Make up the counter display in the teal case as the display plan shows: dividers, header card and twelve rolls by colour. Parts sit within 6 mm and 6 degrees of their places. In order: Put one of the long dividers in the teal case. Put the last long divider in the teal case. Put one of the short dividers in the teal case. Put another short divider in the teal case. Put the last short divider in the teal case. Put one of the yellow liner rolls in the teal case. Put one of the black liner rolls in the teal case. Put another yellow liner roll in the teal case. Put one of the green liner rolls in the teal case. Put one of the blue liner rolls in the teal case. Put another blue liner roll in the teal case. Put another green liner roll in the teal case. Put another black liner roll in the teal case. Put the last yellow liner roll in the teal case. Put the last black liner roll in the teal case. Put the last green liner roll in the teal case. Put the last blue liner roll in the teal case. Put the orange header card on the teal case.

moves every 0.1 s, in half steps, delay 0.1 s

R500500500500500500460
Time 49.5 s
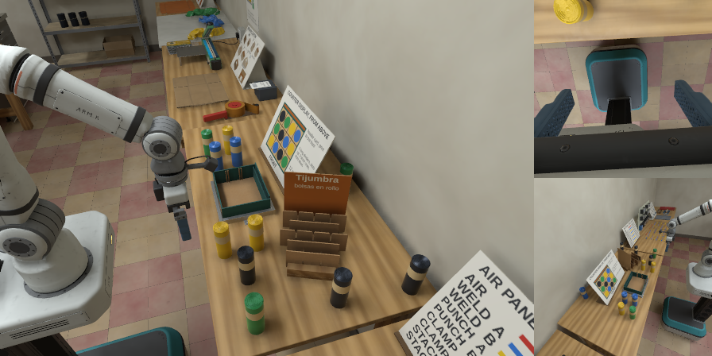C538 R445643398500600500528500404110e364538392

R521508508500504500460
R553524522500510500460
R581538535500514500460
R593544540500516500460
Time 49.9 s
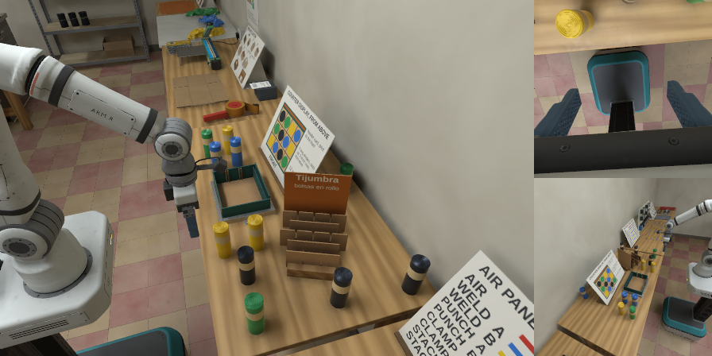C538 R455647402500600500523500403085e376540394

R594542542500518500460
R594542542500518500460
R597544542500516500460
R597544542501516497464
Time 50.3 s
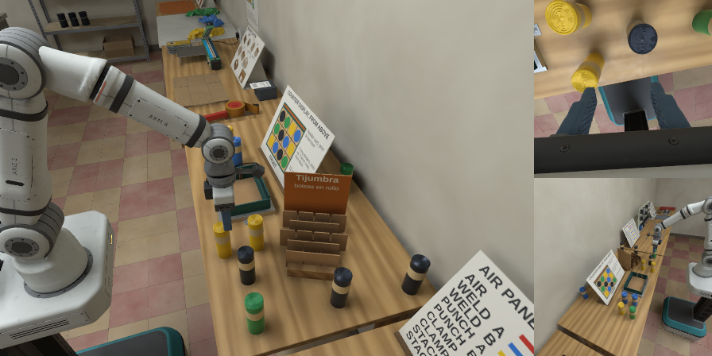C538 R475657411499600500510500401049e398547398

R596544541501518497500
R596542541502518499500
R597544542500518500500
R597544542499518498500
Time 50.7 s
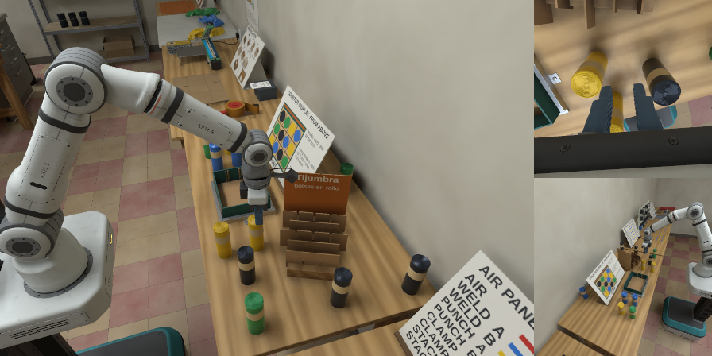C538 R495666420499600500497500400022e418559404

R594544542499518498500
R593546540502516499500
R571552530502512499500
R540556516
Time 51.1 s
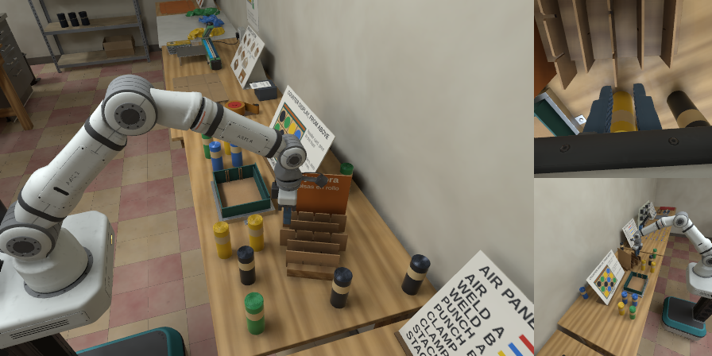C538 R514677428499600500486500401022e433574409

R513542506
R503520501501502497500
hold
R499498498500500500500
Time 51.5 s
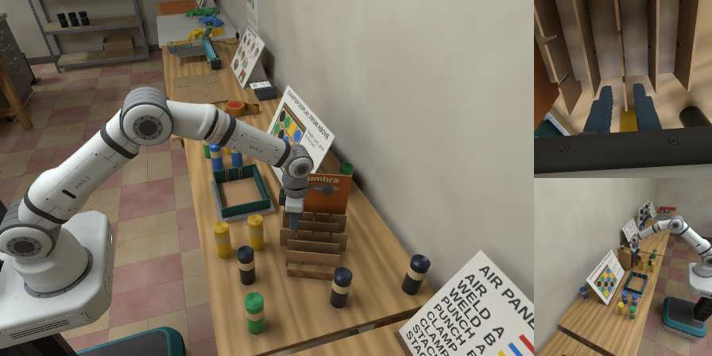C538 R515682429500600500484500401022e436578410

hold
hold
R497514499
R497538499
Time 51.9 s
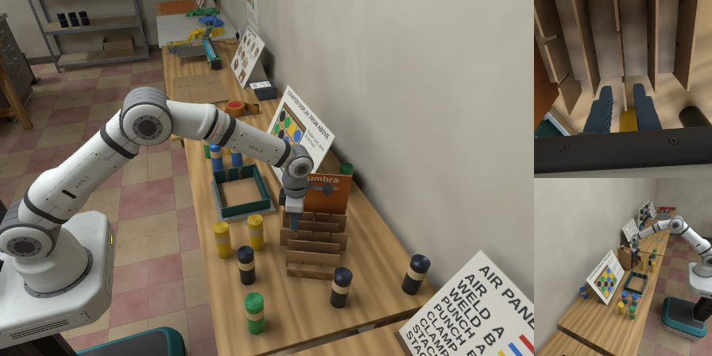C538 R515683429500600500485500401022e436578410

R497554499
R500554500
R497536499
hold
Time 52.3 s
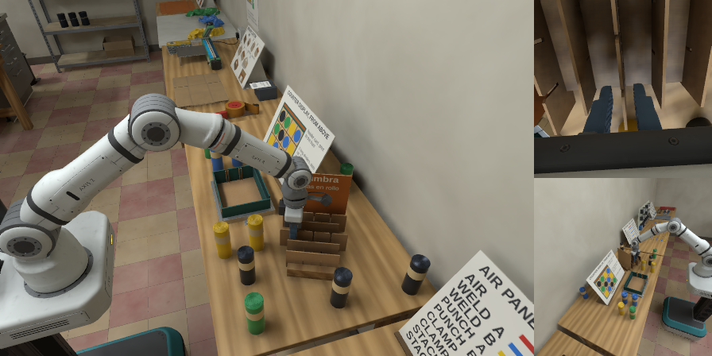C538 R515693429500600500485500401022e439583411

R500502500
hold
R500500500500500500478
hold
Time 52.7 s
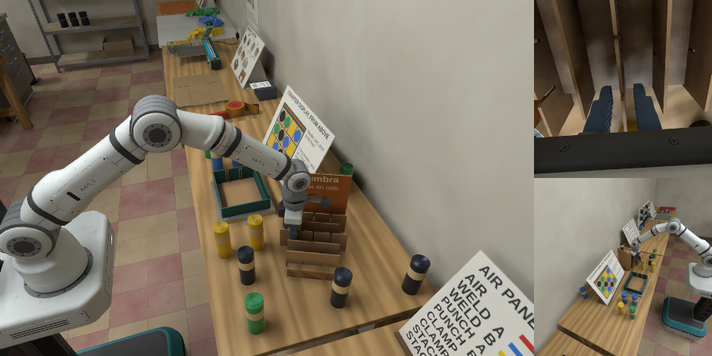C538 R515694429500600500485500401022e439583411

hold
hold
hold
hold
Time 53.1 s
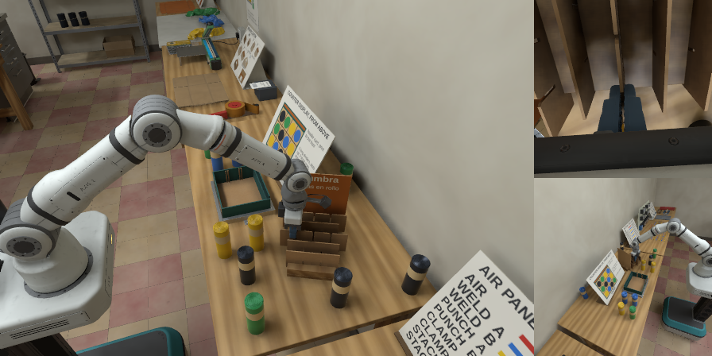C538 R515694429500600500485500401002e439583411

hold
R500482500
R500454500
R500426500
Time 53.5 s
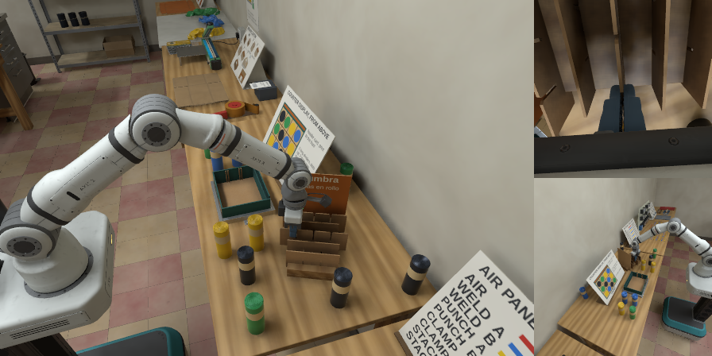C538 R515690429500600500485500401002e438581411

R500408500
R500398500
R497392499
R497388499500498500500
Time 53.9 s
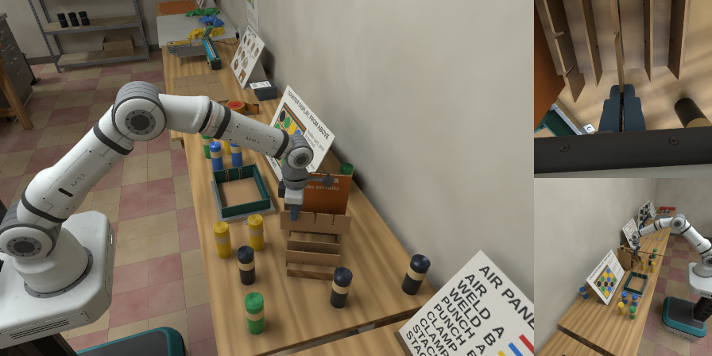C538 R515669429500600500485500401002e432572409

R497386502500496500500
R493390511500488500500
R484394524500474500500
R473406537500456500500
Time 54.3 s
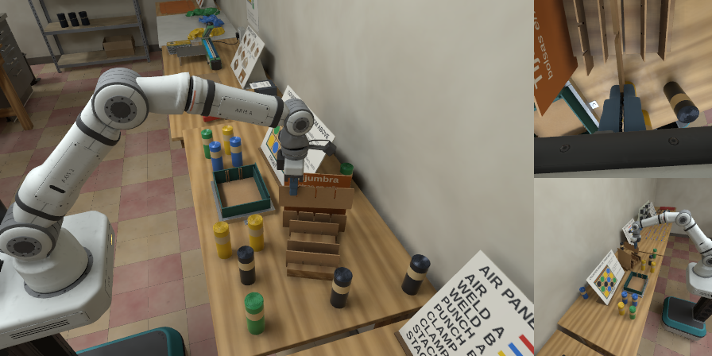C538 R513646431500600500495500400002e425565409

R464424549500442500500
R459446557500434500500
R459464560501430497500
R459478557502430499500
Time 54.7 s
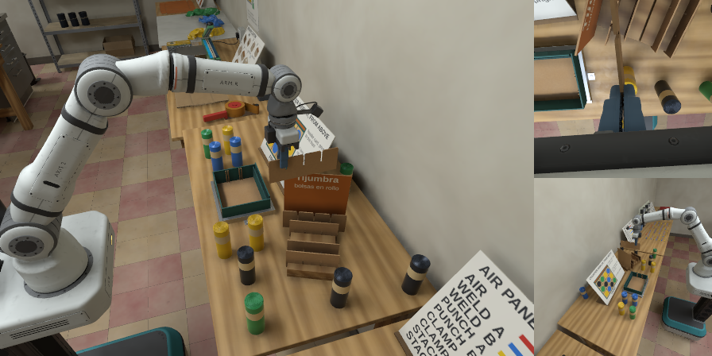C538 R505633442501600500540500408002e417560412

R458486558502430499500
R459494560502430499500
R459500560502432499500
R458504558502432499500
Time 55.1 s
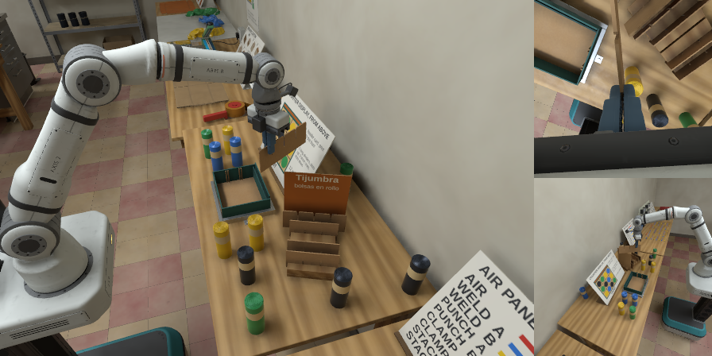C538 R496631455502600502580500439002e411557416

R458510558502430499500
R458520558502430499500
R460530558503430501500
R461548556503434501500
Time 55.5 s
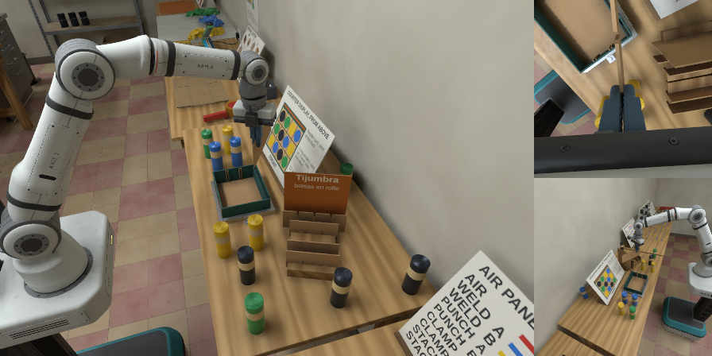C538 R487635467501600504599500486002e408556420

R462568553503438501500
R467588543500450500500
R480602528500466500500
R490610515502482499500
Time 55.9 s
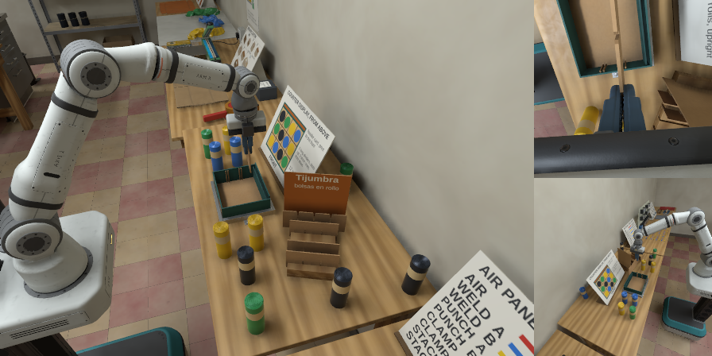C538 R481653476499600504597500523002e409559426

R498612504
R499598498
R500578500500500500500
R500548500
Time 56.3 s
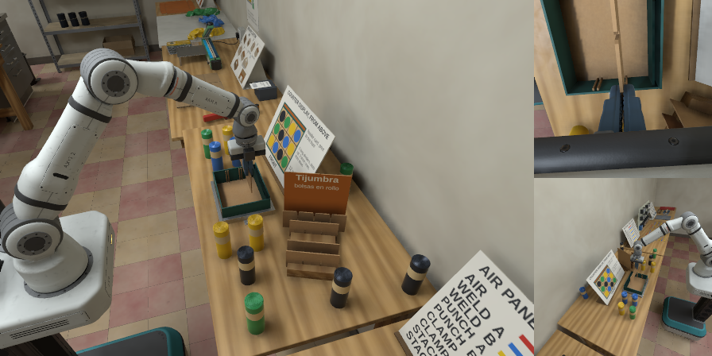C538 R481674477499600505597500526002e415565430

R500520500
R499502498
hold
hold
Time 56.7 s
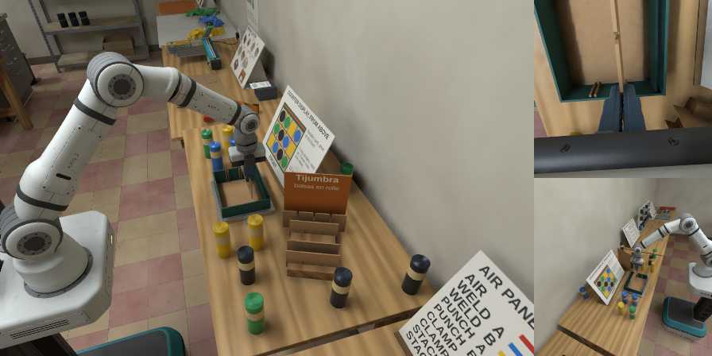C538 R481676477499600505597500526002e416566430

hold
R498508501
R498514504
R498516504
R498510501
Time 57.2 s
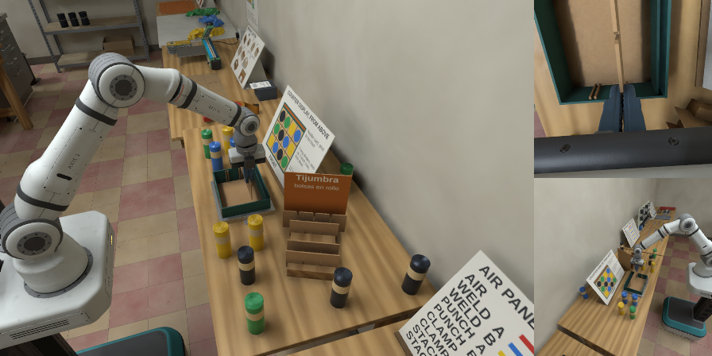C538 R480679477499600505597500526002e417567431

R500508500
R500508500
R500508500
R499510498
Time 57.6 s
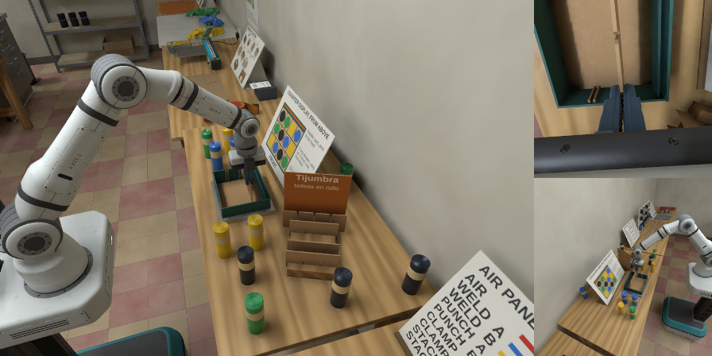C538 R480680477499600505597500526002e417568432

R501508497
R502508496
R501506497
R499506498
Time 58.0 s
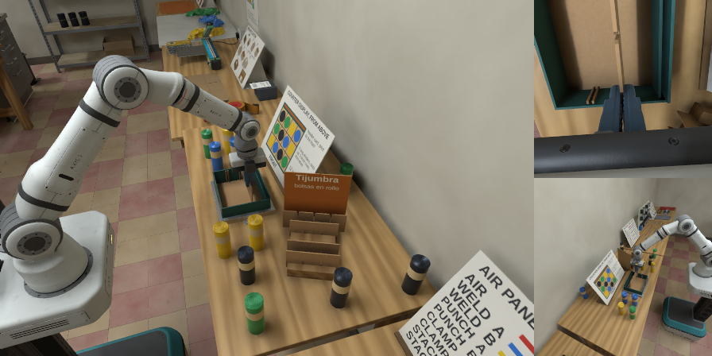C538 R480682476499600505597500526002e418569432

R498506501497502499500
R501508502
R499510503496500498500
R499516503
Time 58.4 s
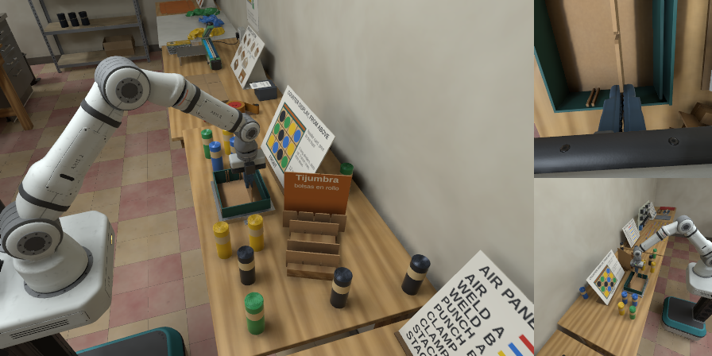C538 R480684477500600503597500525002e418570433

R498526504495500499500
R499534503495500499500
R499538503
R500536500
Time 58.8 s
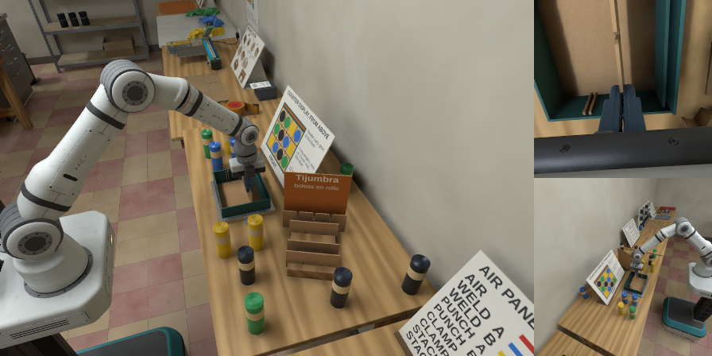C538 R480691477501600500597499525002e420573436

R499532498
R499524498
R500512500
R500504500
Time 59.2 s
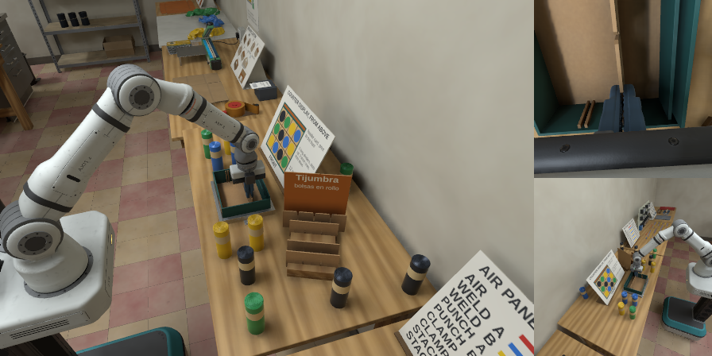C538 R480696477501600500597499525002e422576437

hold
hold
R500502500501500502520
hold
hold
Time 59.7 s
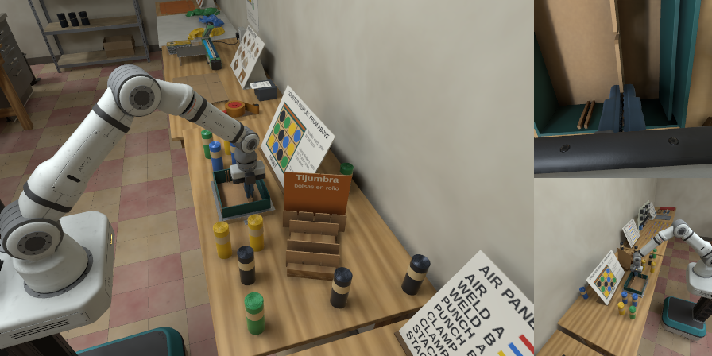C538 R480696477500600500597500525002e422576437

hold
hold
R500502500500500500500
hold
hold
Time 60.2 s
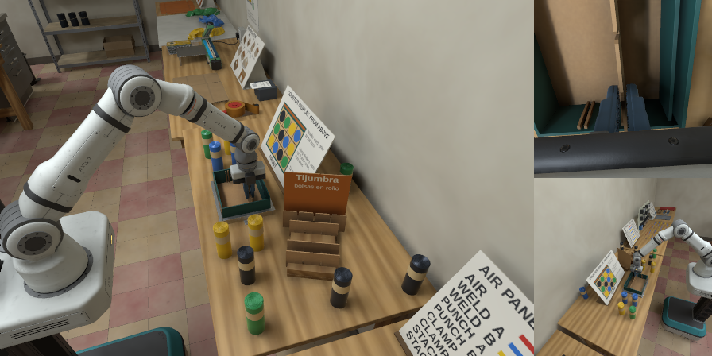C538 R480696477500600500597500525017e422576437

hold
hold
R500484500
R500458500
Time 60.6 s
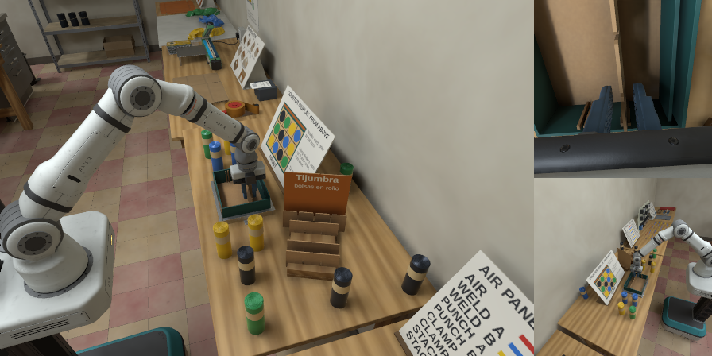C538 R480696477500600500597500525022e422576437

R499436498502502499500
R500426496503506501500
R507438491505522501500
R516462484511546503500
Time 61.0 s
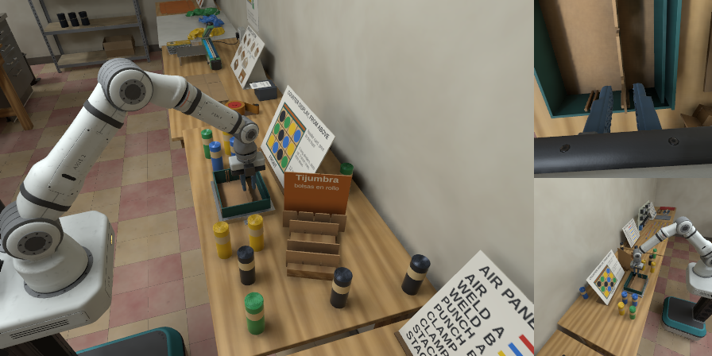C538 R480683477500600501598499522022e418569432

R519482477517560501500
R521492473518564499500
R522492475517566497500
R524492474516566495500
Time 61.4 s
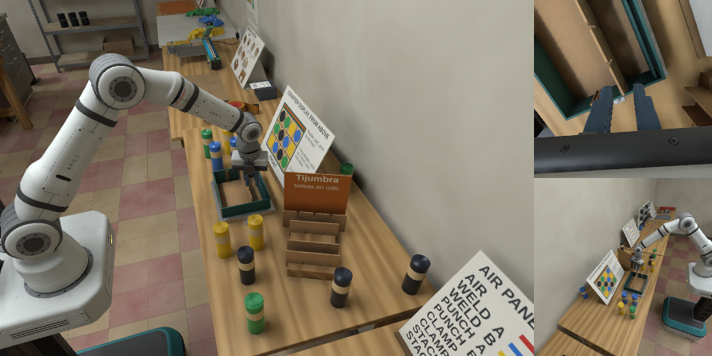C538 R485679472503599512598500479022e417565426

R526492473516566493500
R526492473515564491500
R526492473513564487500
R528492472512566486500
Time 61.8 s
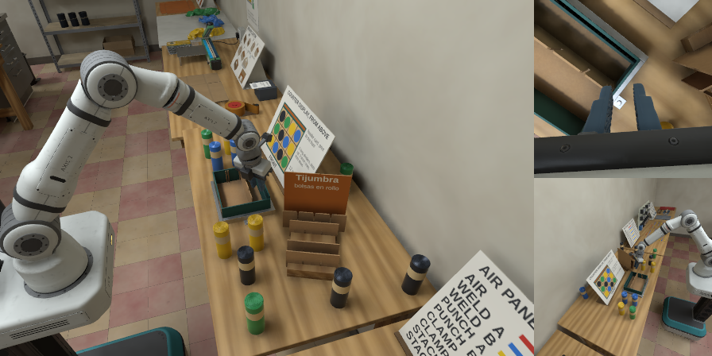C538 R490677467516597519577500436022e415562421

R526492469510566485500
R527490468510566485500
R526492469507562484500
R526492469504558484500
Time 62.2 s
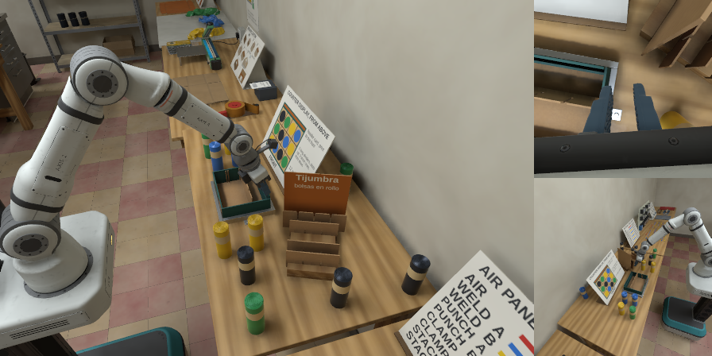C538 R496675460535593514539500408022e413559420

R522492471504558484500
R521492469502558485500
R523494468500556484500
R516516476499540487500
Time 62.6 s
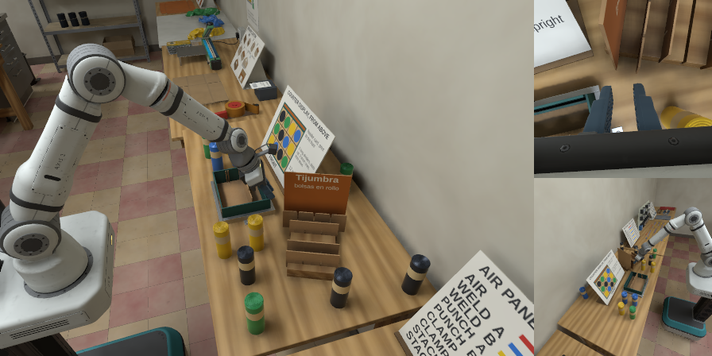C538 R500674453548588499499500400022e412560422

R508540490500520493500
R502538496
R502516499500502500500
hold
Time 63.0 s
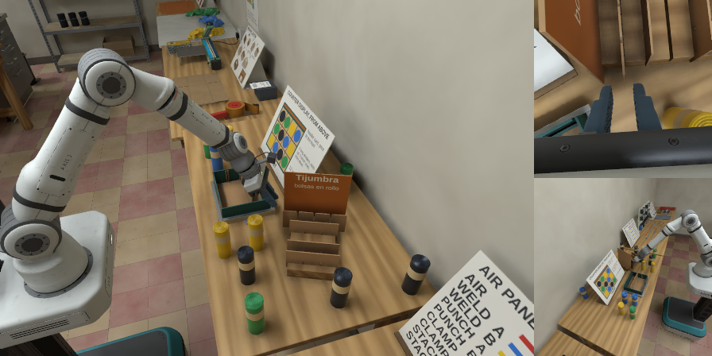C538 R502680451551586492485500401022e415563424

hold
R514514496
R530530492
R537538492
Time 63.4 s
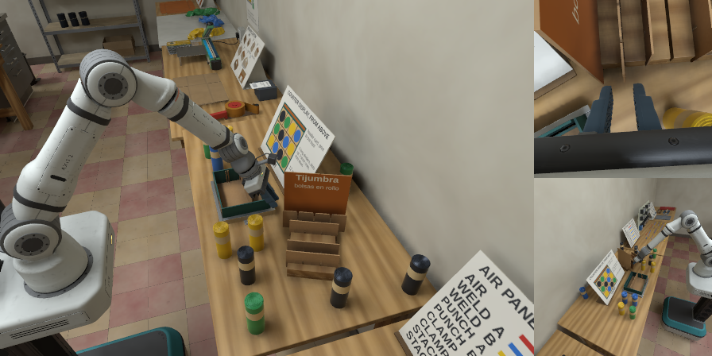C538 R504682451551586492485500401022e418565425

R534536494
R527532495
R526528496
R515518498
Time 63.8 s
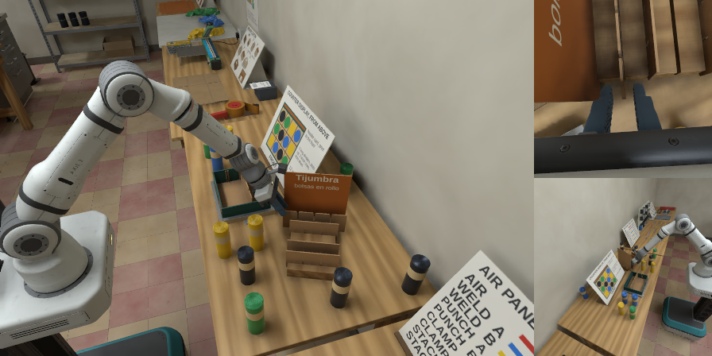C538 R511690450551586492485500401022e425572426

hold
hold
hold
hold
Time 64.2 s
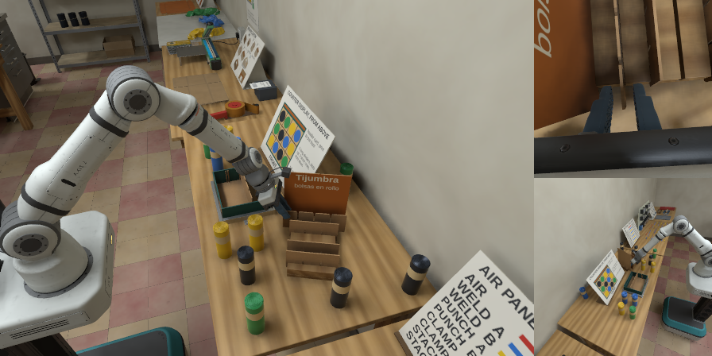C538 R512691449551586492485500401022e425572426

R500500500500500500478
R500498500
hold
hold
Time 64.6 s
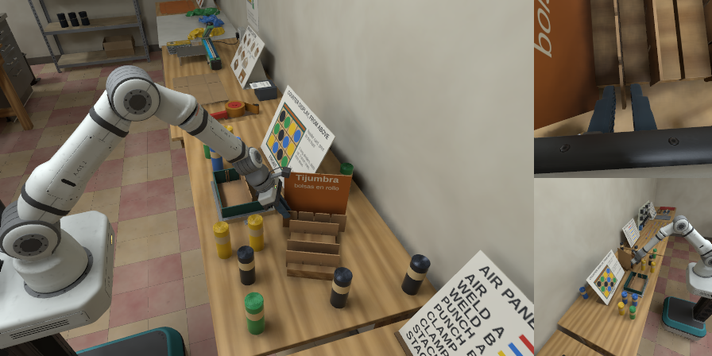C538 R512691449551586492485500401007e425572426

hold
hold
R500484500
R500458500
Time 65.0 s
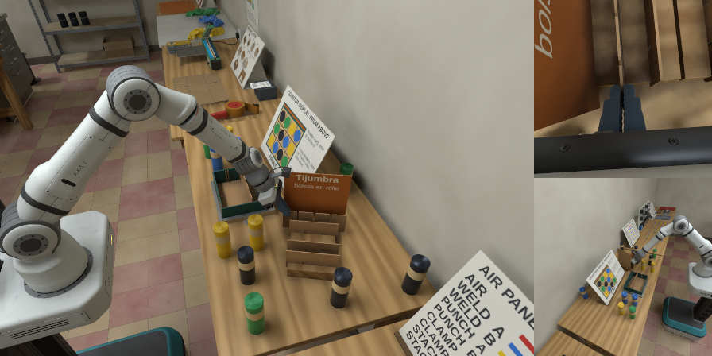C538 R512691449551586492485500401002e425572425

R497430499
R497412499
R498400501
R498392501
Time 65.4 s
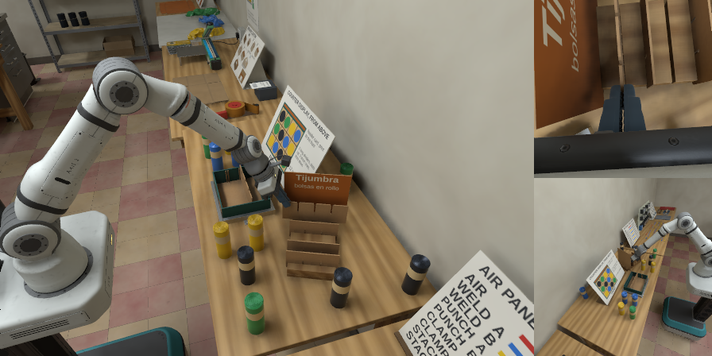C538 R512676449551586492485500401002e417563422

R490392506500504500500
R471398515500512500500
R449418528500522500500
R430446539499532498500
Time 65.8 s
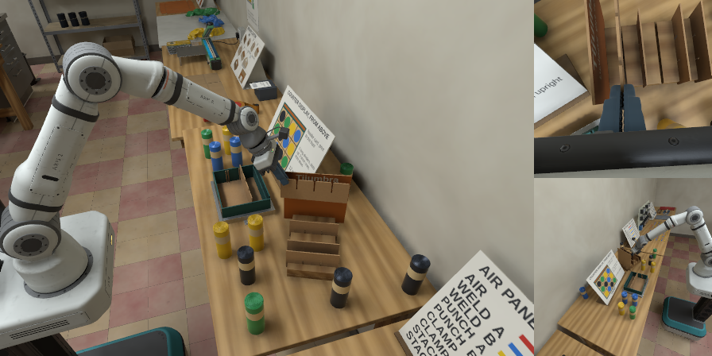C538 R508654452550586490479500402002e406555419

R418474546499538498500
R416492550499538498500
R420498552499538498500
R423498555499540498500
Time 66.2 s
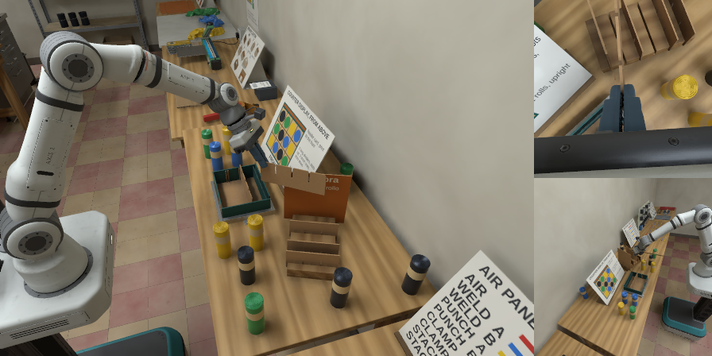C538 R491649462547585476454500411002e399553426

R427500562499540498500
R432500566499538498500
R437500570499538498500
R443500573500538500500
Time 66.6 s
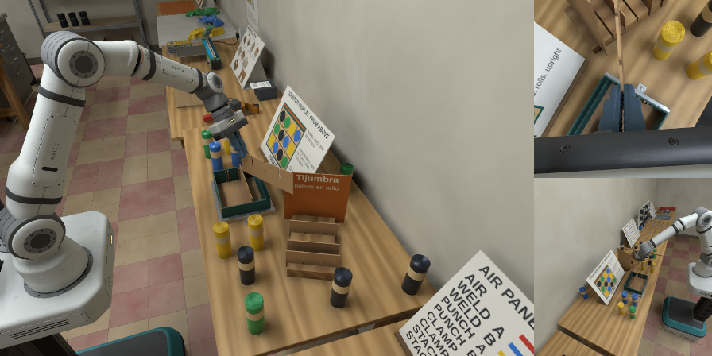C538 R476648475540584463431501428002e397557436

R450500581498538501500
R458500586497538499500
R461504591497538499500
R462508592499538498500
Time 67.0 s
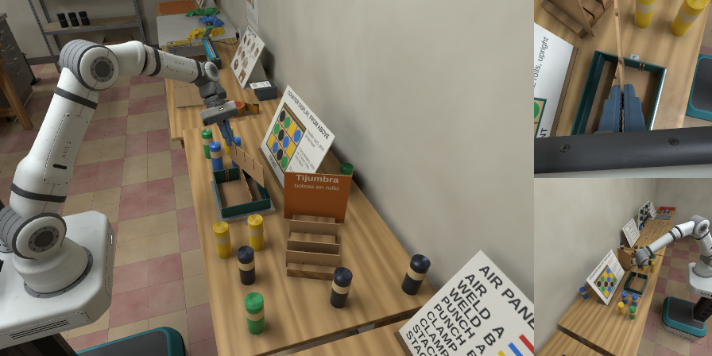C538 R466648492528583452413500450002e399569451

R467526585499536498500
R473558572499530498500
R482586548500520500500
R491600524500510500500
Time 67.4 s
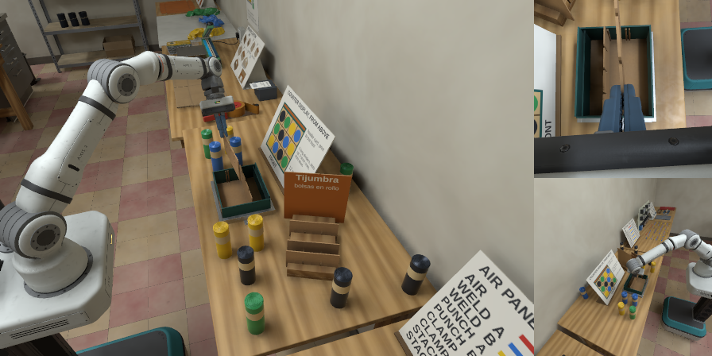C538 R459657509516583446404501472002e402586465

R497594507
R500578500
R502550499
R501522497
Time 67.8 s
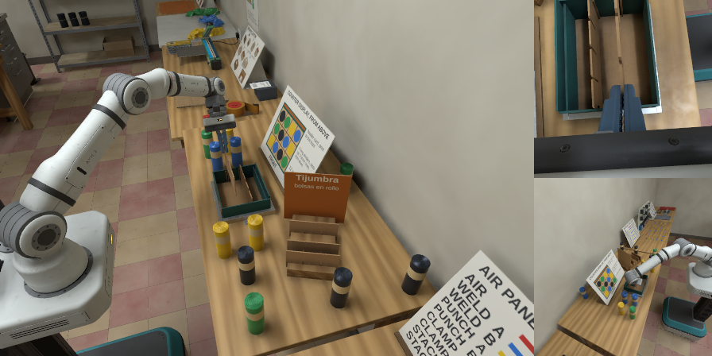C538 R458675511514582445403500475002e404593468

hold
hold
hold
R499498498501500502500
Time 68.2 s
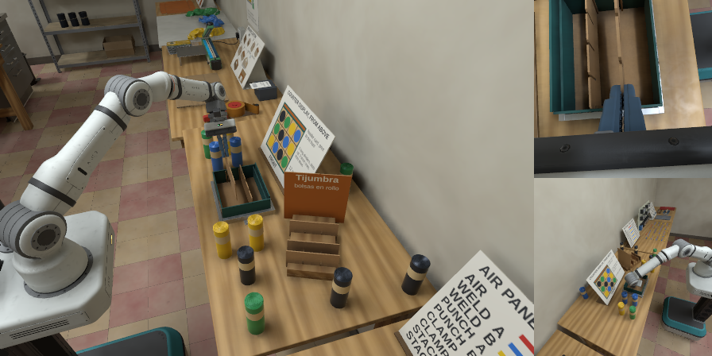C538 R458677510515583446403501475002e404593468

R499498494
R499502494
R501506497
R501508502
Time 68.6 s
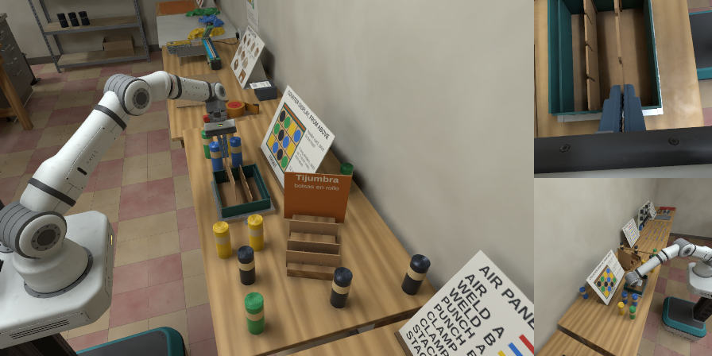C538 R458677509514583446403500475002e404593468

R500510500
R500510500
R500510500
R499508503
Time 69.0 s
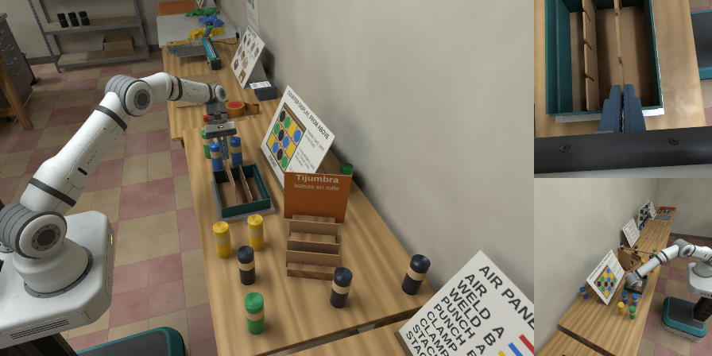C538 R458679510514583446403500475002e405594468

R498508504
R498506504
R500506500503500501500
R500506500
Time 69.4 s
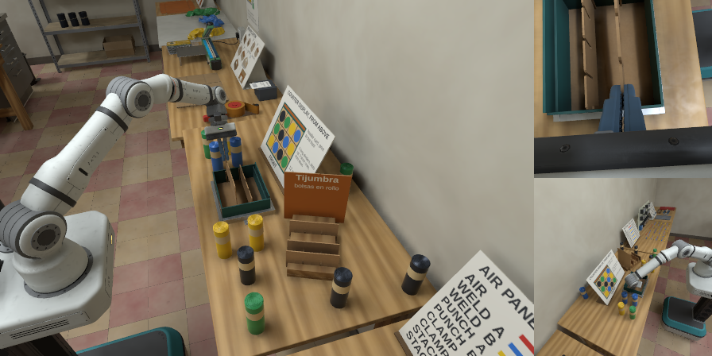C538 R458680510514583446403500475002e405595469

R499506498503500501500
R499510498503500501500
R501516497505500501500
R501526497505500501500
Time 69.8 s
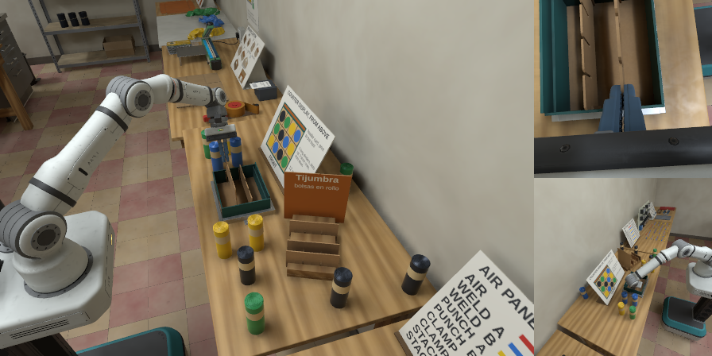C538 R458682510514584448403500475002e405594468

R501534497505500501500
R501538497
R501536497
R500530500
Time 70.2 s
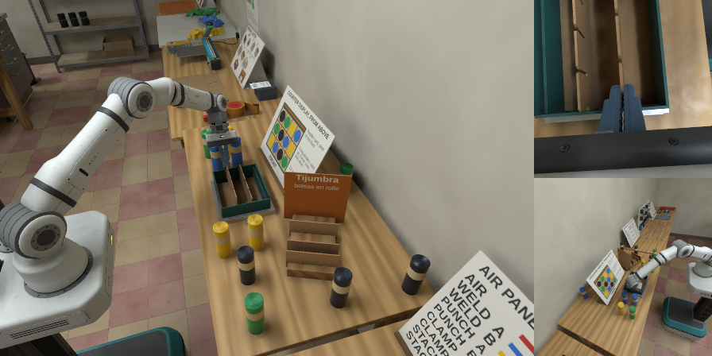C538 R458690509513586451403500475002e406596469

R500524500
R500514500
hold
hold
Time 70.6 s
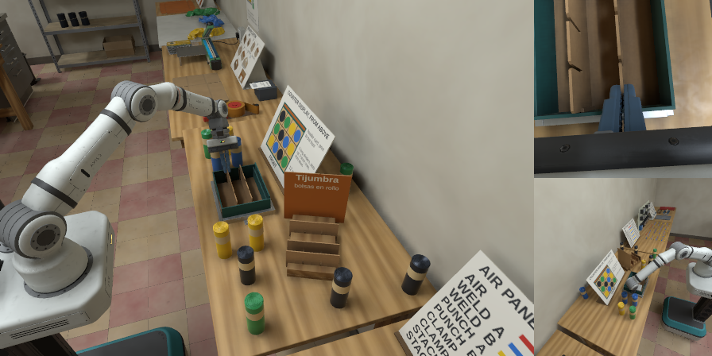C538 R458693509513586450403500475002e407598469

R500504500500500500520
hold
hold
hold
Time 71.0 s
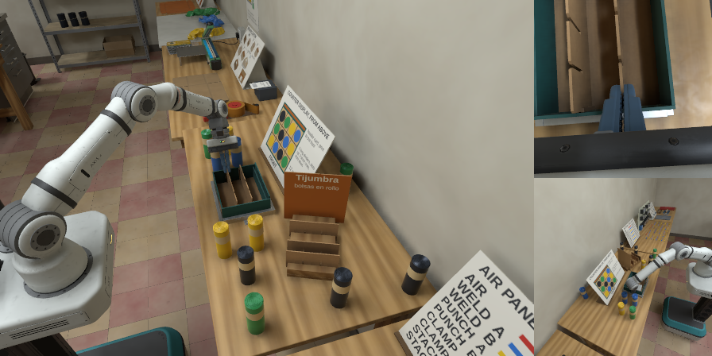C538 R458694509513586450403500475010e407599470

hold
hold
R498484501
R500458500
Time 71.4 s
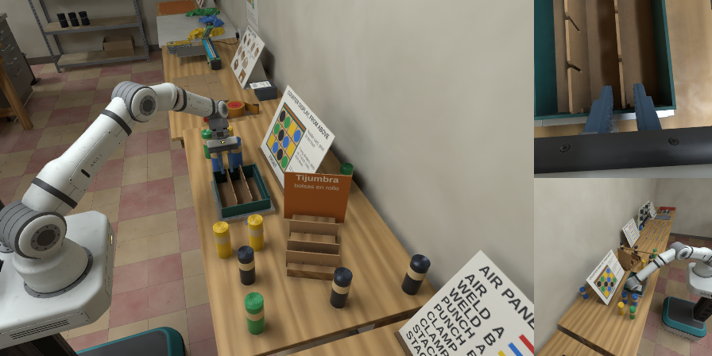C538 R458693509513586450403500475022e407598469

R500434500
R501422497
R508420486503496501500
R521422464505488501500
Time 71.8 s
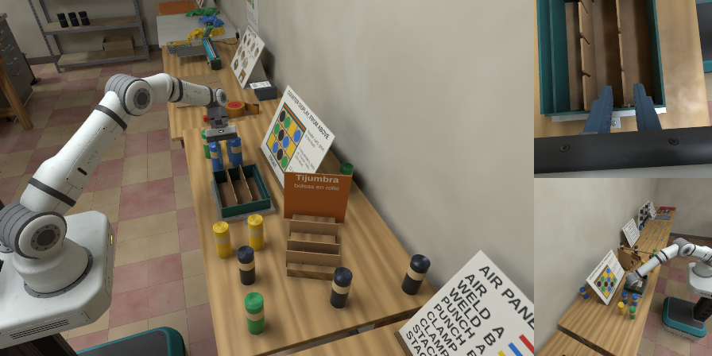C538 R459678508514586451404500474022e405589465

R534438440509480504500
R546466421510474506500
R552490411511472507500
R553500408513470506500
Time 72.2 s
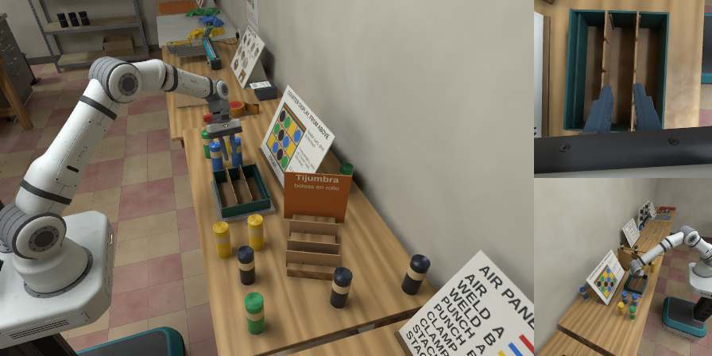C538 R468670493518590460410499457022e405574452

R553500408513470506500
R551500409511470507500
R552502411511470507500
R552502411511468507500
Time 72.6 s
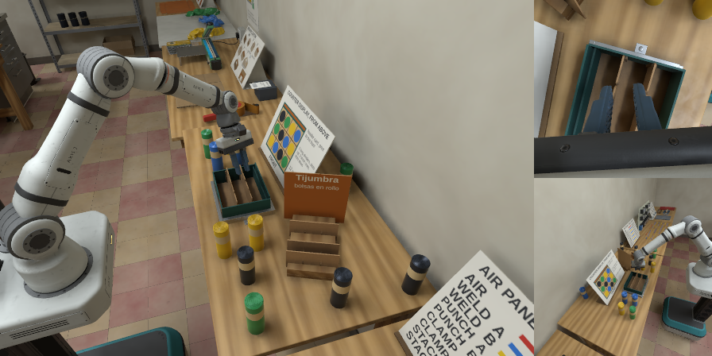C538 R479670474521594473421500438022e408565437

R553500408511468510500
R550500408509470511500
R550500408509470511500
R551500409509470511500
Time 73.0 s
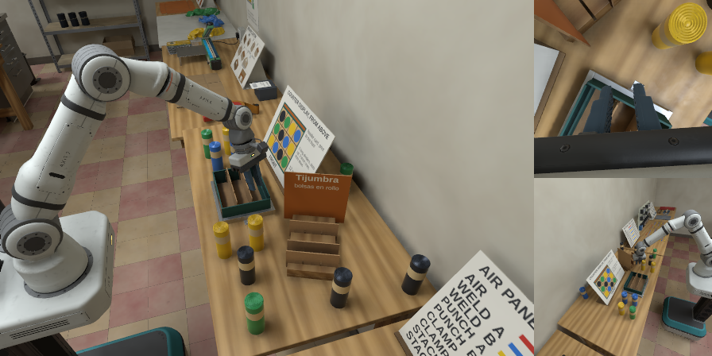C538 R490670455518597485437500422022e412561424

R550500408509470511500
R550500408507468512500
R548500409505468513500
R548500409505468513500
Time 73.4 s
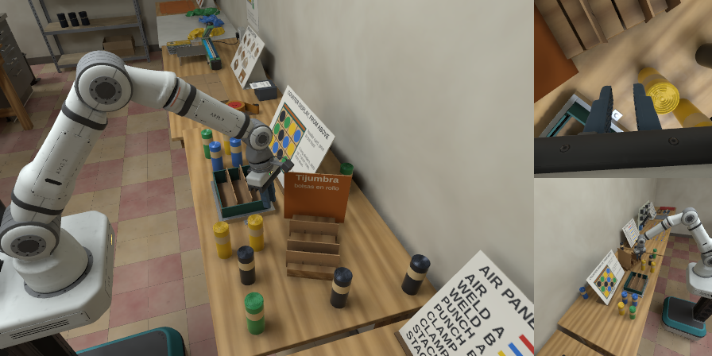C538 R501670435512599494456500410022e419562413

R550500408505470513500
R549500406505470513500
R546512412503470512500
R540532423502474511500
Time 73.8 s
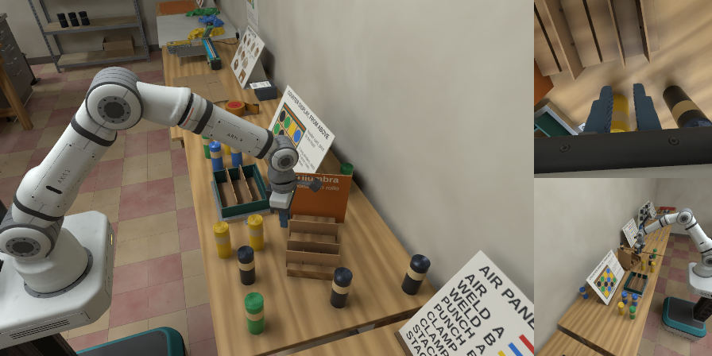C538 R511671416503600500477500403022e428567403

R528550446500482507500
R512558474499492503500
R501546495
R498522501500500500500
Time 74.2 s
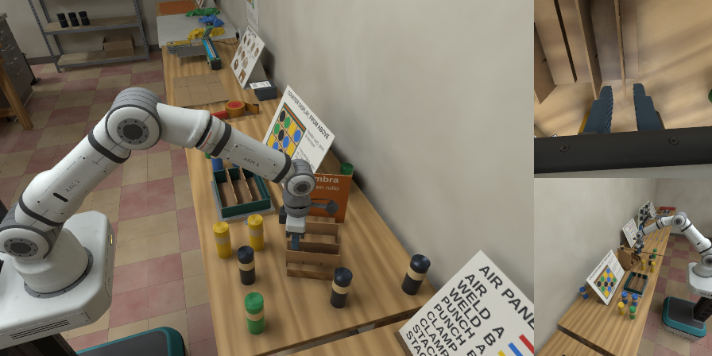C538 R514682409500600500485500401022e435575400

hold
hold
hold
hold
R499524498
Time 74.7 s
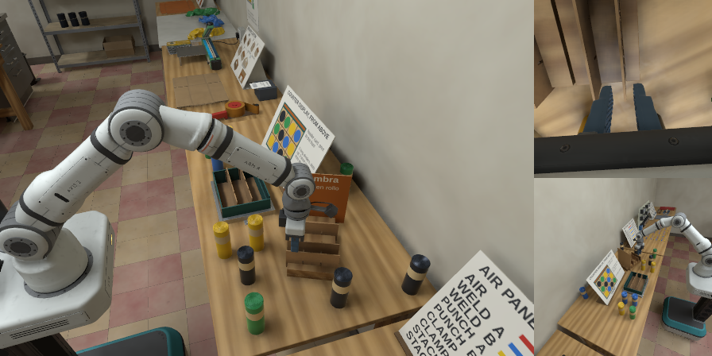C538 R514682409500600500485500401022e435575400

R499548498
R499556498
R500546500
R500526500502500499500
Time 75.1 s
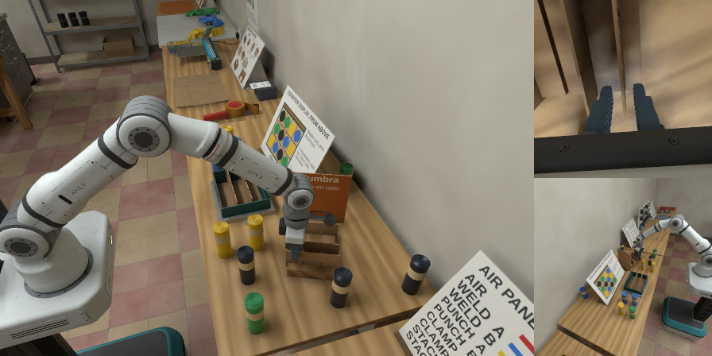C538 R514692408500600500485500401022e439580401

hold
R500500500
hold
R500500500500500500478
hold
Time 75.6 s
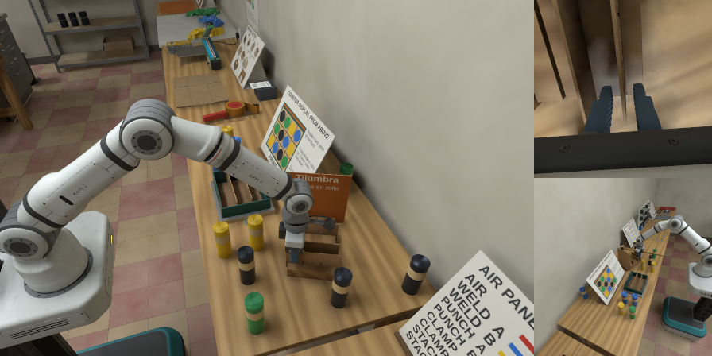C538 R514694409500600501485501401022e439580400

hold
hold
hold
hold
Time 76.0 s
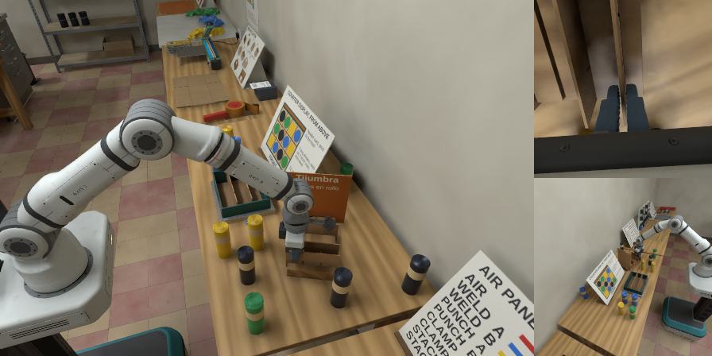C538 R515694408500600501485501401003e439580400

R500494500
R500472500
R498444501
R496418500
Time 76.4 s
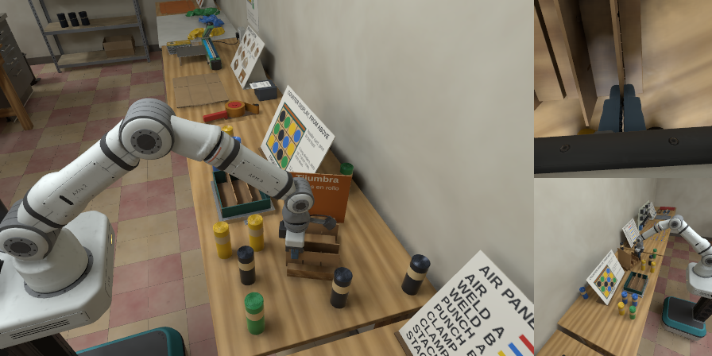C538 R515690409500600501485501401002e437577400

R494406501
R486400508498498501500
R472398516498494501500
R452408529500492500500
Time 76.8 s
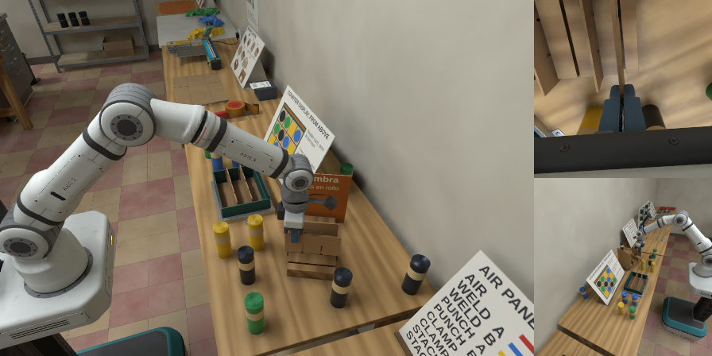C538 R512670410500600500486500401002e428567400

R433426540501490502500
R418454551501488502500
R410476556501486502500
R409490561500486500500
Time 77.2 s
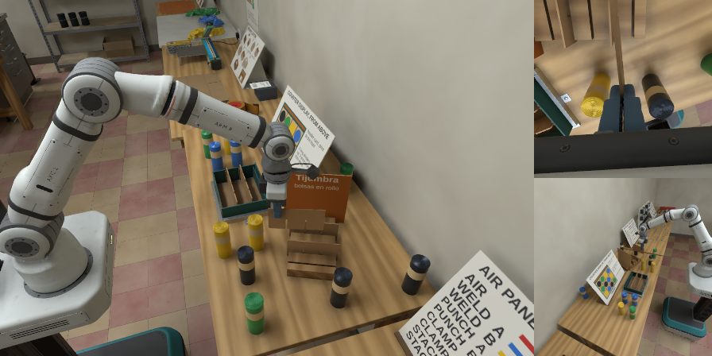C538 R498657419500600500494500400002e414556403

R412496567500486500500
R419500576501484502500
R425500582501484502500
R435500590500484500500
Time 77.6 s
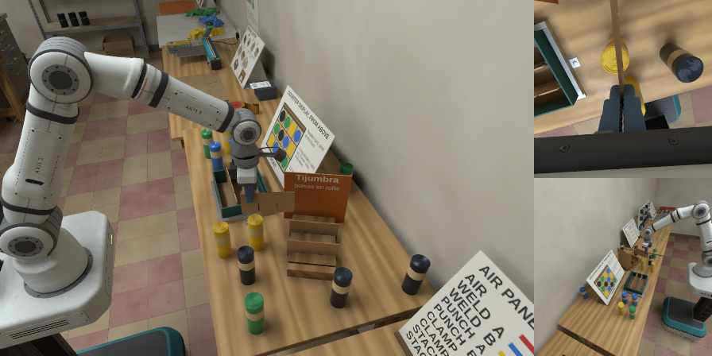C538 R480656433500600500505500400002e402550408

R442500595500484500500
R452500599501486502500
R458502602501486502500
R463512601501486502500
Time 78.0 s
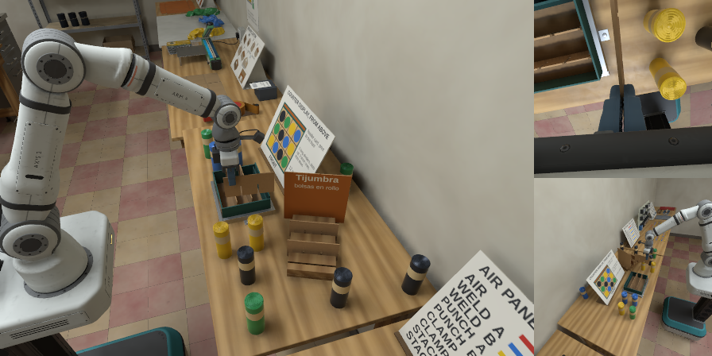C538 R468656454500600500516500401002e398550415

R465528598502486499500
R474556578502490499500
R482578552503492501500
R492578526501496502500
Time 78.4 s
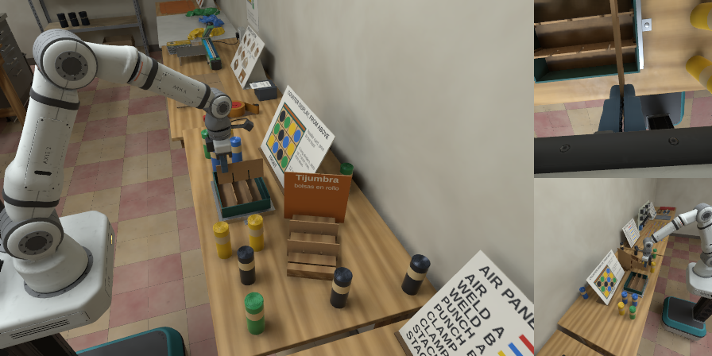C538 R461664472500600500524500403002e401555426

R498562508
R500534500
R499510498
hold
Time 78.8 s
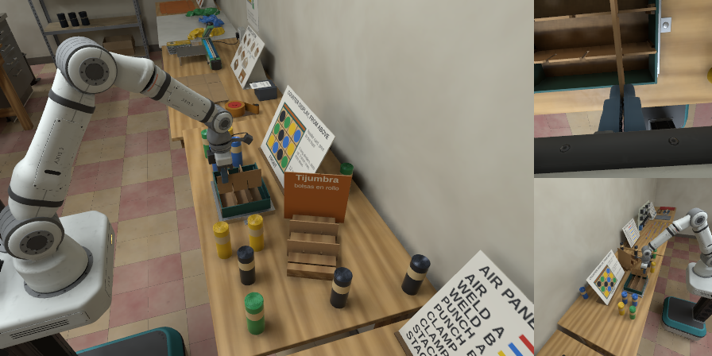C538 R461676474499600500526501403002e404558429

hold
R501498502
R505498504
R502504503
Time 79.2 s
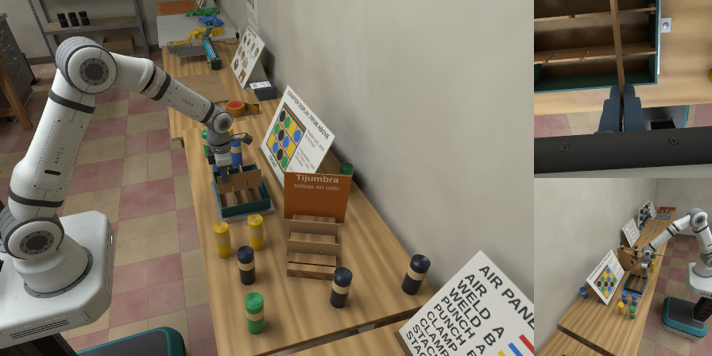C538 R461675474499600500526501403002e404558429

R501512502
R500518500
R500518500
R499520498
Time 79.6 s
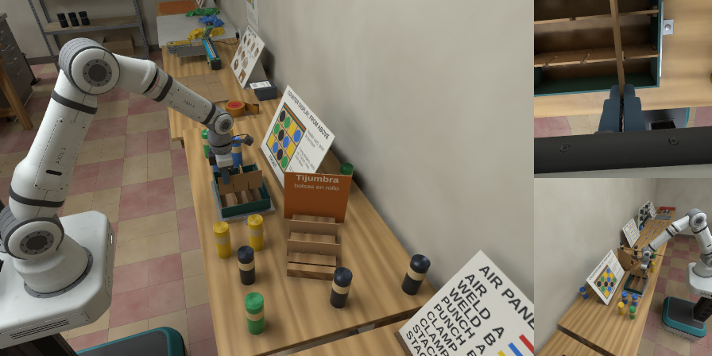C538 R461678475499600500526501403002e406559430

R500520500
R500522500
R500522500
R498522501
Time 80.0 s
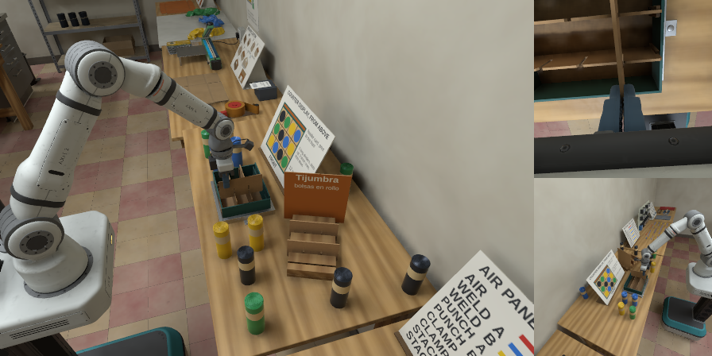C538 R461682475499600500526501403002e408561432

R500520500
R500522500
R500524500
R500532500
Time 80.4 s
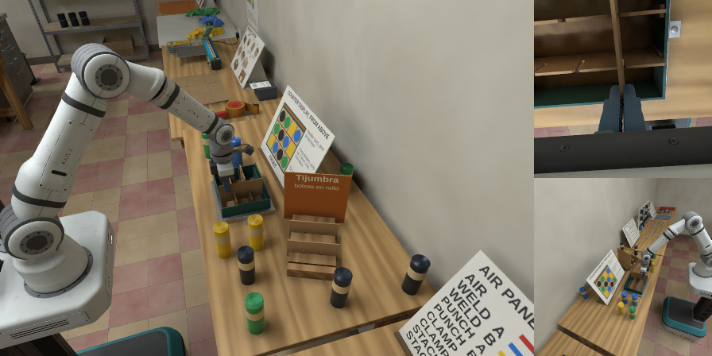C538 R461687475499600500526501403002e410563433

R498538501
R500538500
R500530500
R499516498502500499500
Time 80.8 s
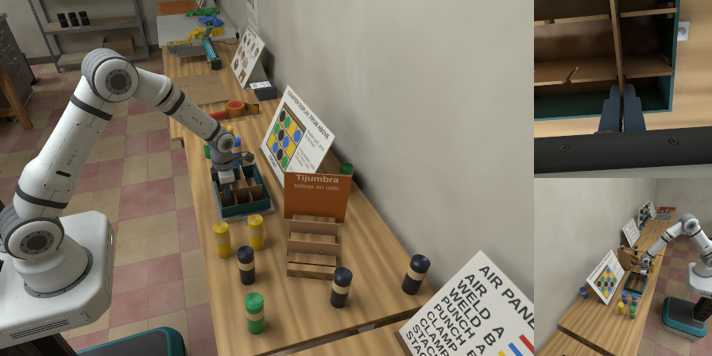C538 R461695475499600500526501403002e413567436

hold
hold
hold
R500502500500500500520
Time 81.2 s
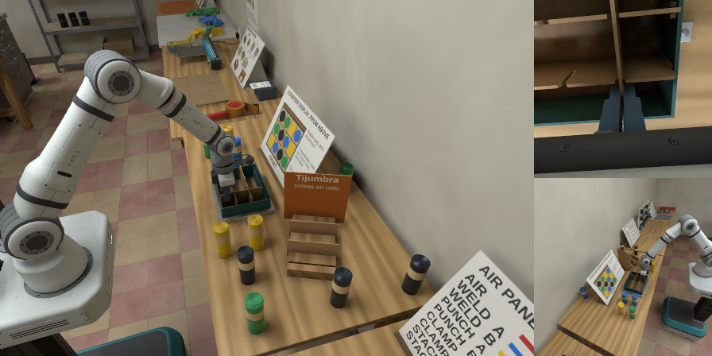C538 R461696475500600501526501403002e413567436

hold
hold
hold
hold
hold
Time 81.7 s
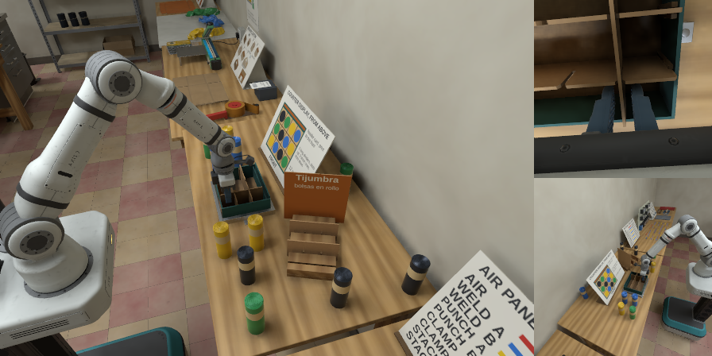C538 R461696475500600501526501403022e413567436

R500484500
R500458500
R501434497
R504424495
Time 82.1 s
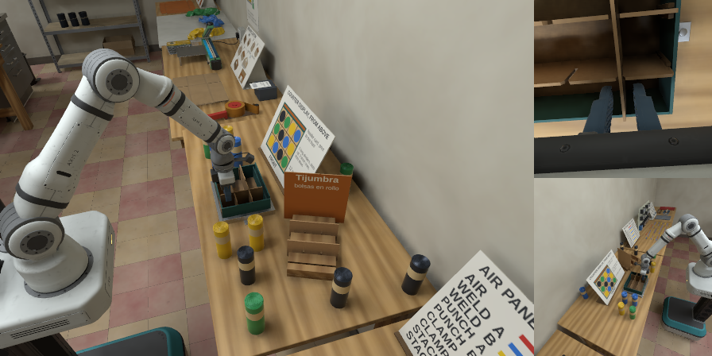C538 R461690475500600501526501403022e410563433

R518424480498504501500
R539428460498510501500
R558442440500514500500
R569464429500514500500
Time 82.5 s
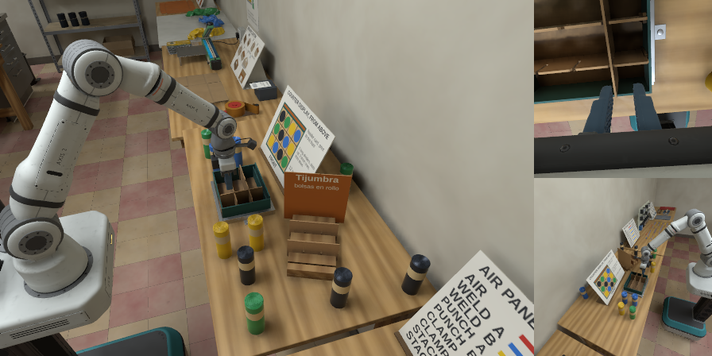C538 R467675469500600501521501402022e407558425

R575484423498516501500
R577494422497516499500
R576498420499516498500
R574500421499516498500
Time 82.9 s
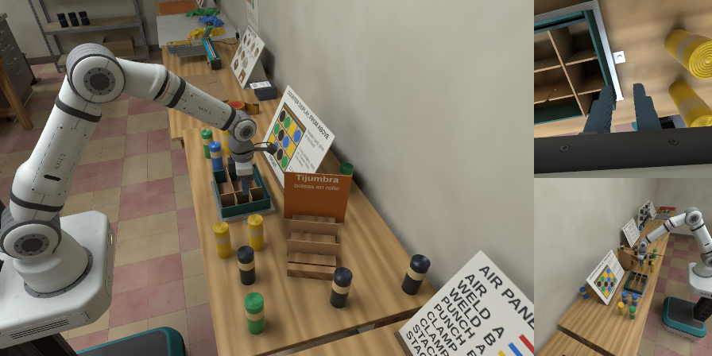C538 R483671453500600500510500400022e415560418

R574500421500516500500
R577500422500516500500
R576500420499516498500
R576500420499516498500
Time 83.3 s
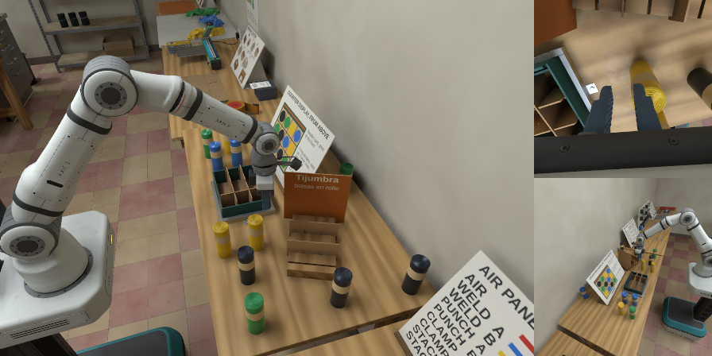C538 R499671436500600501498501400022e424565411

R573508424500516500500
R571524428500516500500
R553542445497512499500
R528554472
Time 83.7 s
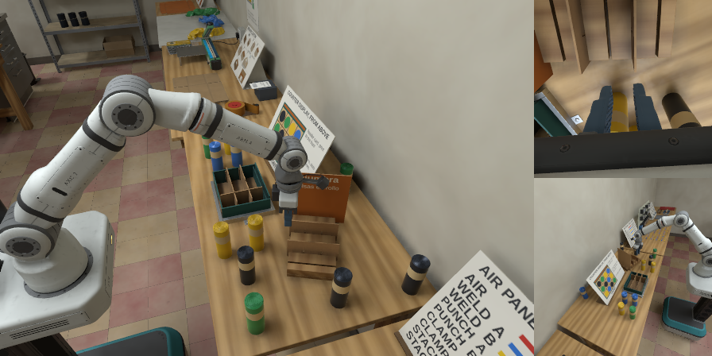C538 R514675420500600501486500401022e434574405

R506546494499502498500
R500522500
hold
hold
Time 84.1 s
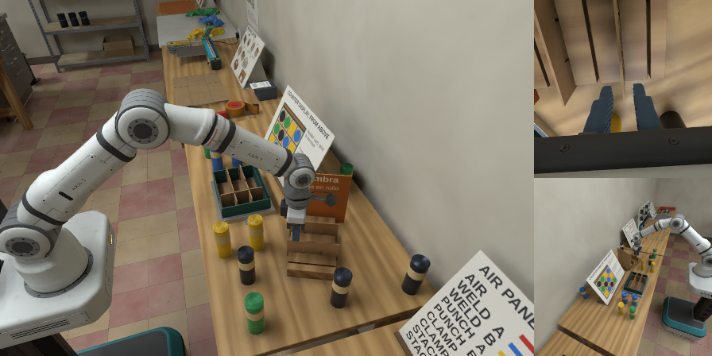C538 R516682418500600500485500401022e436577405

hold
R500524500
R498548501502500499500
R498558501
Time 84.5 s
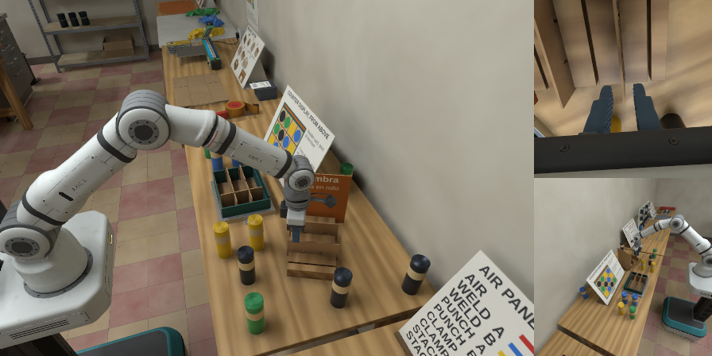C538 R516687418500600500485500401022e437579405

R500546500
R500526500
hold
hold
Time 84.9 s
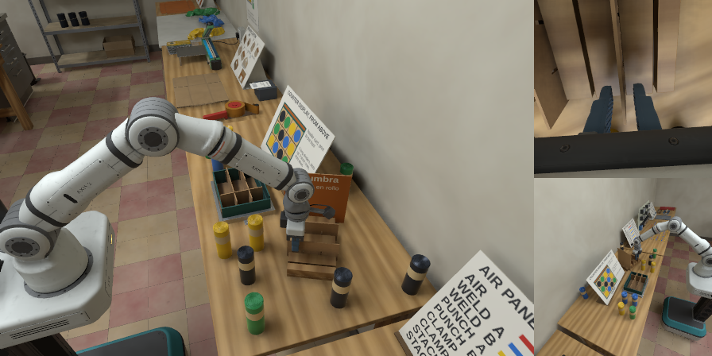C538 R516694418501600500485501401022e440582406

hold
hold
R500500500500500500478
hold
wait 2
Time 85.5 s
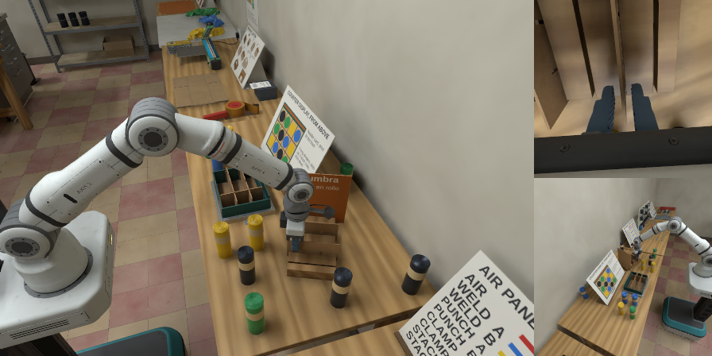C538 R516694418501600500485501401009e440582406

hold
hold
R500494500
R500472500
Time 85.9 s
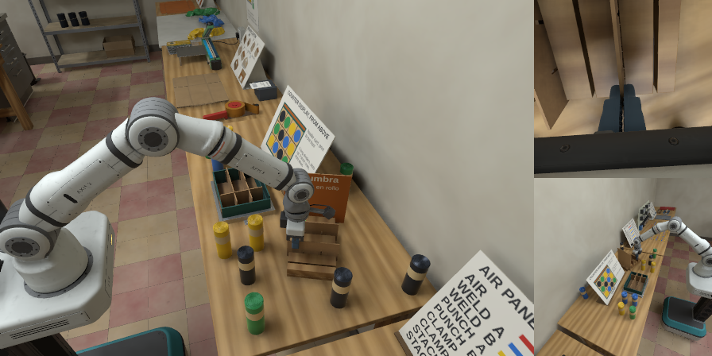C538 R516694418501600500485501401002e440582406

R500444500
R497420499
R497408499
R496400500
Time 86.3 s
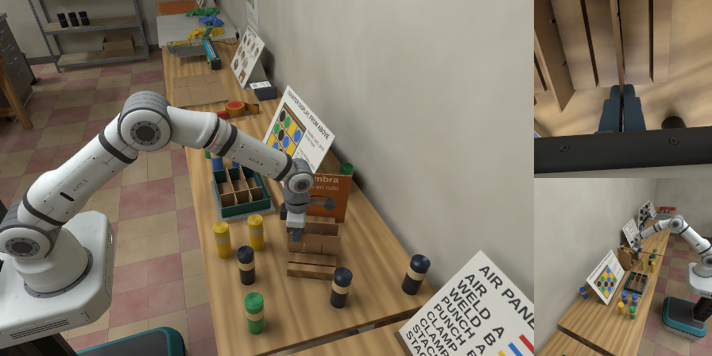C538 R516681418501600501485501401002e434575405

R488396503501498502500
R463406508501496502500
R435422516500494500500
R411452523498490501500
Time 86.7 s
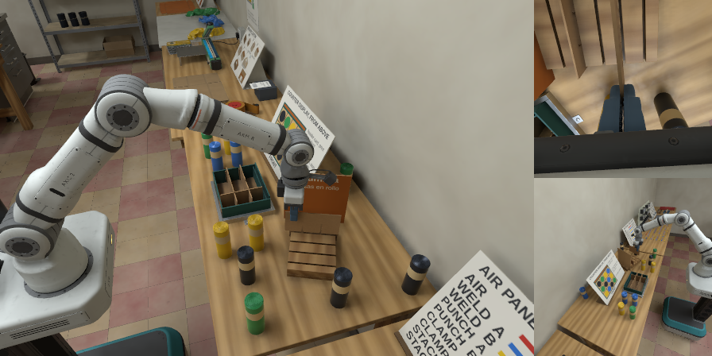C538 R511661420500600501487501401002e424563404

R399476525498488501500
R395494527500488500500
R395498530501488502500
R397500538501488502500
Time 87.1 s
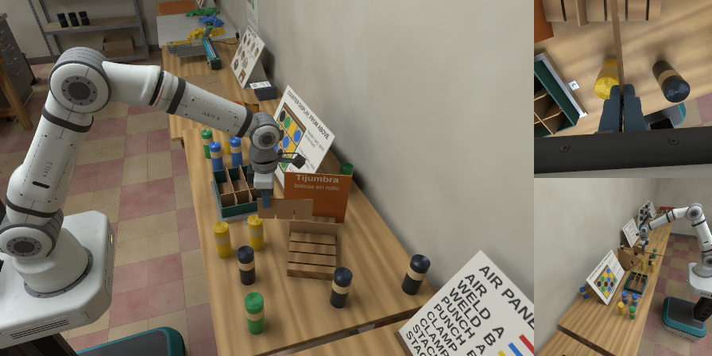C538 R490656425501600500495501400002e407552405

R401500549501488502500
R411500562500486500500
R421500575500486500500
R435500587501486502500
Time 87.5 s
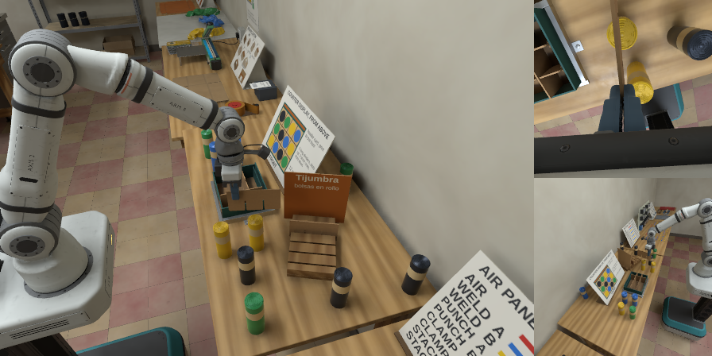C538 R470656436501600500505500400002e395547408

R452500596501486502500
R468500603500486500500
R480500607500488500500
R487500610501488502500
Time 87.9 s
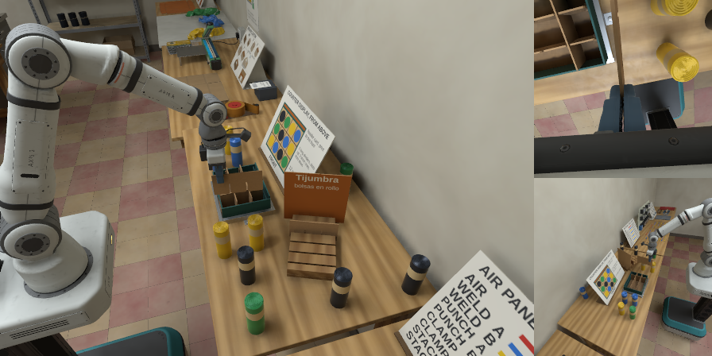C538 R460656457501600500515500401002e394548416

R491500610503488501500
R494508608502488499500
R494522599502490499500
R495554570500492500500
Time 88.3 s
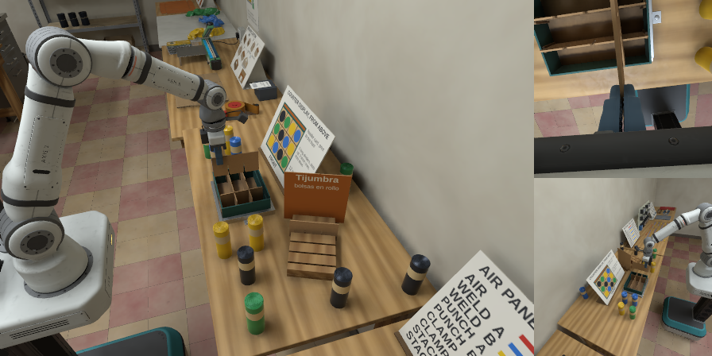C538 R458657480501600500523500403002e397553427

R496580537
R498580513
R499562503
R499534498
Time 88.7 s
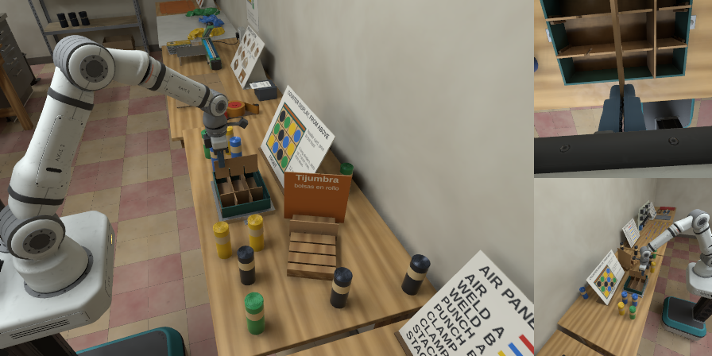C538 R457672487500600500526500403002e403560435

hold
hold
hold
R502506499
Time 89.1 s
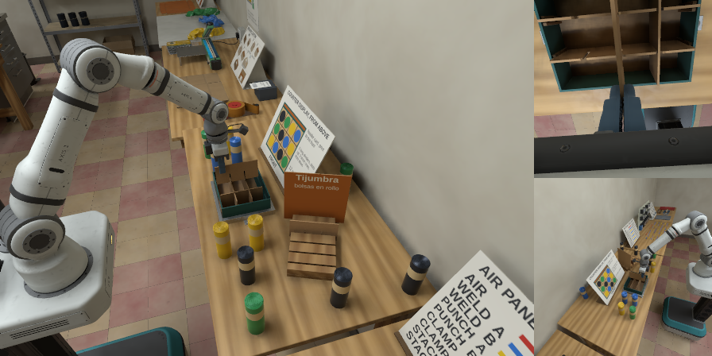C538 R457675487501600501526500403002e403560435

R501512502
R501518502
R500520500
R499520498
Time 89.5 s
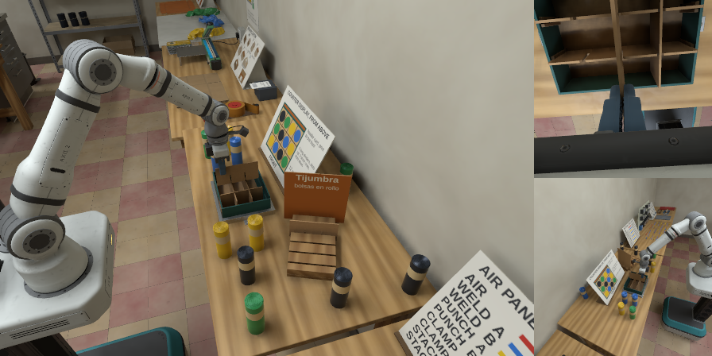C538 R458678487500600500526500403002e404562436

R500520500502500499500
R500522500
R500522500
R500522500
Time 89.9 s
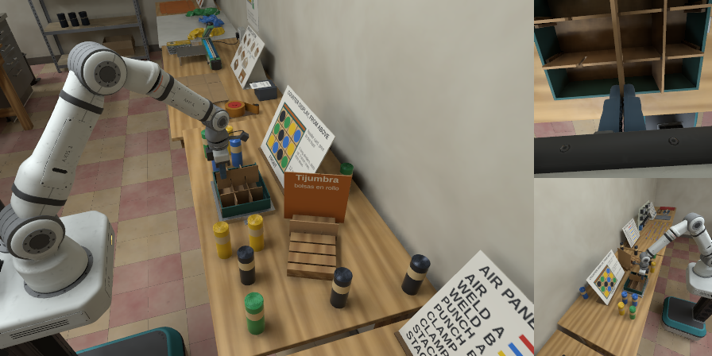C538 R458682487501600501526501403002e406563438

R498520501
R498522501
R500524500
R500532500
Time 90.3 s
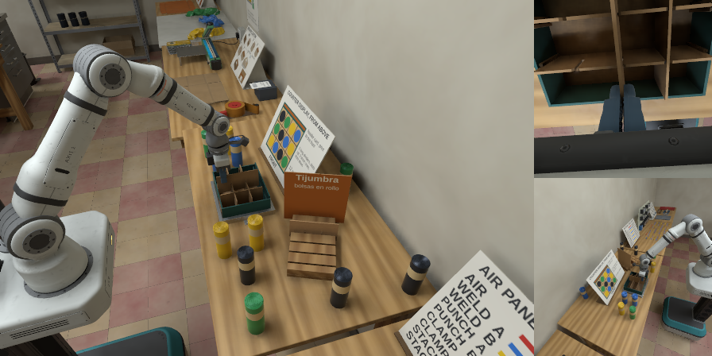C538 R457687487501600501525501403002e408566439

R500538500
R500538500
R500528500
R500516500
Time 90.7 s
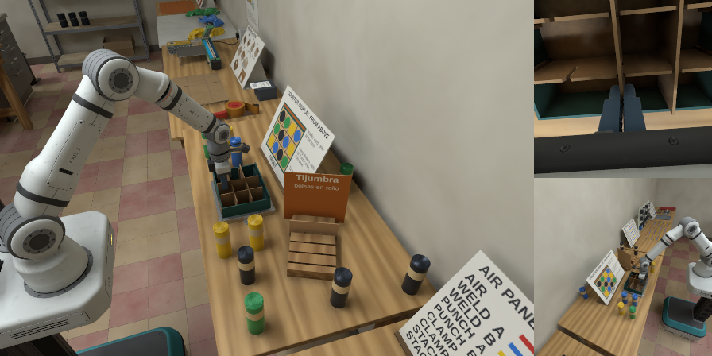C538 R458695487501600501525501403002e410569442

hold
hold
R500502500500500500520
hold
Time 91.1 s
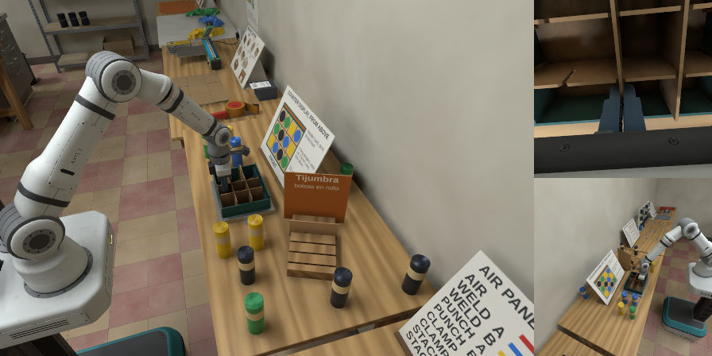C538 R458696488501600501526501403002e410570442

hold
hold
hold
hold
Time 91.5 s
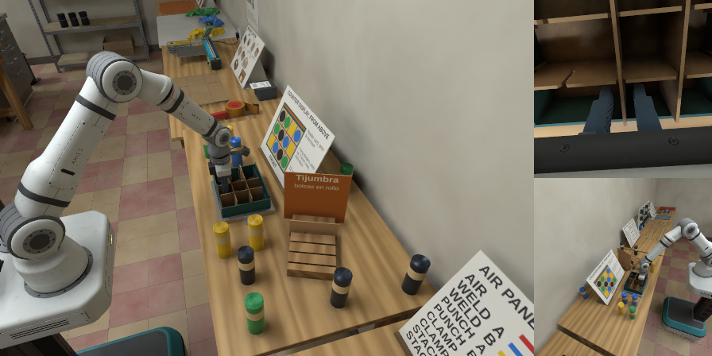C538 R458696487501600501526501403022e410570442

R500484500
R500456500
R500430496
R499418491
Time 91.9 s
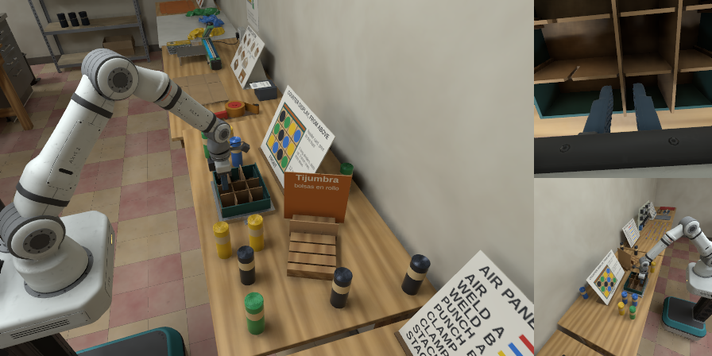C538 R458688487501600501526501403022e408566439

R504420472500504500500
R513426443498508501500
R517444415498510501500
R520468397500512500500
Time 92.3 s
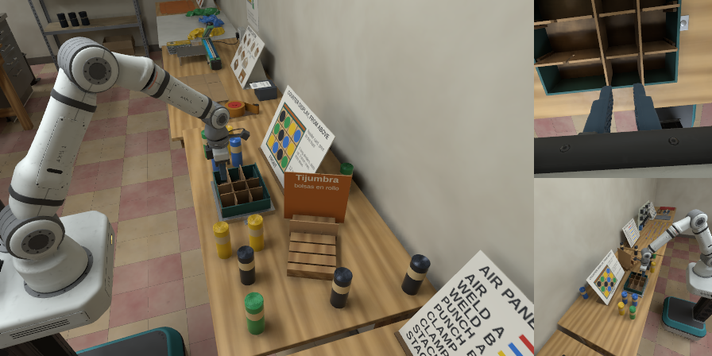C538 R460673477501600501521501402022e403557429

R523490391500512500500
R530498389498514501500
R539500393498514501500
R553500401498516501500
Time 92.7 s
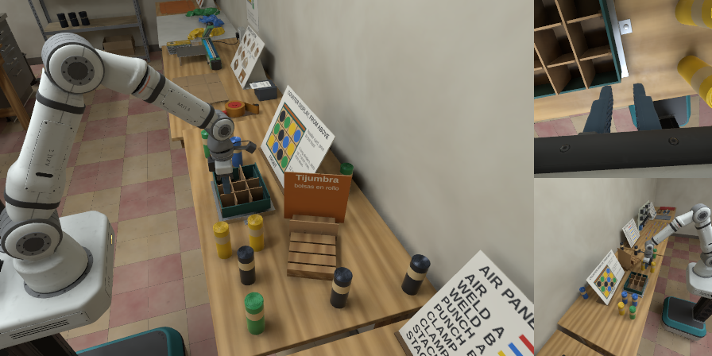C538 R466671454500600501511501401022e404553418

R572500418500516500500
R589500435500516500500
R602500456498516501500
R610500474497516499500
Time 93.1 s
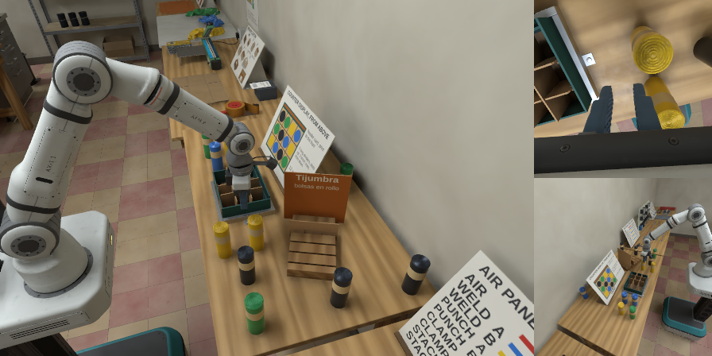C538 R484671439500600501499501400022e413558412

R615500490497514499500
R614500500499514498500
R610508502500512500500
R606522502500512500500
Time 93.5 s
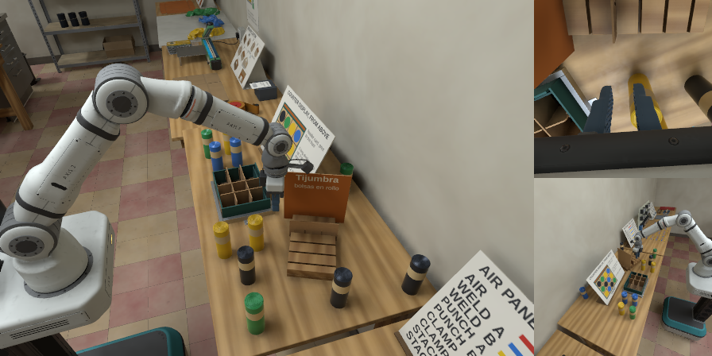C538 R508672438499600500490500401022e429571414

R580540501500510500500
R542556501
R510548501
R501524502501500497500
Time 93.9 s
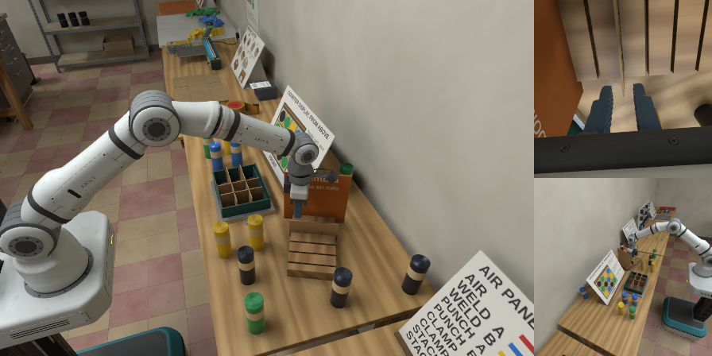C538 R519682438499600500485500401022e438583415

hold
hold
hold
hold
R497524499
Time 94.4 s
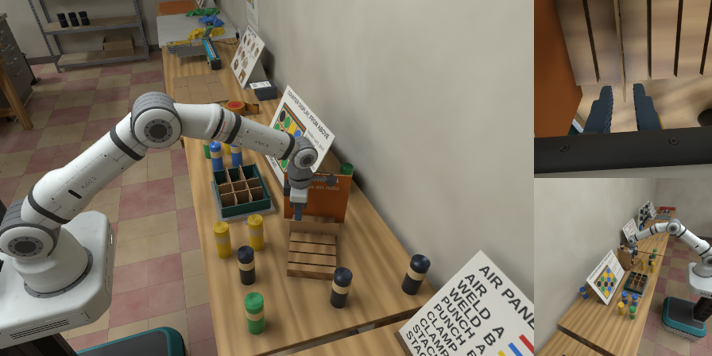C538 R519682438500600500485500401022e438583415

R497550499
R500558500
R500548500
R500528500
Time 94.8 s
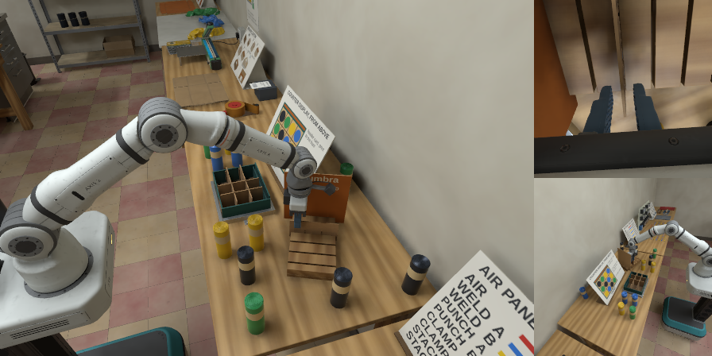C538 R519693438500600500485500401022e441588416

hold
R500498500
hold
R500498500500500500478
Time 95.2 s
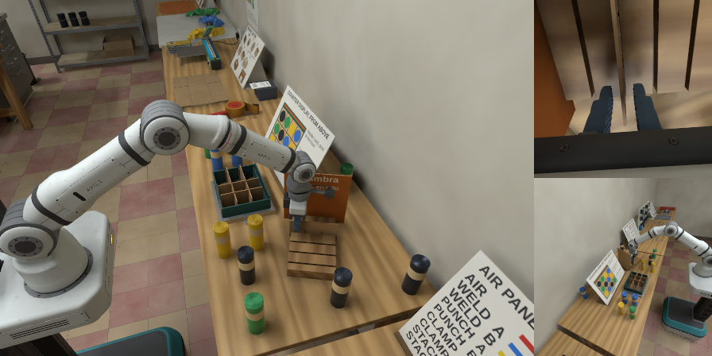C538 R519694438500600500485500401022e441588416

R500500500
hold
hold
hold
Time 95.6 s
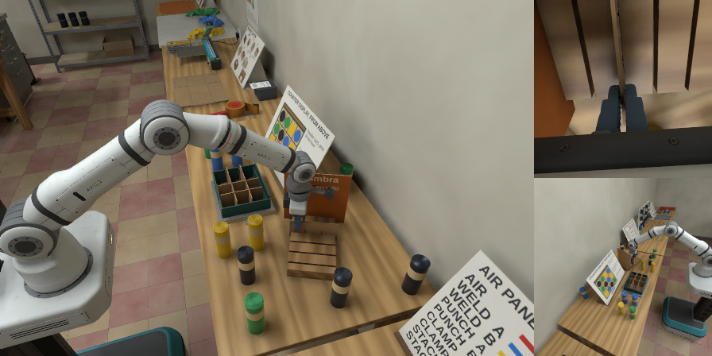C538 R519694438500600500485500401003e441588416

hold
R500494500
R500472500
R500444500
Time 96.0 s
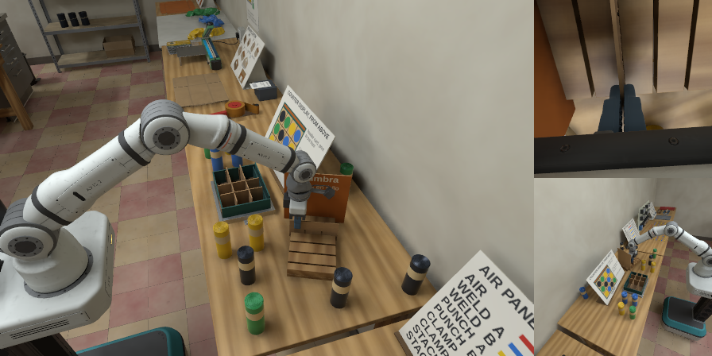C538 R519692438500600500485500401002e441587416

R500420500
R497408499
R489398502
R478394502500498500500
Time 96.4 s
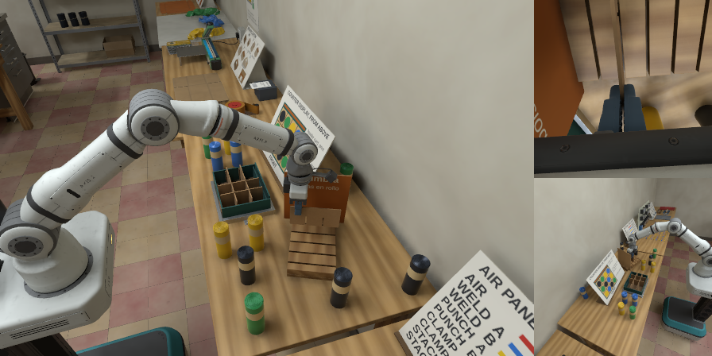C538 R518673438500600500485500401002e435579414

R459400506500496500500
R440412508500494500500
R420432510500492500500
R404452511501490502500
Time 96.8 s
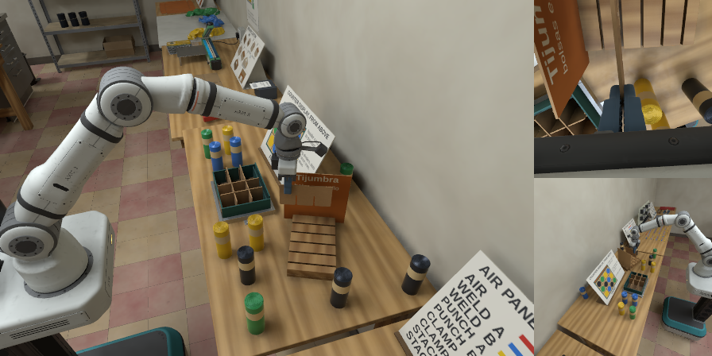C538 R507655440501600500489501401002e422564413

R394474514501488502500
R392488518498488501500
R394498526498488501500
R398500535501486502500
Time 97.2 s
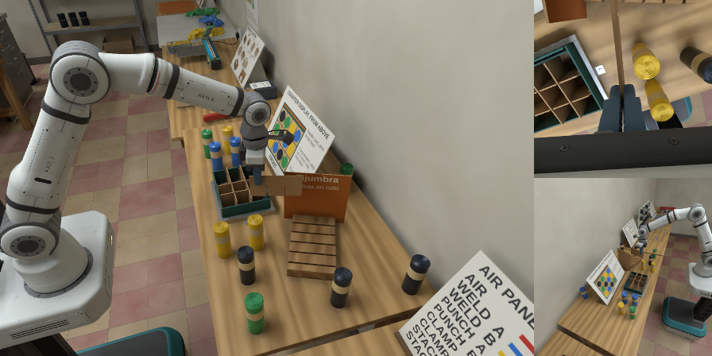C538 R484651444501600500498500400002e406553411

R404500550501486502500
R413498565501486502500
R427500581500486500500
R442500590500486500500
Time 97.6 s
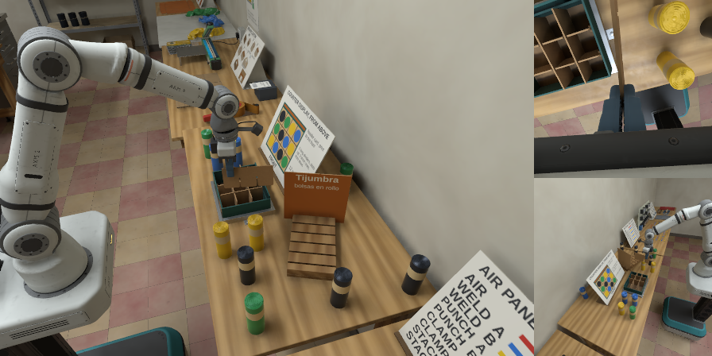C538 R466651457500600500508500400002e395548414

R457500600501486502500
R470500606501488502500
R478506608501488502500
R480512607500488500500
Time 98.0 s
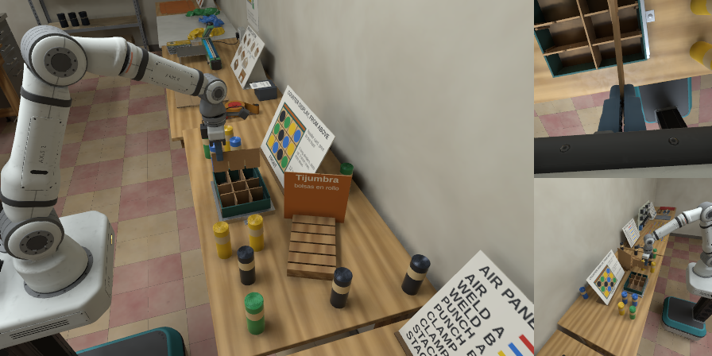C538 R458652479500600500518500402002e395551424

R483530601502488499500
R486550590502490499500
R490574566503494501500
R492588542501496502500
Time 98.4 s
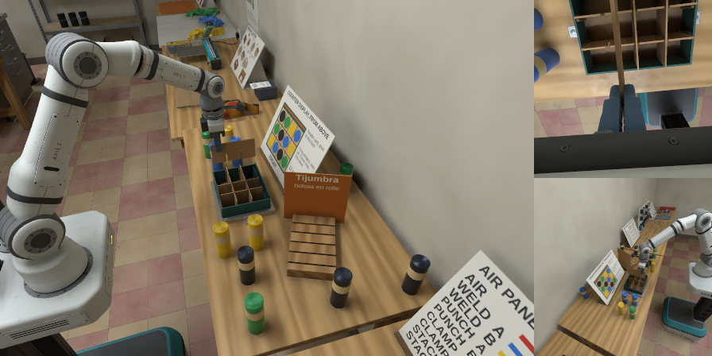C538 R455662497500600500525500403002e399559437

R495582519
R499562505
R501532497502500499500
R501510497
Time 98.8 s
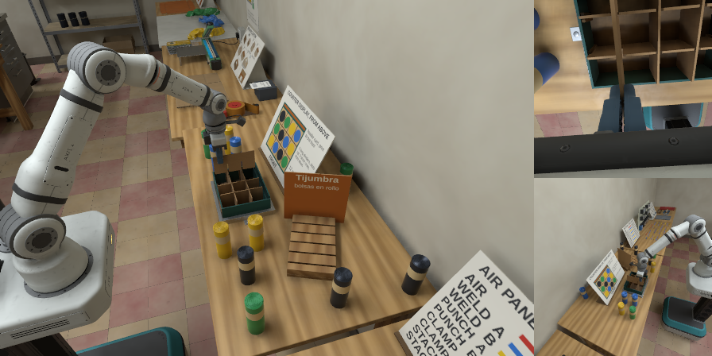C538 R454675500499600501525501403002e403564442

hold
hold
R498506501
R498512501
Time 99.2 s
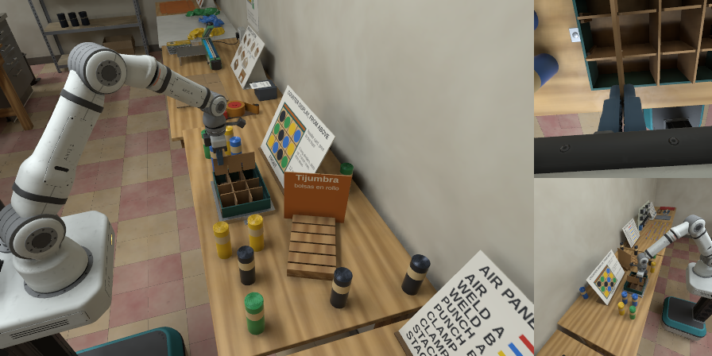C538 R454676500499600501525501403002e403564442

R498518501
R500520500
R500520500
R500520500
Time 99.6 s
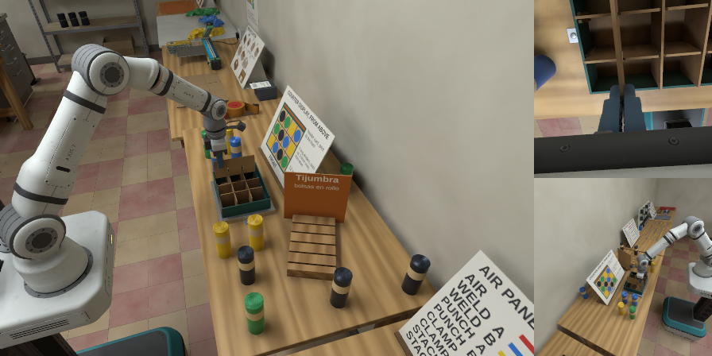C538 R454680500499600501525501403002e404566443

R498522501
R500522500
R500522500
R500520500
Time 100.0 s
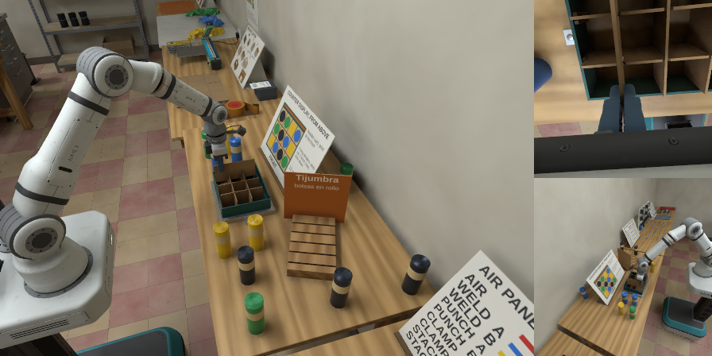C538 R454685500499600501525501403002e405568445

R500522500
R500524500
R500532500
R500538500
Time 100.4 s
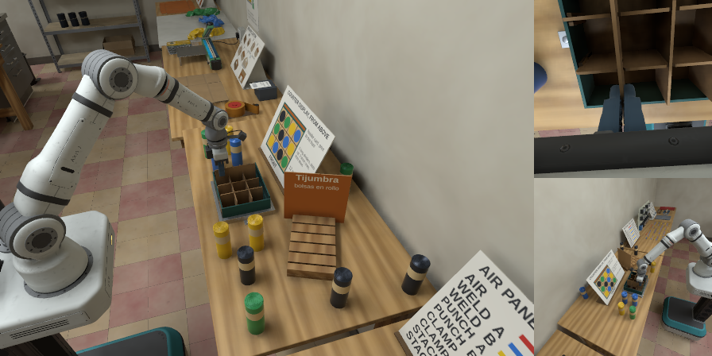C538 R454690500499600501525501403002e407571447

R498538501
R498530501
R500516500
hold
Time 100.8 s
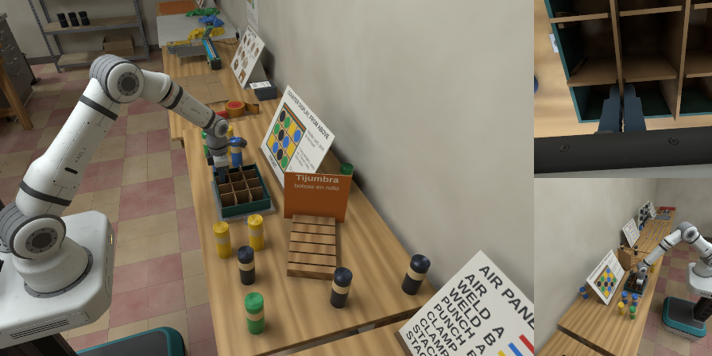C538 R454696500499600501525501403002e409574449

hold
R500502500499500498540
R500502500499500498540
R500502500500500500540
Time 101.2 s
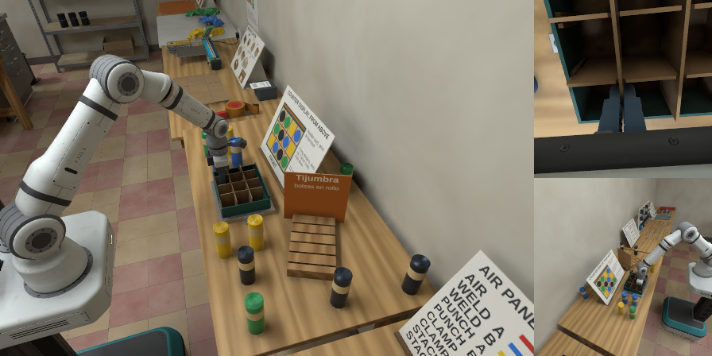C538 R454696500500600501525501403004e409574449

R500502500500500500540
R499500498500500500540
R499498498500500500536
hold
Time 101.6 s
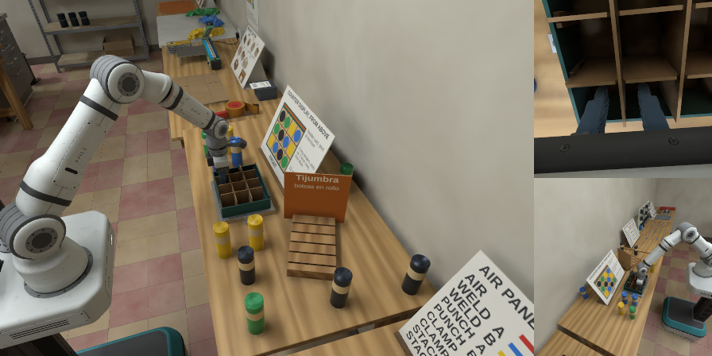C538 R454696500500600501525501403040e409574449

hold
hold
hold
R500486500
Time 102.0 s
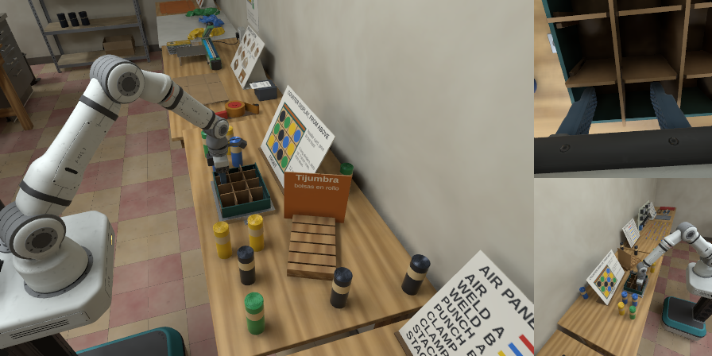C538 R454696500500600501525501403058e409574449

R500458500
R501434497
R499422491
R503434466500498500500
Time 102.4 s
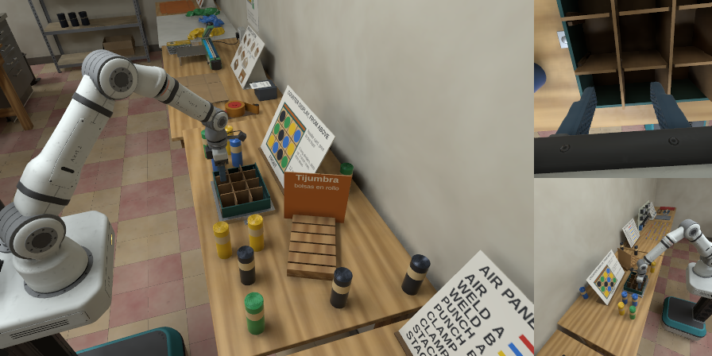C538 R454685499500600501525501403058e405568445

R507456426
R509474397500498500500
R508482388
R508482388498498501500
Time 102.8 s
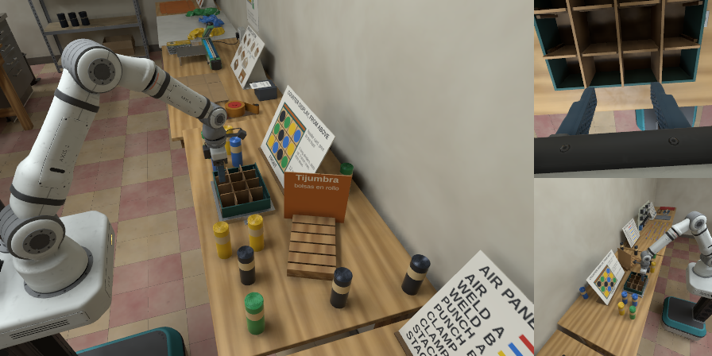C538 R456677481500600501527501404058e403559432

R511482389498498501500
R511482389
R509482390497498499500
R509482390497496499500
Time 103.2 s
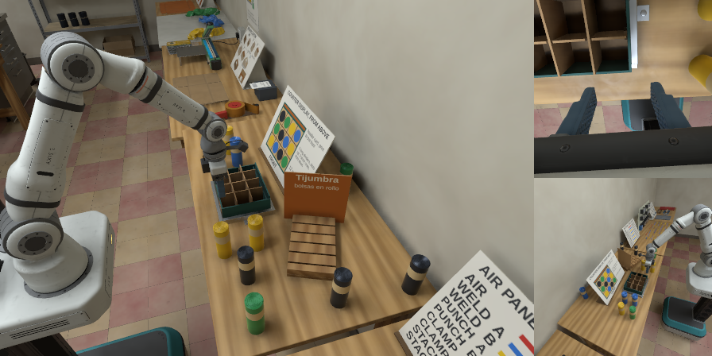C538 R458674457500600501528501404058e400552419

R509482390
R511482389500498500500
R509482390
R508494407498498501500
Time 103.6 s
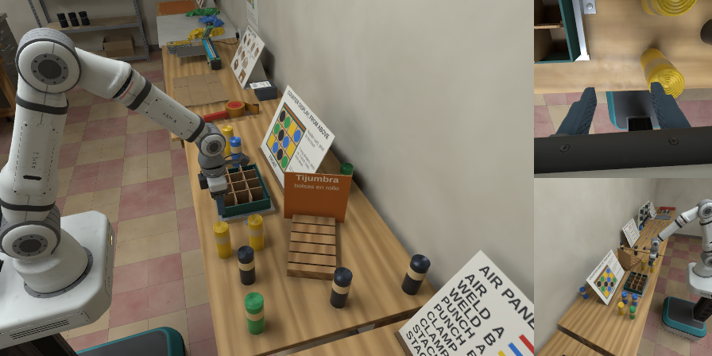C538 R460670434500600501530501405058e397547408

R505518441
R504528475
R502518492
R499504498499500498500
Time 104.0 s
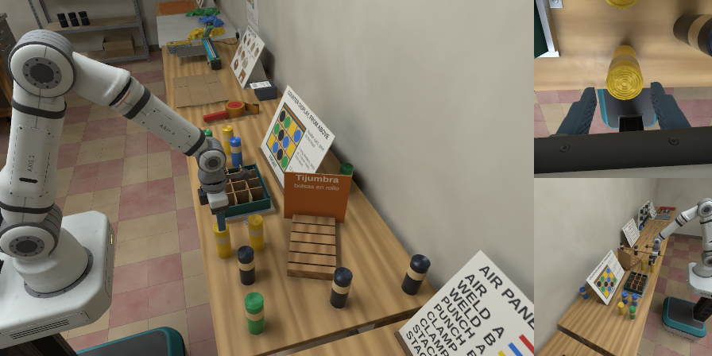C538 R461674426499600500531500405058e399548405

hold
hold
R504526500
R504550500
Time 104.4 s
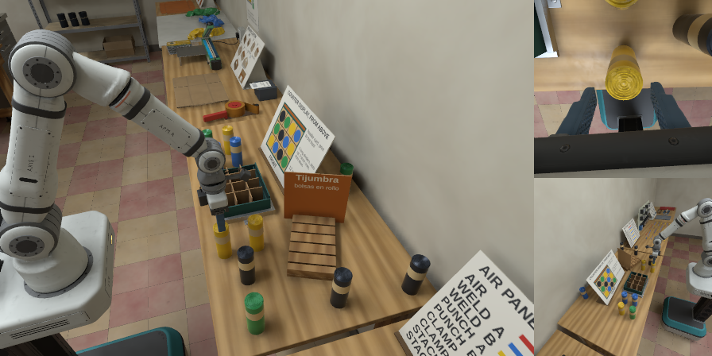C538 R461675426500600500531500405058e400549406

R503560501
R501550502
R499528498
hold
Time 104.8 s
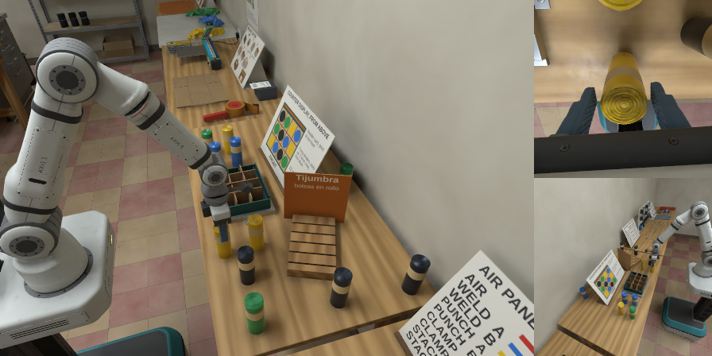C538 R462686426500600500531500405058e407553408

hold
hold
R500500500500500500480
hold
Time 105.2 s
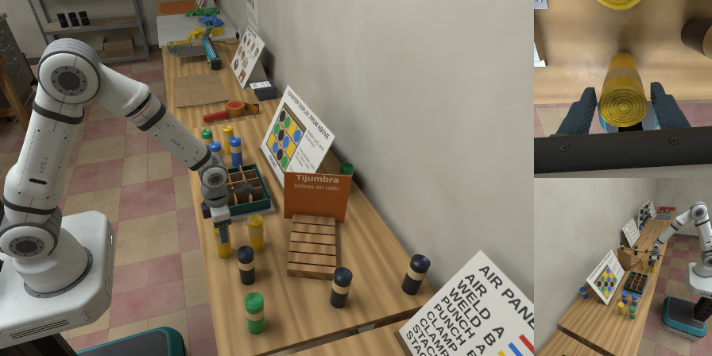C538 R462686426500600500531500405056e407553408

hold
hold
R500496500
R500474500
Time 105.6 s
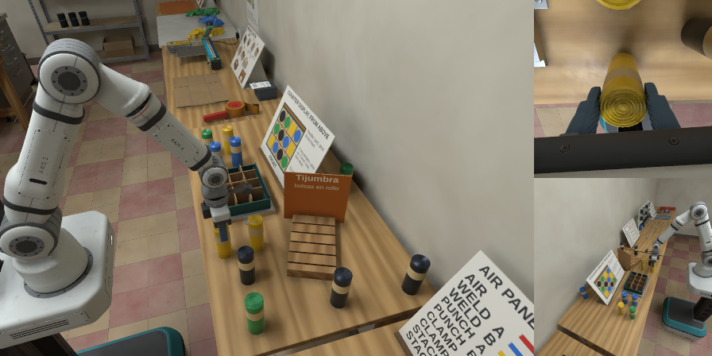C538 R462685426500600500531500405045e407553408

R499446503500500500492
R501424509500496500500
R505418520500490500500
R514422543500480500500
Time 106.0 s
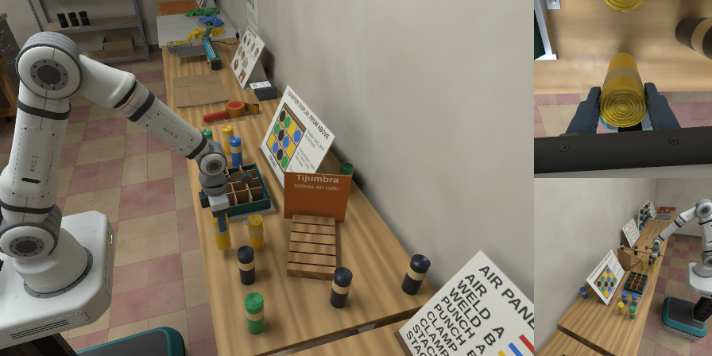C538 R462672428500600500534500406045e399548406

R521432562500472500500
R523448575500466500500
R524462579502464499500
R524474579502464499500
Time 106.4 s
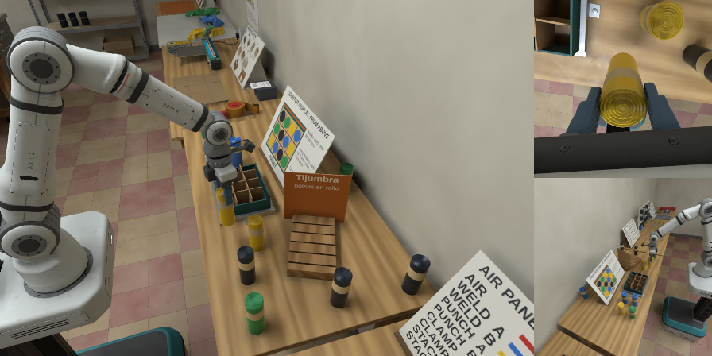C538 R466660442500600500555500416045e397548410

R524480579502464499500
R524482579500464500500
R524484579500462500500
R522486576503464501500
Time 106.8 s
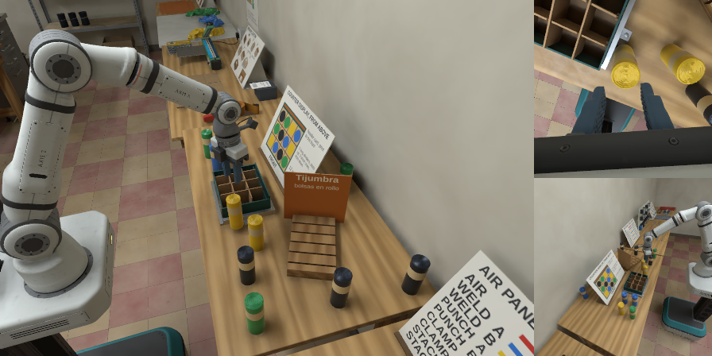C538 R471656459500600500575500434037e401552417

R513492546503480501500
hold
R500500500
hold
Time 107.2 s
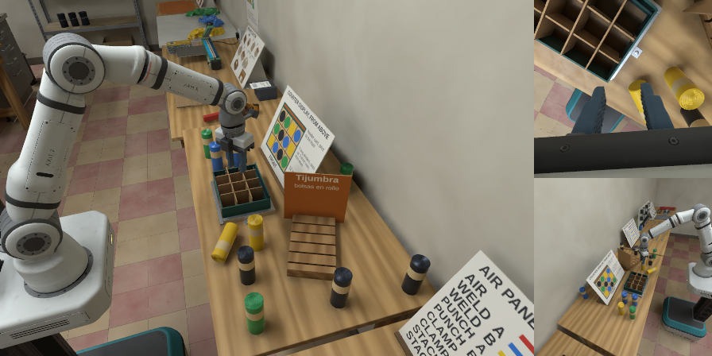C538 R473655465500600501581501441037e403553420

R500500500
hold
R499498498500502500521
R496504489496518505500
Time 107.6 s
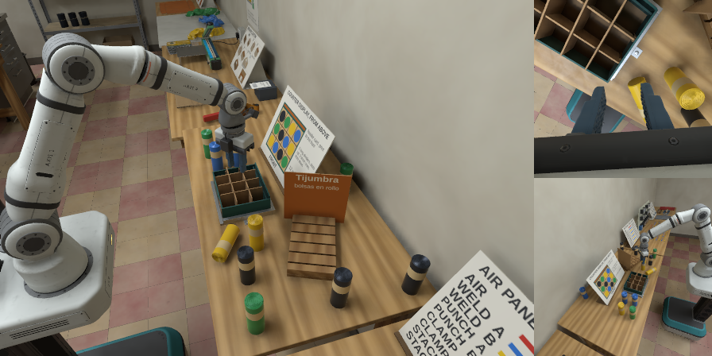C538 R473655465500600501580501440038e403553420

R490510476487538510500
R486514464486554515500
R483516464485562518500
R482516462487564522500
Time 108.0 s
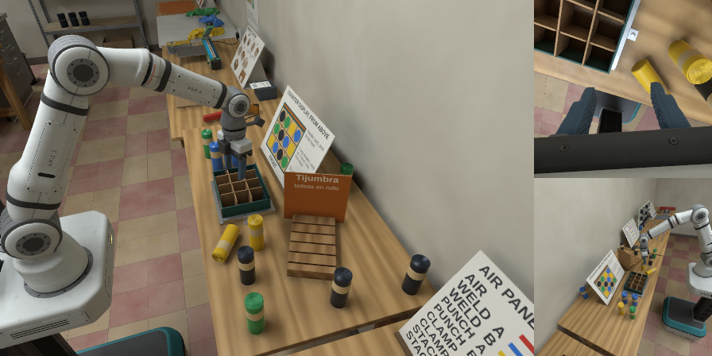C538 R470658459489599494555501416058e406555420

R481516465488564523500
R481516465493564523500
R481516467495564524500
R482514469498564524500
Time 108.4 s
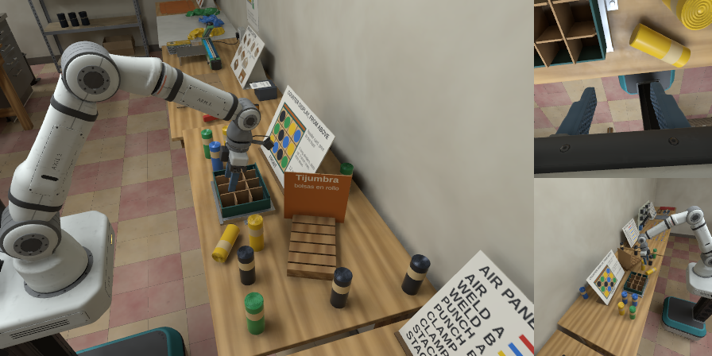C538 R467661451470595498510501401058e412558418

R483514471501564525500
R484514472503564524500
R484514472505564525500
R486516473509564523500
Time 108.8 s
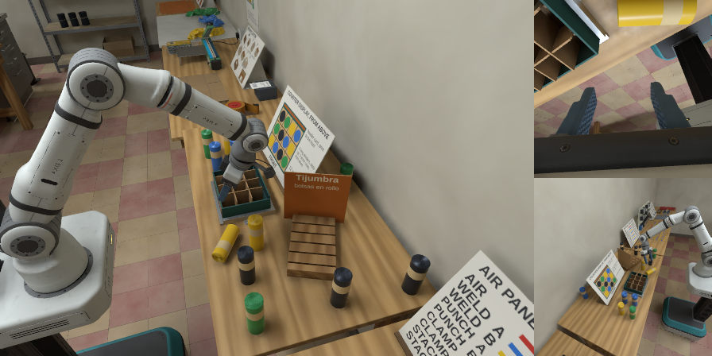C538 R463664445457588517464500407058e416559411

R489518474512564521500
R489518474516564519500
R490518476517564518500
R492520475518564515500
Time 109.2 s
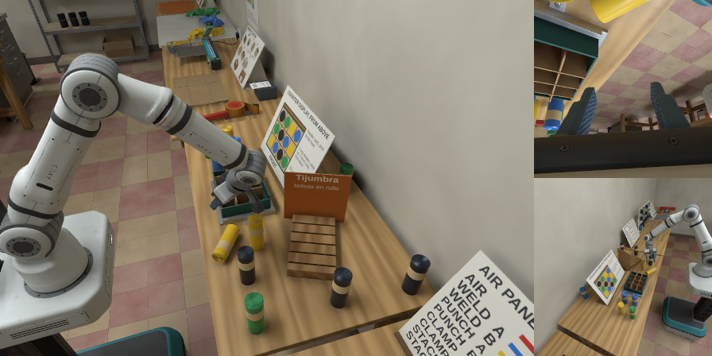C538 R461668440460579547425501434058e417558402

R495522475520564514500
R496526474522564510500
R498528473523564507500
R499534470524564505500
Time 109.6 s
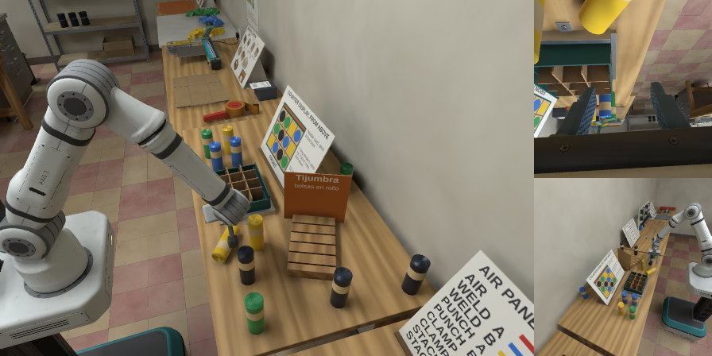C538 R460674434482566573403501476058e418558392

R500540469524564502500
R503554470523562500500
R506568471522560498500
R505574476517544497500
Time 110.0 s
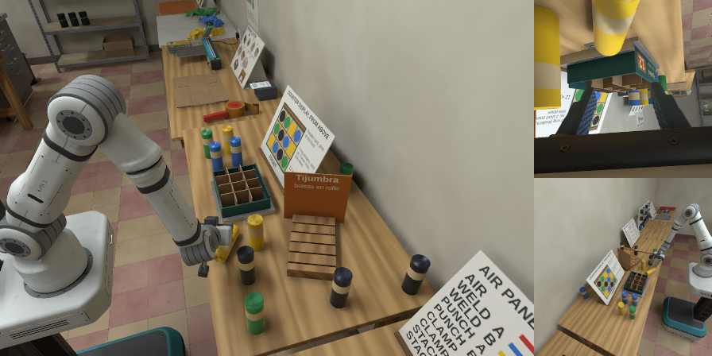C538 R460685428517553583402500520058e425564383

R503570486508524498500
R502544496
R500518500
hold
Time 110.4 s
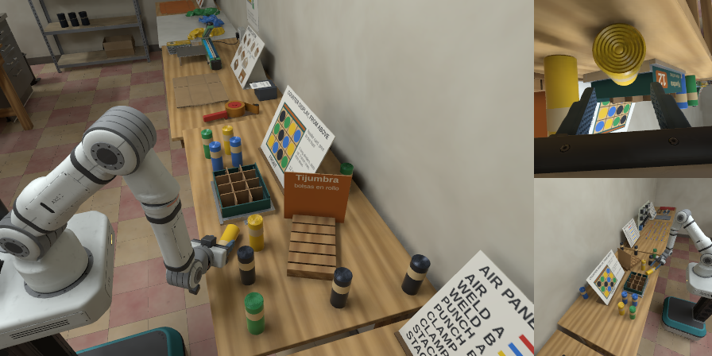C538 R461695426527549583405500531058e433573380

hold
R500524500498500501500
R498548501
R500554500498500501500
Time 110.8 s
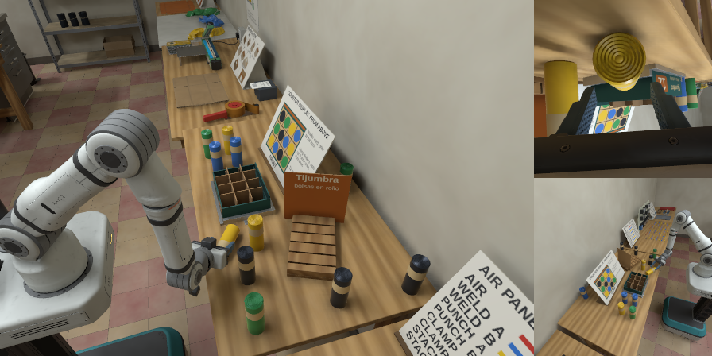C538 R460700426526550582405500531058e437578379

R500542500
R497524499
hold
hold
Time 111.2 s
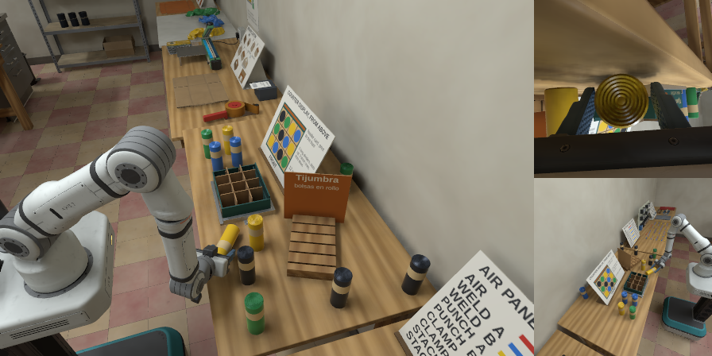C538 R460706426526550582405500531058e441583379

hold
hold
R500500500500500500477
hold
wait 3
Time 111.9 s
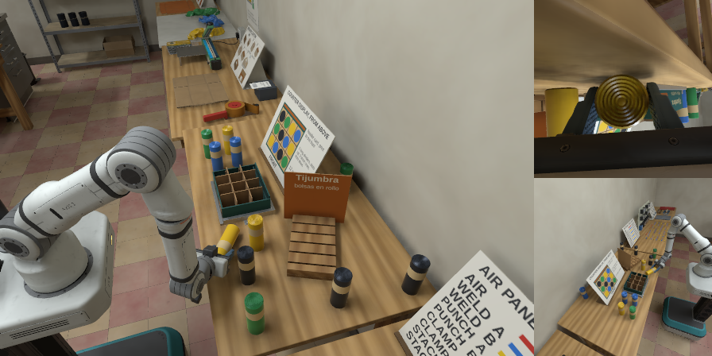C538 R460706426526551582405500531046e441583379

hold
R500494500
R500472500
R500444500
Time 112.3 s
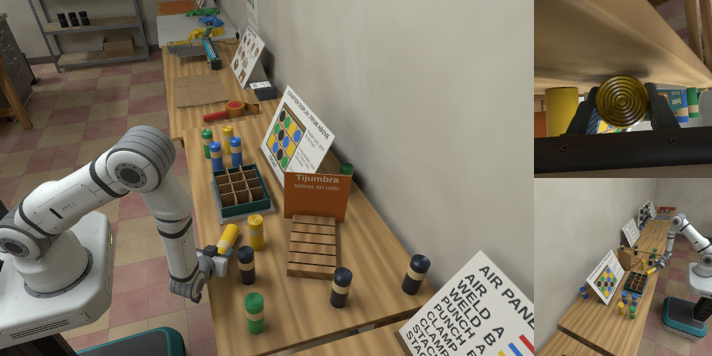C538 R460704426526551582405500531045e439581379

R498420501
R498408504498500501500
R498400513494494501500
R494400525488488503500
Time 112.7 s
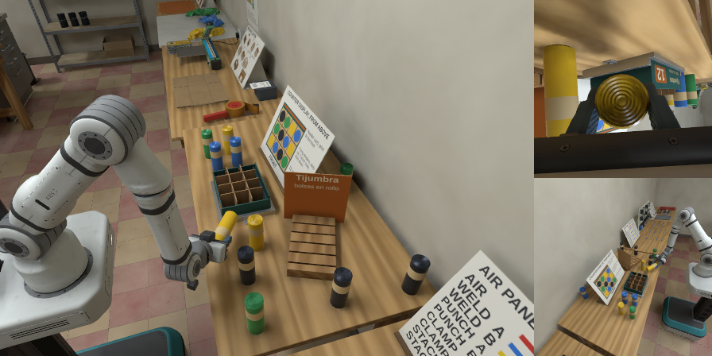C538 R460685427525553581404500529045e424564383

R489408544478478506500
R486420562469470507500
R484436575459464506500
R484450582454460504500
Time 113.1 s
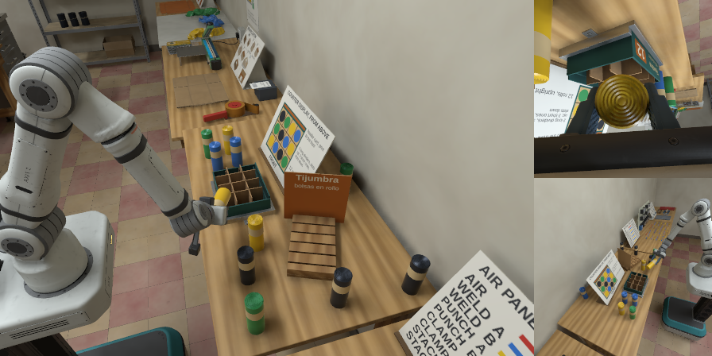C538 R457668439507570571400500509045e403549394

R486460585452458501500
R488470586450458497500
R489478583448458491500
R490482585451456487500
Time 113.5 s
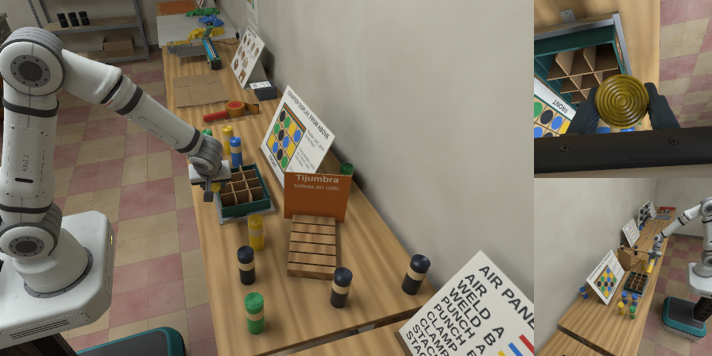C538 R455662457492591540402500478045e395546407

R492486584453456484500
R495488585454456481500
R497486585455456475500
R500484586458456472500
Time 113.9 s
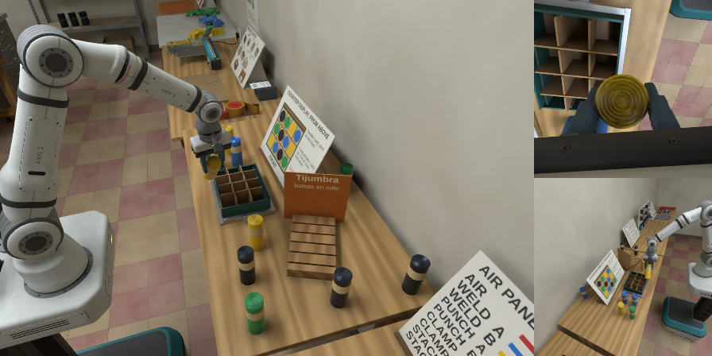C538 R453659476498600504415501448045e394550422

R501484588460456468500
R502482590462456464500
R504482593466456462500
R504484589470458462500
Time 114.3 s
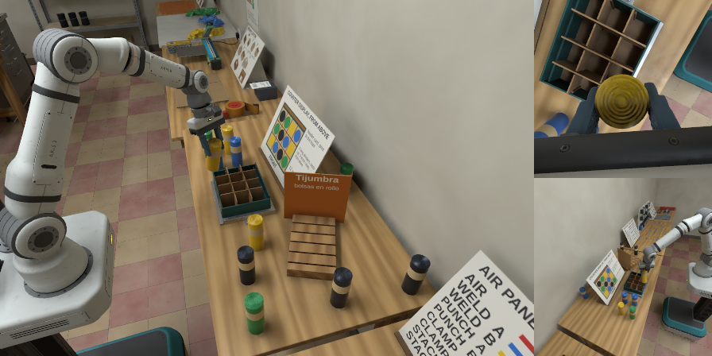C538 R454655495526595480436501423045e391556439

R502504566478468471500
R500524539487482482500
R503522517495492491500
hold
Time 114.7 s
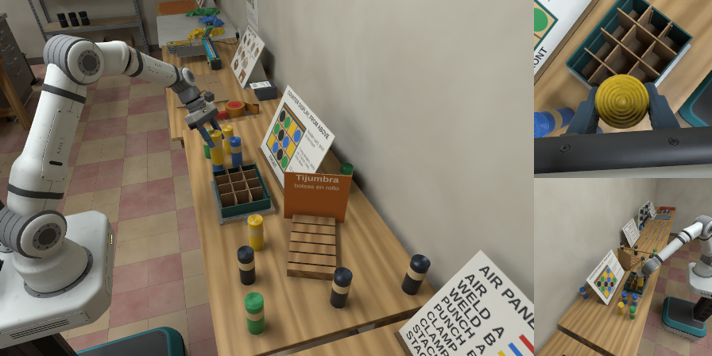C538 R454658505543587475449501414045e389562448

R499500498
hold
hold
hold
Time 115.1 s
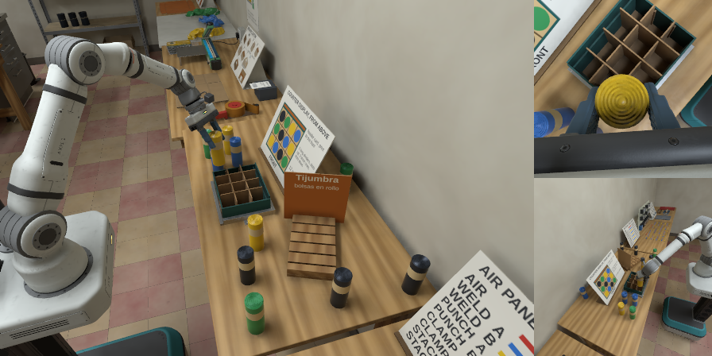C538 R454658505543587476449501414045e389562448

R499526498
R499552498
R500558500498498501500
R501544502
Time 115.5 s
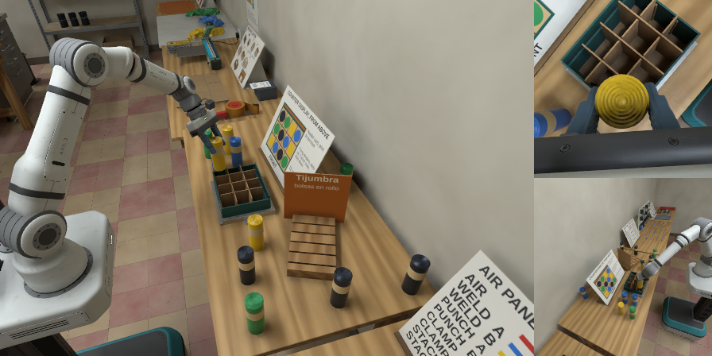C538 R454667505543587475450500413045e390565451

R500546500
R500556500
R498570501
R498572501
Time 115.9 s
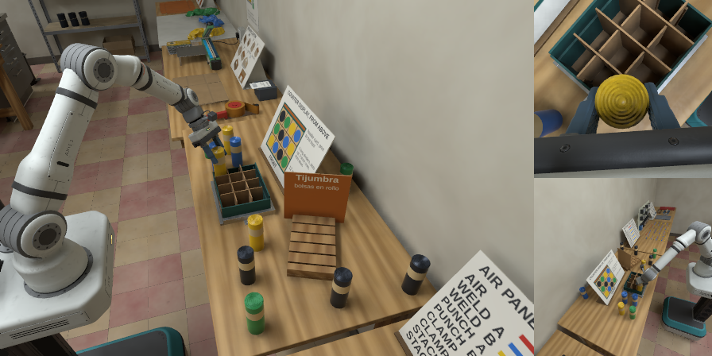C538 R454678505543587475450500413045e393570456

R498556501
R500536500
hold
R499504498
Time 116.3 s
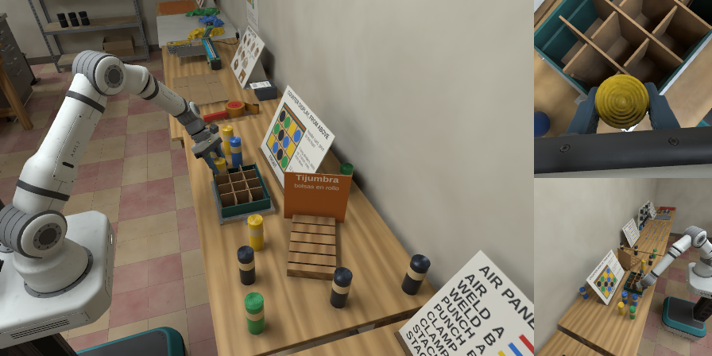C538 R454687505543587475450500413045e395574459

hold
hold
R500502500501500502514
hold
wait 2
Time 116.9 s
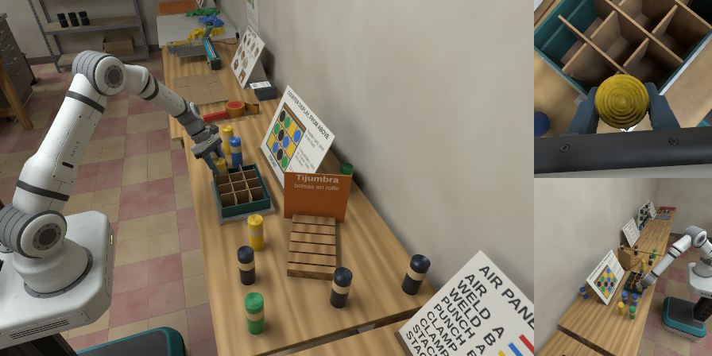C538 R454687505543587476450500413051e395574459

hold
hold
R500484500
R500456500
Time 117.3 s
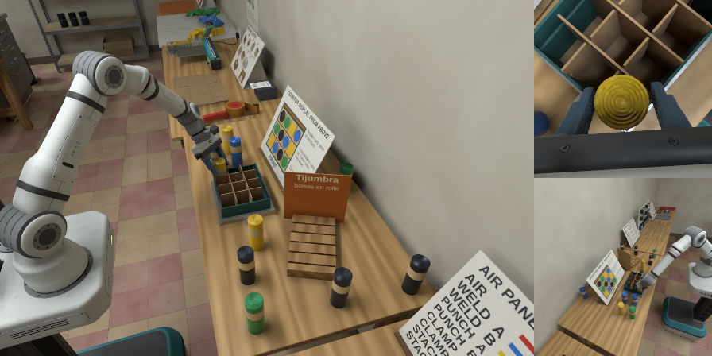C538 R454687505543587476450500413059e395573458

R500434500
R499424498
R506436478501496502500
R516458441502488508500
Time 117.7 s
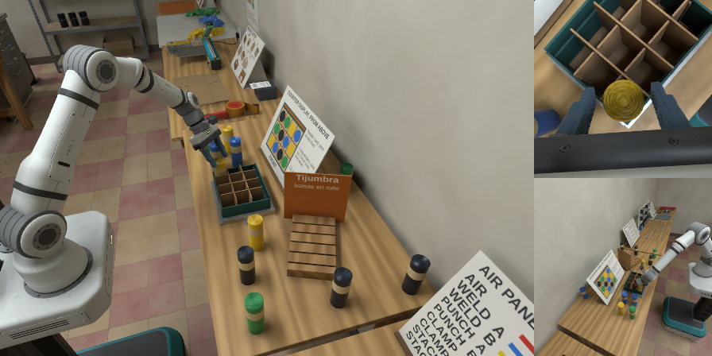C538 R454674505543587476451501413059e392566452

R526480410504480511500
R528492398505476513500
R527498396506476515500
R527500396505476516500
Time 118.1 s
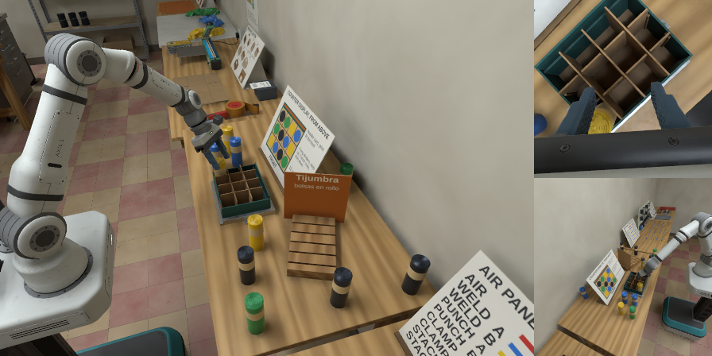C538 R459670487538591485464500407059e393556436

R527500393505474516500
R527500393502474515500
R525498394502476515500
R525498394502476515500
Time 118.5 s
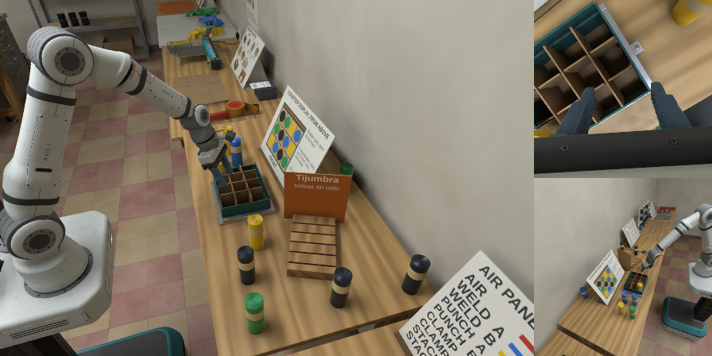C538 R465670464530595495481500402059e395550421

R527498393502474515500
R527500393500474516500
R525498394498474515500
R525498394498474515500
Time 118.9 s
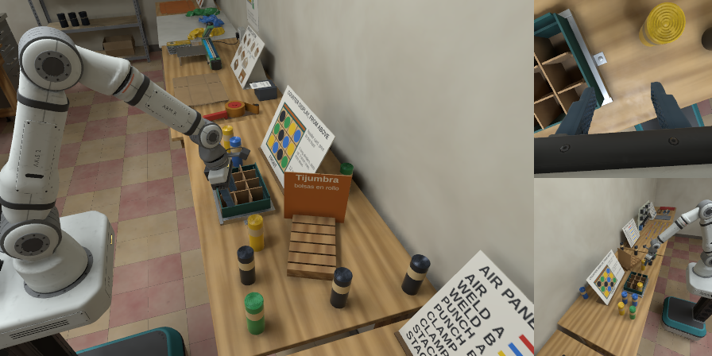C538 R471670442519598501499501400059e398548410

R526498391498474515500
R526500391498474515500
R528498390498474515500
R526498391495474515500
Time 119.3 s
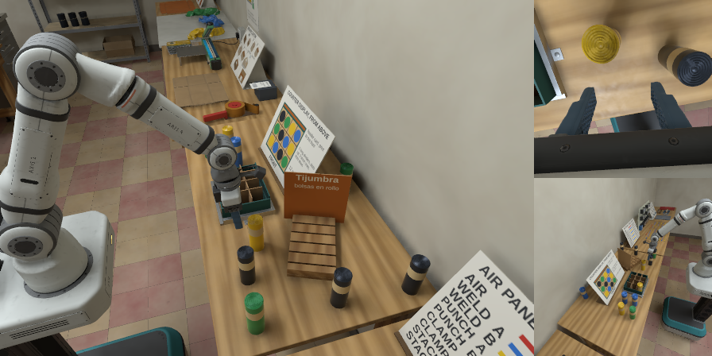C538 R476669419508600502518501402059e404550401

R522508408495478512500
R515528442495486508500
R506532475498494504500
R503518493
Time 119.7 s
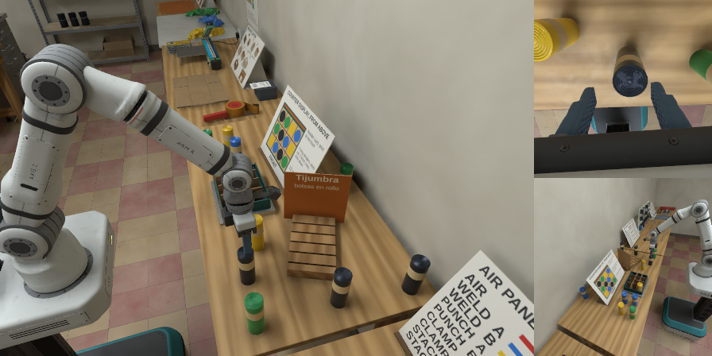C538 R480673402500600500531500405059e411553396

hold
hold
hold
hold
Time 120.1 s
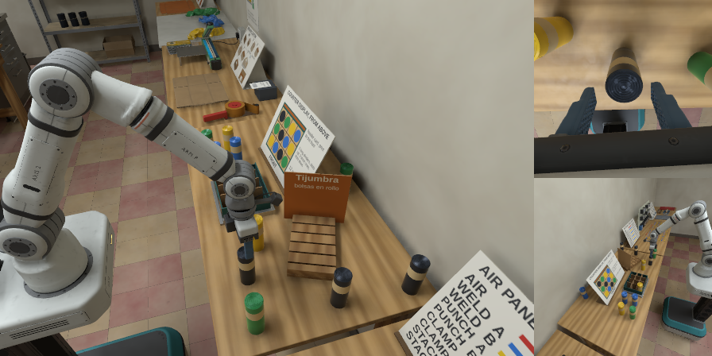C538 R481674402500600500531500405059e411553396

R499524498
R500548496
R501556497
R500548500
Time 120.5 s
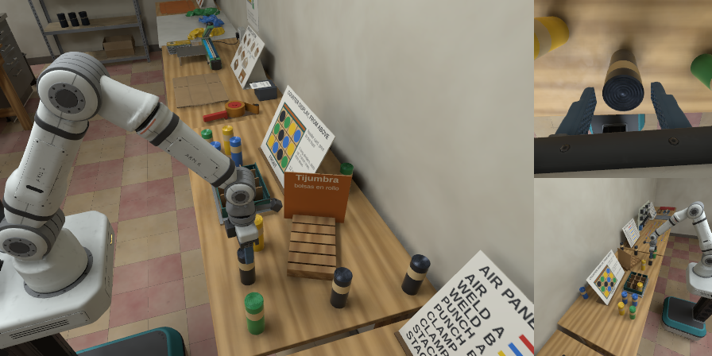C538 R481682402500600500531500405059e415556396

R498528501
hold
hold
hold
R500500500500500500479
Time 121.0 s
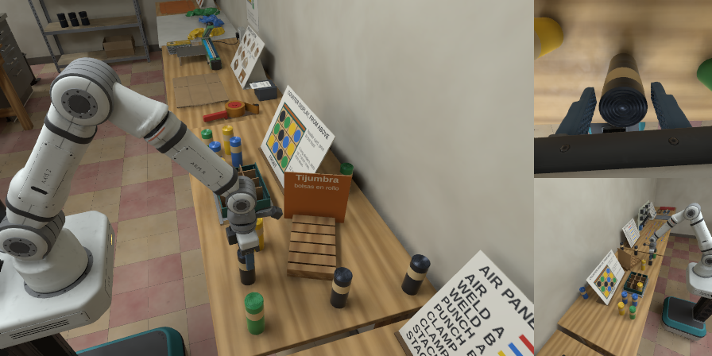C538 R481685402500600500531500405059e418558397

hold
hold
hold
hold
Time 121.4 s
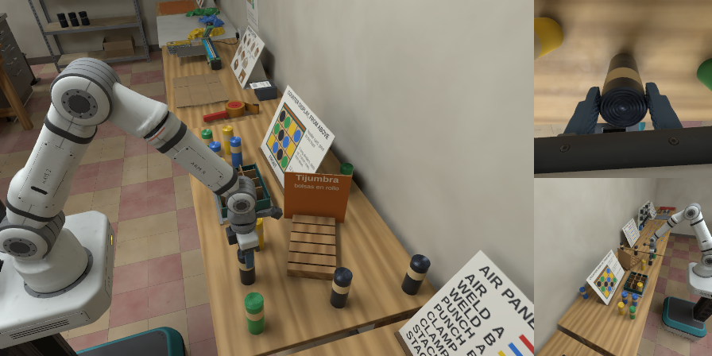C538 R481685402500600500531500405046e418558397

hold
R499484498
R499458498500500500492
R494434510500496500500
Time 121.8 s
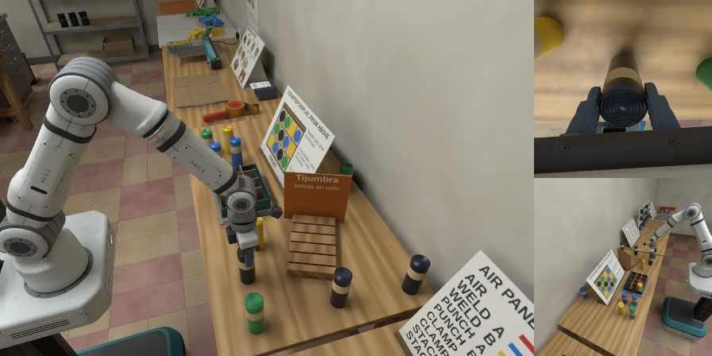C538 R481682402500600500531500405045e415556396

R487424529500492500500
R476432554500488500500
R464448577500484500500
R457462593500480500500
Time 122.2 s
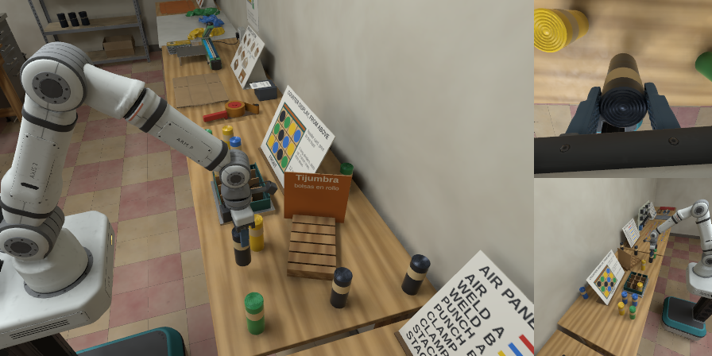C538 R476668412500600500538500408045e405550400

R456466598500476500500
R460466598500476500500
R464466600501478502500
R470466602503478501500
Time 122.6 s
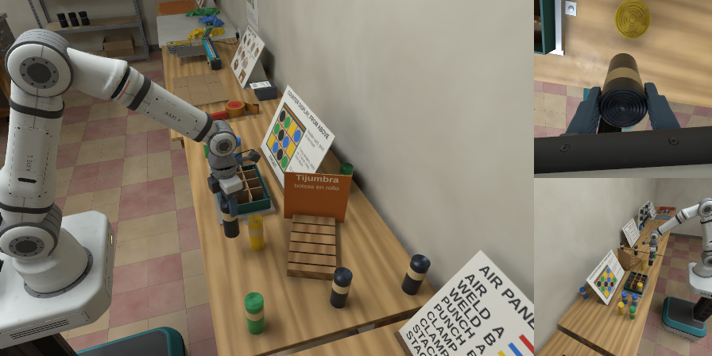C538 R467661433500600499553499415045e397547406

R476466605503476501500
R482466604500476500500
R489466607500476500500
R498466606503476501500
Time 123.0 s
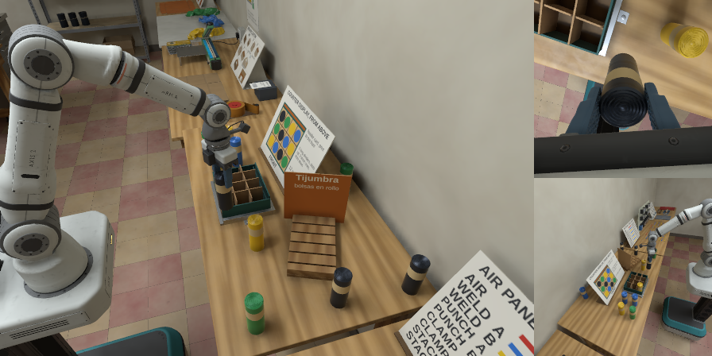C538 R463654455500600500567500426045e394548414

R505466606503478501500
R511466605500478500500
R517466606500478500500
R518466605502478499500
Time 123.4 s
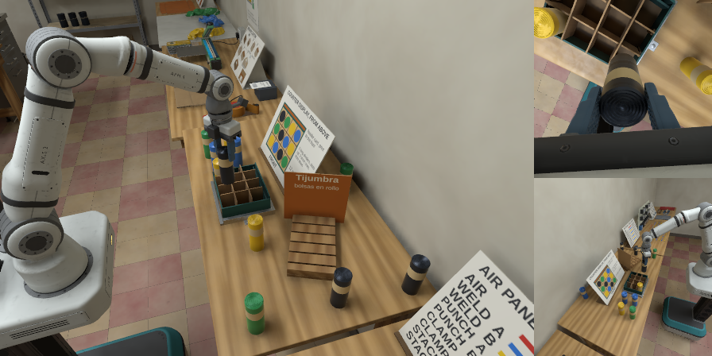C538 R465647477500600500579500438045e398552424

R519468603502478499500
R514482587502480499500
R510510559501488502500
R506522529501494502500
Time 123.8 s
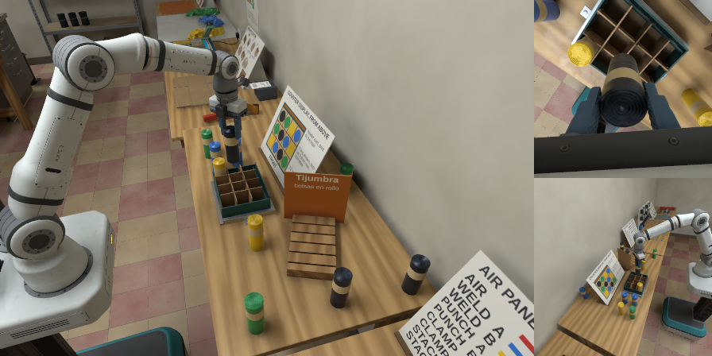C538 R468644495500600500586500449045e403559434

R503514510
hold
R499498498
hold
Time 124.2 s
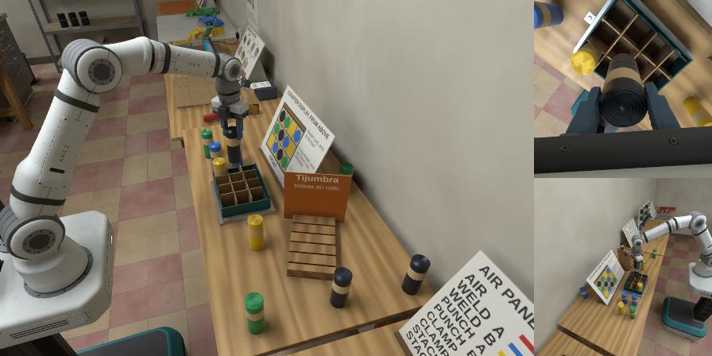C538 R469646497499600501587501450045e404560435

hold
R498530501499500498500
R498562504
R499582505
R500578504
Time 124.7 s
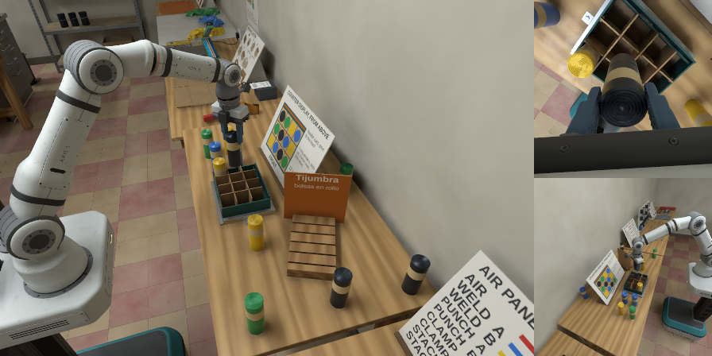C538 R468654497500600500587500450045e406563437

R500562500
R499546498
R499546498
R500558500
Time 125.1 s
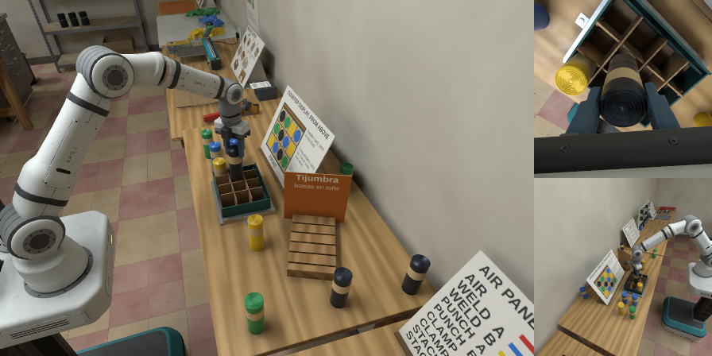C538 R468667498500600500587500450045e408567440

R501568502
R500570500
R499554498
R500534500
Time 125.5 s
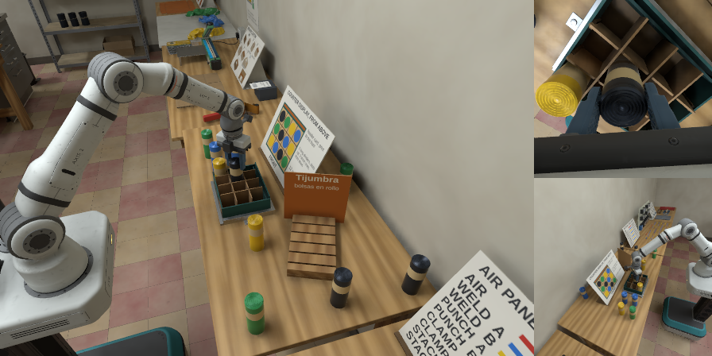C538 R468681498500600500587500450045e412572444

R500514500
hold
hold
R500500500500500500513
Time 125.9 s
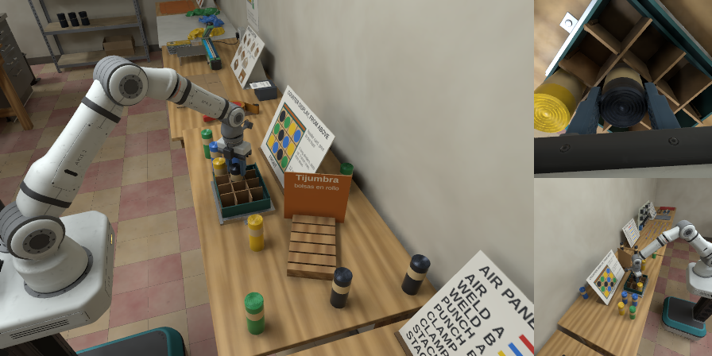C538 R468684498500600500587500450045e413573444

hold
hold
hold
R500486500
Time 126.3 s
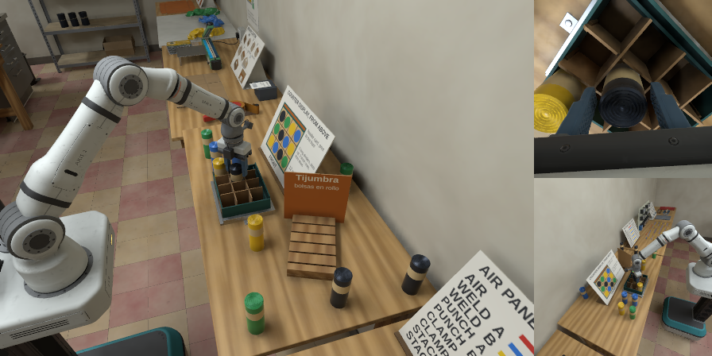C538 R469685498500600500587500450058e413573444

R500462500
R500438496
R500428493
R508440470
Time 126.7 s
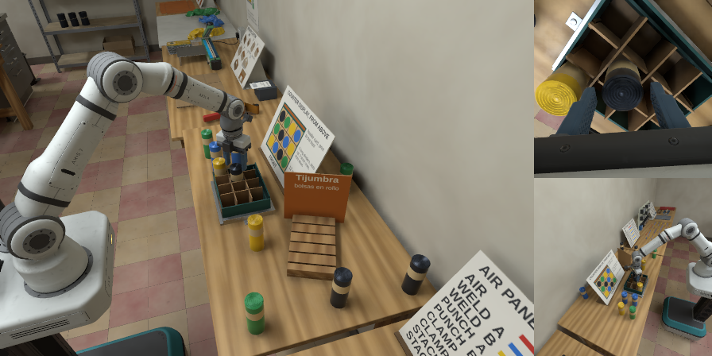C538 R469674497500600500587500450058e410568441

R518468436
R525490409
R529498399
R527498400
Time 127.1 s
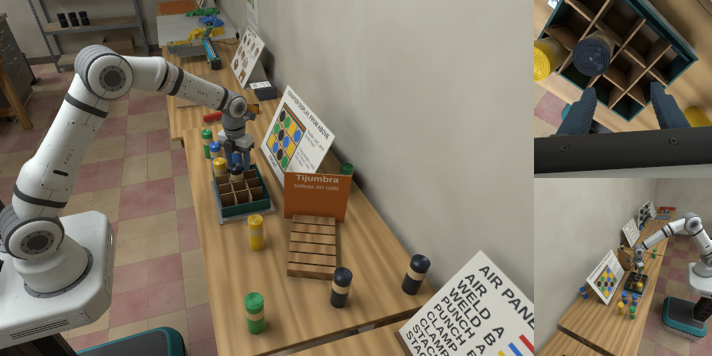C538 R473670480500600501587500450058e410562432

R527496400
R527496400
R527498400
R527498400
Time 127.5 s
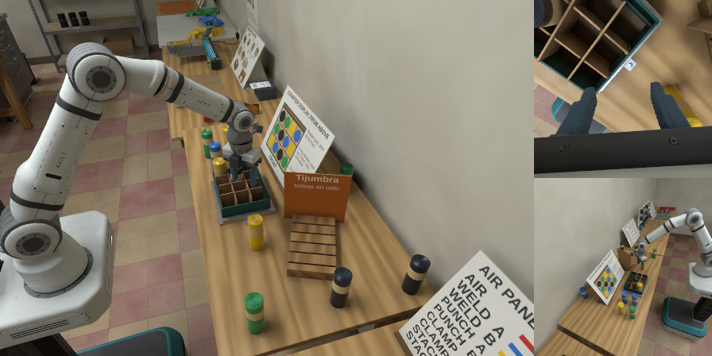C538 R479669459500600501587500450058e411559421

R527496400
R527496400
R528498402
R523508421
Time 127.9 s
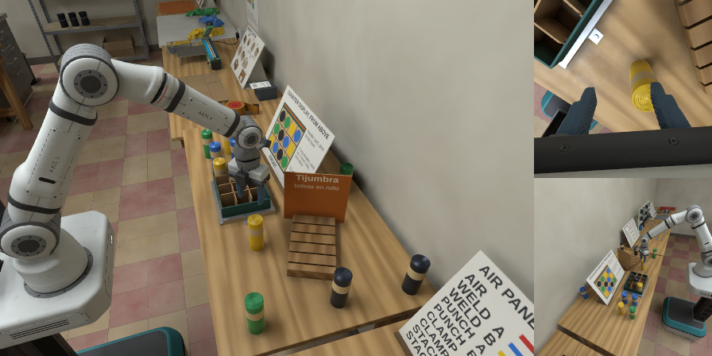C538 R485668438500600501587500450058e413557412

R514528452
R505532481
R500518496
hold
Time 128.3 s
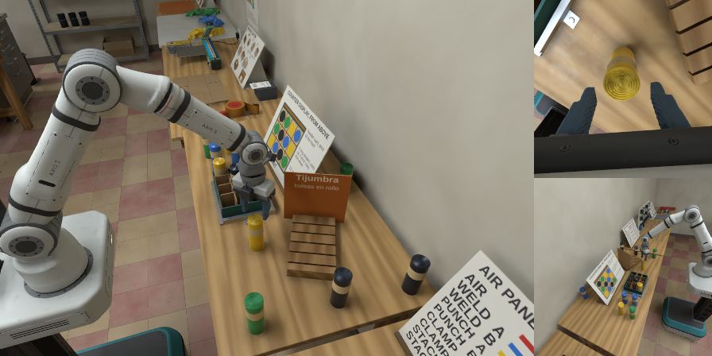C538 R487673432500600500587500450058e415558410

hold
R501500502
R501514502
R499538503
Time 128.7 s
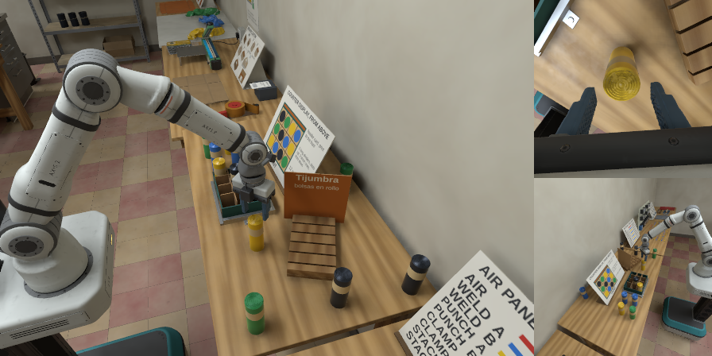C538 R487674432500600500587500450058e416559410

R498556501
R498556501
R500540500
R500518500
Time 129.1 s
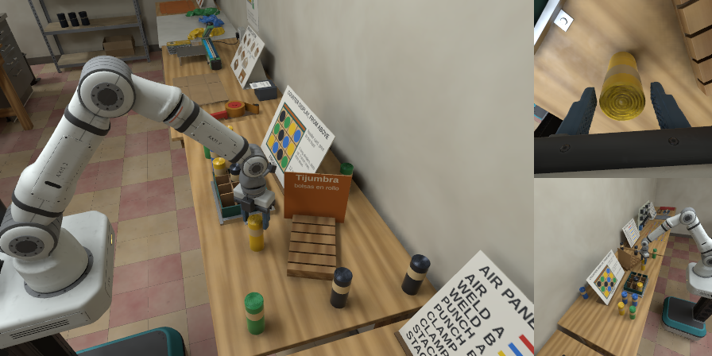C538 R487685432500600500587500450058e421563412

R500504500
hold
hold
R500500500500500500480
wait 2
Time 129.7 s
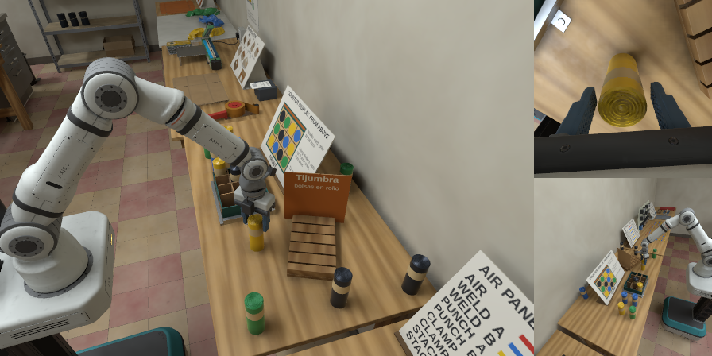C538 R487686432500600500587500450055e421563412

hold
hold
hold
R500484500
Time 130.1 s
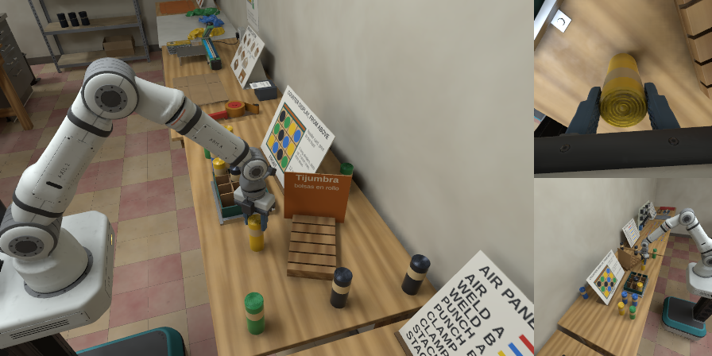C538 R487686432500600500587500450045e421563412

R500460500500500500492
R499436503
R496420505
R493414520
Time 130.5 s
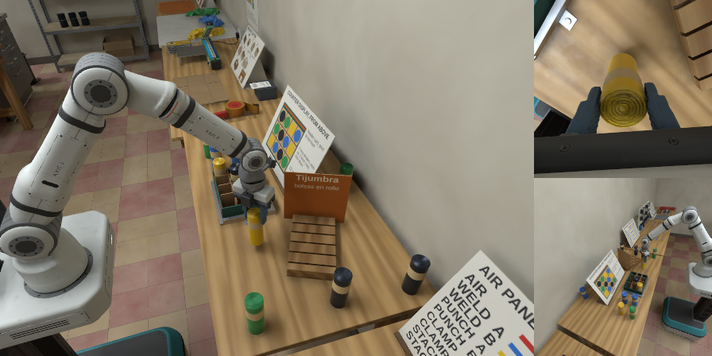C538 R487674433500600500587500450045e416558410

R487412538
R482424560
R478442576
R474462590
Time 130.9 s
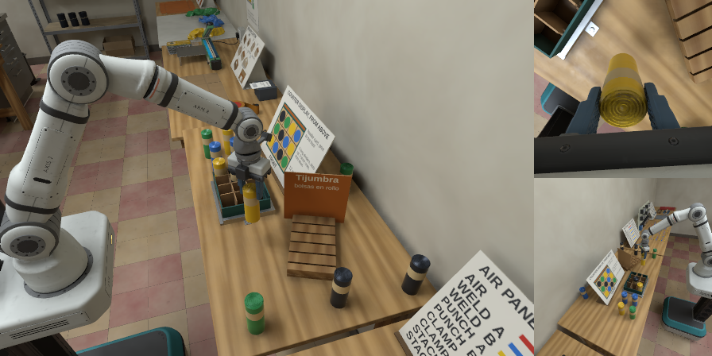C538 R483658444500600500587500450045e408554413

R474476597
R472486598
R472492598502500499500
R476504582
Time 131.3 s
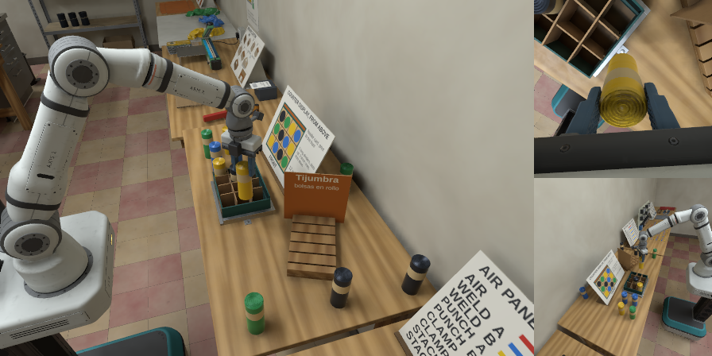C538 R477655465501600500587499450045e405555421

R484522551
R493526523
R497516507
hold
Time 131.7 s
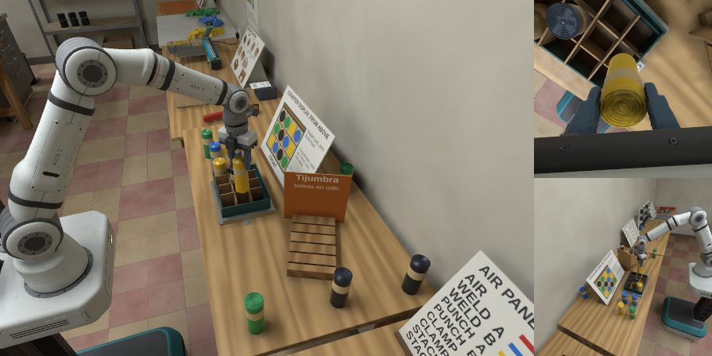C538 R475659472501600500587500450045e406557425

hold
hold
hold
R500520500
R500542500
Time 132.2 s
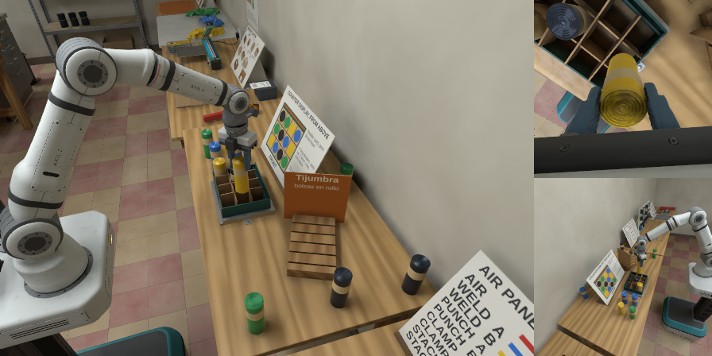C538 R475659472501600501587500450045e407557425

R502546499498500501500
R500538500
R500546500
R498560501
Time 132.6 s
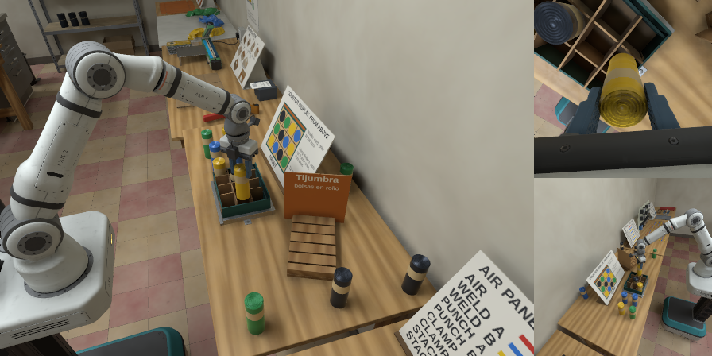C538 R475668472500600500587500450045e410561428

R500568500
R500564500
R500548500
R500532500
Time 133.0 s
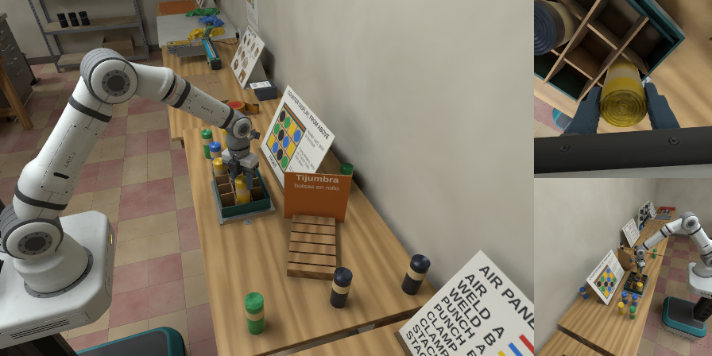C538 R475682472500600500587500450045e415566431

R500514500
hold
hold
R499502498500500500514
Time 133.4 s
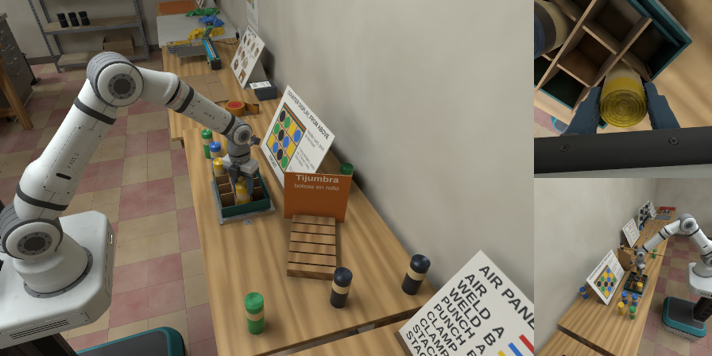C538 R475685472501600500587500450045e416567431

hold
hold
hold
R500496500
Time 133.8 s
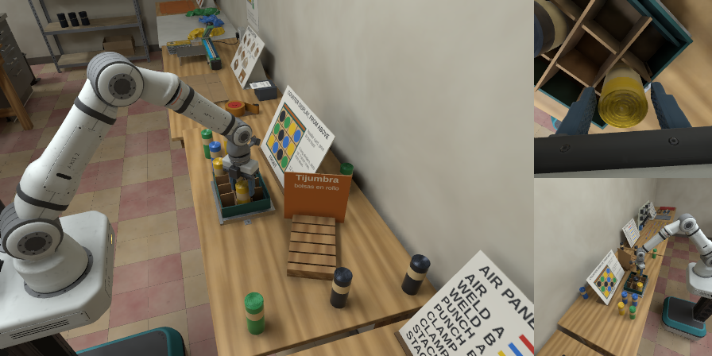C538 R475685472501600500587500450059e416567431

R498472501
R500444500
R501424495
R500420481
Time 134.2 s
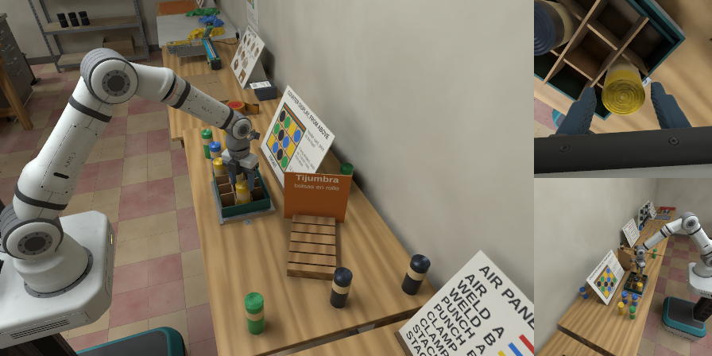C538 R475675472501600500587499450059e412563429

R504440449500502500500
R507464414500504500500
R511484393501504502500
R512496391499506503500
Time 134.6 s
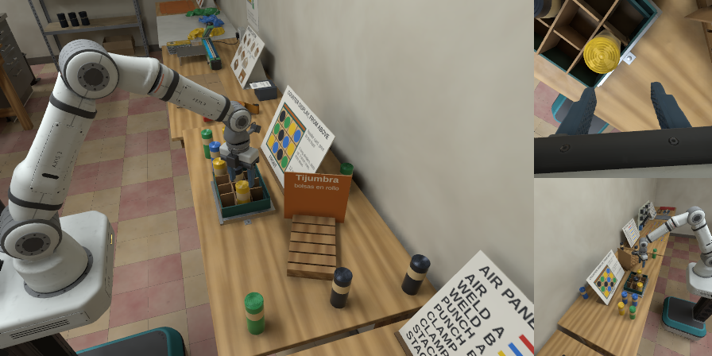C538 R477666456501600501586500448059e408556419

R512500391498506501500
R512500391
R511500389500504500500
R511500389500506500500
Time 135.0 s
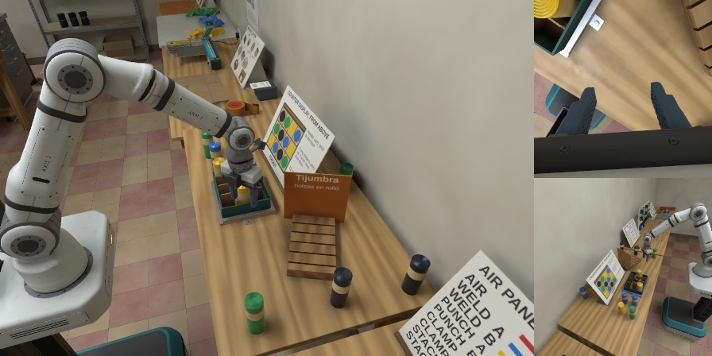C538 R480666433500600501584500445059e408553408

R511500389498506501500
R511500389497504499500
R512498391499504498500
R512498391500506500500
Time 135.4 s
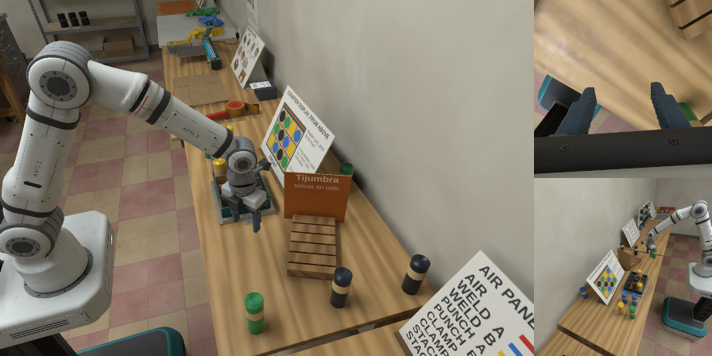C538 R482666410500600500582500442059e408552399

R512500391
R512502391498504501500
R512500391497506499500
R512498391
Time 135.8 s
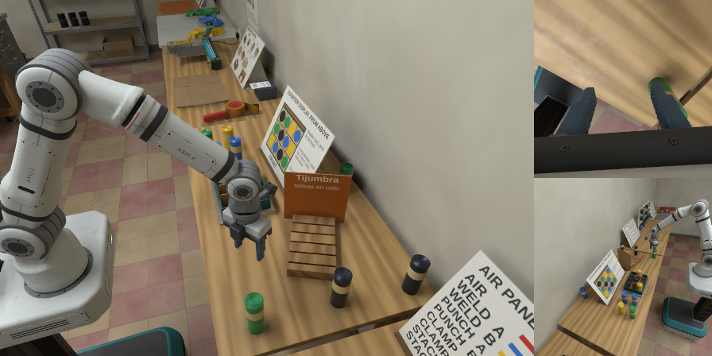C538 R485666386500600500579500439059e409552389

R512502391500504500500
R511510398500504500500
R507532430498504501500
R502546468
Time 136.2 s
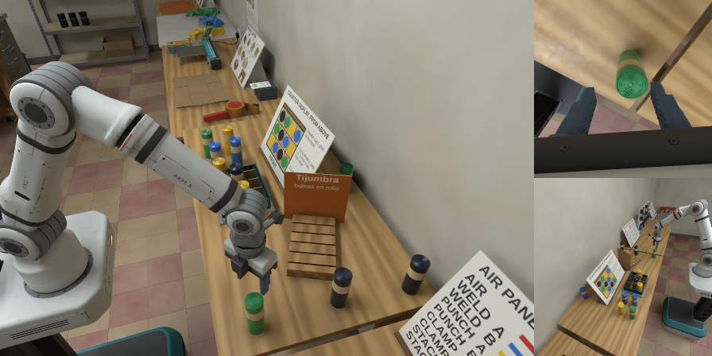C538 R487669366500600500578500437059e413555381

R500536493
hold
hold
hold
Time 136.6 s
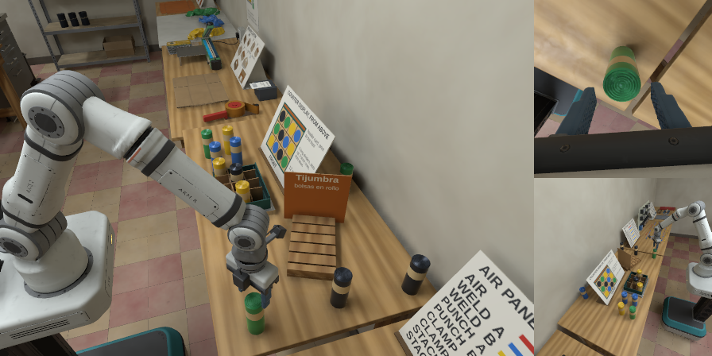C538 R487674365500600500578500437059e415557380

hold
R500500500
R500514500
R500538500
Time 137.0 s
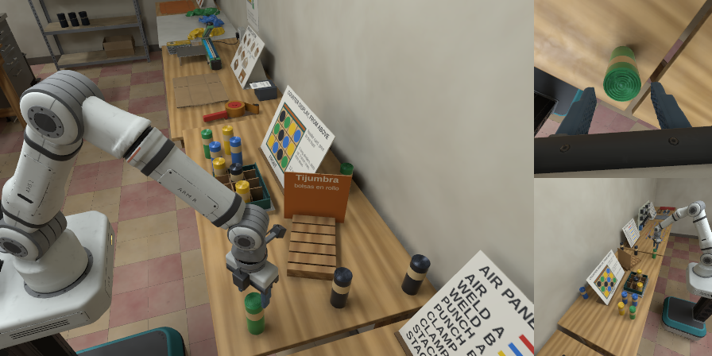C538 R487675365500600500578500437059e416557380

R500554500
R498554501
R498538501
hold
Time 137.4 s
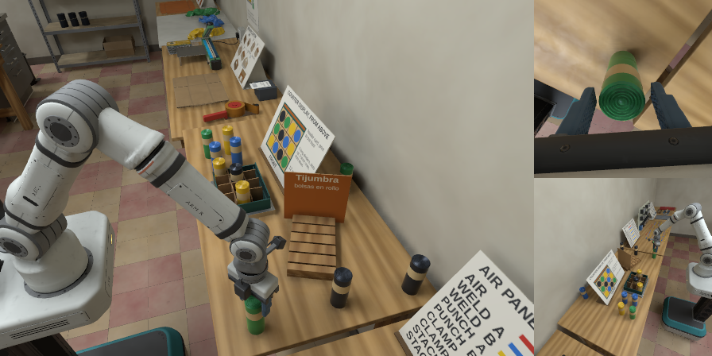C538 R487685365499600500577500437059e421561379

hold
hold
R500500500
R500500500502500499480
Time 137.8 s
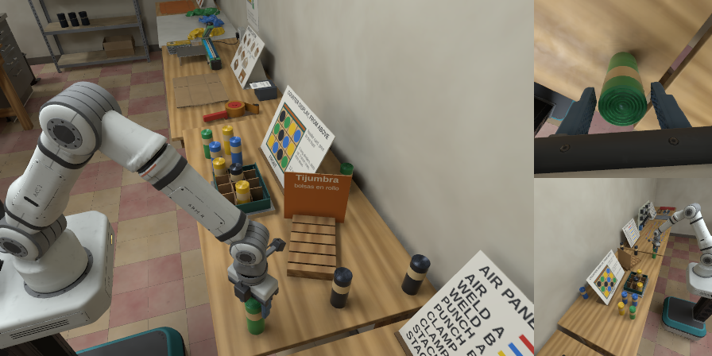C538 R487685365500600500578500437059e421562379

hold
R499500498500500500500
hold
hold
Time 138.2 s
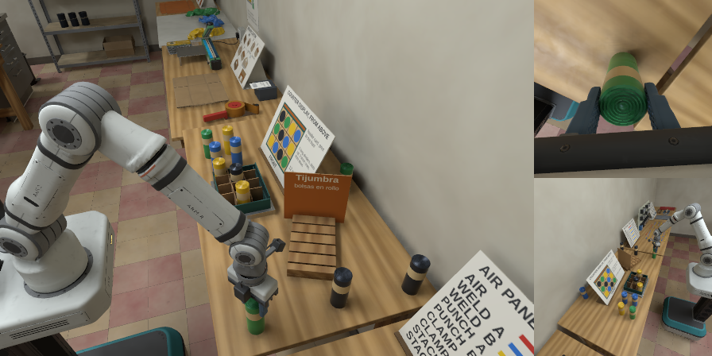C538 R487686365500600500578500437045e421562379

R500500500
R500496500500500500492
R500472500
R499446503
R495430519
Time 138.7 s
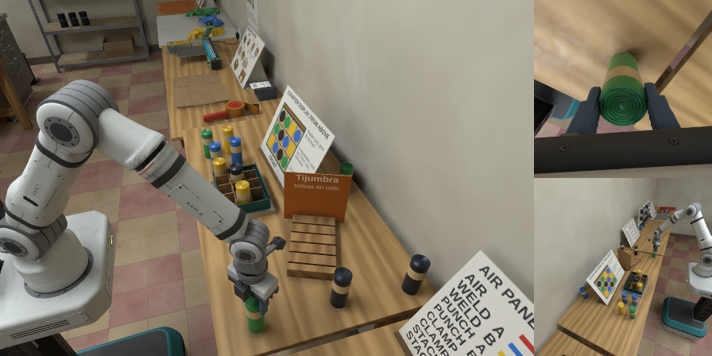C538 R487680365500600500578500437045e418559379

R490430538500498500500
R484442568
R479456589500496500500
R476466600500496500500
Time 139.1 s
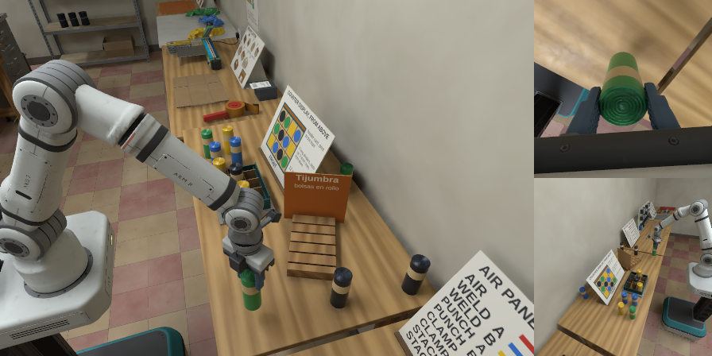C538 R484668378500600500579500438045e410553386

R476470600500496500500
R478470599501496502500
R478470599503494501500
R476470600502494499500
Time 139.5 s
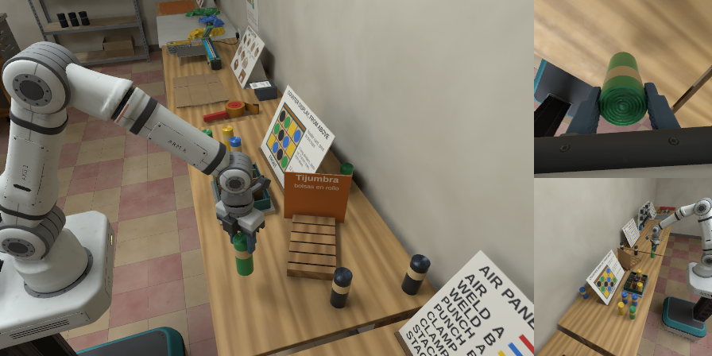C538 R479662399500600500581500441045e403549395

R476468600500496500500
R476468600500496500500
R478470599501496502500
R478470599503496501500
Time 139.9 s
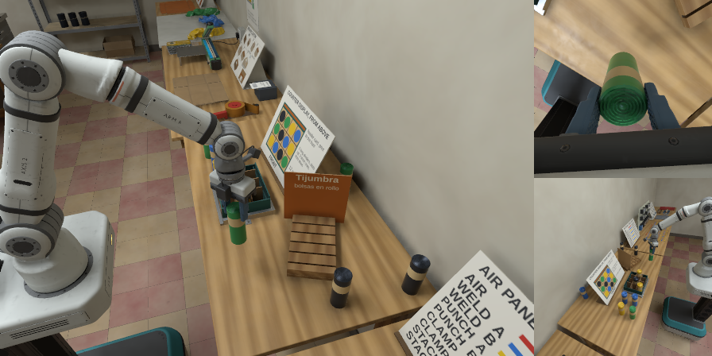C538 R474655421500600500582500443045e397547402

R478470599502496499500
R476470600502494499500
R476470600
R478470599501496502500
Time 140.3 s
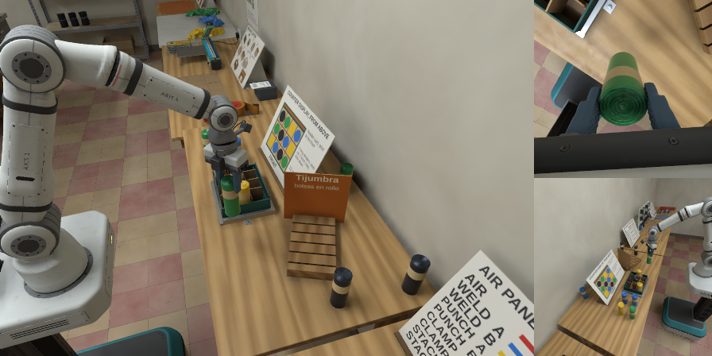C538 R469649442500600500584500446045e394546408

R478470599500496500500
R478470599500494500500
R477474595
R484498570
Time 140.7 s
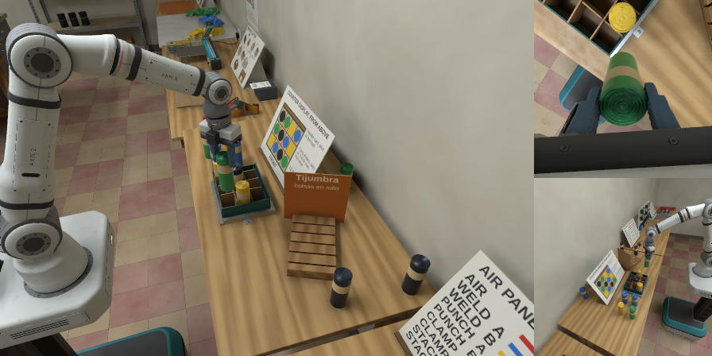C538 R464643463500600500586500449045e393547415

R491520540503498501500
R498520515
R498508504
hold
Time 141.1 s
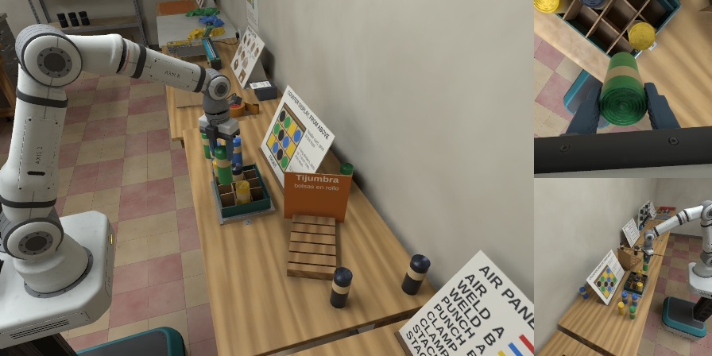C538 R463646468500600501586501450045e394549418

hold
R500530500
R500564500497500499500
R501582502
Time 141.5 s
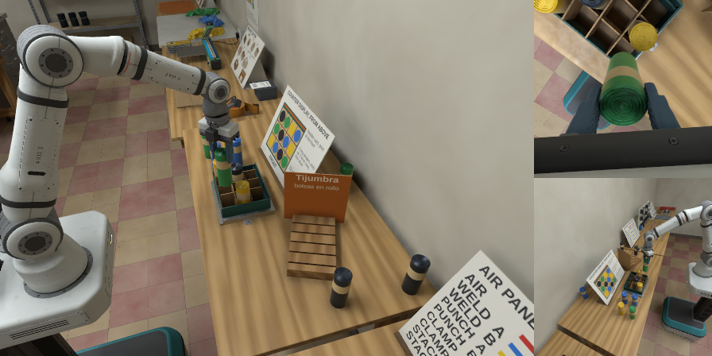C538 R462653468500600500586500450045e396550420

R501578502
R500562500
R499546498
R500546500
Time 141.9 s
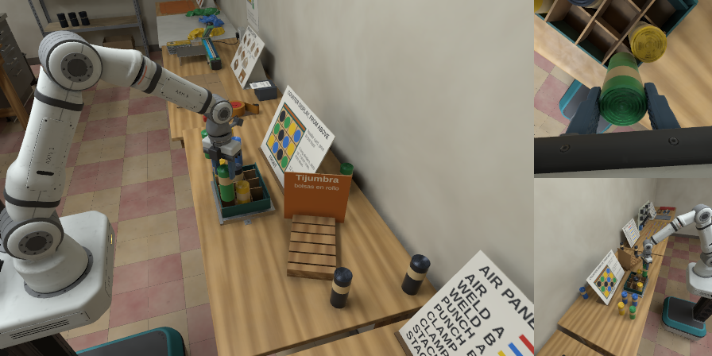C538 R462667468500600500586500450045e401554424

R500556500
R498568501
R498570501
R500554500
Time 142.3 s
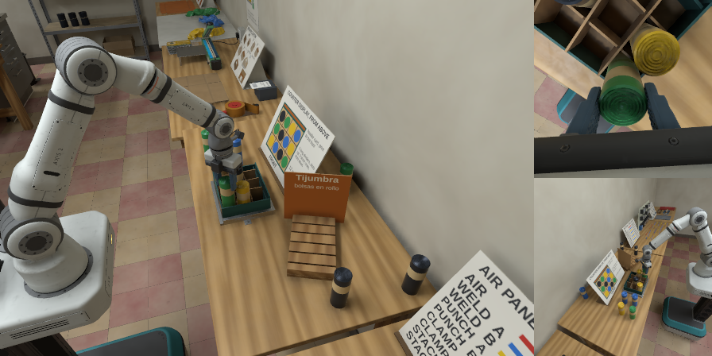C538 R462680469500600500586500450045e407559428

R500534500
R499514498
hold
hold
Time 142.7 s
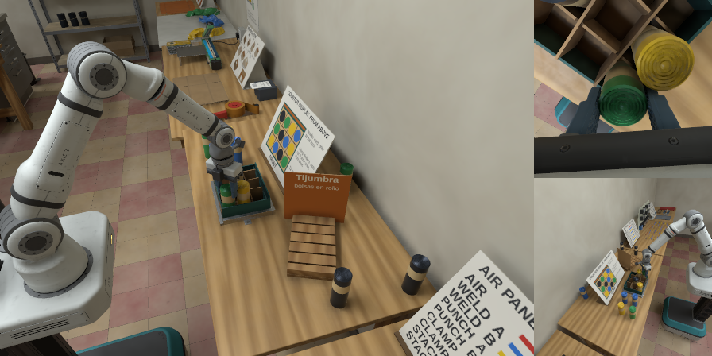C538 R462685469500600500586500450045e409560429

R500502500
R500502500500500500514
hold
hold
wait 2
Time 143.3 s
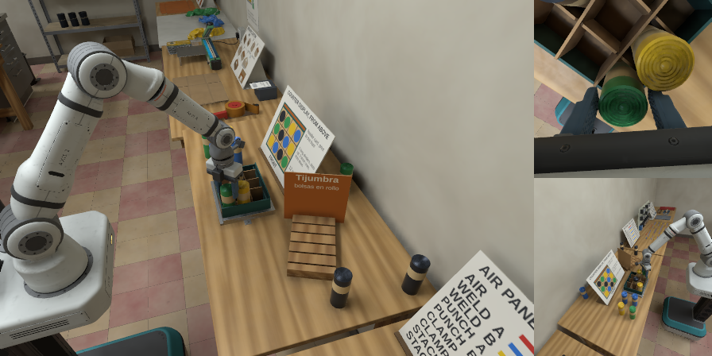C538 R463685469500600500586500450059e409561429

hold
R500496500
R500474500
R500448500
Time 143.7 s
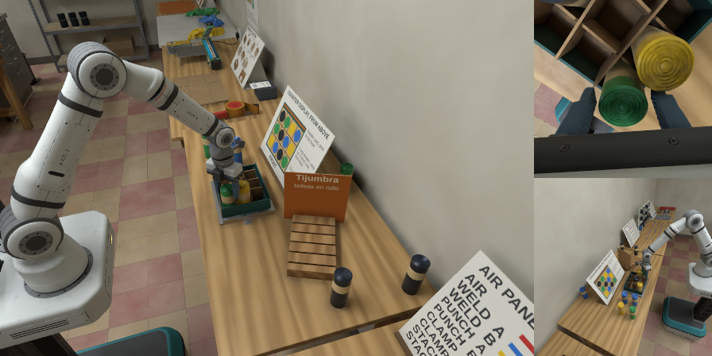C538 R463683469500600500586500450059e408560429

R498432504
R495432515
R489454548
R481480581
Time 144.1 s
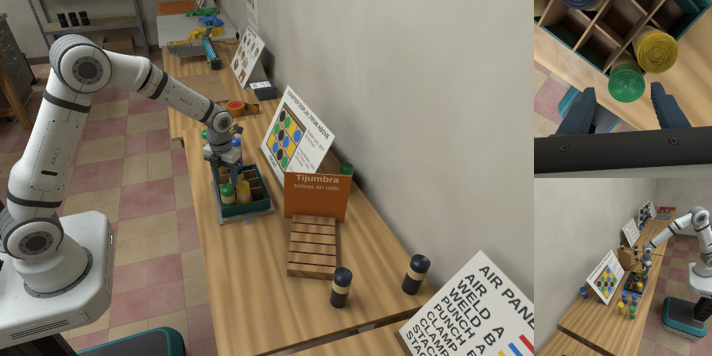C538 R461670473500600500586500450059e402556427

R476496600
R475500603
R474498601
R474498601
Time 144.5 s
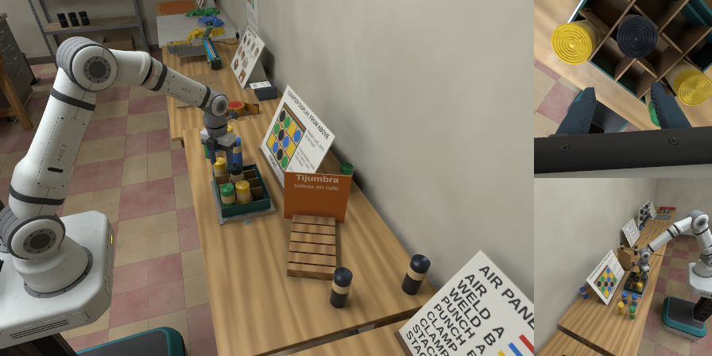C538 R456670494500600500586500450059e401561438

R474498601
R476498600
R476498600
R476498600
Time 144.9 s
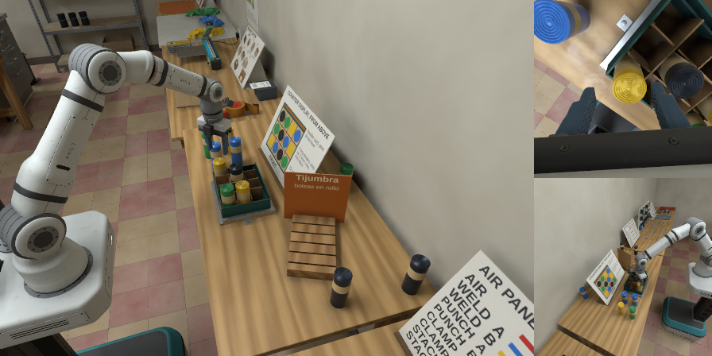C538 R451669516500600500586500450059e401568449

R476498600
R477502595
R483518566
R492534533
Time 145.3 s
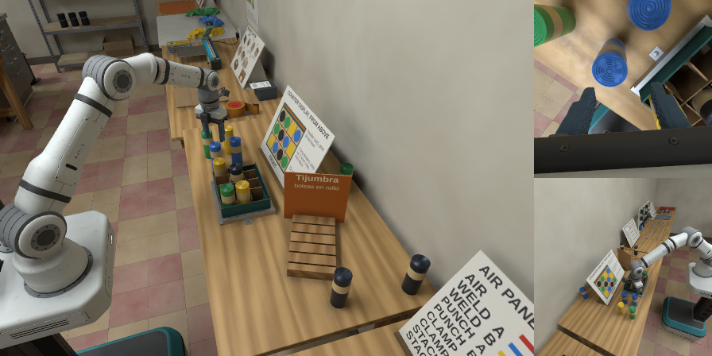C538 R446671534500600499586500450059e400579460

R499526510
hold
R500500500
hold
R499504498
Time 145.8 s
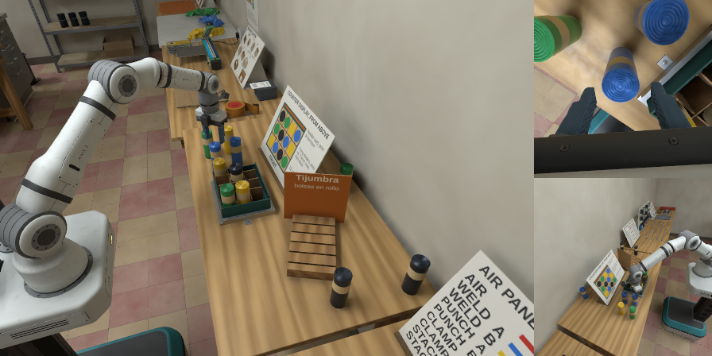C538 R446674536500600500586500450059e400581462

R497524499
R496546500
R497556502
R498548501
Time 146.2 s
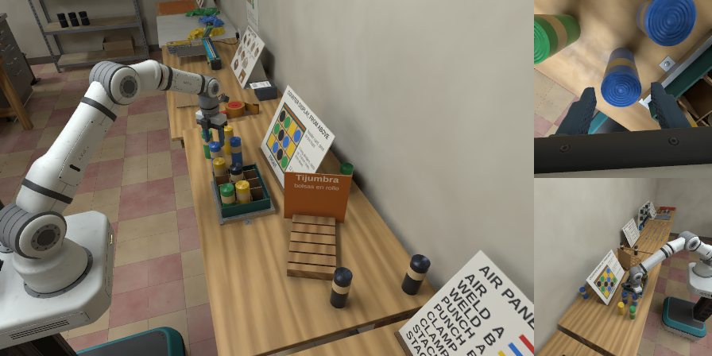C538 R445681536500600500586500450059e401584464

R499528498
R500510500
hold
hold
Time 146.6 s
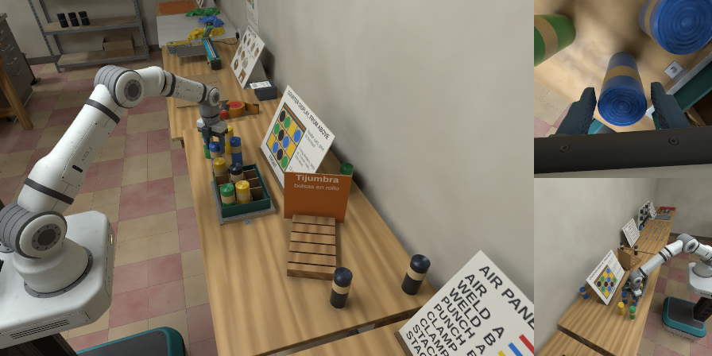C538 R445686536500600500586500450059e402585465

R500498500500500500479
hold
hold
hold
hold
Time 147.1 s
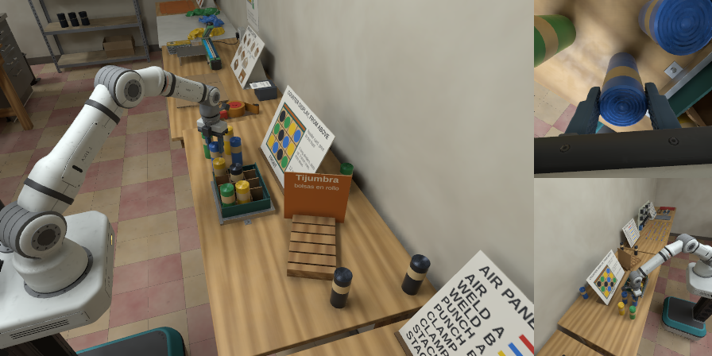C538 R445686536500600500586500450046e402585465

hold
R499496498500500500492
R500472500
R500444500
R500420500
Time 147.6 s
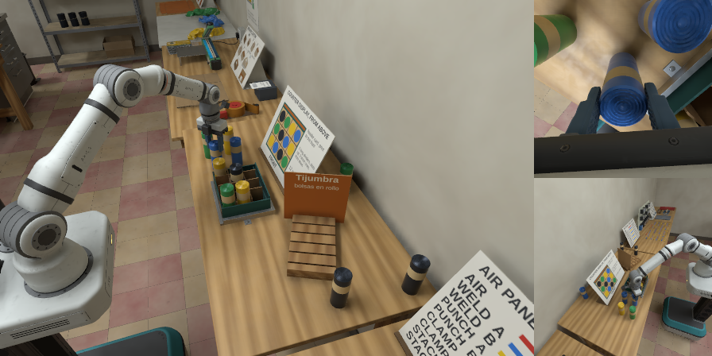C538 R445680536500600500586500450045e401583463

R499410498
R500398493
R502394485
R507398468
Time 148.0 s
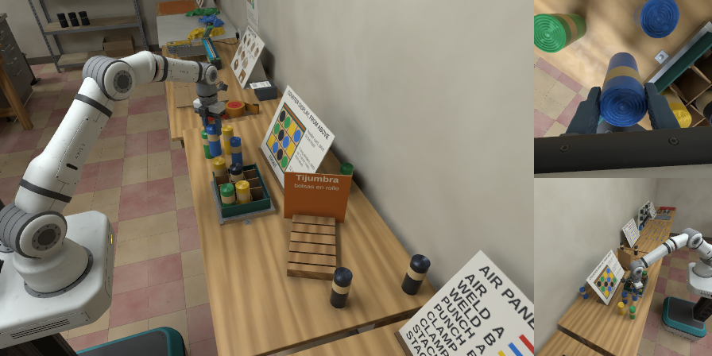C538 R445660534500600500586500450045e398575458

R511408452
R516424430
R521444413
R524468400
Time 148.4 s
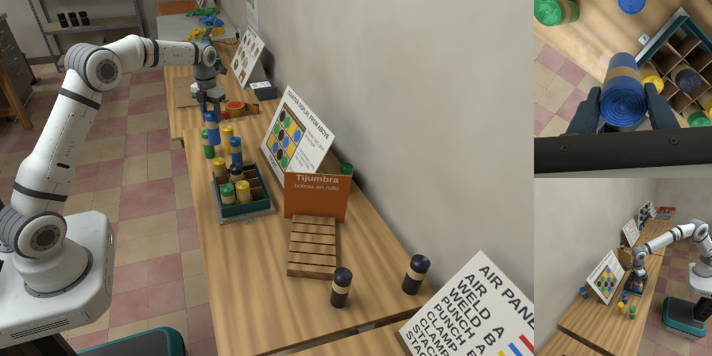C538 R449644521500600500586500450045e396564446

R525484397500500500500
R525494394
R524498400
R517514427
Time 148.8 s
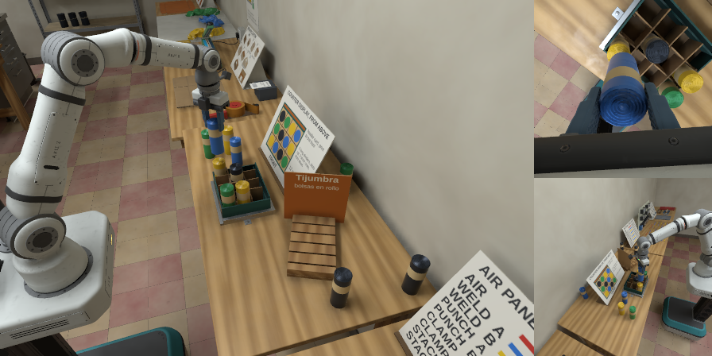C538 R454642499500600501587500450045e395555433

R509530460
R503526486
hold
hold
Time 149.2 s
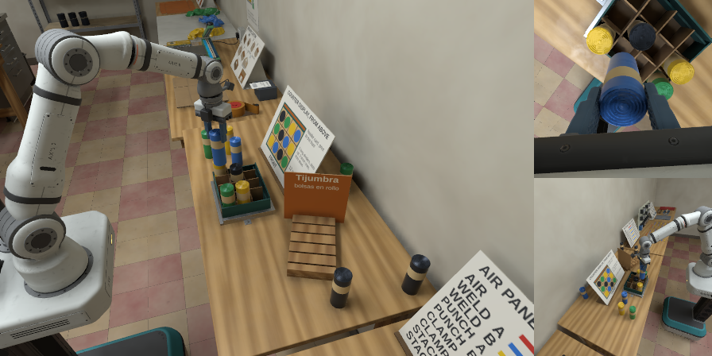C538 R456646494500600500586500450045e395554431

hold
R500532500
R500564500
R500582500
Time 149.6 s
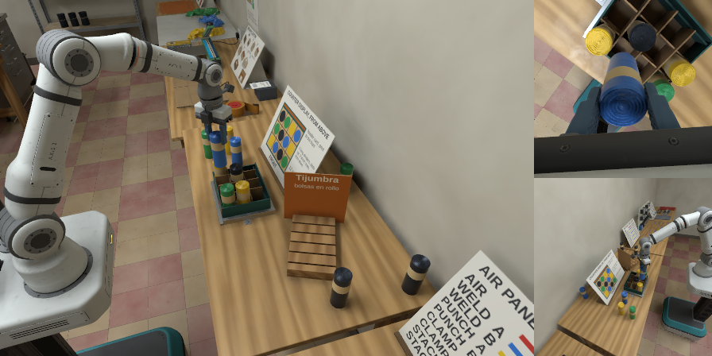C538 R456653494500600500586500450045e397555432

R501580502
R498564501
R500546500
R499546498
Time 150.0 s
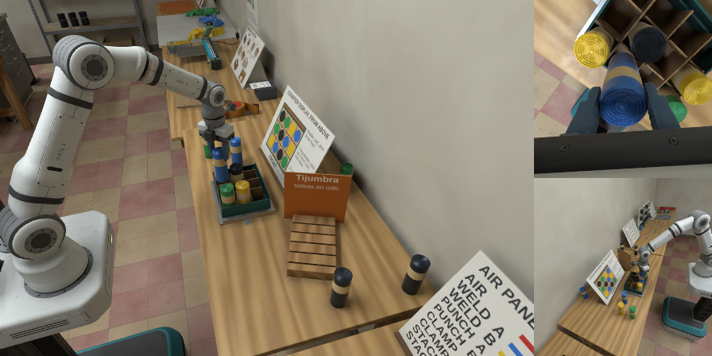C538 R456667494500600500586500450045e400559436

R501556497
R500568500
R500570500
R500556500
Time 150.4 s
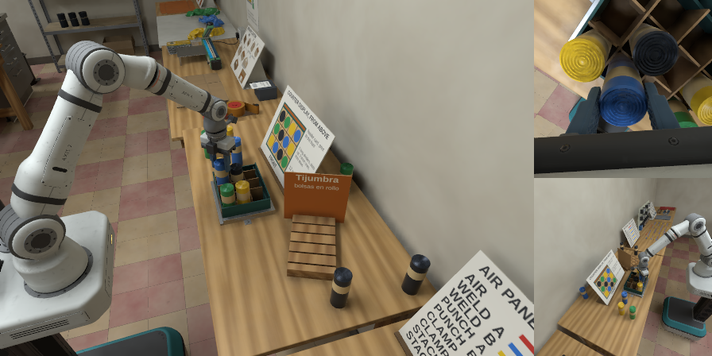C538 R456680494500600500586500450045e404564440

R500534500
R500514500
hold
hold
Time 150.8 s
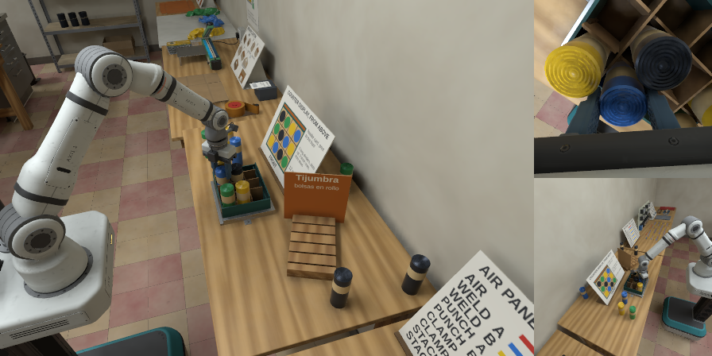C538 R456685494500600500586500450045e406566442

R499504498498500501513
hold
hold
R500500500
R500494500
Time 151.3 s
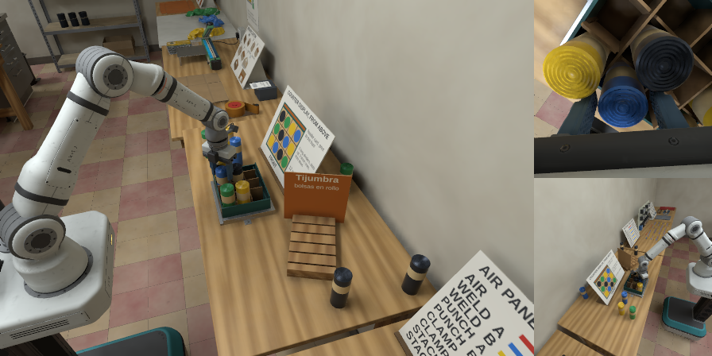C538 R456685494500600500586500450058e406567442

R500476500
R500456500
R500442500
R498438501
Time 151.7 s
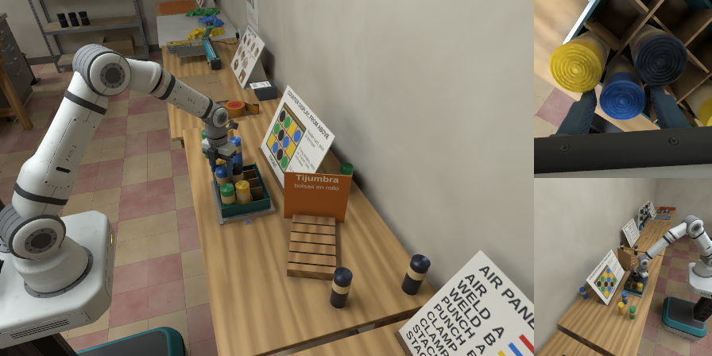C538 R456679494500600500586500450058e404563440

R500438500
R500442500
R499462498
hold
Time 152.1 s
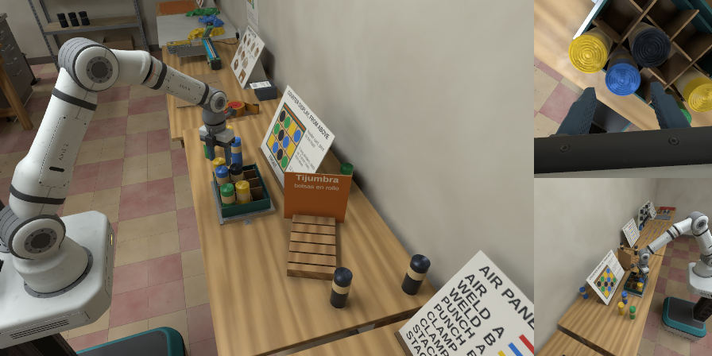C538 R456667494500600500586500450058e400559436

R500500500
hold
hold
B504500503
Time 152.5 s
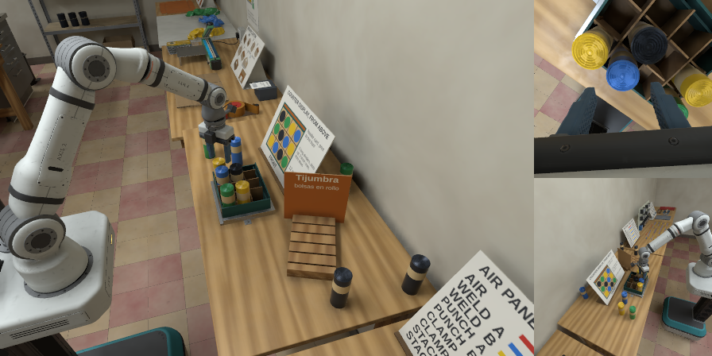C538 R456666494500600500586500450058e400559436

B511500508
B518500515
B525501523
R499500503 B533501530
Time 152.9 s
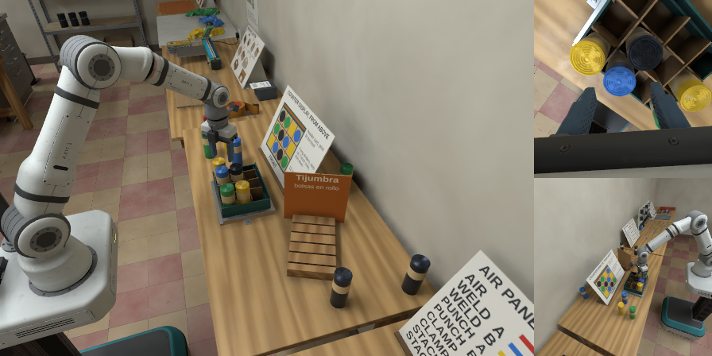C538 R459666497500600500587500451058e406559439

R499500503 B539502536
B544502540
B547503544
B549504544
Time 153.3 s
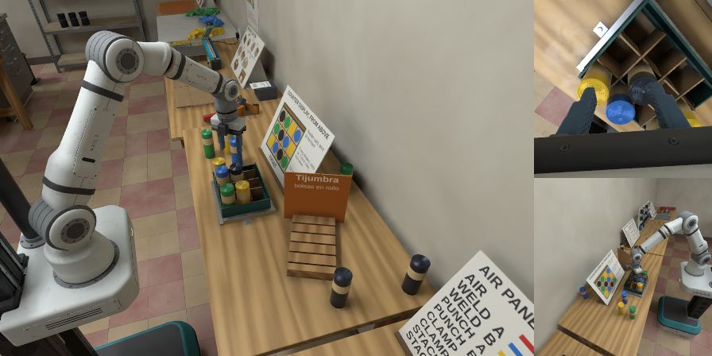C538 R466666510500600500591500458058e418559450

B549505543
B548506541
B546507536
B542508528
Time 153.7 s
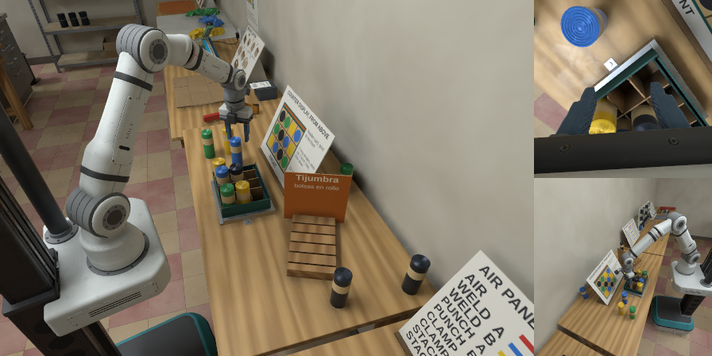C538 R470666530500600500595500469058e429559463

B537508519
B531509511
R501500497 B524510505
B517511500
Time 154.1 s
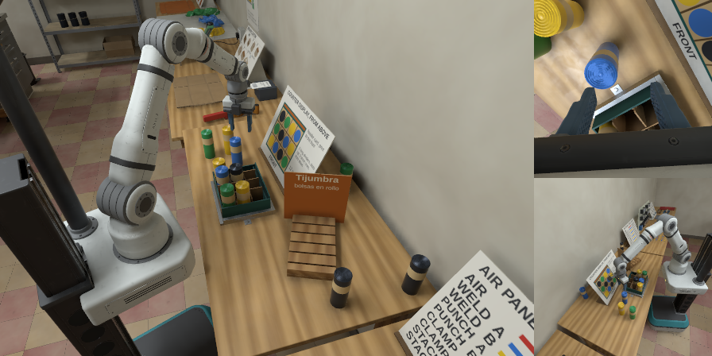C538 R472666544500600500597500478058e437559473

B509511494
hold
hold
hold
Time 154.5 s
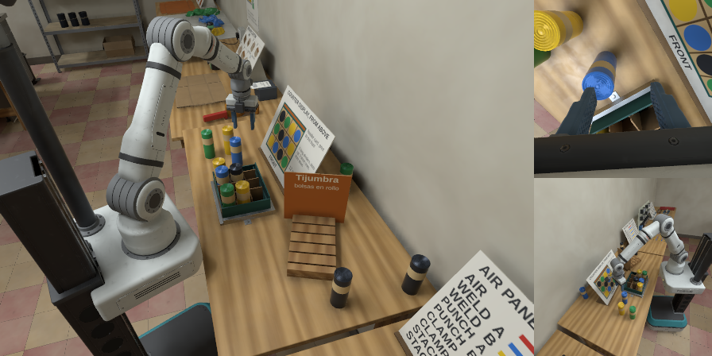C538 R475666545500600500597500478058e439559474

hold
hold
hold
R497500499500502500500 B500500500
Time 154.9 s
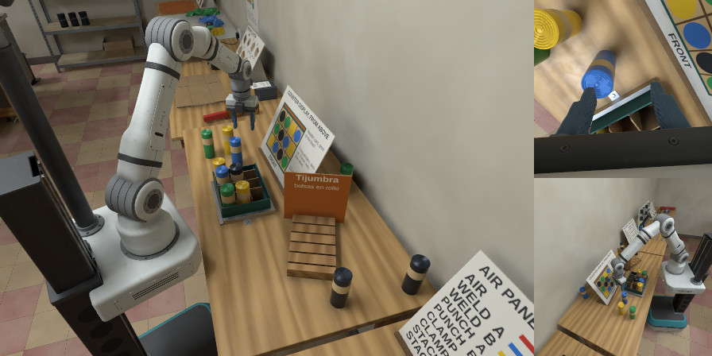C538 R474666545500600500597500477058e438559473

R484504500500510500500
R467506499500518500500
R461514500500522500500
R461522500500524500500
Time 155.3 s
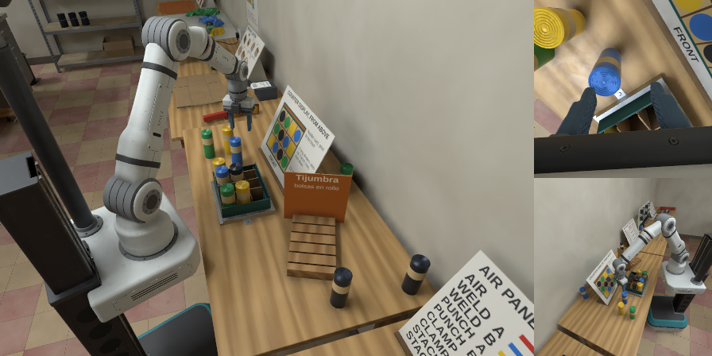C538 R470667544500600500595500469058e436559473

R468528498500518500500
R483532499
R497524499501502502500
R500508500
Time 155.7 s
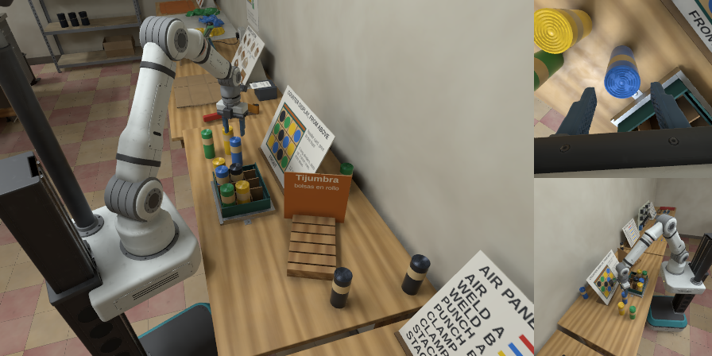C538 R465674544500600500591500459058e435560475

hold
hold
R500526500
R500550500499500498500
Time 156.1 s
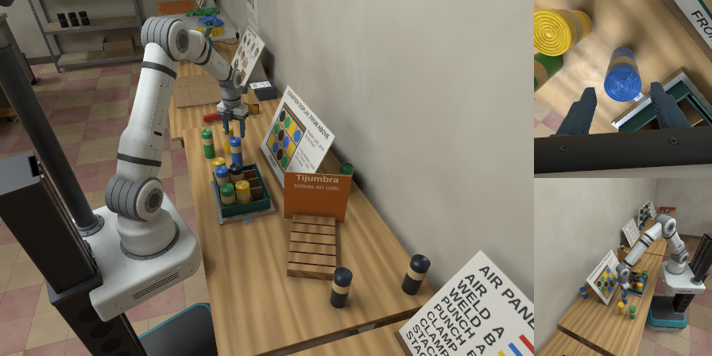C538 R465674544500600500591500459058e436560476

R500558500
R499548503
R500528500
hold
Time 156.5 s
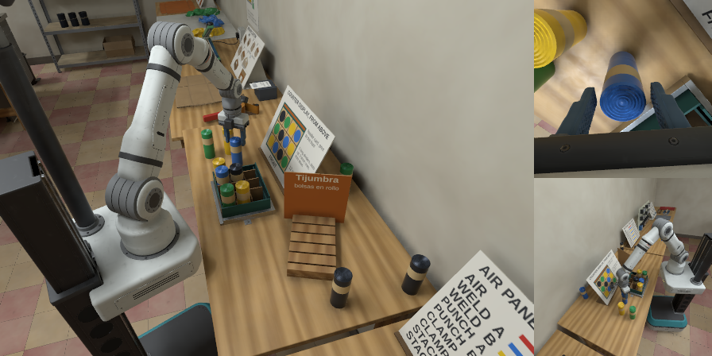C538 R465685545500600500591500459058e437564481

R499500498
hold
R500500500500500500480
hold
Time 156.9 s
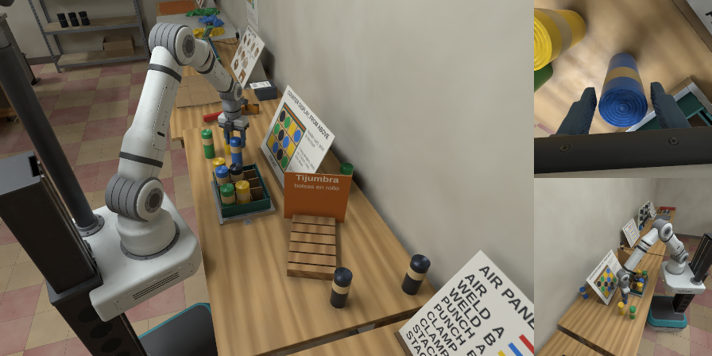C538 R465686544500600500591500459058e437564481

hold
hold
hold
hold
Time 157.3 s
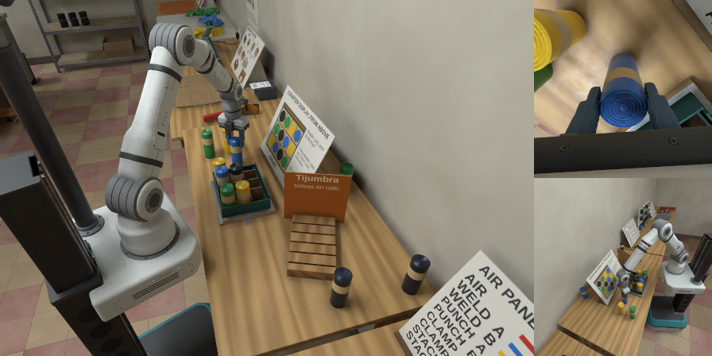C538 R465686544500600500591500459046e437564481

R500494500
R500472500500500500492
R499446498
R500424496
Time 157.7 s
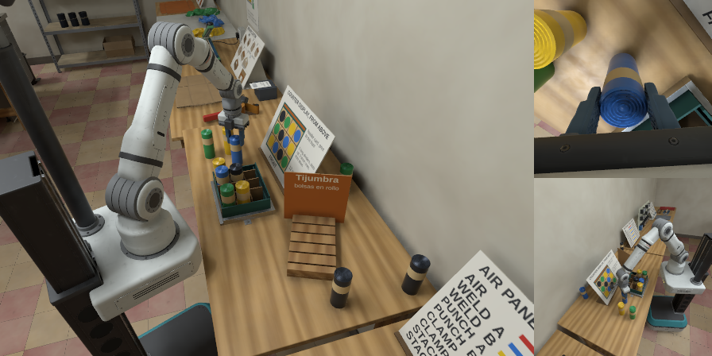C538 R465680544500600500591500459045e436562478

R501412490
R502408476500502500500
R503408459
R506414440500504500500
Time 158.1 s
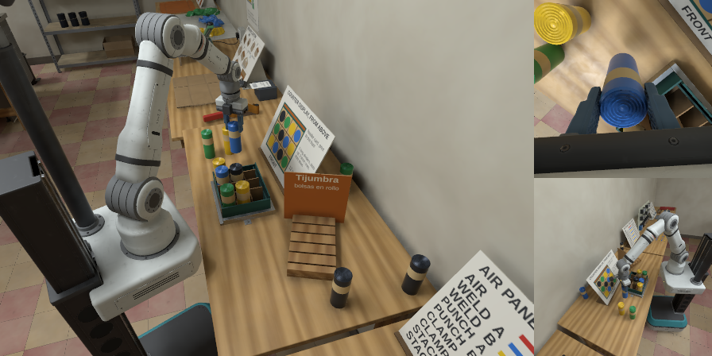C538 R465662540500600500591500458045e433553467

R507426426500504500500
R509440413500504500500
R509452406500504500500
R510462403500506500500
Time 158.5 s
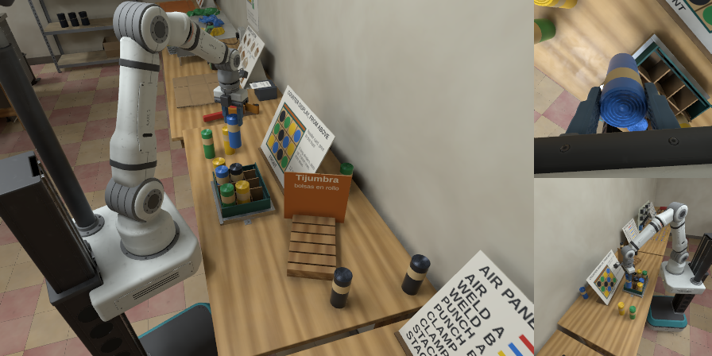C538 R467648522500600501590500455045e428545450

R511470401
R511474398497506499500
R510474396497506499500
R509476397500506500500
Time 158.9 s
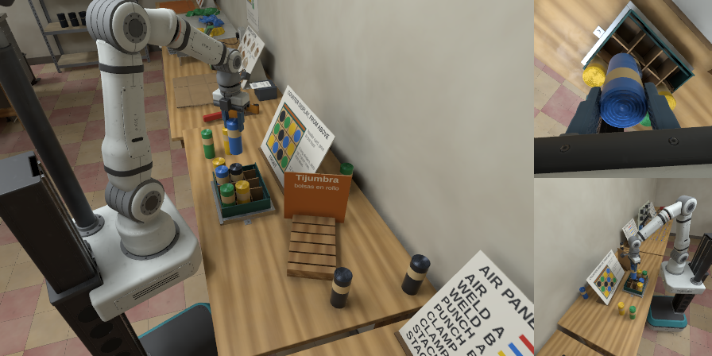C538 R470642501501600500588500452045e422540433

R510482403500504500500
R507502430
R504522460497502499500
R502522485
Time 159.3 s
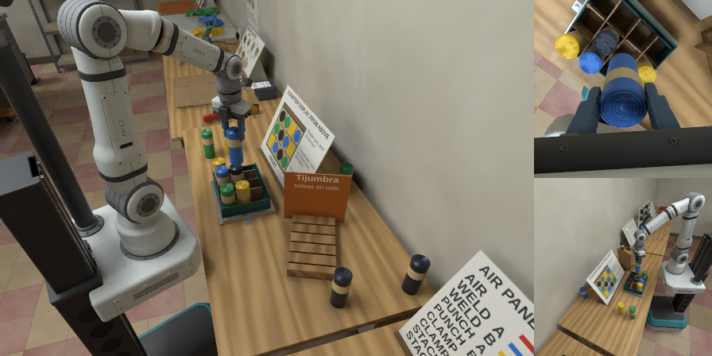C538 R471642486501600500587500450045e416538424

hold
hold
R500500500
R501506502
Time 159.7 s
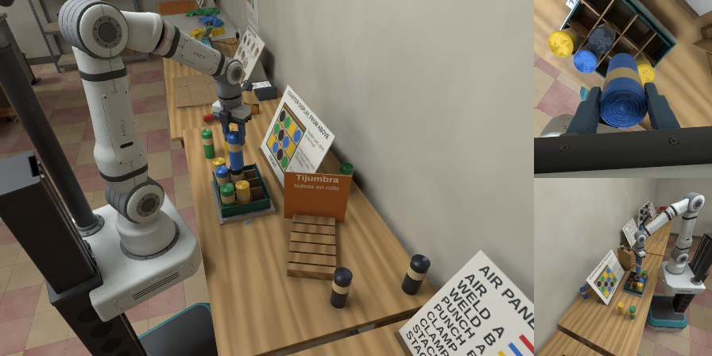C538 R471643485501600500586499450045e417538425

R502534499
R502564499498498501500
R503584501498496501500
R501588502500494500500
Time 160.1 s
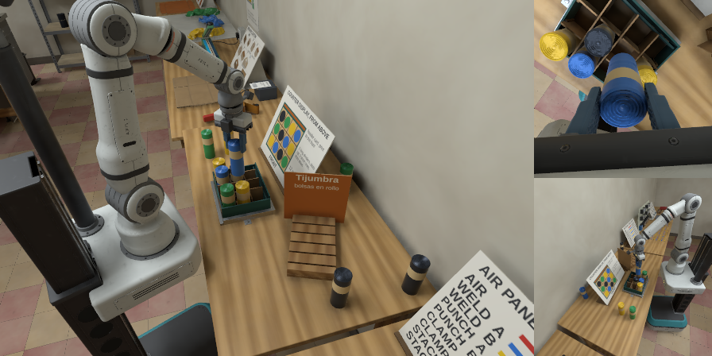C538 R472655485500600499587499451045e422539431

R500570500
R499550498
R500548500
R500556500
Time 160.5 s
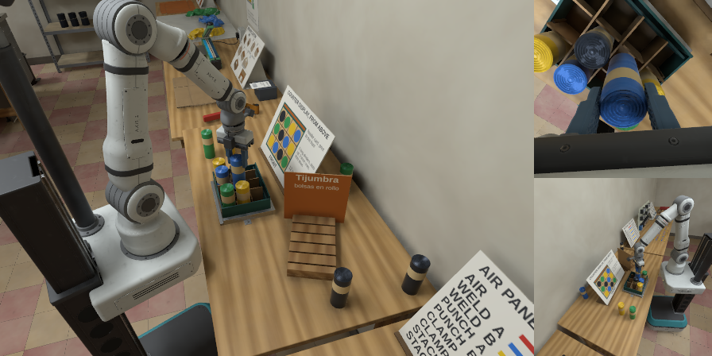C538 R472669485501600500588499452045e429542438

R501568502
R500572500
R500558500
R500536500
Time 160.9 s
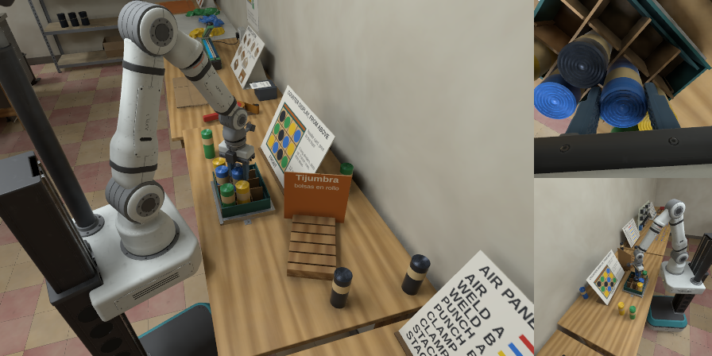C538 R472683485501600499588499452045e437546447

R499516498
hold
hold
R500502500500500500513
hold
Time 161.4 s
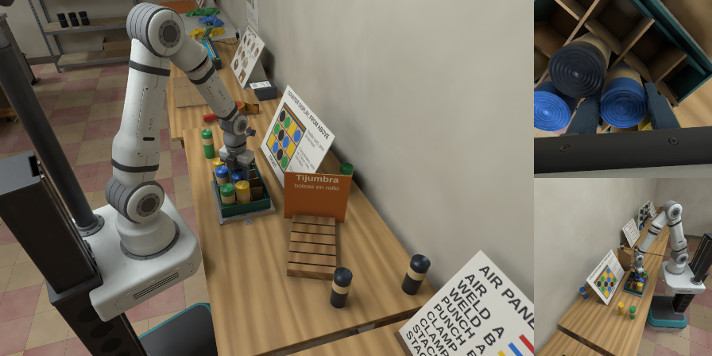C538 R472685485501600500588499452045e438547449

hold
hold
R500494500
R500470500
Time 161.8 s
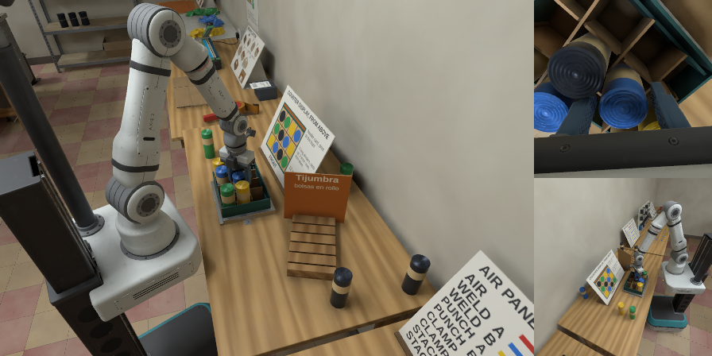C538 R472685485501600500588499452058e438547449

R498444501
R496426505
R493422516
R479440547
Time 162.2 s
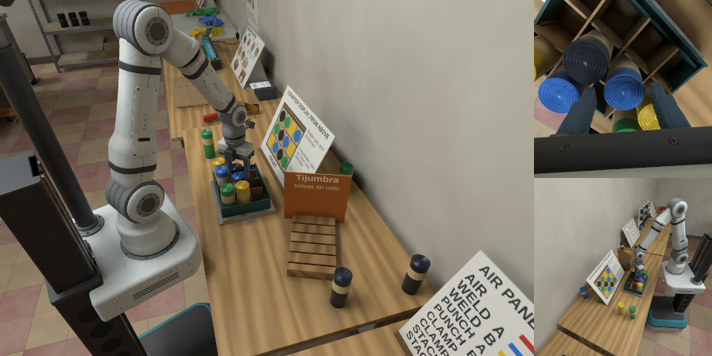C538 R471673486501600500588499452058e430542440

R464464577
R454486595
R453496600
R451500601501502502500
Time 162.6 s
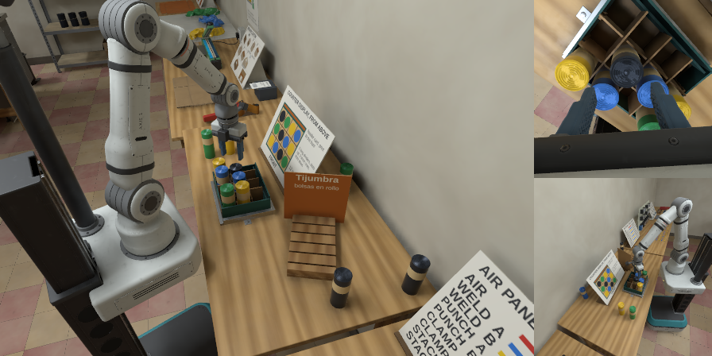C538 R463666502501600499588499452058e427543446

R451500601
R451502601501502502500
R453502600
R453500600
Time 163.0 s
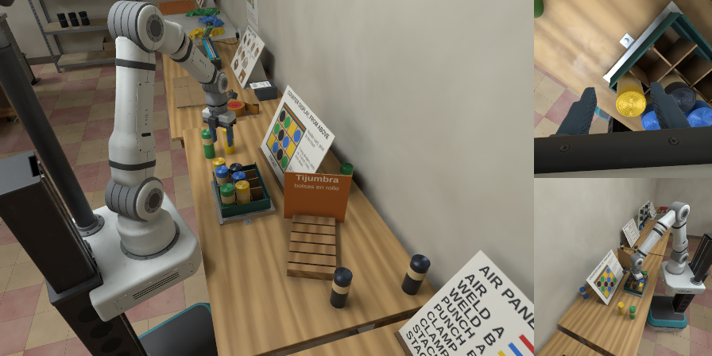C538 R453666523500600499587499451058e426548459

R453500600502502499500
R451500601
R451500601501502502500
R452504599501502502500
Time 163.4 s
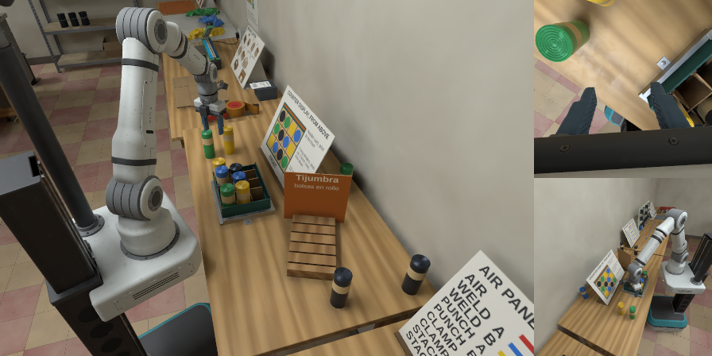C538 R443666545501600499587499450058e423555472

R456512591
R471532561
R487548529
R497536507
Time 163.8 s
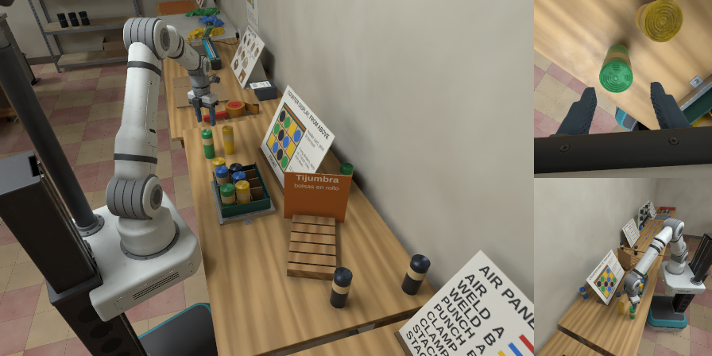C538 R435671561500600499586499450058e422563484

hold
hold
hold
R498526501
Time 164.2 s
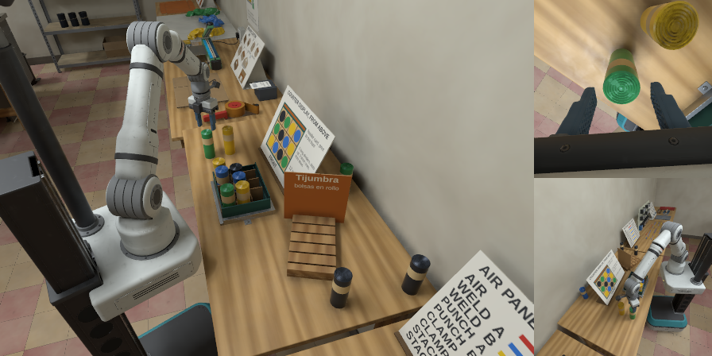C538 R435674561500600500586500450058e422564484

R496550500
R496560500
R498548501
R499528498
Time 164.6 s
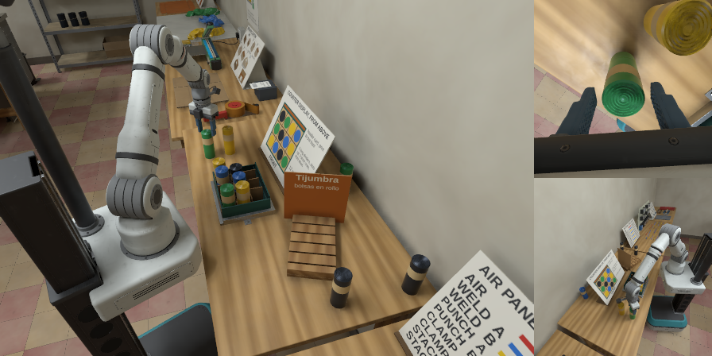C538 R434683561500600500586500450058e422568489

hold
R500500500
hold
R500500500500500500480
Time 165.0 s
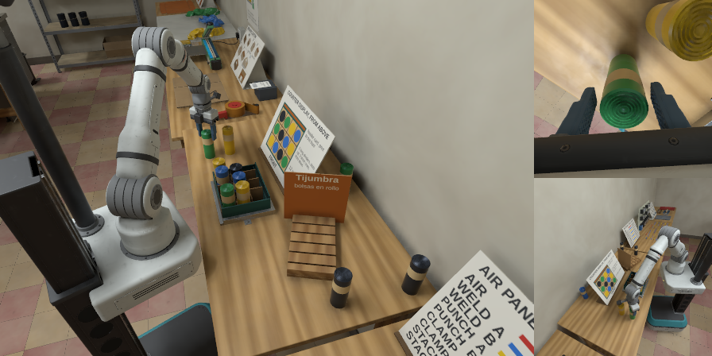C538 R434686561500600500586500450058e422568489

hold
hold
hold
R500496500
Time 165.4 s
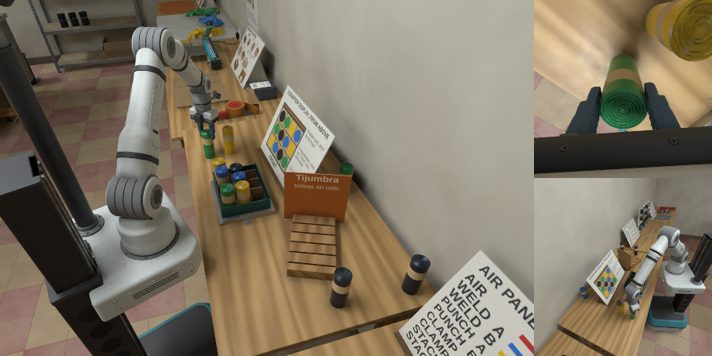C538 R434686561500600500586500450045e422568489

R500472500
R502444496500500500492
R515424482
R530422464
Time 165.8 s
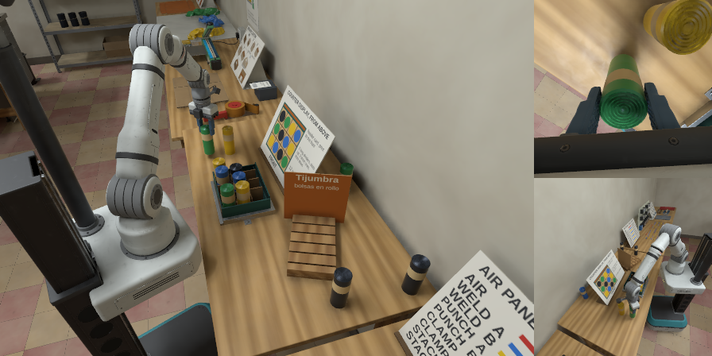C538 R435676560500600500586500450045e422564484

R545432443
R556446425
R562454417
R566456415
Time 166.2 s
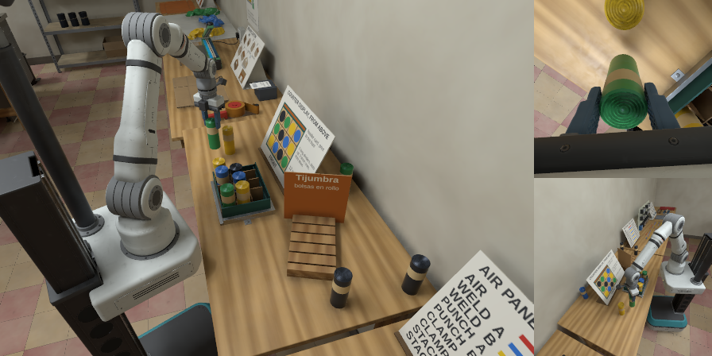C538 R446664545500600500586500450045e425554470

R564456416
R565456417
R565456417
R565456417
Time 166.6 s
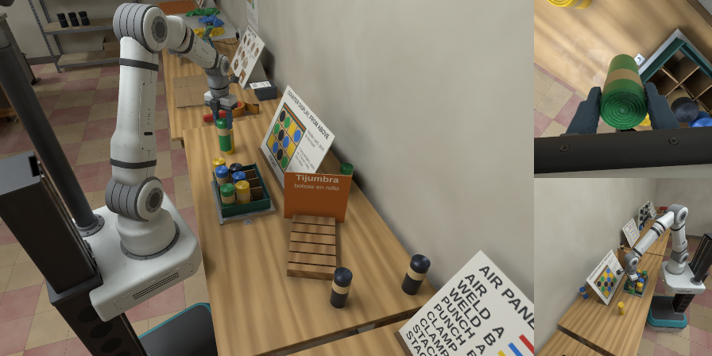C538 R460655528500600500586500450045e428547455

R564456416
R564456416
R565456417
R562462421501500497500
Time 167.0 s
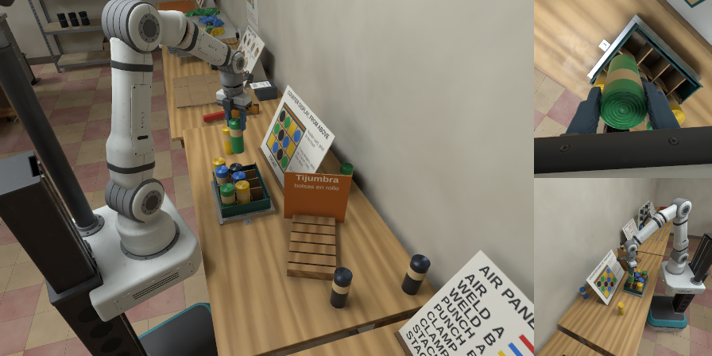C538 R474646510500600500586500450045e427542442

R548486439
R529512462
R512518486
R505508497
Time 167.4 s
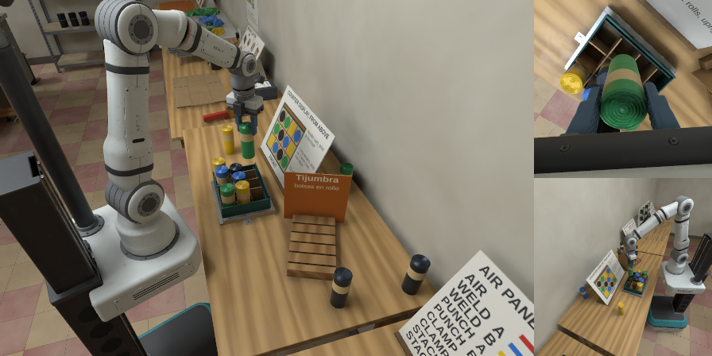C538 R481646501501600501586500450045e428541438

hold
hold
R501530502499500503500
R499562503
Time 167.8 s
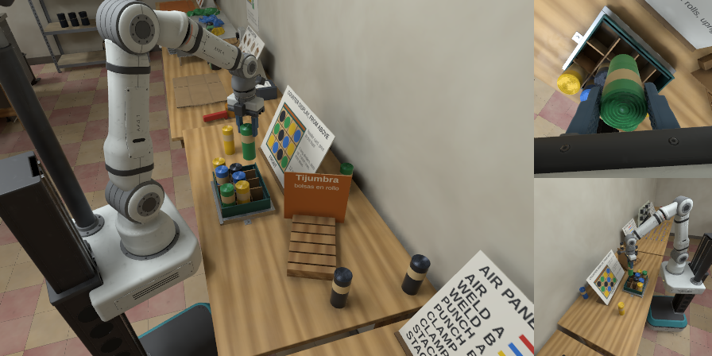C538 R481648501501600501586500450045e429542439

R501582502
R501580502
R500564500
R498548501
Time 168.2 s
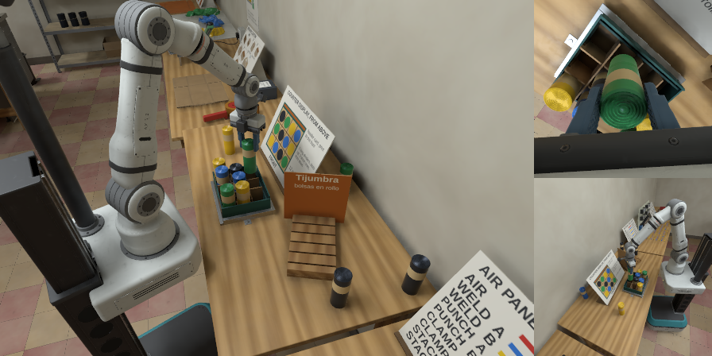C538 R481664502500600500586500450045e435545447

R498546501
R500556500
R502568499
R500570500
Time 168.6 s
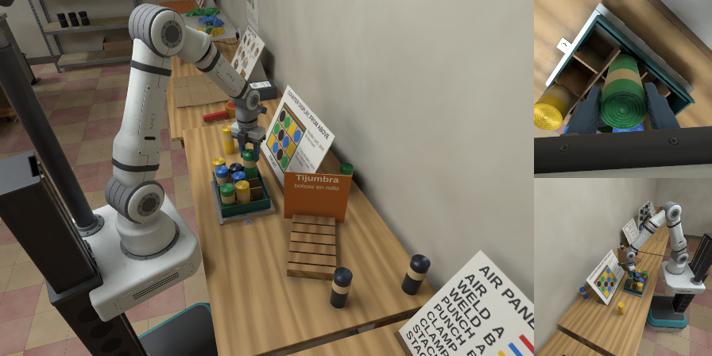C538 R481676502500600500586500450045e440549453

R500554500
R500534500
R499516498
hold
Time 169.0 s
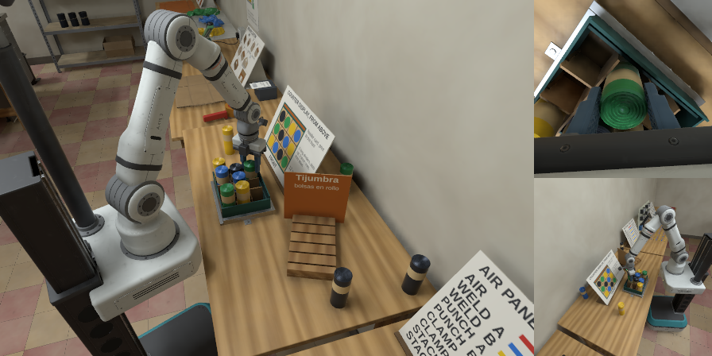C538 R481685502500600500586500450045e444552458

hold
R500500500500500500514
hold
hold
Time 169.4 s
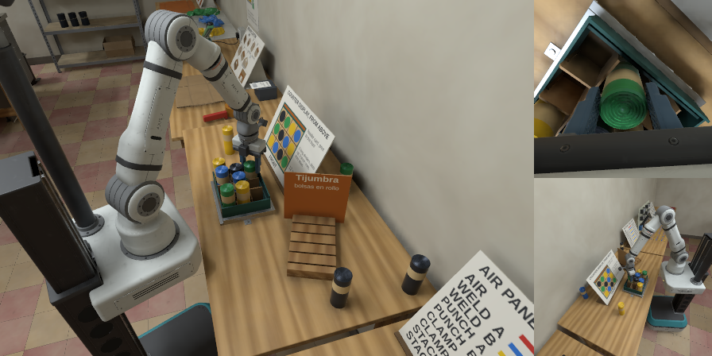C538 R481685502500600500586500450057e444552458

hold
R500486500
R500460500
R500434496
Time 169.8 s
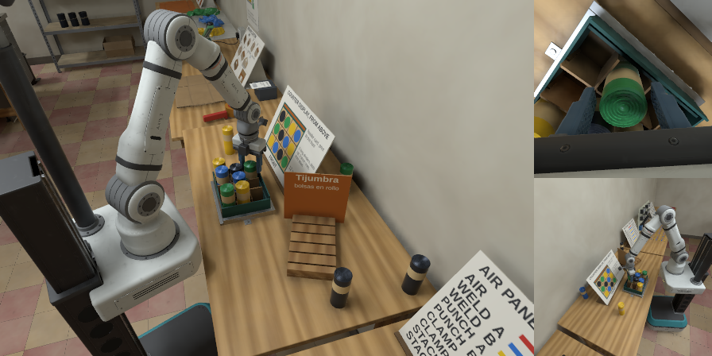C538 R481681502500600500586500450059e442551456

R501420490
R506420471
R515428442
R520448416498502501500
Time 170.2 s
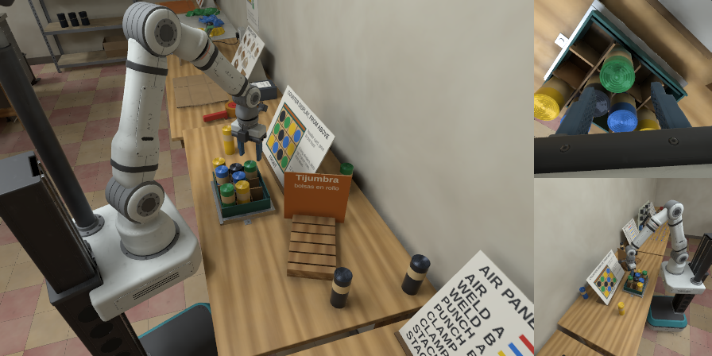C538 R483665495500600501586500450059e435544444

R523472402
R528492398
R528498395
R530500394500502500500
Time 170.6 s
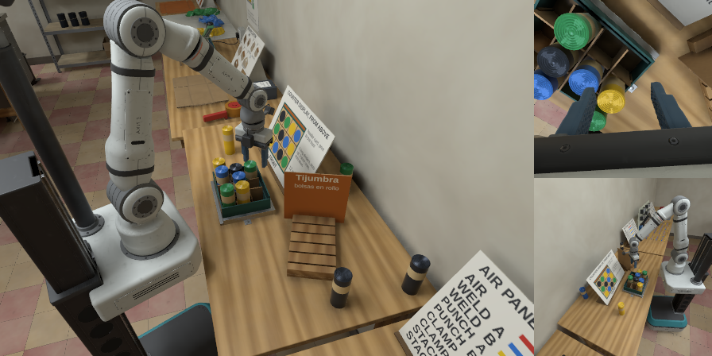C538 R488661474500600500586500449059e431541433

R530500394
R533502394
R538502396
R541502397497502499500
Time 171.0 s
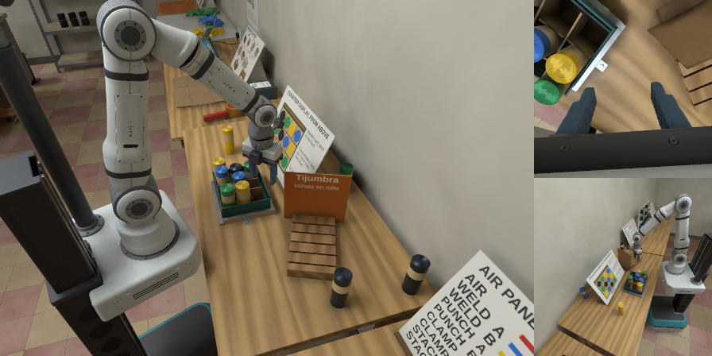C538 R495661452500600501586501448059e431540426

R544502397
R547500400
R551500402
R554502403499502498500
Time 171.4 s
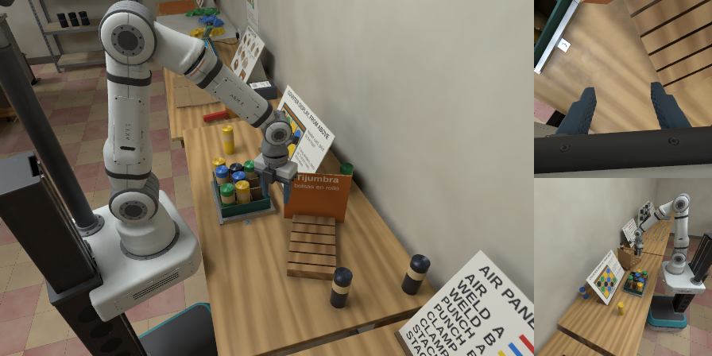C538 R505661431500600500585501447059e435541422

R558502405
R561500408
R565502410498502501500
R568502411
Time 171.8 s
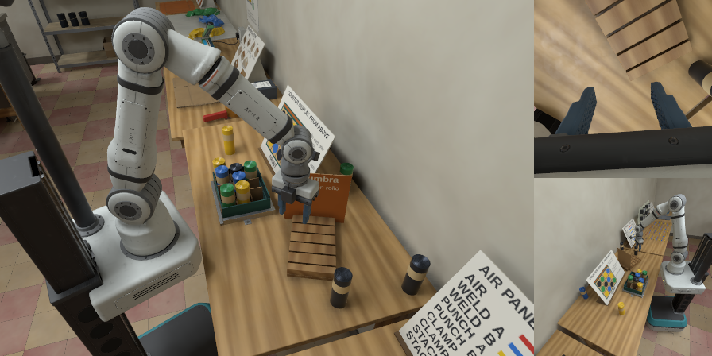C538 R517661412500600501584501446059e445544416

R572502413
R570500414
R570502414499502498500
R566514419
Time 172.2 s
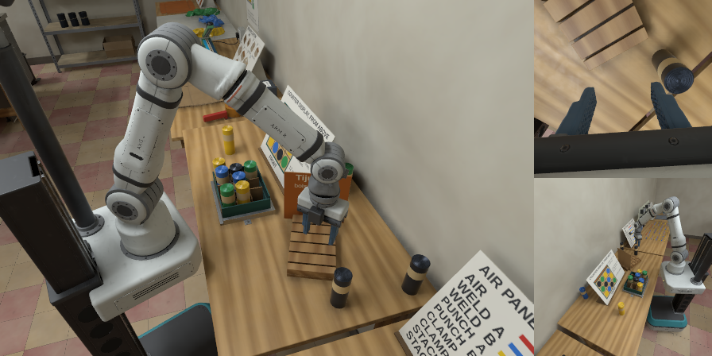C538 R532661394500600500584501446059e457550409

R561534427
R546552445
R527562470
R508550490
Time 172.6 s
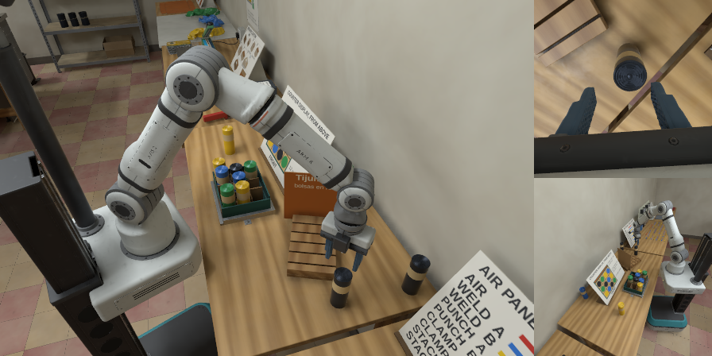C538 R542671382500600500584501445059e469558402

R502524499
hold
hold
hold
hold
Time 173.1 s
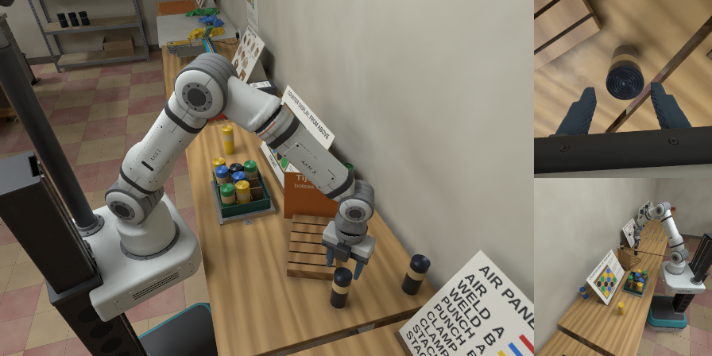C538 R542674382500600500584500445059e470559402

R504524502
R507548503
R507558503
R503548501
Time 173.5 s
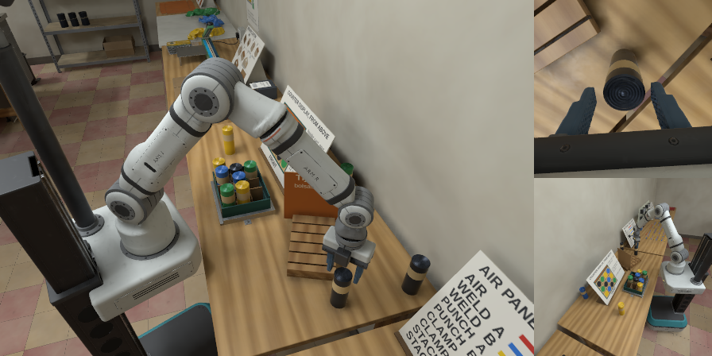C538 R543682382500600500584500445059e474563401

R498528501
hold
R500500500
hold
R500498500500500500480
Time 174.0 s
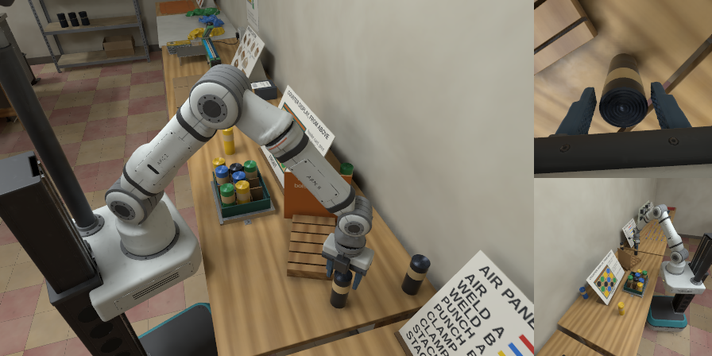C538 R543686382500600500584500445059e476564401

hold
R500500500
hold
hold
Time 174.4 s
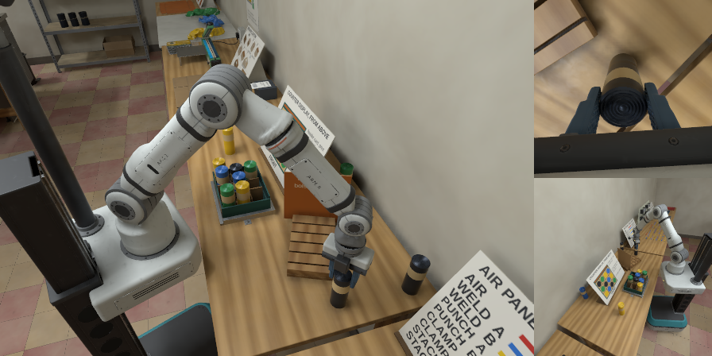C538 R543685382500600500584500445045e476564401

hold
R500496500500500500492
R500474500
R498444501
R491422508
R482414520
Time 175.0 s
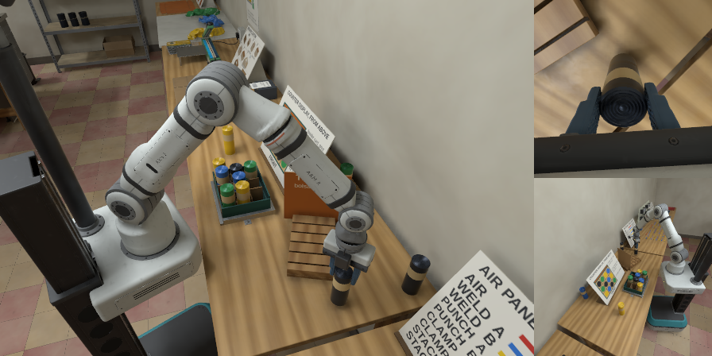C538 R543678382500600500584500445045e471560402

R466420541
R451430559
R438448572
R433464579500498500500
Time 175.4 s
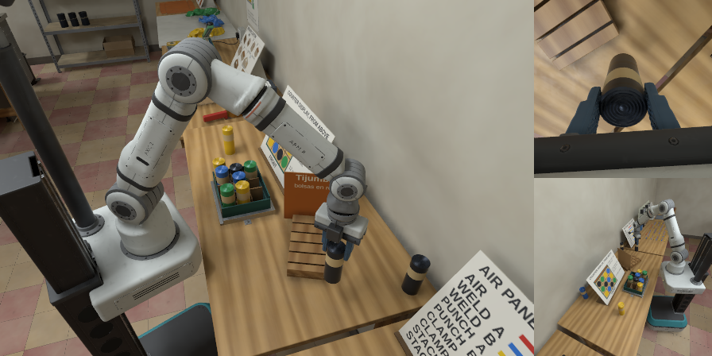C538 R535662392500600500584499445045e457550409

R431476583
R431480583
R431480583501498502500
R429482584
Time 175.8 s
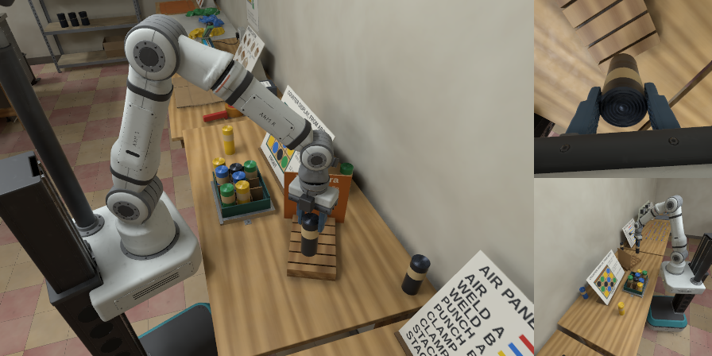C538 R520657409501600499584499446045e442543416

R429482584
R429482584
R431480583
R431482583502498499500
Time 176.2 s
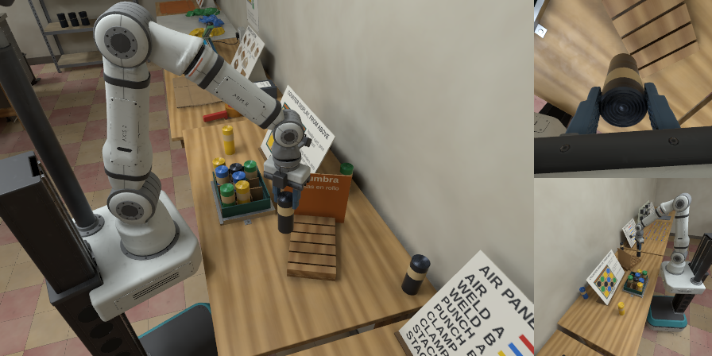C538 R505653427500600499585499447045e428539420

R431482583
R429482584501498502500
R429480584501498502500
R432480585
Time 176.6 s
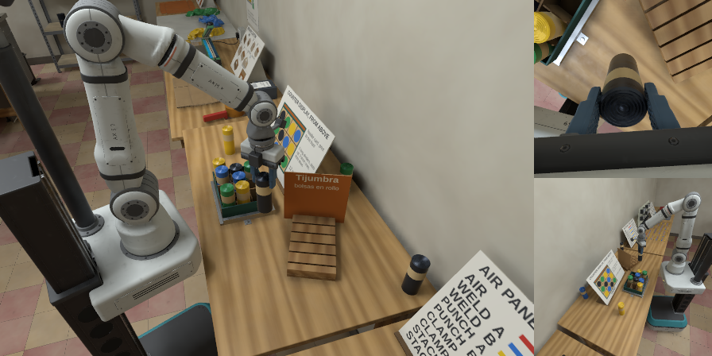C538 R490649445501600500585499448045e415538420

R431480583
R432482585
R432482585501498502500
R430482586
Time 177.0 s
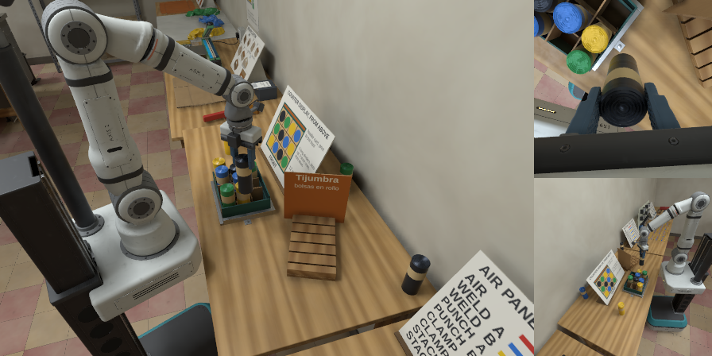C538 R476645462501600500586499448045e409538417

R432482585
R434486581503498501500
R452504561
R471524538
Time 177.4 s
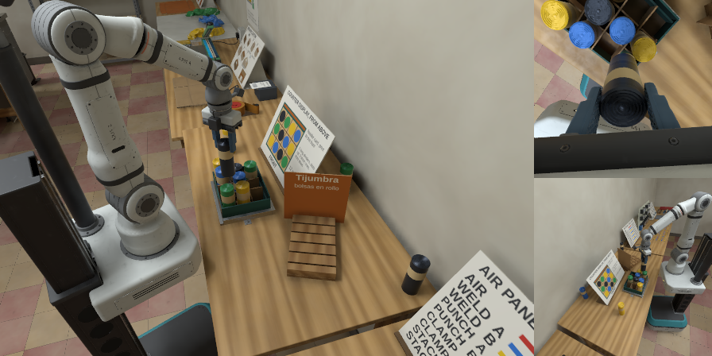C538 R461643479501600500586499450045e409538416

R490522518
R499510505500500500500
R500500500
hold
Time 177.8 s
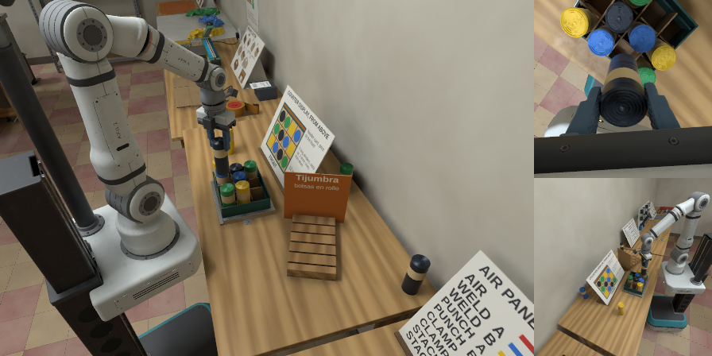C538 R459646482501600501586500450045e411538418

R500504500
R500528500498498501500
R500556500
R501574502498496501500
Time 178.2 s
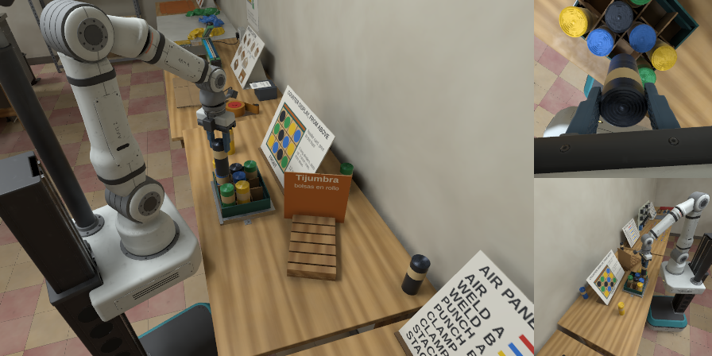C538 R459650482500600500587500450045e414538422

R501576502500494500500
R500560500
R499544498
R499538498
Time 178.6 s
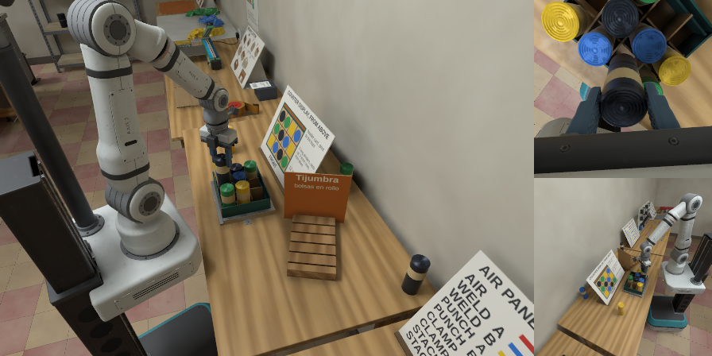C538 R459665482500600500588500453045e420539431

R499544498
R500550500
R500552500
R500550500
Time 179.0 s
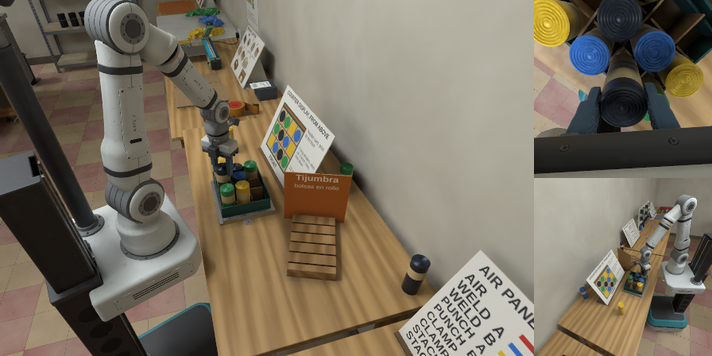C538 R459675482500600500588500453045e426541439

R499544498
R500536500
R500526500
R500514500
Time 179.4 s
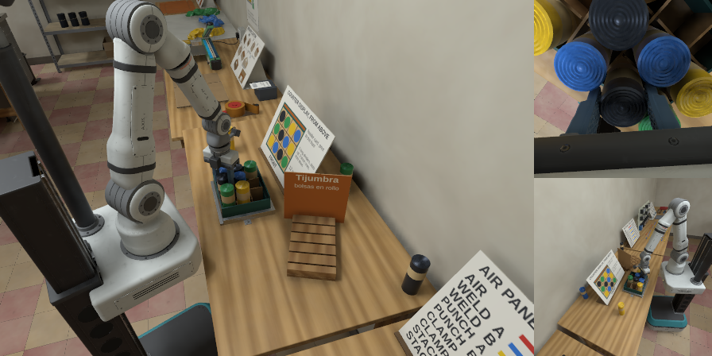C538 R459684482500600500588500452045e431544446

hold
hold
R500502500500500500514
hold
hold
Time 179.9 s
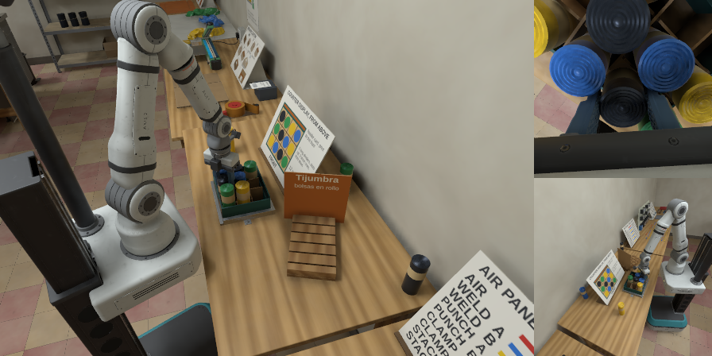C538 R459684482500600500588500453045e432544446

hold
hold
hold
R500484500
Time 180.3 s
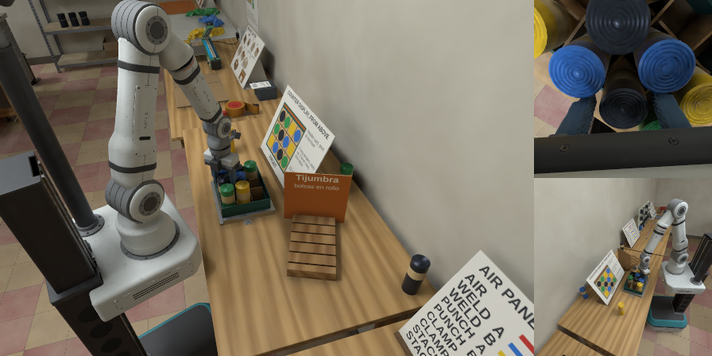C538 R459685482500600500588500453059e432544446

R500458500
R498432501
R499416503
R500426528
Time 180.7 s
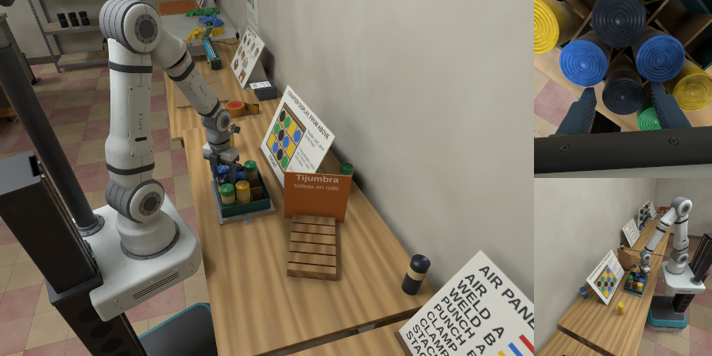C538 R459675482500600500588500453059e424540436

R500456570
R499484603
R497498616498502501500
R496500614
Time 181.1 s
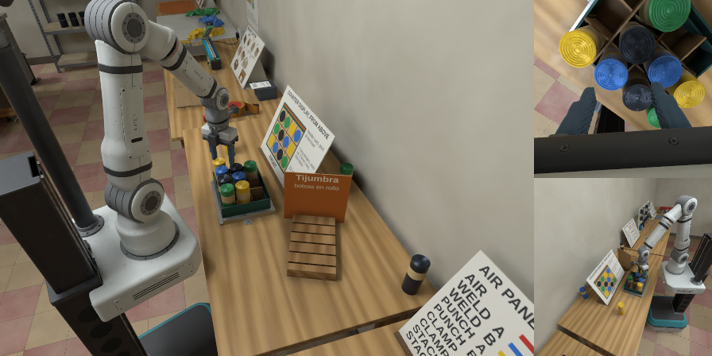C538 R459666498500600500588500452059e425542443

R496500614
R497500613
R497500613503502501500
R497500613
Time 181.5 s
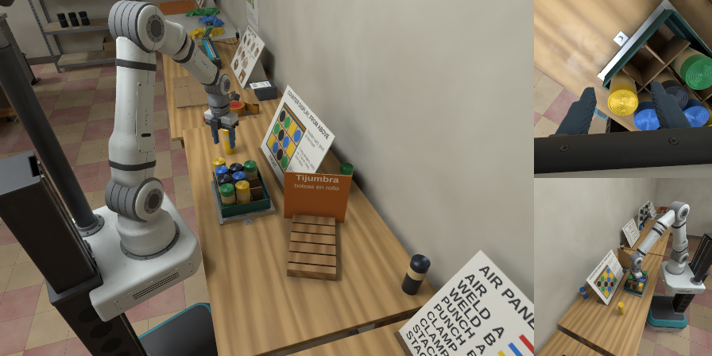C538 R458666522500600499588499452059e428548459

R496500614
R497500616500502500500
R497500613
R497500613
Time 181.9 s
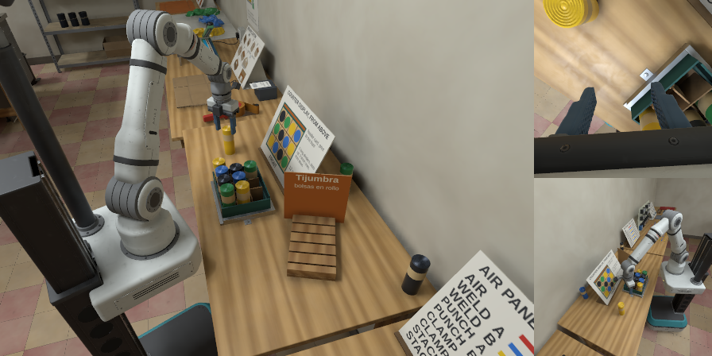C538 R457666546500600499587500450059e430558475

R497502613
R498518590502502499500
R498544548
R498546513
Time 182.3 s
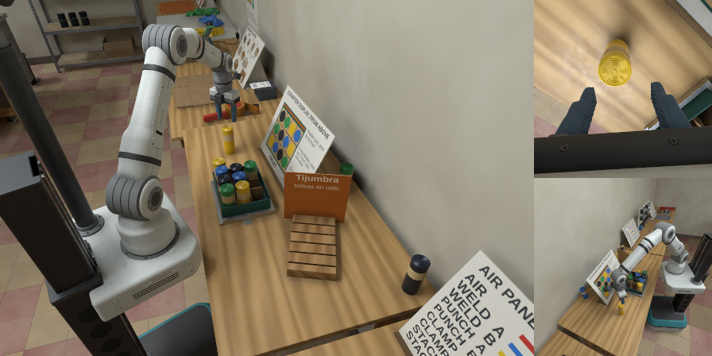C538 R456669566500600499586499450059e432569488

R500526500
hold
hold
hold
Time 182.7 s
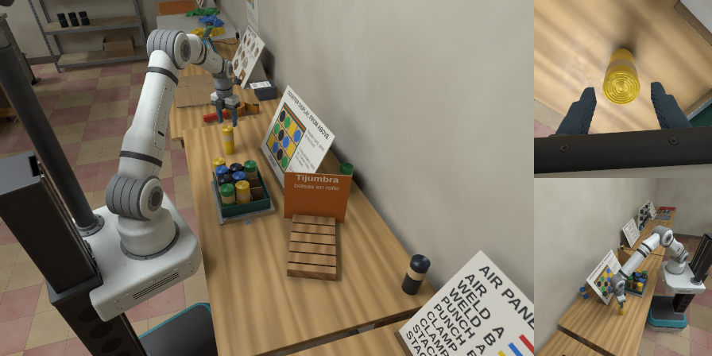C538 R456674567500600500586500449059e432570489

hold
R497524499
R493548500
R496558500
R498548501
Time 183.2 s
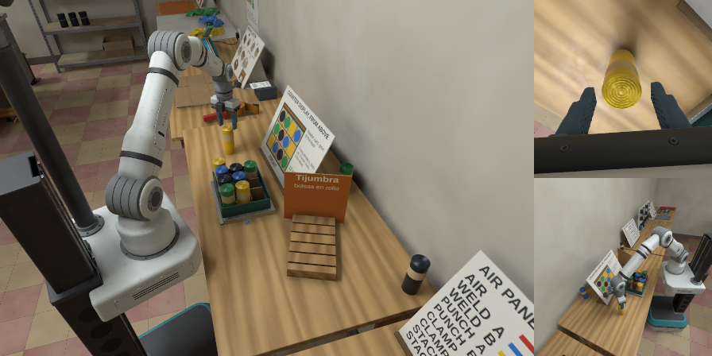C538 R455680567500600500586500450059e432573491

R500528500
R499510498
hold
hold
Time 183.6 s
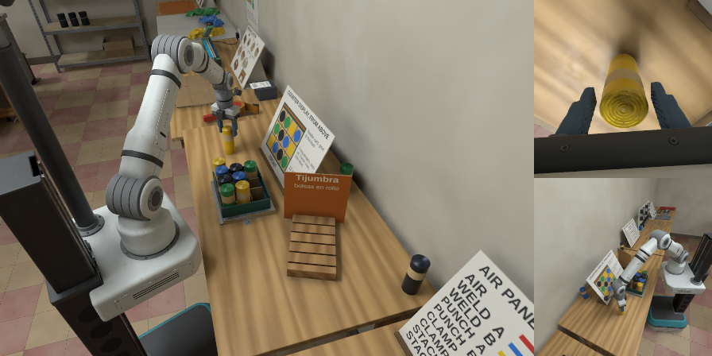C538 R455686567500600500586500449059e433575493

hold
hold
R500500500501500502479
hold
R500500500500500500500
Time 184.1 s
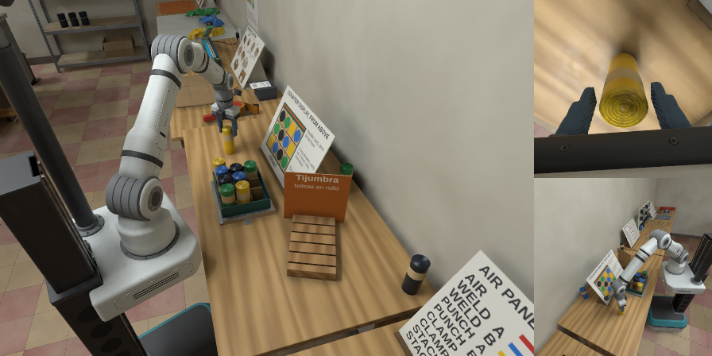C538 R455686567500600500586501449053e433575493

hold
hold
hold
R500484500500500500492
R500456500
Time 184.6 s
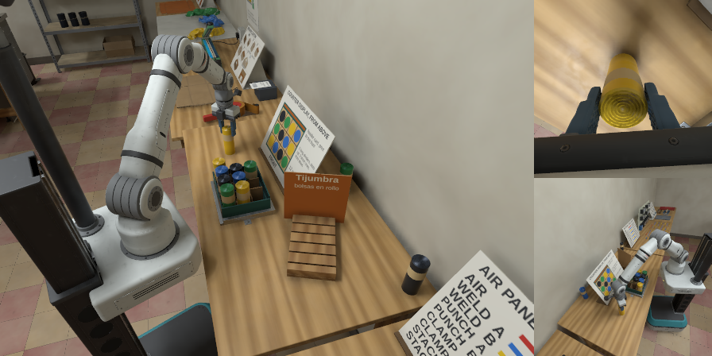C538 R455686567500600500586500450045e433574492

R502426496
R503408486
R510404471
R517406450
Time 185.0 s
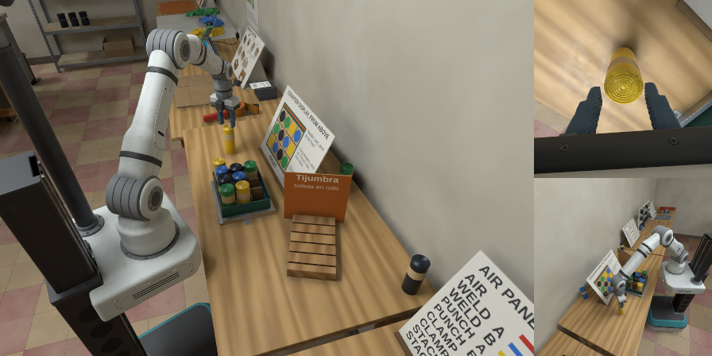C538 R456670565500600500586500450046e431566485

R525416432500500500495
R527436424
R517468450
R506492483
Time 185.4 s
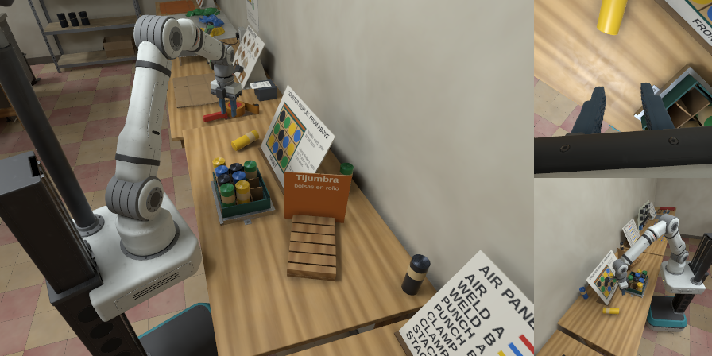C538 R461654551500600501586500449039e431556472

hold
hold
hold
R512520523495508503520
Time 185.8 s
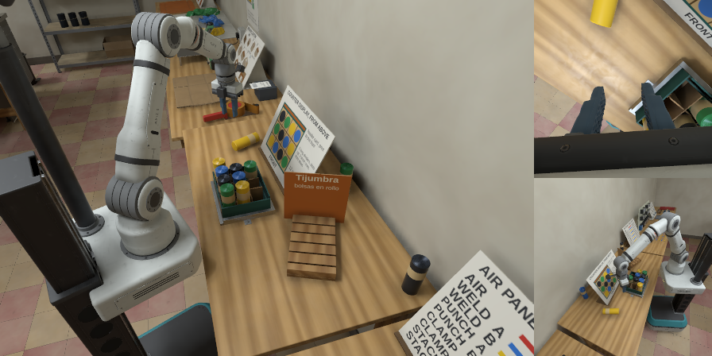C538 R461654551500600500586500450039e431556472

R524542548490518506500
R533558567487524510500
R535558570486526511500
R534560568486526511500
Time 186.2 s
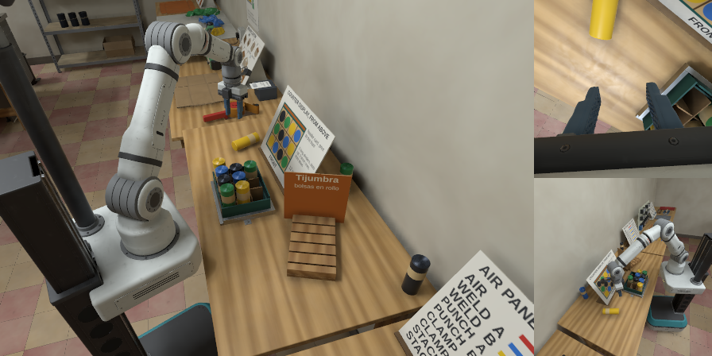C538 R466663561494600493579500439058e438571487

R533564567488526512500
R531570563490524511500
R527574556492522510500
R521584548493518509500
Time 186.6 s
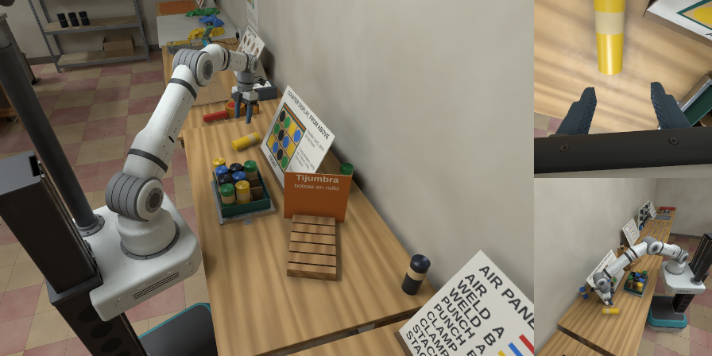C538 R473677575484598486567500425059e447597502

R515588537497512507500
R511576522499506503500
R503558510500504500500
R500532504
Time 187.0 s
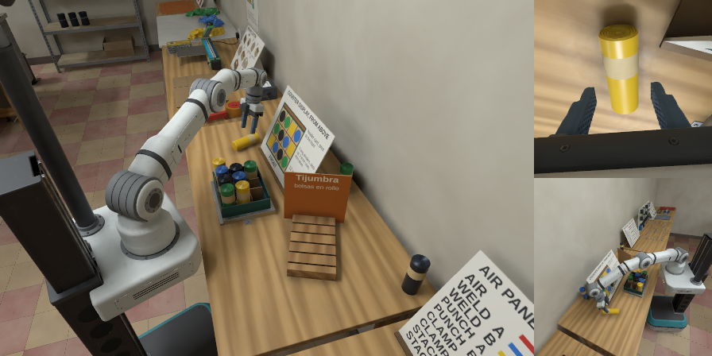C538 R476694581479596484560500420059e451617508

hold
R500500500
hold
R499504498
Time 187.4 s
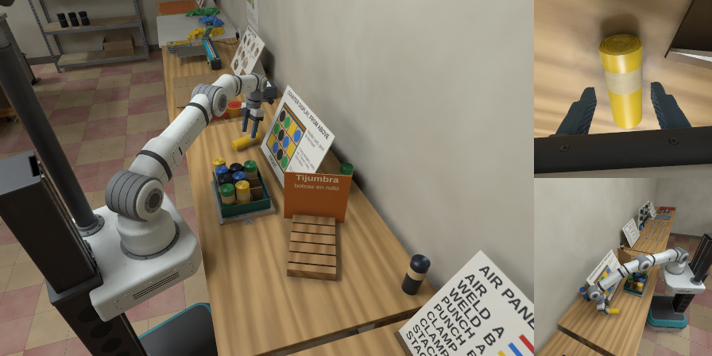C538 R476697582479597484560500420059e451618508

R498522497
R498544497
R501552497
R501544497
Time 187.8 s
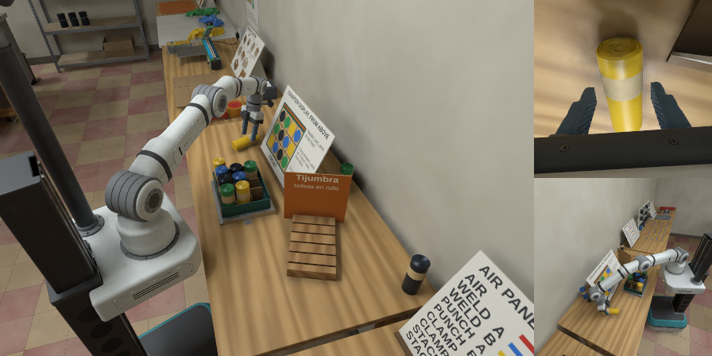C538 R475703581479597484560500420059e451621509

R500524500
hold
hold
hold
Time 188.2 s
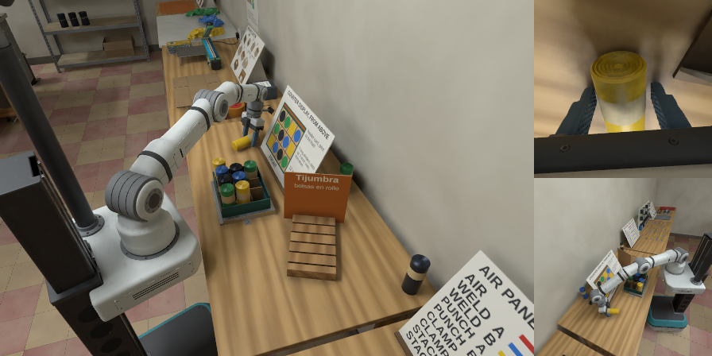C538 R475708581479597484560500420059e451623509

hold
hold
R499498498500500500477
hold
hold
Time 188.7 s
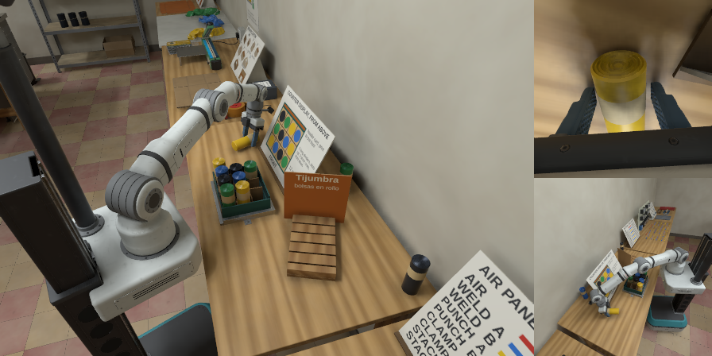C538 R475707581479597484560500420059e451622509

R500500500
hold
hold
R500500500
hold
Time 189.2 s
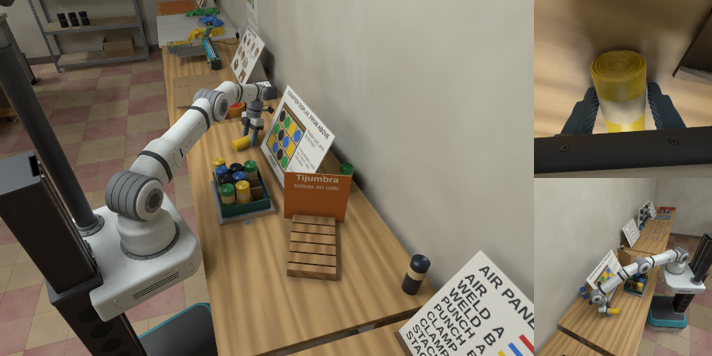C538 R475707581479597484560500420046e451623509

hold
hold
R500486500
R500460500
R495432496502502496500
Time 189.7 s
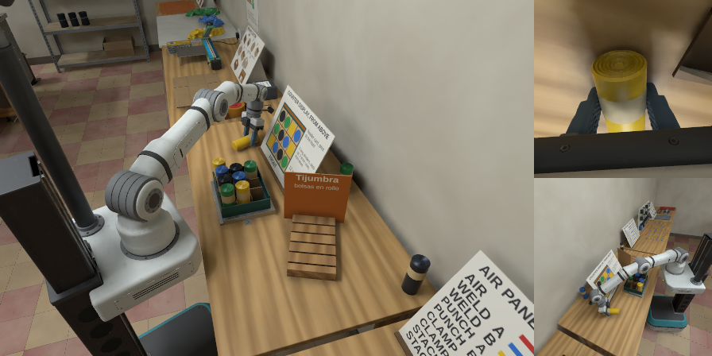C538 R475706581479597484560500420045e451620509

R488418488507508491500
R480420482512516481500
R473438474518524468500
R466456467521528462500
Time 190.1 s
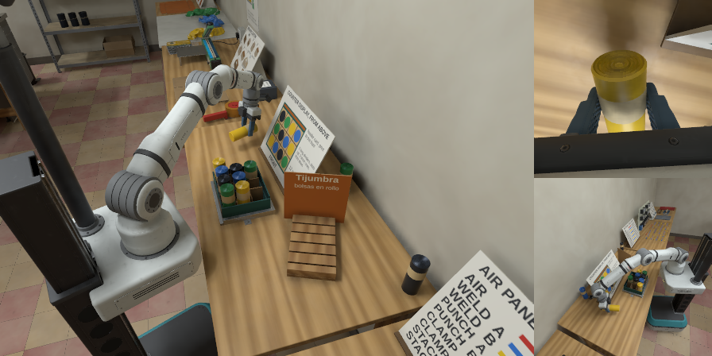C538 R473690578488599492553500415045e444593502

R461468458520532455500
R461476454520536451500
R458482453518536448500
R458484453513536448500
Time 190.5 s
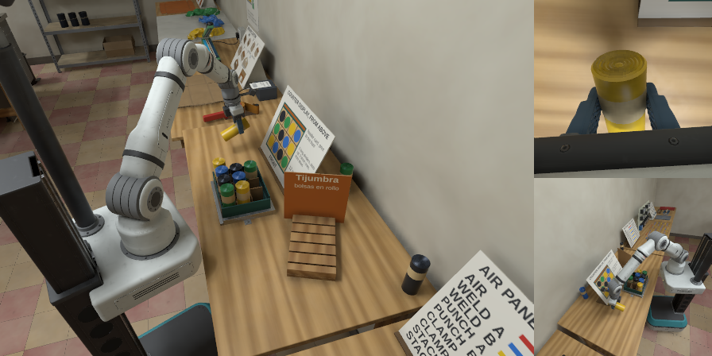C538 R465684570522597507531500405045e429572491

R460488452511536447500
R460488449507536445500
R459484447503538442500
R457482447500538442500
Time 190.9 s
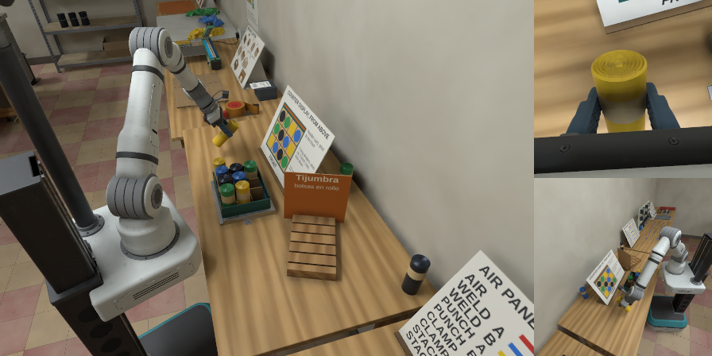C538 R456681559558581503506499400045e415569491

R456482445498538441500
R454482441494538443500
R451482441488538444500
R450486444484538446500
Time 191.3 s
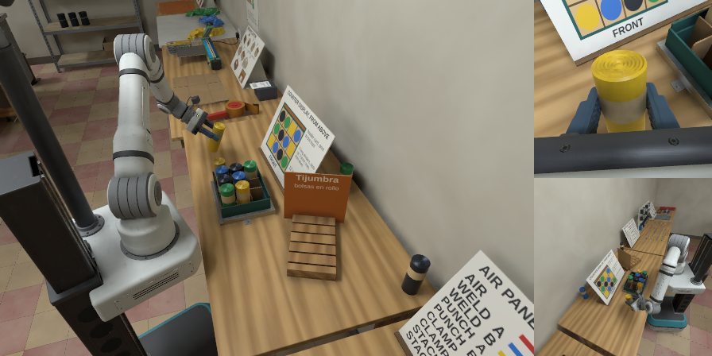C538 R446677547584551482479500402045e401579498

R460504456487530459500
R476524472490518476500
R491522485494510490500
hold
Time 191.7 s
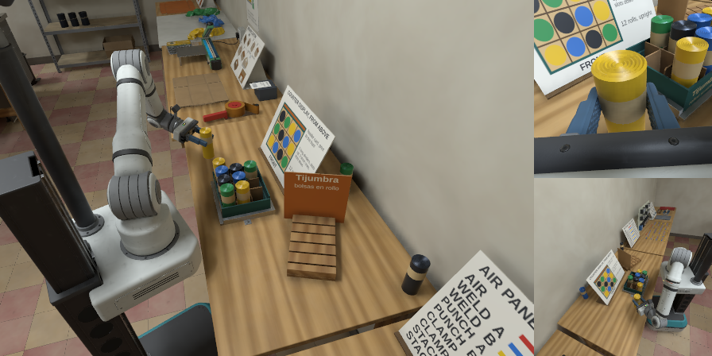C538 R439679539589526463461500408045e396590505

hold
hold
R500520500
R500540500
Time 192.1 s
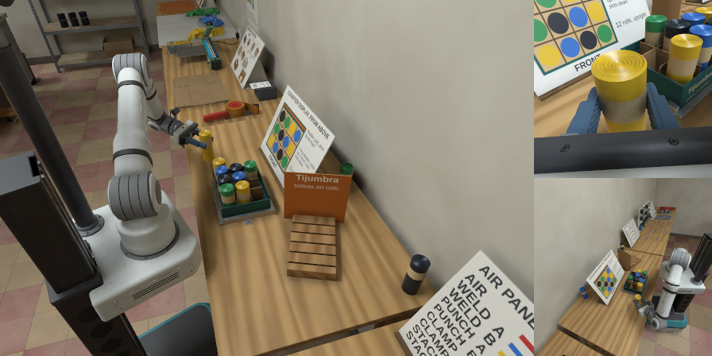C538 R439680539589526462461500408045e396591506

R501546502
R499540503
R500532500
R499526498
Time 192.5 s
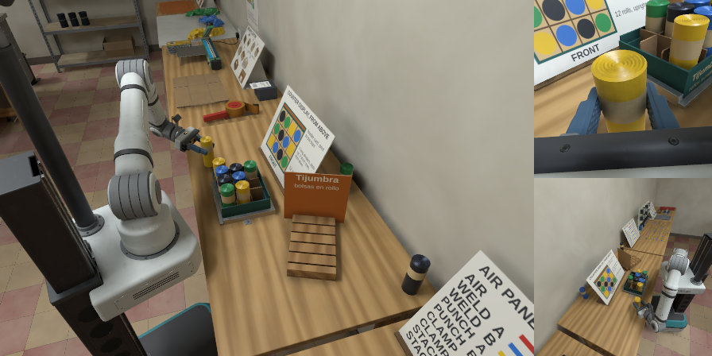C538 R439689539589526462460500408045e396598509

R500516500
hold
hold
R500510500501498502514
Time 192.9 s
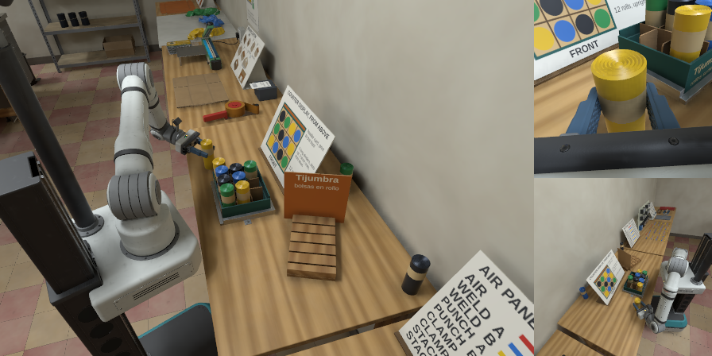C538 R439690539589525461460500408045e395599509

hold
hold
R500500500
hold
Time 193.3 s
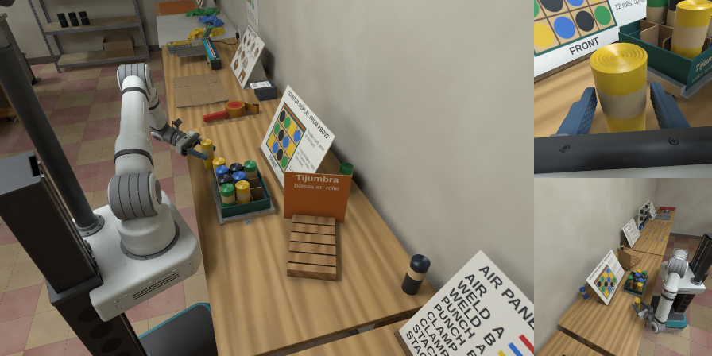C538 R439692539589526462461500408059e395600509

hold
R500484500
R500458500
R500436500
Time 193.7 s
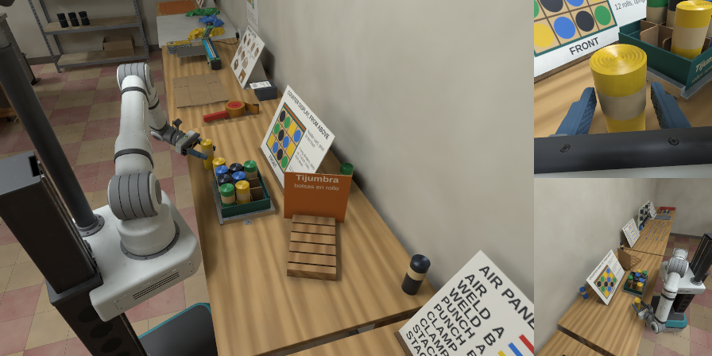C538 R439690539589526462461500408059e396596508

R499430498
R500426500502500503500
R500420500503496510500
R503424501507488524500
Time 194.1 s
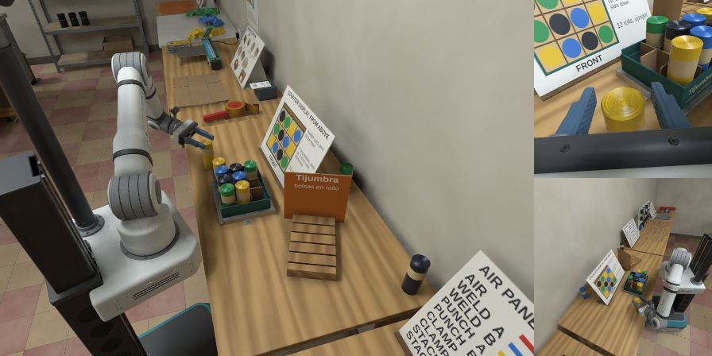C538 R439675539589528463462500408059e397584501

R504442502513480541500
R502464503517474555500
R500484504516472562500
R498498504514470564500
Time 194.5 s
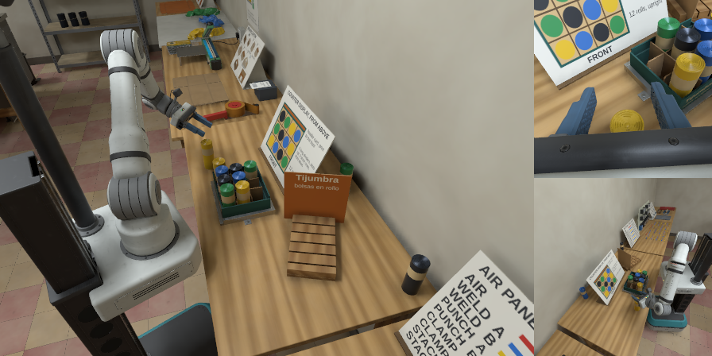C538 R439664540579558480477499403059e403562483

R498506504510472564500
R494510501506472564500
R492514502501470564500
R491516501499470566500
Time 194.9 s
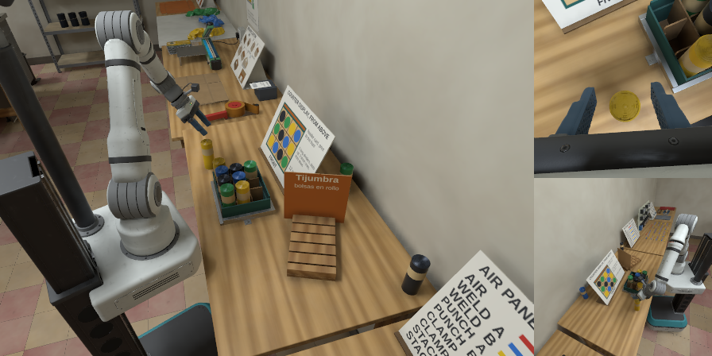C538 R438665541547588498498499400059e412552469

R492518498497472565500
R492526498496476556500
R493542500496480540500
R493540500497488523500
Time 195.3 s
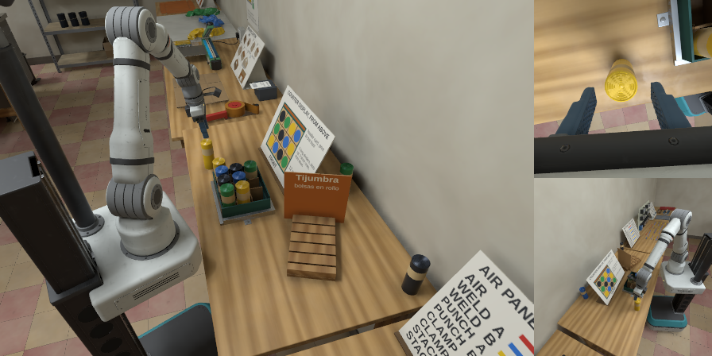C538 R437670540507600502517500401059e421553469

R497522499
hold
R499498498498500501500
hold
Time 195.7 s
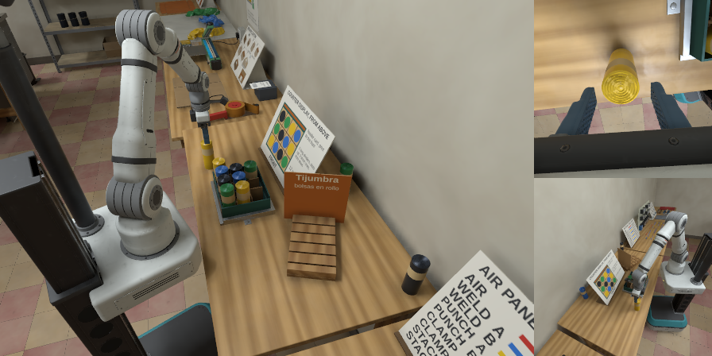C538 R437674540500600501520501402059e422554471

hold
hold
R497524502
R496550505
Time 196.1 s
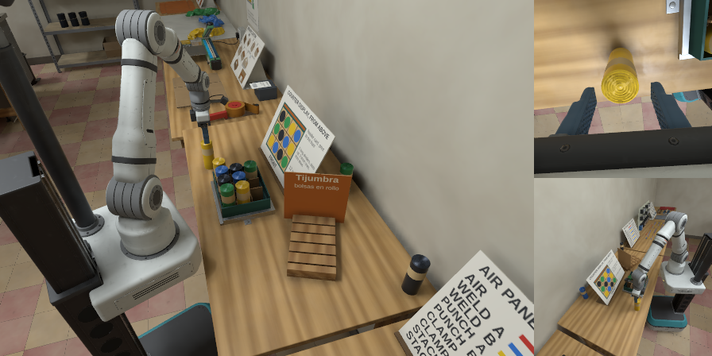C538 R437674540500600500520500402059e422555472

R498558504
R499546503
R500526500
hold
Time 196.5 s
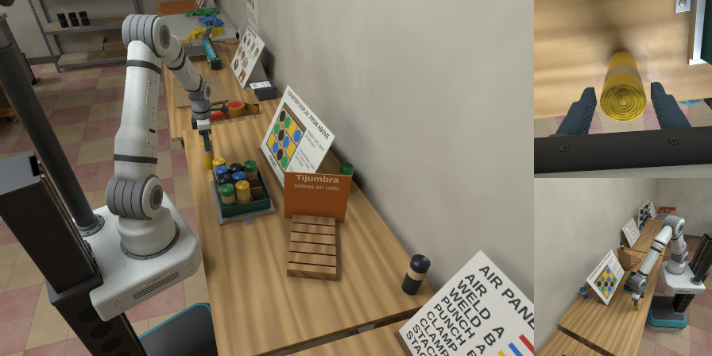C538 R436685541500600500520500402059e423559478

hold
hold
hold
R500500500500500500480
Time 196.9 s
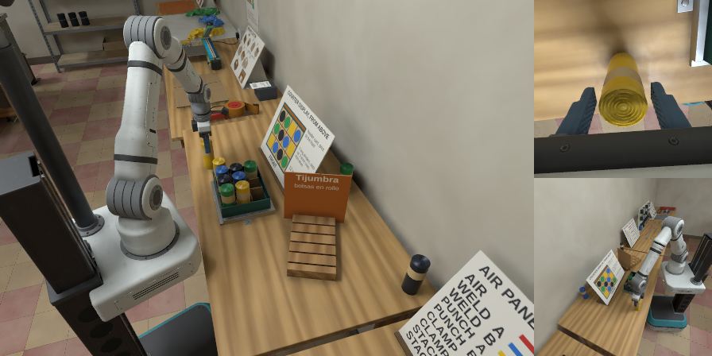C538 R436685541500600500520500402059e423559478

hold
hold
hold
hold
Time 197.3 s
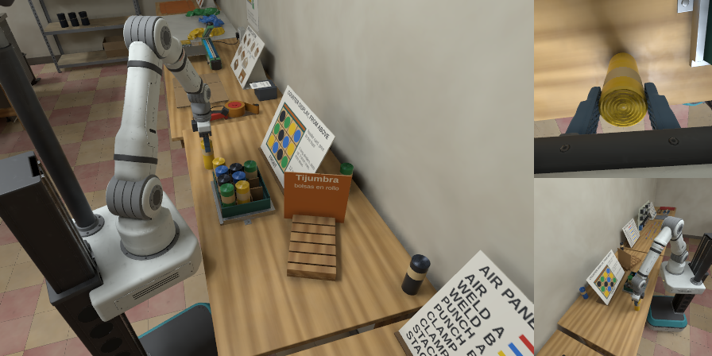C538 R436685541500600500520500402045e423559478

hold
R500494500500500500492
R500472500
R500444500
R499420498
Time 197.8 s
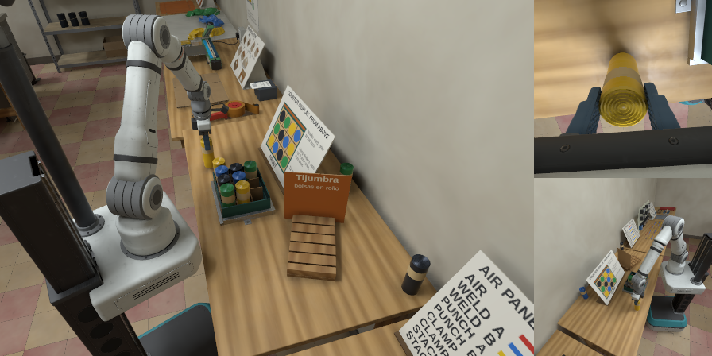C538 R436680541500600500520500402045e423557475

R501406497500498500500
R508398490500496500500
R517396481500492500500
R531404465500484500500
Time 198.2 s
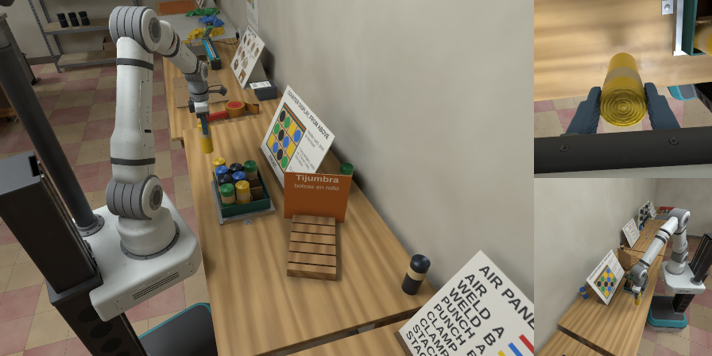C538 R438659539500600500524500403045e421549463

R545416450500478500500
R557434436500472500500
R564450427499468498500
R570468421499464498500
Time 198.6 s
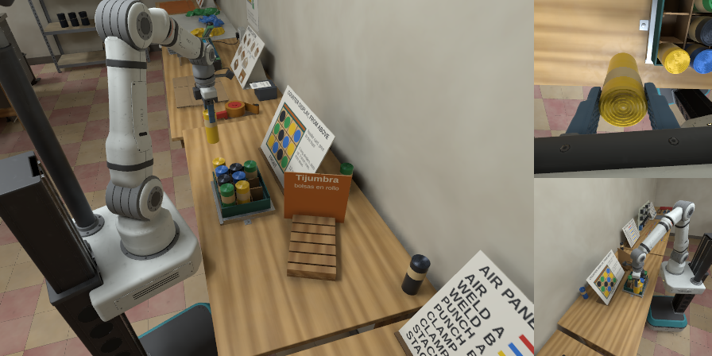C538 R449644527500600501542501409045e421543448

R573480419499464498500
R574490417498464501500
R574494417497462499500
R574496417499462498500
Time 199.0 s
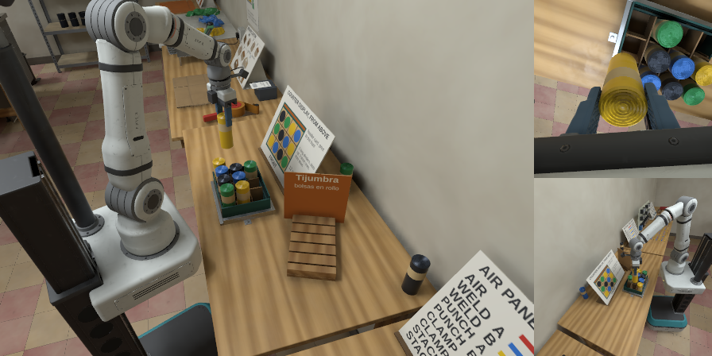C538 R464641509500600500565500424045e422541438

R574498417499462498500
R574498417500462500500
R571502423500464500500
R552518443499474498500
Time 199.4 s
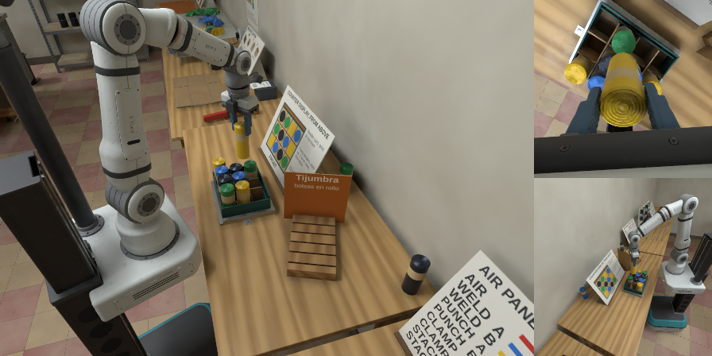C538 R480641492500600501583501444045e423540431

R531532465499486498500
R513526487499494498500
R503510498
hold
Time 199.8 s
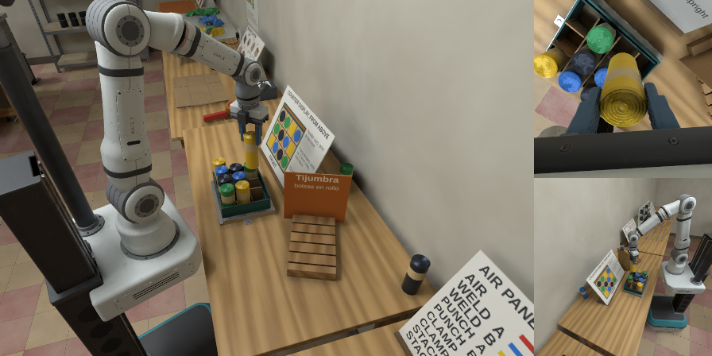C538 R484646488501600500586500450045e425540432

hold
R501532502
R501564502498500501500
R501582502
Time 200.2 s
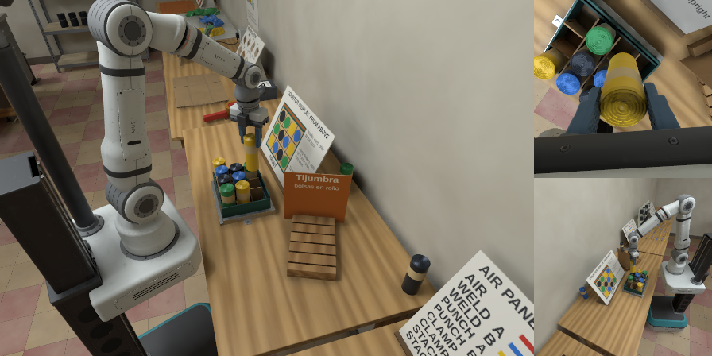C538 R484652488500600500586500450045e428541435

R501578502
R499562498
R500546500
R500546500
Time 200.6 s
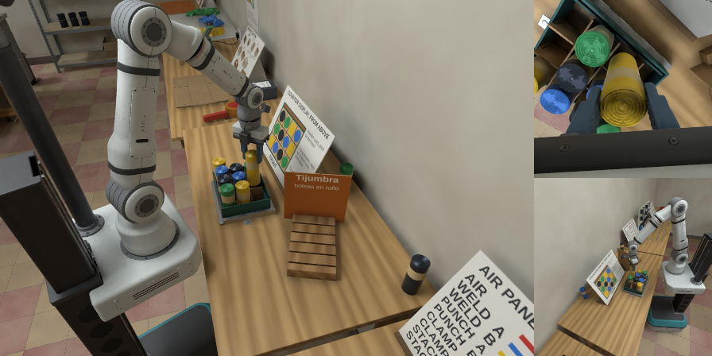C538 R484666488500600500586500450045e435544441

R500558500
R501568502
R500570500
R500554500
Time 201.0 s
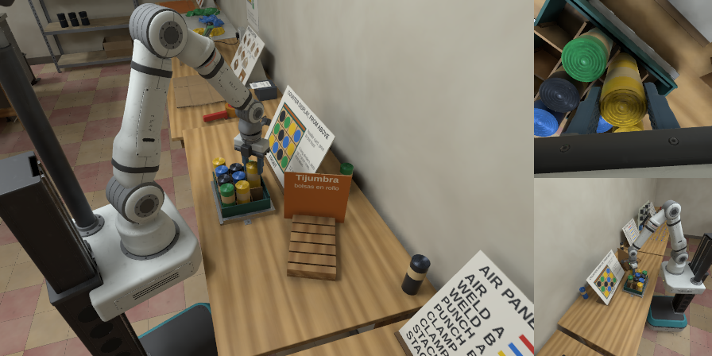C538 R484680488500600499586500450045e442548448

R500534500
R499514498
R499504498
hold
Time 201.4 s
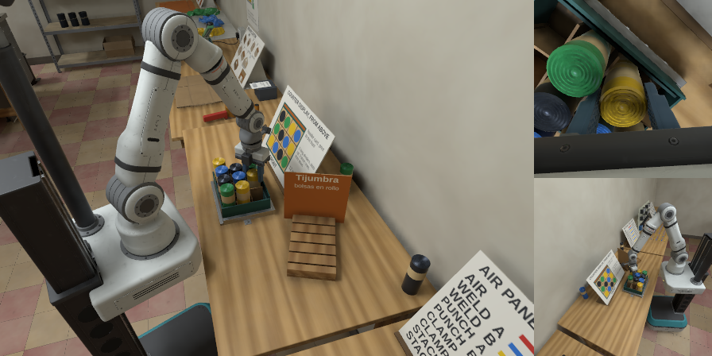C538 R484684488500600500586500450045e445550451

hold
R500502500500500500514
hold
hold
hold
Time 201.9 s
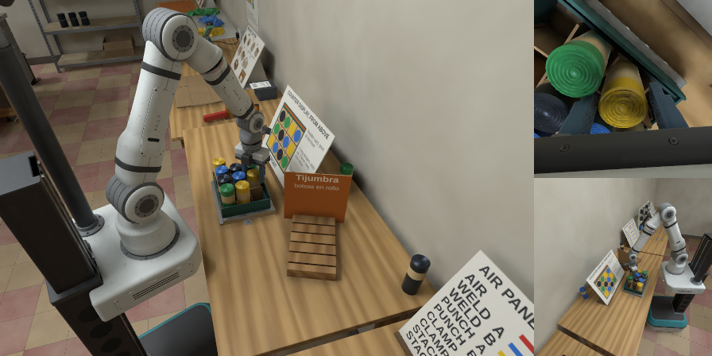C538 R484685488500600500586500450059e445550451

R500484500
R500458500
R499432498
R501416497
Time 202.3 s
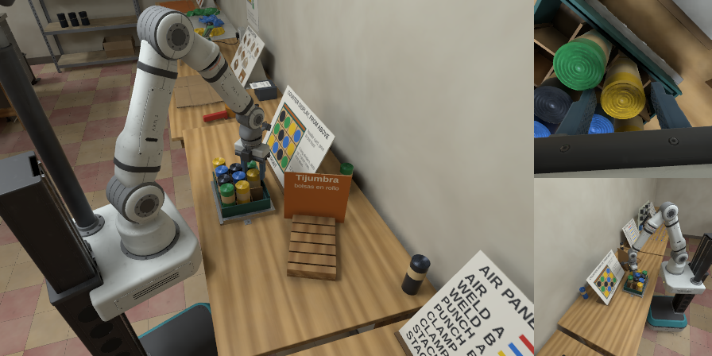C538 R484677488500600500586500450059e440547447

R511408491500502500500
R524404478500506500500
R540410462500508500500
R554424449498512501500
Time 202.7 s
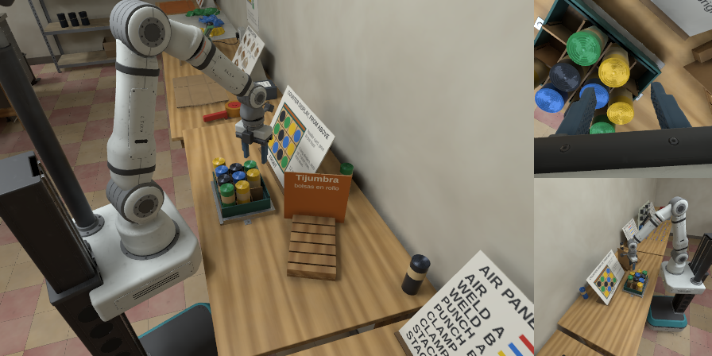C538 R489657484501600500585500447059e432542436

R567442441498514501500
R577458433500516500500
R581470429500516500500
R580480427500516500500
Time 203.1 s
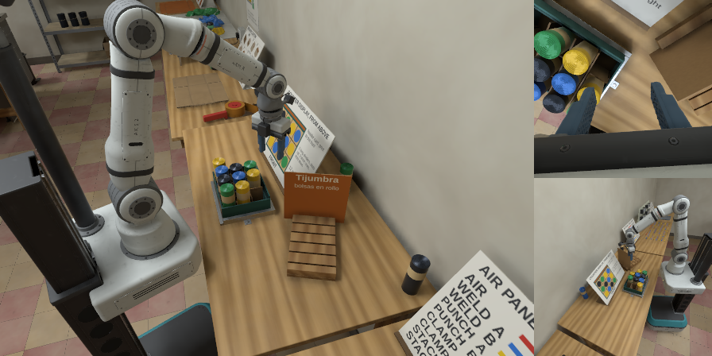C538 R504647470500600500578500438059e434542431

R582490426498516501500
R582498426497518499500
R583500425499518498500
R583500425499518498500
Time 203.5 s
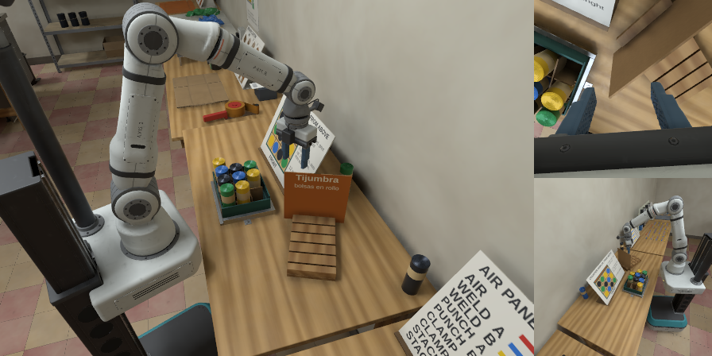C538 R522646455500600500570500428059e443544429

R582500426499516498500
R583500428500516500500
R583500428500518500500
R583500425499518498500
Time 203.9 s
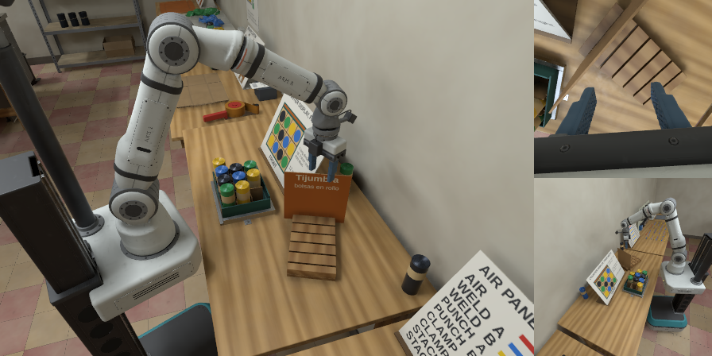C538 R539646439499600500560501420059e456549425

R583500425499516498500
R582500426499516498500
R582502426500518500500
R582500426500518500500
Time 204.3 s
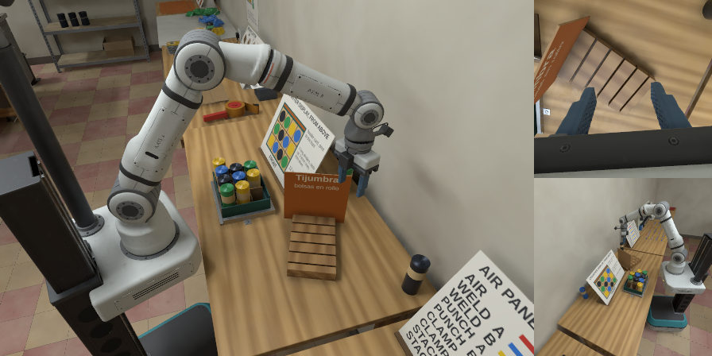C538 R557646423499600500550501413059e469556420

R583502425499516498500
R583506425499516498500
R583514428500518500500
R581522429500518500500
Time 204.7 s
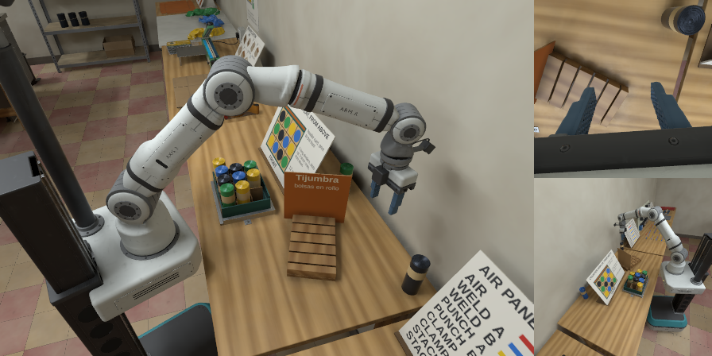C538 R574647407499600501539501408059e484569413

R577534431499516498500
R572548434499514498500
R561566443499512498500
R549584457499510498500
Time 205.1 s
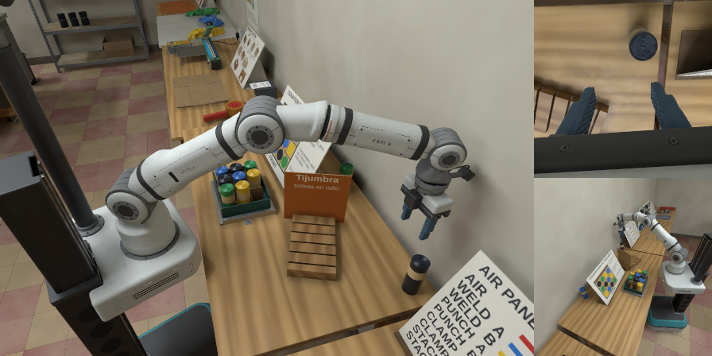C538 R589658394499600501529501404059e498589406

R533586473499506498500
R516578488
R506554494
R499524498
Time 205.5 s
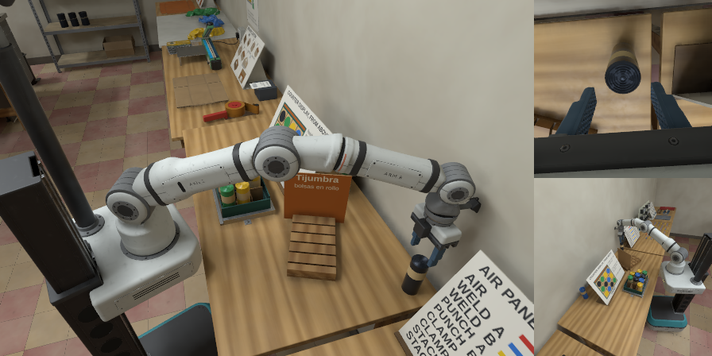C538 R594674390500600500526500403059e503600404

R500504500500502500500
hold
R500500500500500500500
R500512500
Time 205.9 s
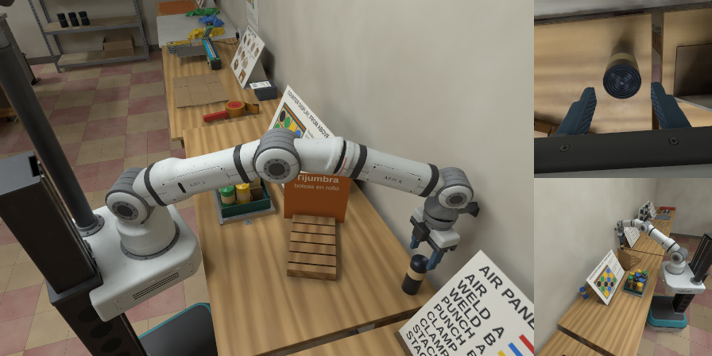C538 R594674390500600500525500403059e503601404

R505534501
R508552502
R505554501
R500538500
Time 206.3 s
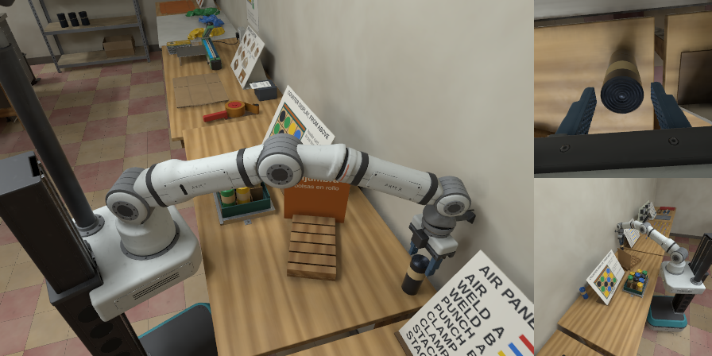C538 R595683390500600500525500403059e505605404

R498516501
R500504500
hold
hold
R500500500500500500480
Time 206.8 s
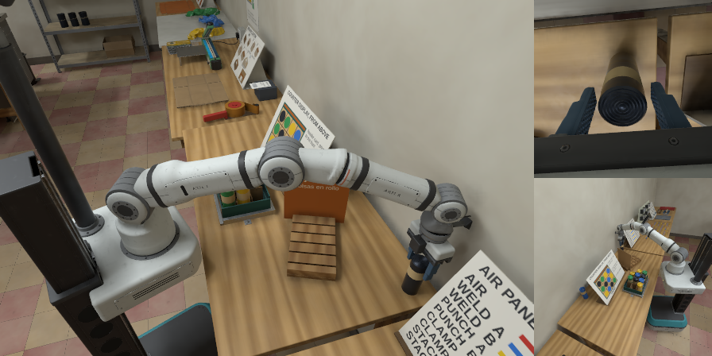C538 R595686390500600500525500403059e505606404

R500500500
hold
hold
hold
hold
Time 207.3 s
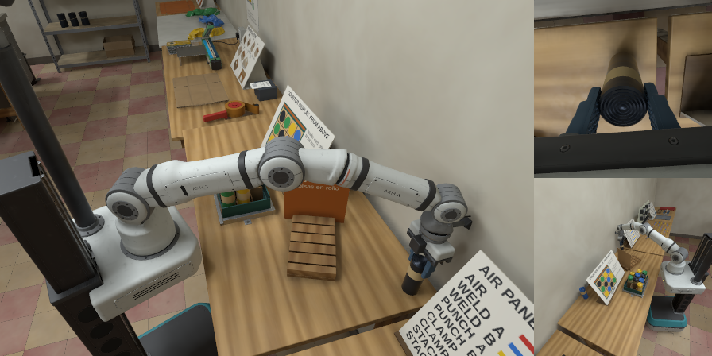C538 R595686390500600500525500403045e505606404

R500484500500500500492
R500458500
R494430501
R484414505500502500500
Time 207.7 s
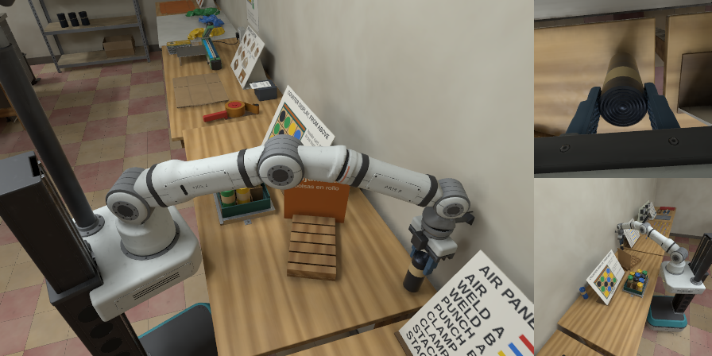C538 R594678390500600500525500403045e504603404

R466414509500504500500
R439424518500508500500
R415444525500510500500
R401462529500510500500
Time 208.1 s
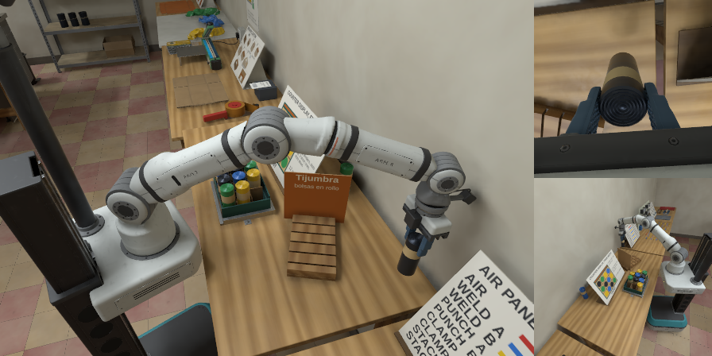C538 R583663394500600500521500402045e493582407

R395478530501512502500
R393486531501512502500
R393488531501512502500
R394486528501512502500
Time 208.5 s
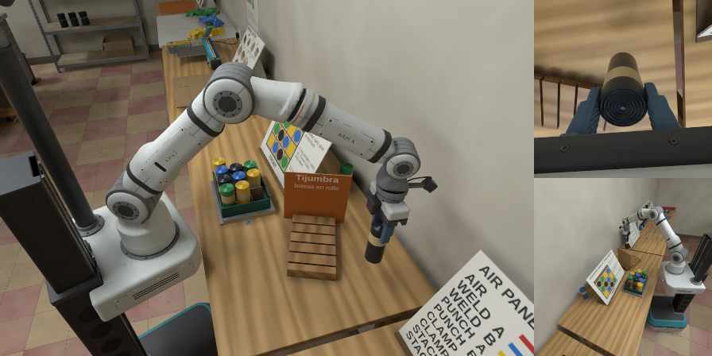C538 R561659400500600500512500401045e476562410

R395486530501514502500
R395486535500514500500
R396486541498512501500
R399486546499512503500
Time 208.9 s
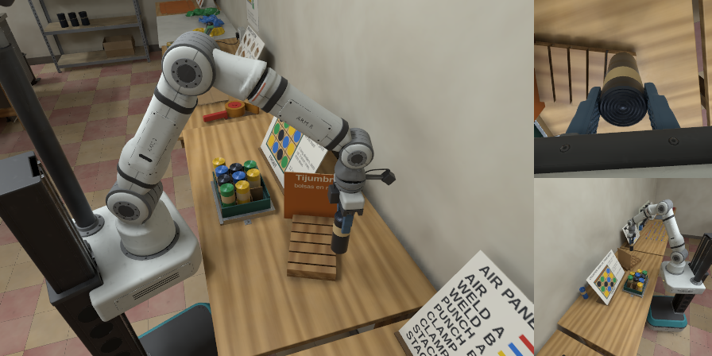C538 R539656407501600500502500400045e458550414

R403486548501514502500
R406486553501514502500
R409486561501514502500
R414486567501514502500
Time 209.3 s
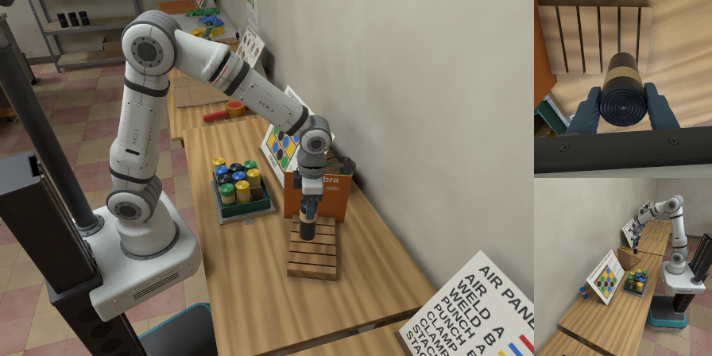C538 R519654419500600500492500400045e441543418

R419486571500514500500
R425484577500514500500
R431484583501514502500
R438484588503514501500
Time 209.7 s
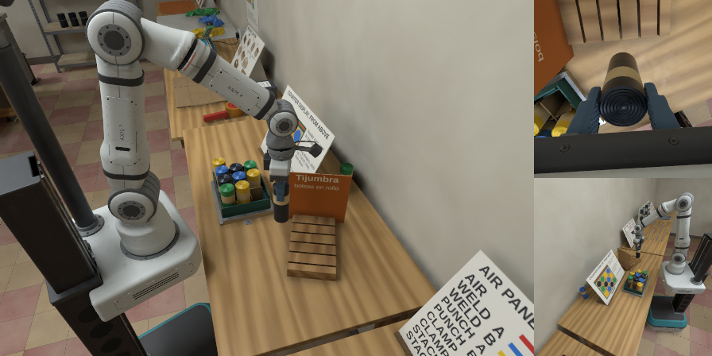C538 R502651435500600500482500402045e426539421

R446486593503514501500
R452484599501514502500
R459486603501514502500
R467486606500514500500
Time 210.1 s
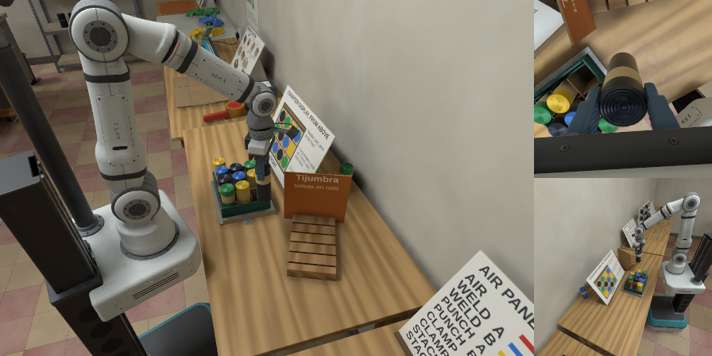C538 R491648455500600500472500404045e420539422

R470486606502512499500
R474486609503512501500
R479486610503512501500
R479486610501512502500
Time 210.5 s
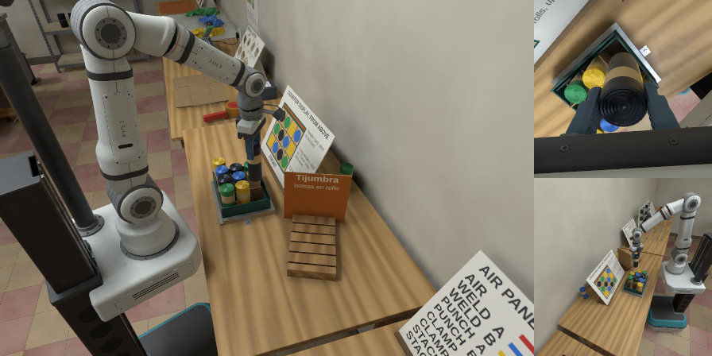C538 R485645477501600501463501407045e422539427

R478486611500514500500
R477486609500514500500
R478486611502512499500
R479486610503512501500
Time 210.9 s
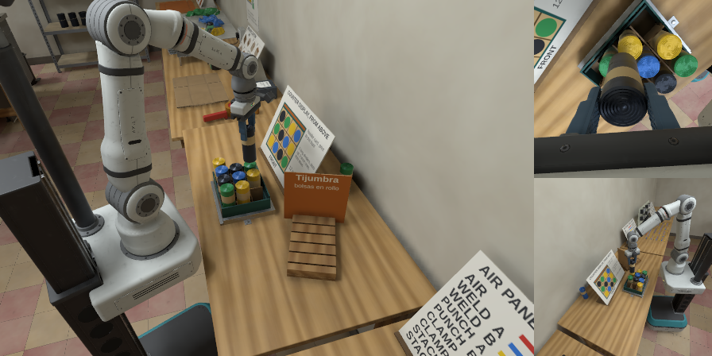C538 R480643499501600500454500411045e426541436

R482498592503510501500
R487522561501506502500
R495528531
R500516512500502500500
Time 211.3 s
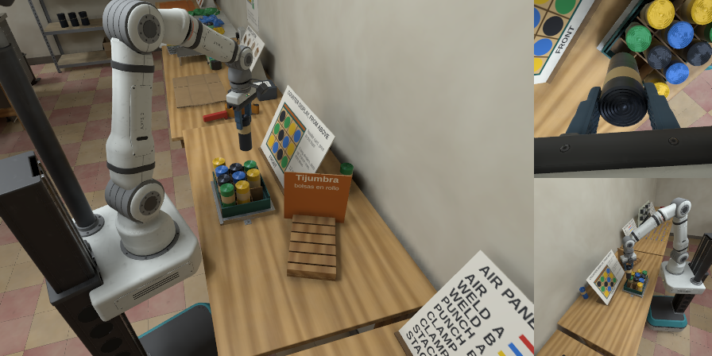C538 R477645513500600501450501413045e429543445

hold
hold
R500530500
R500562500501502502500
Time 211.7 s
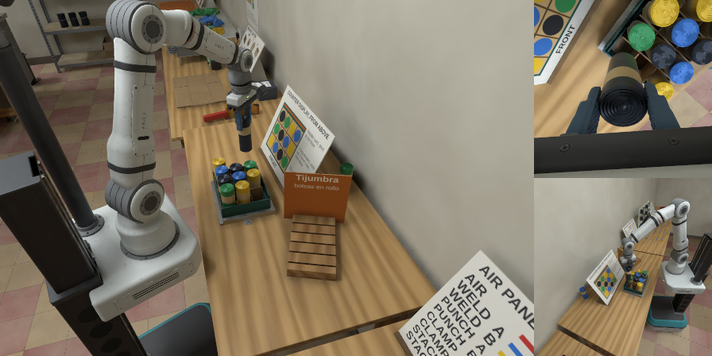C538 R477648513500600501449501414045e430544446

R500582500501504502500
R502580499500506500500
R500562500
R500546500
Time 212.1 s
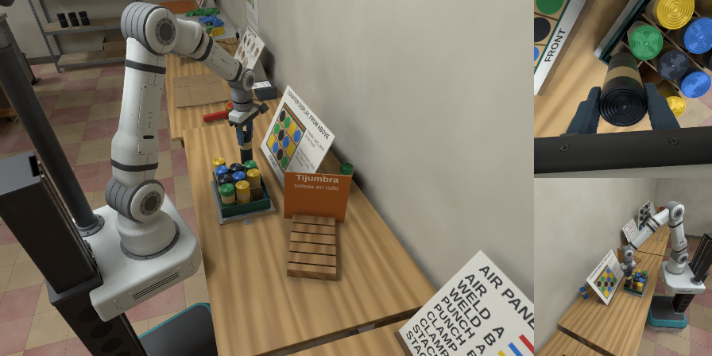C538 R477664513500600501447501415045e435547453

R500546500
R500558500
R500568500
R500570500
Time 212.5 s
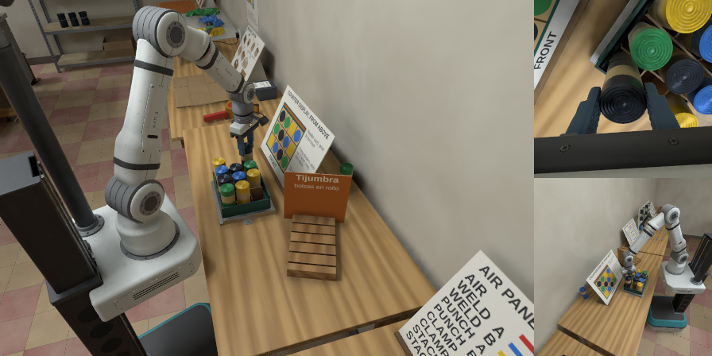C538 R477676513500600501447501415045e439551459

R500554500
R500534500
R500514500
hold
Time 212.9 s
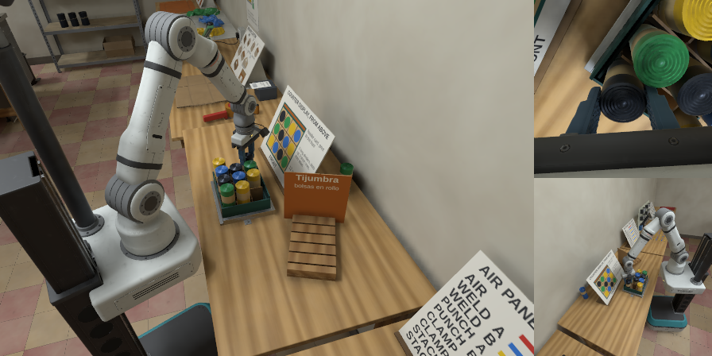C538 R478683513500600501447501415045e442554463

hold
R497484499
R497458499
R500434500
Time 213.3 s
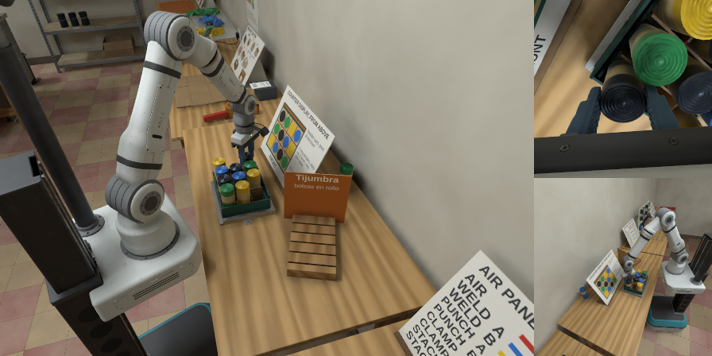C538 R477680514500600501447500415045e441553461

R499430498
R500432500
R501432502
R500432500
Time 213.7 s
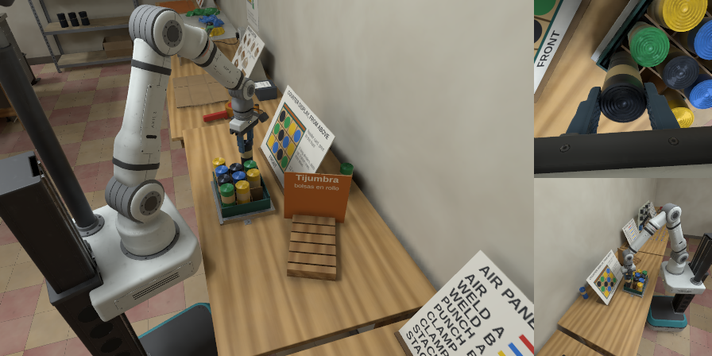C538 R477665514500600501447501415045e436548454

R499432498
R500430500
R500426500
R500414500501500502500
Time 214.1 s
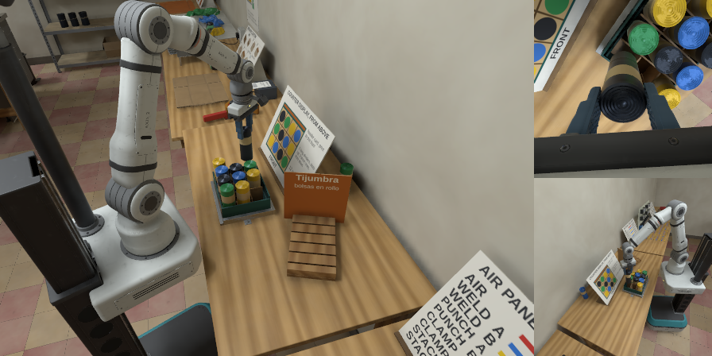C538 R477650513500600501447501415045e431544447

R501412497502500503500
R501458497503500505500
R501514497503500505500
R502530499
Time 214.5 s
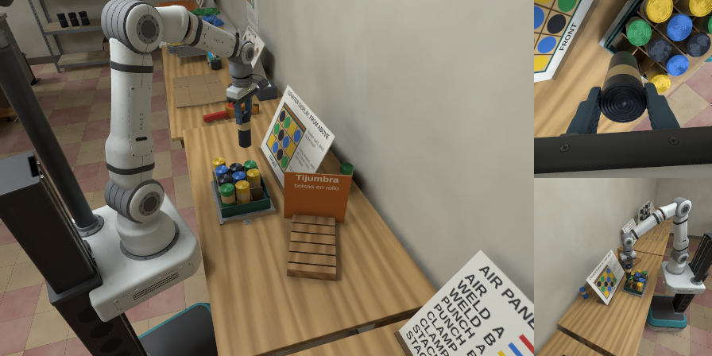C538 R477642513497600503447501415045e429543443

R502514499
hold
hold
R499530503498500497500
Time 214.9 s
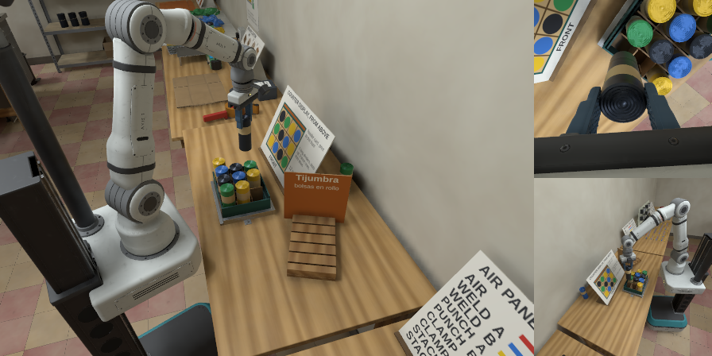C538 R478643513497600503447501415045e430543444

R498562504497500495500
R498586504
R501586502501500497500
R501570497
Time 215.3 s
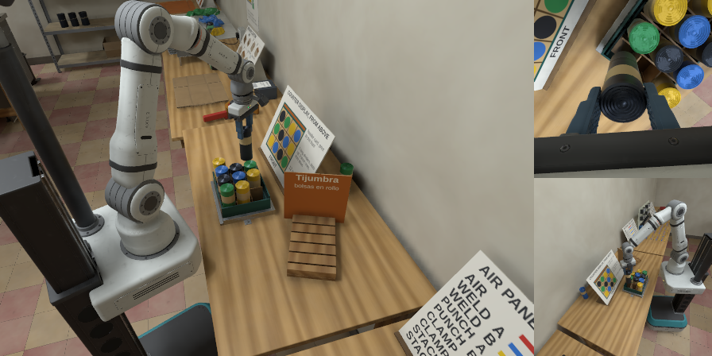C538 R477659514499600502447501415045e434546451

R499550498
R498546501
R500556500
R500568500
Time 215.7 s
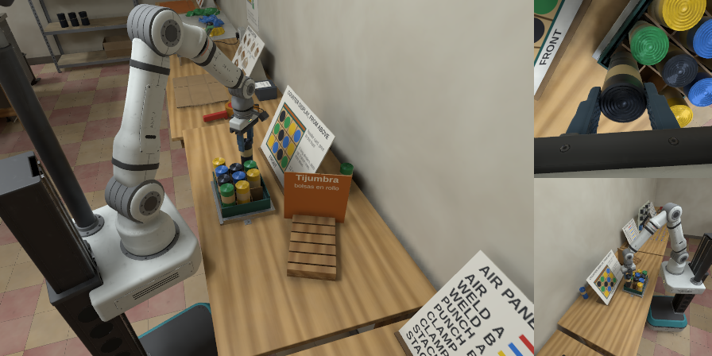C538 R477671513500600502447501415045e438549456

R500572500
R500556500
R499536498
R499516498
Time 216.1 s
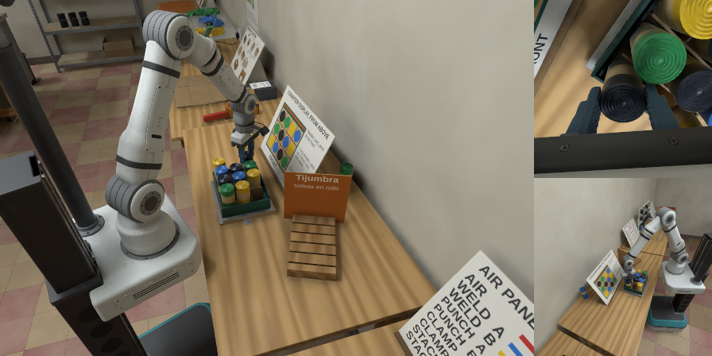C538 R477683513500600502447501415045e442554462

R500504500
hold
hold
R498504501500500500514
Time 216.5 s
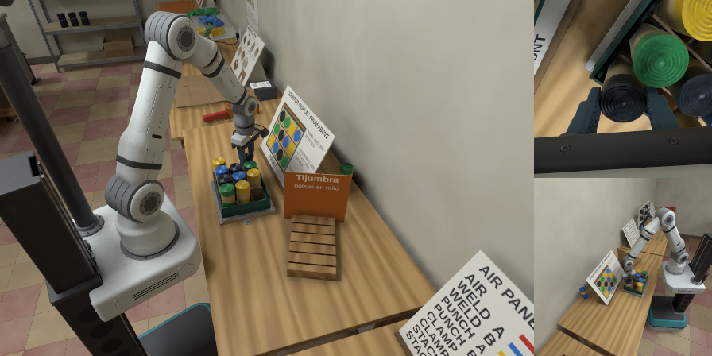C538 R477683513500600502447502415045e442554462

hold
hold
R500502500
R500484500
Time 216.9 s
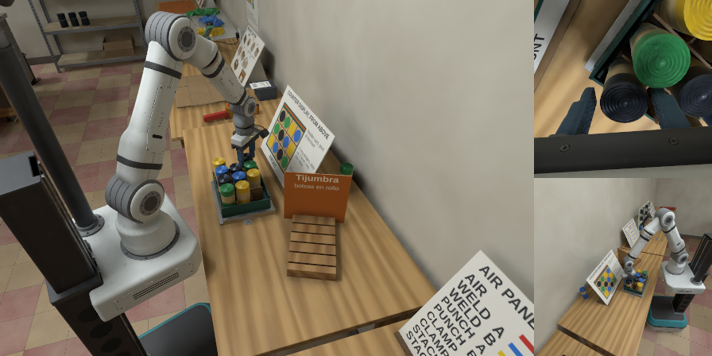C538 R477684514500600502447501415059e442554463

R500456500
R500430500
R499412498
R499400498
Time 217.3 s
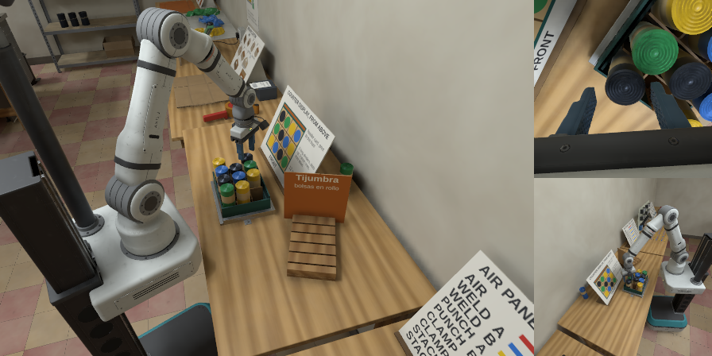C538 R477671514500600502447502415059e438549456

R500392500
R500390500
R500388500
R512392497
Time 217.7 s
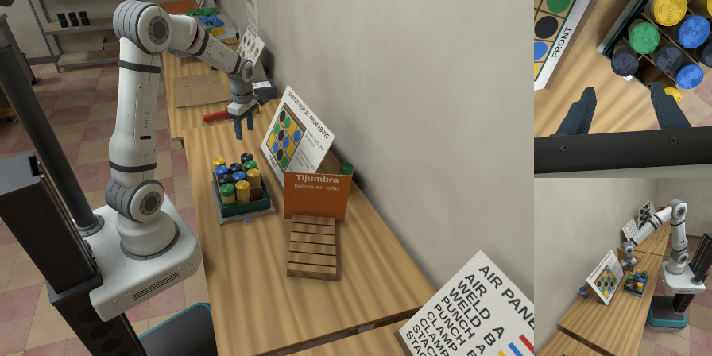C538 R477648514500600502447502415059e430544446

R531400493
R557426487498502501500
R587460481
R605488477498504501500
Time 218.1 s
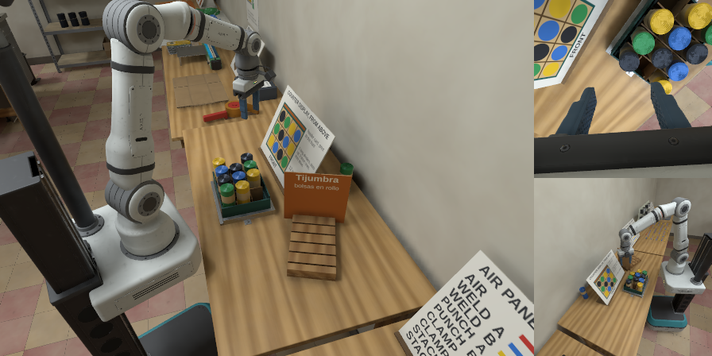C538 R488632511499600502446501416059e432543443

R611500476
R608500475499502498500
R608500475499502498500
R610500477499502498500
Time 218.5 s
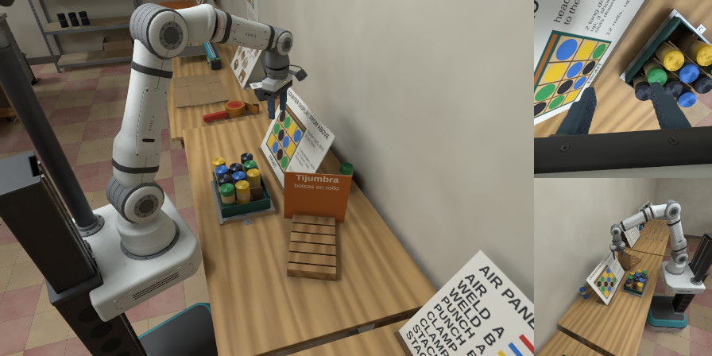C538 R512631506499600501445500417059e444548447

R610502477499502498500
R608500475499502498500
R608500475499504498500
R610500477
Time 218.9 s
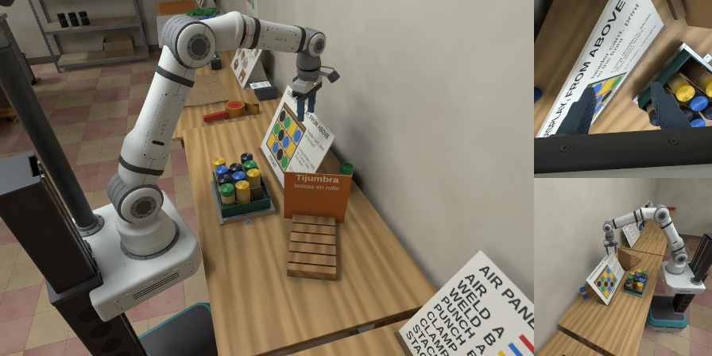C538 R535631501499600501443500418059e458556450

R610500477
R607504476500502500500
R607510476499504498500
R593532480
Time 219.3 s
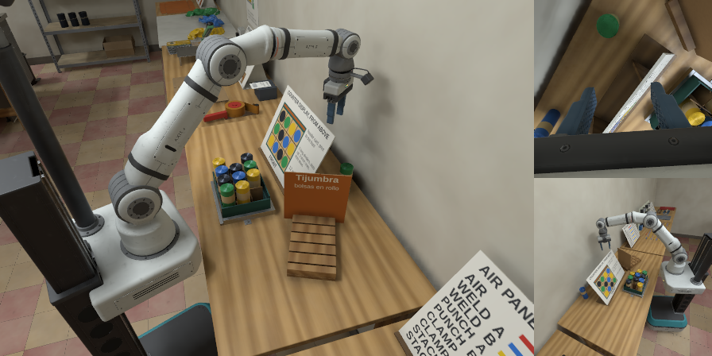C538 R558632496499600500441500419059e475570452

R566566486
R535592493
R512604497
R502608499
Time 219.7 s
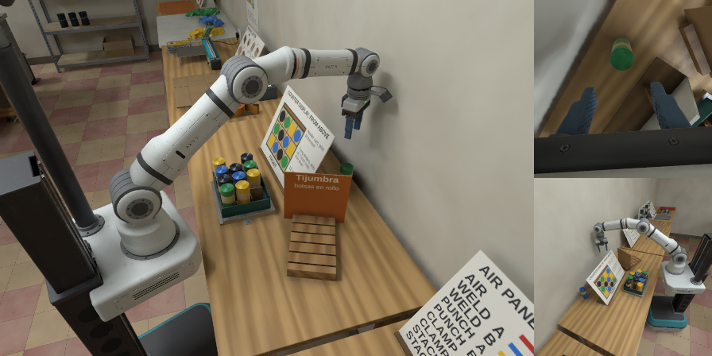C538 R567650494500600500441500419059e484579454

R500610500
R500602500
R498584501
R498554501
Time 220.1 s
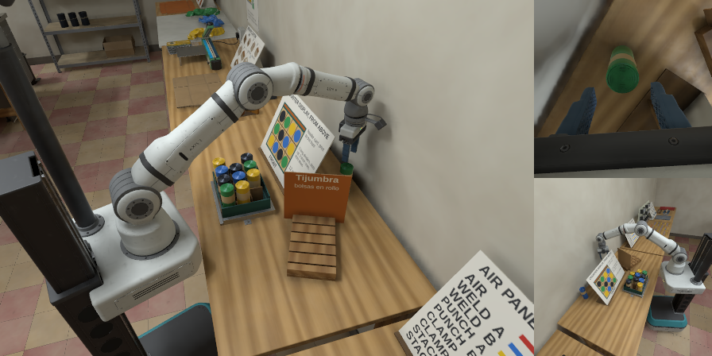C538 R567671494500600500441500419059e487584455

R498524501
R499504498
hold
hold
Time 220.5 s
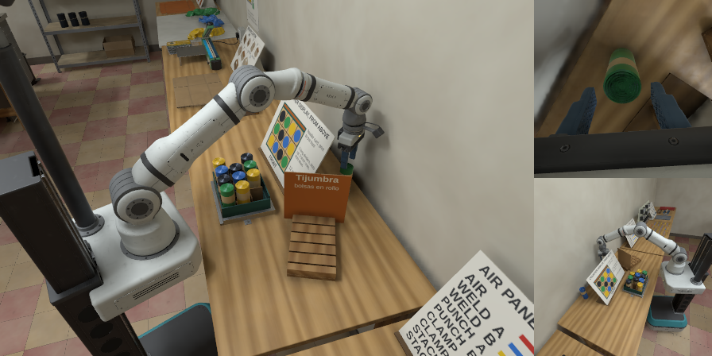C538 R567674494500600500441500419059e487585456

hold
R501524502
R502548503
R501560502
R501548502
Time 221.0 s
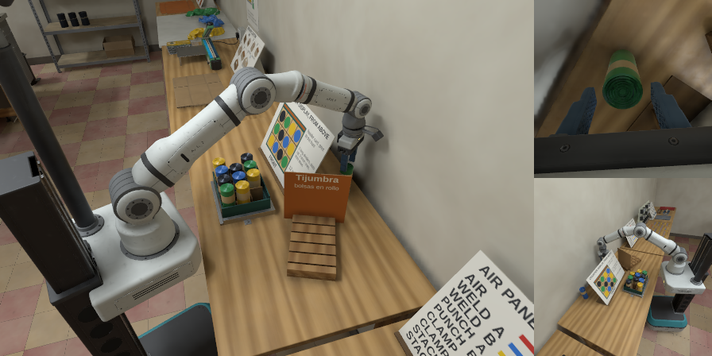C538 R567681494500600500441500419059e489589457

R497528499
hold
hold
hold
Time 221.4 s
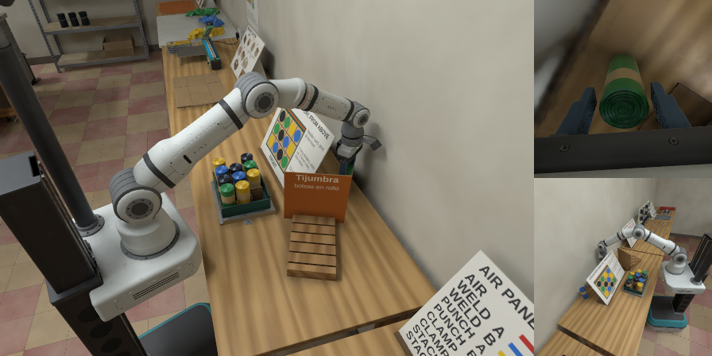C538 R567686494500600500441500419059e490590457

hold
R500500500500502500480
hold
hold
hold
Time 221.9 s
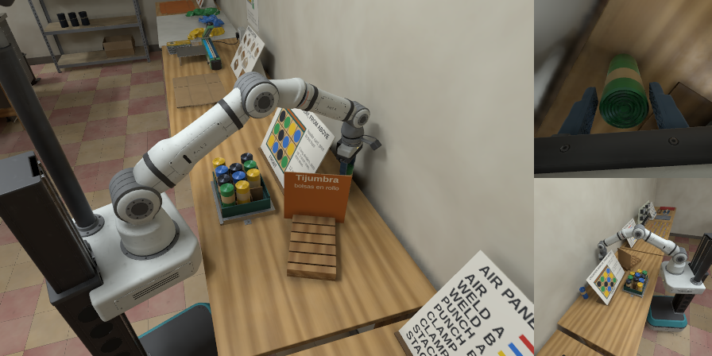C538 R567686494500600500440500420047e490590457

hold
hold
R500494500500498500492
R500472500
R499444498
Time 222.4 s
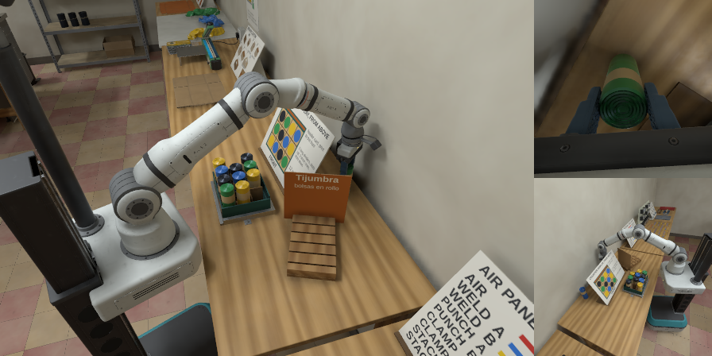C538 R567685494500600500441500419045e490589457

R500422493
R502414485501496502500
R508412467501486502500
R513412448500478500500
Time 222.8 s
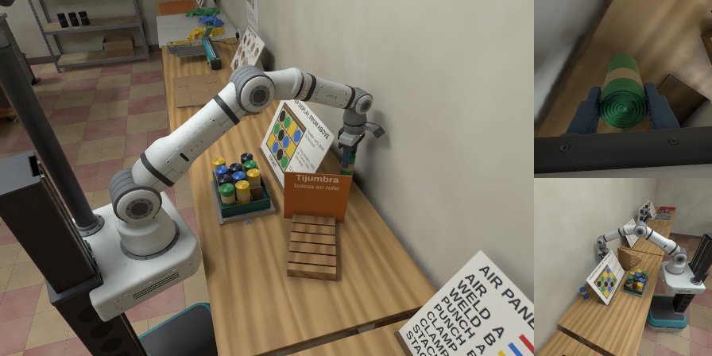C538 R568669492500600500443500418045e487583453

R517414434500474500500
R519414430500472500500
R519416430500470500500
R513416432500472500500
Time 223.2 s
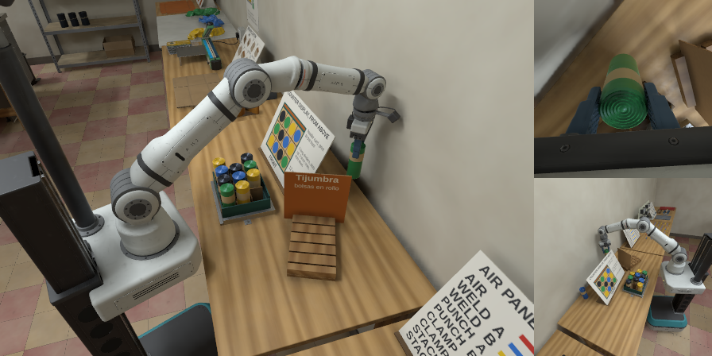C538 R572651479500600500460500408045e485576445

R492416440500478500500
R468422449498484501500
R433438470498498501500
R406456491500508500500
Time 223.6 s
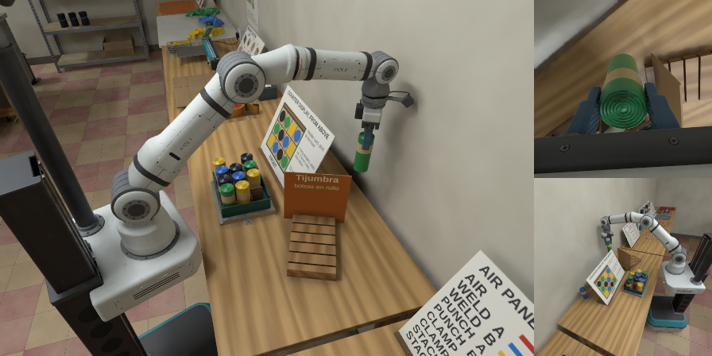C538 R568635467500600500474500403045e477566439

R392466502500514500500
R391470504500516500500
R394472505498516501500
R394472505498516501500
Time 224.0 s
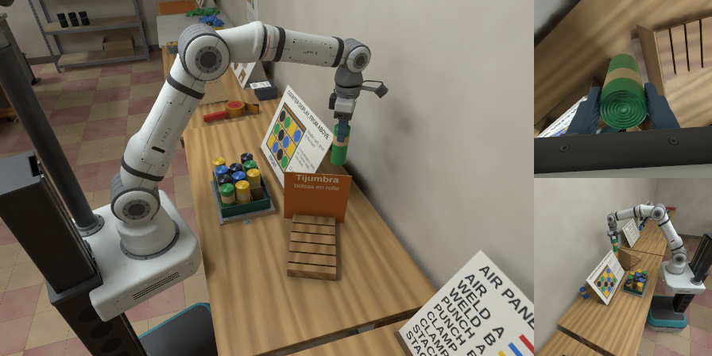C538 R546628467501600500464501407045e457551435

R392472506501516502500
R394476510501516502500
R396482520500514500500
R397490534500510500500
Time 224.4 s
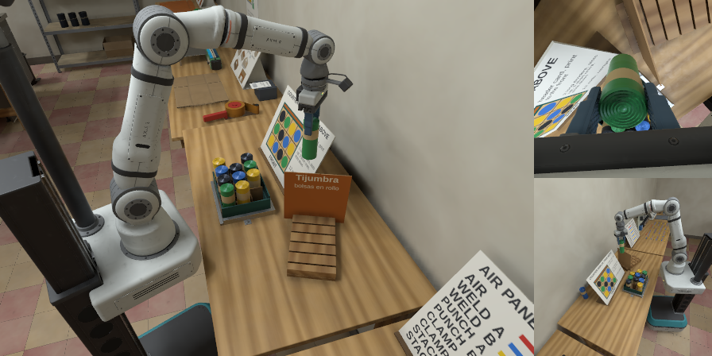C538 R524623468500600500454500411045e438543431

R401500545501506502500
R406508553501504502500
R413516561
R416518566
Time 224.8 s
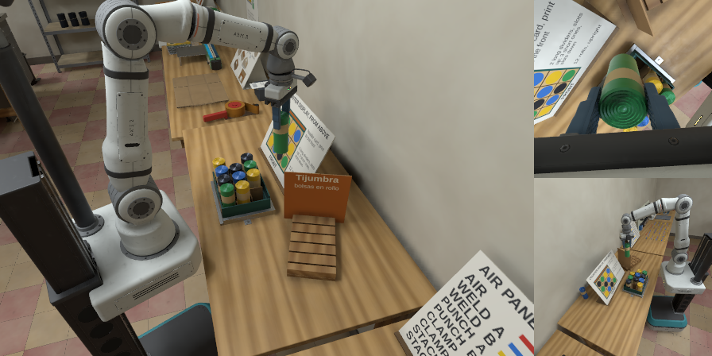C538 R503623478500600500450500413045e426540429

R418520570
R418522570
R418524570
R418522570
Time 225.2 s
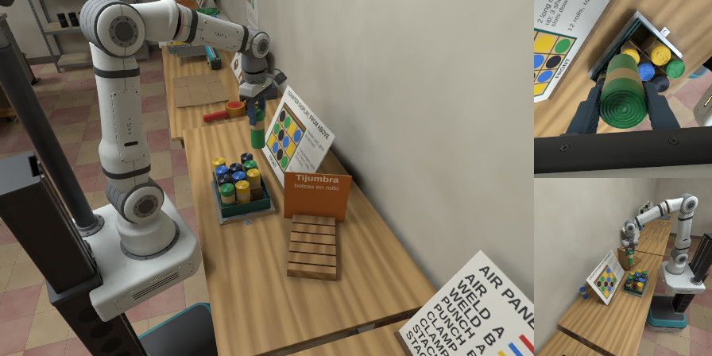C538 R485628492500600500450500413045e422539430

R421522570
R423528567
R438544553502500499500
R459558536
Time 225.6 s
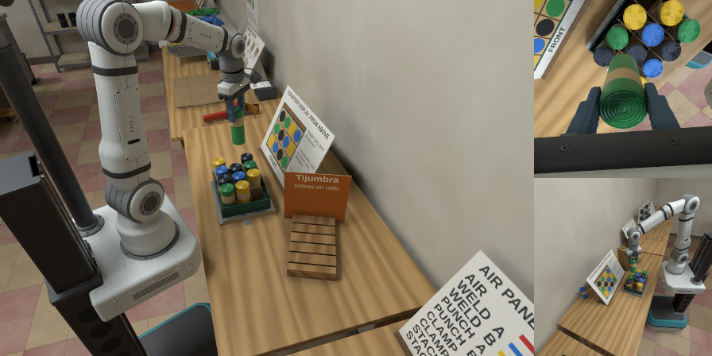C538 R469634506500600500450500413045e421540434

R479560519
R493554509
R501532502
hold
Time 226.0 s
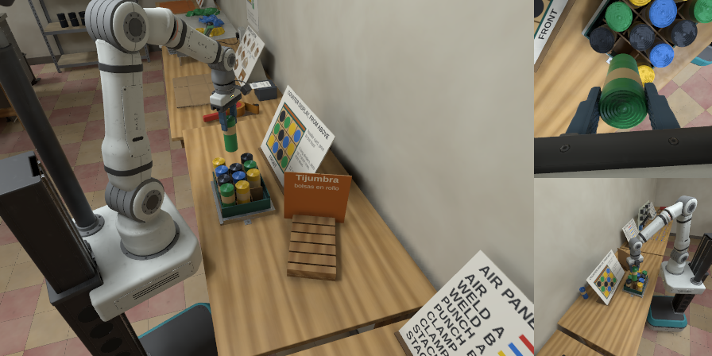C538 R465646510501600501450501413045e423541439

hold
hold
R500530500
R500564500
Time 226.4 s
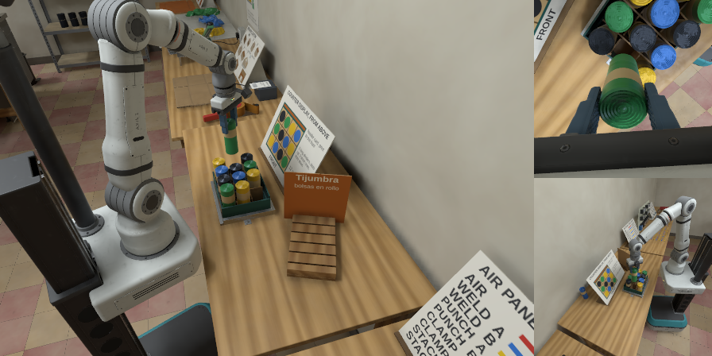C538 R465647510501600501450501413045e424541440

R500584500
R500580500
R500564500
R500548500
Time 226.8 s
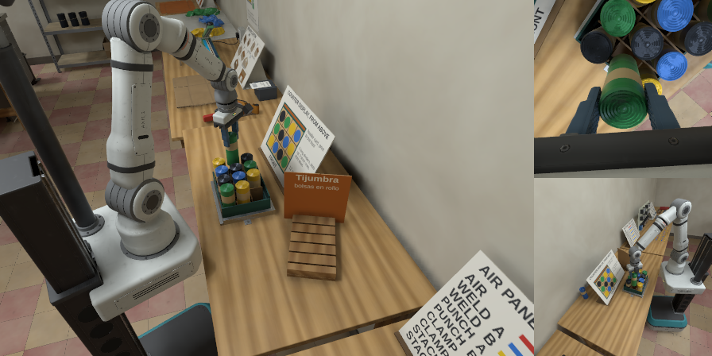C538 R465663510501600501450501413045e429545449

R498546501
R498556501
R499568503
R501570502
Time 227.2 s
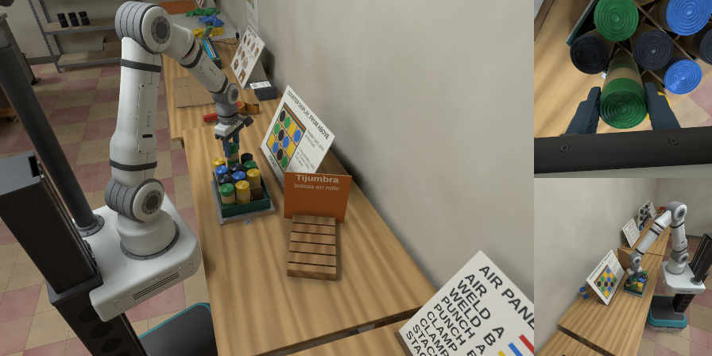C538 R465675510501600501450501413045e433548456

R501554502501500502500
R500534500
R498516501
R498506501500500500500
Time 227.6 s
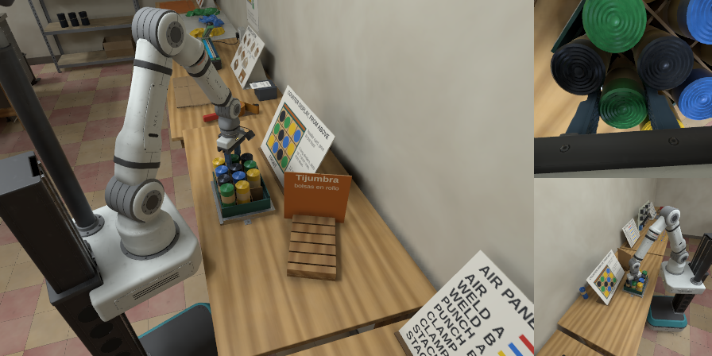C538 R465685510500600501450501413045e436552462

hold
hold
R498502501500500500514
hold
hold
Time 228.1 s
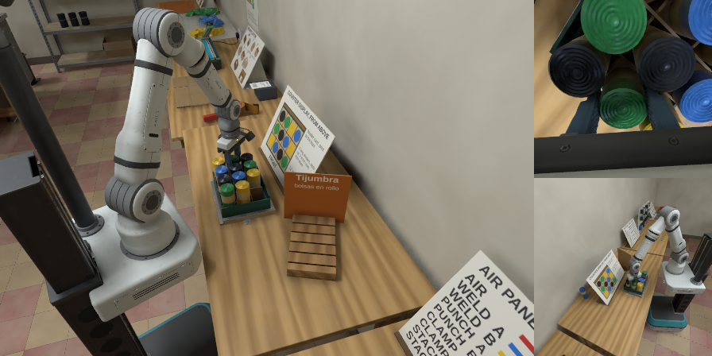C538 R465685510500600501450501413053e436552462

hold
hold
hold
R500486500
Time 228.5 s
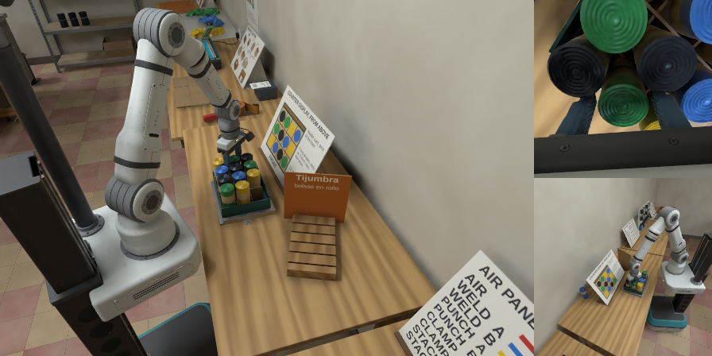C538 R465685510500600501450501413059e436552462

R502460499
R501438497
R501426495
R513436476500504500500
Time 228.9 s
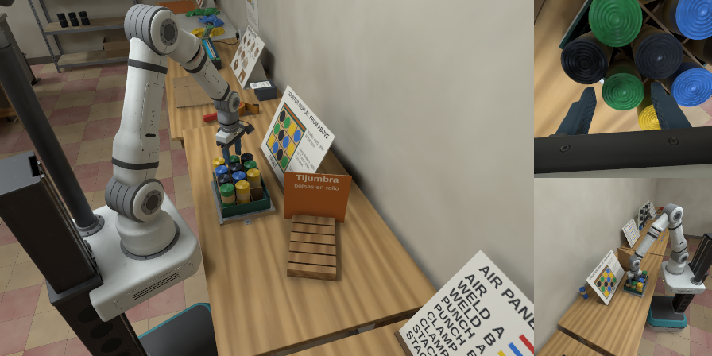C538 R465674510500600501450501413059e432547454

R532458444500510500500
R543476416498514501500
R547482407498514501500
R549484406500514500500
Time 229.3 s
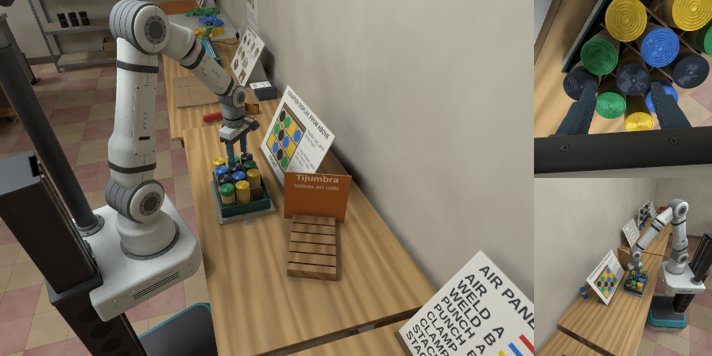C538 R473667495500600501443501418059e431543443

R549484406499516498500
R549484406497516499500
R550484408497516499500
R550486408500514500500
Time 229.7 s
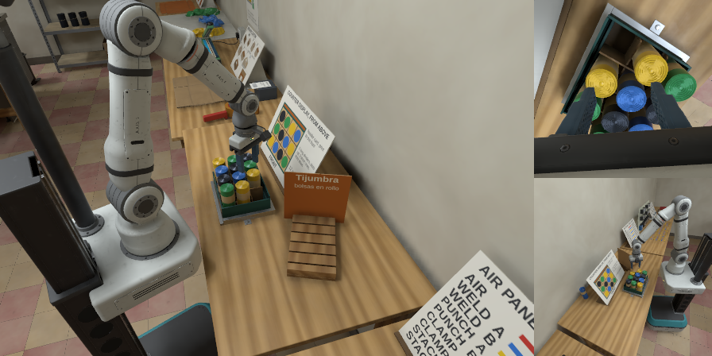C538 R483664475500600501434500425059e430541433

R550484408500514500500
R549484406497516499500
R550484408497516499500
R550484408497514499500
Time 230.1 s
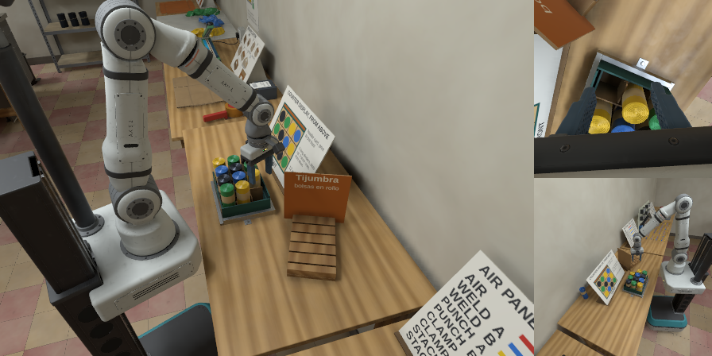C538 R494661456500600501426500433059e430540427

R550484408497514499500
R551486407499516498500
R551486407500516500500
R547486411498514501500
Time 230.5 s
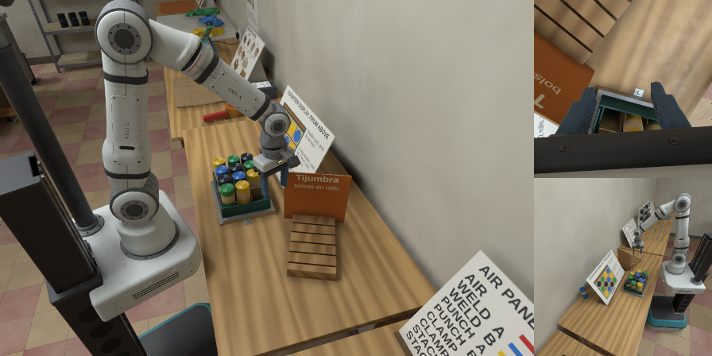C538 R504657436500600501419501442059e432540422

R542486422497512499500
R529490443497508499500
R516496472
hold
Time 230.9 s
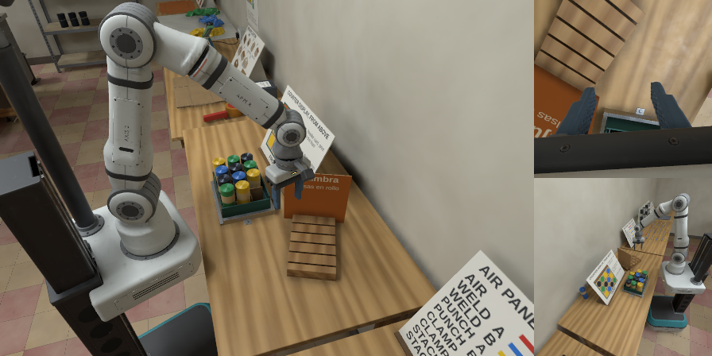C538 R510655424500600500415500447059e436541420

hold
hold
B498500502
B491500508
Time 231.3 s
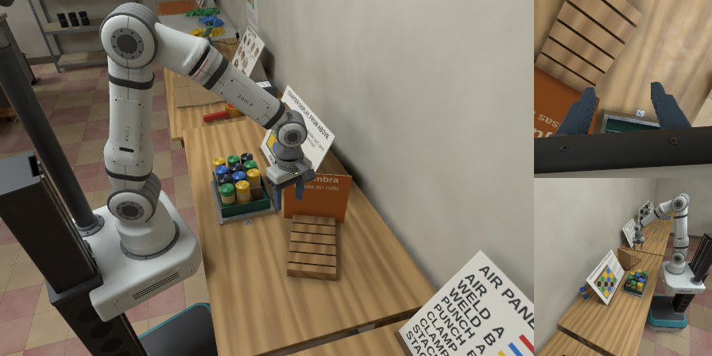C538 R510655424500600500415500447059e435541420

B482500518
B473499529
B464500539
R499500503 B457499549
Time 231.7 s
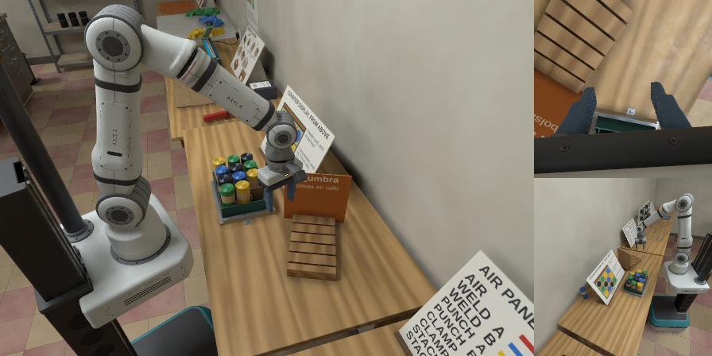C538 R501655423500600500418500443059e427541415

B451499558
B448499566
B446498571
B446497576
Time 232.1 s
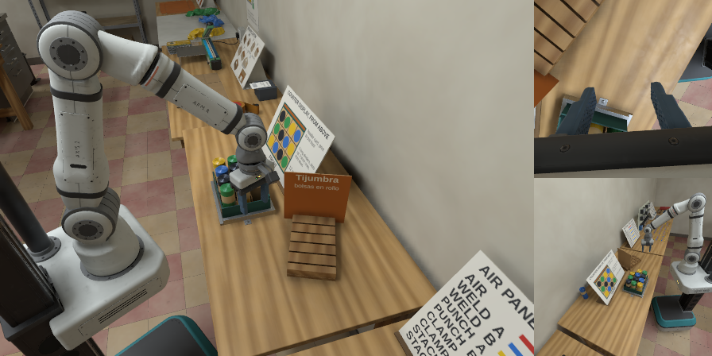C538 R482655422500600500425500434059e409541405

R498500501 B447496576
B452496572
R501500502 B458496566
R503500501 B465495557
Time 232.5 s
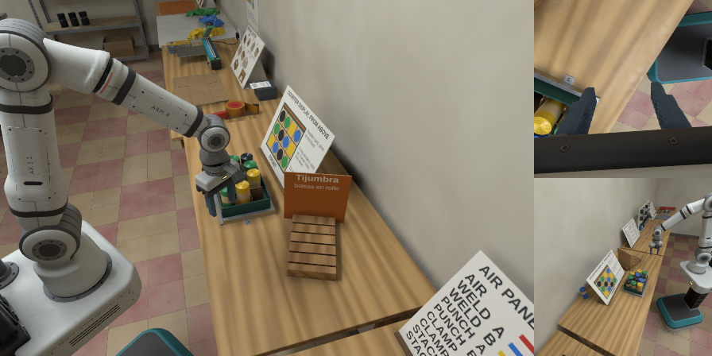C538 R461655422500600500436500423059e392541395

B472494544
B481494530
R503502501 B491494515
R504502502 B500493510
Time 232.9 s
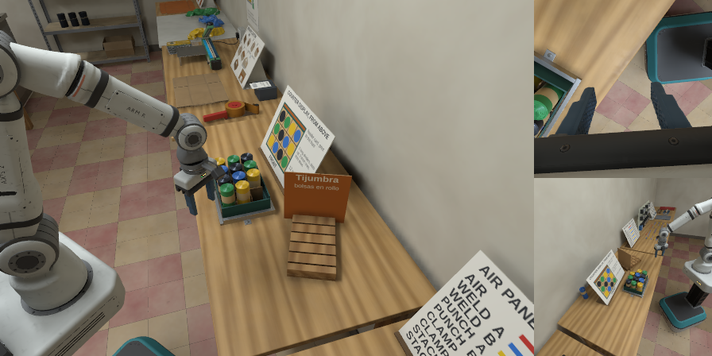C538 R451655424500600500442500418059e384541391

R504502500 B507493516
B514494529
R498500501 B520494547
R500500504 B526495567
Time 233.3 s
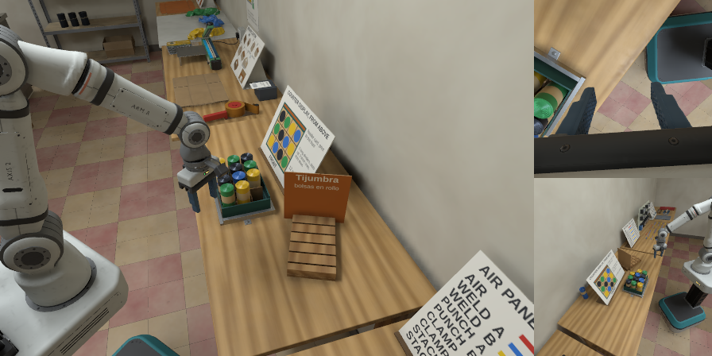C538 R454655429500600500443500418059e387541396

B532497586
R499500503 B538499603
B543501616
R499500503 B547503627
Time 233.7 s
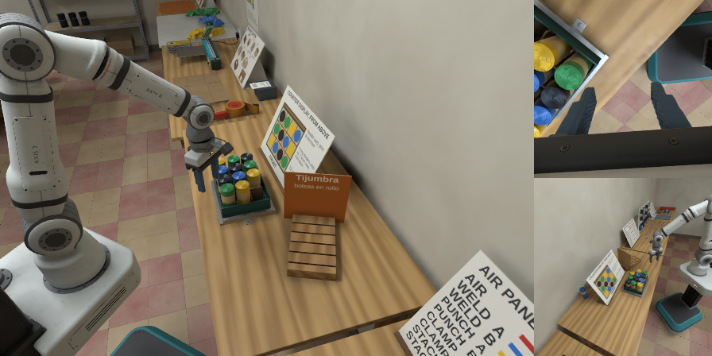C538 R452655455500600500455500411059e391541413

R498498501 B551506635
B553508638
B551508633
B549510630
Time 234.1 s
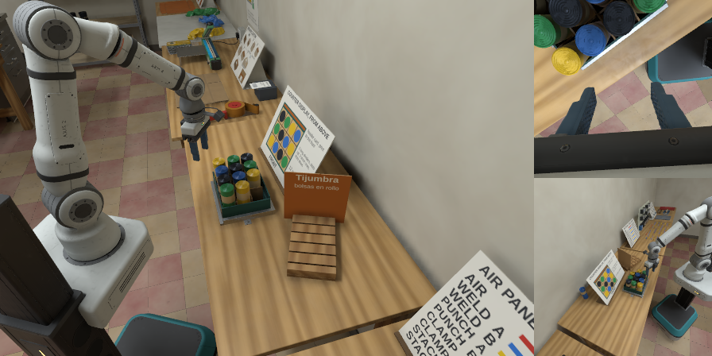C538 R437655497500600500481500402059e389541438

B552516612
B550516594
B542510578
R517498485 B539514560
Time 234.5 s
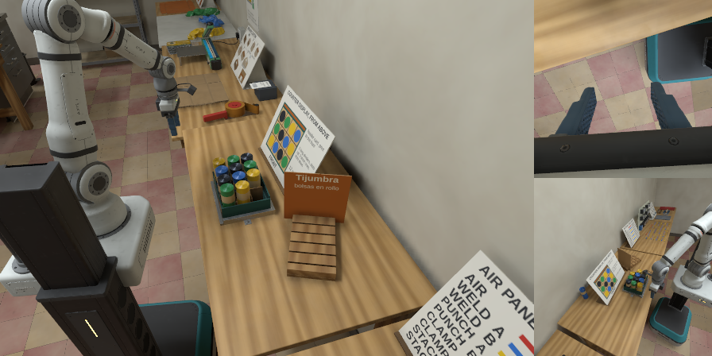C538 R409655532500600500511500401059e380541463

B534518540
R490502503 B526516537
B520517529
B514521511
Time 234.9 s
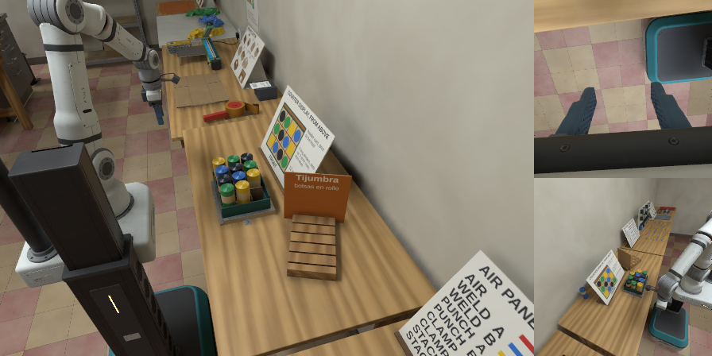C538 R394655549500600500524500403059e374541477

R493500504 B506521503
B502521495
B506521488
B514521478
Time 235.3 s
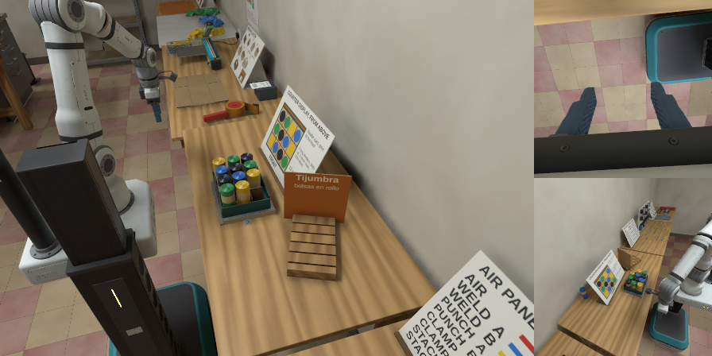C538 R391655552500600500526500403059e372541479

R497504507 B522520462
B529518444
R503500498500502500500 B535516426
B541514411
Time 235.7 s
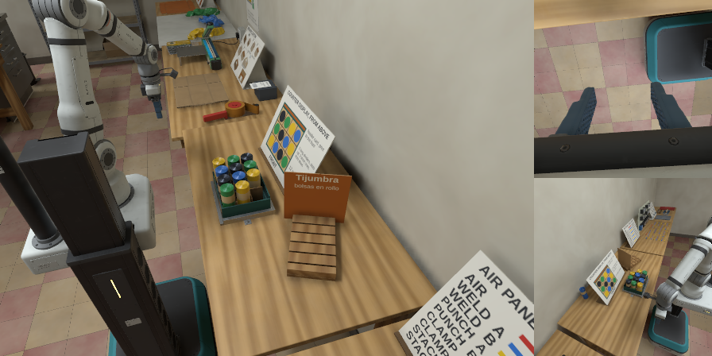C538 R392655562500600500521500402059e371541490

R502500503 B546512400
R503500501 B549511392
R502500499 B551508386
B552505381
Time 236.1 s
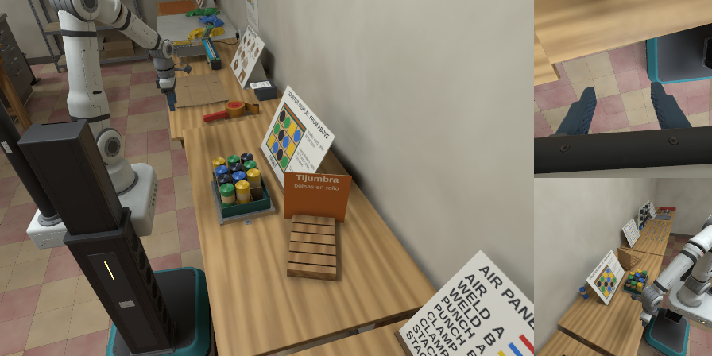C538 R405655576500600500506500400059e374541508

B552503380
B549501382
B547497388
B543494401
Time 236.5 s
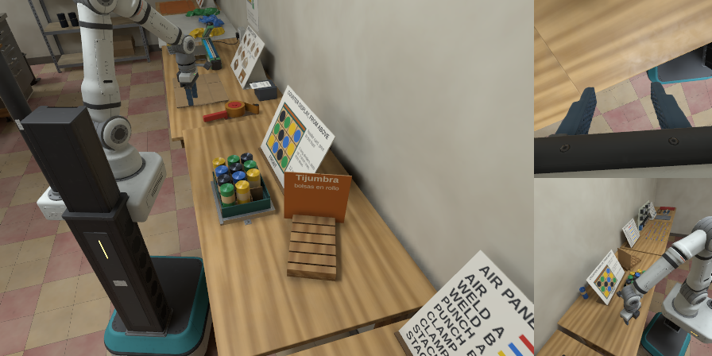C538 R425655587500600500485500401059e380541527

B537493413
B532491426
B527488452
R504502502 B519487475
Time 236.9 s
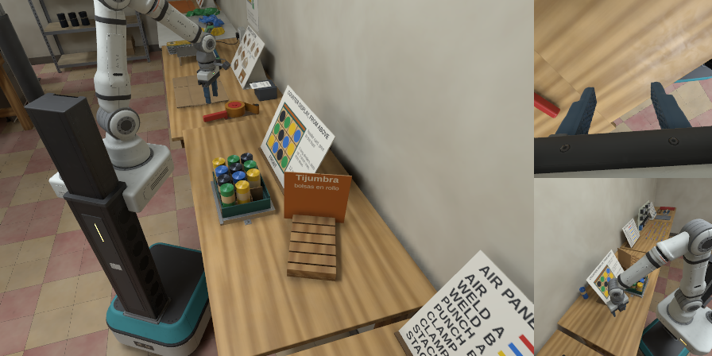C538 R444655587500600500466500406059e387541537

R498500501 B510487492
R492496498
hold
hold
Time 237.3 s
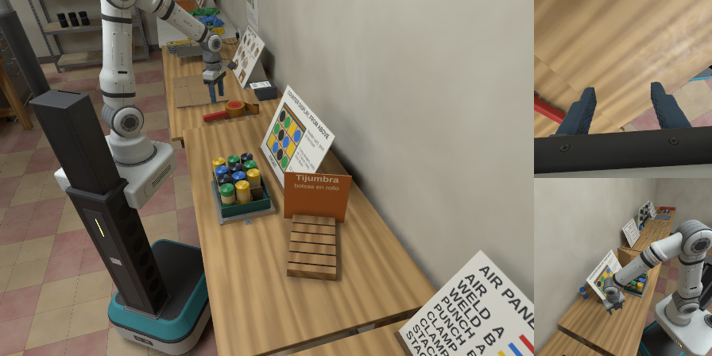C538 R445655588500600500464500407059e388541539

hold
hold
hold
R533500520500498500500 B500500500
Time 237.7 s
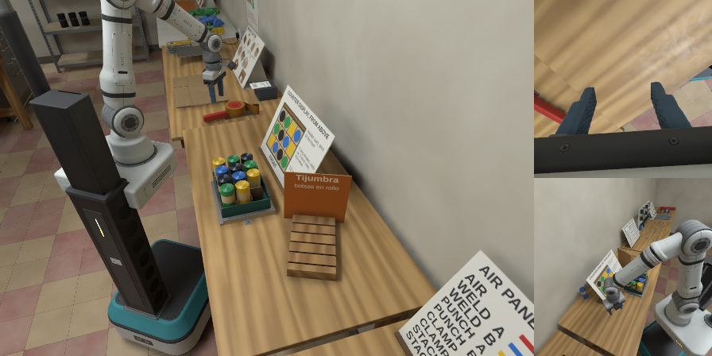C538 R445655588500600500464500407059e388541539

R567500542499496498500
R590502554499494498500
R595502558499492498500
R596502557499492498500
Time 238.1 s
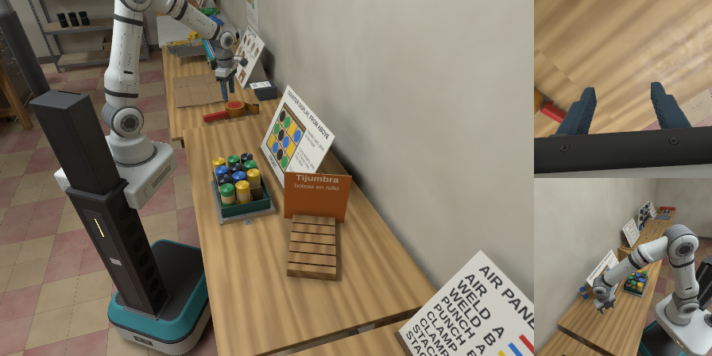C538 R462655598501600499468499405059e400546548

R600502555501492497500
R603502548500494496500
R605500540500494496500
R607500527501492497500
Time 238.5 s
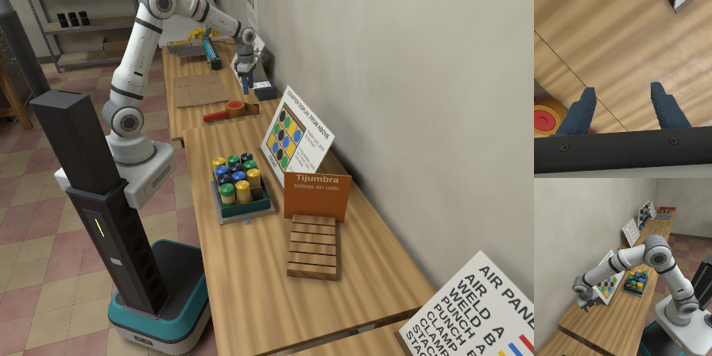C538 R483656609503600498473499404059e415556558

R611500515501492497500
R611502499500492496500
R610502486500492496500
R606500467500492496500
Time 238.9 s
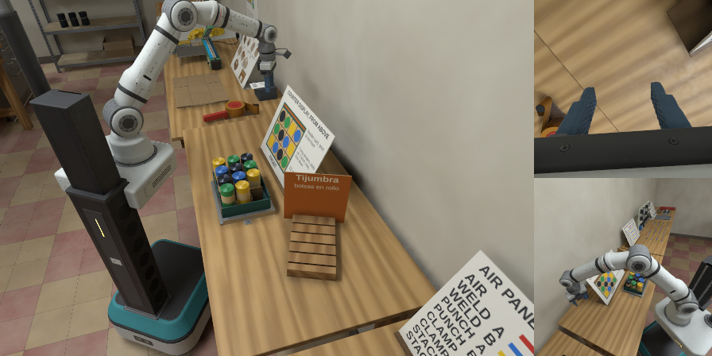C538 R507656609505600498478500402059e429568562

R603500455501492497500
R598500446501492497500
R594502439500492496500
R593508438500494496500
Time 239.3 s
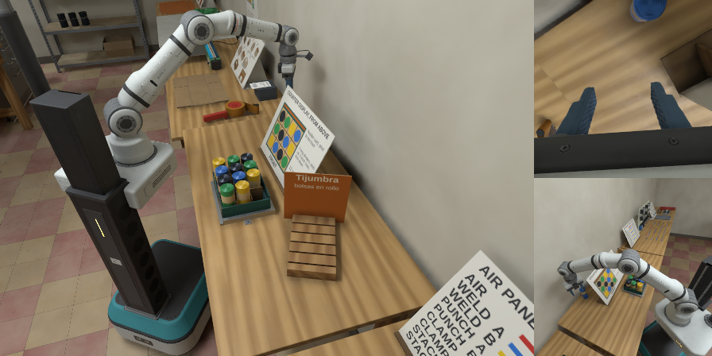C538 R528656599506600499484500401059e442579559

R591516439501494497500
R579542446499494498500
R563566458499496498500
R537574476
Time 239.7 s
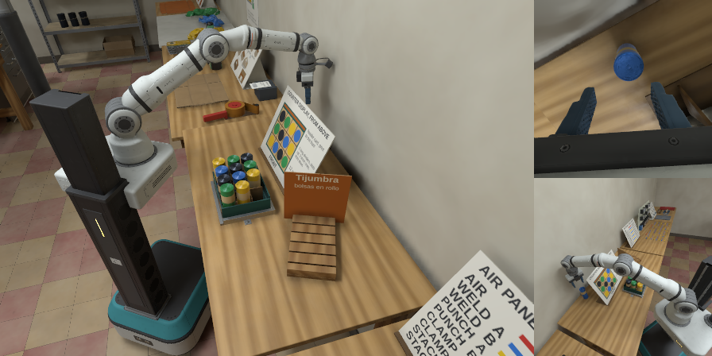C538 R544665587507600499488500401059e453593555

R517566490
R503538498
hold
hold
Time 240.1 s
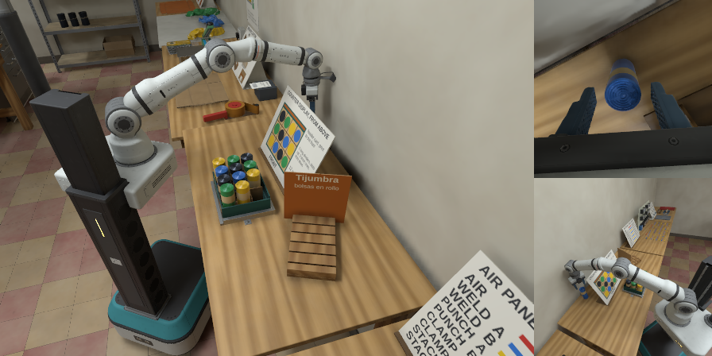C538 R547674586508600499488500401059e456598555

hold
R490524503499498498500
R482548506
R486558504
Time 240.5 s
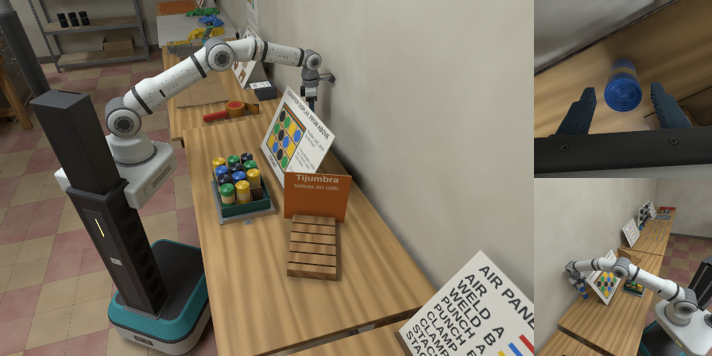C538 R545678586509600499489500401059e455597556

R496552500
R499534498
hold
hold
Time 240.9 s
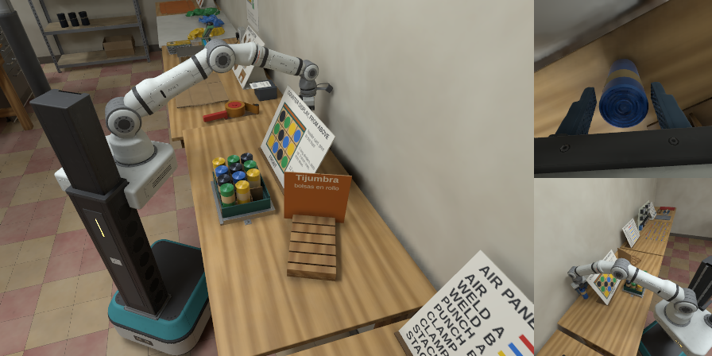C538 R544686587509600499489499401059e456599556

hold
R502500499500500500480
hold
hold
hold
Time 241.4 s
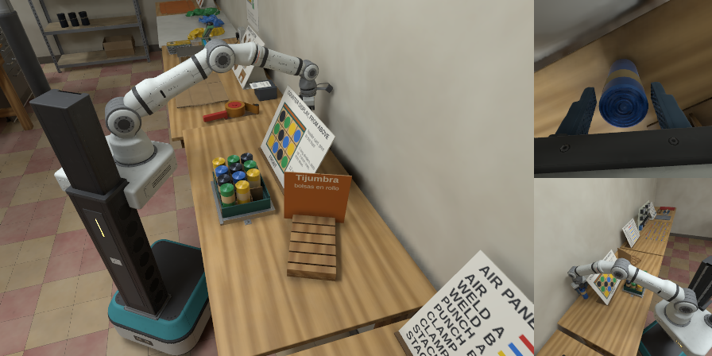C538 R544686586509600499489500401053e456599556

hold
hold
R498494501
R498470501500500500492
R498442501500498500500
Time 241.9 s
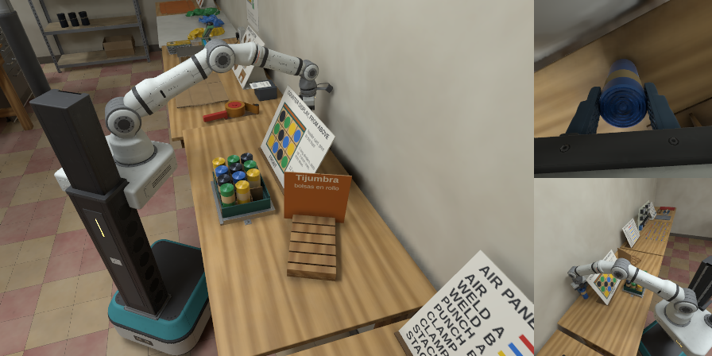C538 R544685587509600499489499401045e455598556

R486424504500488500500
R473422509500476500500
R464428514500468500500
R458438516500464500500
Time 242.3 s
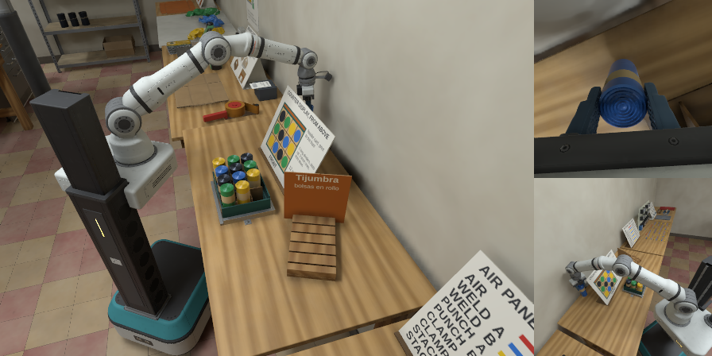C538 R541670588509600500501500400045e450587555

R456446517501460502500
R456448517501460502500
R456452517500460500500
R458454516500462500500
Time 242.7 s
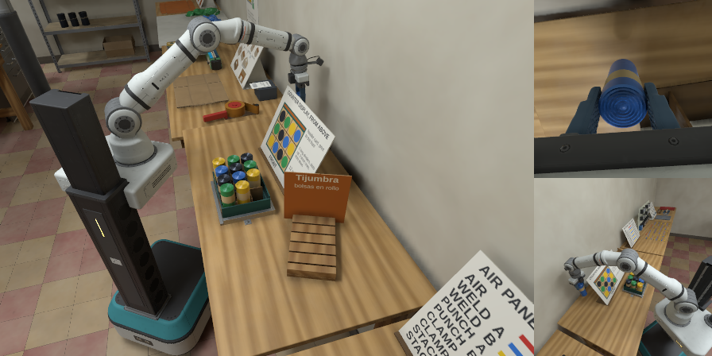C538 R532659591509600503529500404045e442576555

R456454517500462500500
R456454517500460500500
R455456515500462500500
R454460509500466500500
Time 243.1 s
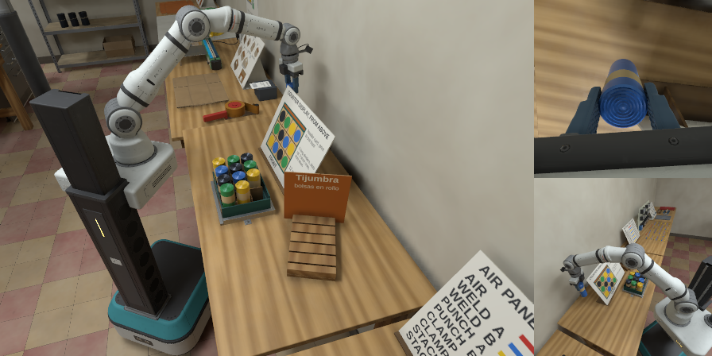C538 R522649595508600505555500417045e434568554

R451470492500476500500
R447482478500486500500
R448488471500490500500
R448488471500492500500
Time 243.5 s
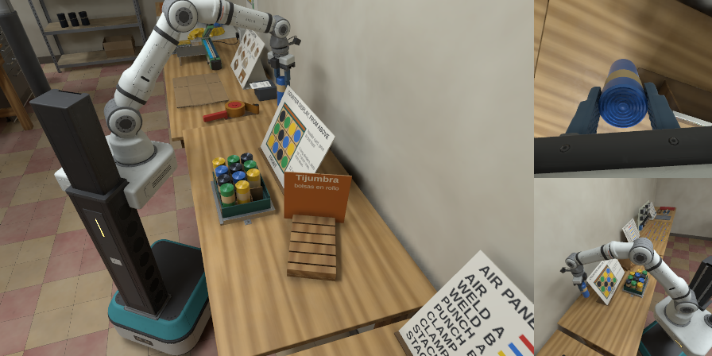C538 R512644593508600506568499426045e425559550

R448488471500492500500
R448490468500492500500
R452490463500492500500
R462490460500494500500
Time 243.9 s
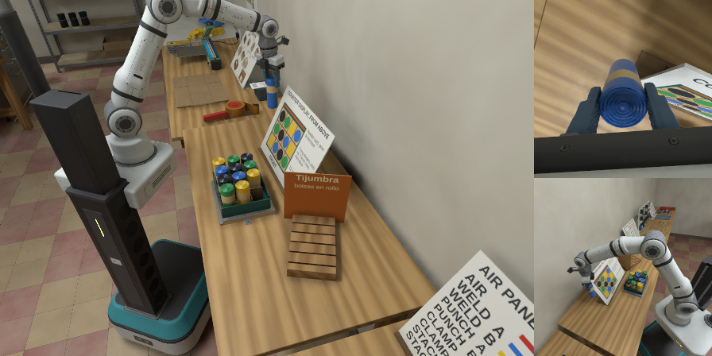C538 R501642586508599507572499431045e415552544

R475492450500494500500
R487494443500494500500
R494496439500494500500
R495496440500494500500
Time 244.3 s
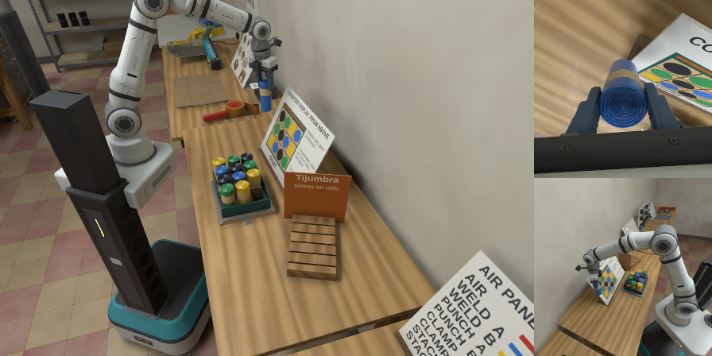C538 R497640575508599508575499434045e410548539

R493496441500494500500
R492496440500494500500
R492496440500496500500
R494494439500496500500
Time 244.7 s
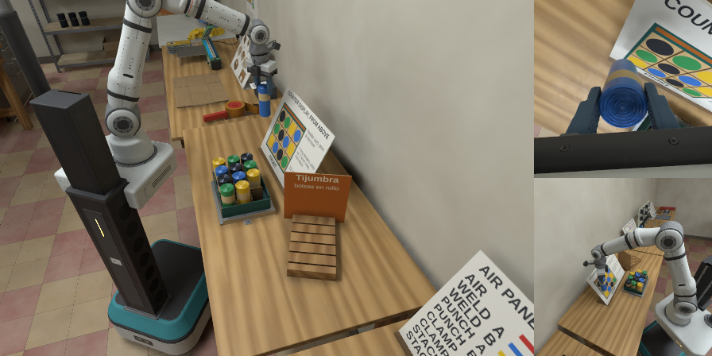C538 R495640563508599508578499437045e407546534

R495494440499494498500
R493496437499494498500
R492498423500494500500
R489500407500494500500
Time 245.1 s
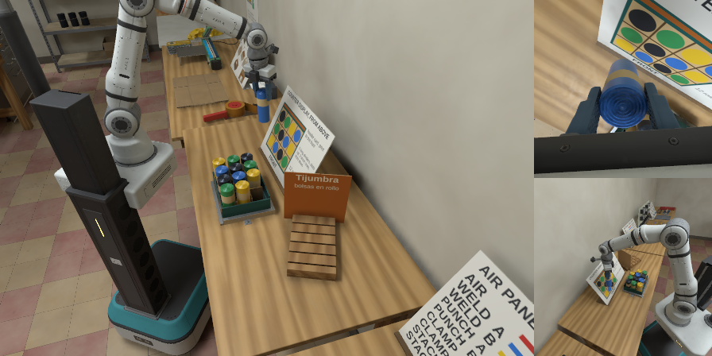C538 R494639549508599509580498440045e404544529

R490500394500496500500
R487500389500496500500
R488500386498496501500
R488500386498494501500
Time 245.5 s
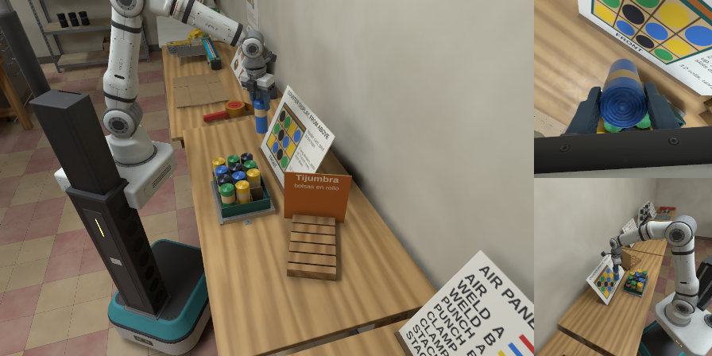C538 R491639527508599510582499443045e401543522

R491500387498494501500
R491500387498496501500
R488498386498496501500
R488498386498496501500
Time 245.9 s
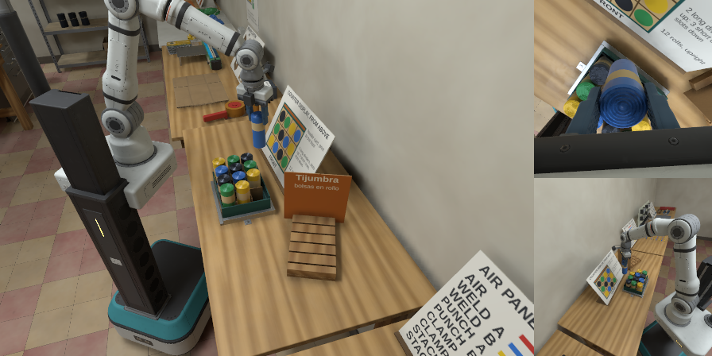C538 R489639503507599509584499446045e402544515

R491500387498496501500
R492508393499496503500
R493520418498496501500
R494528447
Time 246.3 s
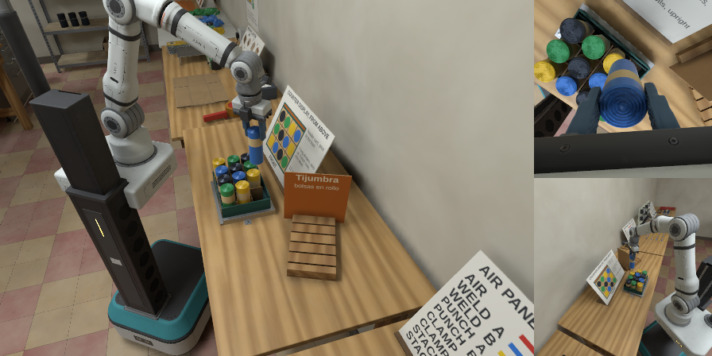C538 R487640480506599509586500449045e405546508

R497520476
R500506493498500501500
hold
hold
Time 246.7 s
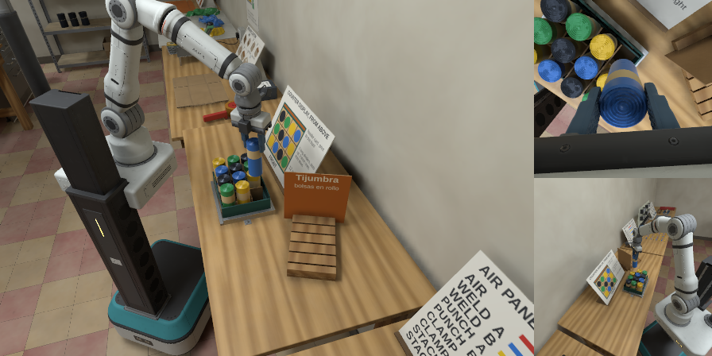C538 R487644475505600508586500450045e407547506

R503530501
R507562500
R507584500
R503584501
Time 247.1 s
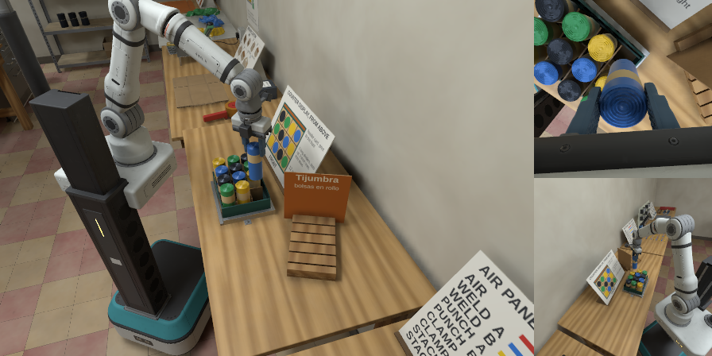C538 R488652475505600508586500450045e412549504

R498568501500500500500
R498550501
R501542502
R501542502
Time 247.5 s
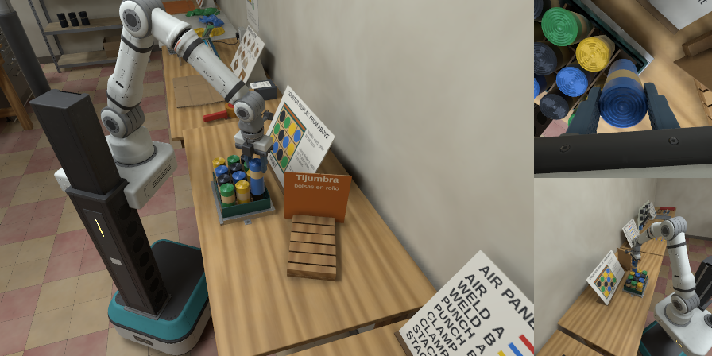C538 R488666475505600508586500450045e417553501

R501548502
R500554500
R500554500
R500548500
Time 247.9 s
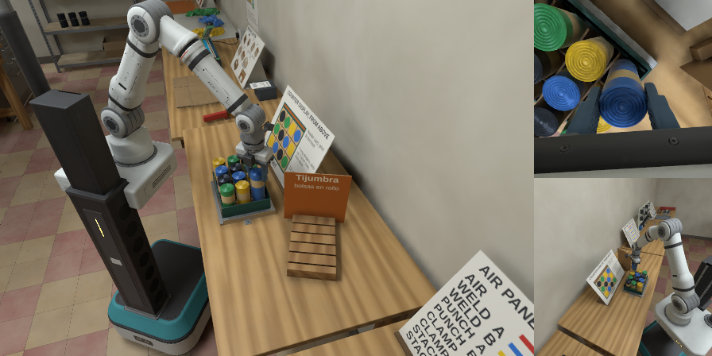C538 R488677475505600508586500450045e423557499

R498538501
R498528501
R500514500
hold
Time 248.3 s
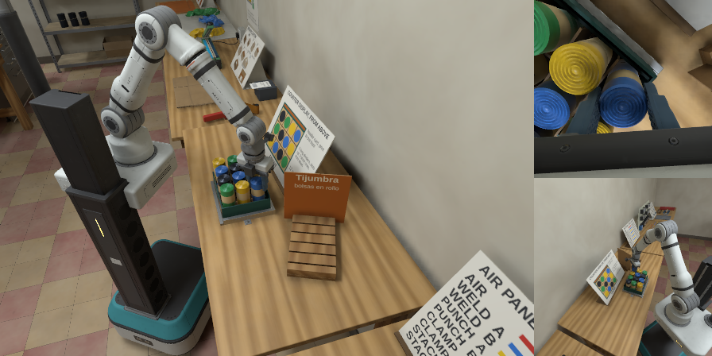C538 R488685475505600508586500450045e426559498

hold
R500500500
R500500500500500500514
hold
hold
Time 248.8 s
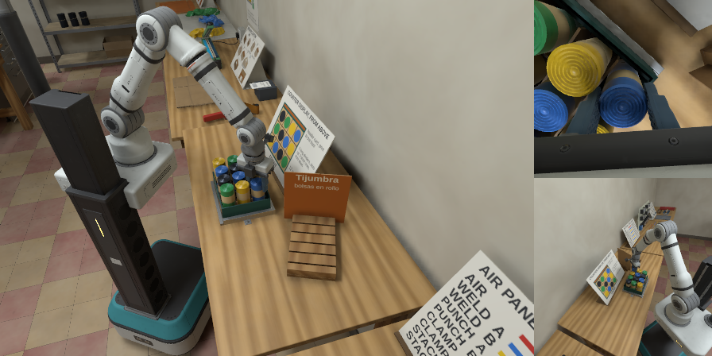C538 R488685475505600508586500450049e426559498

hold
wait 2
R500496500
R500472500
R500444500
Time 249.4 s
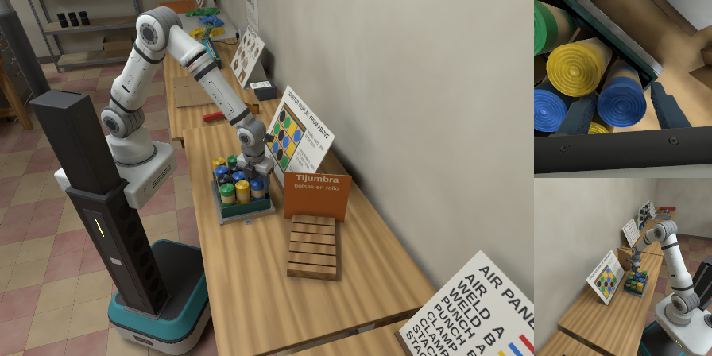C538 R488684475505600508586500450059e425558498

R502422499500504500500
R507412496498508501500
R517412490498520501500
R527416486498530501500
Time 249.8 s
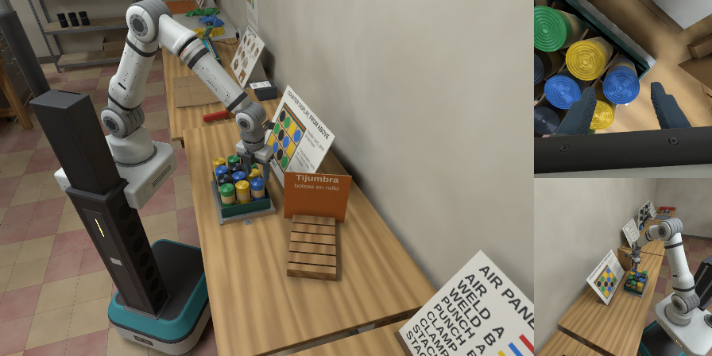C538 R489667474505600507584500446059e417553502

R531432482498536504500
R534448482498538504500
R534464482498540501500
R531470482498538501500
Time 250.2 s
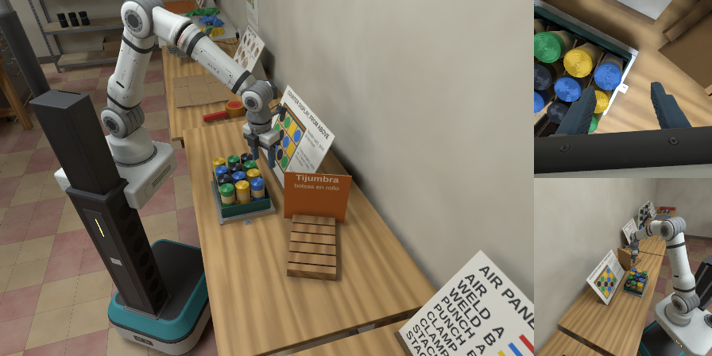C538 R496654471505600504567500426059e417553502

R531476482499538503500
R532480483498538504500
R534482482498540504500
R531482482498538501500
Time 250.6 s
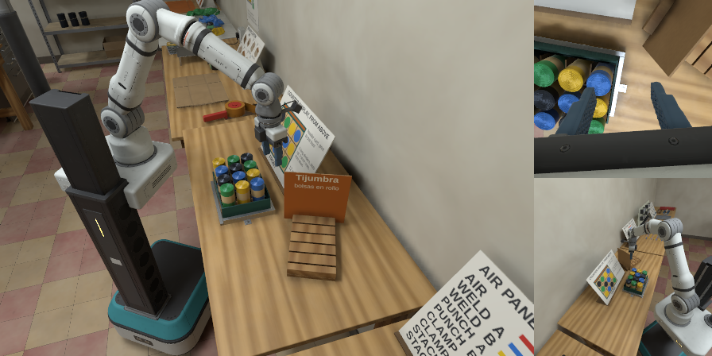C538 R502649467504600502543500410059e421555501

R531484482498538501500
R531484482499538503500
R532484483499538503500
R532484483499538503500
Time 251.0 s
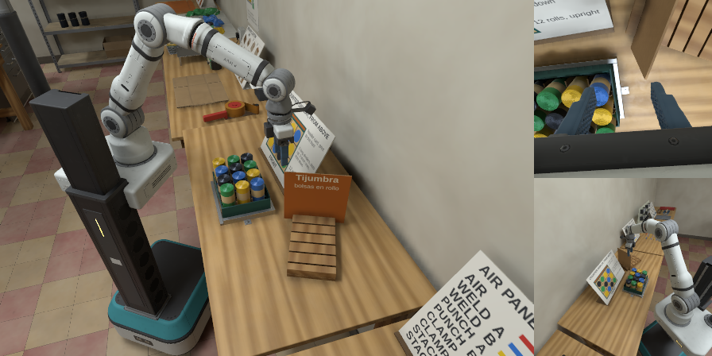C538 R509645463502600501516500401059e426559499

R532486483499538503500
R530496484499536503500
R522518489499526503500
R512534493500514500500
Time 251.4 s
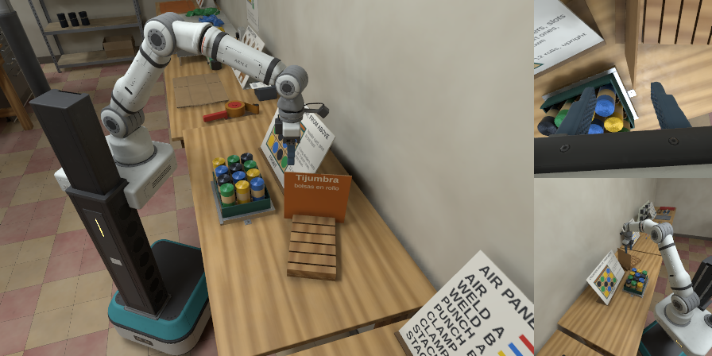C538 R515644460500600500490500401059e432565496

R503528498500506500500
hold
hold
R500500500
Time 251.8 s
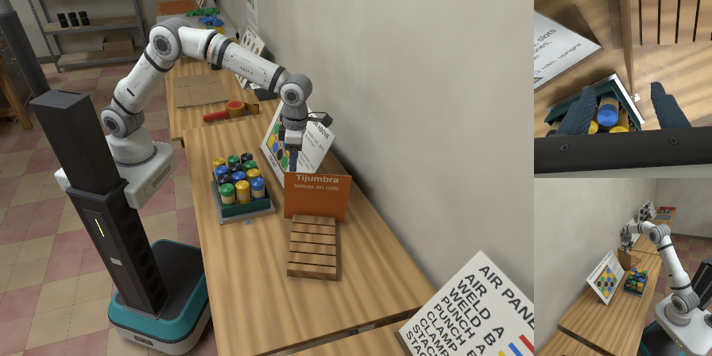C538 R516648459500600500485500401059e433566496

R499504498502500499463
R497516490506500499500
R493528484508500498500
R493538484506500499500
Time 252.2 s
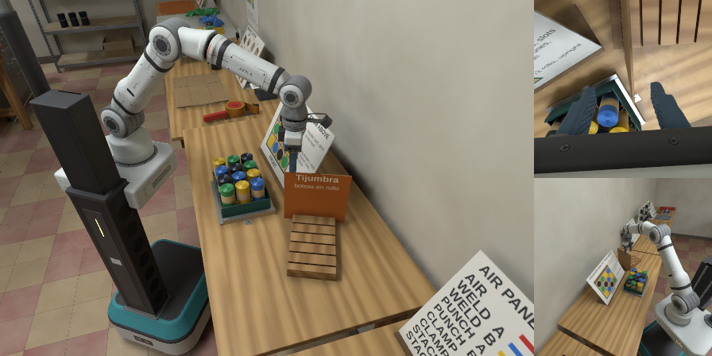C538 R516650458501600502485502401050e434567494

R496540493
R500536500
R500532500500500500500
R499520498
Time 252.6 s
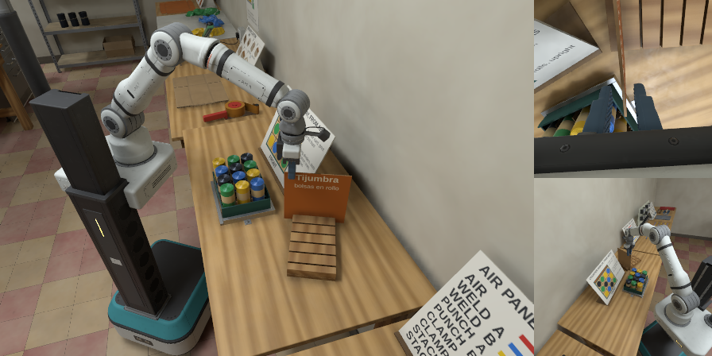C538 R515658457501600504485504401022e435569492

hold
hold
hold
hold
R500500500500500500478
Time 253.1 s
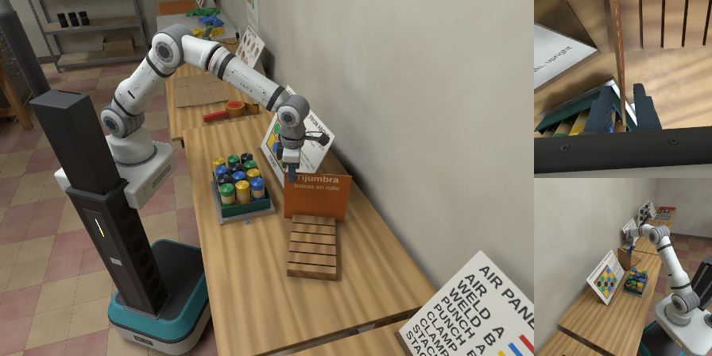C538 R515660456501600504485505401022e435569492

hold
hold
hold
hold
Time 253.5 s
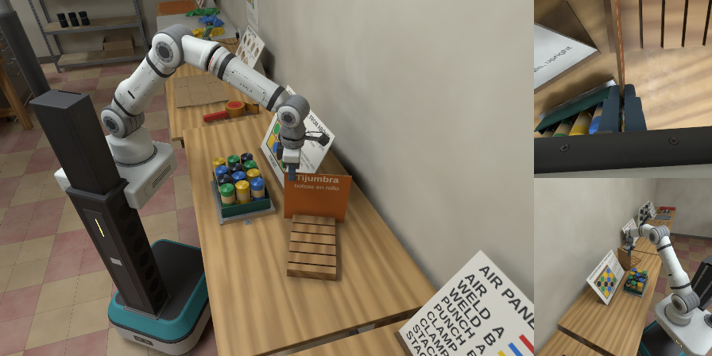C538 R515660457501600505485505401003e435569492

hold
R500494500
R500470500
R499444503
R495422508500504500500
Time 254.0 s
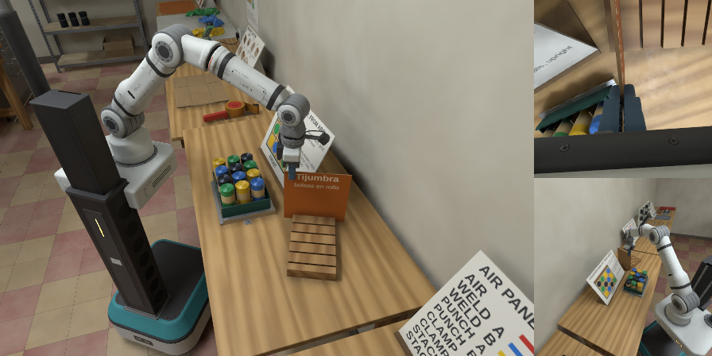C538 R515656456501600504485505401002e434568493

R493416516500508500500
R482438536500520500500
R471468557499532498500
R465486570497538499500
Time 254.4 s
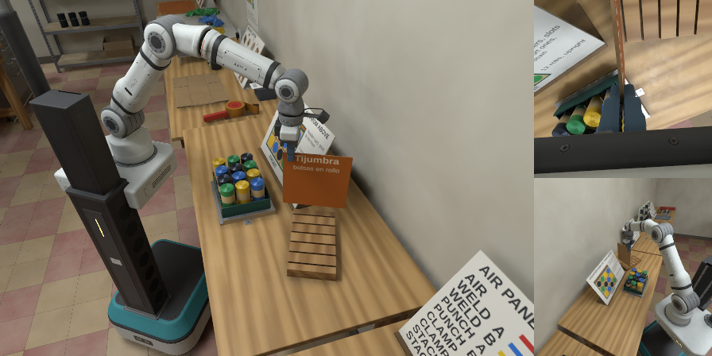C538 R512642462502600504475505403002e427560498

R465488570497540499500
R465490570498538501500
R464490568500538500500
R464492568500538500500
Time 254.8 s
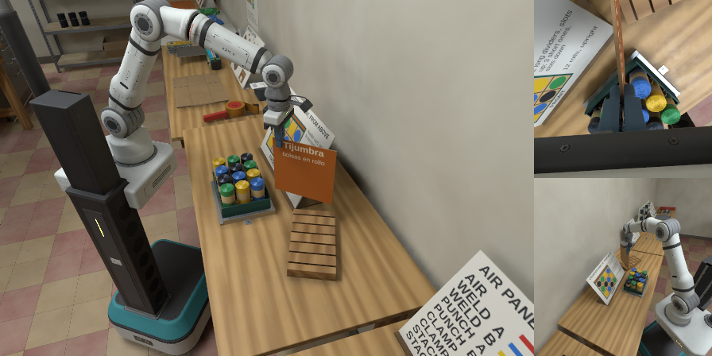C538 R505640477503600502449503414002e418552507

R466490569498540501500
R465490570498540501500
R464490568498538501500
R464490568498538501500
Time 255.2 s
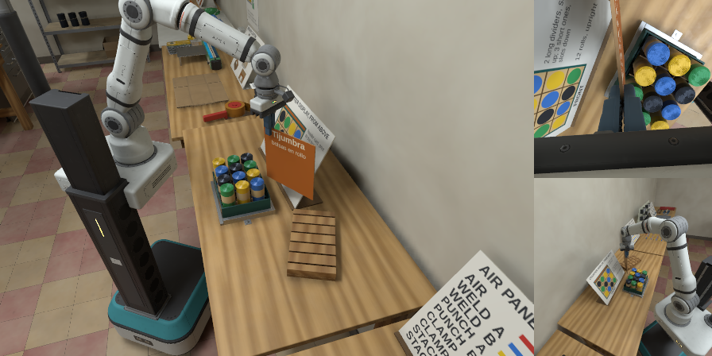C538 R497638491503600499426502432002e409547514

R465490567498538501500
R466490569498540501500
R464490568498540501500
R465496567500538500500
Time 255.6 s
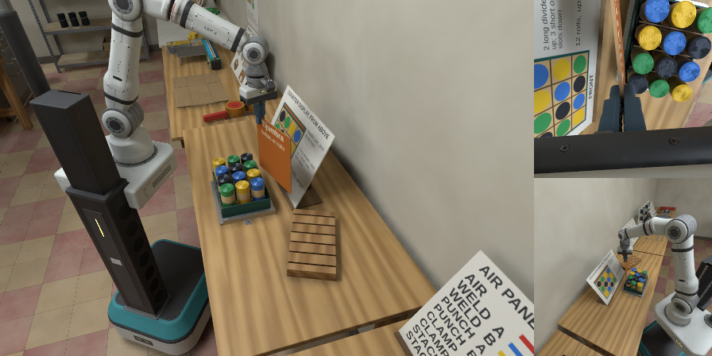C538 R490636506502600497410500456002e401543520

R469504561500534500500
R480526537500520500500
R494542513
R500534500
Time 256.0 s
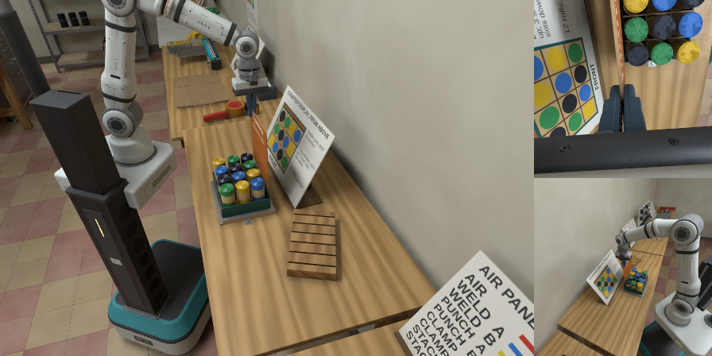C538 R484639516501600496403500474002e399542522

hold
hold
hold
R502510499498502501500
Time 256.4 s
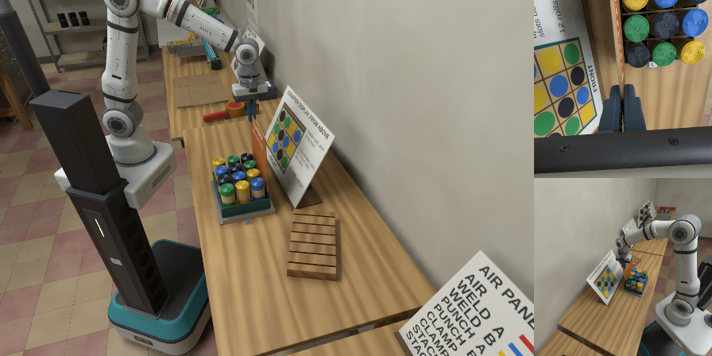C538 R484642516501600497403500474002e399543522

R500520500
R501524502
R503520501
R502514503
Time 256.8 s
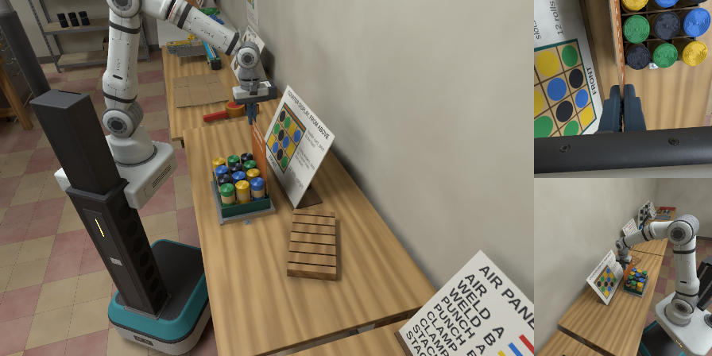C538 R484646516501600496403500475002e402543522

R500512504
R501512502502500499500
R502512496504500500500
R503514493
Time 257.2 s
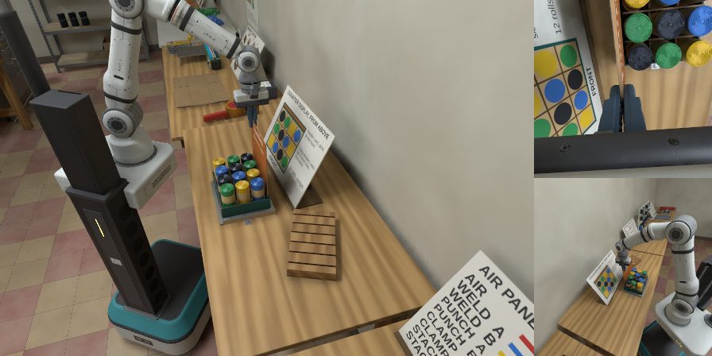C538 R485649516501600497403500475002e403544522

R500518493503500501500
R500528493503500501500
R500536493504500502500
R500540496
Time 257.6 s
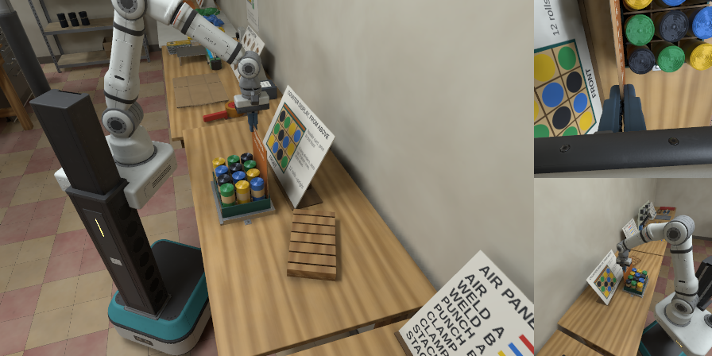C538 R485654515500600499403500475002e407545521

R500538500
R500534500
R500528500
R500516500
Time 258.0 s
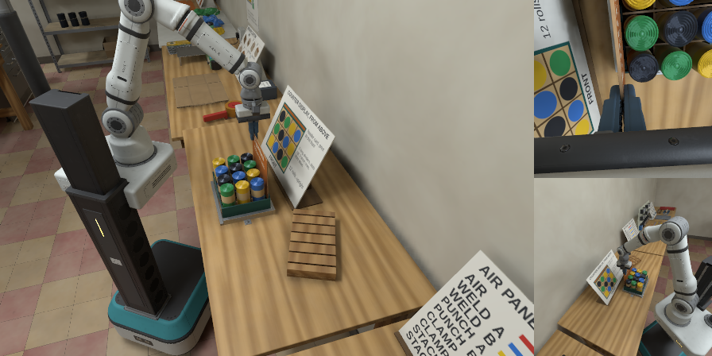C538 R485661514500600500403500475002e411547520

hold
hold
hold
R500504500500500500540
R500504500500500500540
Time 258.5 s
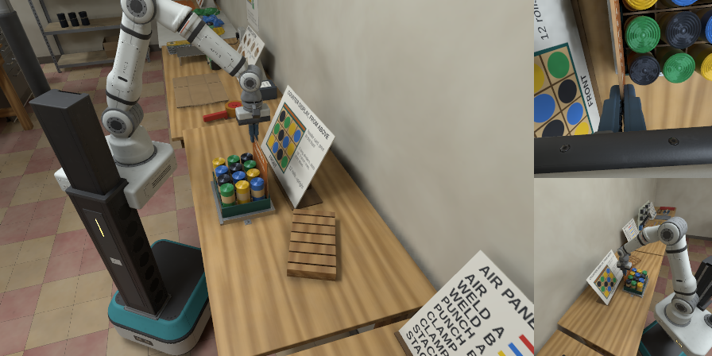C538 R485662514500600500403500475002e411547520

R500504500500500500540
R500504500500500500540
R500500500500500500540
R500498500500500500540
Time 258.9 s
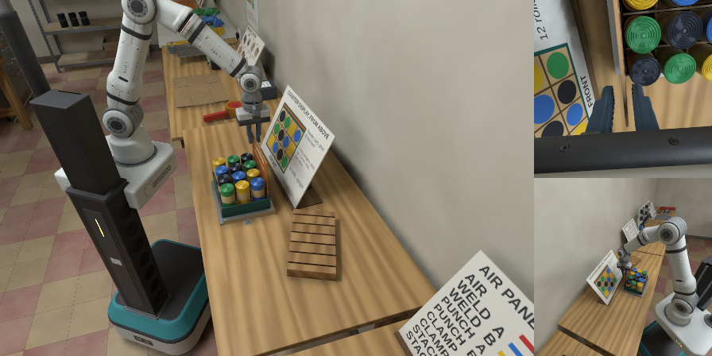C538 R485663514500600500403500475028e411547520

R500498500500500500538
hold
hold
hold
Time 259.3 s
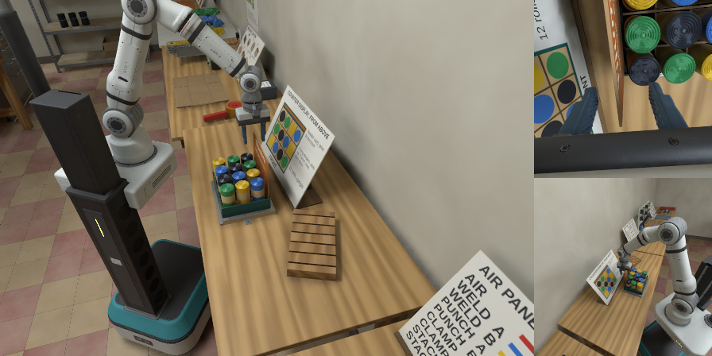C538 R485663514500600500403500475064e411547520

hold
hold
R500486500
R500462500
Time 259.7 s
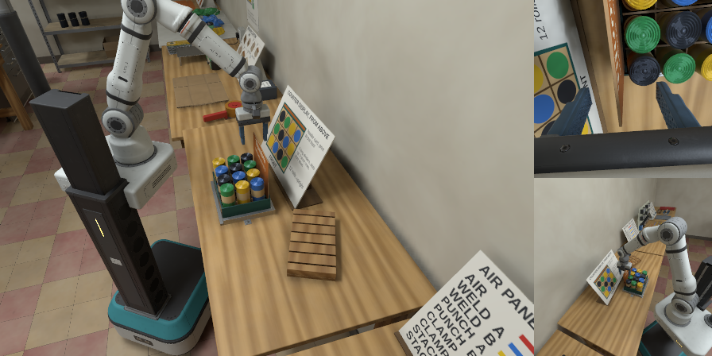C538 R485663514500600500403500475070e411547520

R496442500
R487432498
R466444490
R433464482
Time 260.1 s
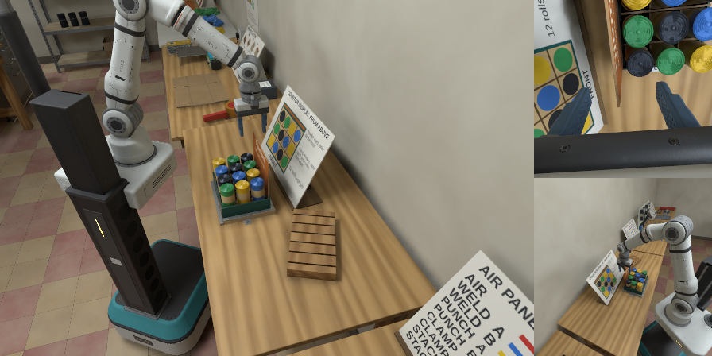C538 R483650514500600500403500475070e402543520

R407484476
R399496474
R410502477500500500500
R429504482
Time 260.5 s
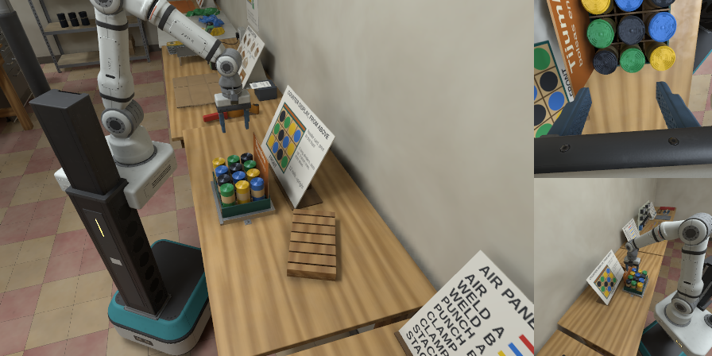C538 R464647509500600500403500475070e384539521

R452502489
R478500494
R495500499
hold
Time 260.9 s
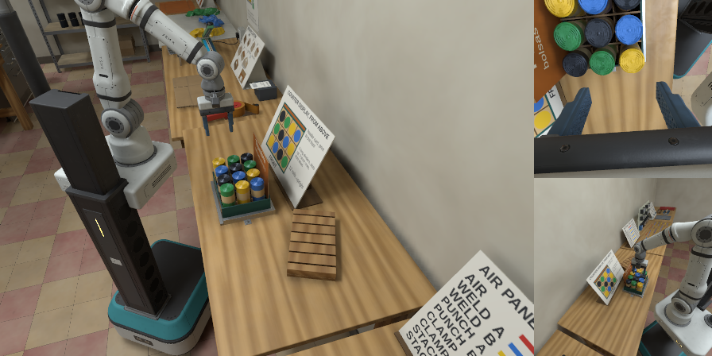C538 R456648507500600500403500475070e379538521

hold
hold
hold
hold
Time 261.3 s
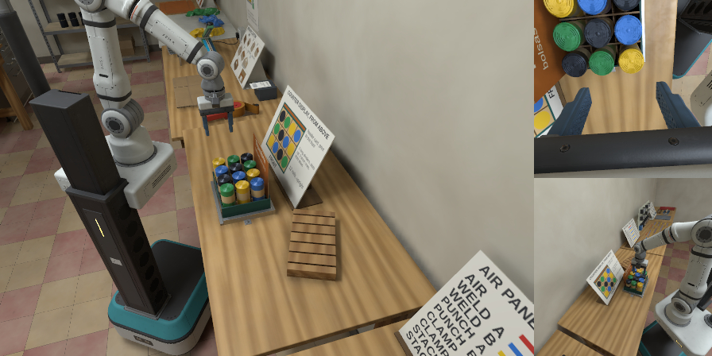C538 R456648507500600500403500475070e379538521

hold
hold
hold
hold
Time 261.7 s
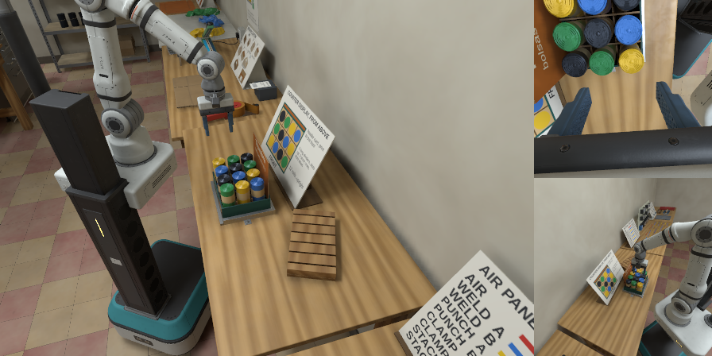C538 R456648507500600500403500475070e379538521

done
